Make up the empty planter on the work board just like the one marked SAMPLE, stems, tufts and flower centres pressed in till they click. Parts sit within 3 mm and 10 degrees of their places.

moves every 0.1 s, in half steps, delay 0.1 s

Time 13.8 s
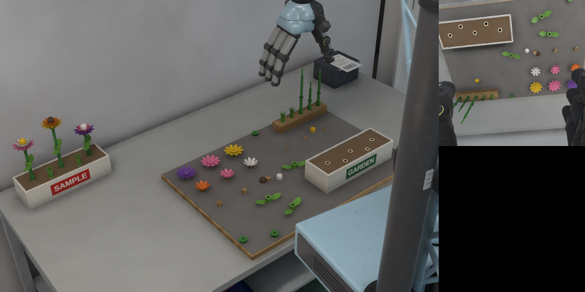C535 R546684604500600501411500454152t500408676i530590678m500590678r470590678e583553514

hold
Ri500503499r500503499
Ri500513494r500513494
Ri500520490r500520490
Ri500528482r500528482
Ri500522485r500522485
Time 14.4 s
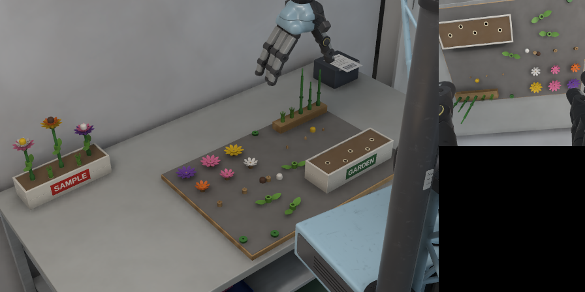C535 R546684604500600501411500454152t500408676i530605672m500590678r470605672e583553514

Ri500515489r500515489
Ri500508494r500508494
hold
hold
R499488498496496499500
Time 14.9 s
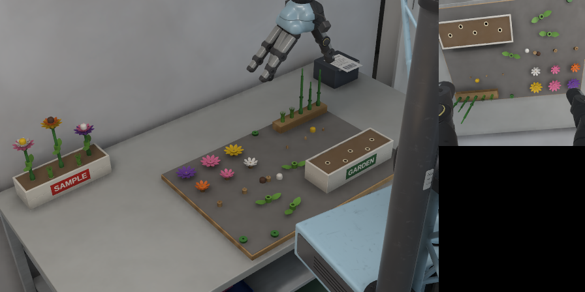C535 R546684604500600501411500454152t500407676i530624657m500590678r470624657e583553514

R494470492489492495500
R487462479484490491500
R479466465479486487500
R474480455477484487500
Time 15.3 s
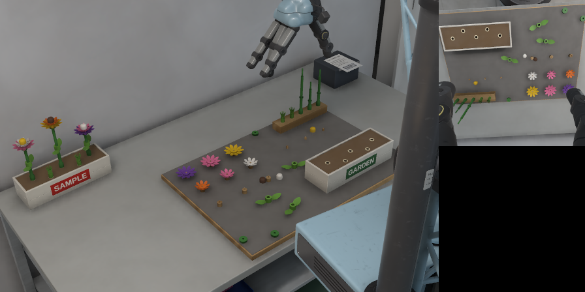C535 R545679602504600494414500449152t500407676i530624658m500590678r470624658e582553514

R473498452479486487500
R479506465485490489500
R490504484
hold
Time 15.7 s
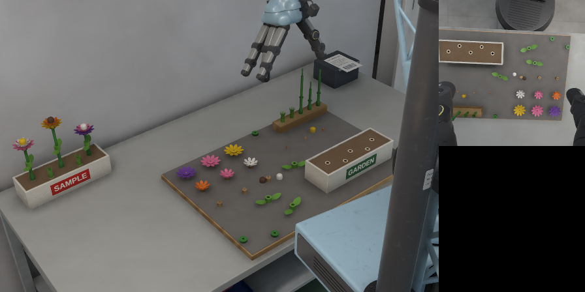C535 R540677592514597481419500441152t500407676i530624658m500590678r470624658e579554516

R502500499
hold
R487490500502494501500t500504500m500496500
R470472503503486503500t500507500m500493500
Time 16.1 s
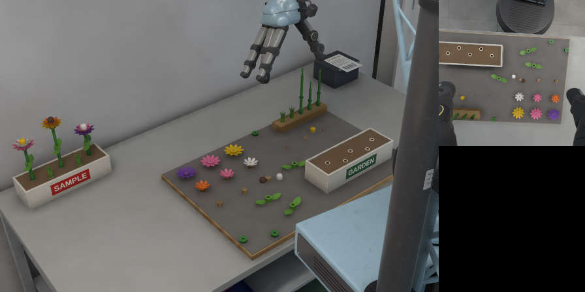C535 R540677592515597480420500440152t500407676i530624658m500590678r470624658e578554516

R448466505505478506500t500510500m500490500
R427474507506472506500t500511499m500490499
R411486511508468509500t500510499m500490499
R403494510507466511500t500508500m500490500
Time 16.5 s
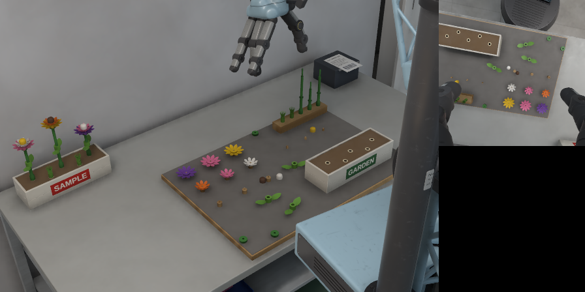C535 R530671593514598486430500429139t500417676i530624658m500579678r470624658e576554515

R403498508507466511500t500507500m500496500
R403504510509468511500t500499501m500497501
R403512510507468512500t500504502i500499501m500485502r500499501
R405516511507466512500t500497500i500501499m500498500r500501499
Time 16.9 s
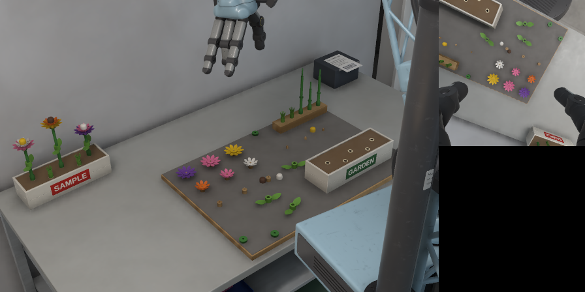C535 R508671595509599494450500413123t500425676i530624658m500572678r470624658e571557519

R413524511505468512500t500502499
R422532508505470512500t500502499m500501499
R448526507503480509500t500503499i500502498m500504499r500502498
R480512502
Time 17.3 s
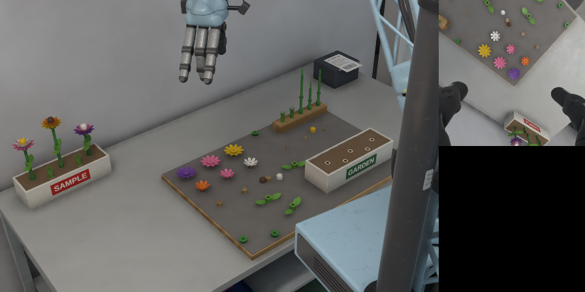C535 R489676597502600499473500404119t500425676i530623659m500568678r470623659e565562525

R498500499501498502500
hold
Ri500502498m500499500r500502498
R508490509499506502500t500504500m500496500
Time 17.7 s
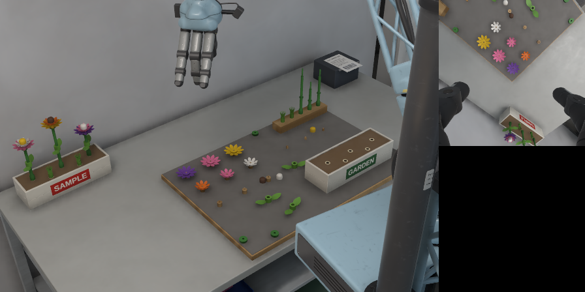C535 R486677597501600500477500403119t500427676i530623659m500570678r470623659e564563527

R521474521499516502500t500507500m500492500
R536476538500526500500t500511500m500490500
R551498553500532500500t500510500m500488500
R559520562500534500500t500508500m500488500
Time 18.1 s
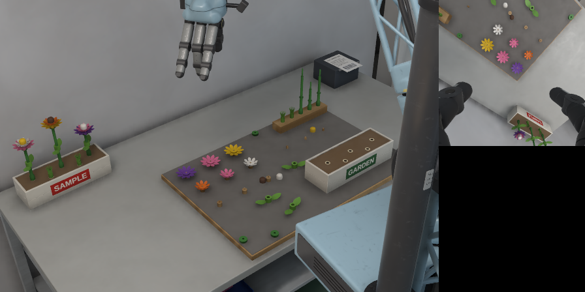C535 R490673602500600500466500406107t500433676i530622659m500563678r470622659e566562526

R559532562500536500500t500506500m500488500
R557538559500536500500t500505500m500488497
R554542556500536500500t500507500m500488492
R552546556501536498500t500508500m500488487
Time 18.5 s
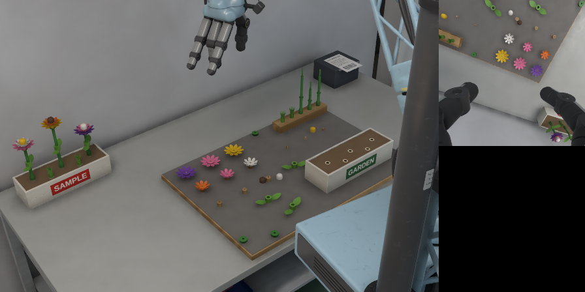C535 R502679615499600499442499418085t500441676i530622659m500549677r470622659e568565532

R551550553501536498500t500509500m500489485
R548554550500536500500t500509496m500490489
R546556547502534501500t500510491m500490495
R544556547502534499500t500511486m500490498
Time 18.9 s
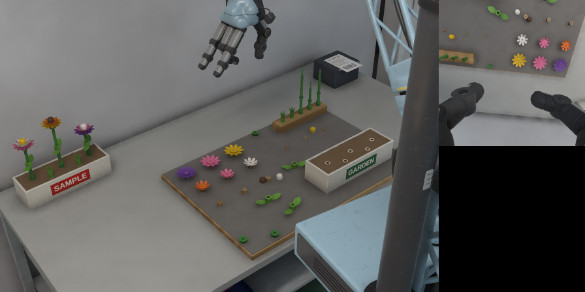C535 R513690627500600499422499438061t500450676i530622659m500534662r470622659e568570540

R541556544502534499500t500511485m500495500
R540560541500534500500t500511489m500495500
R540562541500534500500t500508494m500497500
R538564539502532501500t500507498
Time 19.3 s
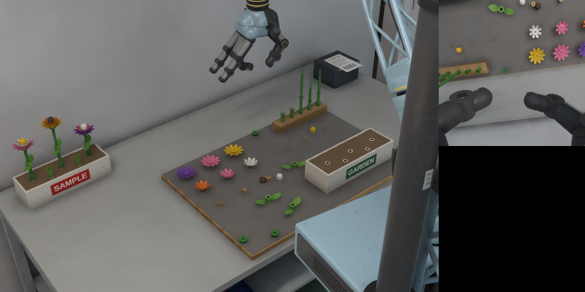C535 R522703637500600499408499460038t500464660i530622659m500525660r470622659e567577548

R535564536502532501500t500505500
R534564533502532499500t500505501
R530566532502532499500t500502501
R527566529500532500500t500504499i500501499m500495498r500501499e486540531
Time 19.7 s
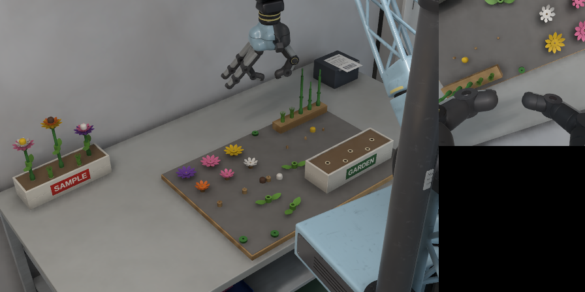C535 R530717645500600499401500485029t500471657i530622659m500523660r470622659e566585556

R527566527500530500500t500501500i500503497m500499500r500503497
R523566526502530501500m500499500
R522566523502530499500t500504499i500501499m500495498r500501499
R521566519502528499500t500502500i500505496m500502500r500505496
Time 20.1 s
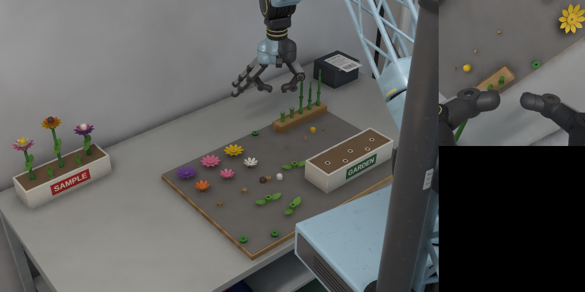C535 R535730651500600499400500506024t500473657i530621660m500521659r470621660e564595564

R516564515500526500500m500502501
R512556514500524500500i500504496r500504496
R511548512502522501500i500501499r500501499
R508540507502518501500
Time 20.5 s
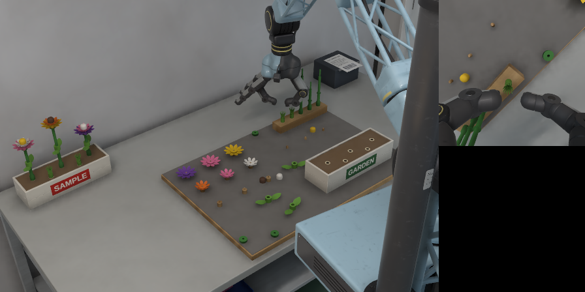C535 R540746656500600499404500529023t500475658i530625657m500522660r470625657e562604570

R507534504502514501500
R505522504501508498500
R501510502
hold
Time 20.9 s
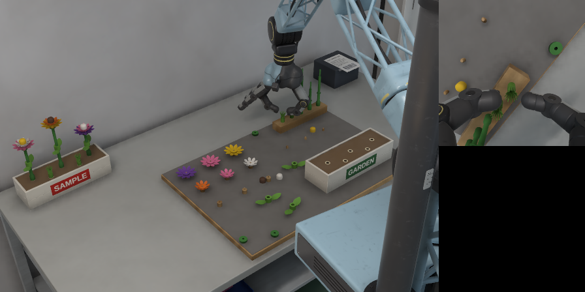C535 R541753657500600499408500539024t500475658i530625657m500522660r470625657e561609572

R501500498502500501500
hold
hold
hold
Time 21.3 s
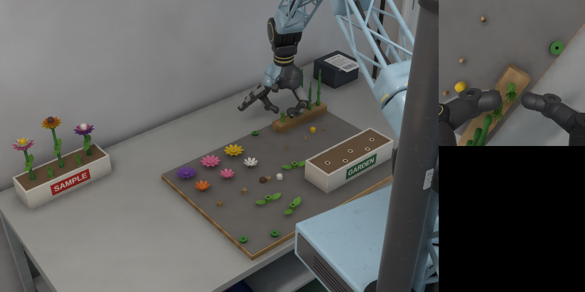C535 R541754657500600500408500540024t500475658i530625657m500522660r470625657e561609572

R500508500
R500516500
R500522500
R500522500
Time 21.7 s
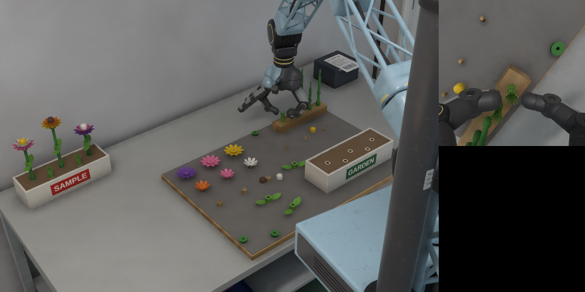C535 R541755657500600500408500540024t500475658i530625657m500522660r470625657e560610573

R500514500
hold
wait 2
Rt500504500m500496500
Rt500505500m500495500
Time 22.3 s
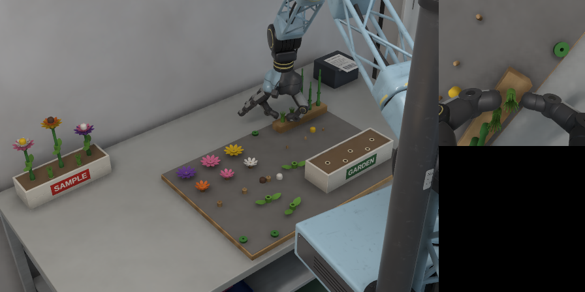C535 R541758657500600500408500540024t500475658i530625657m500522660r470625657e560612574

Rt500505500m500495500
Rt500504500m500495500
Rt500503500m500495500
Rt500503500m500495500
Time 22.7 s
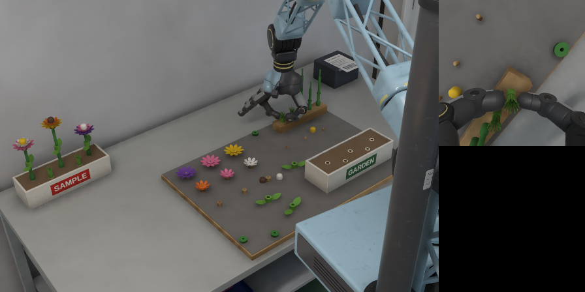C535 R541758657500600500408500539013t500480658i530625657m500516660r470625657e560612574

Rt500499500m500499500
Rt500505497i500497503m500491495r500497503
Rt500511493i500493506m500481488r500493506
Rt500515490i500493506m500475482r500493506
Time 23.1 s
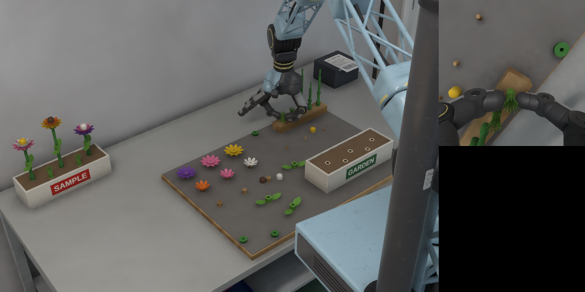C535 R541758657500600500408500539009t500481657i530624658m500514660r470624658e560612574

R500490500i500492506m500477484r500492506
R500474500t500515492i500492506m500476485r500492506
R503456497500502500500i500492506r500492506
R508444494500504500500i500492505r500492505
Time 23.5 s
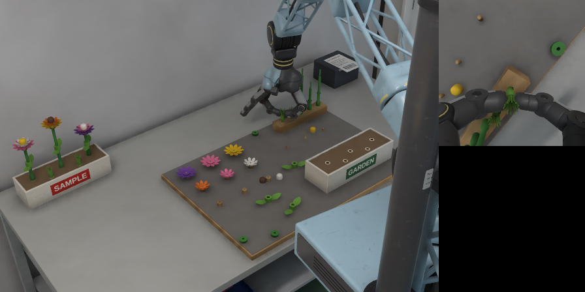C535 R541755657500600500408500540007t500483656i530614666m500513659r470614666e560611573

R520438483499508502500i500492505r500492505
R538440465499514502500i500492505r500492505
R556450446499518502500i500492505r500492505
R567462437500518500500
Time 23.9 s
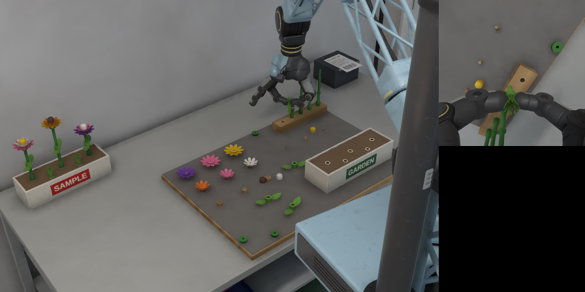C535 R547742652499600501412499547007t500483656i530605672m500513659r470605672e564599567

R573472432500518500500e525440458
R571482430499520502500
R574488428499520502500
R576494429498520499500
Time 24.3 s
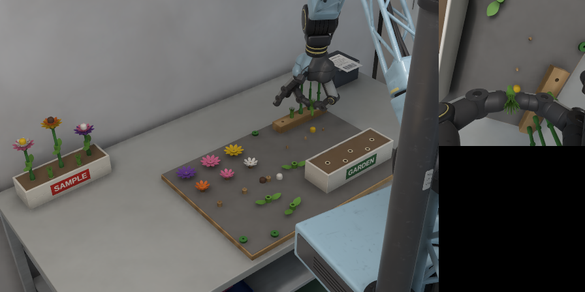C535 R563737637498600502420497559007t500483656i530600674m500513659r470600674e571585558

R574500428498518499500
R574504428500518500500
R574508428500518500500
R571512432499518502500
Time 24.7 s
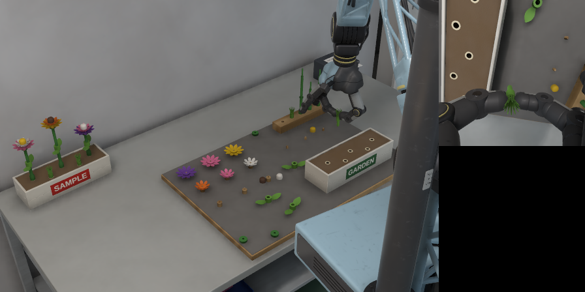C535 R577737623498600503428497569007t500483656i530600674m500513659r470600675e579577551

R562516439499516502500
R553518449500514500500
R541520460498512499500
R530522469498510499500
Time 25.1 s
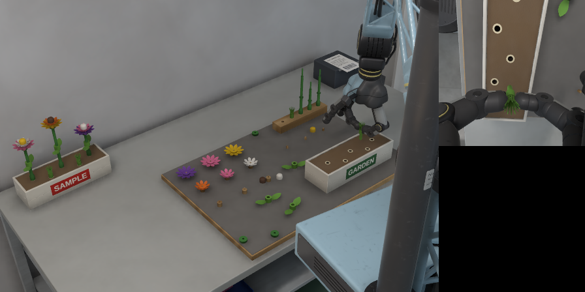C535 R593741609497600503438495578007t500483656i530600675m500513659r470600675e587573548

R520518481
hold
hold
hold
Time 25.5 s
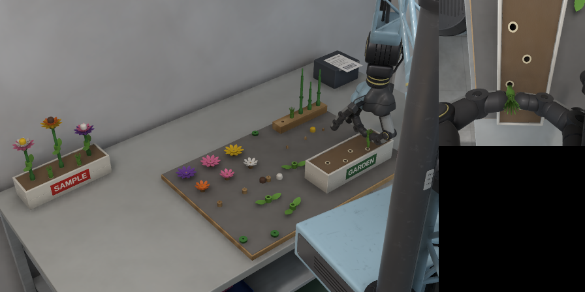C535 R596744605497600503440496580007t500483656i530600675m500513659r470600675e590574549

hold
R502502501502502501500
R502506499504502501500
R501510498504500501500
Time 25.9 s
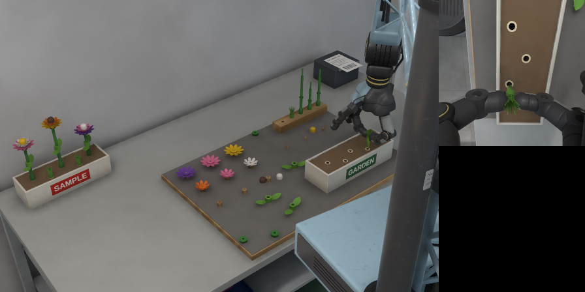C535 R596744606497600504441495581007t500483656i530600675m500513659r470600675e590574549

R500516500
R500524500
R500530500
R500528500
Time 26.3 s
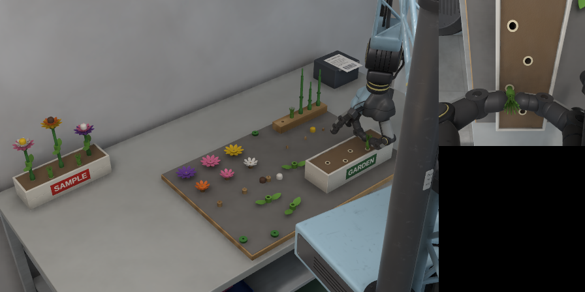C535 R596748605496600505441494580007t500483656i530600675m500513659r470600675e592575551

R500520500
R500516500
R501518502
R501520502
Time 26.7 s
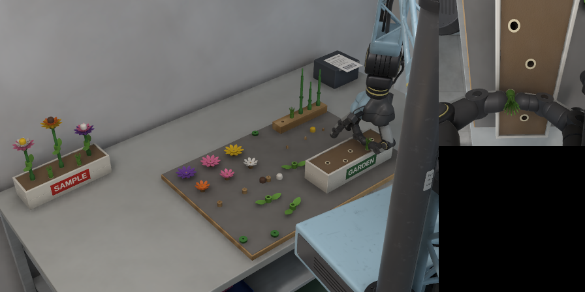C535 R596751605496600505441494580007t500483655i530600675m500513658r470600675e593578553

R501518502
R501506502
R502496501
R502494501
hold
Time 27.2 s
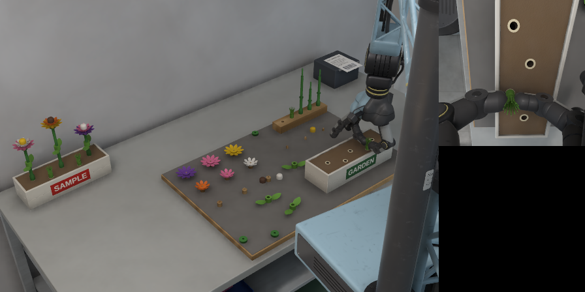C535 R596751605496600505441494580007t500483656i530600675m500512659r470600675e593577553

hold
R502500501t500511494m500481488
Rt500504498m500493497
R502502501t500499500m500499500
Rm500501500
Rt500499500
Rt500499500
R500500500t500497500m500502500
R500498500t500493501i500508495m500508500r500508495
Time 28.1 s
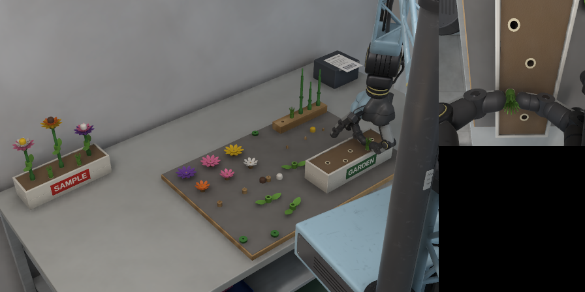C535 R596751605496600505441494580011t500481656i530600675m500515660r470600675e593577553

R500486500t500491502i500514491m500510500r500514491
R500470500t500495501i500515490m500507500r500515490e487482481
R498456501t500499501i500515489m500502501r500515489
R494446505i500512490r500512490
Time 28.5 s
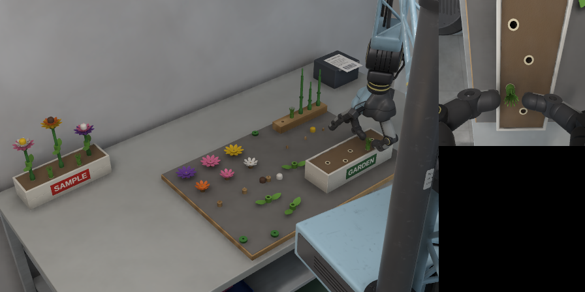C535 R596746606496600505441494580026t500474658i530613666m500523660r470613666e592575551

R490436518498500499500i500509493m500499500r500509493
R479428533i500506495r500506495
R467426553
R459430565497500497500
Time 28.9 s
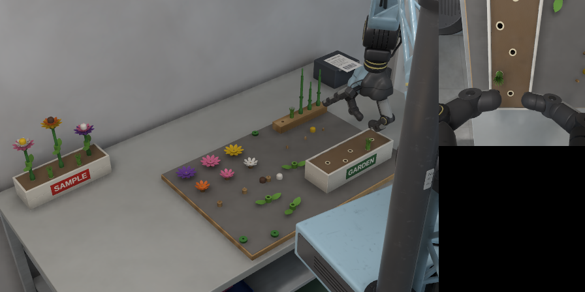C535 R594734609496600505441494580024t500475658i530624657m500522660r470624657e588569543

R455438574i500502498r500502498
R451446579
R450454583498500499500
R449462587
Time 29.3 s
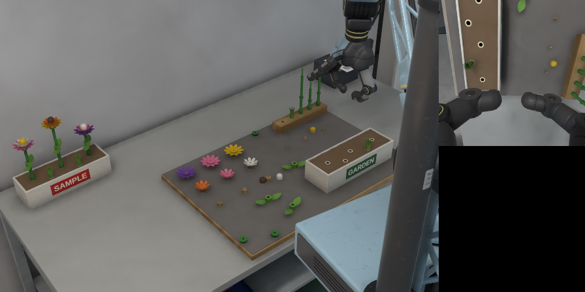C535 R584720625498600503441496581024t500475658i530622659m500522660r470622659e581569541

R444470588498500499500
R444476589
R446486590
R445498592500498500500
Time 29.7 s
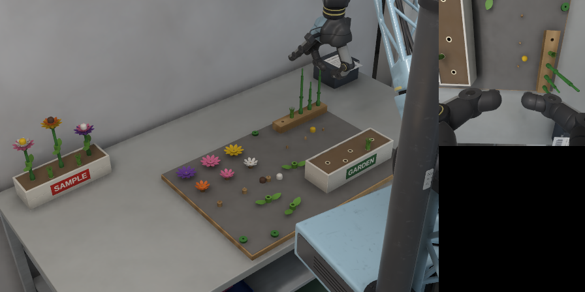C535 R571712646498600502441498581024t500475658i530623659m500522660r470623659e574576549

R446514590499500498500
R448534582e466578559
R459562565500500500500e471578554
R472582544
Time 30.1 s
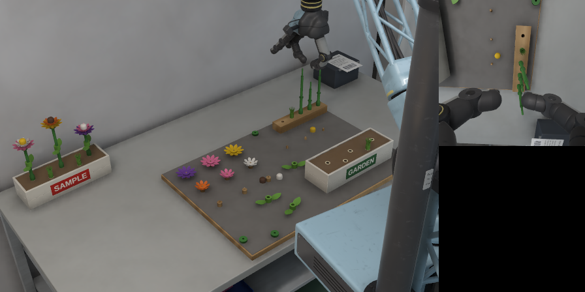C535 R559717665500600500441500581024t500475658i530623659m500522660r470623659e568591562

R487590521
R499586504
R502570499
R502556499
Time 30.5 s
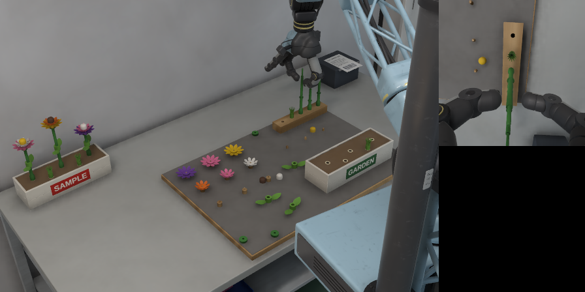C535 R556735669500600499441500581024t500475658i530623659m500522660r470623659e565605571

R501544498
R501532498
R501518498
hold
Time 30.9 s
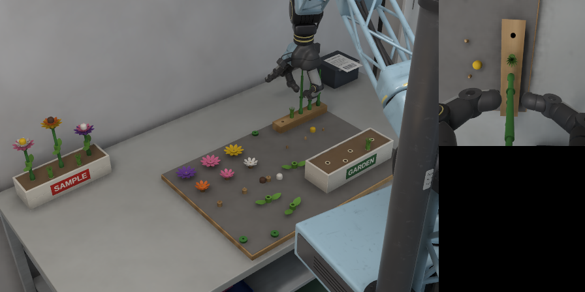C535 R556744669500600500441500581024t500475658i530623659m500522660r470623659e564610574

hold
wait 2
Rt500502500i500502498m500498500r500502498
Rt500505500m500495500
hold
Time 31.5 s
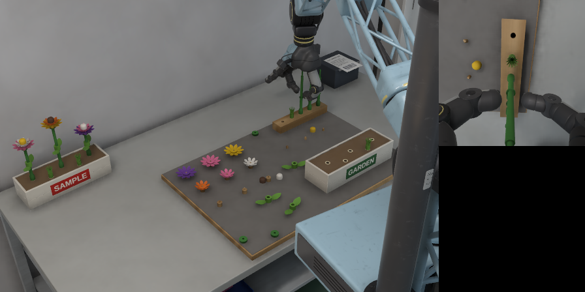C535 R556744669499600500441500581023t500475658i530622659m500522660r470622659e564610574

Rt500505500m500495500
Rm500495500
Rt500503500m500495500
Rt500503500m500495500
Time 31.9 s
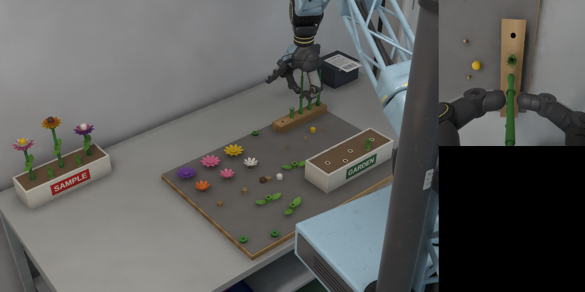C535 R556744669499600500441500581012t500480658i530622660m500516660r470622660e564610574

Rt500504499m500495500
Rt500504499m500495500
Rt500501500m500499500
Rt500505497i500501499m500491495r500501499
Rt500511493i500498502m500482488r500498502
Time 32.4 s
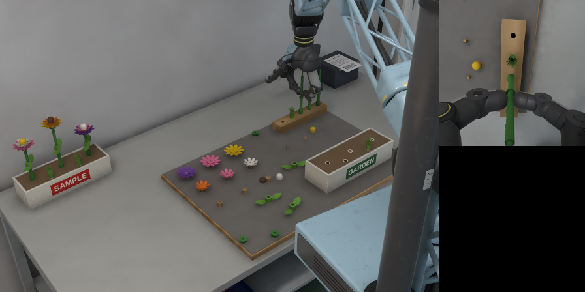C535 R556744669499600500441500581005t500483658i530622660m500511661r470622660e564610574

R500498500t500516489i500494505m500475482r500494505
R500482500t500515490i500492506r500492506
R501462498t500516491i500491506m500476484r500491506
R502444492i500494504r500493505
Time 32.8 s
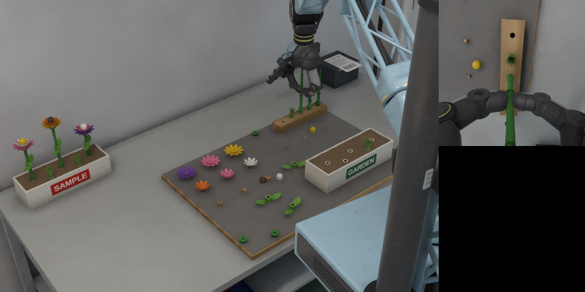C535 R556742669499600500441499581002t500485657i530613666m500510659r470615665e565609573

R508436481i500498501r500492505
R520438456500500500500i500502499m500475483r500492505
R530444428
R537456411502500501500i500504498r500494503
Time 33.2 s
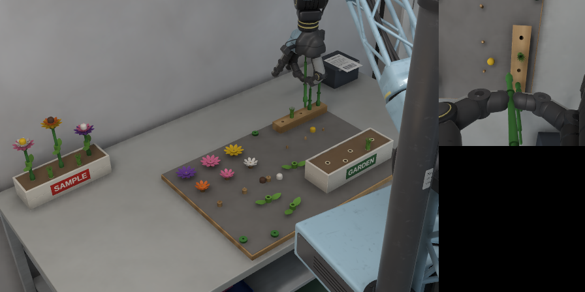C535 R559729662499600501441499581001t500485657i530605672m500510659r470605671e566598567

R540470403r500495502
R541482400500500500500
R541488400i500499500r500495502e518438441
R541496398499500502500i500498501r500495502e519446445
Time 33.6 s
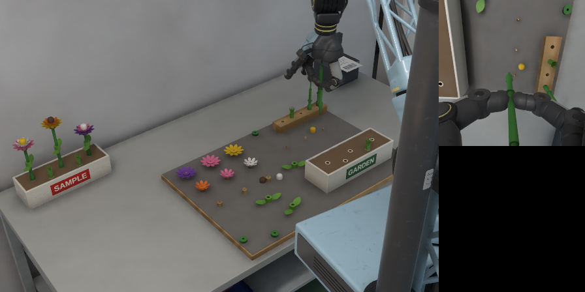C535 R568723641499600503441497580001t500485657i530608670m500510659r470599674e571580553

R541502398i500497502
R543508400500500500500i500495503
R541512406
R533516418500500500500i500498501
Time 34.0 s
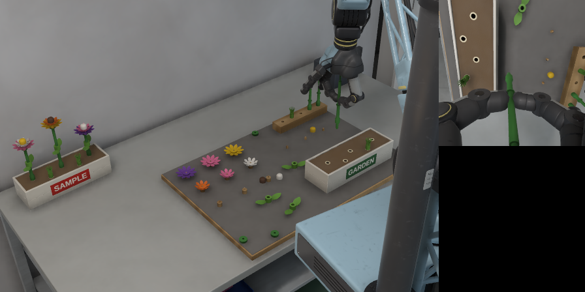C535 R578724619498600504441495580001t500485657i530604673m500510659r470595676e577569541

R527520433i500499500
R521522450
R515520463i500498501
R508512480500502500500i500497502
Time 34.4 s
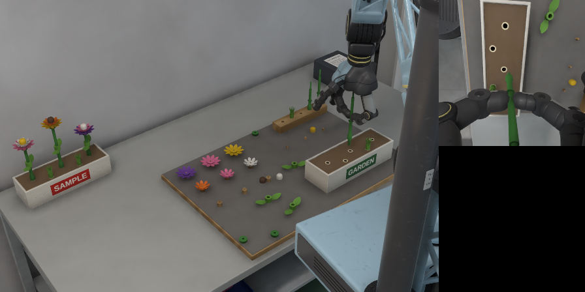C535 R583728605497600505441495580001t500485657i530601674m500510659r470595676e581565536

hold
hold
Ri500500499
hold
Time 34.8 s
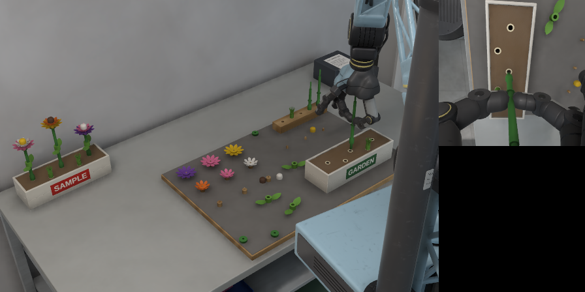C535 R584729604497600505441494581001t500485657i530599675m500510659r470595676e582565536

R500502500498500501500
R499506502497500503500i500497501
R501512502
R500516500
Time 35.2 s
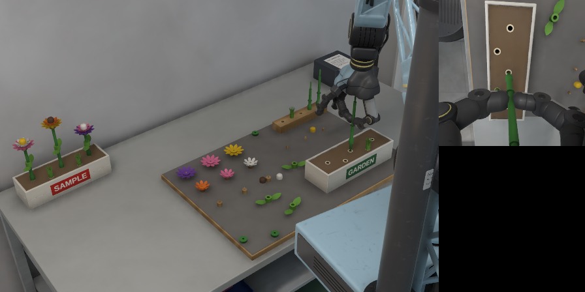C535 R584730604496600504441495581001t500485657i530598675m500510659r470595676e583565537

R499522498
R500528500
R502528501
R500522500
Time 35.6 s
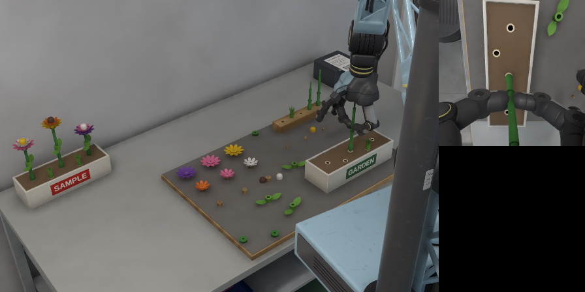C535 R584736604496600503441495581001t500485657i530596676m500510659r470595676e583568541

R499514498
R500516500
hold
hold
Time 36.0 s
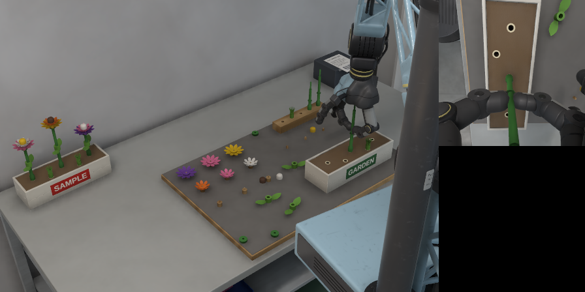C535 R584737604496600504441495581002t500485656i530596676m500510658r470595676e583569542

R500504500
R500494500
R500492500
hold
hold
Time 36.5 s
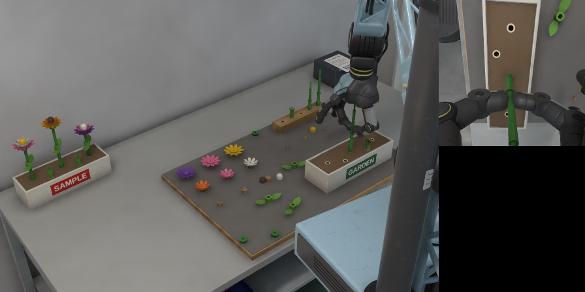C535 R584736604496600503441495581001t500485657i530596676m500510659r470595676e583568542

hold
R500498500t500508495m500486492
R500500500t500500499m500499500
Rt500499500m500501500
hold
Rt500499500
R500502500m500500499
Rt500495500i500502499m500505500r500502499
R500498500t500491501i500515492m500511500r500514492
R500486500t500488501i500520489m500513500r500520489
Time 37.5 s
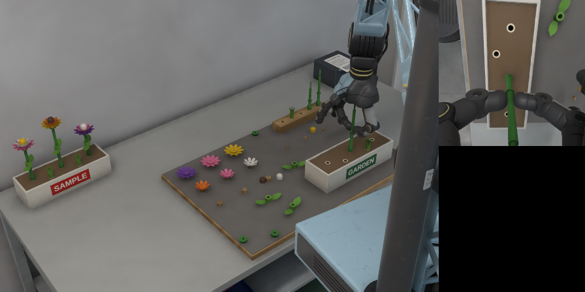C535 R584736604496600504441495581006t500483657i530596676m500512660r470595676e583568542

R500470500t500494500i500520488m500508500r500518490
R500456500t500499500i500514489m500503500r500513491
R500446500i500508493r500511491
R500430500m500499500r500509493
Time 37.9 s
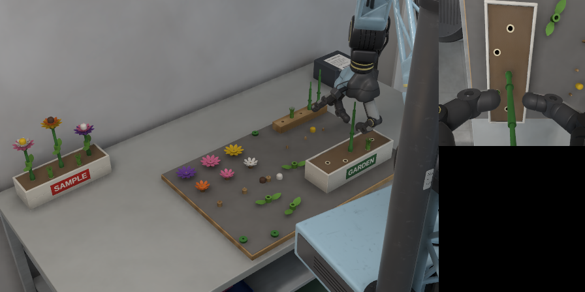C535 R584730604496600504441495581027t500473658i530618663m500523660r470615665e583565537

R496416505i500503497r500507495
R487414523501500496500i500503497
R473422546502500494500
R458452571500500494500i500505496
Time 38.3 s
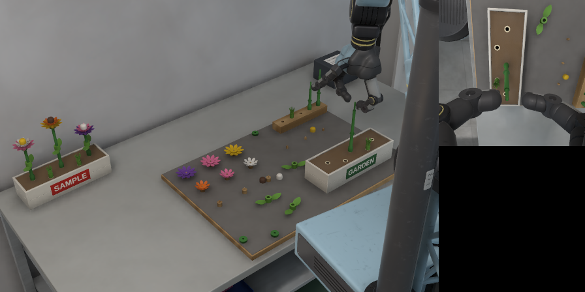C535 R583713606497600505441494581024t500475658i530616664m500523660r470624657e583558526

R449482587500500492500r500501499
R444512594502498492500e447542557
R446530590504498493500i500505496
R449542585504500493500i500505496r500502498
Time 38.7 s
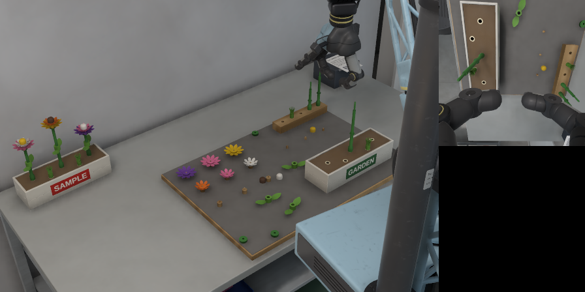C535 R572707623502600505441497581024t500475658i530620661m500523660r470623658e574563532

R452550584504500495500
R452558582504500495500
R453564578504500493500i500502498
R458570571506500494500
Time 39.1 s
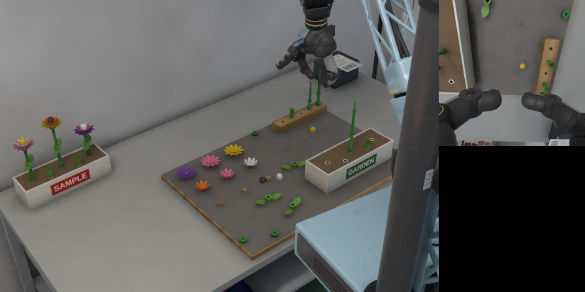C535 R562718641507600507441499581024t500475658i530623659m500523660r470623659e564577547

R461576568506498494500
R465584560506498495500
R469590553506500495500
R477588541506500495500
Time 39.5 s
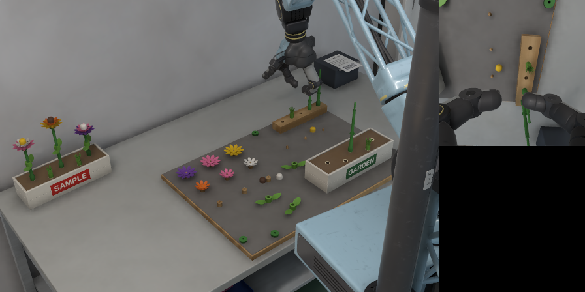C535 R553734656512599509440500580024t500475658i530623659m500523660r470623659e554594560

R484582526504500495500
R492570514
R496558505504498499500
R500544500
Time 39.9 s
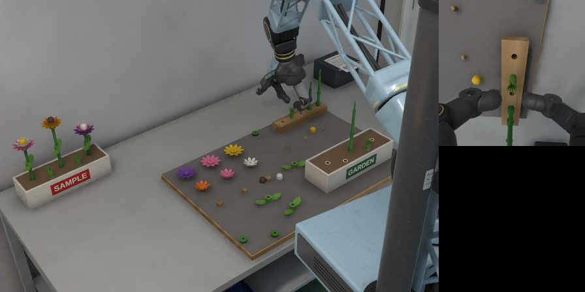C535 R549751663515598510441501581024t500475658i530623659m500523660r470623659e548609567

R501534498502500501500
R500520500
hold
hold
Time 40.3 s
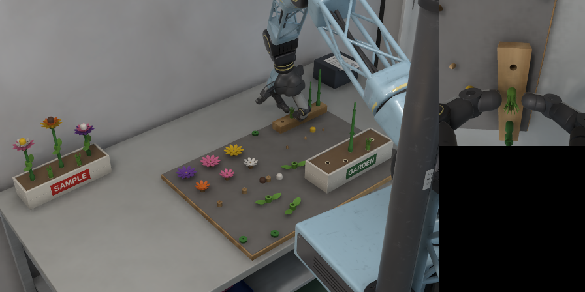C535 R549759663515598511441500580024t500475658i530623659m500523660r470623659e547614570

R501498498
Rt500502500i500502498m500499501r500502498
Rt500505500m500495501
Rm500495500
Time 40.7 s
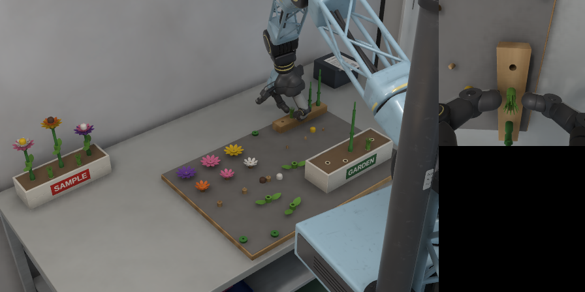C535 R549758663515598511440500580023t500476658i530623659m500522660r470622659e547614569

Rt500504500m500494500
Rt500504500m500494500
Rm500495500
Rt500504500m500494500
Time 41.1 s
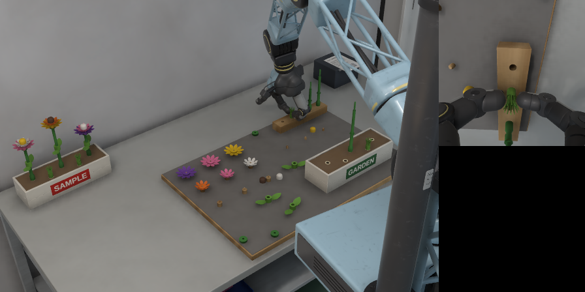C535 R549758663515598511440500580012t500480658i530622659m500516661r470622660e547614569

Rt500501498m500496497
Rt500506495i500499500m500487492r500499500
Rt500511492i500496504m500480486r500496503
R500498500t500514491i500493506m500478485r500493506
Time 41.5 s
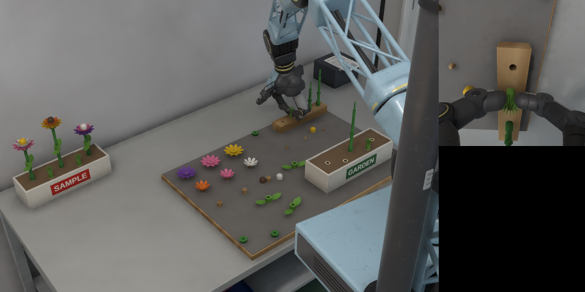C535 R549758663515598511440500580008t500482657i530620661m500513659r470620661e547614569

R502482501t500514492i500493505m500477486r500494505
R502462499t500515492i500493505m500476485r500495503
R504444495i500493505m500475485r500495503
R503434489i500492505m500475484r500497502
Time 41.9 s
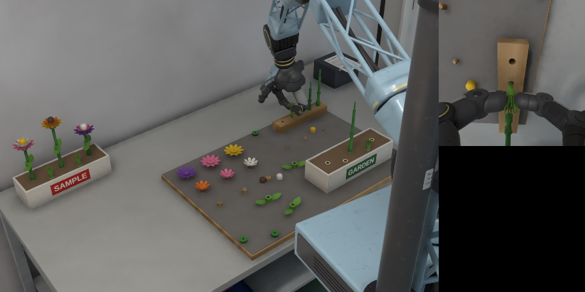C535 R549753663515598512440500580006t500483656i530612668m500513659r470609669e548611568

R509420478
R515412463500500500500e507426450
R523412446i500496502r500503498
R526418435500500500500i500496502
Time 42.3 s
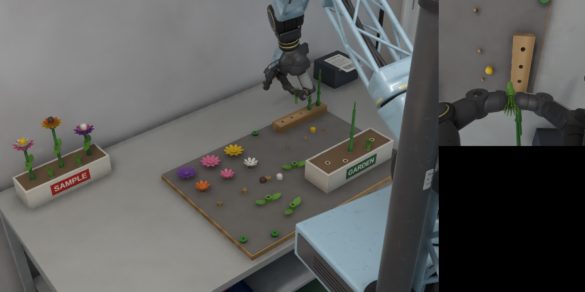C535 R551738658515598512440499580006t500483657i530605672m500513659r470605672e550598560

R531428426500500500500
R533434420i500496502
R534442414
R537448411500500500500i500496502
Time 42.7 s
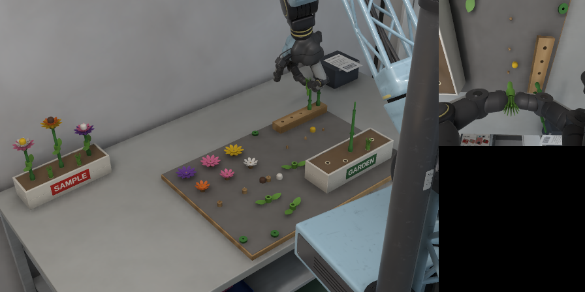C535 R558720640514598514440497580006t500483657i530600674m500512659r470605672e555579545

R539456407
R539462405
R540472403498502499500
R540482401
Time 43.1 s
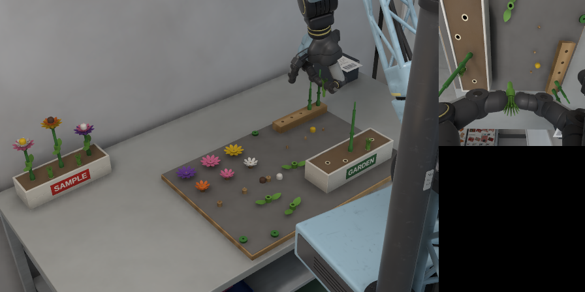C535 R566712623513598515440496580006t500483657i530598675m500512659r470605672e562565529

R540498401500500500500
R540516403
R536544417
R527570437
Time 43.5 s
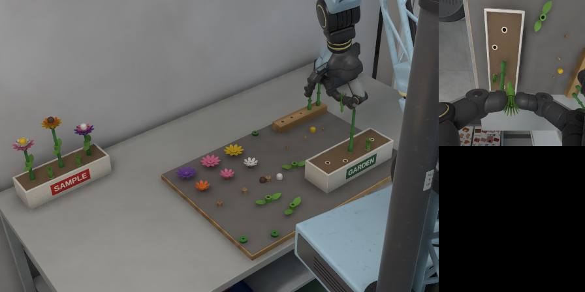C535 R576712599513598516440495580006t500483657i530597676m500512659r470605672e569556515

R515590465
R506596487
R501588498
R500574500
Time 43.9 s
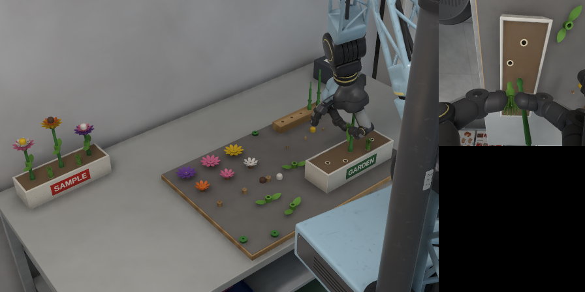C535 R579732592514598514440496580006t500483657i530597676m500512659r470605672e565561525

R501558498501500502500
R501544498
R500524500
hold
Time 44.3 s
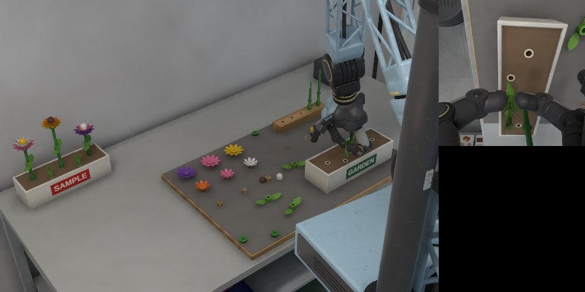C535 R579744592513598515440496580006t500483657i530597676m500512659r470605672e562569536

hold
hold
R502504501502500501500
R501506498504500501500
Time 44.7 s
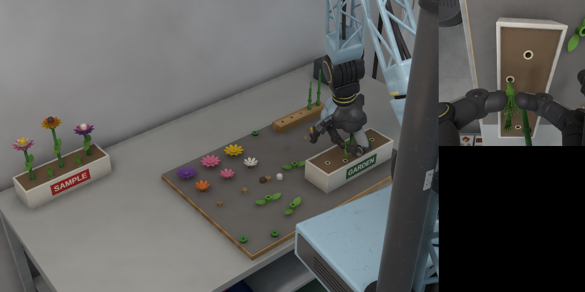C535 R578744592513598515440495580006t500483657i530597676m500512659r470605672e562570537

R501510498504500501500
R500516500
R500524500
R500528500
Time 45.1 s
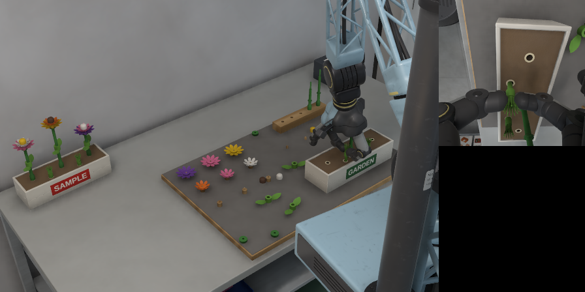C535 R578747592512598517440493580006t500483657i530597676m500512659r470605672e562571539

R502526501
R500522500
R500516500
R502518501
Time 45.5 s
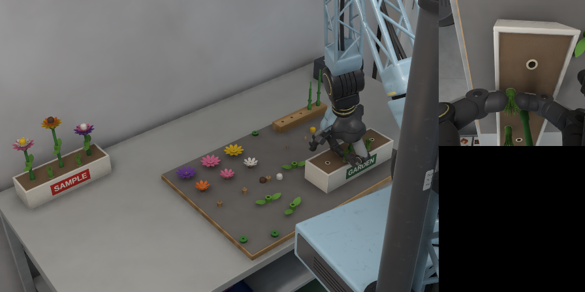C535 R578751592512598517441493580006t500483656i530597676m500513659r470605672e561575543

R502518501
hold
R502506501
R502494501
R502494501
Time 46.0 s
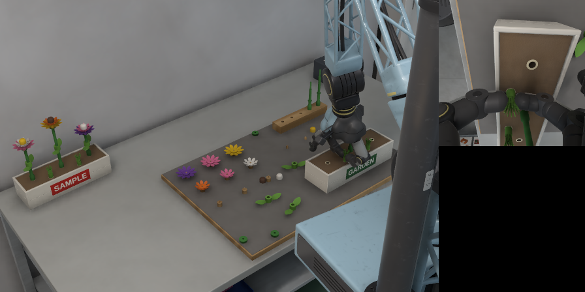C535 R578751592512598517440493580006t500483656i530597676m500513659r470605672e561575543

hold
R502496501
hold
Rt500511494i500499500m500480488r500502499
R502498501t500504498m500493497r500501500
R502500501t500499500i500501500m500499500
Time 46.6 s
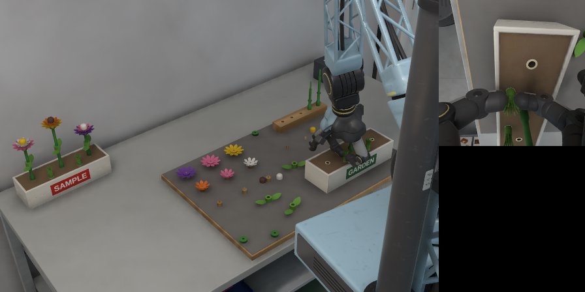C535 R578751592512598517440493580006t500483657i530597676m500513659r470605672e561574542

Ri500501500m500501500
Rt500499500
Rt500499500
Rt500497500i500501499m500502500r500502499
Rt500492501i500510494m500507500r500508495
R502498501t500490501i500516491m500509499r500512492
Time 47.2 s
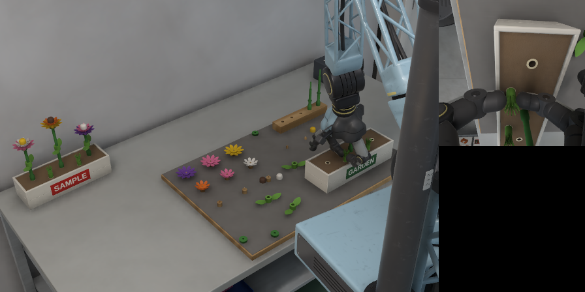C535 R579751592512598517440493580012t500480657i530598675m500516660r470606672e561574543

R500486500t500495501i500516490m500507500r500509494
R498470499t500499500i500515489m500503500r500512491
R498456499i500507494r500507494
R501446498t500501500i500508494
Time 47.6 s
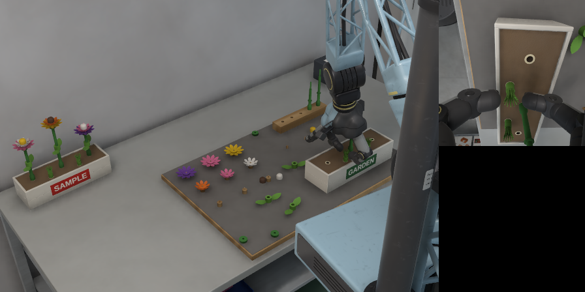C535 R578746592512598517440493580026t500474657i530613667m500523660r470617664e562572540

R502428501m500499500r500505496
R500414500i500506495r500508493
R498402499i500505496e519448416
R499396504i500505496r500505496e522450415
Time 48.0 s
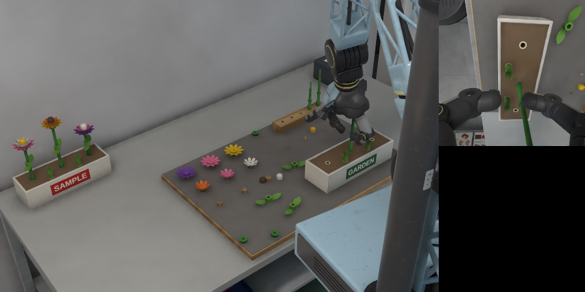C535 R579730592512598517440493580024t500475657i530618663m500523660r470622660e566562527

R499396518496500501500e530460428
R500402535495500503500i500505496e532474451
R498420562495500503500
R493440584493500502500
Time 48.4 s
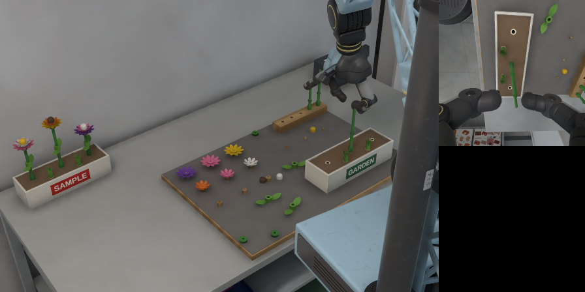C535 R578710596510598516440493580024t500475658i530623659m500522660r470624657e572553511

R490464602493500504500
R492484608494500505500i500502498
R494498611495500503500
R494508609497500503500
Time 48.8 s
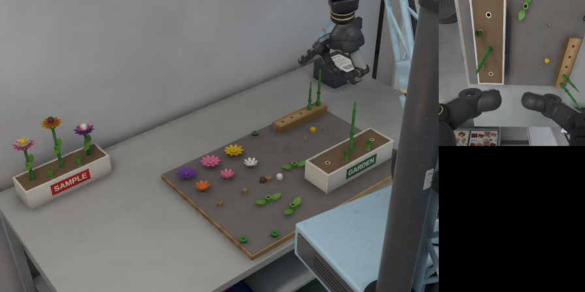C535 R576701616508599511440496580024t500475658i530623659m500522660r470625657e573557520

R492518608496500505500i500503497
R495524607496500505500
R495530607497500503500
R493536605499500504500
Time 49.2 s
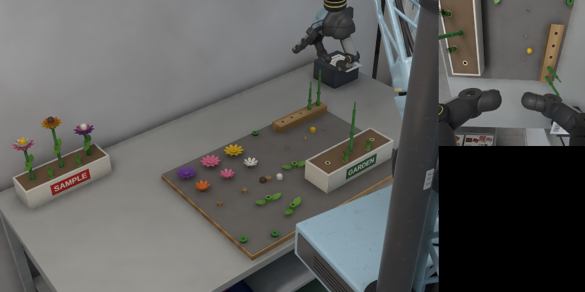C535 R575704643505600506440498580024t500475658i530623659m500522660r470625657e571569540

R493542600498500506500
R494548596496500505500
R496554595497500503500
R494562590499500504500e502596576
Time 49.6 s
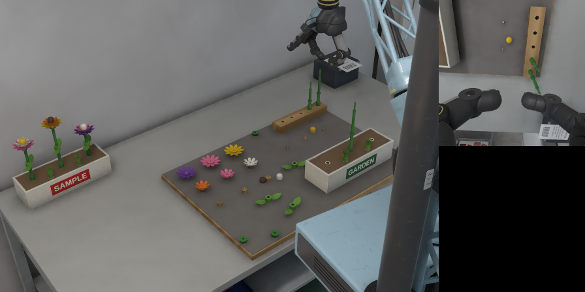C535 R573712662503600503440500580024t500475658i530622659m500522660r470625657e571587559

R496574576499500504500e502598568
R497584560499500504500
R498588533
R499586510
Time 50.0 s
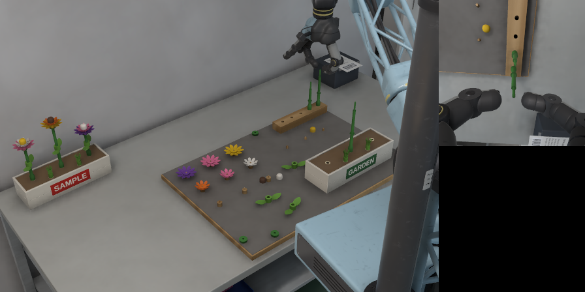C535 R572730680501600499440501580024t500475658i530622659m500522660r470625657e572609575

R499572498
R499558498
R501544498
R501532498
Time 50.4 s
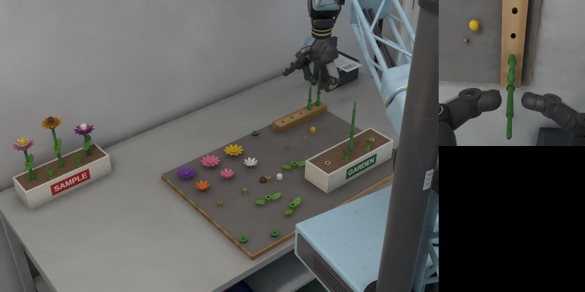C535 R571745680500600500440500580024t500475658i530622659m500522660r470625657e572618579

R500518500
hold
hold
hold
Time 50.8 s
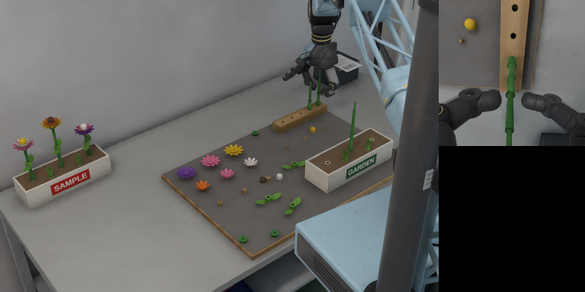C535 R571749680500600500440500580024t500475658i530622659m500522660r470625657e572620580

hold
R501500498t500502500i500502498m500499500
R502498499t500505500m500495500
hold
Rt500504500m500495500
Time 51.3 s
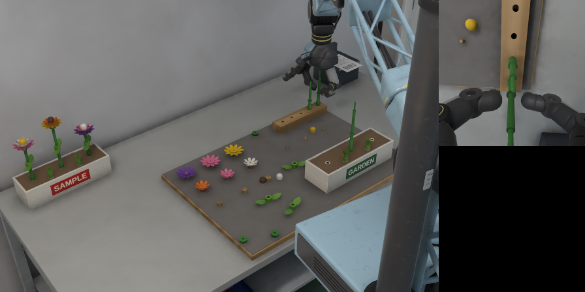C535 R572748680500600500440500580023t500475658i530622659m500522660r470625657e572620580

Rt500503500m500495500
Rt500503500m500495500
Rt500503500m500495500
Rt500504500m500495500
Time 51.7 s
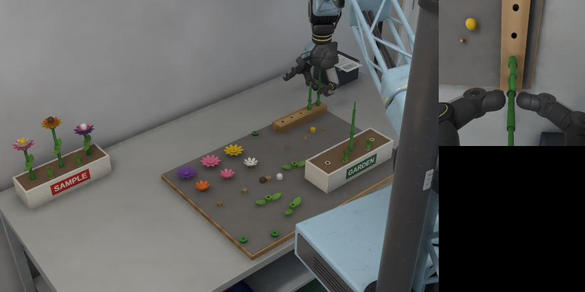C535 R572748680500600500440500580011t500480658i530621660m500515660r470625657e572620580

Rt500504500m500495500
Rt500504500m500495500
Rt500502498m500495497r500499501
Rt500508495i500499500m500486491r500495504
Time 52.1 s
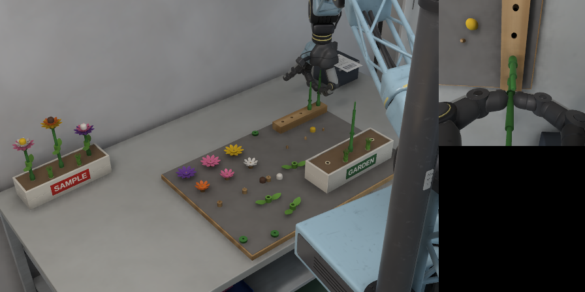C535 R572748680500600500440500580004t500483658i530621660m500511661r470625657e572620580

Rt500513490i500496503m500478483r500493506
R500498500t500515490i500493506m500476483r500493506
R500482500t500516491i500494504m500476484r500492506
R501466498i500496503r500492506
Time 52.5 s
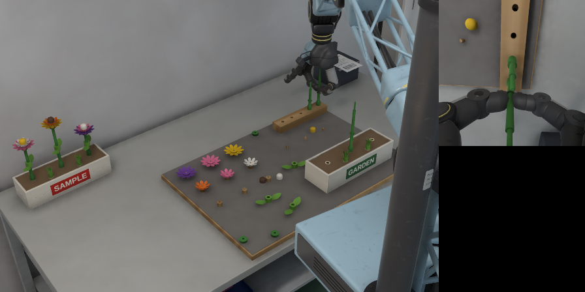C535 R572748680500600501440500580002t500485656i530614666m500510659r470618663e572620580

R502450494i500496503r500492506
R500440485t500514491i500494504m500475483r500492505
R498432466i500497502r500492505
R495432442
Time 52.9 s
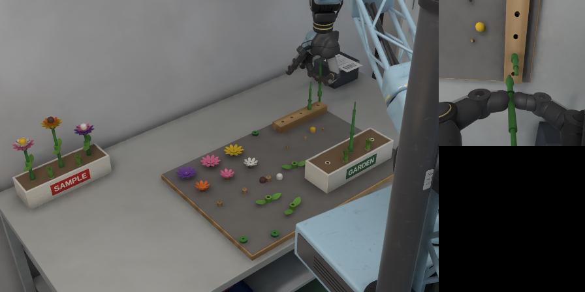C535 R572737678500600501440499580001t500485657i530608670m500510659r470608670e572613577

R493436425499500502500i500499500r500493504
R493444414e490410436
R494454408500500500500i500497501
R492462403500500500500i500495503r500497501
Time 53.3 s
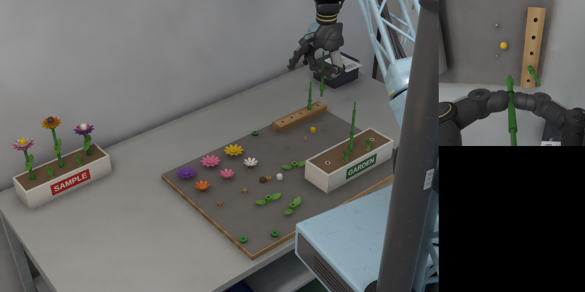C535 R571724661499600502440498580001t500485657i530606671m500510659r470601674e571594565

R493468400i500494503
R495474400i500494503r500497501
R493482400500500500500r500496501
R491488397i500496502
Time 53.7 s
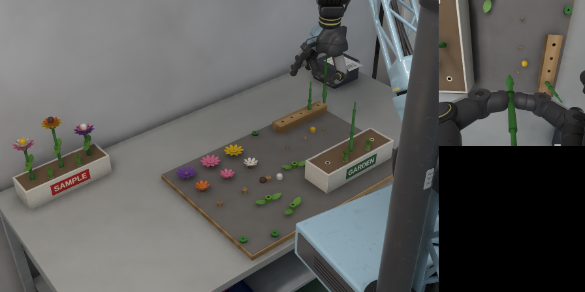C535 R569717639499600503440497580001t500485657i530599674m500510659r470598675e571577550

R492494395498500501500
R491500397498500501500
R493512400
R492520402500500500500
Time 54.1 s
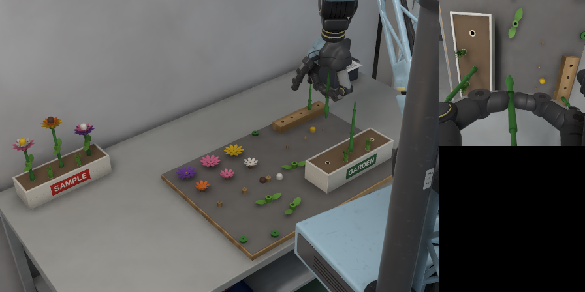C535 R568717619498600504440496580001t500485657i530596676m500510659r470595676e572566536

R492532408
R494542417
R497548434499500502500
R498548451
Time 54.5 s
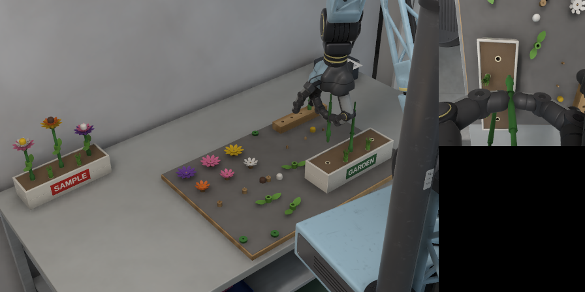C535 R566725597498600504440495580001t500485657i530596676m500510659r470595676e573561528

R500542466
R498534479
R499520489
hold
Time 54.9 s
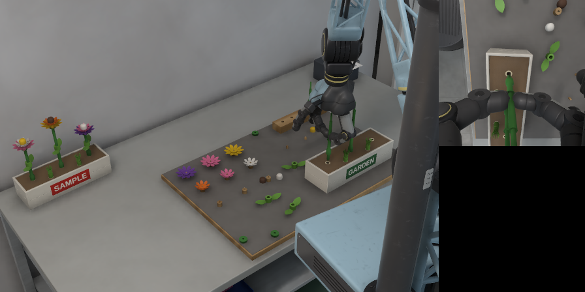C535 R566733591497600504440495580001t500485657i530596676m500510659r470595676e573563532

R500500500
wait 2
R498500499
R498502499502500499500
R499508498
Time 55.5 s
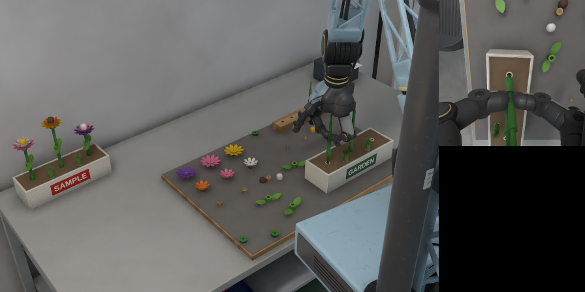C535 R566734591497600504440495580001t500485657i530596676m500510659r470595676e572564532

R499514498
R500522500
R500528500
R500528500
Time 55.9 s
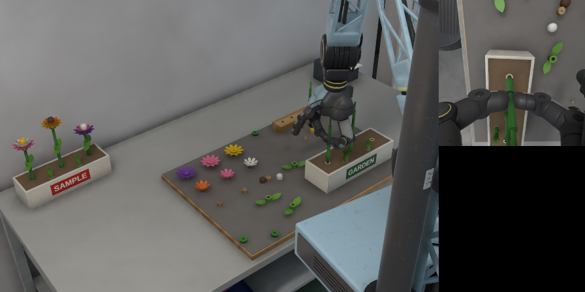C535 R566736590498600505440494580001t500485657i530596676m500510659r470595676e571565534

R500520500
R500514500
R501516498
R500516500
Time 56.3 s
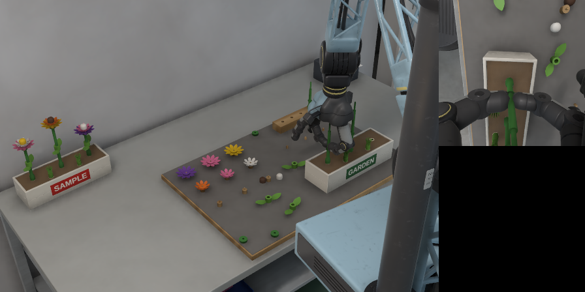C535 R566741590498600505440494580002t500485656i530596676m500510659r470595676e571567538

R501512498
R501502498
R501492498
R501490498
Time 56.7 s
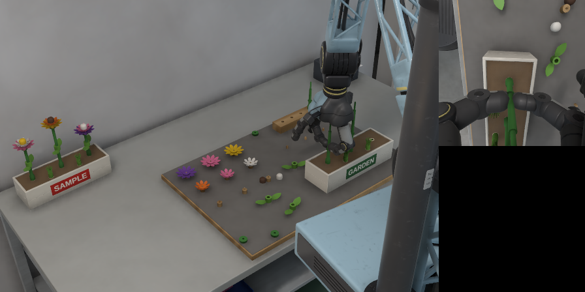C535 R566741591498600505440494580001t500485656i530596676m500510659r470595676e571567538

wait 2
R501496498t500508496m500486492
R501498498t500500499m500499500
Rt500499500m500501500
hold
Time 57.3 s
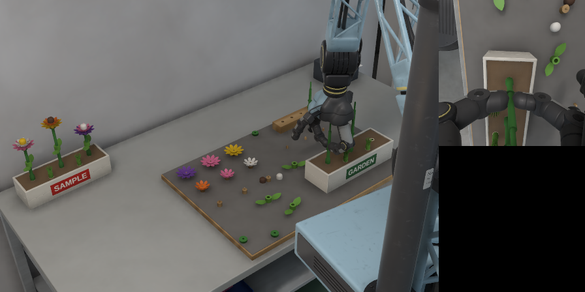C535 R566740590497600505440494580003t500484657i530596676m500511660r470595676e572567537

Rt500499499m500500499
Ri500502499m500500499r500502499
Rt500495500i500504498m500504499r500504498
R500498500t500492500i500516491m500509499r500516492
R500484500t500493501i500520488m500510500r500520489
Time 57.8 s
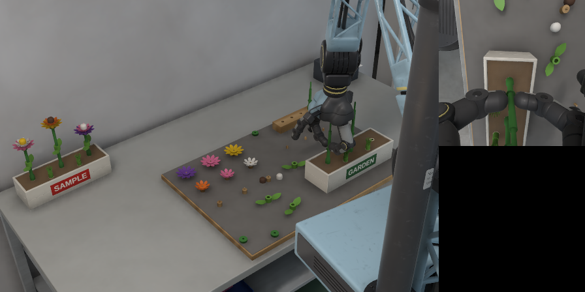C535 R566740590498600505440494580007t500482657i530597675m500513660r470596675e572567537

R500470500t500497501i500520487m500506501e492484470
R500454500i500512491m500501501r500514490e493478460
R498444501i500508493r500511492e502472452
R498428506m500499500
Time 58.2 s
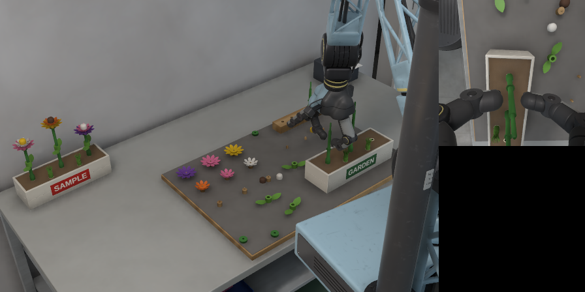C535 R566735590497600505440494580022t500477657i530617663m500522660r470614665e571564531

R500418513498500499500i500505496r500505496
R499430546
R500454584i500505496
R499478608496500499500
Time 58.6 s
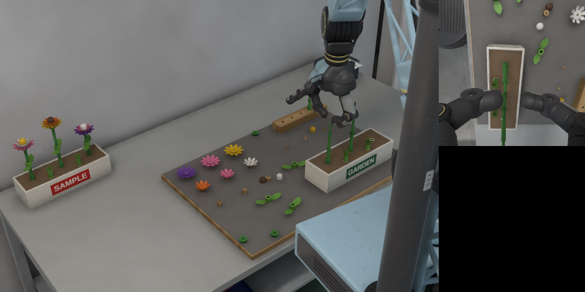C535 R566719593497600505440494580020t500477658i530621660m500521660r470624657e573558521

R499492615
R498502610498500499500i500501499
R498508610i500502498
R500516611501500498500
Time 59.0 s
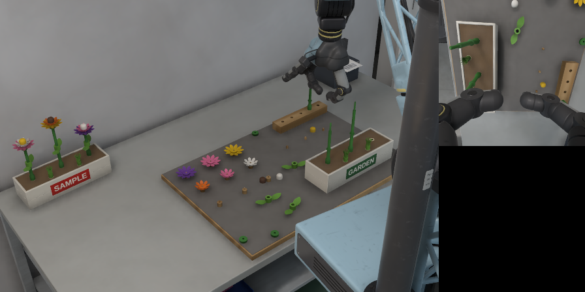C535 R565715615498600503440497580020t500477658i530623659m500521660r470625657e571565534

R500520609501500498500
R499524608
R499530608500500500500i500503497
R500538604e490578574
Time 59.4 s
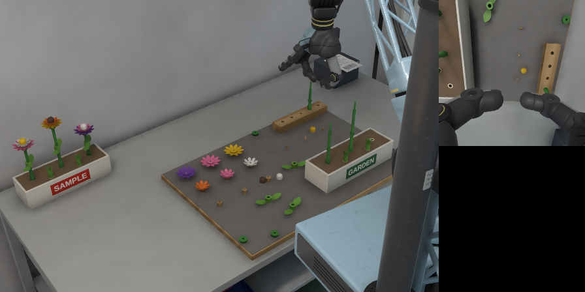C535 R565718639499600501440499580020t500477658i530623659m500521660r470625657e569579550

R498544602
R500552596502500501500
R501564586
R500576563502500501500
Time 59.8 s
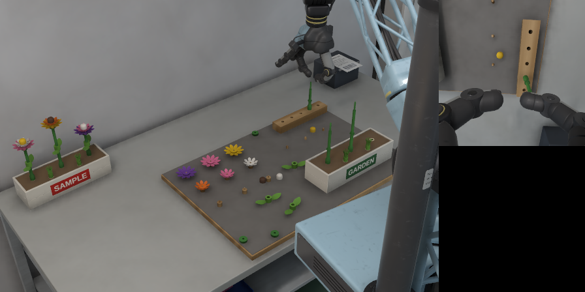C535 R564728664500600500440500580020t500477658i530622659m500521660r470625657e567598567

R499578537
R500570515502500499500
R501558502
R498546499502500501500
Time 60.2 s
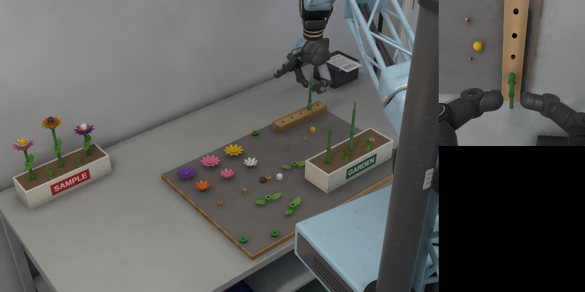C535 R564744674500600499440501580020t500477658i530622659m500521660r470625657e567614577

R500534500
R501520498
hold
hold
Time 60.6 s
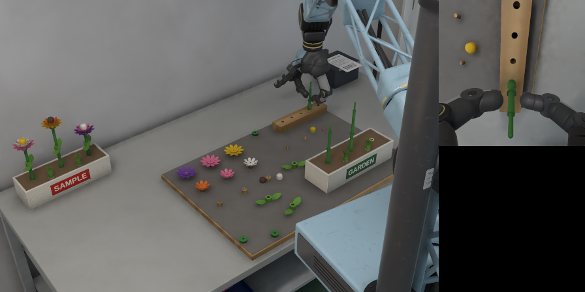C535 R564752674500600500440500580020t500477658i530622659m500521660r470625657e567618579

hold
Rt500502500i500502498m500498500
Rt500505500m500495500
Rm500495500
Rt500504500m500495500
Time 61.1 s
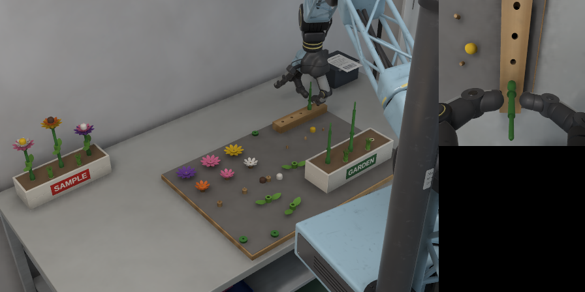C535 R564752674500600500440500580017t500478658i530622660m500519660r470625657e567618579

Rt500504500m500495500
Rm500495500
Rt500504500m500495500
Rt500504500m500495500
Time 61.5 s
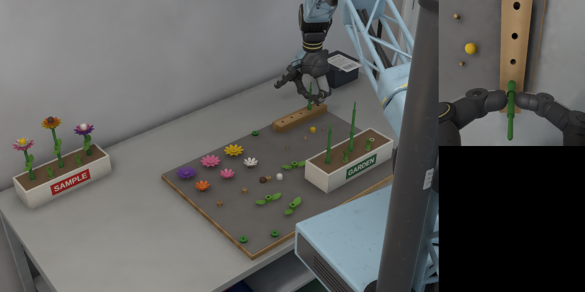C535 R564752674500600500440500580007t500483658i530621660m500513660r470625657e567618579

Rt500505497i500502498m500491495r500498501
Rt500510493i500498501m500482487r500495504
R500498500t500515489i500494504m500475480r500492507
R500482500t500514490i500493506m500476482r500492506
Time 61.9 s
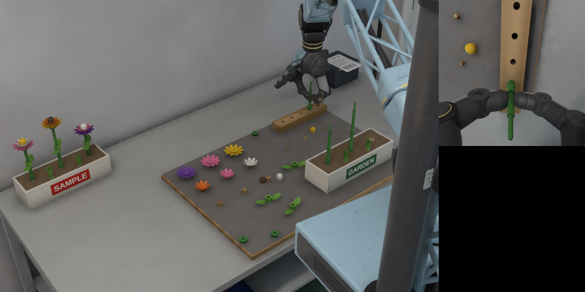C535 R564752674500600500440500580003t500485658i530620661m500511660r470622659e567618579

R501462498t500515491i500495504m500475483r500492506
R504446493500498500500t500514492i500497502r500492506
R511440485500496500500i500497502r500492505
R524440461500492500500i500497502r500492505
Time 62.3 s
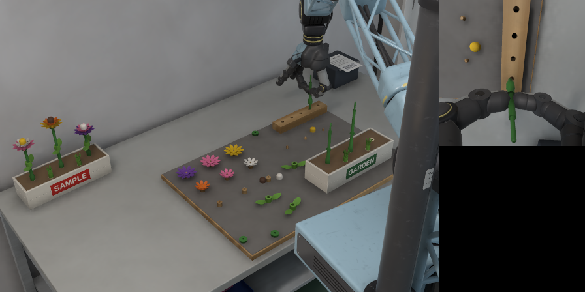C535 R564745674500600500440500580001t500486657i530611668m500511659r470613666e568613576

R539444439500488500500i500497502r500492505
R551454421501486502500r500492505e526416449
R556468412501486502500r500492504e530422449
R556482411500486500500
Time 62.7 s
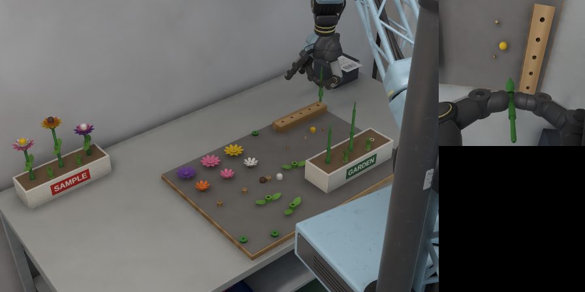C535 R572733662499600502433498574001t500486657i530608671m500511659r470604672e572596567

R556488411500486500500
R559496409499486502500r500496501
R559502409499486502500
R558508411499486502500
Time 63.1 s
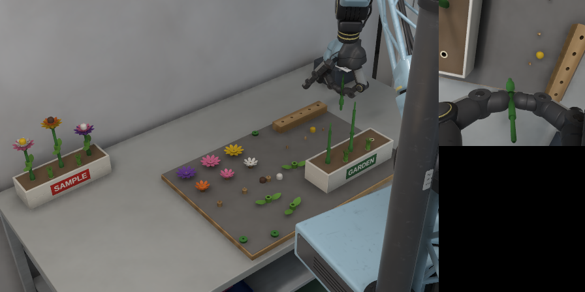C535 R585730642498600503426496567001t500486657i530607671m500511659r470597675e581582556

R553512414499486502500
R545516426498488499500
R537518440498492499500
R528520456499494502500
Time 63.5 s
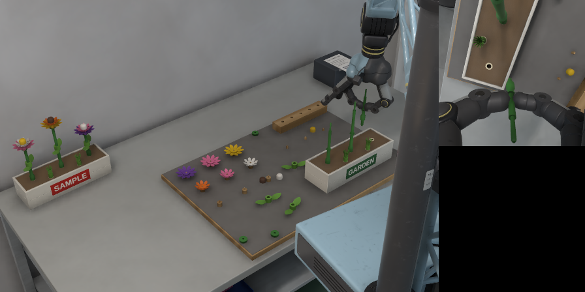C535 R597733624497600504419495558001t500486657i530607671m500511659r470594676e591574549

R523520467499494502500
R512512481
hold
hold
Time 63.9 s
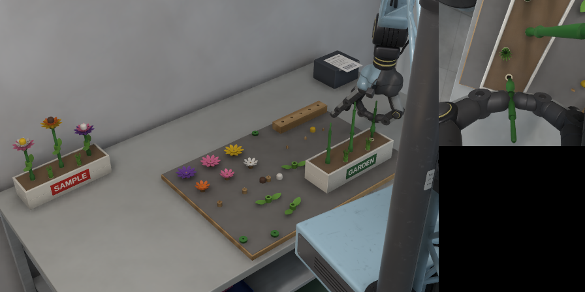C535 R601737617496600503417494555001t500486657i530607671m500511659r470594676e596573548

hold
hold
hold
R502504501501500498500
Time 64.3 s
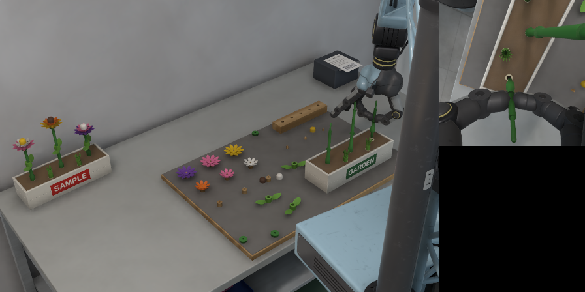C535 R601737617496600503417495555001t500486657i530607671m500511659r470594676e596573548

R504506499
R502506499501500498500
R500504500
R498508499
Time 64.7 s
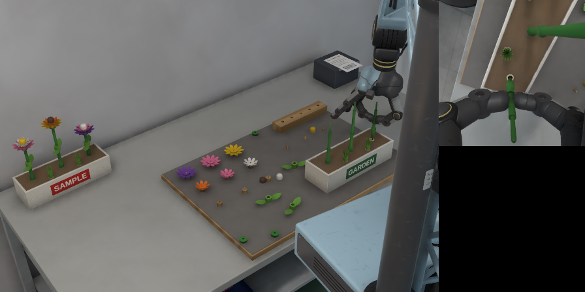C535 R602738617497600503417495555001t500486657i530607671m500511659r470594676e595574549

R498512499
R500522500
R500528500
R500528500
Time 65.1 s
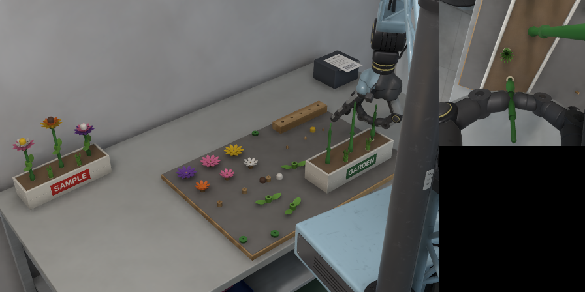C535 R602740617497600503417496555001t500486657i530607671m500511659r470594676e595576551

R500520500
R501514498
R500518500
R502518501
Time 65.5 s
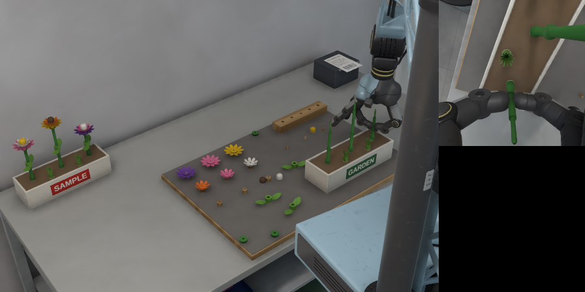C535 R602744616497600504417496555001t500486656i530607671m500511659r470594676e596578553

R502516501
R502504501
R502494501
R502494501
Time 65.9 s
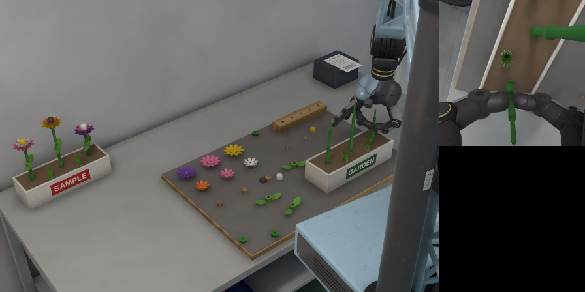C535 R602744616497600503417496555001t500486656i530607671m500510659r470594676e596578553

R502494501
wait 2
R502498501t500508496m500486492
R502500501t500500499m500499500
Rt500499500m500500501
Rt500499500m500500499
Rt500499500m500500499
R500502500t500499500i500501499m500501499r500502499
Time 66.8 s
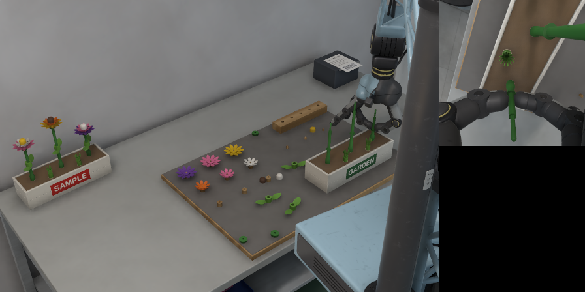C535 R602744617497600504417496555006t500484657i530607671m500513660r470594676e596577553

Rt500495500i500502499m500505500r500504498
R500498500t500490501i500510493m500510499r500517491
R500484500i500511492m500510500r500520489
R500470500t500495500i500512490m500505500r500517490
R501454498t500499500i500509492r500515489e489474474
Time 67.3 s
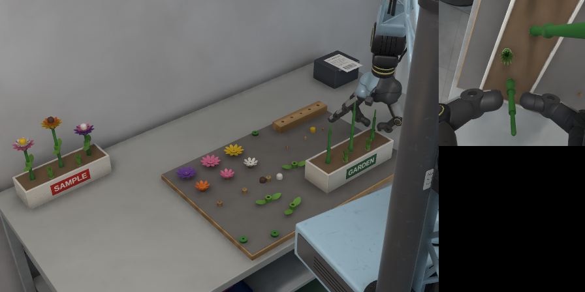C535 R602742617497600504417496555022t500476658i530615665m500522660r470611667e596577552

R499444498i500509492r500511492
R498426501i500509492
R500412500i500509492r500504497
R498400499498506499500i500505496r500501499
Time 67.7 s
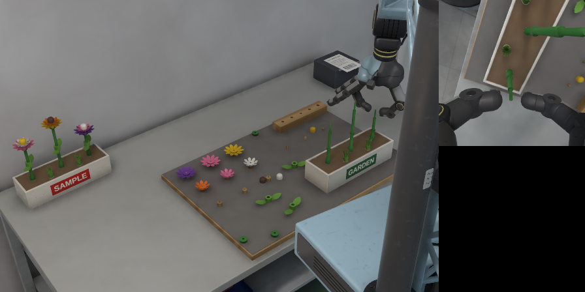C535 R602727617497600504417495555023t500476657i530621661m500522660r470624658e594570544

R488400498498514499500i500504496
R462414495498524499500i500501499
R438436492498534499500r500503498
R416466487498538499500
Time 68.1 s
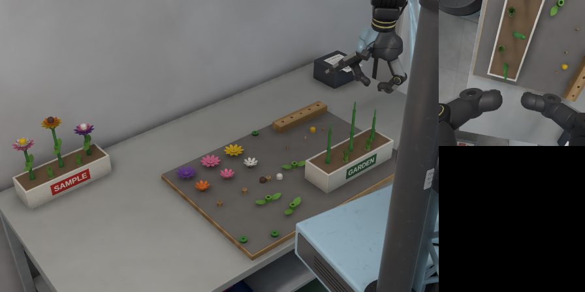C535 R596708615498600504425496566022t500476658i530625657m500522660r470622660e590560530

R406492486496538499500r500503498
R406512486496538499500
R406526486498536499500
R410536485498536499500
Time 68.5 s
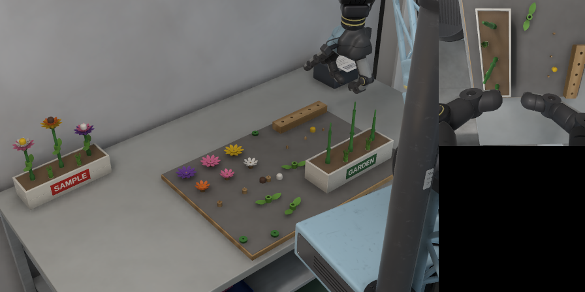C535 R577707612499600503448497585022t500476658i530625657m500522660r470625656e579559526

R413542484498538499500
R417548485498538499500
R422556487500538500500
R428564489500538500500
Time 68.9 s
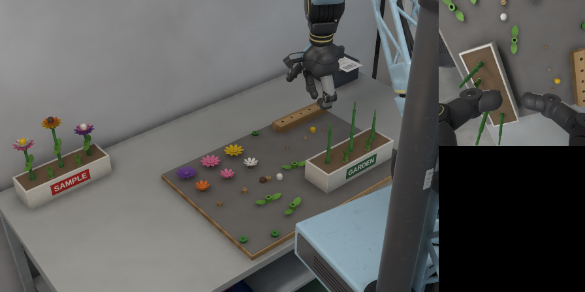C535 R558716609500600501475499597022t500476658i530625657m500522660r470624658e567563529

R438574490499536502500
R458586494499528502500
R480594496499518502500e460554549
R494596498500510500500e472554552
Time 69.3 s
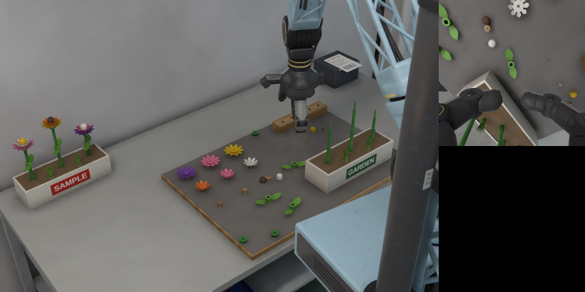C535 R546734607500600500499500600022t500476658i530625657m500522660r470624658e554572536

R498590499e486550552
R500574500e496542547
R502556499e500532535
R501530498e501518519
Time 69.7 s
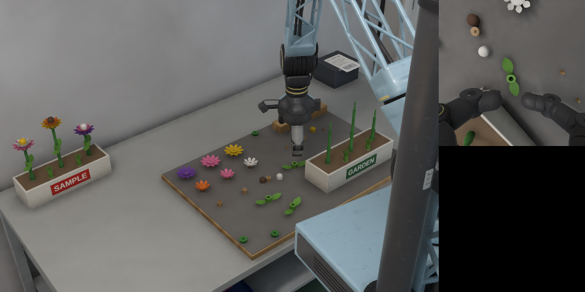C535 R546751607501600500502500600022t500476658i530625657m500522660r470624658e549583547

Re503504505
hold
hold
R502518501501500502500
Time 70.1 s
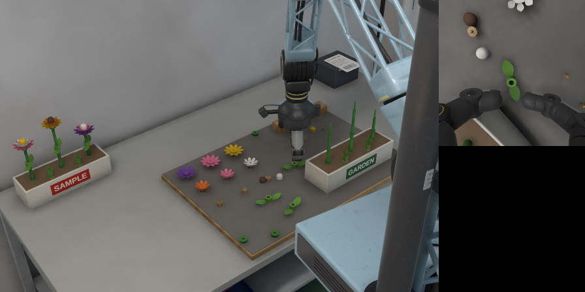C535 R546755607501600500501500600022t500476658i530625657m500522660r470624658e549585549

R500536500
R500546500
R498544499
R500528500
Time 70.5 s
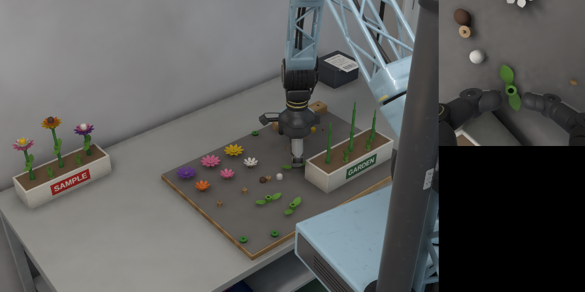C535 R545762607500600500502500600022t500476658i530625657m500522660r470624658e550589554

hold
R501500498
hold
hold
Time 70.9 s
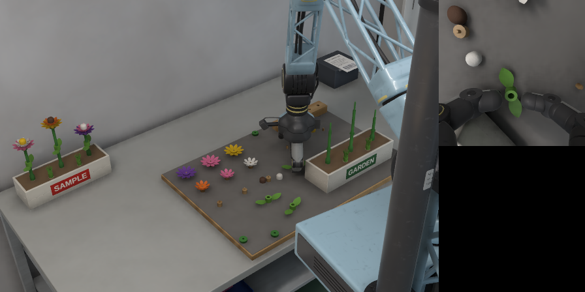C535 R546765607500600501502499600022t500476658i530625657m500522660r470624658e550592556

hold
Rt500503500m500497500
Rt500505500m500495500
hold
Rt500504500m500495500
Rt500503500m500495500
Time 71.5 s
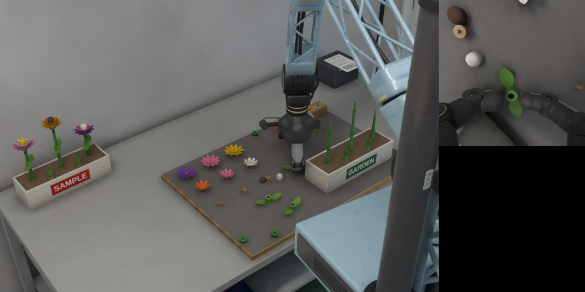C535 R546765607499600501502499600015t500479658i530625657m500518660r470624658e550592556

Rt500503500
Rt500503500m500495500
Rt500504500m500495500
Rt500500499m500498499
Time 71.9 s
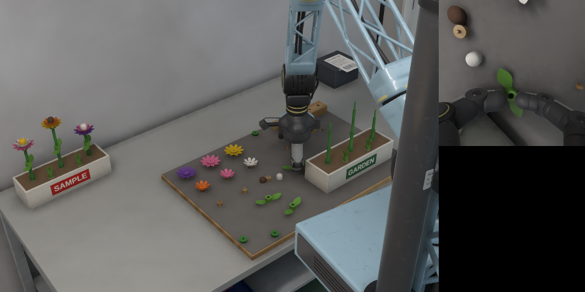C535 R546765607499600501502499600009t500482658i530625657m500514660r470624658e550592556

Rt500502498i500496504m500496497r500497502
R500492500i500493506r500493506
R500472500t500504498i500493506m500494497r500491507
R500452500i500492506r500494505
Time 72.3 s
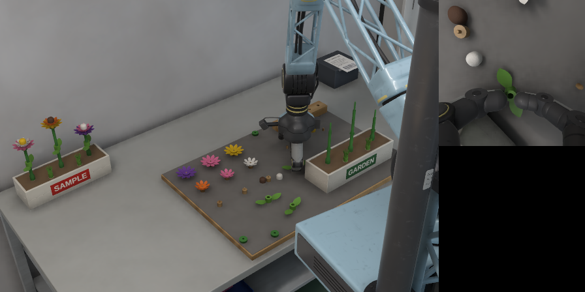C535 R546765607499600501502499600008t500482658i530623659m500513660r470621660e550591555

R500438500i500492506r500496503
R501424502i500492506
R499408502i500492505e501446442
R502400501498494499500
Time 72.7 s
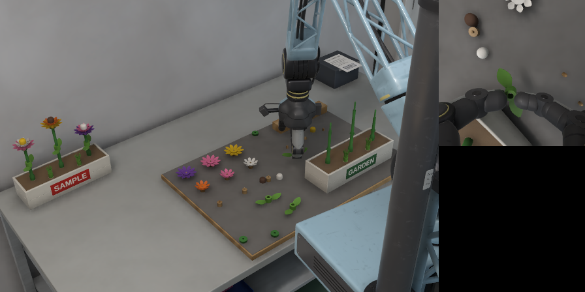C535 R546753607499600501501499600008t500482658i530613666m500513660r470611668e551583547

R504402499498484499500
R514410502498474499500i500495503r500501499
R525416506498466499500i500494503
R536424507498462499500
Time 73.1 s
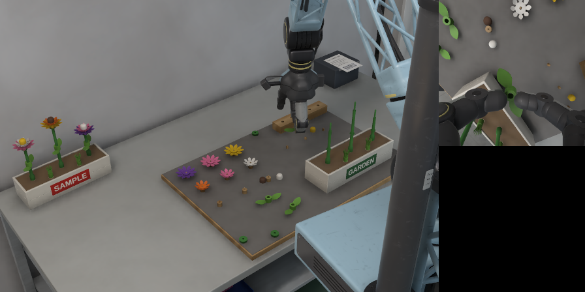C535 R547730607499600501490499600008t500482658i530606671m500513660r470610669e556570535

R546430508500462500500
R557438511500464500500
R565446511499464498500
R571456513499462498500
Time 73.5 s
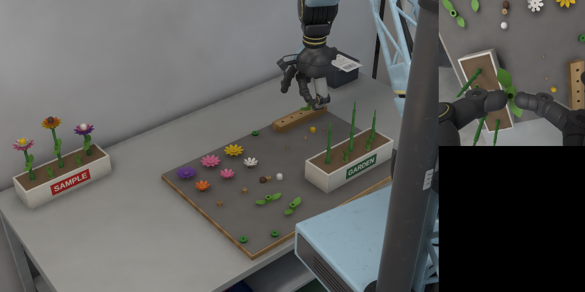C535 R557714609499600501463499593008t500482658i530601673m500513660r470607671e568562528

R575466514498462499500
R581476514500464500500
R583484515500464500500
R581494514500464500500
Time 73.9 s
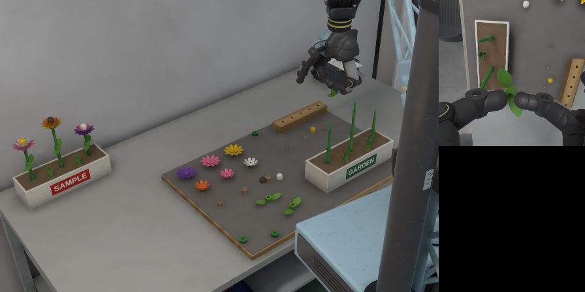C535 R573706612500600501438499578008t500482658i530600673m500513660r470607671e578559526

R581506514498464499500
R581520514499464498500
R576534512501464498500
R562546510502464501500
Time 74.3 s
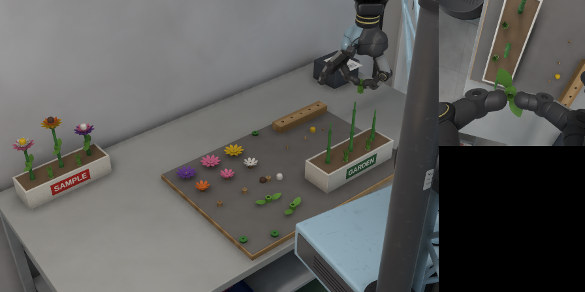C535 R591707615500600500418500558008t500482658i530600673m500513660r470607671e587560530

R544556507500468500500e524524539
R524556505501476498500e512524537
R508550502e505520531
R502534499e501514519
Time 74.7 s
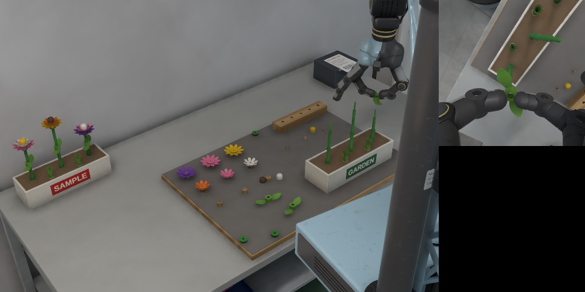C535 R601717617500600500408500538008t500482658i530600673m500513660r470607671e593566538

R501514498e498506506
hold
hold
hold
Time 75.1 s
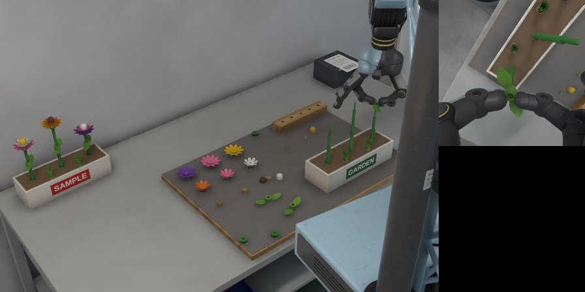C535 R602723617501600500407500536008t500482658i530600673m500513660r470607671e593567541

R500510500
R498522499
R500540500
R500556500
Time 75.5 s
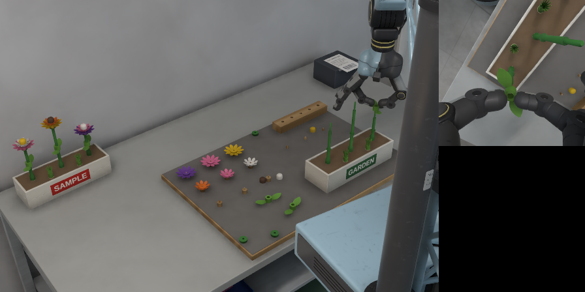C535 R601725617501600500407501536008t500482658i530600673m500513660r470607671e593568542

R501564498
R501562498
R501542498
R500520500
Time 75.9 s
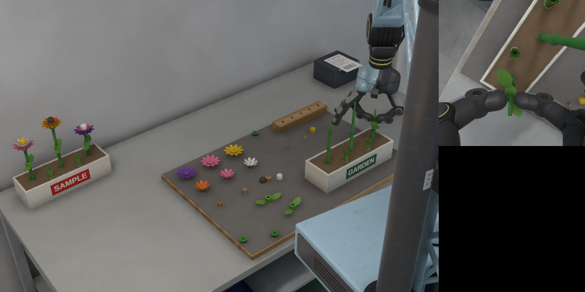C535 R602739617501600500407501536008t500482658i530600673m500513660r470607671e594575551

R500506500
hold
hold
Rt500502499m500497499r500502499
R500502500t500500499m500499500r500501500
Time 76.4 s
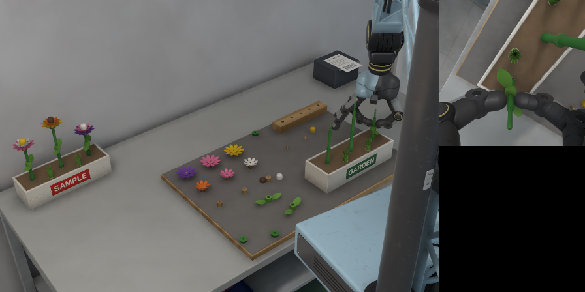C535 R602741617501600500407500536008t500482658i530600673m500513660r470607671e594577552

Rt500499500m500501500
hold
Rt500498500m500502500
Rt500498500m500502500
Rt500494500i500502499m500506500r500502499
R500498500t500494500i500512493m500508500r500509494
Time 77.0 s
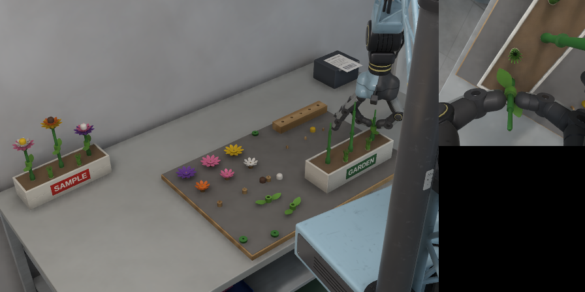C535 R602742617501600500407500536011t500480658i530600673m500515660r470606671e594577552

R500484500t500496500i500518489r500507495
R500470500i500518488r500513490
R500456500i500513490r500512491
R500444500i500507494r500509493
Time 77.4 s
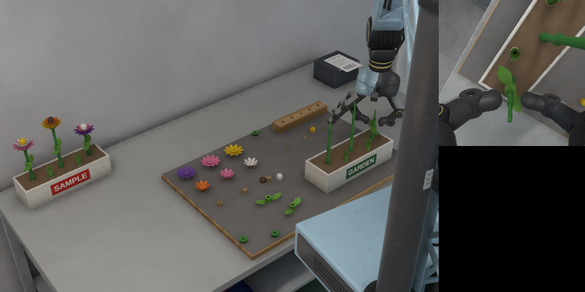C535 R602739617501600500407500536023t500475658i530614666m500522660r470613667e594575550

R500428500i500505496r500506495
R495414496498498499500e487460448
R482408484498496499500
R465412471500496500500
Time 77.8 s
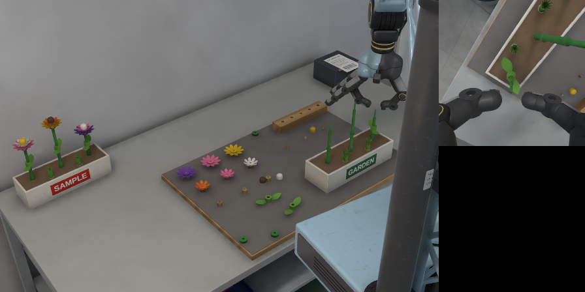C535 R601723616501600500406501535024t500475658i530624657m500522660r470624658e593567540

R446432450500496500500
R431458437498494499500
R420486432498494499500
R416504431498494501500
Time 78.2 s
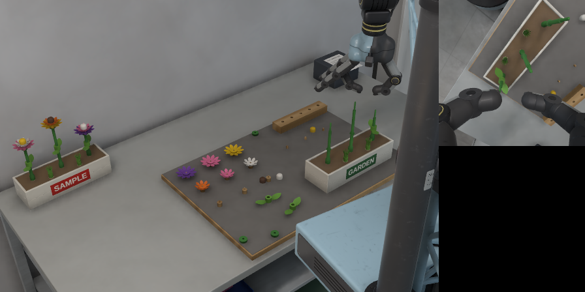C535 R591708606501600501405501532024t500475658i530625657m500522660r470624658e589557524

R419518429498494501500
R421530430
R422538433500496500500
R426542434500494500500
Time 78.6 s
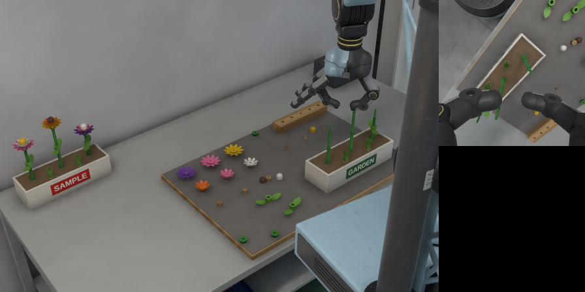C535 R575711593501600500404501528024t500475658i530625657m500523660r470624658e583554517

R430548435499494502500
R431554437499494502500
R433560440499494502500
R434566442499494502500
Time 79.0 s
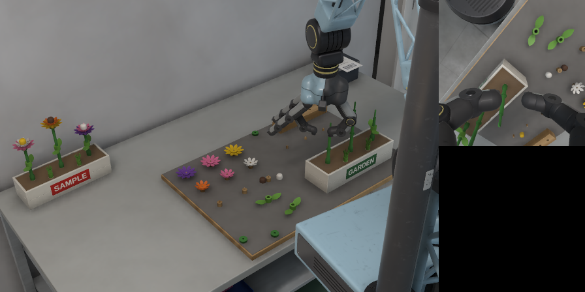C535 R557722577501600500403501524024t500475658i530625657m500523660r470624658e576556518

R441574447499494502500
R449580453499494502500
R461582463500494500500
R472578475502496501500
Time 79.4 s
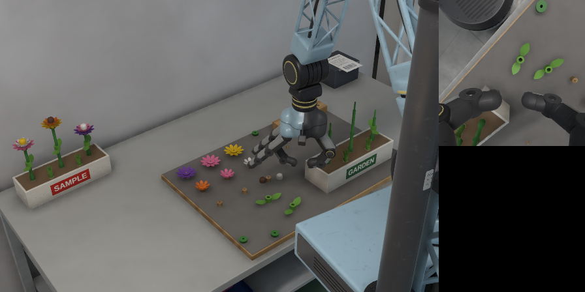C535 R545736566500600500402500520024t500475658i530625657m500523660r470624658e564562526

R484568485501498502500
R495554494
R502530501
hold
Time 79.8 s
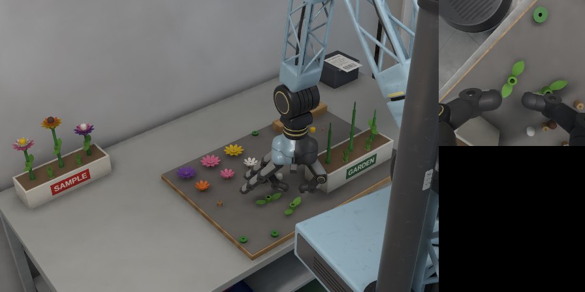C535 R540754561500600500402500518024t500475658i530625657m500523660r470624658e554573536

hold
hold
R498518499500498500500m500499500
R496536499t500501500
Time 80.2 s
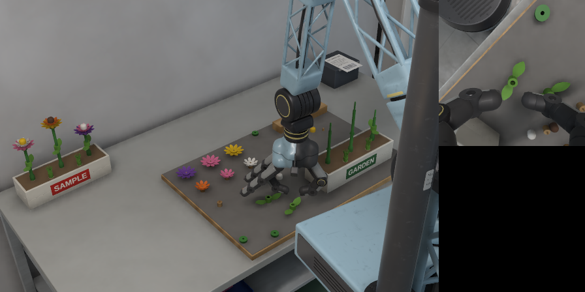C535 R540755561500600500402500518024t500475658i530625657m500523660r470624658e554573538

R496544499
R498544499
R501528498
hold
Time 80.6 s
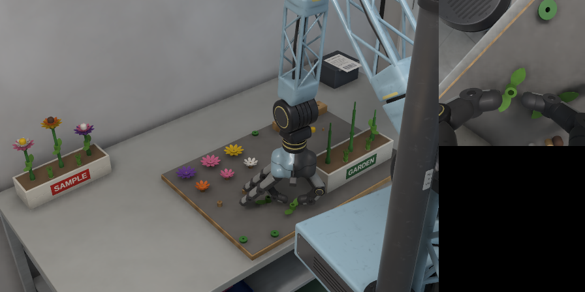C535 R539764561500600500401500517023t500476658i530625657m500522660r470624658e549581544

hold
hold
Rt500501500m500498500
Rt500505500m500495500
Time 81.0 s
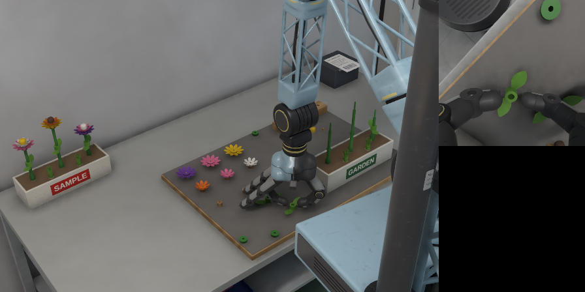C535 R539765561500600500401500517022t500476658i530625657m500522660r470624658e549582545

Rm500495500
Rm500495500
Rt500504500m500495500
Rm500495500
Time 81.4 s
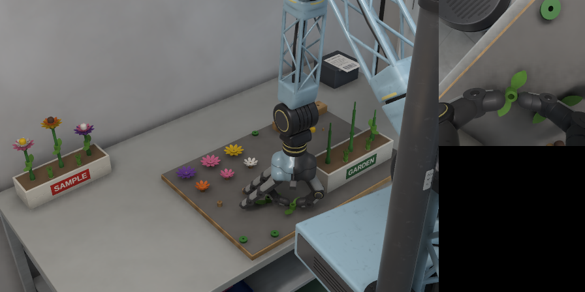C535 R539765561500600500401500517013t500480658i530625657m500517660r470624658e549582545

Rt500504500m500495500
Rt500504500m500495500
Rt500500499m500498498
Rt500502497i500497503m500495496r500498502
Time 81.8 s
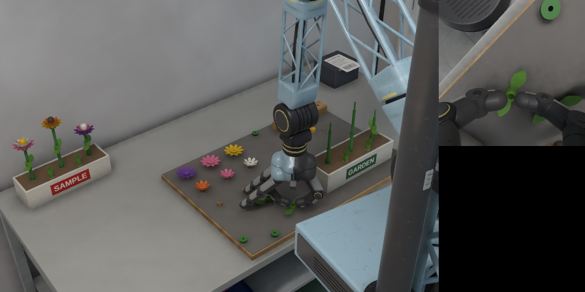C535 R539765561500600500401500517008t500482659i530625657m500514661r470624658e549582545

R500498500i500493506r500494505
R499482502500498500500t500504497i500492507m500494497r500491507
R502462501500496500500t500504498i500491507m500494498r500491507
R504444501500490500500i500494504r500492506
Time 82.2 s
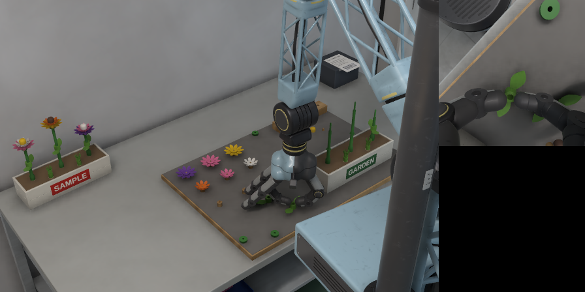C535 R539763561500600500401500517008t500481658i530618663m500513660r470618662e550580544

R505430506500484500500i500496503r500492505
R509414513500480500500i500495503r500493504e550438440
R516402517498476499500i500494504r500495503e562434433
R522398523498474499500i500496502r500494503
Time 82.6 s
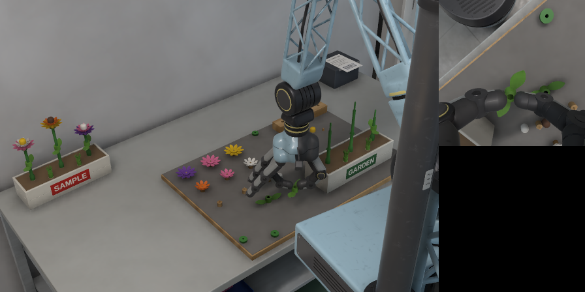C535 R541748562500600501400500506008t500482658i530612667m500513661r470608669e558568533

R532400533498474499500i500496502r500494504
R539408543498474499500i500496502
R547418552500472500500i500495503r500496502
R555432560500474500500i500495503r500499500
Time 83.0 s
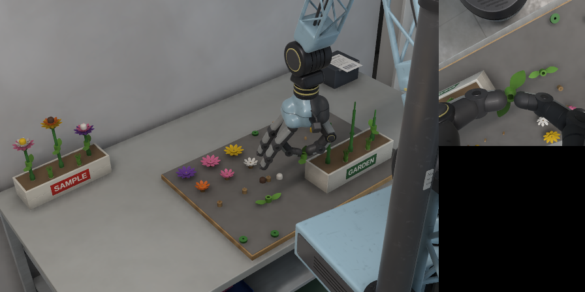C535 R547726569500600500401500485008t500482658i530606671m500513661r470602673e575556519

R561446567498476499500
R558468564498478499500r500500499
R552488556500482500500
R541504544500486500500
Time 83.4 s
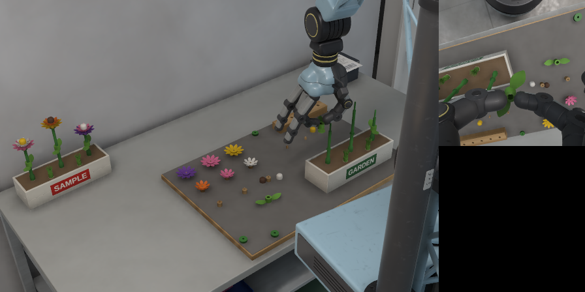C535 R559714582500600500406500467008t500482658i530601674m500513661r470601673e585554517

R530512532501490498500
R516510517501494498500
hold
hold
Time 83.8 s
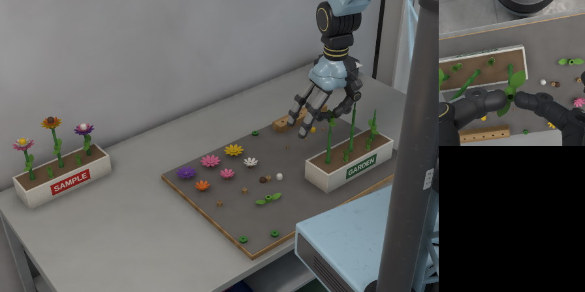C535 R566716590500600500409500459008t500482658i530601674m500513661r470600673e589556522

hold
hold
R501502502501500502500
R501504504500500506500
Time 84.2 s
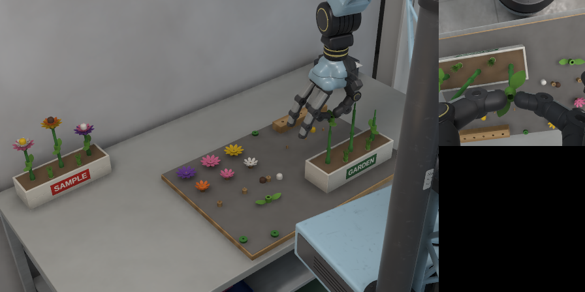C535 R566716590500600500409500459008t500482658i530601674m500513661r470600673e588556522

hold
R499504502
R498506499
R498514499
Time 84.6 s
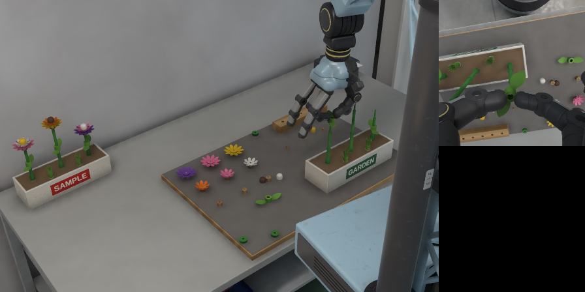C535 R566717590497600500409498459008t500482658i530601674m500513661r470600673e590556523

R500532500
R500548500
R500554500
R500554500500500500500
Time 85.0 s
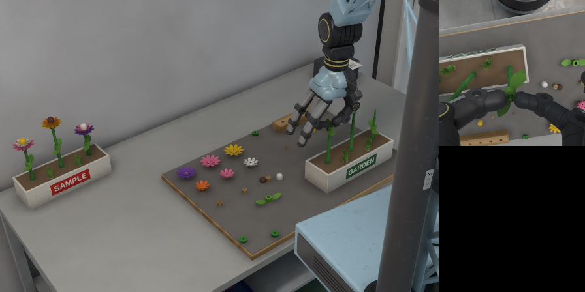C535 R566725590497600500409498459008t500482658i530601674m500513661r470600673e589559528

R502554499t500504499i500499500m500493496r500500501
R500554500
R500538500
R500518500
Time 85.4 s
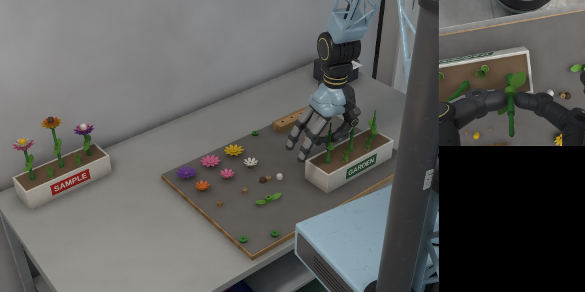C535 R566736590497600499409497459008t500482659i530600674m500513661r470601674e587565538

hold
hold
hold
R500502500t500502499m500497498
Rt500500499m500499500
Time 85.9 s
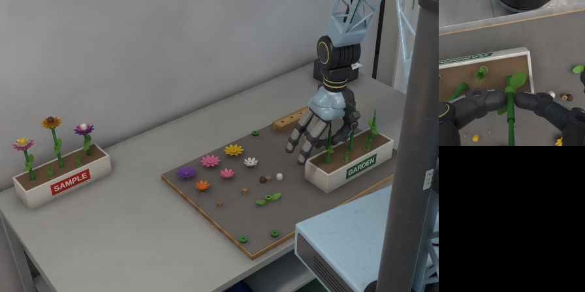C535 R566738590497600500409498459008t500482659i530600674m500513661r470600674e587567540

R500502500t500499500m500501500
hold
Rt500498500m500502500
Rt500498500m500502500
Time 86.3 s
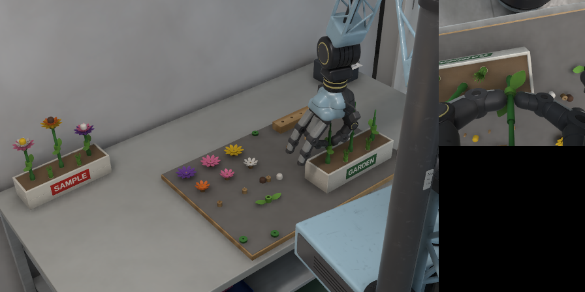C535 R566738590497600500409498459009t500481659i530600674m500513661r470600674e587567540

Rt500495500i500512493m500506500r500512493
R500498500t500493500i500516490m500508500r500516490
R500486500t500495499i500516490r500516489
R500472500t500498499i500514490r500514489
R500458500i500510492r500510492
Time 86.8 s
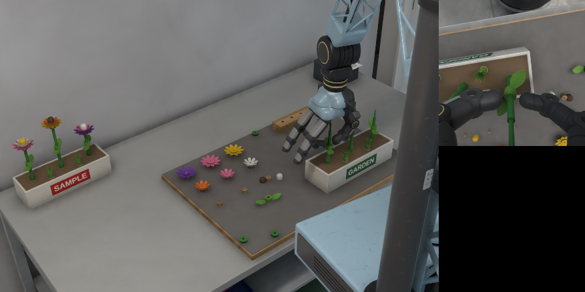C535 R566737590497600500409497459022t500475659i530614666m500521661r470614666e587566539

R500448500i500507494r500507494
R500434500r500504497e502468446
R496422499500496500500m500500499
R474422488500478500500i500501499
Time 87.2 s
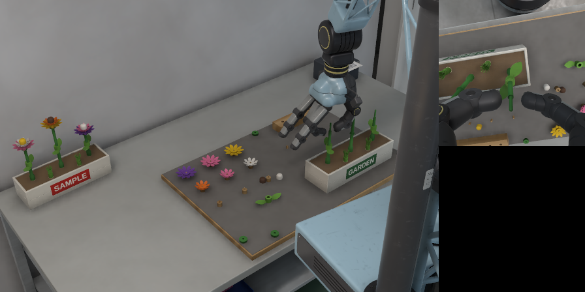C535 R566725590497600500409498459024t500475658i530623658m500522661r470623658e589560530

R451436477498460499500
R431478466499450498500
R418522461501448498500
R418550461500448500500
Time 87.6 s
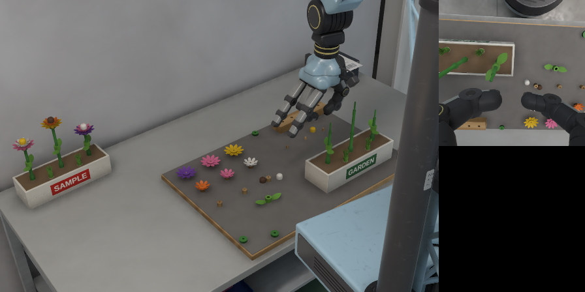C535 R557713585498600500422498437023t500475658i530624657m500522660r470625657e588555519

R426562463500448500500
R431570465500448500500
R435576468500450500500
R440582469500450500500
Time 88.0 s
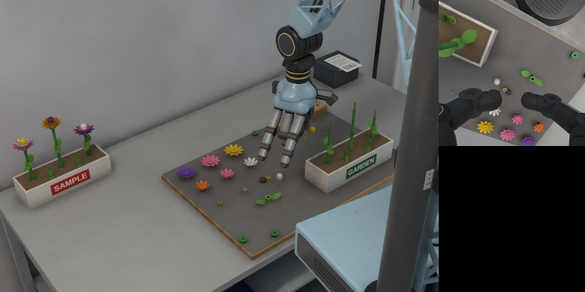C535 R540726577500600499453499412024t500475658i530624657m500522660r470625657e580560528

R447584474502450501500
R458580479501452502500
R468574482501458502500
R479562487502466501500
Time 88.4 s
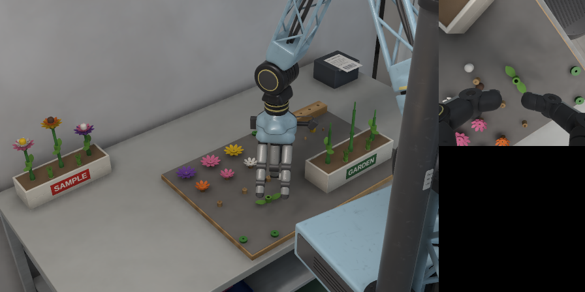C535 R528744571500600499490499401024t500475658i530624657m500522660r470625657e568571541

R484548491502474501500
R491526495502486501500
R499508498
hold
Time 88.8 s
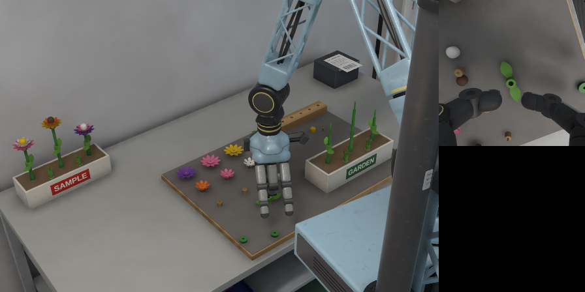C535 R524755569500600500510500400024t500475658i530624657m500522660r470625657e560578547

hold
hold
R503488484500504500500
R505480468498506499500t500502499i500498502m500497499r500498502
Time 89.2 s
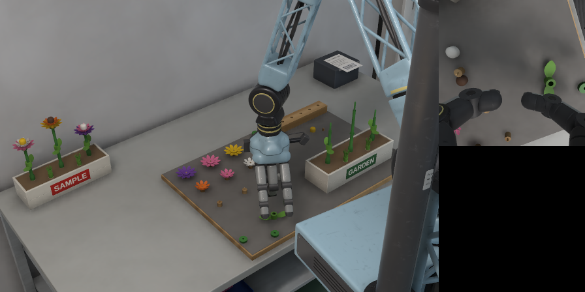C535 R524755569500600500509500400024t500475658i530624657m500522660r470625657e560578547

R505494462498508499500t500501500i500501500m500499500r500500499
R504514466500508500500
R502516480
R500506492r500505496
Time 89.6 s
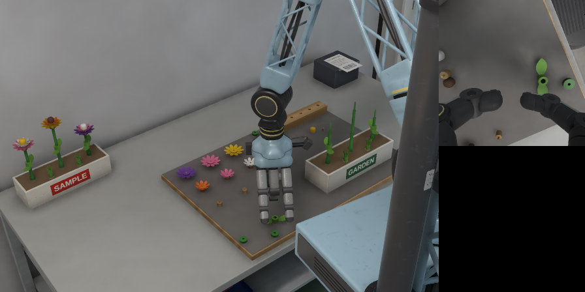C535 R526754562500600500504500400021t500476657i530625656m500521660r470622659e557576543

Rr500505496
hold
R499498498500502500500
R502486488500506500500
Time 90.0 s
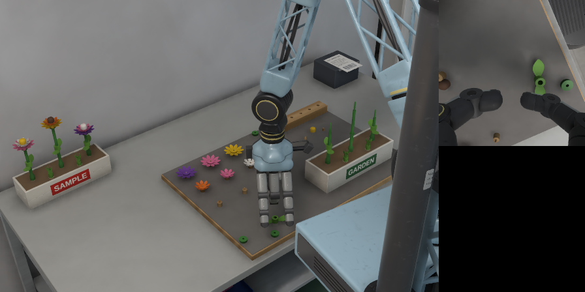C535 R526755561500600500504500400021t500476658i530624658m500521660r470624658e556576542

R504476478500512500500
R505486464500516500500
R506502454498518499500
R505514457499518498500
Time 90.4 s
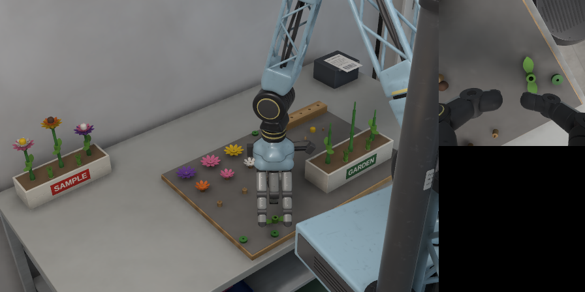C535 R526752556500600500495500400021t500476658i530624658m500521660r470625657e556573538

R504518468501514498500
R501512482500508500500
hold
hold
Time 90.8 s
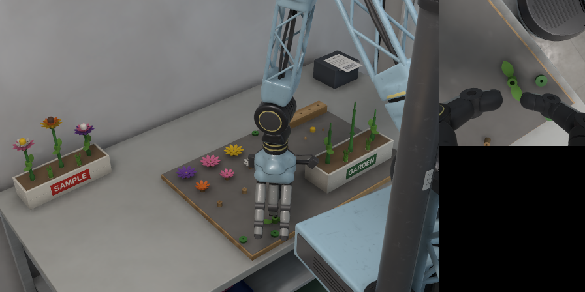C535 R527755549500600500485500401021t500476658i530624658m500521660r470625657e549573535

hold
R499518498
R501536498
R500546500
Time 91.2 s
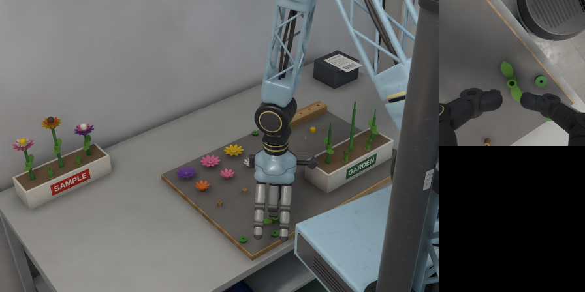C535 R527755549500600500485500401021t500476658i530624658m500521660r470625657e548574536

R500544500
R501528498
hold
hold
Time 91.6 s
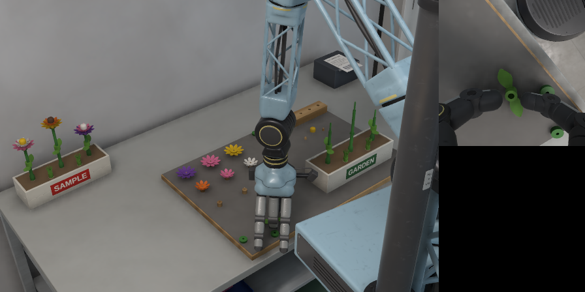C535 R527765549500600499485499401021t500476658i530624658m500521660r470625657e540581539

hold
R501500502t500502500i500501499m500499500
Rt500505500m500495500
R501500502
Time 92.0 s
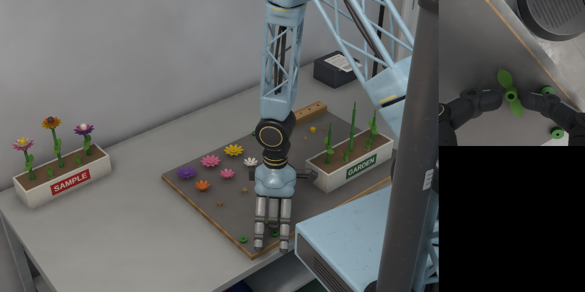C535 R527765549500600499485500401021t500476658i530624658m500521660r470625657e540581539

Rt500504500
Rt500504500m500495500
hold
Rt500503500m500495500
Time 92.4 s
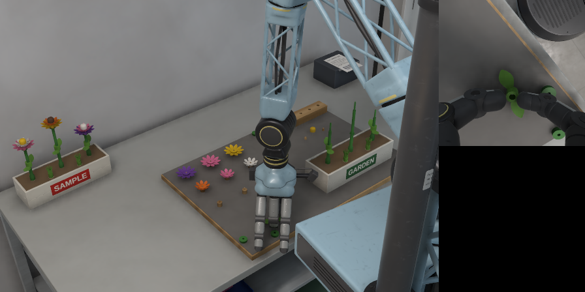C535 R527765549500600499485500401011t500481658i530623659m500516660r470625657e540582539

Rt500504500m500495500
Rt500500499i500501499m500498499r500499501
Rt500502498i500497502m500495497r500495504
Ri500494505r500493506
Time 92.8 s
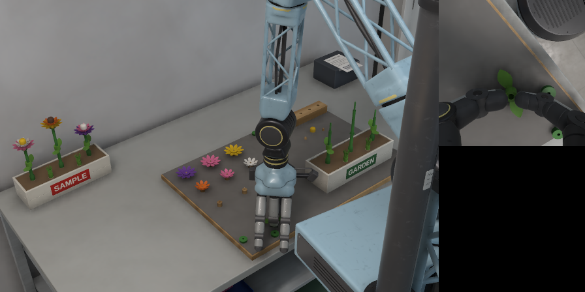C535 R527765549500600500485500401008t500482659i530623659m500514661r470625657e540581539

R500498500t500504498i500493506m500494497r500493506
R500480500500504500500i500495503r500492506
R502460501500508500500i500497502r500492506
R505444504500518500500r500492506
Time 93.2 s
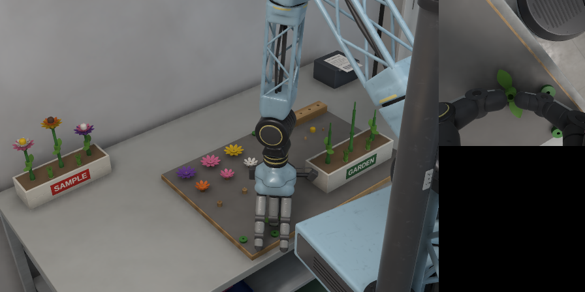C535 R527763549500600500484500401008t500482658i530614666m500513660r470617663e542580538

R510432509500530500500i500494504r500492505e558446467
R518418518500542500500
R526406525500548500500
R536404534500552500500i500497502r500495503
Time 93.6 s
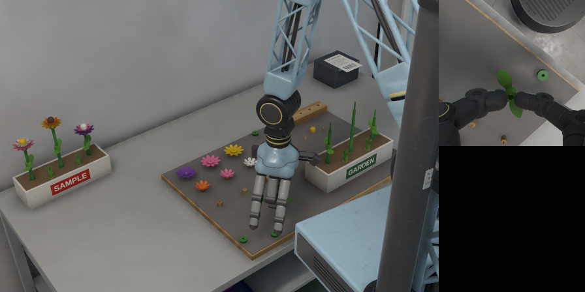C535 R529748551500600500463500407008t500482658i530608670m500513660r470607670e554568531

R544408542498554499500i500497501r500494503
R550416549498552499500
R556422557500552500500
R563430561500554500500i500496502
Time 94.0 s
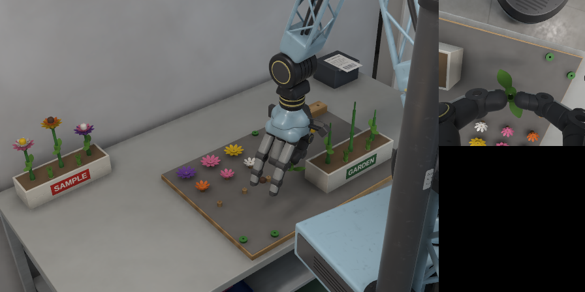C535 R537730558500600500433500426008t500482658i530605672m500513660r470602673e572556519

R566438564498554499500
R570446567498552499500
R573450570500552500500
R575458571501552498500
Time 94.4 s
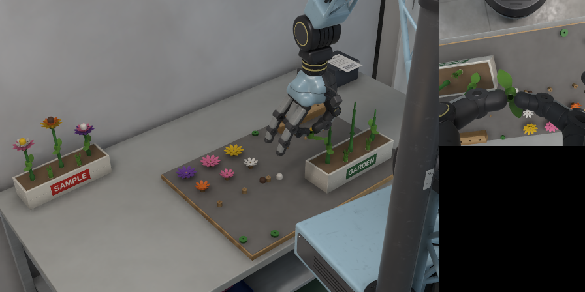C535 R553714574499600500407499462008t500482658i530601673m500513660r470600674e582552511

R576466573501552498500
R577476576499552498500
R576484573499550498500
R566496564501544498500
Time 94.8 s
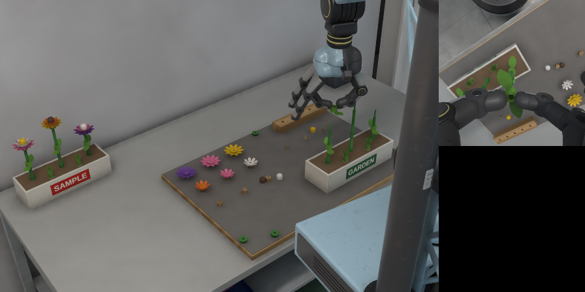C535 R569706590499600500400499502008t500482658i530600674m500513660r470600674e586552513

R555506552502536499500
R543514538500528500500
R531516528500522500500
R516512515502512499500
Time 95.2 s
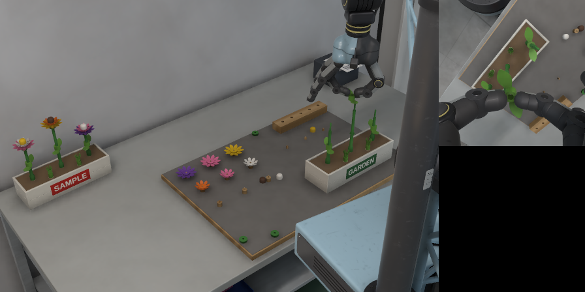C535 R581707602499600500405499530008t500482658i530600674m500513660r470600674e587556521

hold
hold
hold
R502502501498500499500
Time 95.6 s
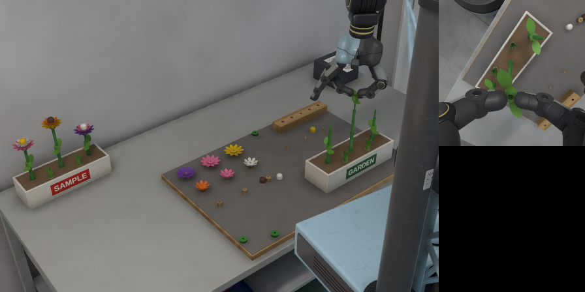C535 R583708603500600500406500535008t500482658i530600674m500513660r470600674e587556523

R502504499
R501510498
R500518500
R500538500
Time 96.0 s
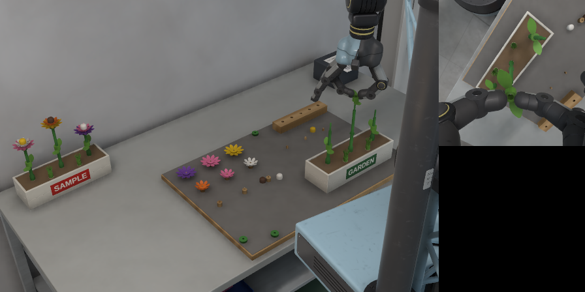C535 R584709603500600500406500535008t500482658i530600674m500513660r470600674e587557524

R500558500e488524540
R500568500
R500568500
R502568501
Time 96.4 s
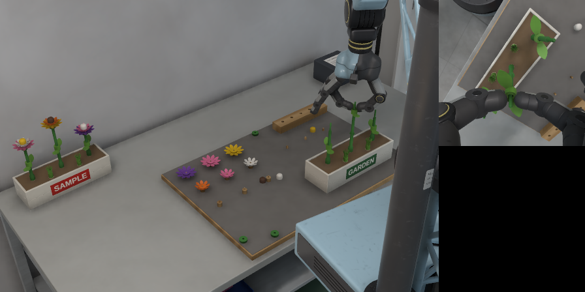C535 R584721603500600499406500535008t500482658i530600674m500513660r470600674e585561532

R500564500
R500544500
R501520498
R501506498
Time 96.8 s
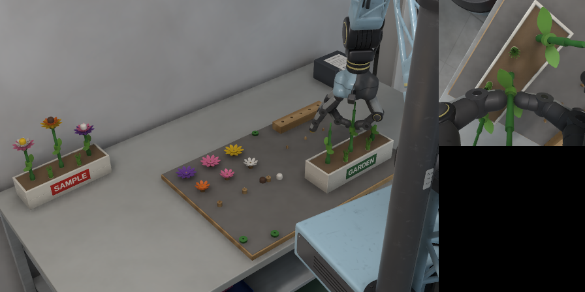C535 R584734604500600499406500535008t500482658i530600674m500513660r470600674e585568541

hold
hold
hold
R500500500t500503498m500495498
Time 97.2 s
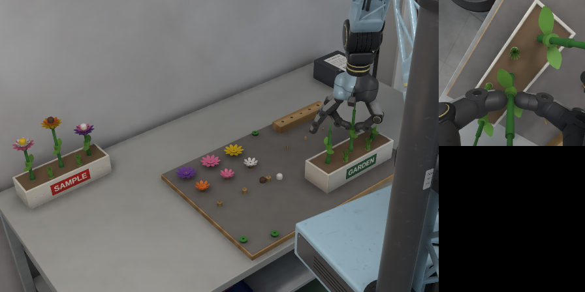C535 R584734603500600500406500535008t500482658i530600674m500513660r470600674e585568542

R500502500t500501499m500498499
Rt500499500m500501500
hold
Rt500498500m500502500
Rm500502500
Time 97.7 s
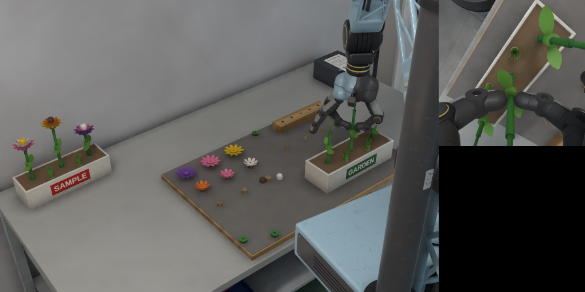C535 R584735603500600500406500535009t500481658i530600674m500514660r470600674e585568542

Rt500496500i500503498m500504500r500503498
R500498500t500494500i500513492m500507500r500513492
R500486500i500518489m500507500r500516490
R500470500i500518488r500515490
R500456500i500512491r500511492
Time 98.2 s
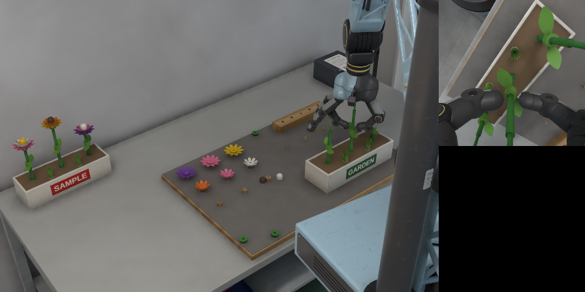C535 R584734604500600500406500535020t500476658i530611668m500520660r470610668e585568541

R500446500i500506494r500509493
R500430500i500505496r500507495
R497416503
R482410511t500501500
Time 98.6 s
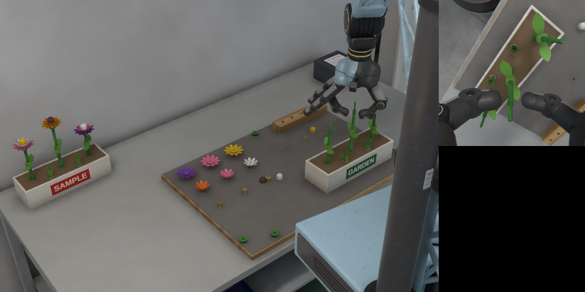C535 R584722604500600500406500535024t500475658i530620661m500522660r470623658e586562532

R463414526i500505496
R440440545498502499500
R424472556i500502498
R416506564
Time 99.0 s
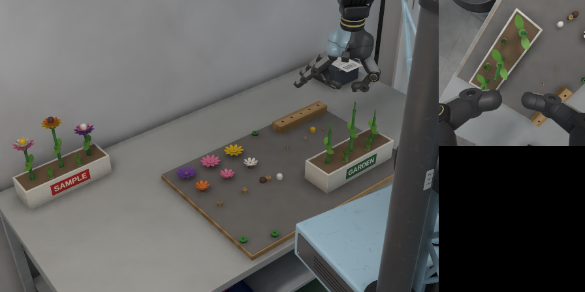C535 R576704609500600500407500536024t500475658i530624658m500522660r470624657e584557524

R414526564500502500500r500500499
R417540559
R422548556r500501499
R425556555
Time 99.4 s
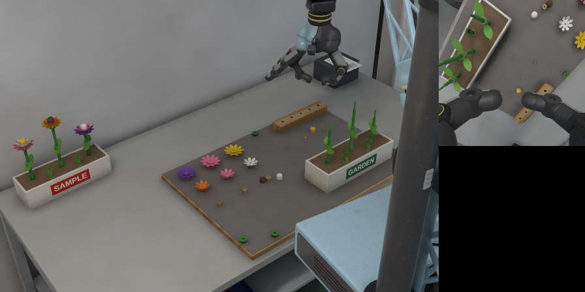C535 R558708622500600499407501537024t500475658i530625657m500522660r470623658e575565535

R427562553502502501500
R430566552e450562556
R431570548
R436576545
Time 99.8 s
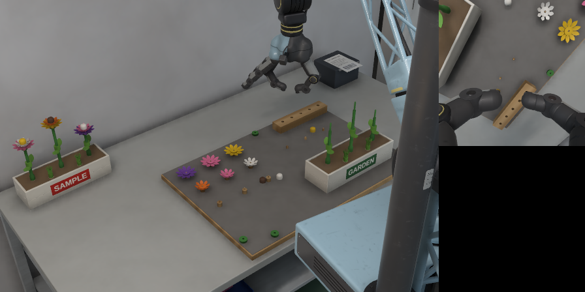C535 R544719632501600499408501538024t500475658i530625657m500522660r470625656e565578549

R440580545503502503500
R444584541
R447586538
R455584532
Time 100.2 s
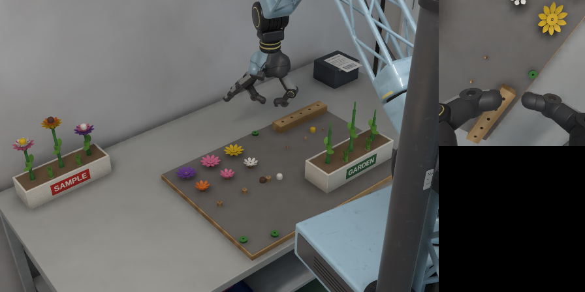C535 R528738643500600499408500539024t500475658i530625657m500522660r470625657e556594560

R465578527502502501500
R475564520
R481552513
R490530505
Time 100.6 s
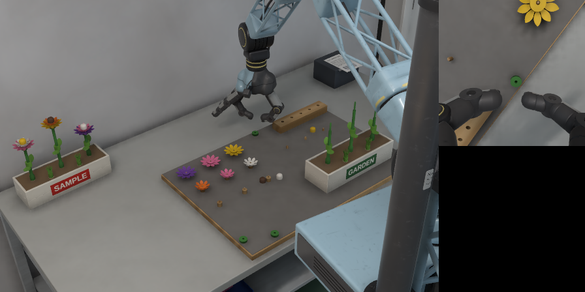C535 R521753649500600499408501540024t500475658i530625657m500522660r470625657e550609568

hold
hold
hold
R502514501502500501500m500499500
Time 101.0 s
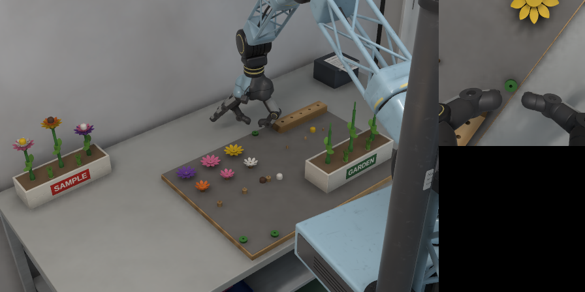C535 R519758650500600500408500540024t500475658i530625657m500522660r470625657e549612569

R504528501t500501500
R504538501
R500538500
R500524500
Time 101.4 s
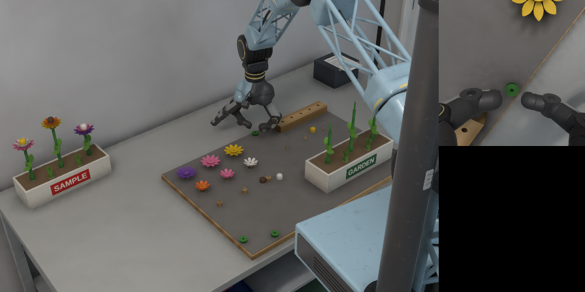C535 R519763650500600500408500540022t500476658i530625657m500522660r470625657e549615571

hold
R500498500
hold
Rt500501500m500498500
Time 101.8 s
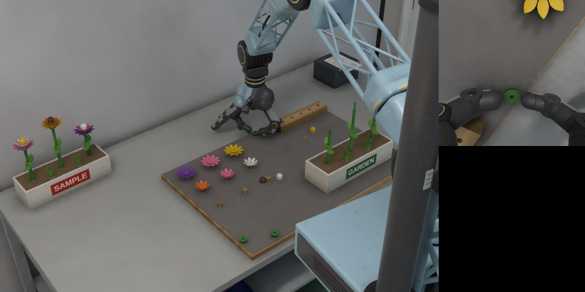C535 R519766650500600500408500540022t500476658i530625657m500522660r470625657e548617572

Rt500505500m500495500
Rm500495500
Rm500495500
Rt500504500m500495500
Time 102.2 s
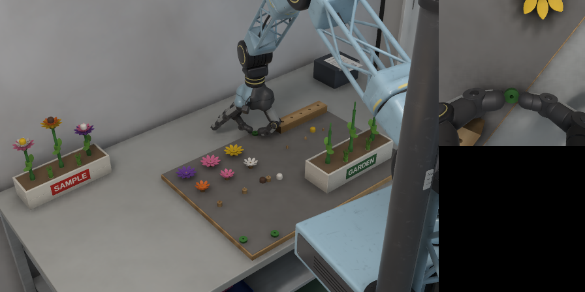C535 R519766650500600500408499540015t500479658i530625657m500518660r470625657e548617572

Rt500499499m500499499
Rt500501498i500497502m500496497r500497503
Rt500502497i500493506m500494496r500493506
R500498500i500493506r500493506
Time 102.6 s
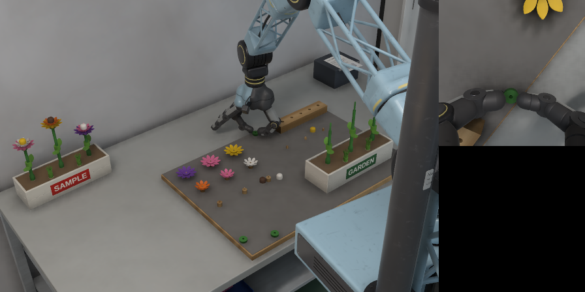C535 R519766650500600500408500540012t500480658i530623658m500515659r470624658e548617572

R500482500t500503499i500492506r500492506
R502464499500502500500i500492506r500492506
R507450496500506500500i500492506m500495498r500492506
R514440494500508500500t500504498i500492505r500492505
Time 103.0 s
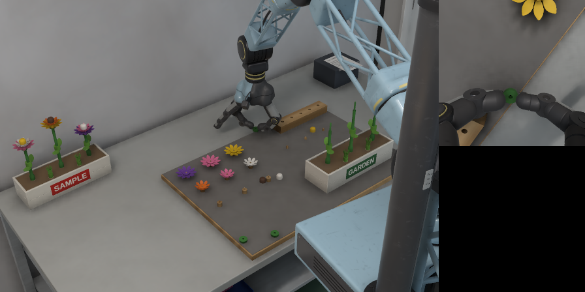C535 R520761650500600501409499541012t500480658i530614666m500515659r470614665e549614570

R526430489500510500500i500492505r500492505e511444472
R540420485500512500500i500492505m500494498r500492505
R553420478498514499500i500492505r500492505
R564426474498514499500i500492504r500492504
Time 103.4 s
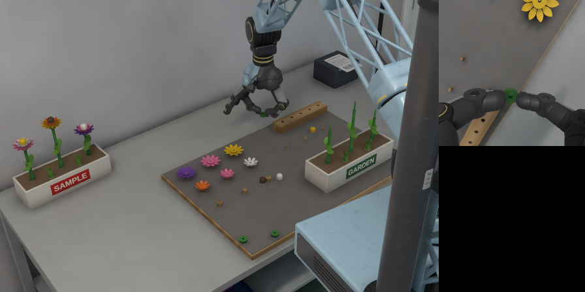C535 R526745647499600501412499548012t500480658i530605672m500515660r470605671e552602564

R573434472498514499500
R578440469498514499500
R583448467498514499500i500496501r500496502
R586456463498514499500
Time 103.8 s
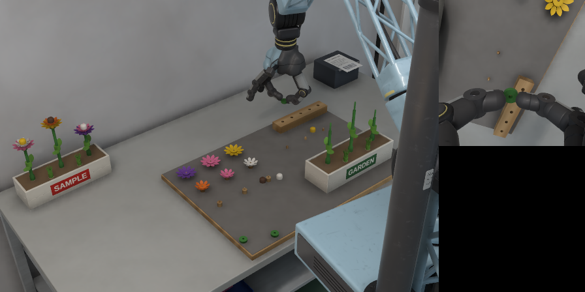C535 R543731641499600501418499557012t500480658i530597675m500515660r470598675e561587556

R588462464498514499500
R590468465498514499500
R593474463498514499500
R593478461498514499500
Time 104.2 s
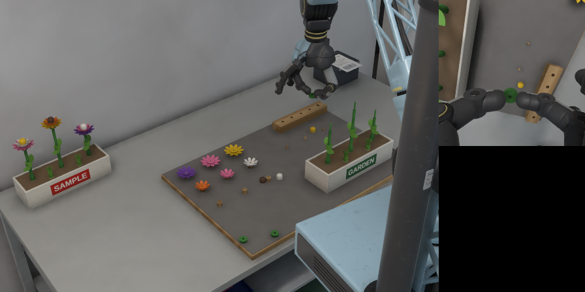C535 R562723633499600501425499566012t500480658i530594676m500515660r470595676e570577549

R593484461498514499500
R593488461498514499500
R593496463498514499500
R588502464498514499500
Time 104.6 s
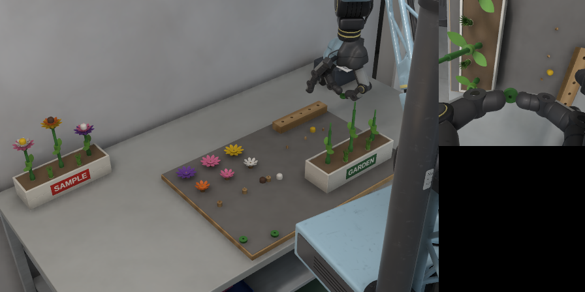C535 R580720625499600501431499573012t500480658i530594676m500515660r470595677e580570543

R574510468498512499500e521492492
R560514474501510498500
R546518480501508498500
R536518486498506499500
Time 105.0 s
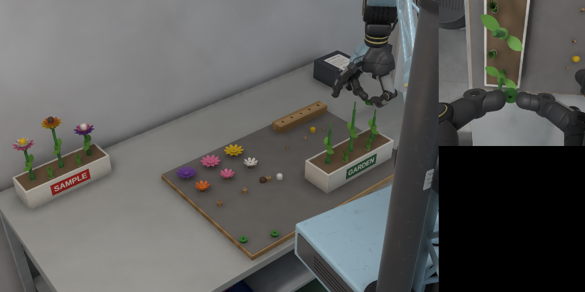C535 R598723618499600501439499579012t500480658i530594676m500515660r470595677e586568541

R519512493
hold
R498498499501500498500
R500498500
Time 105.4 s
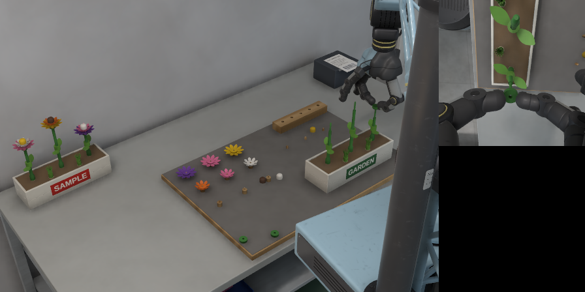C535 R602725617499600500440500580012t500480658i530594676m500515660r470595677e588569542

hold
R500502500501500502500
R501504498503500503500
R501508498503500503500
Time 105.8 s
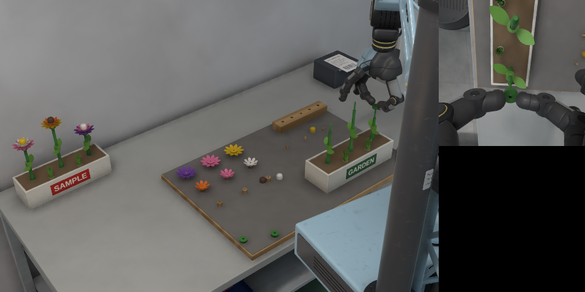C535 R602725617499600501440499580012t500480658i530594676m500515660r470595677e588568542

R500514500
R500524500
R500532500
R500526500
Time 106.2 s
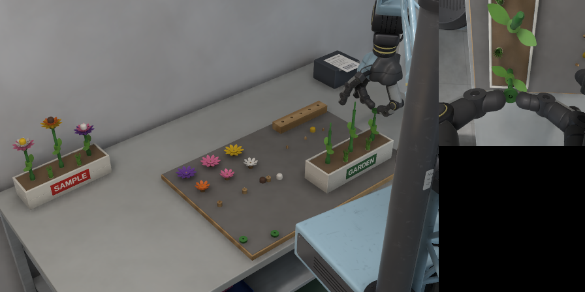C535 R602728617498600502440497580012t500480658i530594676m500515660r470595677e590570544

R500516500
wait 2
R500500500
hold
Rt500503499m500495497
Rt500501500m500498499
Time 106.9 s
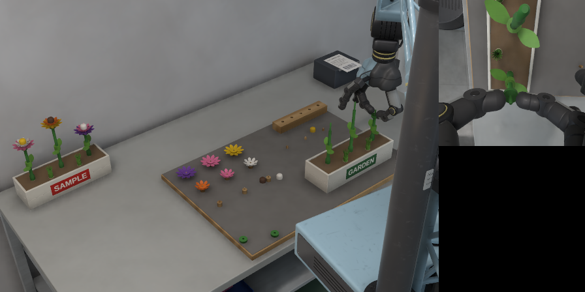C535 R602732617498600502440497580012t500480658i530594676m500515660r470595677e590572546

R500502500t500499500m500501500
hold
Rt500498500m500502500
Rt500497500i500511495m500505500r500511494
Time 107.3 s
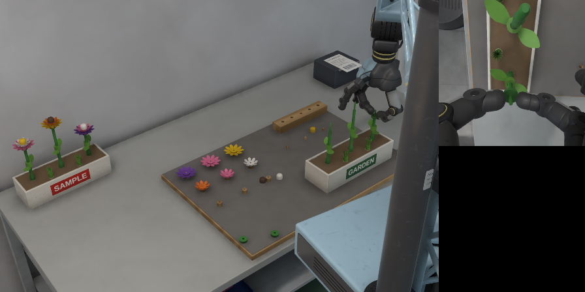C535 R602732617498600502440497580012t500480658i530594676m500515660r470595677e590572546

Rt500495500i500520489m500507500r500517491
Rt500497500i500518490r500519489
R500498500i500516489r500516489
R500486500i500512491m500501500r500512491
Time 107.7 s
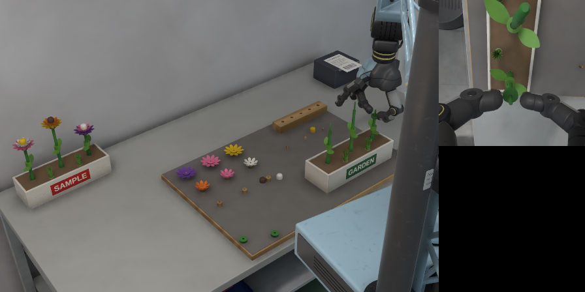C535 R602732617498600502440497580022t500476658i530610668m500521660r470610669e590572546

R500470500i500510493r500510492
R501456498i500506495r500507494
R499448498i500504497
R495434494
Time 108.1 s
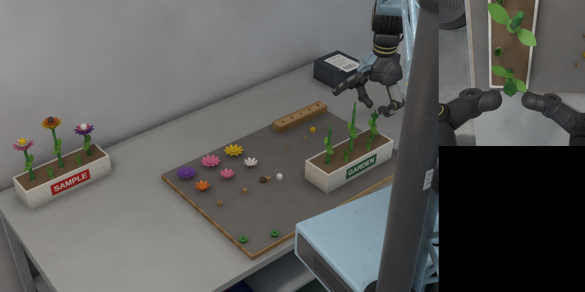C535 R602727617498600502440497580024t500475658i530624658m500523660r470623659e590569543

R487422488i500504496
R471416470i500502498
R455424455498500499500
R443444441i500503497
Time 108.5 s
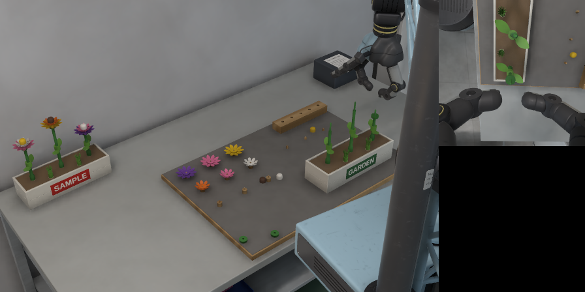C535 R599710613498600503440497580024t500475658i530623658m500523660r470624657e588560530

R434468430i500503497
R427490424
R425504423498500499500
R426516425
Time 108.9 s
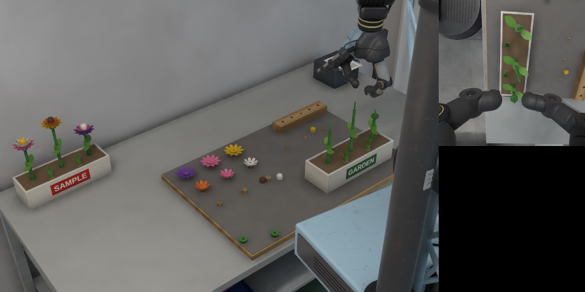C535 R585702599498600502440497580024t500475658i530622659m500523660r470624657e585553514

R430526427498500499500
R433534425
R432538427
R432542429
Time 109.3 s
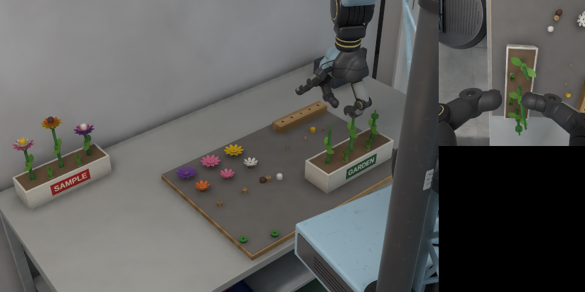C535 R571707584499600502440498580024t500475658i530622659m500523660r470624657e581551507

R434546430498500499500
R437552433
R438556435
R438558435
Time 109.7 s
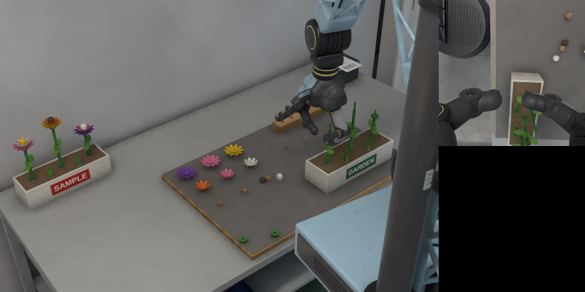C535 R555718567500600501441499580024t500475658i530622659m500523660r470624657e574552507

R440560436
R443564439
R445568441
R446572444498500499500
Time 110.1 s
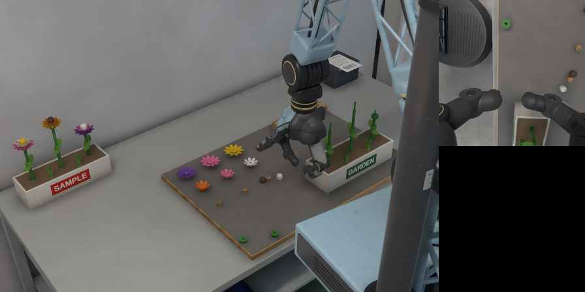C535 R542732553500600501441499580024t500475658i530622659m500523660r470624657e562556512

R450574445
R458572454
R465568462
R473558471
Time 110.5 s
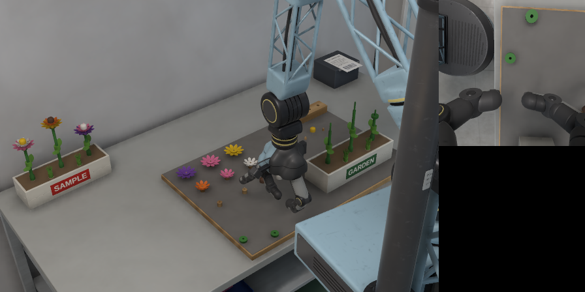C535 R531748541501600500441500580024t500475658i530622659m500523660r470624657e544566519

R482546478
R491526489
hold
hold
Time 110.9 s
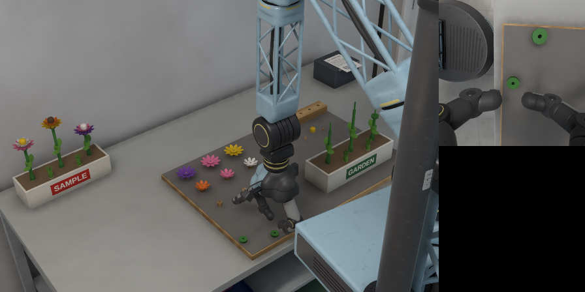C535 R526758536501600500441500580024t500475658i530622659m500523660r470624657e535574525

hold
R496514499i500503497
R494530498t500501500i500504496m500499500
R496538499500498500500
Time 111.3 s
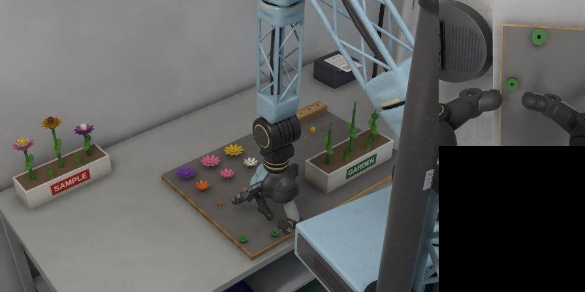C535 R526759536500600500441500580024t500475658i530622659m500523660r470624657e535575526

R499536502
R502522501
hold
R501500498
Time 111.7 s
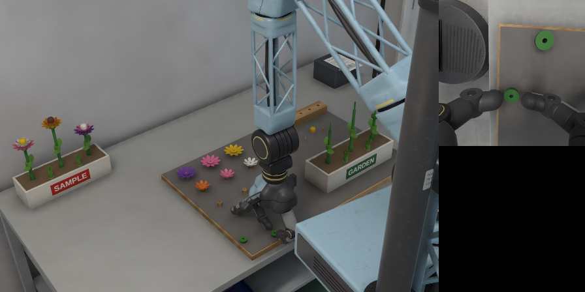C535 R526766536500600500440500580022t500476658i530622659m500522660r470624657e531582531

hold
Rt500501500i500503497m500498500
Rt500505500m500495500
hold
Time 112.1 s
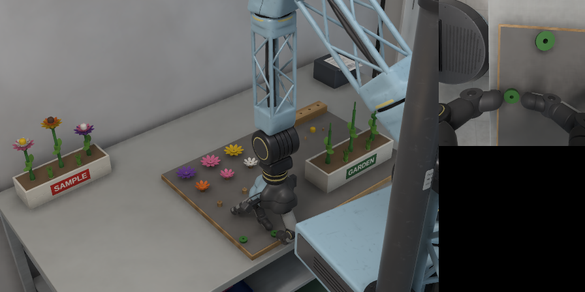C535 R526766536500600500440500580022t500476658i530622660m500521660r470624657e531582531

Ri500503497m500495500
Rt500504500m500495500
Rt500498500m500499500
Rt500500499i500503497m500497498r500499501
Rt500502497i500499501m500494496r500493506
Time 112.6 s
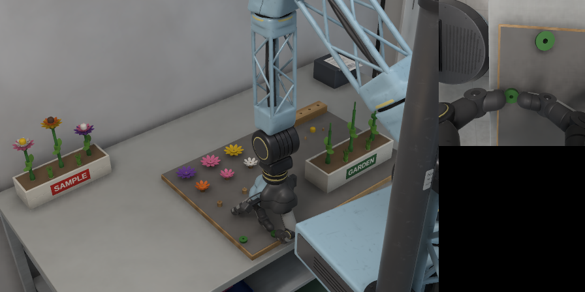C535 R526766536500600500440500580013t500480659i530621661m500517661r470624657e531582531

R500496500t500504498i500494504m500493497
R500480500i500492506r500492506
R501462502i500492506m500494498r500492506
R505446506i500492505r500492506
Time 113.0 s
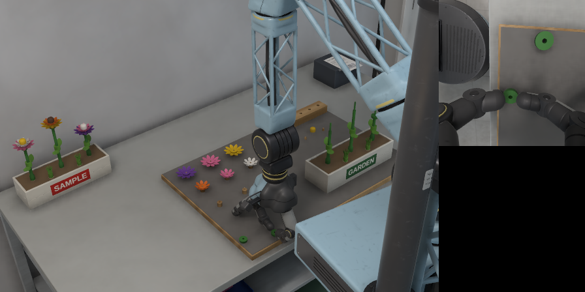C535 R526765536500600500440500580013t500479658i530615665m500516660r470618663e532580530

R509434511i500492505r500492505
R515422521i500493504m500494497r500492505
R522412530i500492504r500492505
R533410541i500493504r500492505
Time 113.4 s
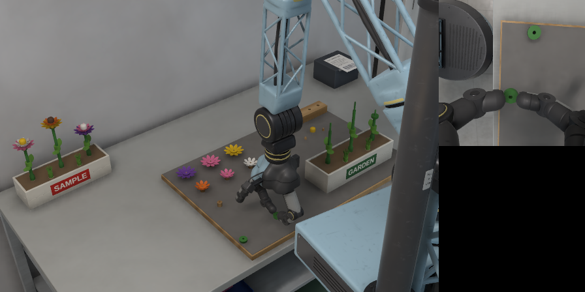C535 R527750539500600501440499580013t500480658i530606671m500516660r470608669e542568520

R539414551i500493503r500492505e572448449
R544422561i500494503r500494503e567460460
R549428567e561470470
R553438573e553478483
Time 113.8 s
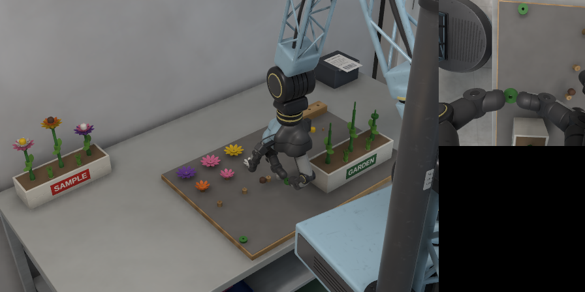C535 R536731549499600501440499580013t500480658i530598675m500516660r470599675e558556509

R558446576i500498501r500498501e544486492
R560454579e537492503
R561462581e530498511
R562472584500502500500e522504523
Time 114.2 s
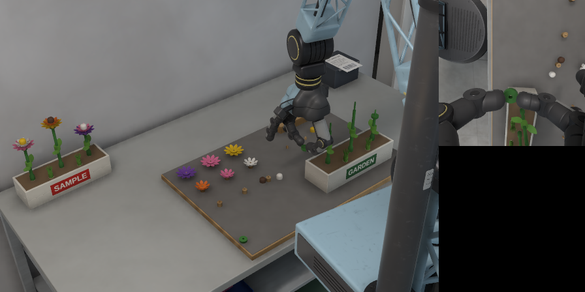C535 R548719566499600500440499580013t500479658i530595676m500516660r470597676e570552507

R559482581
R554494571
R545502560
R535512544
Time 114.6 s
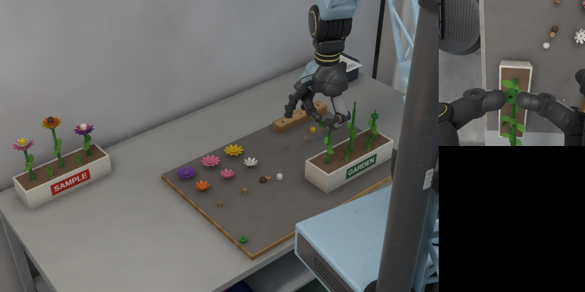C535 R561715583499600500440500580013t500479658i530595676m500516660r470596676e574554514

R526516533
R513510519
R505502506
hold
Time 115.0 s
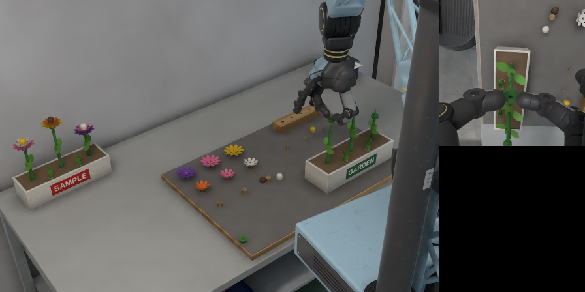C535 R566717591499600500440500580013t500479658i530595676m500516660r470596676e575557520

hold
R498502499499500498500
R496504499
R496504499499500498500
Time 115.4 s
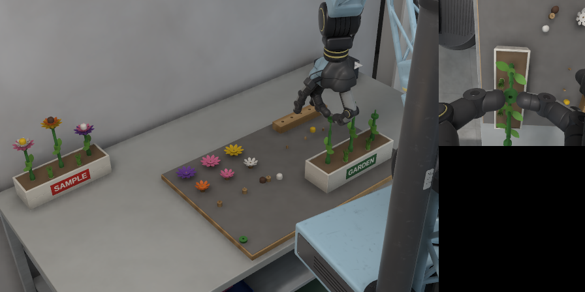C535 R566717590500600500440500580013t500479658i530595676m500516660r470596676e574557520

R498504499
R500508500
R500512500
R500522500
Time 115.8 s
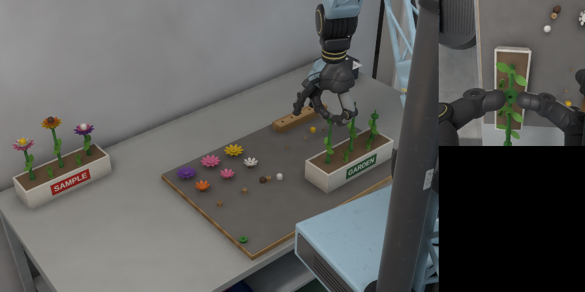C535 R566718590501600499440501580013t500479658i530595676m500516660r470596676e573558521

R500530500
R500526500
R501516498
R501506498
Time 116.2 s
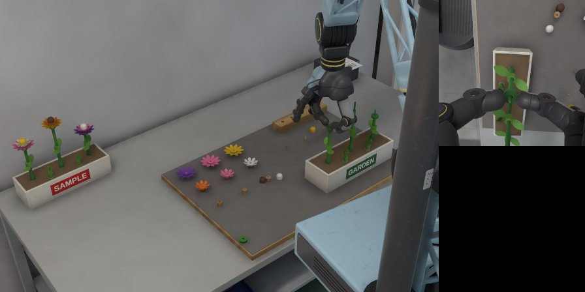C535 R566724590501600499440502580013t500479658i530595676m500516660r470596676e572560525

hold
hold
Rt500502499m500497499
R500502500t500501500m500499500
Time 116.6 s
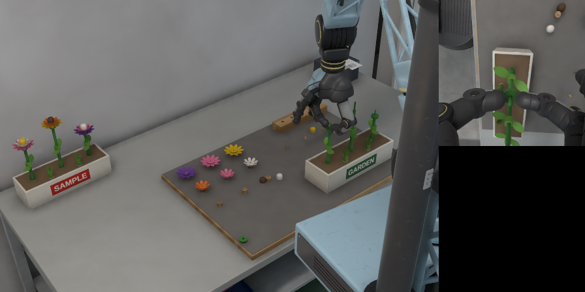C535 R566725590501600499440501580013t500479658i530595676m500516660r470596676e572560526

Rt500499500m500501500
hold
Rt500498500m500502500
Rt500497500i500510495m500505500r500509495
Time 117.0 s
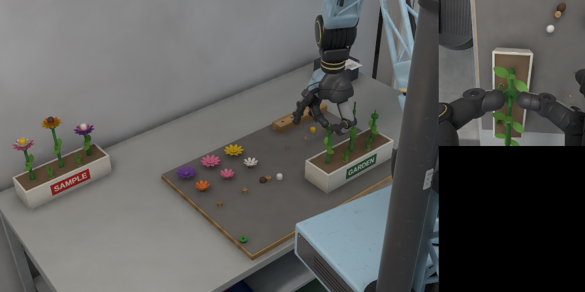C535 R566725590501600499440501580014t500479658i530595676m500516660r470596676e572560526

Rt500496500i500517491m500506500r500517490
R500498500i500519489r500521487
R500486500i500516489r500516489
R499472498i500513490r500513490
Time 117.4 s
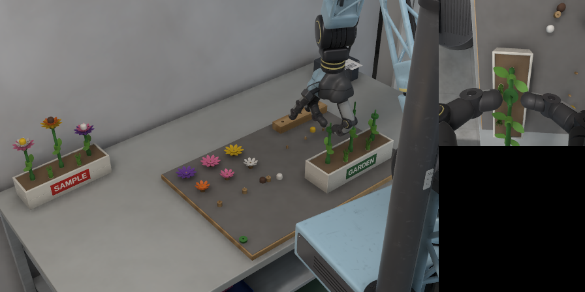C535 R566725590501600499440501580023t500475658i530611668m500522661r470613666e572560526

R489464488i500511491r500509493
R476466476
R458474460500502500500
R443486445r500501499
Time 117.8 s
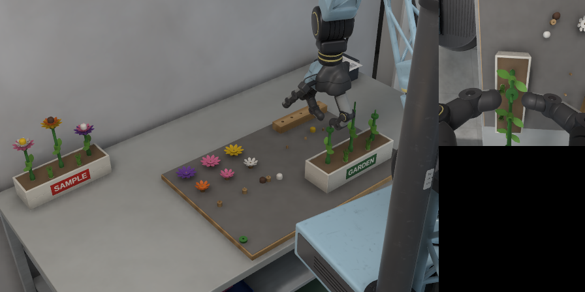C535 R562717587501600500441501580024t500475658i530623658m500523661r470624657e572557519

R432500434500502500500i500501499
R427512430
R426520427499502502500
R428526428
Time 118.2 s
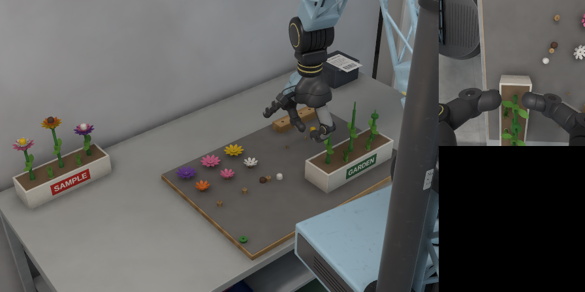C535 R547718572501600500442501581025t500475658i530624657m500523661r470625657e568554511

R429532430499502502500
R429538430500504500500
R430544433
R432548434499502502500
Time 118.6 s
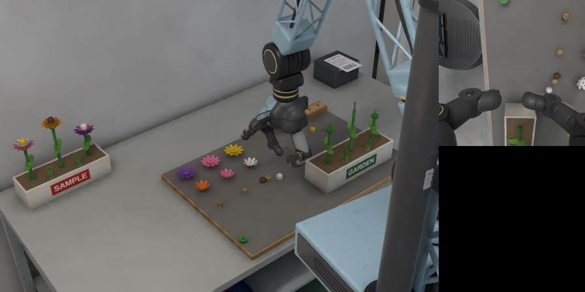C535 R534725558501600500444500583025t500475658i530625657m500523661r470625657e560555508

R436552437
R439558440499502502500
R440564442
R445570446499502502500
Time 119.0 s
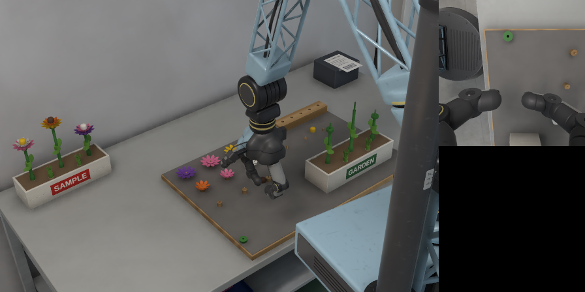C535 R519736544501600500445500584025t500475658i530625657m500523661r470625657e546561508

R453570454499502502500
R463566464501502502500
R473558473501502502500
R483546480
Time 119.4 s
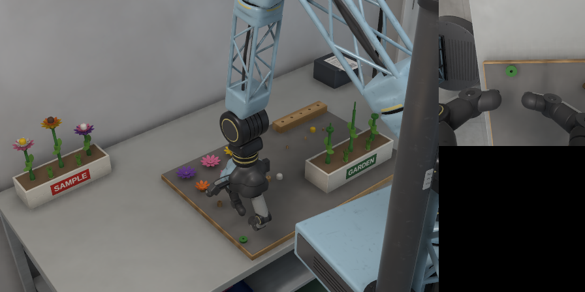C535 R508753533500600500447500585025t500475658i530625657m500523661r470625657e529571512

R492526491
hold
hold
hold
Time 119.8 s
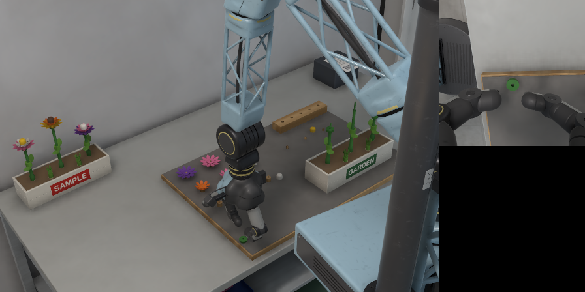C535 R506758531500600500447500585025t500475658i530625657m500523661r470625657e524576514

R498514501500502500500m500499499
R497530503t500502500
R498538501500502500500m500499500
R500536500
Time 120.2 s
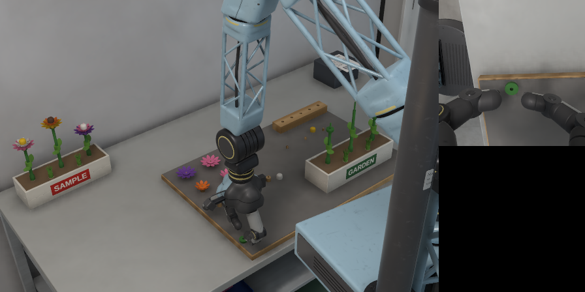C535 R506761532500600500448500585024t500475658i530625657m500522660r470625657e522579516

R502522501
hold
R500500500
hold
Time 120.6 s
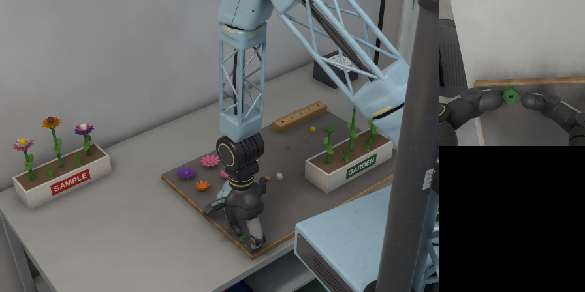C535 R506766532500600500448500585022t500476658i530625657m500522660r470625657e519583519

Rt500501500m500498500
Rt500504500m500495500
Rm500495500
Rt500505500m500495500
Rt500504500m500495500
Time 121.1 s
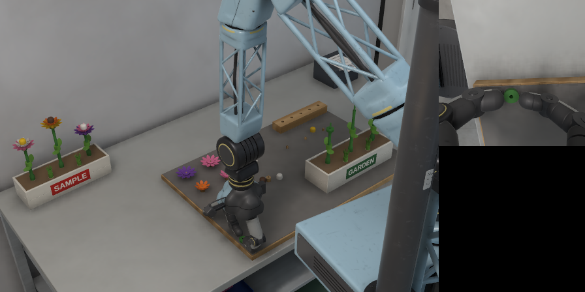C535 R506766532500600500448500585016t500479658i530625657m500518660r470625657e519583519

Rt500504500m500495500
Rt500500498i500499501m500497498r500499501
Rt500502497i500494505m500494496r500495505
R500498500i500493506r500493506
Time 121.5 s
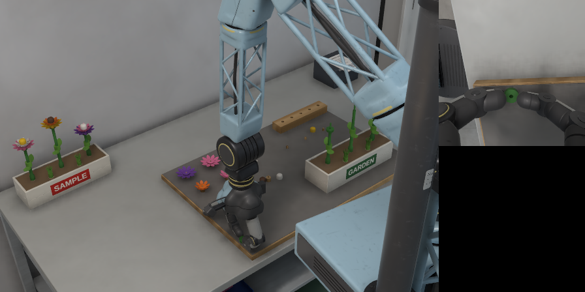C535 R506766532500600500448500585013t500480659i530624657m500516661r470625657e519583519

R502482501t500505498i500492506m500493497r500492507
R502464501t500505498i500492506r500490508
R505448506i500492506r500492505
R510438509500498500500i500492505r500494505
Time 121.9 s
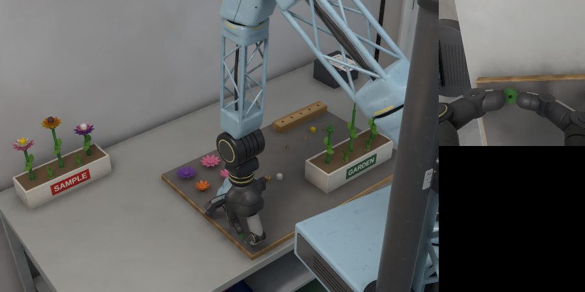C535 R506762532499600500448499585013t500480658i530616664m500516661r470615665e522580517

R518426516i500492505
R527416523i500492505r500493504
R534412531499498498500i500492505
R543416538i500492505
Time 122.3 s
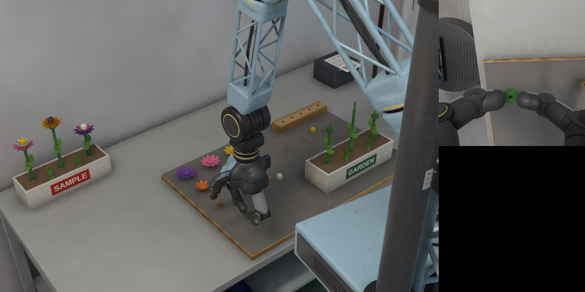C535 R509746535499600501447499585013t500480658i530607670m500516661r470608670e534567509

R549422546498498499500i500491504r500495503
R554428550500498500500
R560434556501498498500e564468475
R562440556501498498500e556476479
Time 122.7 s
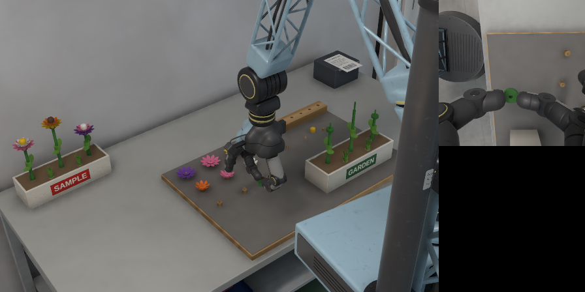C535 R520729545499600500446499584013t500480658i530596675m500516661r470601674e552556504

R563446561
R569452563499498498500
R570456565499496498500
R570460565
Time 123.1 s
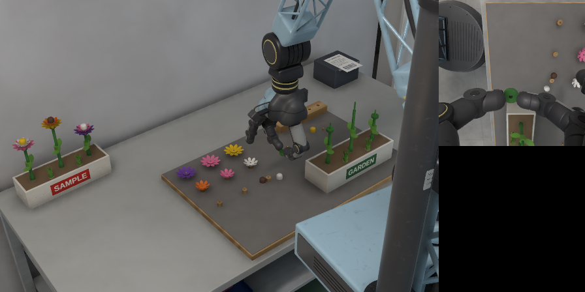C535 R534716558499600500445500583013t500480658i530595676m500516661r470600675e564552501

R572466566
R573470568500498500500
R575476569
R575480569501498498500
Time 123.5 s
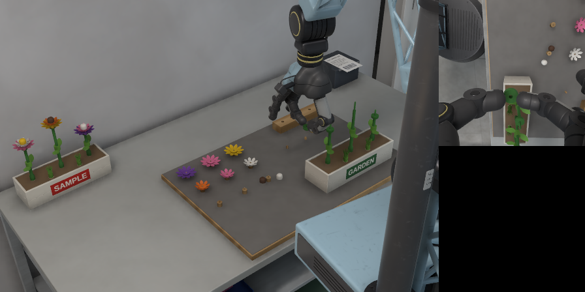C535 R550709572499600500443500582013t500480658i530595676m500516661r470600675e572550503

R575484569
R575490569502498499500
R575498569
R572504566500498500500
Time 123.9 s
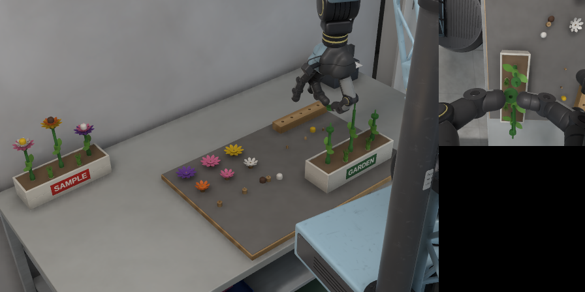C535 R564705586500600500442500581013t500480658i530595676m500516661r470600675e576552509

R560510556
R549514544
R538518534502500499500
R528518525502498499500
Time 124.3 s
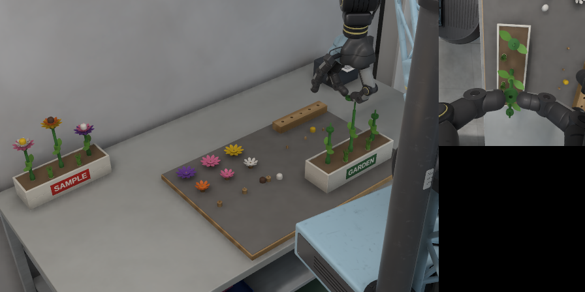C535 R580707600499600499441500581013t500480658i530595676m500516661r470600675e579556519

R514512515
R505504504
hold
hold
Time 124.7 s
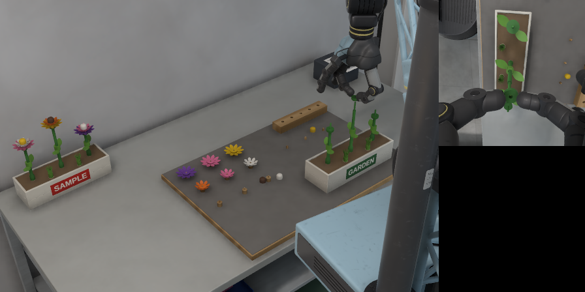C535 R584709604500600500440500580013t500480658i530595676m500516661r470600675e579558524

R501502496
R500504494502500501500
R499504496
R500504500
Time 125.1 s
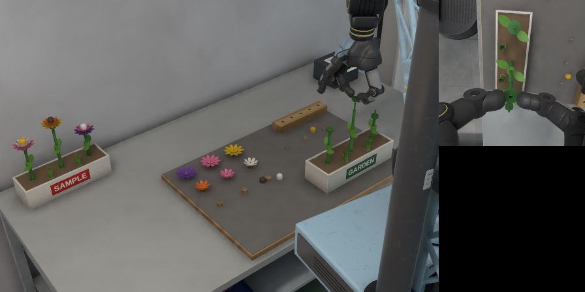C535 R584710603500600500440500580013t500480658i530595676m500516661r470600675e580557523

R500508500499500502500
R500512500
R502522501e492510514
R500530500e488512519
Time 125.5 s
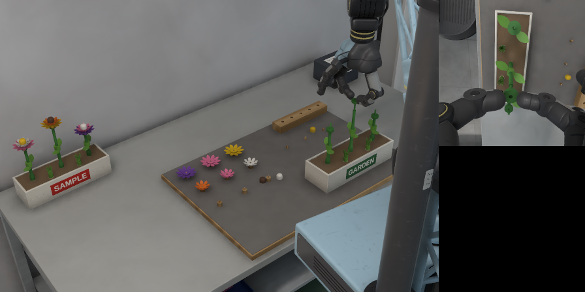C535 R584712603499600501440499580013t500480658i530595676m500516661r470600675e580558524

R498526499e495510517
R501514498
R502506499
hold
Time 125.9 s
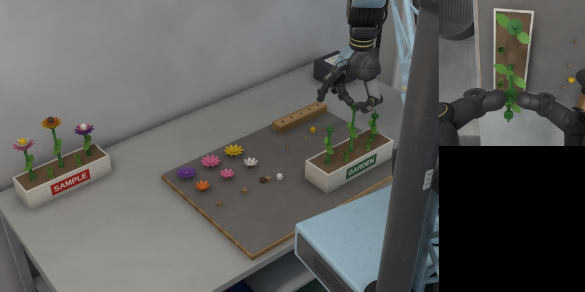C535 R584717603499600501440499580013t500480658i530595676m500516661r470600675e578560528

hold
hold
R500500500t500503499i500499501m500494497
R500502500t500501500i500499500m500498499
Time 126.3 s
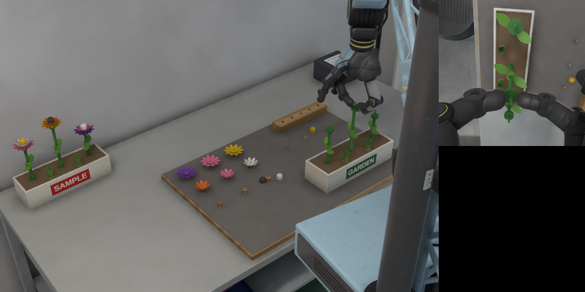C535 R584717603499600501440499580013t500480658i530595676m500516661r470600675e579560528

Rt500499500i500500499m500501500
Ri500501500
Rt500498500i500501500m500502500
Rt500497500i500510496m500504500r500508495
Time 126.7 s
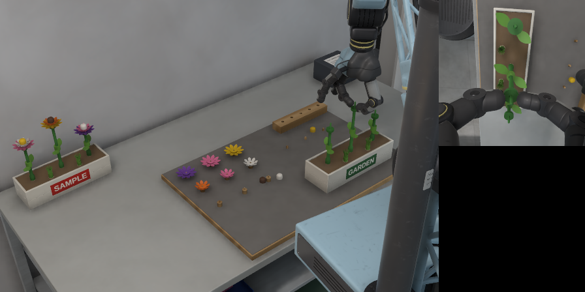C535 R584717603499600501440499580014t500479659i530596675m500517661r470600675e579560528

Rt500494499i500519490m500507499r500514491
R500498500t500491499i500520488m500509499r500515490
R498486499t500489501i500516489m500511500r500515489
R496472499t500488500i500510491m500511500r500513490
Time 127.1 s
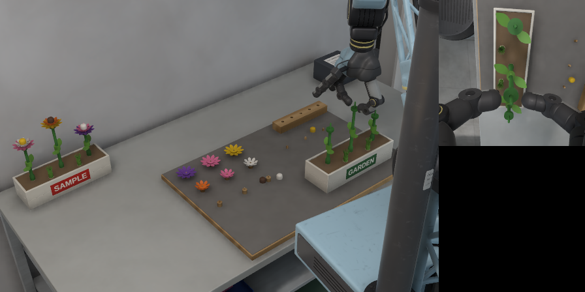C535 R584717603499600501440499580027t500473658i530614666m500524660r470613666e579560528

R485462500500498500500t500489504i500511490m500511503
R471462500500494500500t500493502r500506495
R446468498500490500500t500496502i500509492
R425474498498488499500i500508493
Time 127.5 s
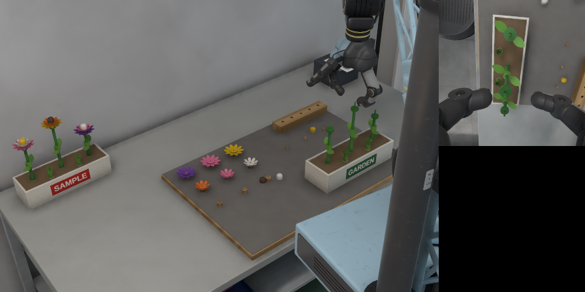C535 R579709603499600501438498578050t500462660i530619662m500536663r470624658e578557523

R408486499499488498500i500505496
R398496498500486500500i500504496
R395506495500486500500i500501499
R397512496500486500500
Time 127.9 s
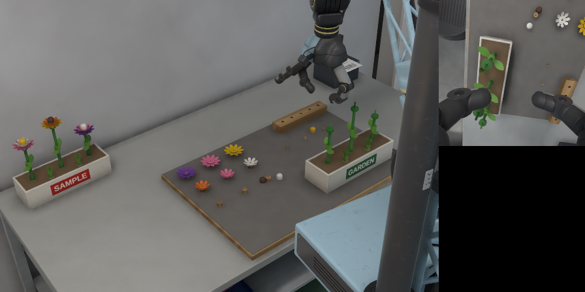C535 R559707602499600501430499572052t500461661i530624657m500536663r470625657e572557520

R396518498500486500500
R396520498500486500500
R397524496499486502500
R399530496499486502500
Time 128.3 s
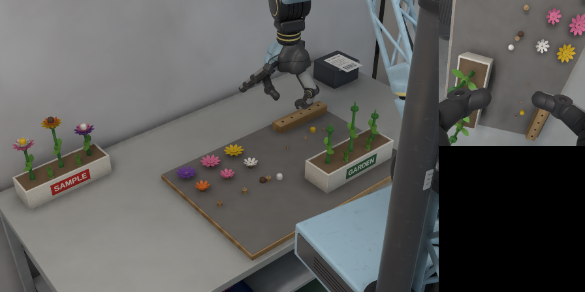C535 R536711601500600500423500564052t500461661i530625657m500536663r470625657e563561522

R401534497500486500500
R401536497502486501500e445530517
R401540495501486502500e444534519
R405542496501486502500
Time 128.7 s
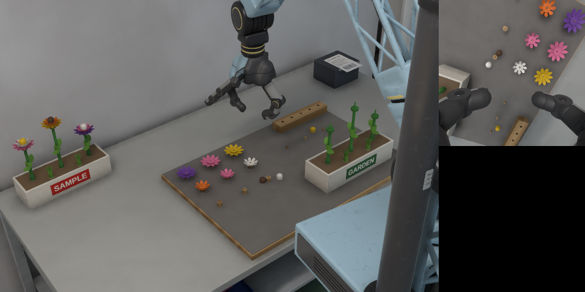C535 R514718600500600500417500555052t500461661i530625657m500536663r470625657e551567526

R406546499502486501500
R409552497500486500500
R411556496499486502500
R415560497501486502500
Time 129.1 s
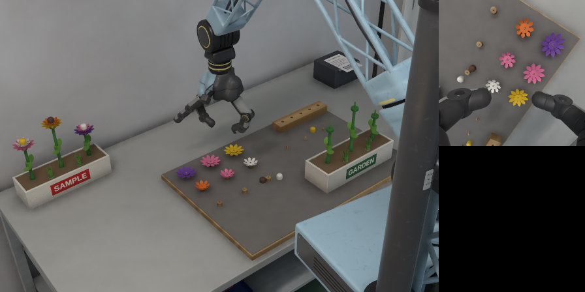C535 R493729600501600500411501546052t500461661i530625657m500536663r470625657e539576531

R419564498502486501500
R423570498502486501500
R434570497501486502500
R450566499501488502500
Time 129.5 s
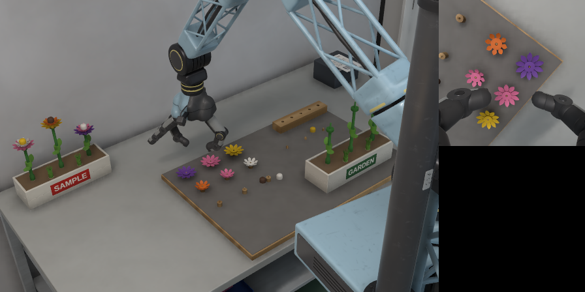C535 R477742599501600500407501537052t500461661i530625657m500536663r470625657e526589536

R463556499501490502500
R473546498501492502500
R485526500
R498508499
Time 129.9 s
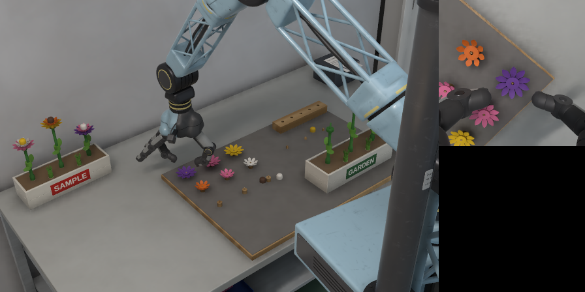C535 R468755599500600500404500530052t500461661i530625657m500536663r470625657e520600540

hold
R502498501500500500500
hold
hold
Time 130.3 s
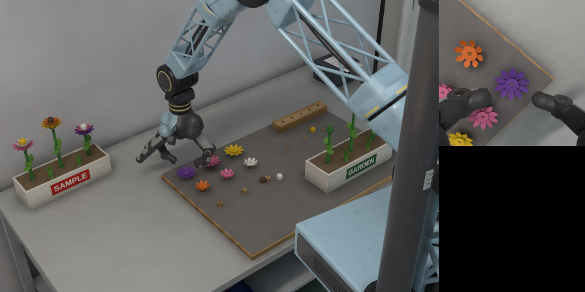C535 R468755599500600500404500530052t500461661i530625657m500536663r470625657e519601541

R500514500
R501528498
R501538498
R501536498
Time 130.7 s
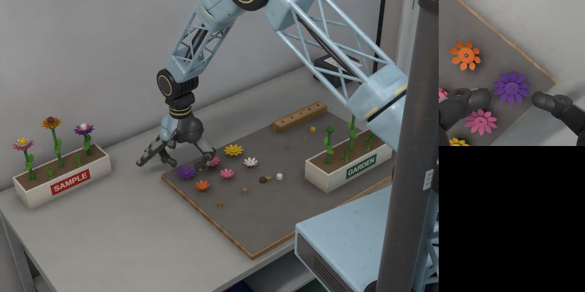C535 R468759599500600500404500530052t500461661i530625657m500536663r470625657e518603542

R502522501
hold
hold
hold
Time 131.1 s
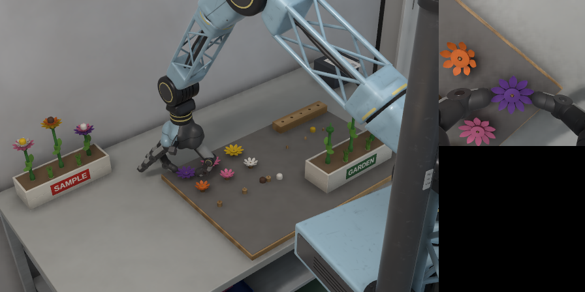C535 R468763599500600500404500530052t500461661i530625657m500536663r470625657e517606543

Rt500504497m500497497
Rt500507497m500493497
Rt500510497m500490497
Rt500510499m500490499
hold
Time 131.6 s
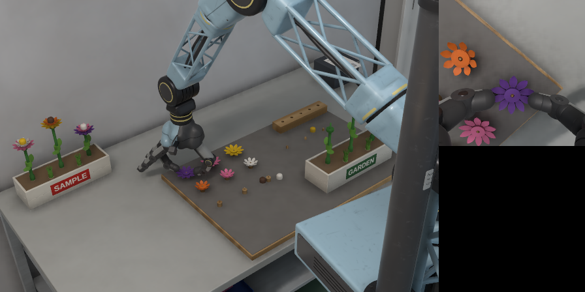C535 R468763599500600500404500530038t500468658i530625657m500529660r470625657e517606543

Rt500506500m500495500
Rm500494499
hold
Rm500493499
hold
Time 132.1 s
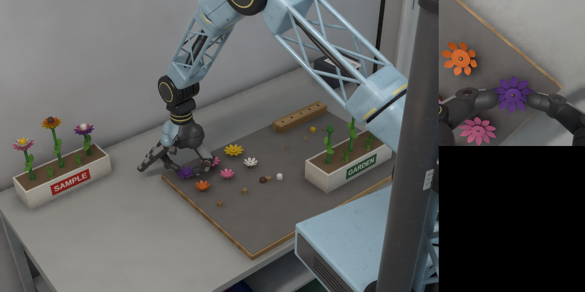C535 R468763599500600500404500530035t500471659i530625657m500529662r470625657e517606543

hold
Rt500505498m500492498
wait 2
Rt500501498m500496497
Rt500503497i500497502m500493496r500497503
R500492500i500494505r500493506
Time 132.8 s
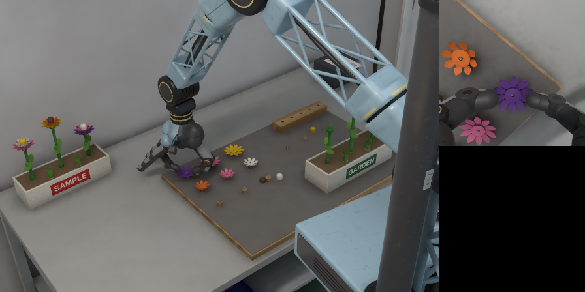C535 R468763599500600500404500530034t500471659i530625657m500528662r470625657e517605543

R502472501i500493506
R506452500i500492506r500493506e512468483
R514438502i500492506r500493505e518458481
R529428502i500492506r500494505e531448482
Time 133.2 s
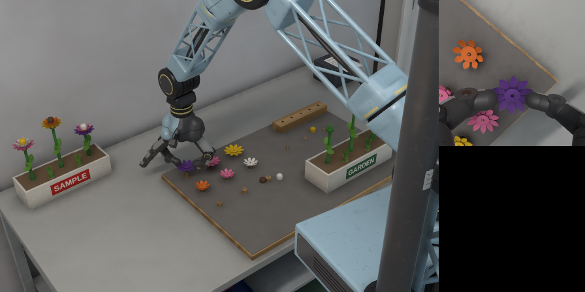C535 R469756599500600501404500530034t500470658i530616664m500528661r470618663e519602541

R544418507i500492505r500497502e543438482
R558412509r500497502e554434481
R569416508r500500499e558436480
R577422509i500498501r500503498
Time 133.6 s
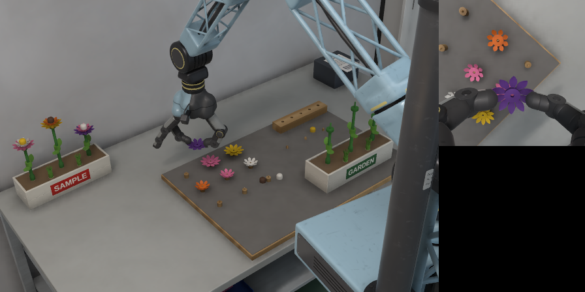C535 R477740600499600501404499530034t500470658i530608669m500528661r470611668e528588537

R583428510
R588432512
R590438513
R593444511
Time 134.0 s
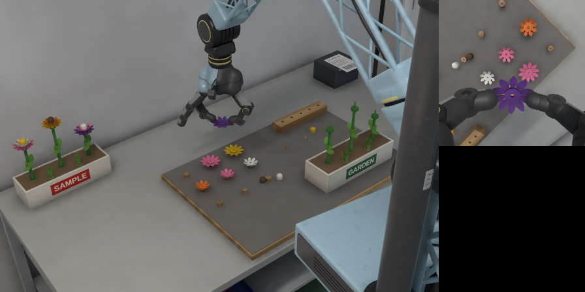C535 R497723603499600501404499529034t500470658i530606670m500528661r470613667e542575533

R597448513
R598452513
R600456514
R603462512
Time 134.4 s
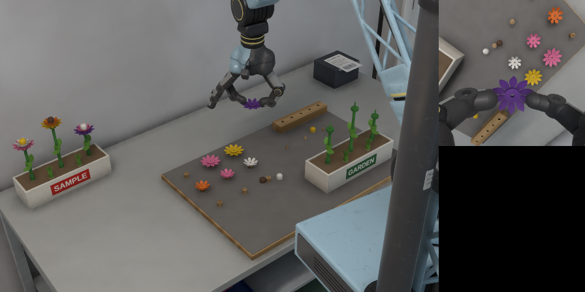C535 R519712605499600501404499529034t500470658i530606670m500528661r470614666e556566529

R605468513
R607472514
R607476514
R607484514500500500500
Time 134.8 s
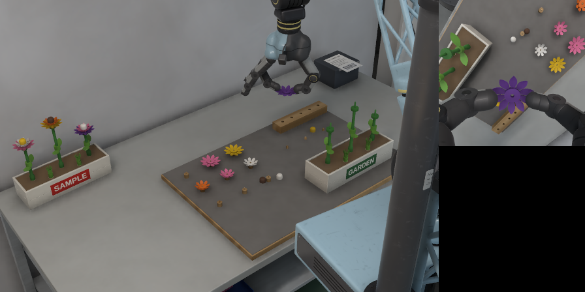C535 R542705608500600501404499529034t500470658i530606670m500528661r470614666e568561525

R609490514
R609498514e535496502
R609504514e531500509
R607514514
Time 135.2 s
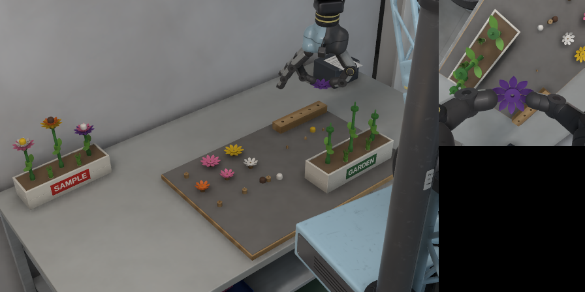C535 R566703612499600501404499529034t500470658i530606670m500528661r470614666e578559525

R607524514
R601538512
R593552511
R576558511500500500500
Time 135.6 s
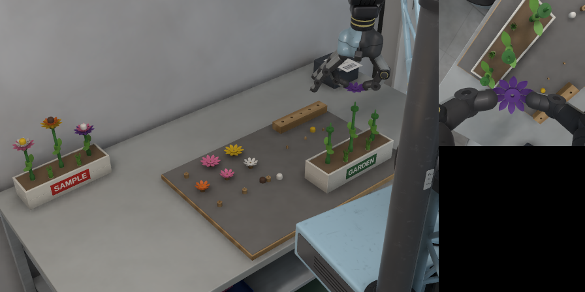C535 R588710615499600500404499529034t500470658i530606670m500528661r470614666e586560530

R558558507
R541552504
R529546502
R518532501
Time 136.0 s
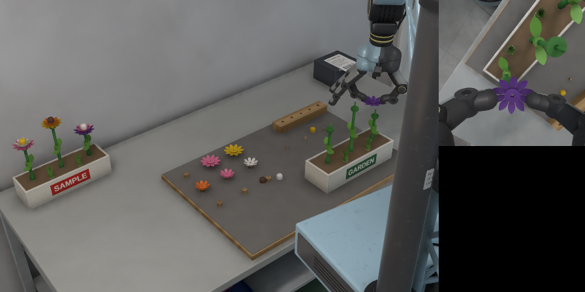C535 R600722616499600500404499529034t500470658i530606670m500528661r470614666e592566539

hold
R501502498
hold
hold
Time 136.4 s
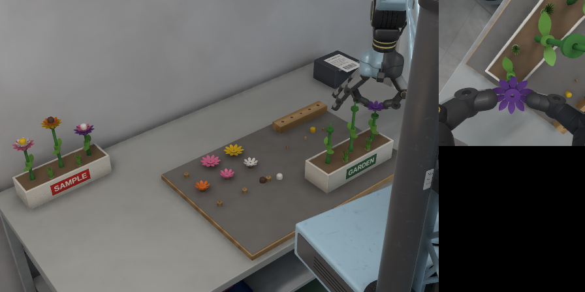C535 R602725617499600500404499529034t500470658i530606670m500528661r470614666e593568542

R502502499502500501500
R501502496504500499500
R501502496
R500504500
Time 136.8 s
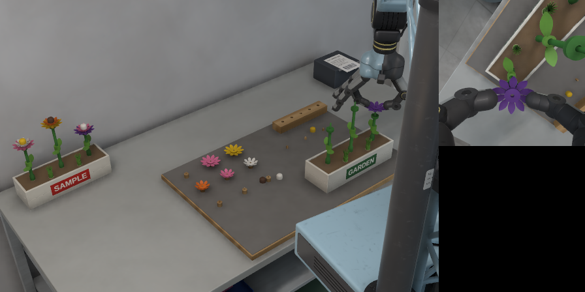C535 R602725616499600502404499529034t500470658i530606670m500528661r470614666e593568541

R501508502
R500512500
R500514500
R500516500
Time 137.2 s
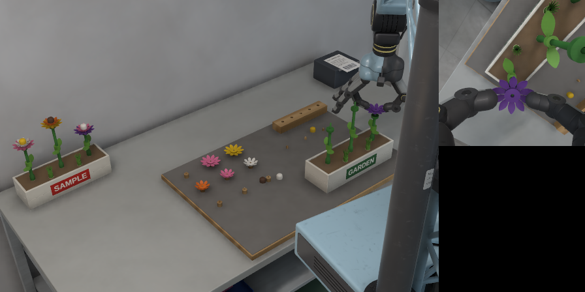C535 R602727616499600502404499529034t500470658i530606670m500528661r470614666e593568542

R500514500
R501512498
hold
R500502500
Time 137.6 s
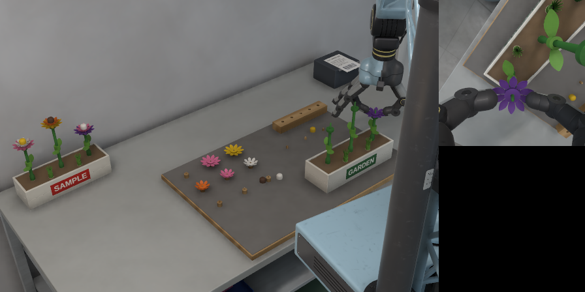C535 R602730616499600502404499529034t500470658i530606670m500528661r470614666e593570544

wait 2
Rt500503499i500501500m500494498r500501499
R500502500t500498501i500508495m500501500r500505496
Rt500494502i500514490m500507502
Rt500491503i500515488m500509503r500506495
Rt500490503i500512490m500510503r500505496
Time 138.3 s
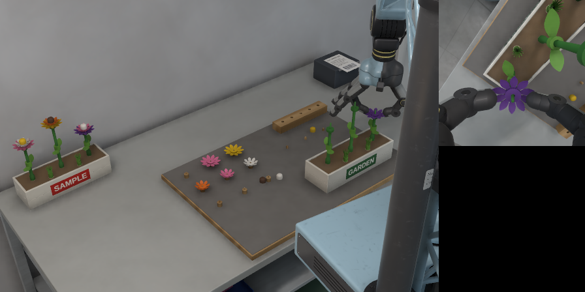C535 R602731616499600502404499529039t500468659i530615664m500530662r470616665e593570545

Rt500494502m500506501r500505496
Ri500503498m500502500r500505496
R500498500t500500499r500505496
R500486500t500501499r500505496
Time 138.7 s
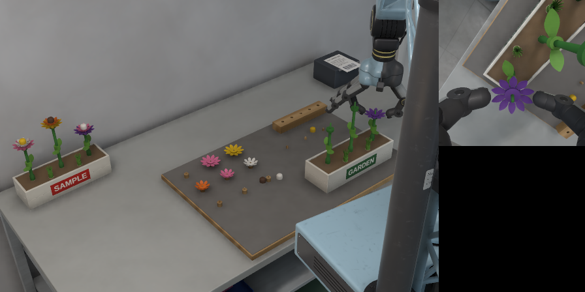C535 R602731616499600502404499529054t500461662i530624657m500538664r470620661e593570545

R500472500t500501500
R496458499
R490448499
R477438499
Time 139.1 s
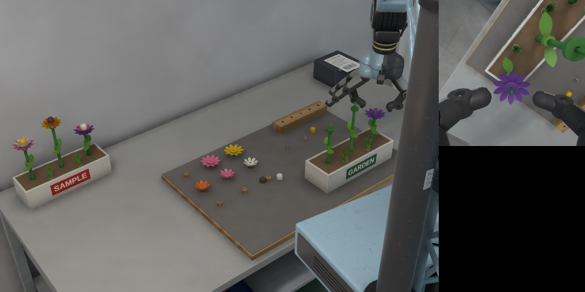C535 R601724616499600502404499529053t500461662i530624657m500538664r470624657e593567541

R463430499
R440434498
R421444499498500501500
R406462499e457490477
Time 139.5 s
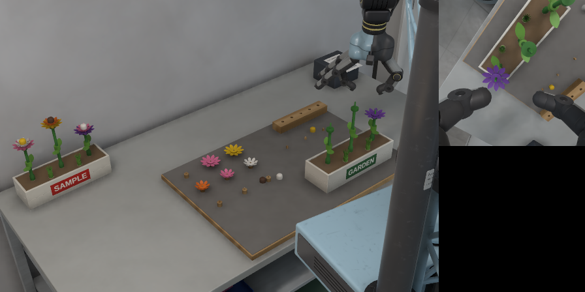C535 R594711616499600503404499529053t500461662i530624657m500538664r470625657e590561532

R399480496
R394496497
R396506498
R398516498
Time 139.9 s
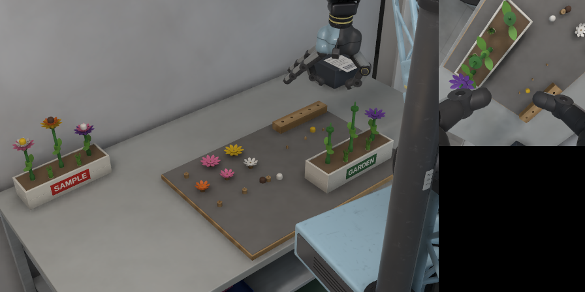C535 R569706615499600502404499530053t500461662i530624657m500538664r470625657e580560528

R399522496500500500500
R399528496
R401534497500500500500
R403538496
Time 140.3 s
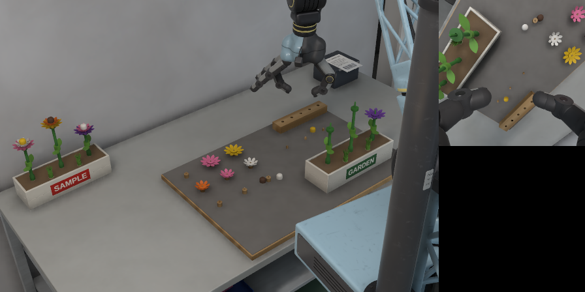C535 R547711614500600501405499530053t500461662i530624657m500538664r470625657e570563530

R405542496
R407544497
R407548497
R409550497
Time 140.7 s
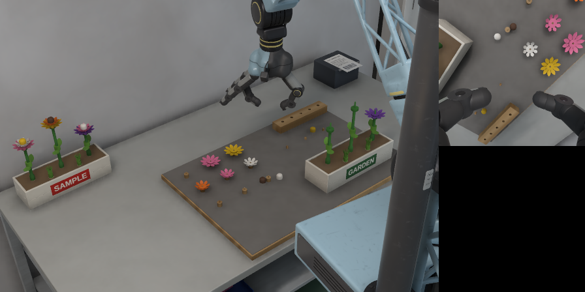C535 R526720613500600501405500530053t500461662i530624657m500538664r470625657e559570536

R411554496500500500500
R415558497
R417562498
R420564497
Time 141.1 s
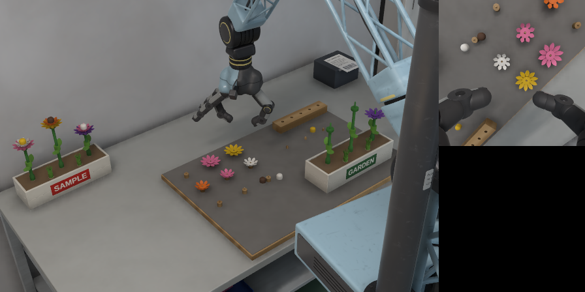C535 R506733612500600500405500530053t500461662i530624657m500538664r470625657e546580541

R423566498e440556517
R434566499e447556517
R444562498499500502500e455552518
R457552497e466544515
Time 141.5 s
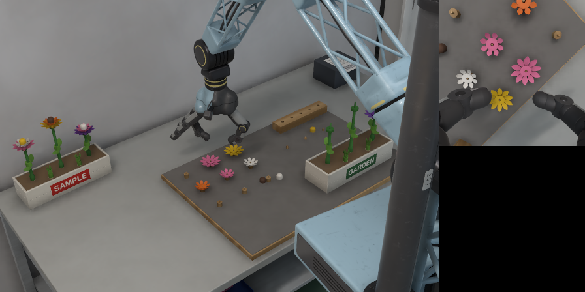C535 R490747612500600500405500530053t500461662i530624657m500538664r470625657e533592545

R471542500
R484524499
R496508499
hold
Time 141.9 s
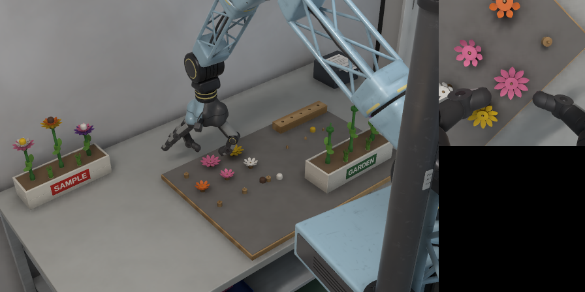C535 R485755612500600500405500530053t500461662i530624657m500538664r470625657e527600547

R502498501
hold
hold
R501514498
R501530496
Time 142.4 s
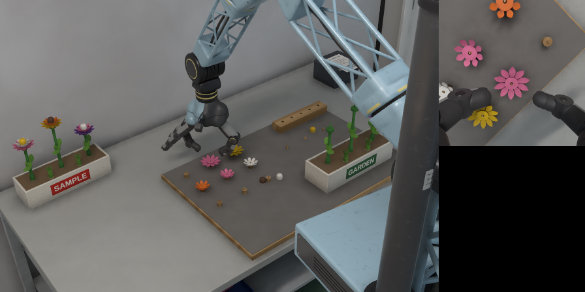C535 R485755612500600500405500530053t500461662i530624657m500538664r470625657e528600548

R501540498
R500538500
R500524500
R500508500
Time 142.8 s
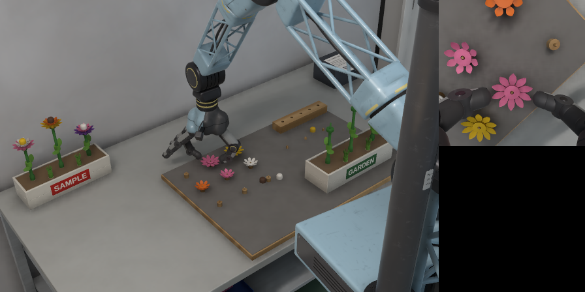C535 R485762611500600500405500530053t500461662i530624657m500538664r470625657e526604550

hold
hold
Rt500501497m500498497
Rt500505496m500494496
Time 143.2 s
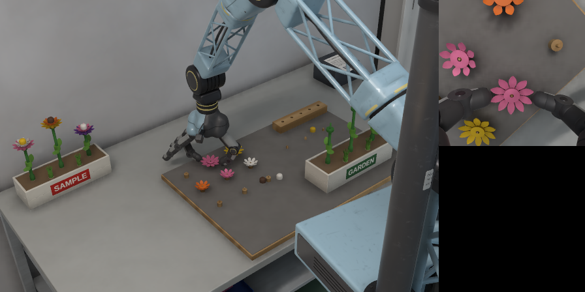C535 R485763611500600500405500530053t500461662i530624657m500538664r470625657e526605550

Rt500508496m500491497
Rt500510498m500489499
Rm500489499
Rt500506500m500494500
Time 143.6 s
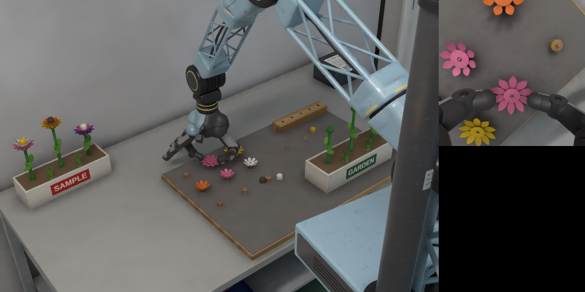C535 R485763611500600500405500530036t500469658i530624657m500528661r470625657e526605550

Rt500507500m500494499
Rt500506499m500493499
hold
Rt500505498
hold
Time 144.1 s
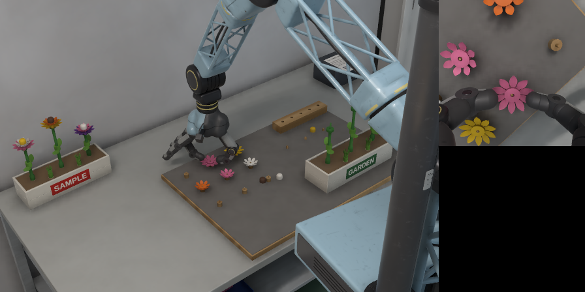C535 R485763611499600500405499530034t500470660i530624657m500528662r470625657e526605550

hold
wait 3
Rt500501498m500496497
Rt500503497i500496503m500493496r500496503
Ri500493506r500493506
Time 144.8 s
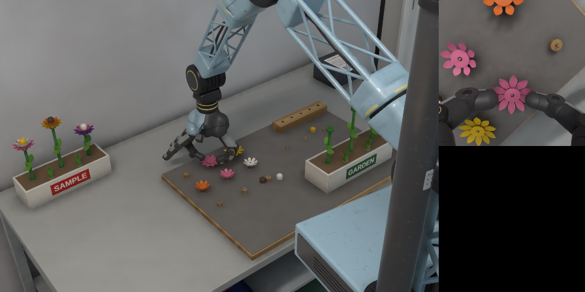C535 R485763611499600500405499530033t500470659i530624657m500527662r470625657e526605550

R500498500i500493506r500493506
R502480499i500492506r500492506
R504460499i500492506r500492506
R509444498i500492506r500493505
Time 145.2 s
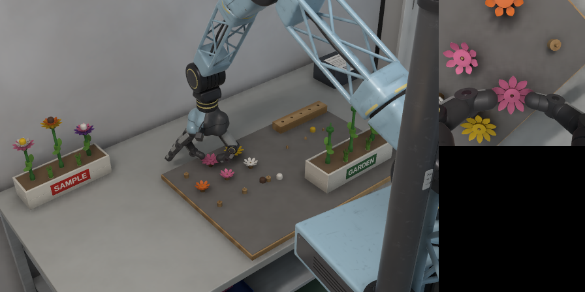C535 R485761611500600500405500530033t500470658i530616664m500527661r470616664e526604550

R516434496i500492505r500493505
R530420492
R546410487
R559410484
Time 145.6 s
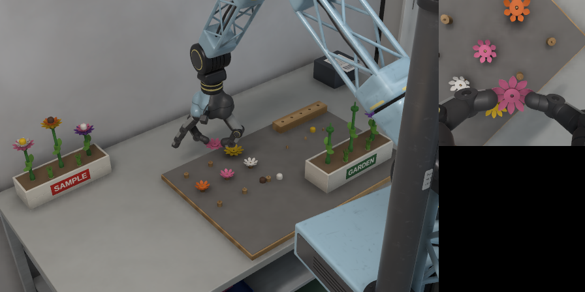C535 R490745610499600500405499530033t500470658i530607670m500527661r470608669e532593545

R570418484
R579428480i500499501r500499500
R589436477499500498500
R594444474
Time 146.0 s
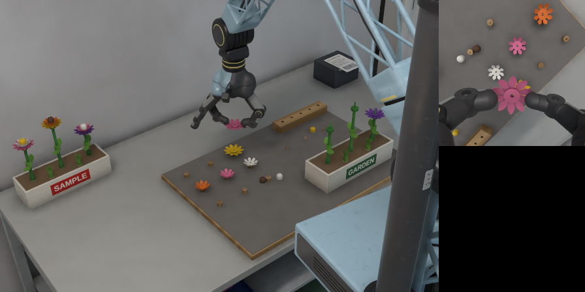C535 R506728606499600501405499530033t500470658i530606670m500527661r470607670e545577537

R595450475r500499501
R597458475
R602466474e551460463
R605472471
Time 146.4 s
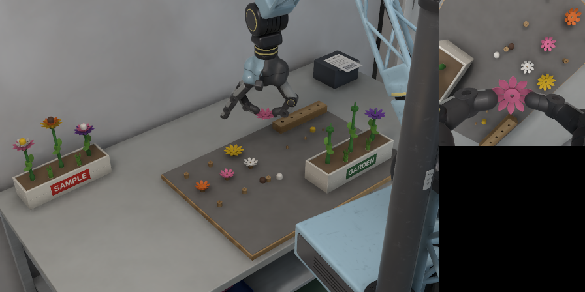C535 R527718600499600501405499530033t500470658i530605671m500527661r470606671e558566528

R605478471
R604486473
R602496474
R589504477
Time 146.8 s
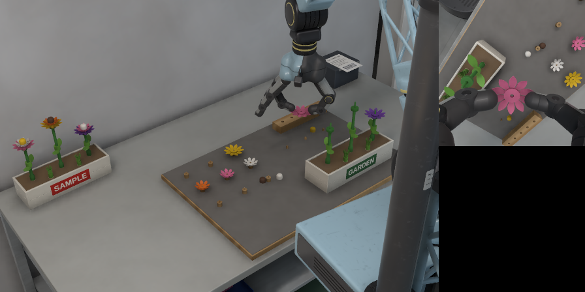C535 R550714594499600501405499530033t500470658i530605671m500527661r470606671e570558521

R573510480
R554516487
R539518489
R521512494
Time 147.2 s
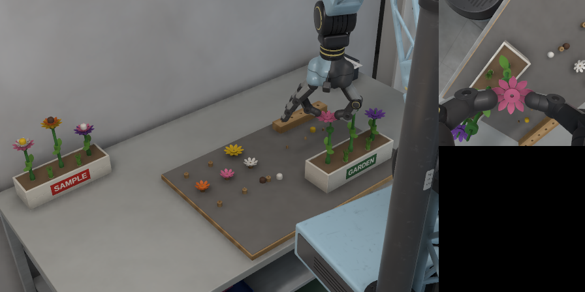C535 R564716591500600500405500530033t500470658i530605671m500527661r470606671e577556520

hold
hold
hold
R499504502501500502500
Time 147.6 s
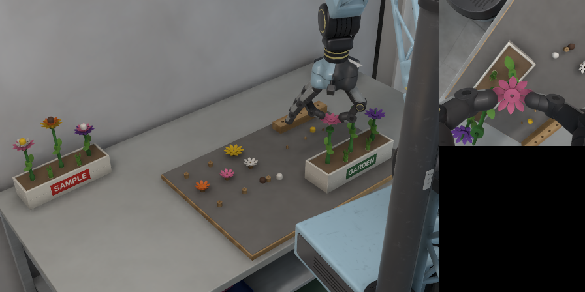C535 R566717590500600500405500530033t500470658i530605671m500527661r470606671e578557520

R499506502
R499510502
R499514502
R500518500
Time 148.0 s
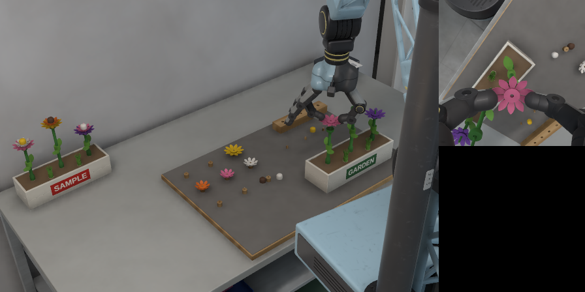C535 R566719590499600501405499530033t500470658i530605671m500527661r470606671e578557522

R501518498
R500516500
R500512500
hold
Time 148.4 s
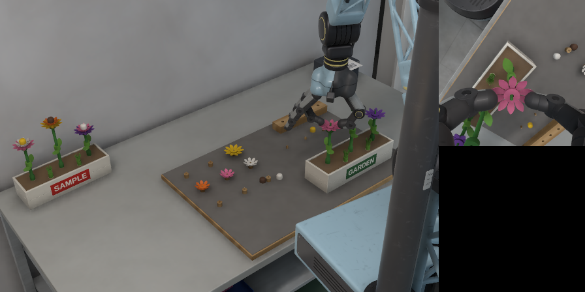C535 R566722590499600501405499530033t500470658i530605671m500527661r470606671e577559525

hold
hold
R500502500t500503499i500502499m500495498r500502498
Rt500498501i500509494m500501500r500509494
Rt500494502i500515489m500508502r500515490
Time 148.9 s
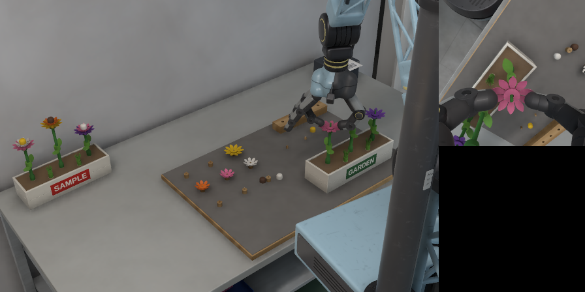C535 R566723590499600501405499530033t500470658i530606671m500527661r470606671e577559525

R500500500t500491503i500515489m500510503r500516489
Rt500490503i500512490m500512503r500512491
hold
Rt500498500m500502500
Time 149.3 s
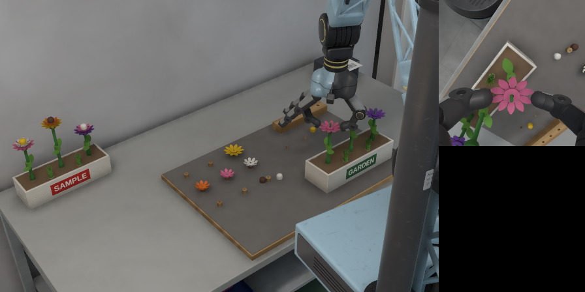C535 R566723590499600501405499530051t500462661i530622659m500537664r470623659e577559525

R500498500
R500486500t500501500
R499474502
R490466505
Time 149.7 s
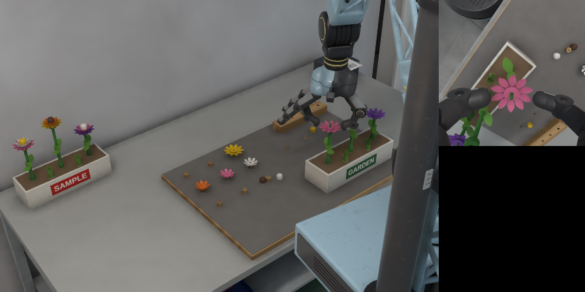C535 R566722590499600501405499530053t500461662i530624657m500538664r470625657e577559524

R475464513
R455468524
R440474532
R425484540
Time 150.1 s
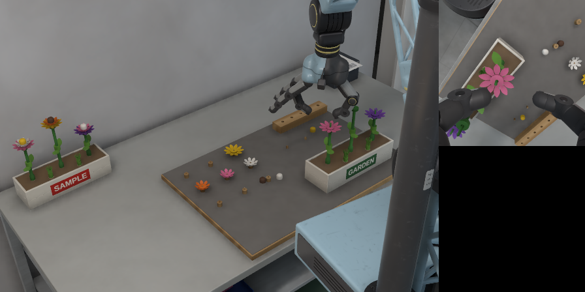C535 R559714594499600501405499530053t500461661i530624657m500537664r470625657e576557521

R415494547
R410508548
R413516547
R415526547e445538542
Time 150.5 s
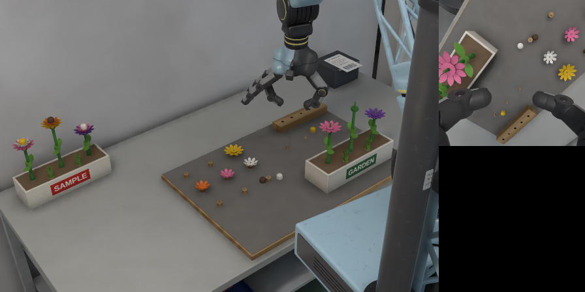C535 R541714604499600500405499530053t500461661i530624657m500537664r470625657e568561526

R415534545
R418544542
R425552542
R430560537502500501500
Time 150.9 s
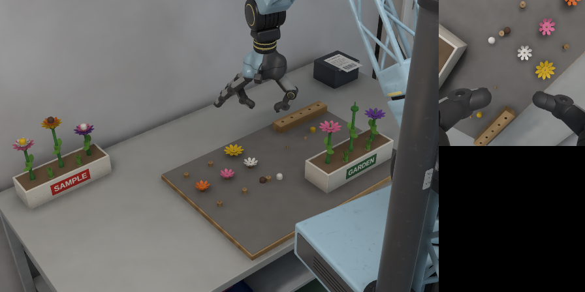C535 R522722613500600500405500530053t500461661i530624657m500537664r470625657e556571536

R435570535
R441578530
R452582527
R462578522502500501500
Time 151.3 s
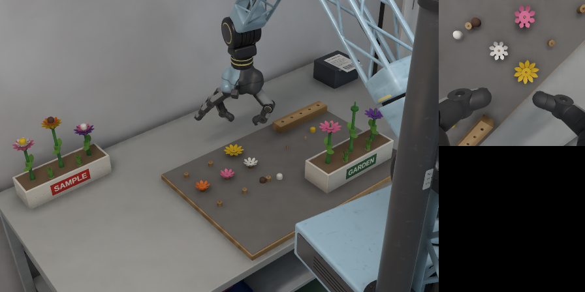C535 R508738621500600500405500530053t500461661i530624657m500537664r470625657e545585546

R470572516
R480562511
R489550507
R497528503
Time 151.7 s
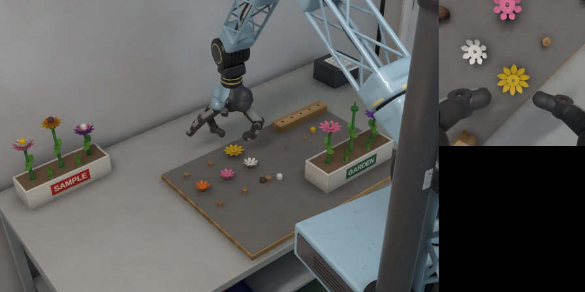C535 R502752624500600500405500530053t500461661i530624657m500537664r470625657e538598554

hold
hold
hold
R501514498
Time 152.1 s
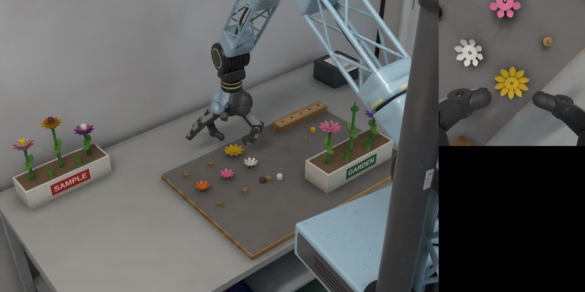C535 R502755624500600501405500530053t500461661i530624657m500537664r470625657e537600555

R501530496
R501540496498500499500
R501538498
R500524500
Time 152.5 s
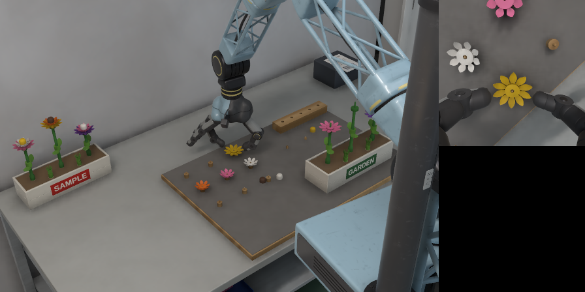C535 R502761624500600500405500530053t500461661i530624657m500537664r470625657e536603557

hold
R500500500
hold
Rt500501497m500498497
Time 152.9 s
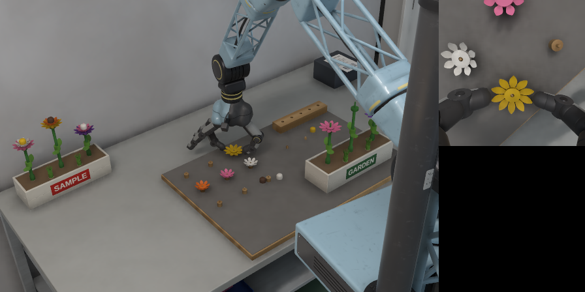C535 R502763624500600500405500530053t500461661i530624657m500537664r470625657e536605558

Rt500505496m500494496
Rt500508497m500491497
Rt500510499m500489499
Rm500489500
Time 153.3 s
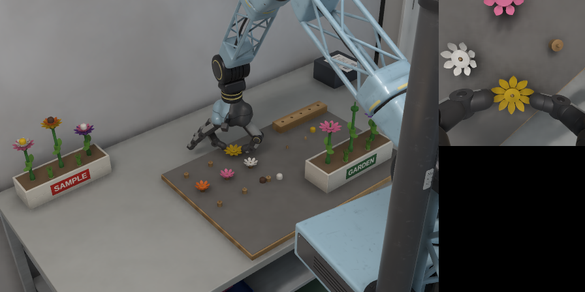C535 R502763624500600500405500530041t500466658i530624657m500531660r470625657e536605558

Rt500506500m500495500
Rt500507499m500494499
Rt500506499m500493499
hold
Rm500492498
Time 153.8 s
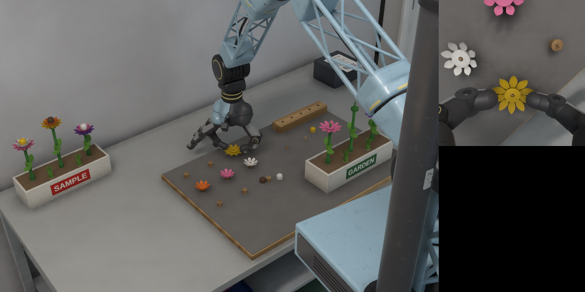C535 R502763624500600500405500530034t500470659i530624657m500528662r470625657e536605558

Rt500505498
hold
hold
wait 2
Rt500502499
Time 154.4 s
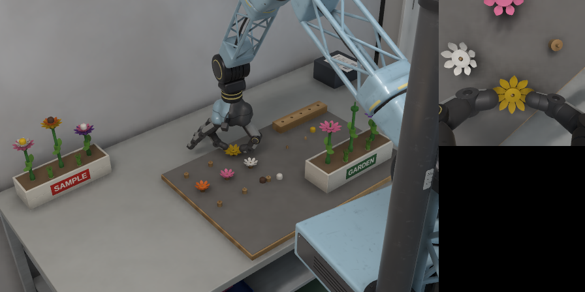C535 R502763624500600500405500530033t500471659i530624657m500527663r470625657e536605558

Rt500502498i500499501m500493496r500498502
Rt500503498i500496503m500492496r500493506
R501498498i500495505
R500482500i500494505r500492506
R502464501t500504498i500494505r500492506
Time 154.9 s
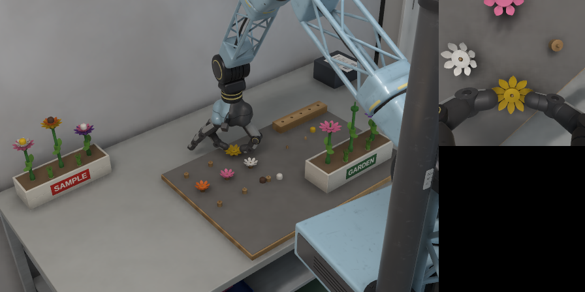C535 R502763624500600500405500530033t500470659i530622659m500526662r470620661e536605558

R507448498i500492506r500492506e508466480
R513436498i500492506r500492505e514456475
R523424494i500492505r500493504e526446470
R533414493i500492505e533438466
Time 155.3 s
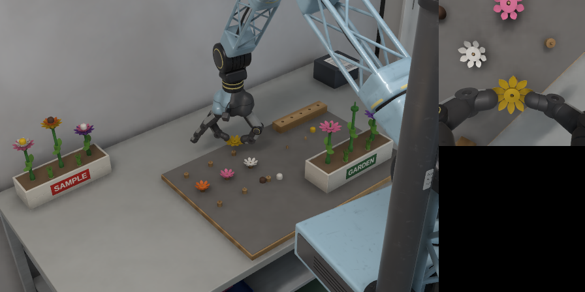C535 R503755623500600500405500530033t500470659i530615664m500526662r470612667e538598554

R546412487e540434464
R555414485e545434461
R563422484r500499501
R572426482
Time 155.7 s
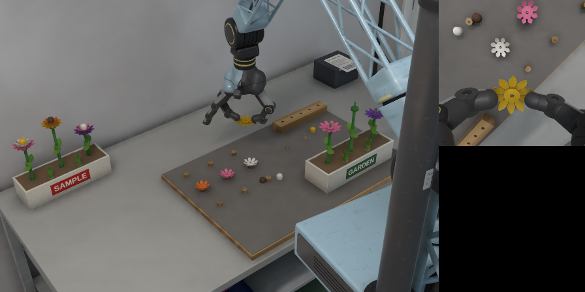C535 R513734621500600501405499530032t500470659i530606670m500526662r470606670e547583546

R577434480
R584440479
R588448479
R590452477498500499500
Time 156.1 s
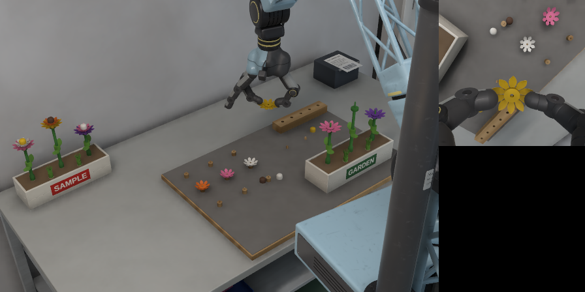C535 R530719617500600501405499530032t500470659i530606670m500526662r470606671e559571537

R593458476
R595464477
R597472475
R597478475
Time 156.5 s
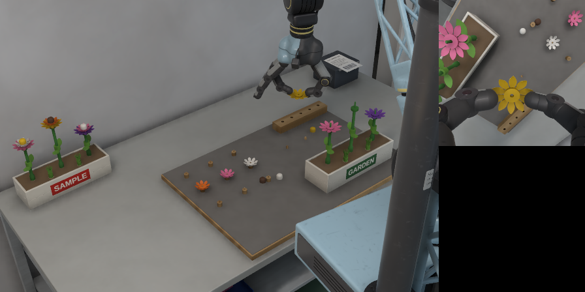C535 R550710612499600501405499530032t500470659i530606670m500526662r470606671e571562529

R597486475
R593494476
R582502479
R565508484
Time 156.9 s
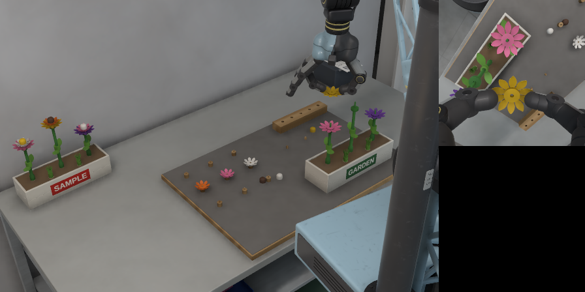C535 R571707606499600500405499530032t500470659i530606670m500526662r470606671e581558524

R550514488
R536516492
R521512494
hold
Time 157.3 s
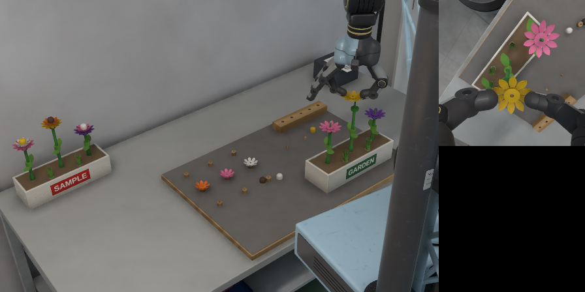C535 R583709604500600500405500530032t500470659i530606670m500526662r470606671e585557524

hold
hold
R500502500502500501500
R502504499
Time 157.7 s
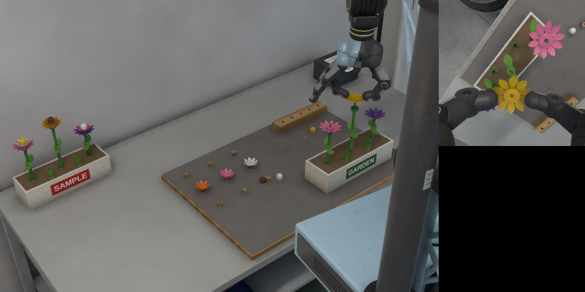C535 R584710603500600500405500530032t500470659i530606670m500526662r470606671e585557524

R502508499
R500514500
R500518500
R500518500
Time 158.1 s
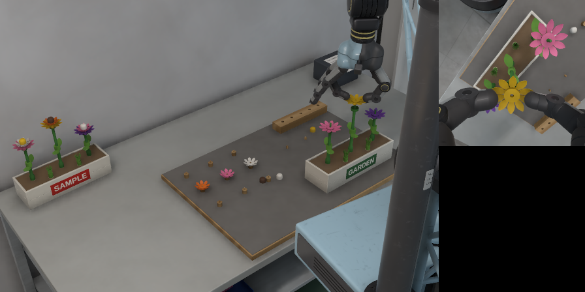C535 R584711603500600501405499530032t500470659i530606670m500526662r470606671e586558525

R500514500
R500512500
hold
hold
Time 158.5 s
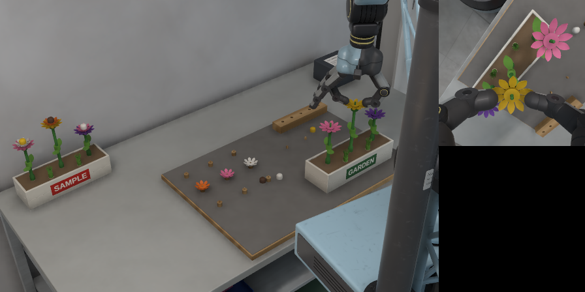C535 R584715603500600501405499530032t500470659i530606670m500526662r470606671e585559527

hold
R500502500t500503498i500501500m500495497r500502499
Rt500498500i500508495m500501499r500509494
R500502500t500493502i500516489m500508502r500516489
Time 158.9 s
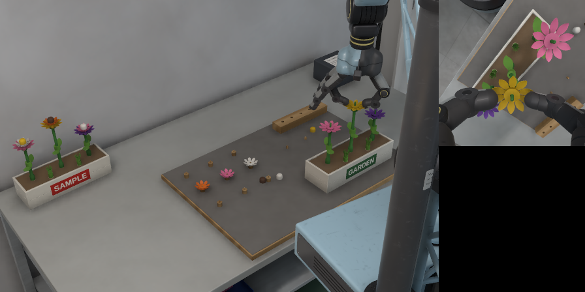C535 R584716603500600501405499530033t500470659i530607670m500526662r470607670e585559527

Rt500491501i500515488m500511502r500515489
Rt500491502i500512491m500512503r500512491
hold
Rt500497501m500502501
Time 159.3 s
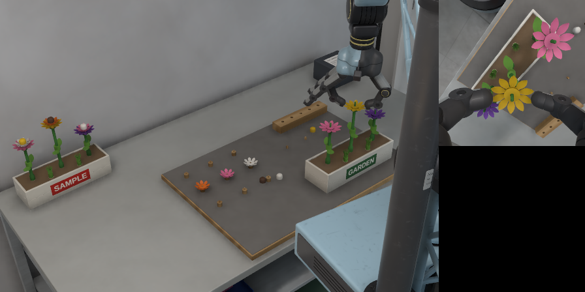C535 R584716603500600501405499530051t500463660i530623658m500537664r470622659e585559528

R500498500t500499501
R500486500
R498472499
R486466498500504500500
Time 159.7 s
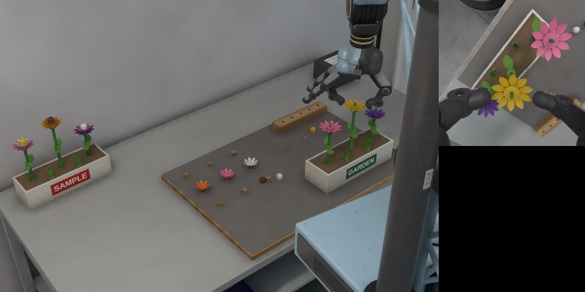C535 R584714604500600501405499530053t500461662i530625657m500538664r470625657e585559527

R470466497500508500500
R447474496500512500500e471492479
R426486494500514500500
R410498494500518500500
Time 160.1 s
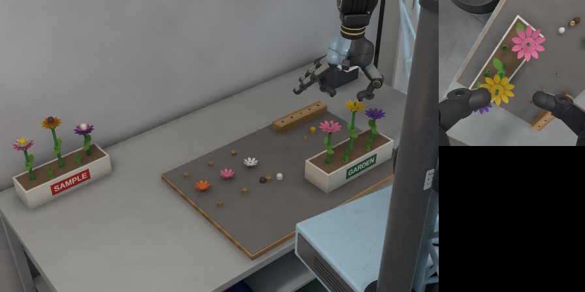C535 R576707603499600501407499537053t500461661i530625657m500537664r470625657e583556521

R404510494500518500500
R402520493500518500500
R400526491500518500500
R402532491500520500500
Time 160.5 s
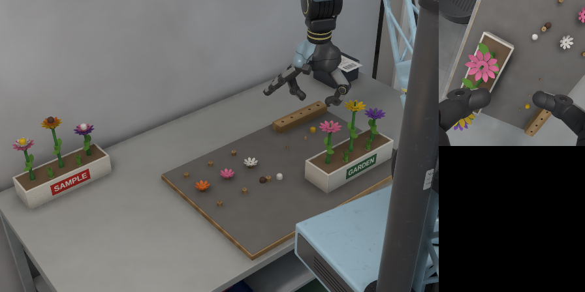C535 R554710601500600501413500549053t500461661i530625657m500537664r470625657e573558521

R406536492499520502500
R408542493499518502500
R408546493500518500500
R410548494502518501500
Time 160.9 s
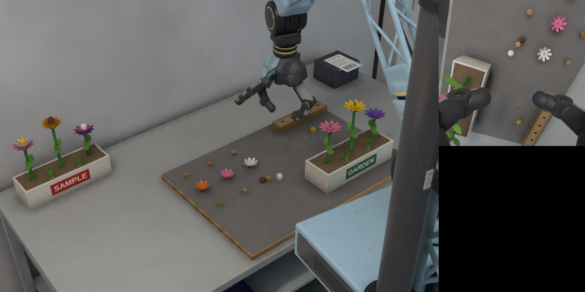C535 R534719599500600500421500562053t500461661i530625657m500537664r470625657e561563525

R412554492501518502500
R419558492499518502500
R423564493500518500500
R425570494502518501500
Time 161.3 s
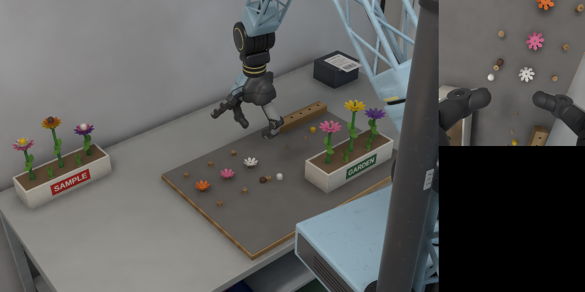C535 R515731597500600500431500573053t500461661i530625657m500537664r470625657e546571530

R431572494501518502500
R445570496501518502500e442552518
R457566497501516502500
R468558496500512500500
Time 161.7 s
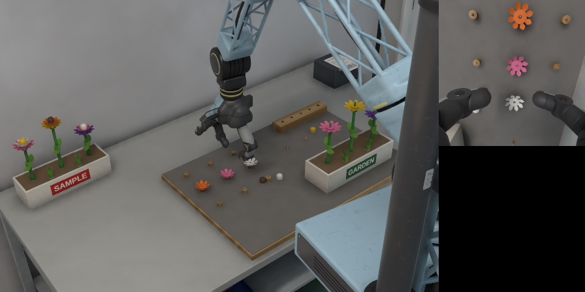C535 R501747596500600500442500582053t500461661i530625657m500537664r470625657e532583534

R480546498500508500500
R490526499501504502500
hold
hold
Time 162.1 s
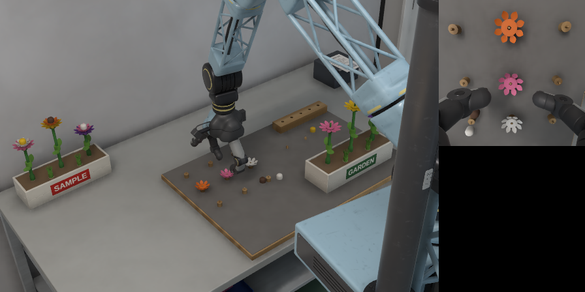C535 R497755596500600500447500585053t500461661i530625657m500537664r470625657e525591537

R500500500500500500500
R500500500
hold
hold
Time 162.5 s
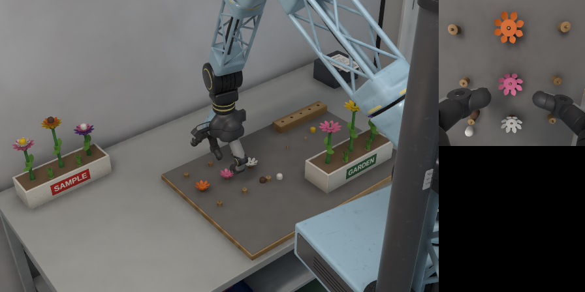C535 R497755596500600500447500585053t500461661i530625657m500537664r470625657e526591537

hold
R501516498t500504497m500496496
R499530496t500502499i500499501m500497499r500499501
R499538496t500503499i500495504m500496499r500495505
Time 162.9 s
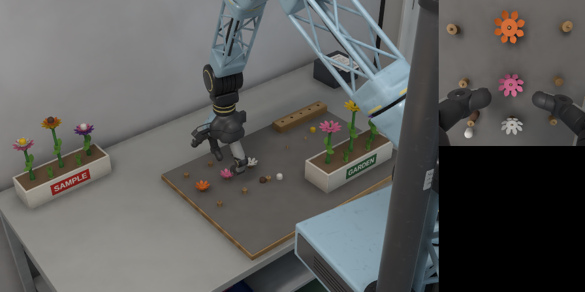C535 R497757595500600500447500585050t500462660i530625657m500535663r470625657e525591537

R501538498t500501498i500500499m500499498r500499500
R501524498t500499501i500500499m500499499
R500508500t500500501i500496503m500498498r500499501
Rt500501499i500502499m500500499r500505496
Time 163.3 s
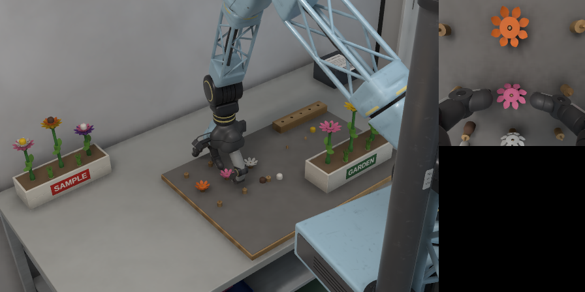C535 R497763595500600500447500585047t500463659i530623658m500533661r470619662e523596540

Rt500501499i500501500m500499499r500505496
Rt500501498i500504497m500498499r500505495
Rt500503499i500501499m500494500
Rt500507499m500491500
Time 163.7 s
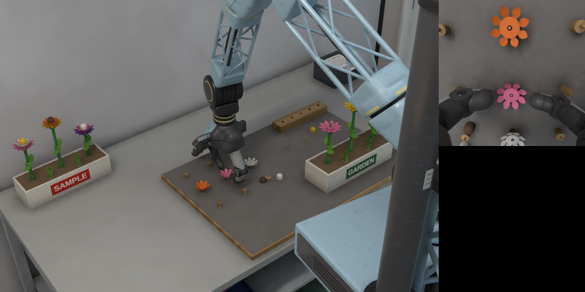C535 R497763595500600500447500585045t500464659i530624658m500532660r470623659e523596541

Rt500510500m500489500r500501499
Rt500511500m500494500
Rt500511500m500495500
Rt500497499m500499499
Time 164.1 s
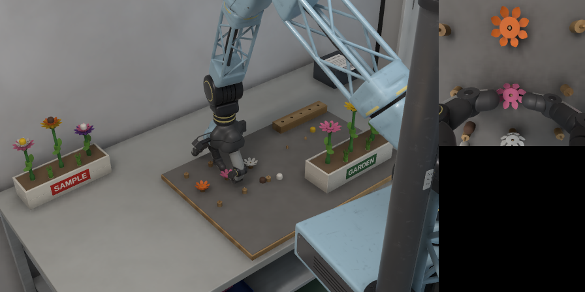C535 R497763595500600500447500585026t500473658i530624657m500523660r470625657e523596541

Rt500497498i500496503m500495497r500496504
R500498500i500493506r500493506
R502480501t500501499i500493506m500494498r500493506
R504460499i500492506r500492506
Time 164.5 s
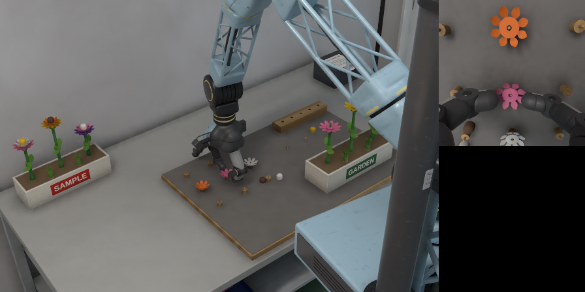C535 R497763595500600500447500585027t500471657i530621660m500522659r470622659e523596540

R510444501i500492506r500492506
R518432503i500493505m500496499r500492506
R532422505i500493505r500492505
R547412510
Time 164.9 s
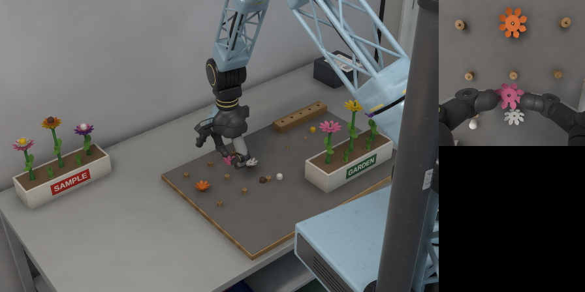C535 R500750596500600500447499585026t500471658i530611667m500520659r470612667e528588536

R563412513500500500500i500496502
R574420516t500504499m500496499r500498501
R581428516e554452474
R587434518i500499501r500498501
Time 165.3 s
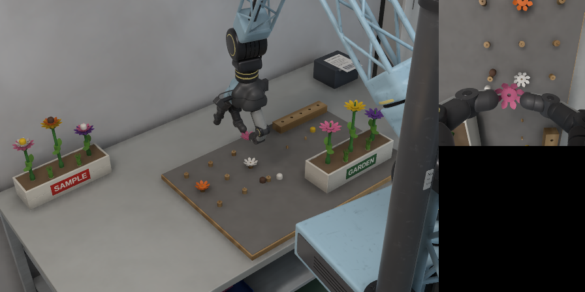C535 R514731599499600501447499585026t500471658i530606670m500520660r470607670e541575530

R591440517
R596446521
R600454522
R601460520
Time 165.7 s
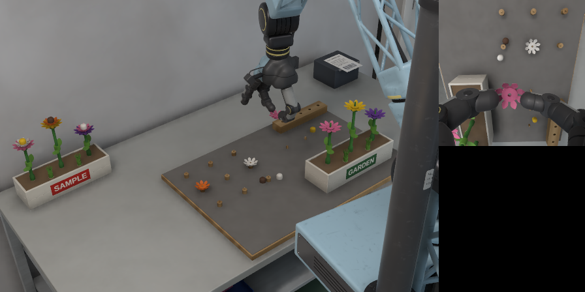C535 R532720602499600501446499584026t500472658i530606671m500521660r470605671e553566526

R602464521
R604466521
R604472521
R604476521
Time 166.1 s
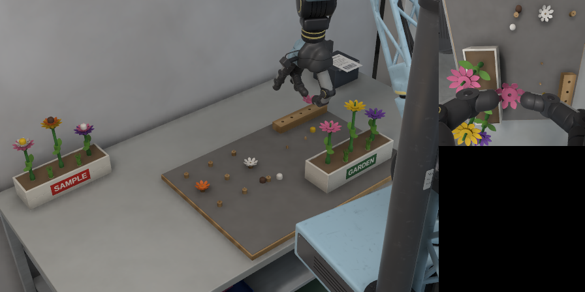C535 R557711608499600501447499584025t500472658i530606671m500521660r470605671e565561525

R606482522
R609486520502500501500
R609492520
R608500522
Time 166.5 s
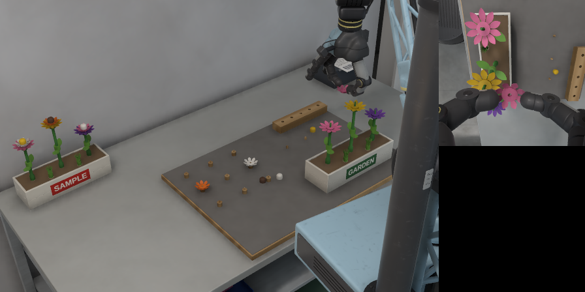C535 R580707612499600502446498584025t500472658i530606671m500521660r470605671e576560526

R602518522e527516533
R590536519
R553554510
R518564503
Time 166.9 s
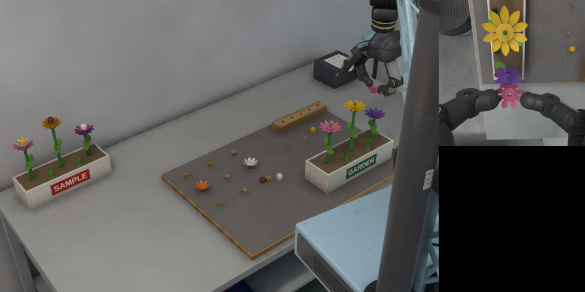C535 R601712617499600501446498584025t500472658i530606671m500521660r470605671e583563533

R500560500
R498546499
R501524498
hold
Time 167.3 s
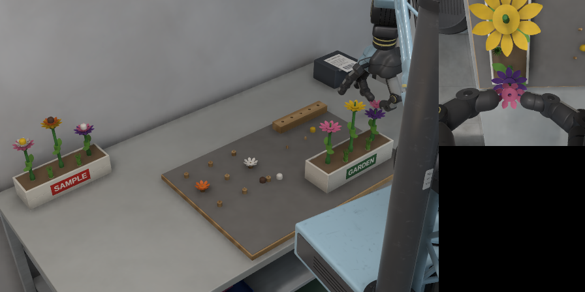C535 R602724617499600501446499584025t500472658i530606671m500521660r470605671e584568541

R498500499
hold
Rm500494498
R498502499498500499500
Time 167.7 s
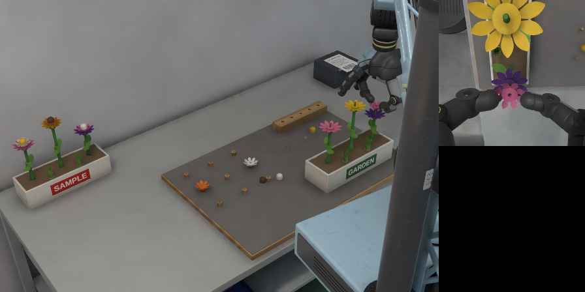C535 R602724617499600502446498584025t500472658i530606671m500521660r470605671e584569542

R497506497496500501500
R496508499
R500506500
R500506500
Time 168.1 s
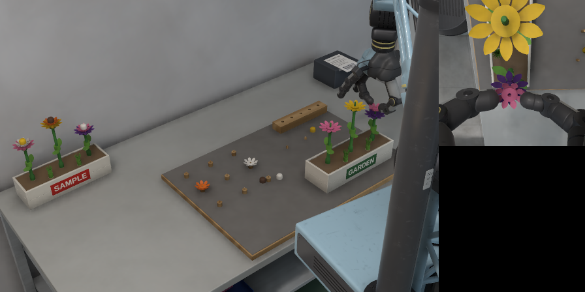C535 R601725617499600499447500584025t500472658i530606671m500520661r470605671e584570543

R500510500
R500516500
R500516500
R500510500
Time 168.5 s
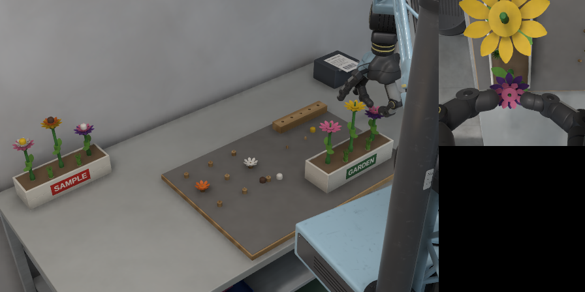C535 R601728617499600499446500584025t500472658i530606671m500520661r470605671e584571545

hold
hold
hold
hold
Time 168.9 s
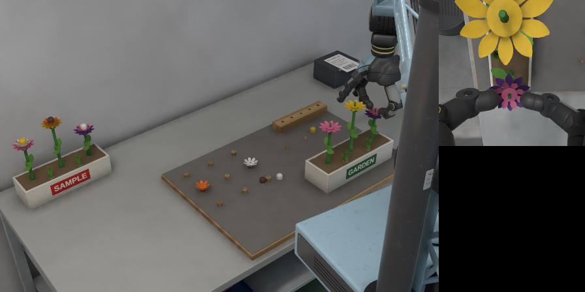C535 R601729617499600500446500584025t500472658i530606671m500520661r470605671e584571546

Rt500502499m500497498
R500502500t500501500m500499500
Rt500499500m500501500
hold
Rt500498500m500502500
Rt500498500m500502500
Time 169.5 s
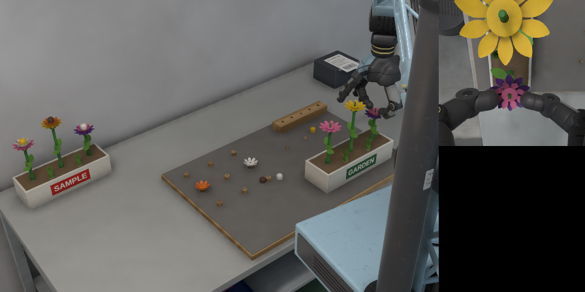C535 R601729617499600500446500584026t500471658i530606671m500521660r470605671e584571546

Rt500494500m500505500
R500498500t500492500i500509494m500510500r500509495
R500486500i500514490m500510499r500513492
R498472499t500496500i500514490m500508500r500515489
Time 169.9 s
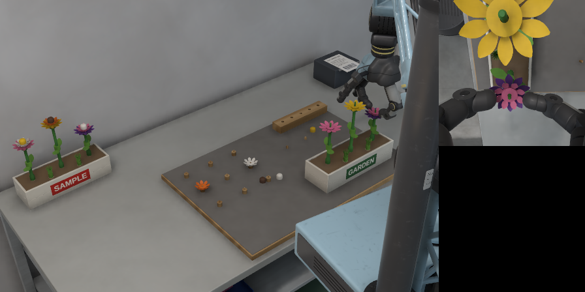C535 R601729617499600500446500584032t500468658i530606671m500524661r470605671e584571546

R494458498t500500499i500511491r500511491
R489450497t500501500i500507494r500507494
R478442497r500505496
R461436497i500503498
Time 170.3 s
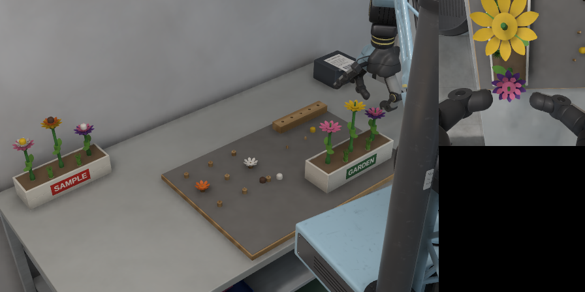C535 R600721617499600500446499584046t500464657i530622659m500533660r470622659e584567540

R439438496
R419448492
R404466492
R398482492
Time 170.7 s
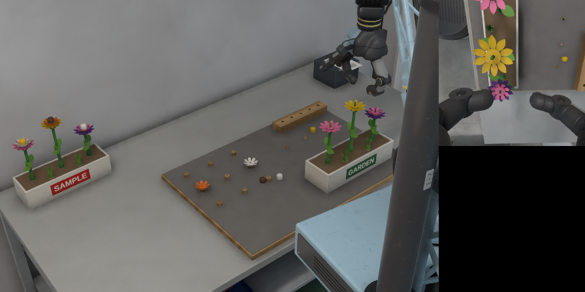C535 R588708615499600500447499585045t500464658i530625657m500533660r470625657e579561530

R398500490
R398512490500500500500
R400524491
R402532491e448518507
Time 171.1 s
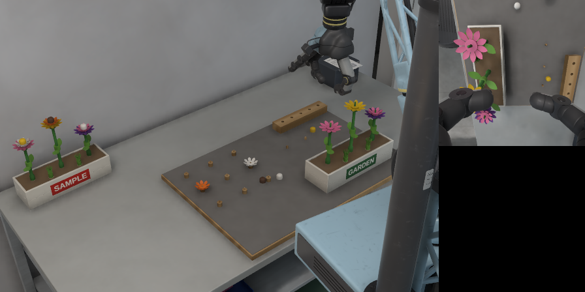C535 R568706613499600500447500585045t500464658i530625657m500533660r470625657e571561527

R405540490500500500500e447522511
R409548491e449526516
R414556493
R419562492
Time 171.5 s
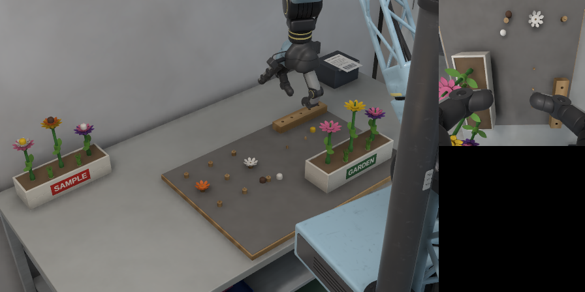C535 R544715611500600500447500585045t500464658i530625657m500533660r470625657e559566530

R423568491
R430572491502500501500
R435578495
R441582495
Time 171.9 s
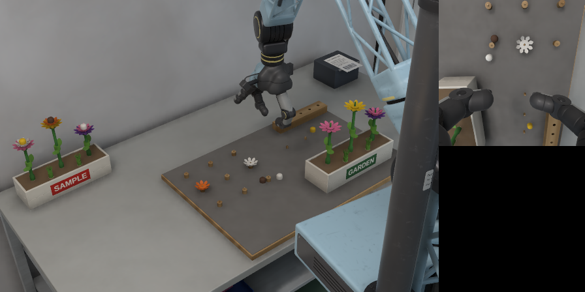C535 R527730609500600500447500585045t500464658i530625657m500533660r470625657e547575536

R454580494
R466574496
R476562497
R484550497
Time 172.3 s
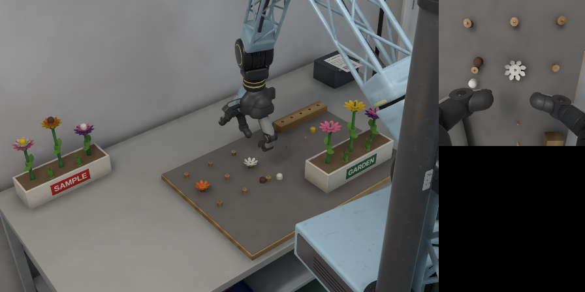C535 R517748608500600500447500585045t500464658i530625657m500533660r470625657e538586543

R492528500502500501500
hold
hold
hold
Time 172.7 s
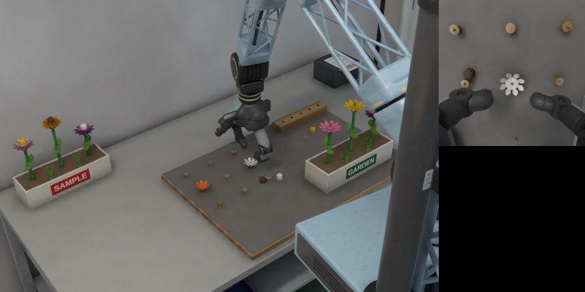C535 R514755608500600500447500585045t500464658i530625657m500533660r470625657e535591545

R498514499
R496530501
R498538501
R500538500
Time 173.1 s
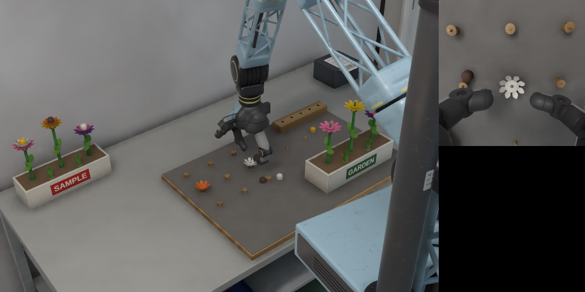C535 R514758608500600501447499585045t500464658i530625657m500533660r470625657e534593547

R501522498
R501508498
hold
hold
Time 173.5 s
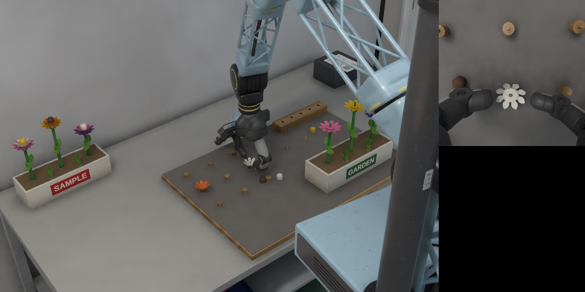C535 R513763608500600501447499585045t500464658i530625657m500533660r470625657e533596549

Rm500498500
Rt500503500m500494500
Rt500507500m500491500
Rt500510500m500489500
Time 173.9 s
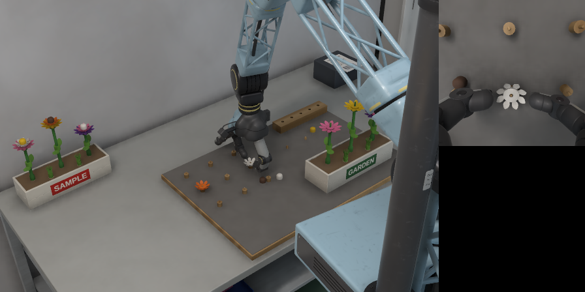C535 R514763608500600501447499585041t500465658i530625657m500530660r470625657e534596549

Rt500512500m500489500
Rt500510500m500494500
Rt500498500m500499499
Rt500498498i500498502m500495497r500497503
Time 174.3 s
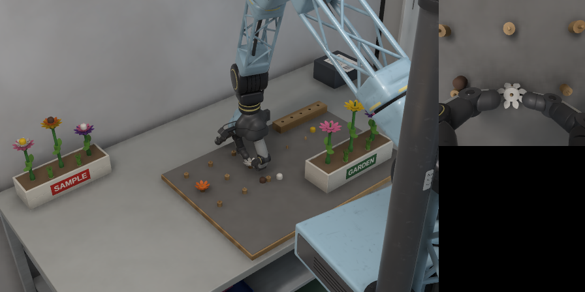C535 R514763608500600501447499585026t500474659i530625657m500523662r470625657e534596549

R500498500i500494505r500493506
R502482501t500501498i500493506m500494498r500493506
R502462499t500502499i500493506r500493506
R505446497i500492506r500494505
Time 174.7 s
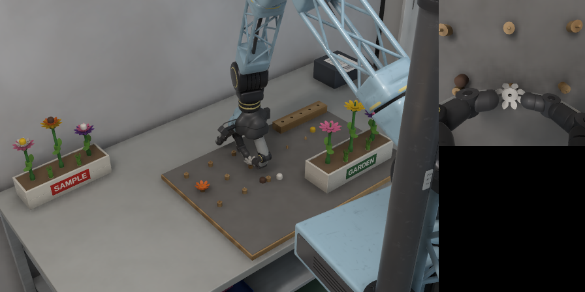C535 R514760608500600500447500585026t500471658i530619662m500521660r470619662e534595549

R509434497i500494504
R523422492i500497502r500498502e523444459
R535410488i500496502e531436453
R547408483i500495503e542434452
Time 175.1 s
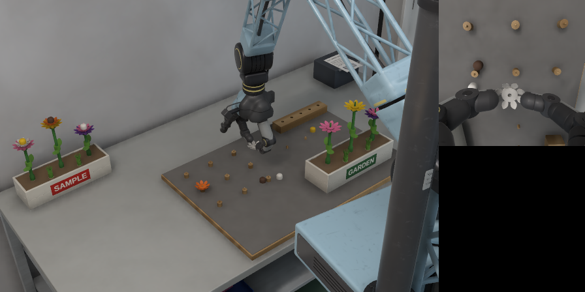C535 R517748607500600501447499585026t500471658i530612667m500521660r470614666e538585542

R558414480
R570424477i500495503r500501499
R577430475500498500500
R584440471
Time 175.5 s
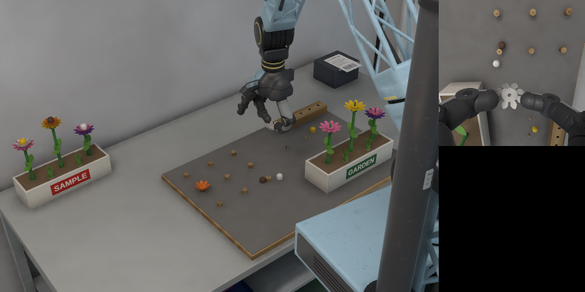C535 R531727602499600501447498585026t500471658i530607670m500521660r470612668e549571531

R588448470
R593460470
R591470469
R581484472
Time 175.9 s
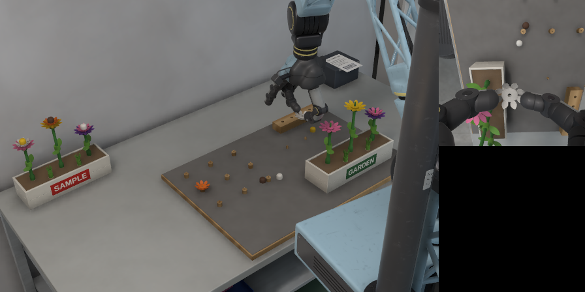C535 R550716595499600502446498584026t500471658i530605671m500521660r470610669e563560522

R568496477
R553508483
R539514487
R521510494
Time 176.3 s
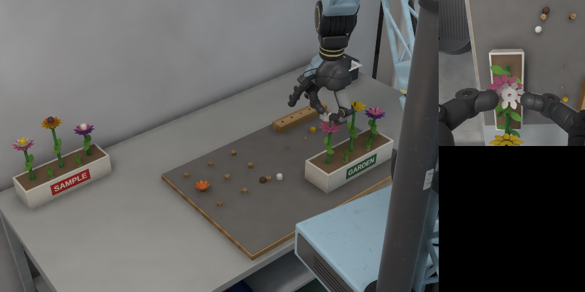C535 R564716591499600502446498584026t500471658i530605671m500521660r470610669e571557518

R505502497501500498500
hold
R500500500
hold
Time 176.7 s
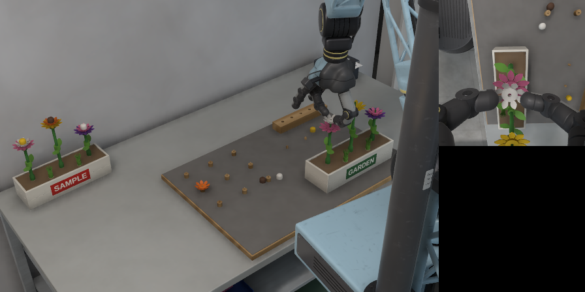C535 R566717590500600502446498584026t500471658i530605671m500521660r470610669e571557518

hold
R499502504497500503500
R498504506496500505500
R501504504497500503500
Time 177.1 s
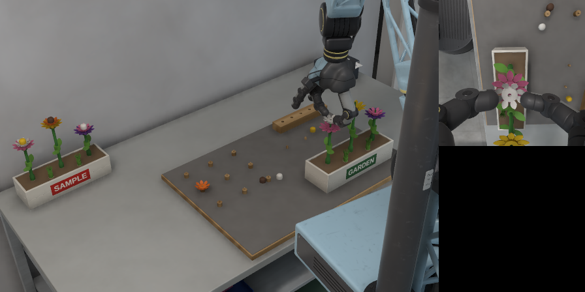C535 R566717591498600501446499584026t500471658i530605671m500521660r470610669e572557519

R500504500
R501508498
R500512500
R502514501
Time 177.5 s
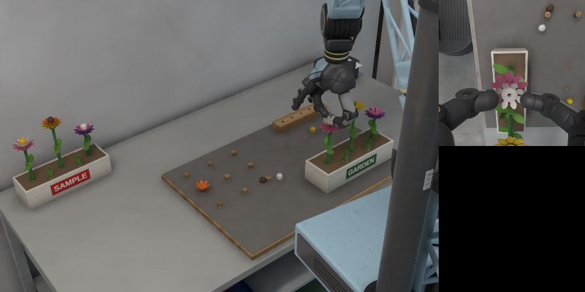C535 R566719591498600500446499584026t500471658i530605671m500521660r470610669e572558521

R501514498
R500510500
R500504500
hold
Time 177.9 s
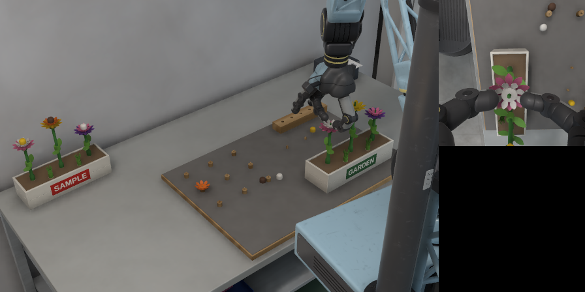C535 R566721591498600500446499584026t500471658i530605671m500520660r470610669e571559523

hold
R500502500r500503498
Rt500501500m500499500r500501499
R500502500t500499500m500501500r500501500
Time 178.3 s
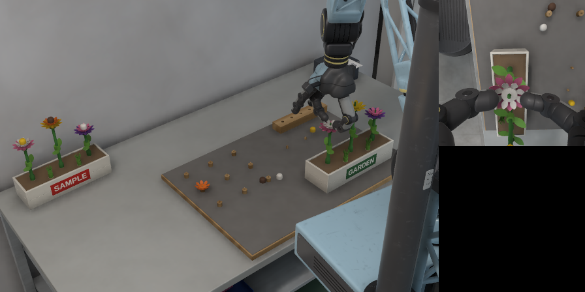C535 R566722591498600500446499584026t500471658i530605671m500520660r470610669e571559524

hold
Rt500498500m500502500r500499501
Rt500498500r500499501
Rt500497500i500507496m500506500r500505496
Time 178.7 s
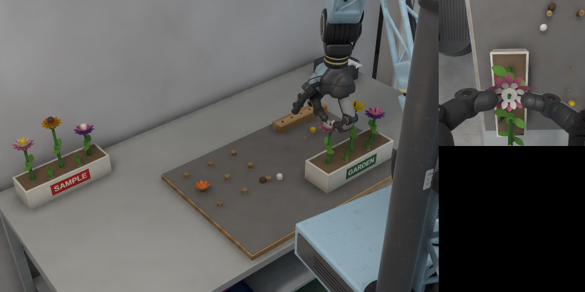C535 R566722591498600500446499584028t500470658i530605671m500522660r470610669e571559524

R500498500t500494500i500513491m500509500r500508494
R500486500t500493501i500515490m500510500r500506495
R498472499t500495500i500512491r500512490
R484464497t500498500i500508494
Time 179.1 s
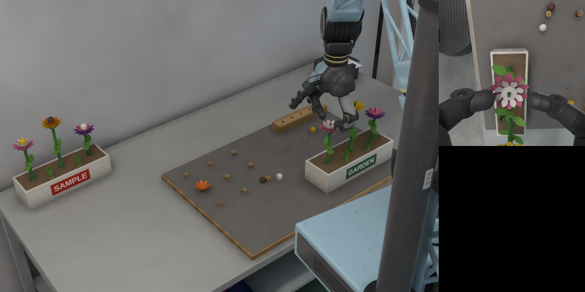C535 R566720591498600500446499584042t500465658i530618662m500531661r470615665e572559523

R463464497i500504496r500508493
R439474496t500501500
R418486494i500502498r500502498
R404500494i500503497
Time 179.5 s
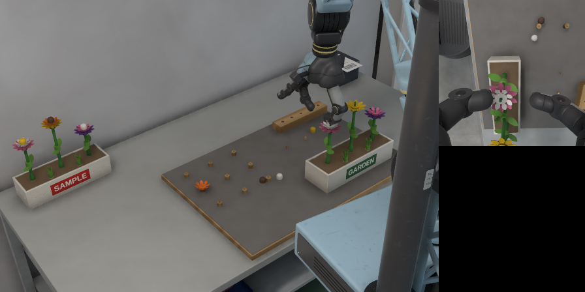C535 R556713590498600500446499584045t500464658i530620661m500533661r470624658e570556517

R396512491i500503497e444514498
R394520491501500498500i500505496e439520502
R395526489i500503497e441522509
R396532491e442526514
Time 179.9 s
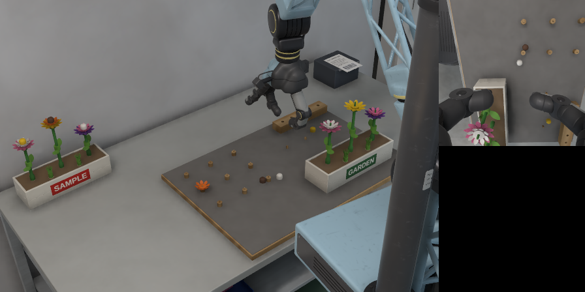C535 R533716588499600500447500584045t500465658i530621661m500533661r470624657e559559516

R400538493i500505496
R402544491i500505496
R404548492
R406554492502500501500
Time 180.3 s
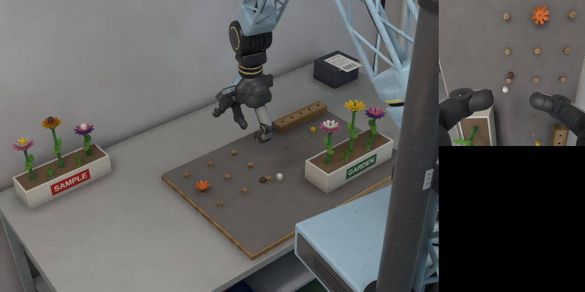C535 R514724586499600500447500585045t500465658i530622660m500533661r470624657e545566519

R411560492
R415566491
R421570493502500501500
R433570494
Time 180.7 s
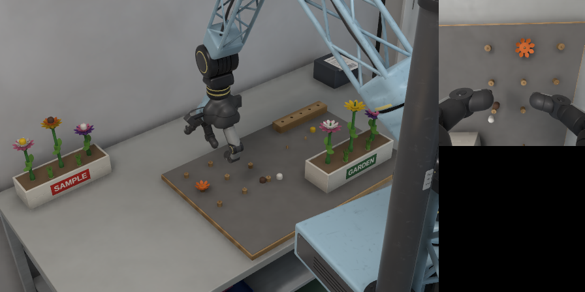C535 R492739584500600500447500585045t500465658i530625657m500533661r470624657e530577523

R445568494
R463560497
R475548499
R487528500
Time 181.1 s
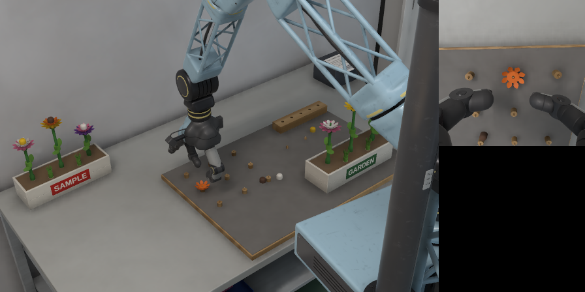C535 R481753583500600500447500585045t500465658i530625657m500533661r470624657e519589527

hold
hold
R502498499500500500500
hold
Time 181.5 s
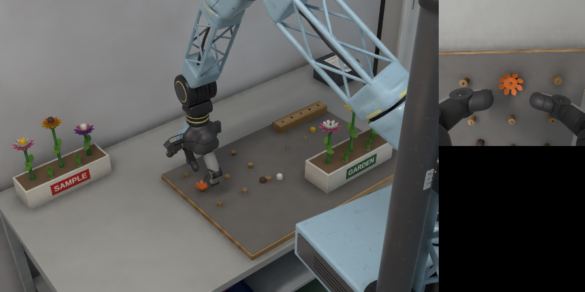C535 R480755583500600501447499585045t500465658i530625657m500533661r470624657e517591528

R500502500
R500514500
R499526498
R499536496
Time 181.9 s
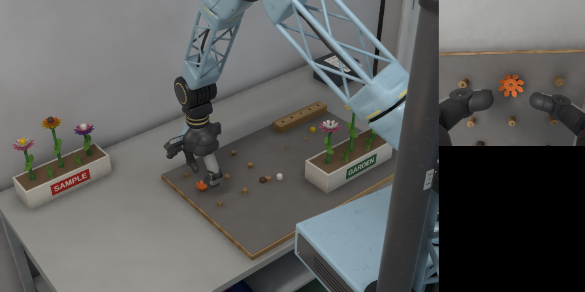C535 R480757583500600501447499585045t500465658i530625657m500533661r470624657e517592529

R499538498
R500522500
hold
hold
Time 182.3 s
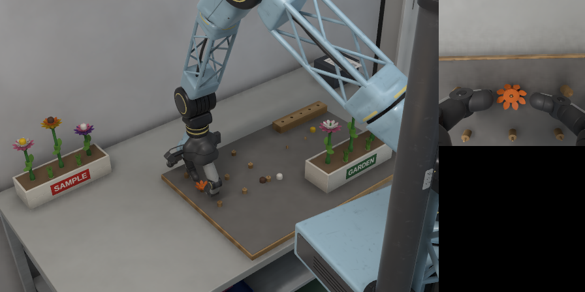C535 R479763583500600500447500585045t500465658i530625657m500533661r470624657e514597531

R500500500
Rm500498499
Rt500503500m500494499
Rt500507500m500491500
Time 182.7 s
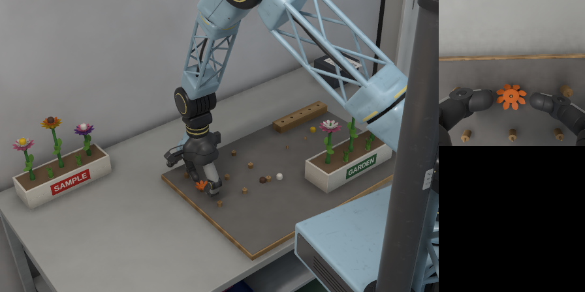C535 R479763582500600500447500585045t500465658i530625657m500533660r470624657e514597531

Rt500510500m500489500
Rt500512500m500490500
Rt500510500m500495500
Rt500497500m500499500
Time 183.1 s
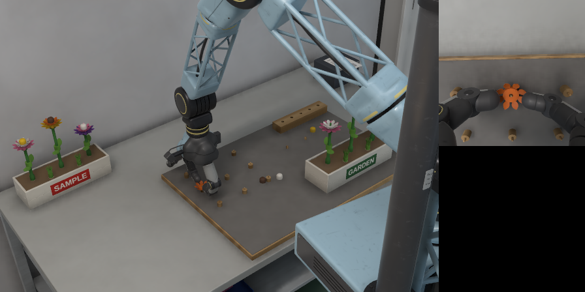C535 R479763583500600501447499585027t500473658i530625657m500523660r470624657e514597531

Rt500497498i500497502m500495497r500497503
R502498501t500497498i500494505r500494505
R502482499t500501499i500493506m500494498r500493506
R504460499i500492506r500492506
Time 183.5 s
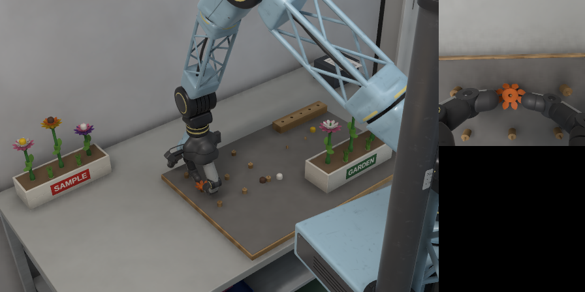C535 R479762583500600500447499585027t500471658i530621660m500522660r470621660e514596531

R508442500i500492506r500492506
R516432503t500503499i500492506r500492506e523456472
R527420506i500492505r500492505
R541410508i500493504r500493505
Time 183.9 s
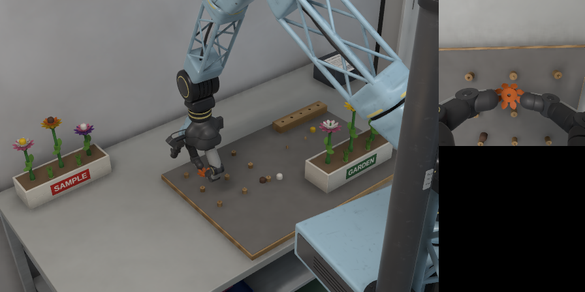C535 R482749583500600501447499585026t500471658i530612667m500520660r470612667e519588527

R559408512
R569414513
R577422515
R583428517
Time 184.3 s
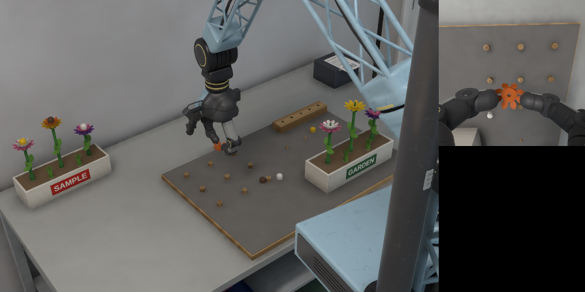C535 R495730585499600501447499585026t500471658i530606670m500520660r470606671e532574521

R588436518
R595444518
R599450519
R600454522
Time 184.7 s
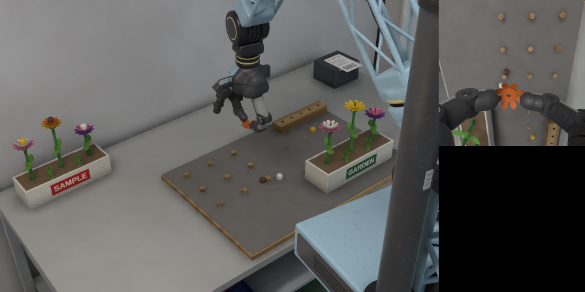C535 R515716589499600501447499585026t500471658i530606670m500520660r470606671e546564517

R602462521
R602466521
R605472519500502500500
R607476520e542486494
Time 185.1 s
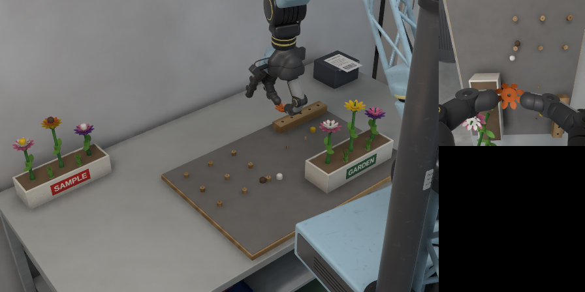C535 R537708594499600501447499585026t500471658i530606670m500520660r470606671e560558515

R609482520
R606488522
R606496522
R602502521
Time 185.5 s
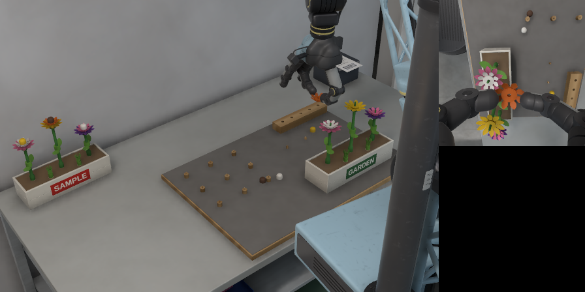C535 R561705599499600501447499585026t500471658i530606670m500520660r470606671e569556515

R589510517
R573516514
R557520511
R541518508
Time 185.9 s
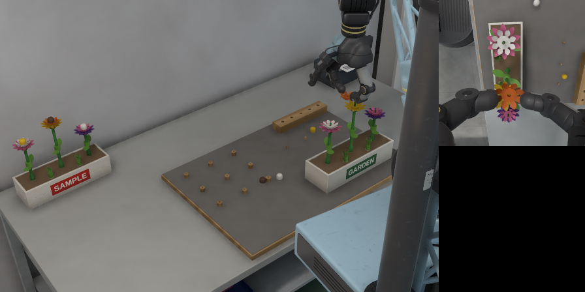C535 R579707602499600501447499585026t500471658i530606670m500520660r470606671e576557520

R522512504
hold
hold
hold
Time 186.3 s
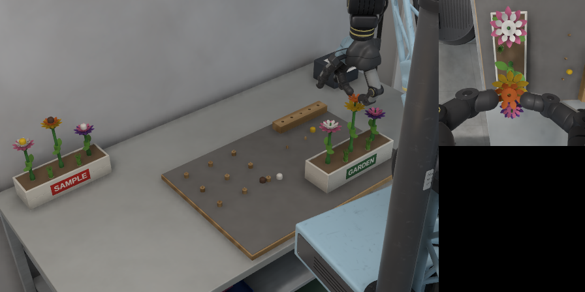C535 R583710603499600501447499585026t500471658i530606670m500520660r470606671e577558523

R499502502
R501506504498500501500
R501510502
R500514500499500502500
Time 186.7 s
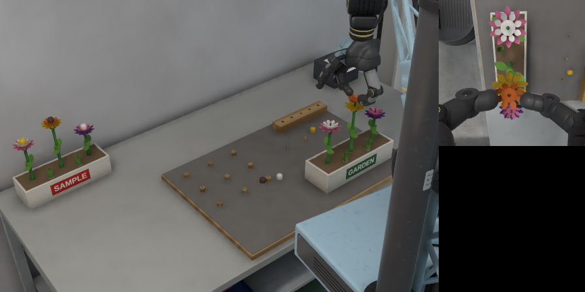C535 R583710604499600500447499585026t500471658i530606670m500520660r470606671e577558524

R499516498
R500516500
R500512500r500501499
Ri500501500m500497499
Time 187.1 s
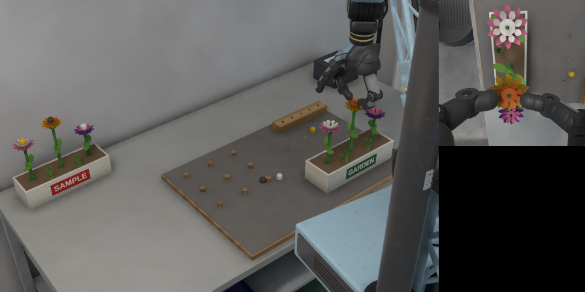C535 R583714604498600500447499585026t500471658i530606670m500520660r470606671e577559526

Ri500502499r500502498
Ri500503499r500503498
Rt500502499m500498499r500502499
R500500500t500501500i500499500m500499500r500500501
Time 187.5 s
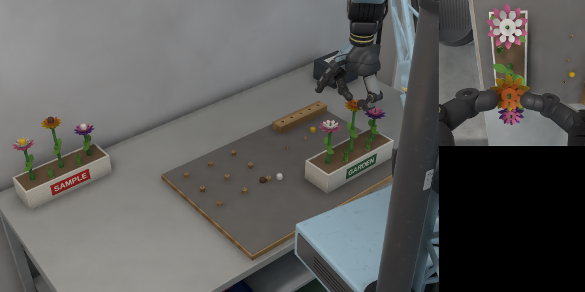C535 R583714604498600500447499585026t500471658i530609669m500520660r470608669e577560526

R500502500t500499500m500501500r500498501
Ri500498501
Rt500498500m500502500
Rt500498500
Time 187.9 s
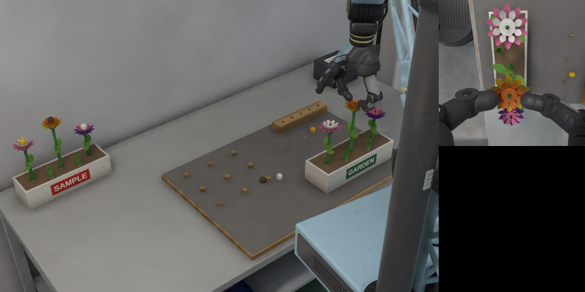C535 R583714604498600500447499585027t500471658i530607670m500521660r470606670e577560527

Rt500496500i500501499m500504500r500501499
Rt500494500i500508494m500509500r500509494
R500498500t500493501i500513491m500510500r500512492
R500486500t500496500i500512491r500514490
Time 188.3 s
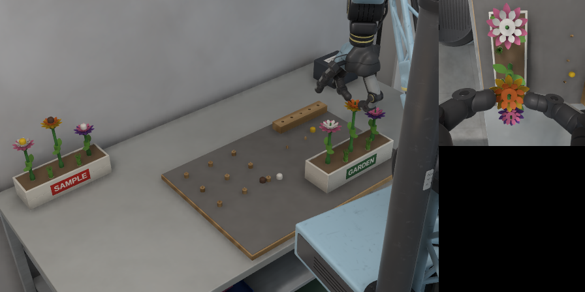C535 R583714604498600500447499585037t500467658i530611667m500527660r470611667e577560527

R498474499t500499500i500509493r500510492
R487468496i500506495r500507495
R468472495500502500500
R446482492500504500500i500503498r500502498
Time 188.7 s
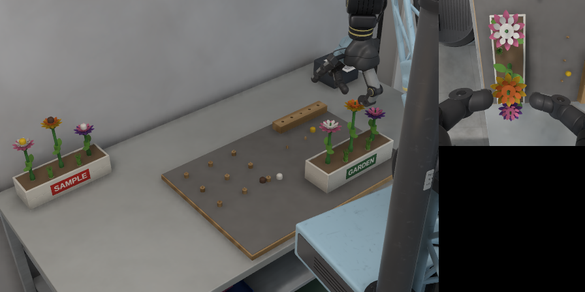C535 R582710604498600500447499585045t500464658i530622659m500532661r470622659e577558523

R431494487498506499500
R417510485498506499500
R408526485500506500500
R409540483501506498500e447514509
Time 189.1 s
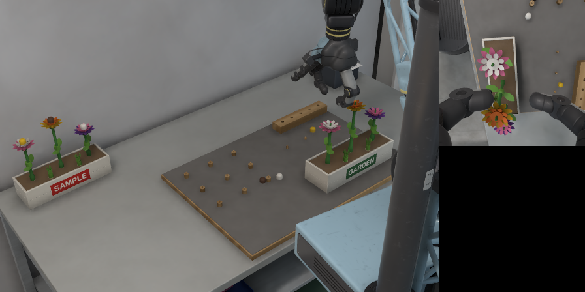C535 R565709601499600500451500587045t500465658i530625657m500533661r470624657e572557520

R413548484500506500500e443520514
R421558486502506501500e447526522
R429568487502506501500
R439576488500506500500
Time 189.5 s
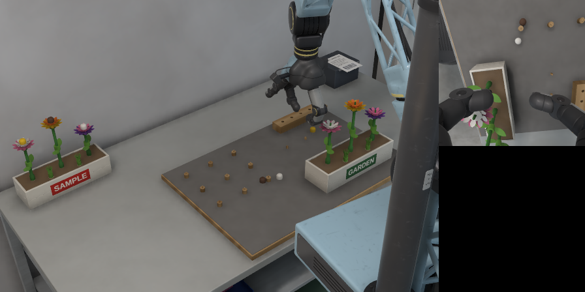C535 R547721597499600500456500590045t500465658i530625657m500533661r470624657e560562523

R447584490500506500500
R458590494502506501500
R470592495502506501500
R481586494501506502500
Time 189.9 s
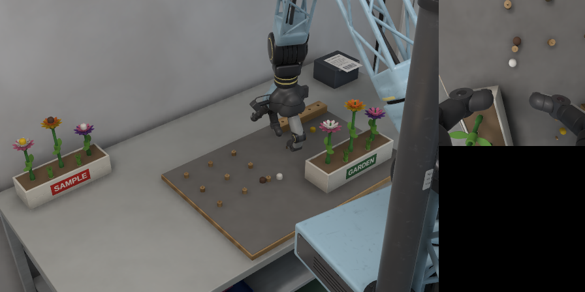C535 R536739595500600500460500592045t500465658i530625657m500533661r470624657e549572532

R489578497501506502500
R496564499
R500550500
R500526500
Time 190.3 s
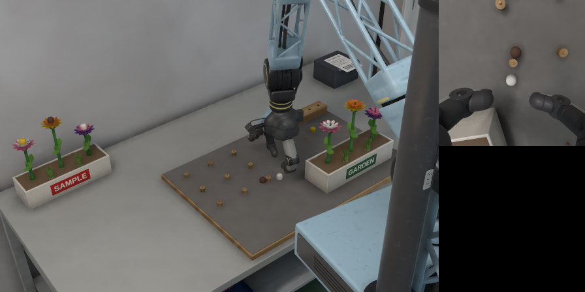C535 R534755595500600500463500593045t500465658i530625657m500533661r470624657e543582542

R502508501
hold
hold
R498514499501500498500m500498500
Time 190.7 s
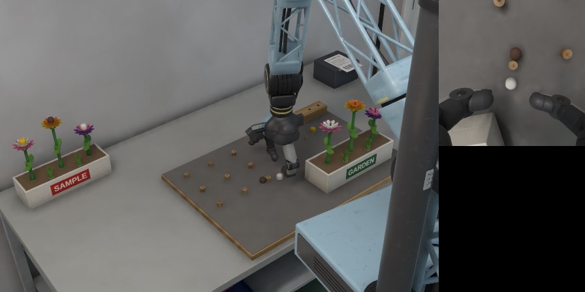C535 R534758595499600501463499593045t500465658i530625657m500533661r470624657e543585545

R499530498t500503500m500494500
R499540498t500507500m500491500
R502538499m500494500
R500522500t500506500m500494500
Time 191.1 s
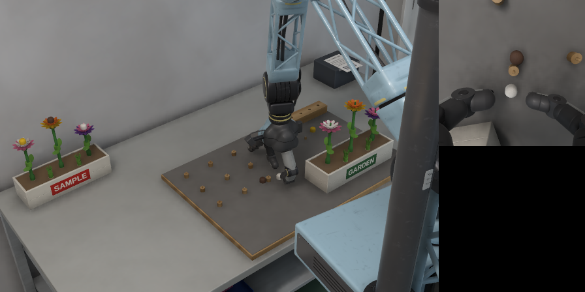C535 R533763594500600501463500593038t500467658i530625657m500528661r470624657e542589548

R501508498m500496500
Rt500503500
Rt500503500
Rt500504500
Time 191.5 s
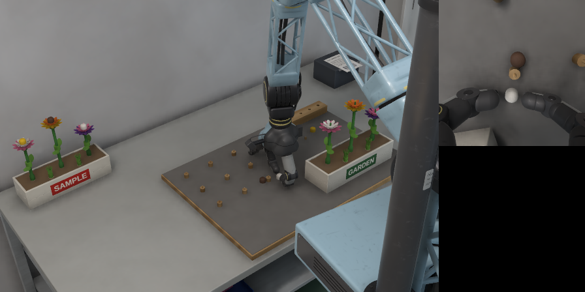C535 R534766594500600501463499593026t500473658i530625657m500522660r470624657e541591550

Rt500500499m500498499
Rt500501499
Rt500503500m500495500
Rt500505500m500495500
Rt500505500
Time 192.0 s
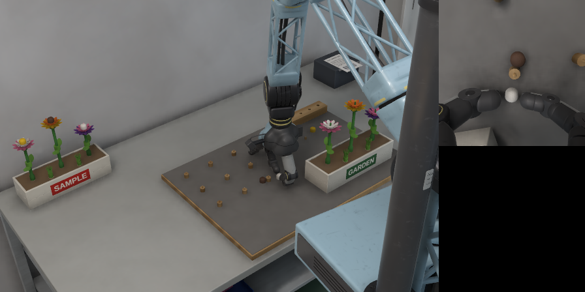C535 R534766594500600501463499593022t500475658i530625657m500520660r470624657e541591550

Rt500505500m500495500
Rt500504500m500495500
Rt500504500m500495500
Rt500501500m500498500
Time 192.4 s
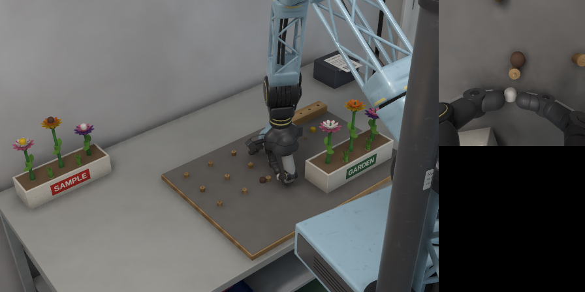C535 R534766594500600501463499593012t500479658i530625657m500515660r470624657e541591550

Rt500506496i500498501m500490494r500498503
Rt500512492i500495504m500481487r500495504
Rt500516489i500492507m500474481r500493506
Ri500492506m500474482r500492506
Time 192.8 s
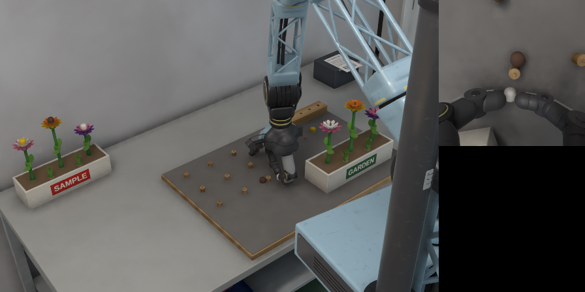C535 R534766594500600501463499593010t500481658i530621660m500514660r470621660e541591550

R500490500t500518489i500492506m500472481r500492506
R500472500i500492506r500492506
R500452500i500492505r500492505
R500438500i500492505r500492505
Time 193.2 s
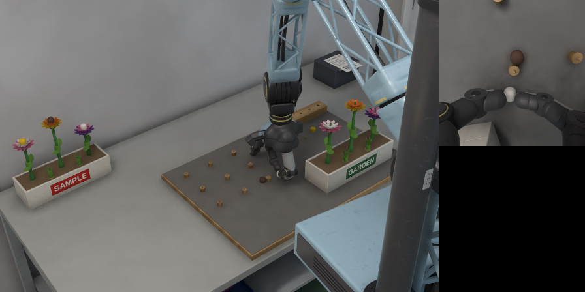C535 R534763594500600501463499593009t500481659i530613666m500513660r470613666e542589548

R498420501i500492505r500492505
R498404501i500492505r500492505e507442435
R506396502498498499500i500493504r500492505e515440431
R517396505498496499500i500496502r500491504
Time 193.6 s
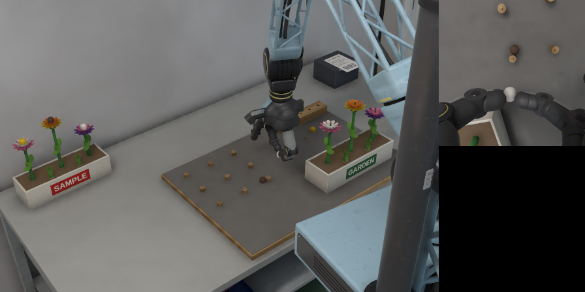C535 R534743595500600501463499593009t500481659i530602673m500513661r470603672e544577537

R538402514498494499500
R559412520500492500500i500498501
R574424525500490500500
R586434528499490498500
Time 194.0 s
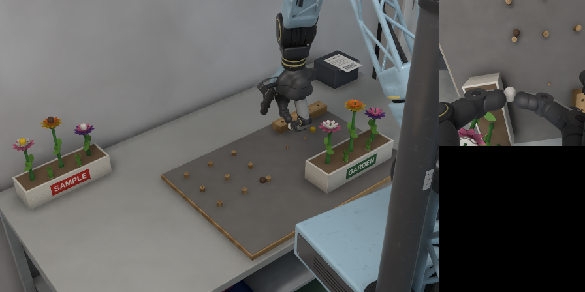C535 R543723598499600501458498591009t500481659i530599675m500513661r470595676e554565525

R593444530499492498500
R595454531498492499500
R599462532498490499500
R601470533500490500500
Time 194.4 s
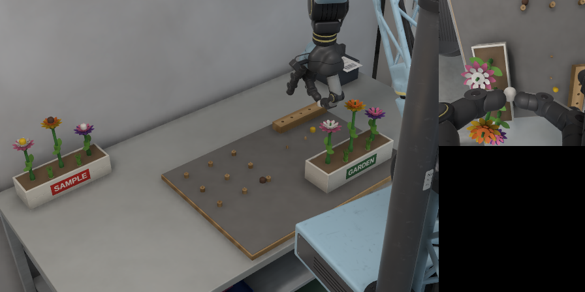C535 R564711604500600501452499588009t500481659i530598676m500513661r470595676e566560523

R603480533500492500500
R605490534501492498500
R602508535501492498500e529514536
R595528531500492500500
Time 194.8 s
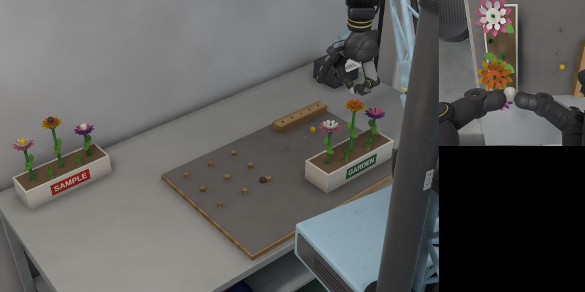C535 R586707612500600501446499584009t500481659i530598676m500513661r470595676e577560526

R576546525500492500500
R552558516501492498500
R525558508
R508550502
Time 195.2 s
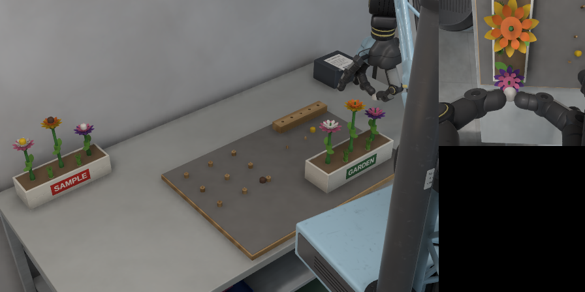C535 R601718617500600500441500581009t500481659i530598676m500513661r470595676e582565537

R502536501
hold
hold
R499498498
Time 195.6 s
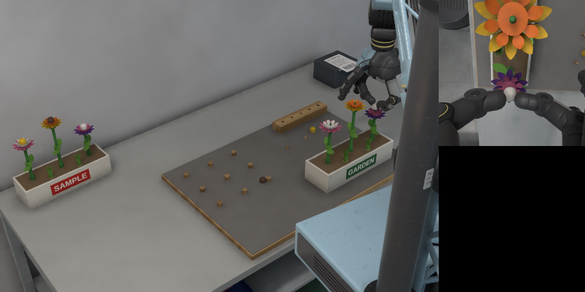C535 R601724617500600501441500581009t500481659i530598676m500513661r470595676e583569542

hold
R500502500
R501502498
R501506498
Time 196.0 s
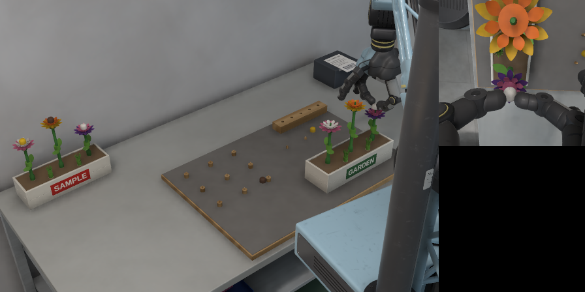C535 R601725617500600501441499581009t500481659i530598676m500513661r470595676e583569542

R502512499499500502500
R500512500
R500508500t500518488i500499500m500473482r500500501
R501506498
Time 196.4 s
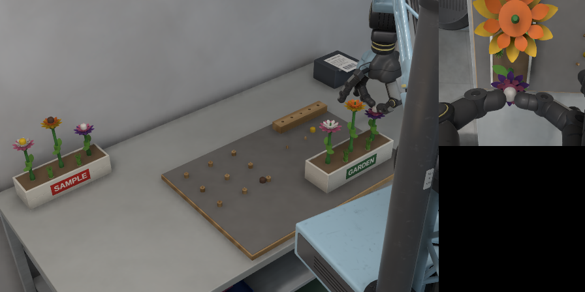C535 R601726617499600500441499581009t500481659i530598676m500513661r470595676e583570543

R501512498
R500516500i500498501r500499500
R500516500
R498518499
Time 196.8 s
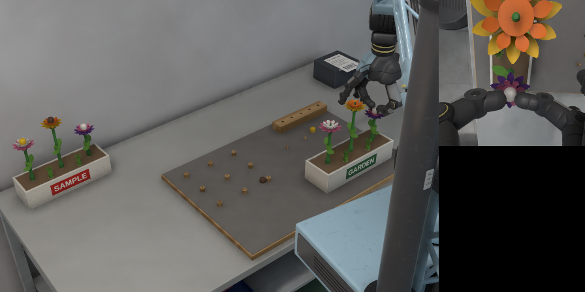C535 R602728617499600501441499581009t500481659i530596676m500514661r470594677e584570544

hold
R498512499
R499500498
R501494498
R500494500
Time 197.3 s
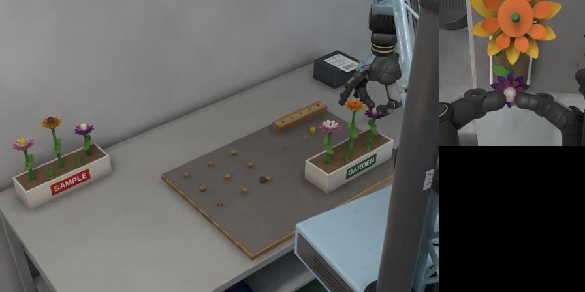C535 R601728617500600501441499581009t500480659i530595677m500513661r470594676e584570544

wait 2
R500498500t500509494m500485491
Rt500500499m500499500
R499500498t500499500m500501500
hold
Rt500498500m500502500
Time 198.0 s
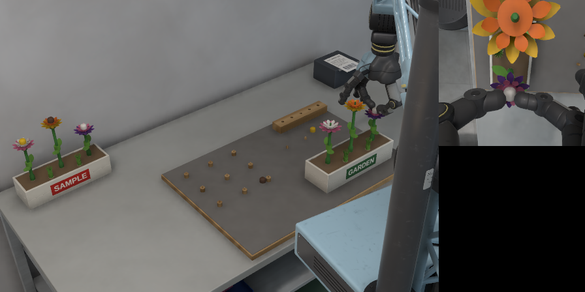C535 R601727617499600501441499581010t500480659i530595677m500513661r470594676e584570544

R500500500m500502500
Rt500495500i500502499m500506500r500502499
R500498500t500495499i500516491m500508499r500515492
R500486500500498500500t500497499i500522487m500506499r500520489
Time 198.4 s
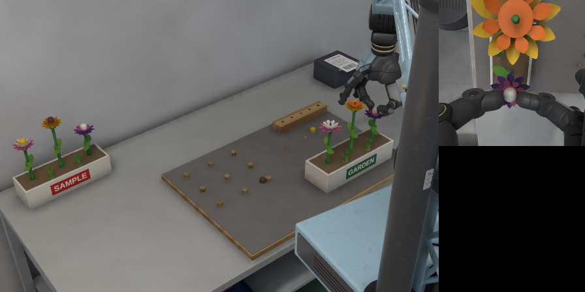C535 R601727617499600501441499581016t500477659i530595676m500517661r470595676e584570544

R497472503500496500500t500499499i500522486r500520488
R488464513500484500500t500501500i500515489r500517488
R473468525500468500500i500510492r500511491
R456480543500454500500r500508494
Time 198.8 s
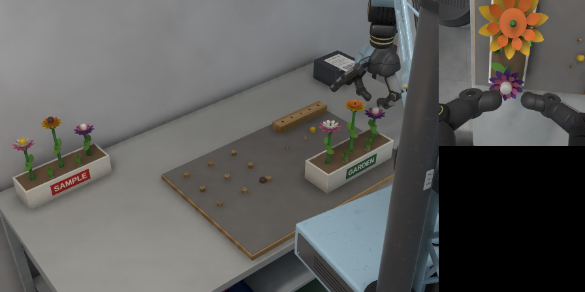C535 R600722618499600501436499577023t500475658i530618663m500522661r470616664e584568541

R443494556500446500500i500504497e487520523
R437510562500442500500r500502498
R435522562500440500500
R438534561500440500500
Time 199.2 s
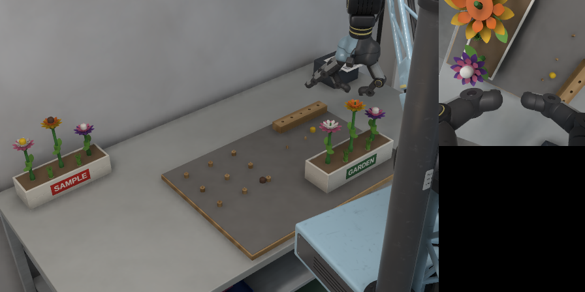C535 R587721631500600500409500542022t500476658i530624658m500522661r470624658e582572546

R441544557502440501500i500501499
R444554552502438501500
R450562548502438501500
R456570543502440501500i500502498
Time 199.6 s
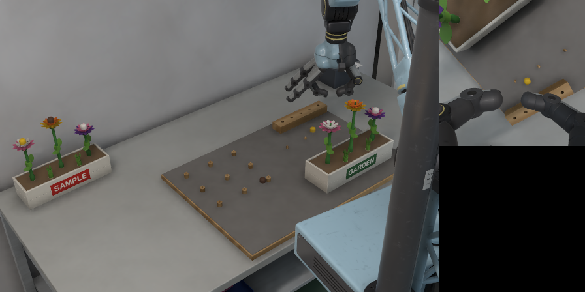C535 R574731643500600499400500495022t500476658i530623658m500522661r470624657e581582557

R461576538502440501500
R468578530504442501500
R474576523503446503500
R483566516501454502500
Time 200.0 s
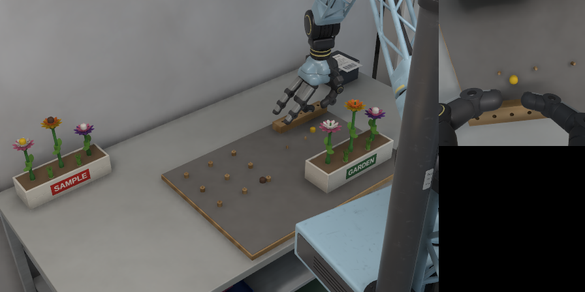C535 R566748650500600500412500452022t500476658i530623659m500522661r470624657e582596569

R490554512502464501500
R494530505502480501500
R498508499502494501500
hold
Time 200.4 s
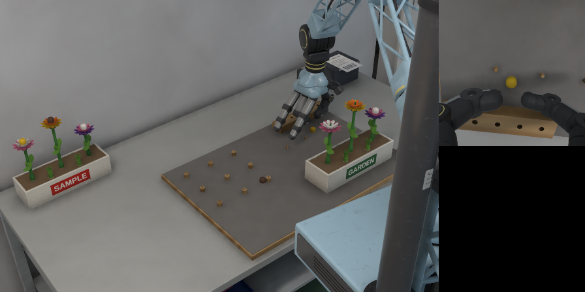C535 R564757653500600500425500434022t500476658i530623659m500522661r470624657e584605575

hold
R502516501
R502532499
R502542499e490526514
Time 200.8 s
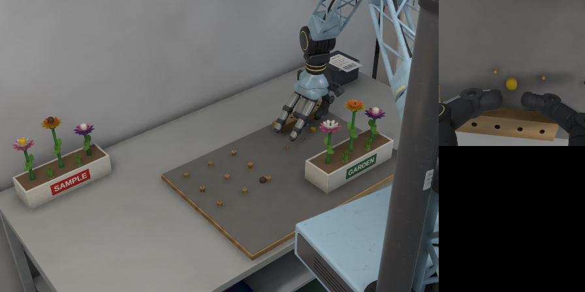C535 R564760652500600500425500434022t500476658i530623659m500522661r470624657e584606575

R500538500
R498524499
R501508498500500500500
hold
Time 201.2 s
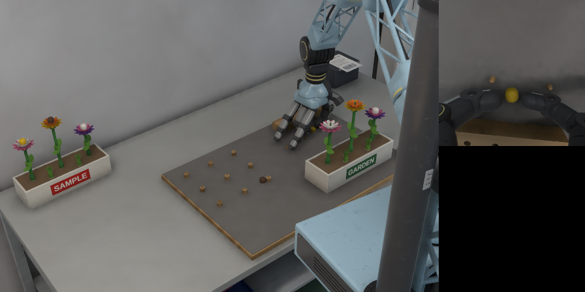C535 R564767652500600500425500434022t500476658i530623659m500522661r470624657e582611578

hold
Rt500502500i500502498m500498500
Rt500505500m500494500
hold
Rt500504500m500494500
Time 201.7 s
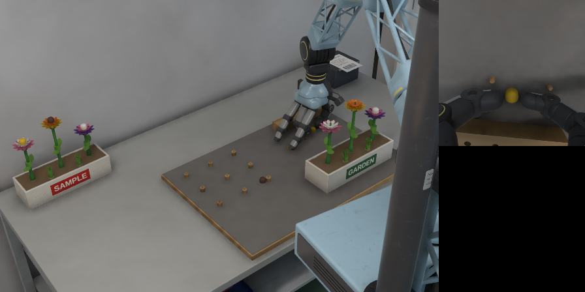C535 R564766652500600500425500434019t500478658i530622659m500520661r470624657e583611578

Rt500504500m500494500
Rt500498500m500499500
R500498500t500501498i500501499m500495497r500498502
R500482500500504500500i500500499r500497503
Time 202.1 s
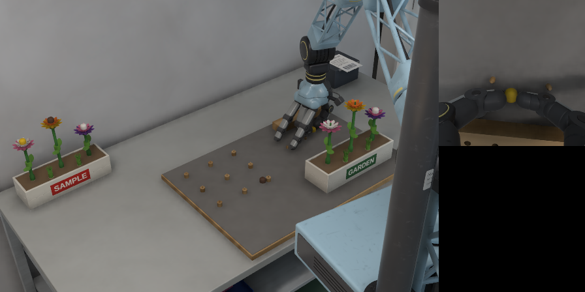C535 R564766652500600500425500434011t500481659i530622659m500516661r470624657e583611578

R501462498500510500500t500504498i500499500m500494497r500496504
R500442494500520500500m500495498r500495504
R500432487500532500500i500502499m500494497r500494504
R501416477498542499500t500505498i500503498m500493497r500495504
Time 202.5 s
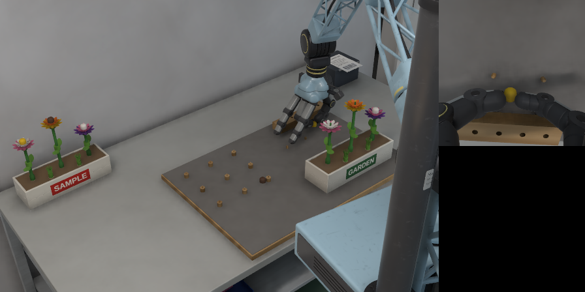C535 R564759652500600501420500440010t500481658i530617664m500514660r470621660e582605575

R500404466498550499500m500492496r500496503
R501402454501554498500t500506497i500500499m500491496
R500406444498554499500i500499501m500490495r500497502
R501410435498556499500t500507497r500497502
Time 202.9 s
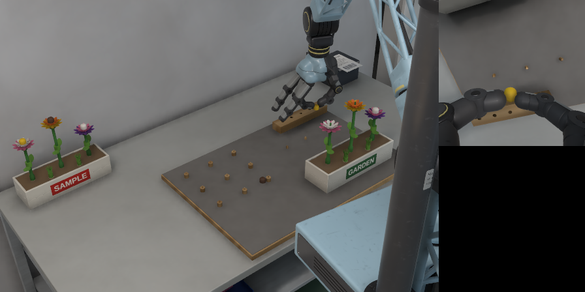C535 R565739645500600501404500473010t500481658i530618663m500514660r470615665e578589563

R502416430498556499500t500508496i500501499m500489494r500497502
R501422421498554499500
R501430415498554499500t500509495i500499500m500487493r500497502e476434413
R501440406498556499500i500497502m500486493r500497502
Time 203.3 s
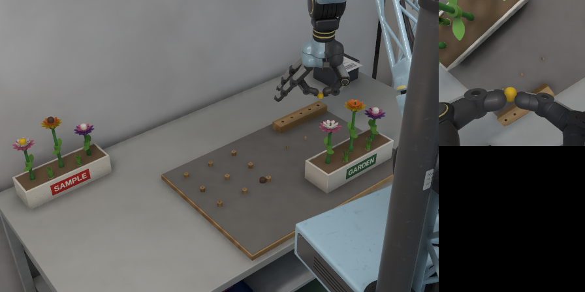C535 R565721629500600501401500515009t500481658i530617664m500514660r470612666e575572545

R500450402498556499500i500495503m500486492r500497502
R502468398498554499500t500510495i500493505m500485492r500497502
R504486399496552499500
R501508413496546499500t500511494i500495503m500484491r500497502
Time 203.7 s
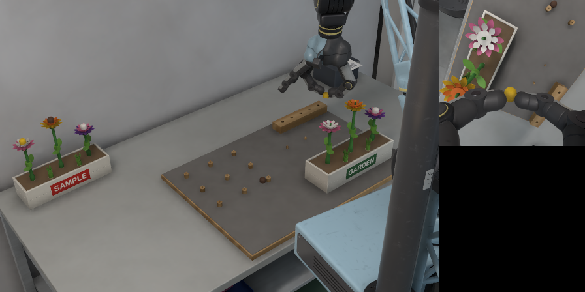C535 R565710608500600502416499554009t500481658i530612667m500514660r470609668e573560525

R500524431498538499500i500496502m500483490
R501536454498530499500
R502534471498522499500t500512493i500497502m500481489r500497502
R500522485498512499500
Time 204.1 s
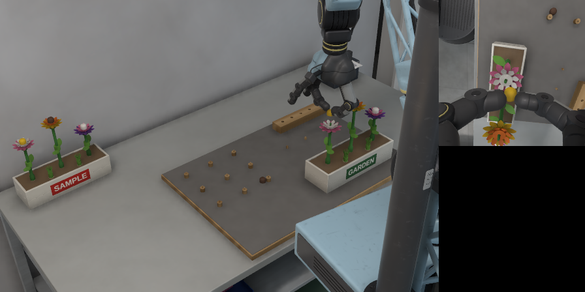C535 R566714592500600501436499577009t500481659i530606670m500513660r470607670e571556518

Rt500513492i500497502m500480488r500497502
hold
Rt500514491i500497501m500479486r500497501
hold
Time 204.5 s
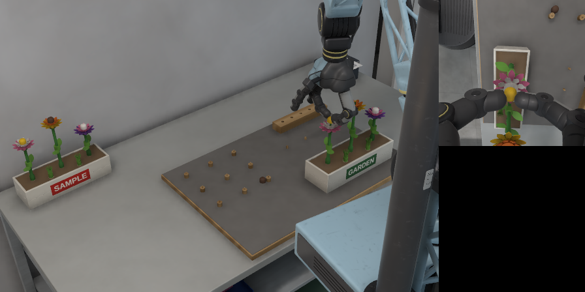C535 R566717590500600501441500581009t500481659i530604672m500513660r470604672e570557519

R499500502498500499500t500515491i500497501m500478486r500497501
R499504502496500499500t500515490i500498501m500477485r500498501
R499510502
R499512502t500516490i500498502m500476484r500498501
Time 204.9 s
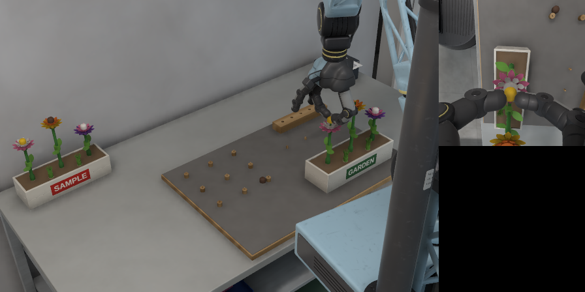C535 R566717591501600499441501580009t500481659i530601673m500513660r470601673e569558520

R500508500t500517489i500497502m500475483r500497501
R500504500
R500510500i500497501m500474482r500497502
R500516500
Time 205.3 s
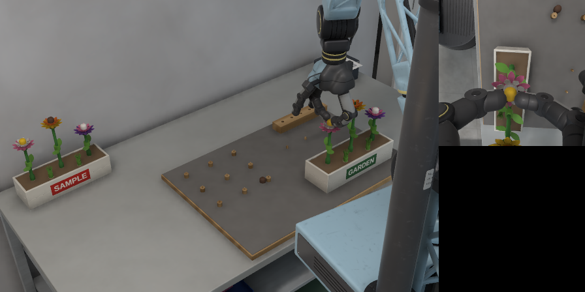C535 R566719591501600499441502580009t500481659i530598675m500513660r470597674e569559522

R500516500i500498501r500498501
R500518500
R500518500
R500516500
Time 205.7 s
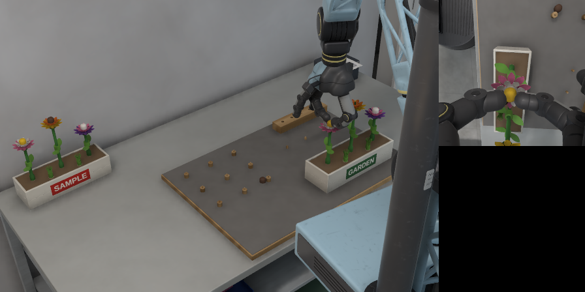C535 R566720591501600499441501580009t500481658i530596676m500513660r470596676e569559523

R500504500
R500494500
R500492500
hold
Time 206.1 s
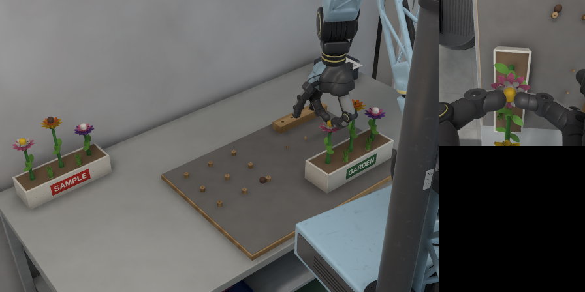C535 R566720591501600499441502580009t500481659i530595676m500513660r470595676e569559522

hold
R500494500
Rt500514492i500499500m500480487
R500496500t500505497i500499500m500493496
R500498500t500499500i500501500m500501500
R500500500i500501500
Rt500498500
Rt500498500m500502500
Rt500496500m500504500
Rt500494500i500509495m500508500r500510495
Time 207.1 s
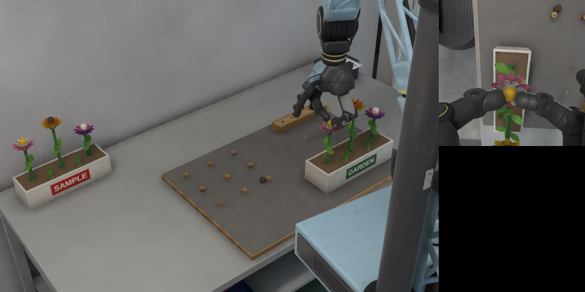C535 R566720591501600499441501580011t500479659i530596676m500514661r470595676e569559522

R500498500t500496499i500517490r500516491
R500486500t500499499i500521487r500517491
R496472499i500516489r500516490
R480472498500502500500i500513490m500501499r500512491
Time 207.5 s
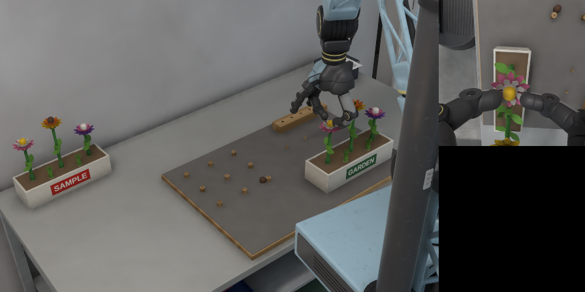C535 R566719591501600499441502580022t500475658i530610668m500521661r470608669e569558521

R460482500500506500500i500509493r500511491
R437506502500508500500
R422528502500510500500i500503497r500505496
R416546502500510500500i500501499
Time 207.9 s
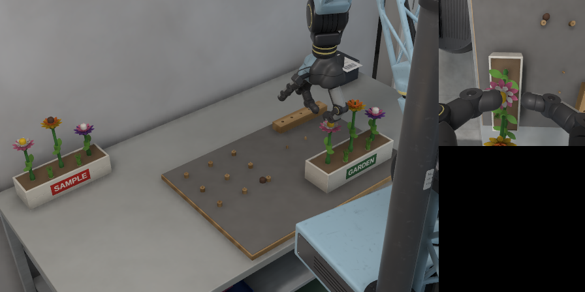C535 R558716591501600499444501583022t500476658i530624658m500522660r470622659e566558518

R414558501502510501500
R418568500502512501500
R425574500502512501500e435548537
R433582501501512502500e436554539
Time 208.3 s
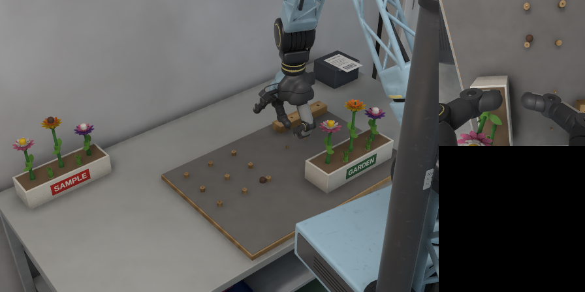C535 R541726591501600499450501586022t500476658i530625657m500522660r470624657e553565525

R441586501501512502500e441556543
R451584502504510501500e452556542
R463578499504510501500e463552539
R475566499501508502500e473546534
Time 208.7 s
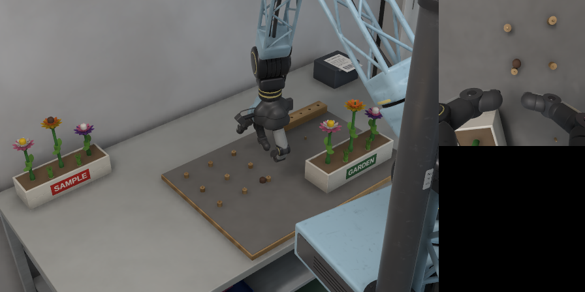C535 R526746591501600500459501591022t500476658i530625657m500522660r470624657e539578534

R485552500501506502500e481536528
R494530500
hold
hold
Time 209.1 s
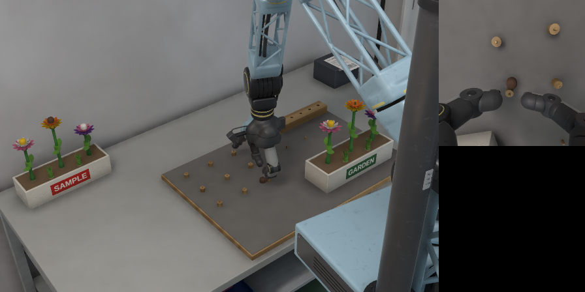C535 R522758591500600500463500593022t500476658i530625657m500522660r470624657e534586539

hold
hold
R500516500
R498530499
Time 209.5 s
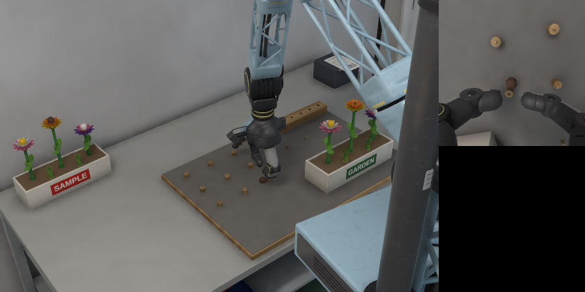C535 R522758591500600501463499593022t500476658i530625657m500522660r470624657e534586539

R498540501
R499538502
R501524498
hold
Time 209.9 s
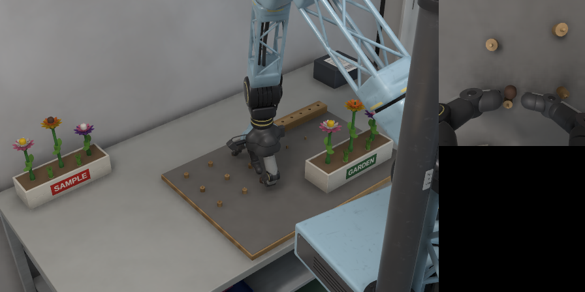C535 R521764591500600500463500593022t500476658i530625657m500522660r470624657e533591544

R501500498
hold
Rt500502500m500499500
Rt500505500m500495500
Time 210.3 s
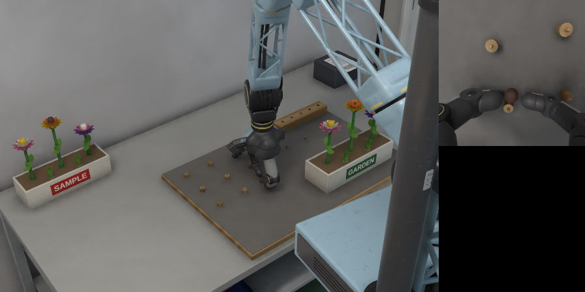C535 R521766591500600501463499593022t500476658i530625657m500522660r470624657e533592545

hold
Rt500504500m500495500
Rt500504500m500495500
Rm500495500
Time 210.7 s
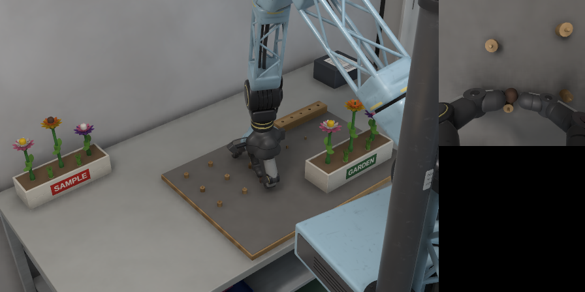C535 R521766591500600501463499593015t500480658i530625657m500518660r470624657e533592545

Rt500504500m500495500
Rt500502498i500499501m500496498
Rt500508494i500494505m500486491r500495505
Rt500514490i500493506m500477484r500493506
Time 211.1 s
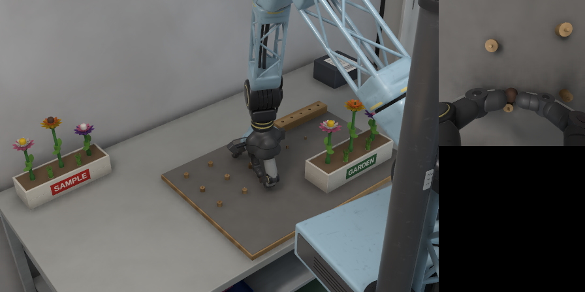C535 R521766591500600501463499593010t500482659i530625657m500515661r470624657e533592545

R500496500t500516489i500492506m500475482r500493506
R502480501t500517489i500492506m500474482r500492506
R502462501i500492506m500473483r500492506
R504444501500496500500i500492505r500492506
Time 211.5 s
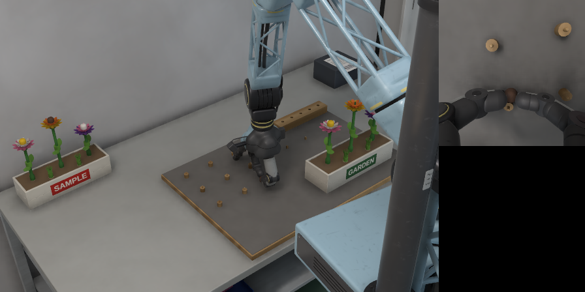C535 R522765591500600501463499593009t500482658i530616664m500514660r470617663e533591544

R510432503500494500500t500518489i500492505r500492505
R520418504500494500500i500492505r500492505
R532406505498492499500i500492505m500474482r500493504
R543402509498492499500i500492505r500492504
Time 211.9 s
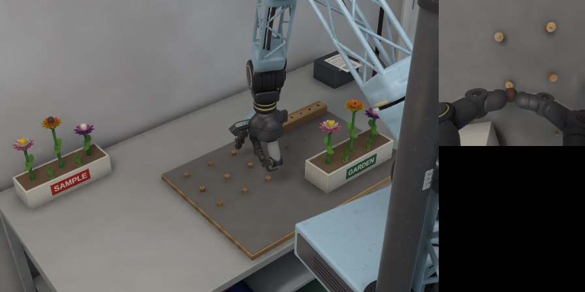C535 R524750592500600501460499592009t500482659i530607670m500514661r470607670e538580536

R553406512498492499500i500492504
R563414513498492499500r500494503
R571420513500492500500i500496502r500494503
R579426516501492498500
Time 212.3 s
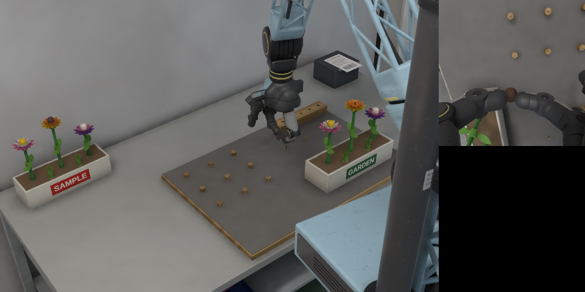C535 R535729594499600501454499589009t500482659i530597675m500514661r470599674e551567527

R585432517499492498500e549468471
R591442517498492499500e548474479
R595450518498490499500
R599460519498492499500
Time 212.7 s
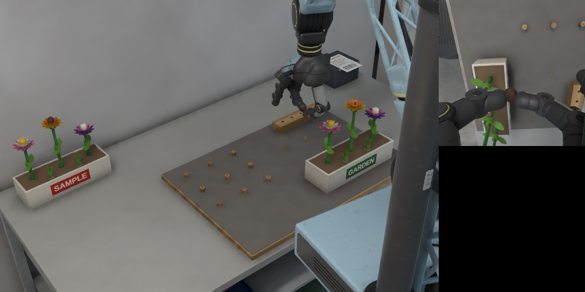C535 R551716597499600501449499586009t500482659i530596676m500514661r470595676e564559520

R597470519501492498500
R585484517501494498500
R571496513498494499500
R557506513
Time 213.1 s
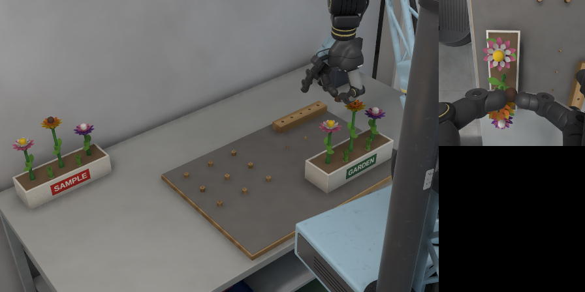C535 R574708601499600501443499582009t500482659i530596676m500514661r470595676e574557519

R541512510501496498500
R522510504
R506504500
hold
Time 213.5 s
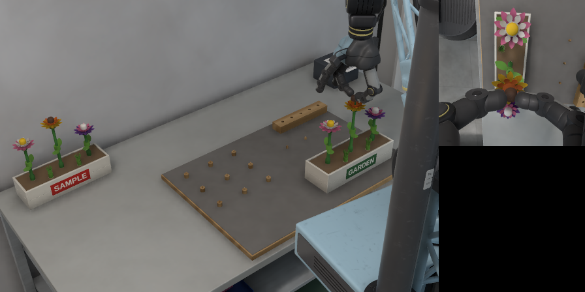C535 R583709604500600500441499580009t500482659i530596676m500514661r470595676e577558523

hold
R502502501497500497500
R504502501494500494500
R502504501
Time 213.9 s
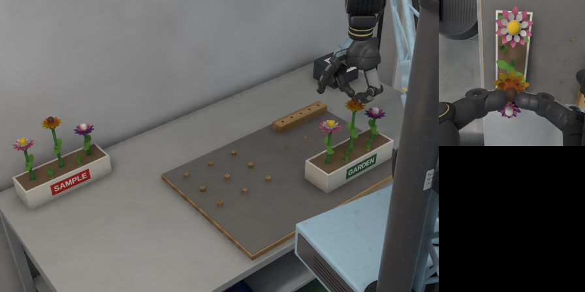C535 R584710603501600499441502580009t500482659i530596676m500514660r470595676e576558523

R500504500498500499500
R501508498
R500510500
R499508502
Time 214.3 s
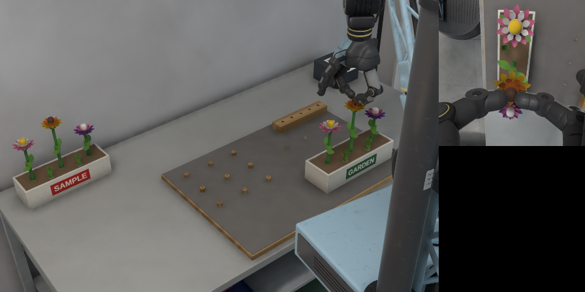C535 R584711603502600497441504580009t500482659i530596676m500514660r470595676e575559525

R500504500
R500508500
R500514500
R500516500
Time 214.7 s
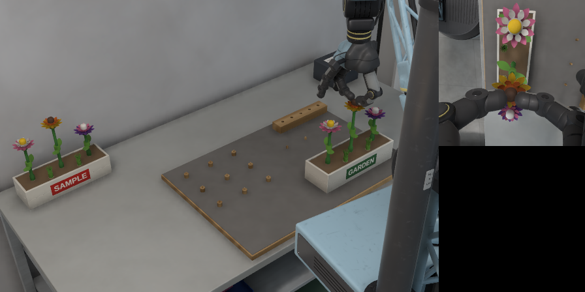C535 R584713604502600497441503580009t500482659i530596676m500514660r470595676e575560526

R500518500
R500518500
R498516499
R500504500
R500494500
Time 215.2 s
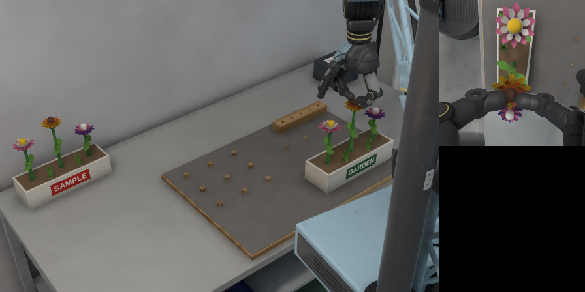C535 R584713604502600498441503580009t500481658i530596676m500514660r470595676e575560527

R500492500
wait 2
R500496500t500513491i500499500m500479487
R500498500t500505497m500492496
Rt500499500i500501500m500501500
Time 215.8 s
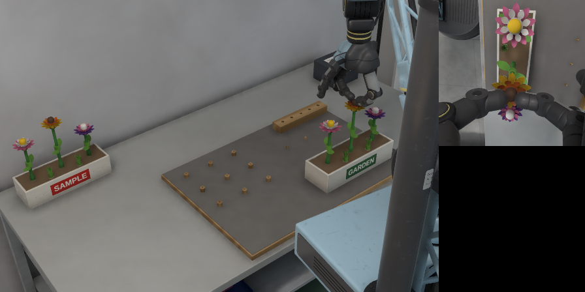C535 R584713604502600497441504580009t500482659i530595676m500514661r470595676e575560526

Ri500501500
Rt500499500
Rt500498500m500502500
Rt500496500m500504500
Rt500494500i500509495m500507500r500510495
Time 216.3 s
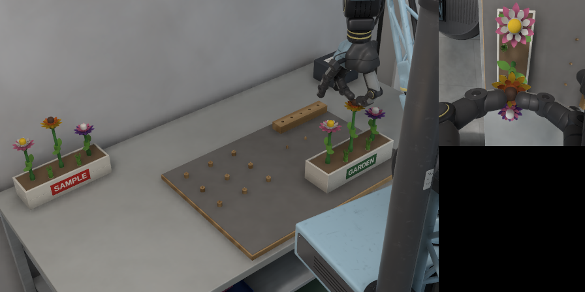C535 R584712604502600498441503580011t500481659i530596676m500515661r470595676e575560526

R501488498t500492499i500516491m500509500r500517491
R498474499t500491500i500521487m500510500r500519489
R498464499t500490499i500519487m500511500r500516489
R497458497t500489500i500512490m500512500r500512491
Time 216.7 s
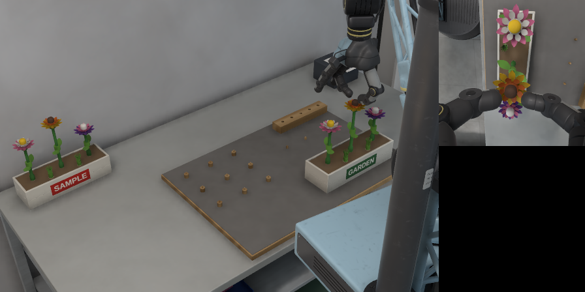C535 R584710604502600498441503580026t500474659i530610669m500523661r470609669e576559524

R494446494502500501500t500491501i500508493m500509501r500510491
R486436490t500494501r500507494
R477426480501500502500i500504497
R466424475r500503498
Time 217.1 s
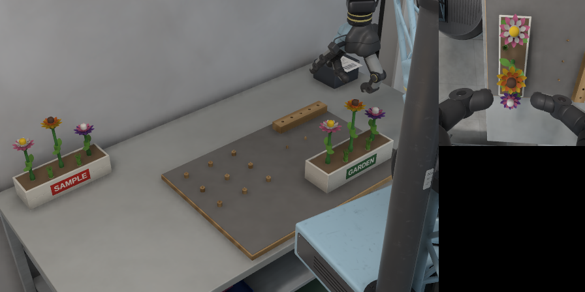C535 R582698602502600499441502580048t500464659i530623658m500535661r470622659e578554515

R457432468501500502500
R452446465
R454470465
R459490469500500500500
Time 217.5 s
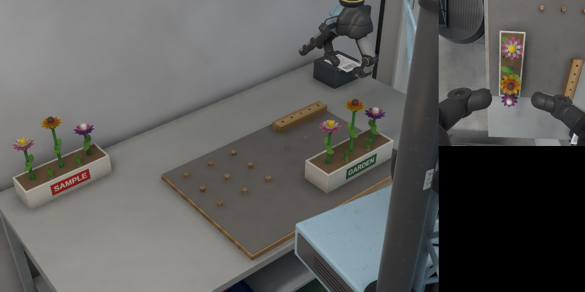C535 R575685597500600500441500581049t500462659i530625657m500535662r470625657e581549501

R476500482
hold
hold
hold
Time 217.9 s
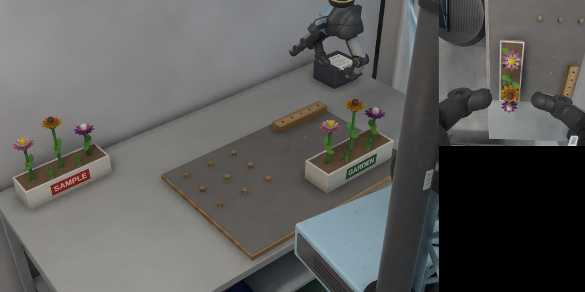C535 R568682591500600501441500581049t500462659i530625657m500535662r470625657e581547497

hold
hold
hold
hold
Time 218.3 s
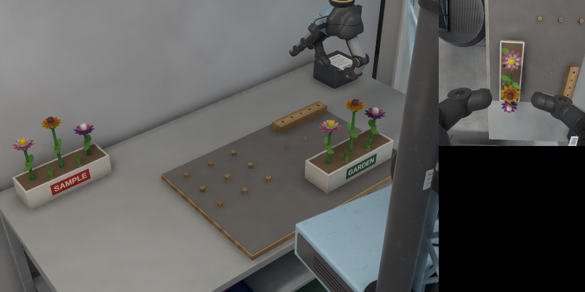C535 R568682591500600501441500581049t500462659i530625657m500535662r470625657e581548497

hold
hold
hold
hold
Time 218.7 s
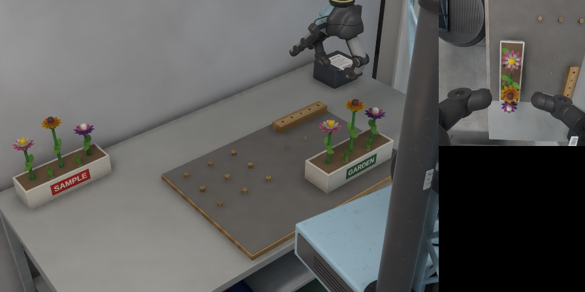C535 R568682591500600501441500581049t500462659i530625657m500535662r470625657e581548497

hold
hold
hold
hold
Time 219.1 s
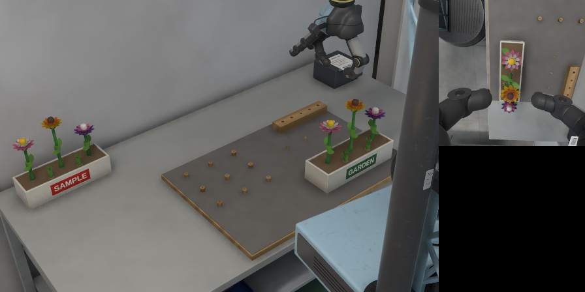C535 R568682591500600501441500581049t500462659i530625657m500535662r470625657e581548497

done
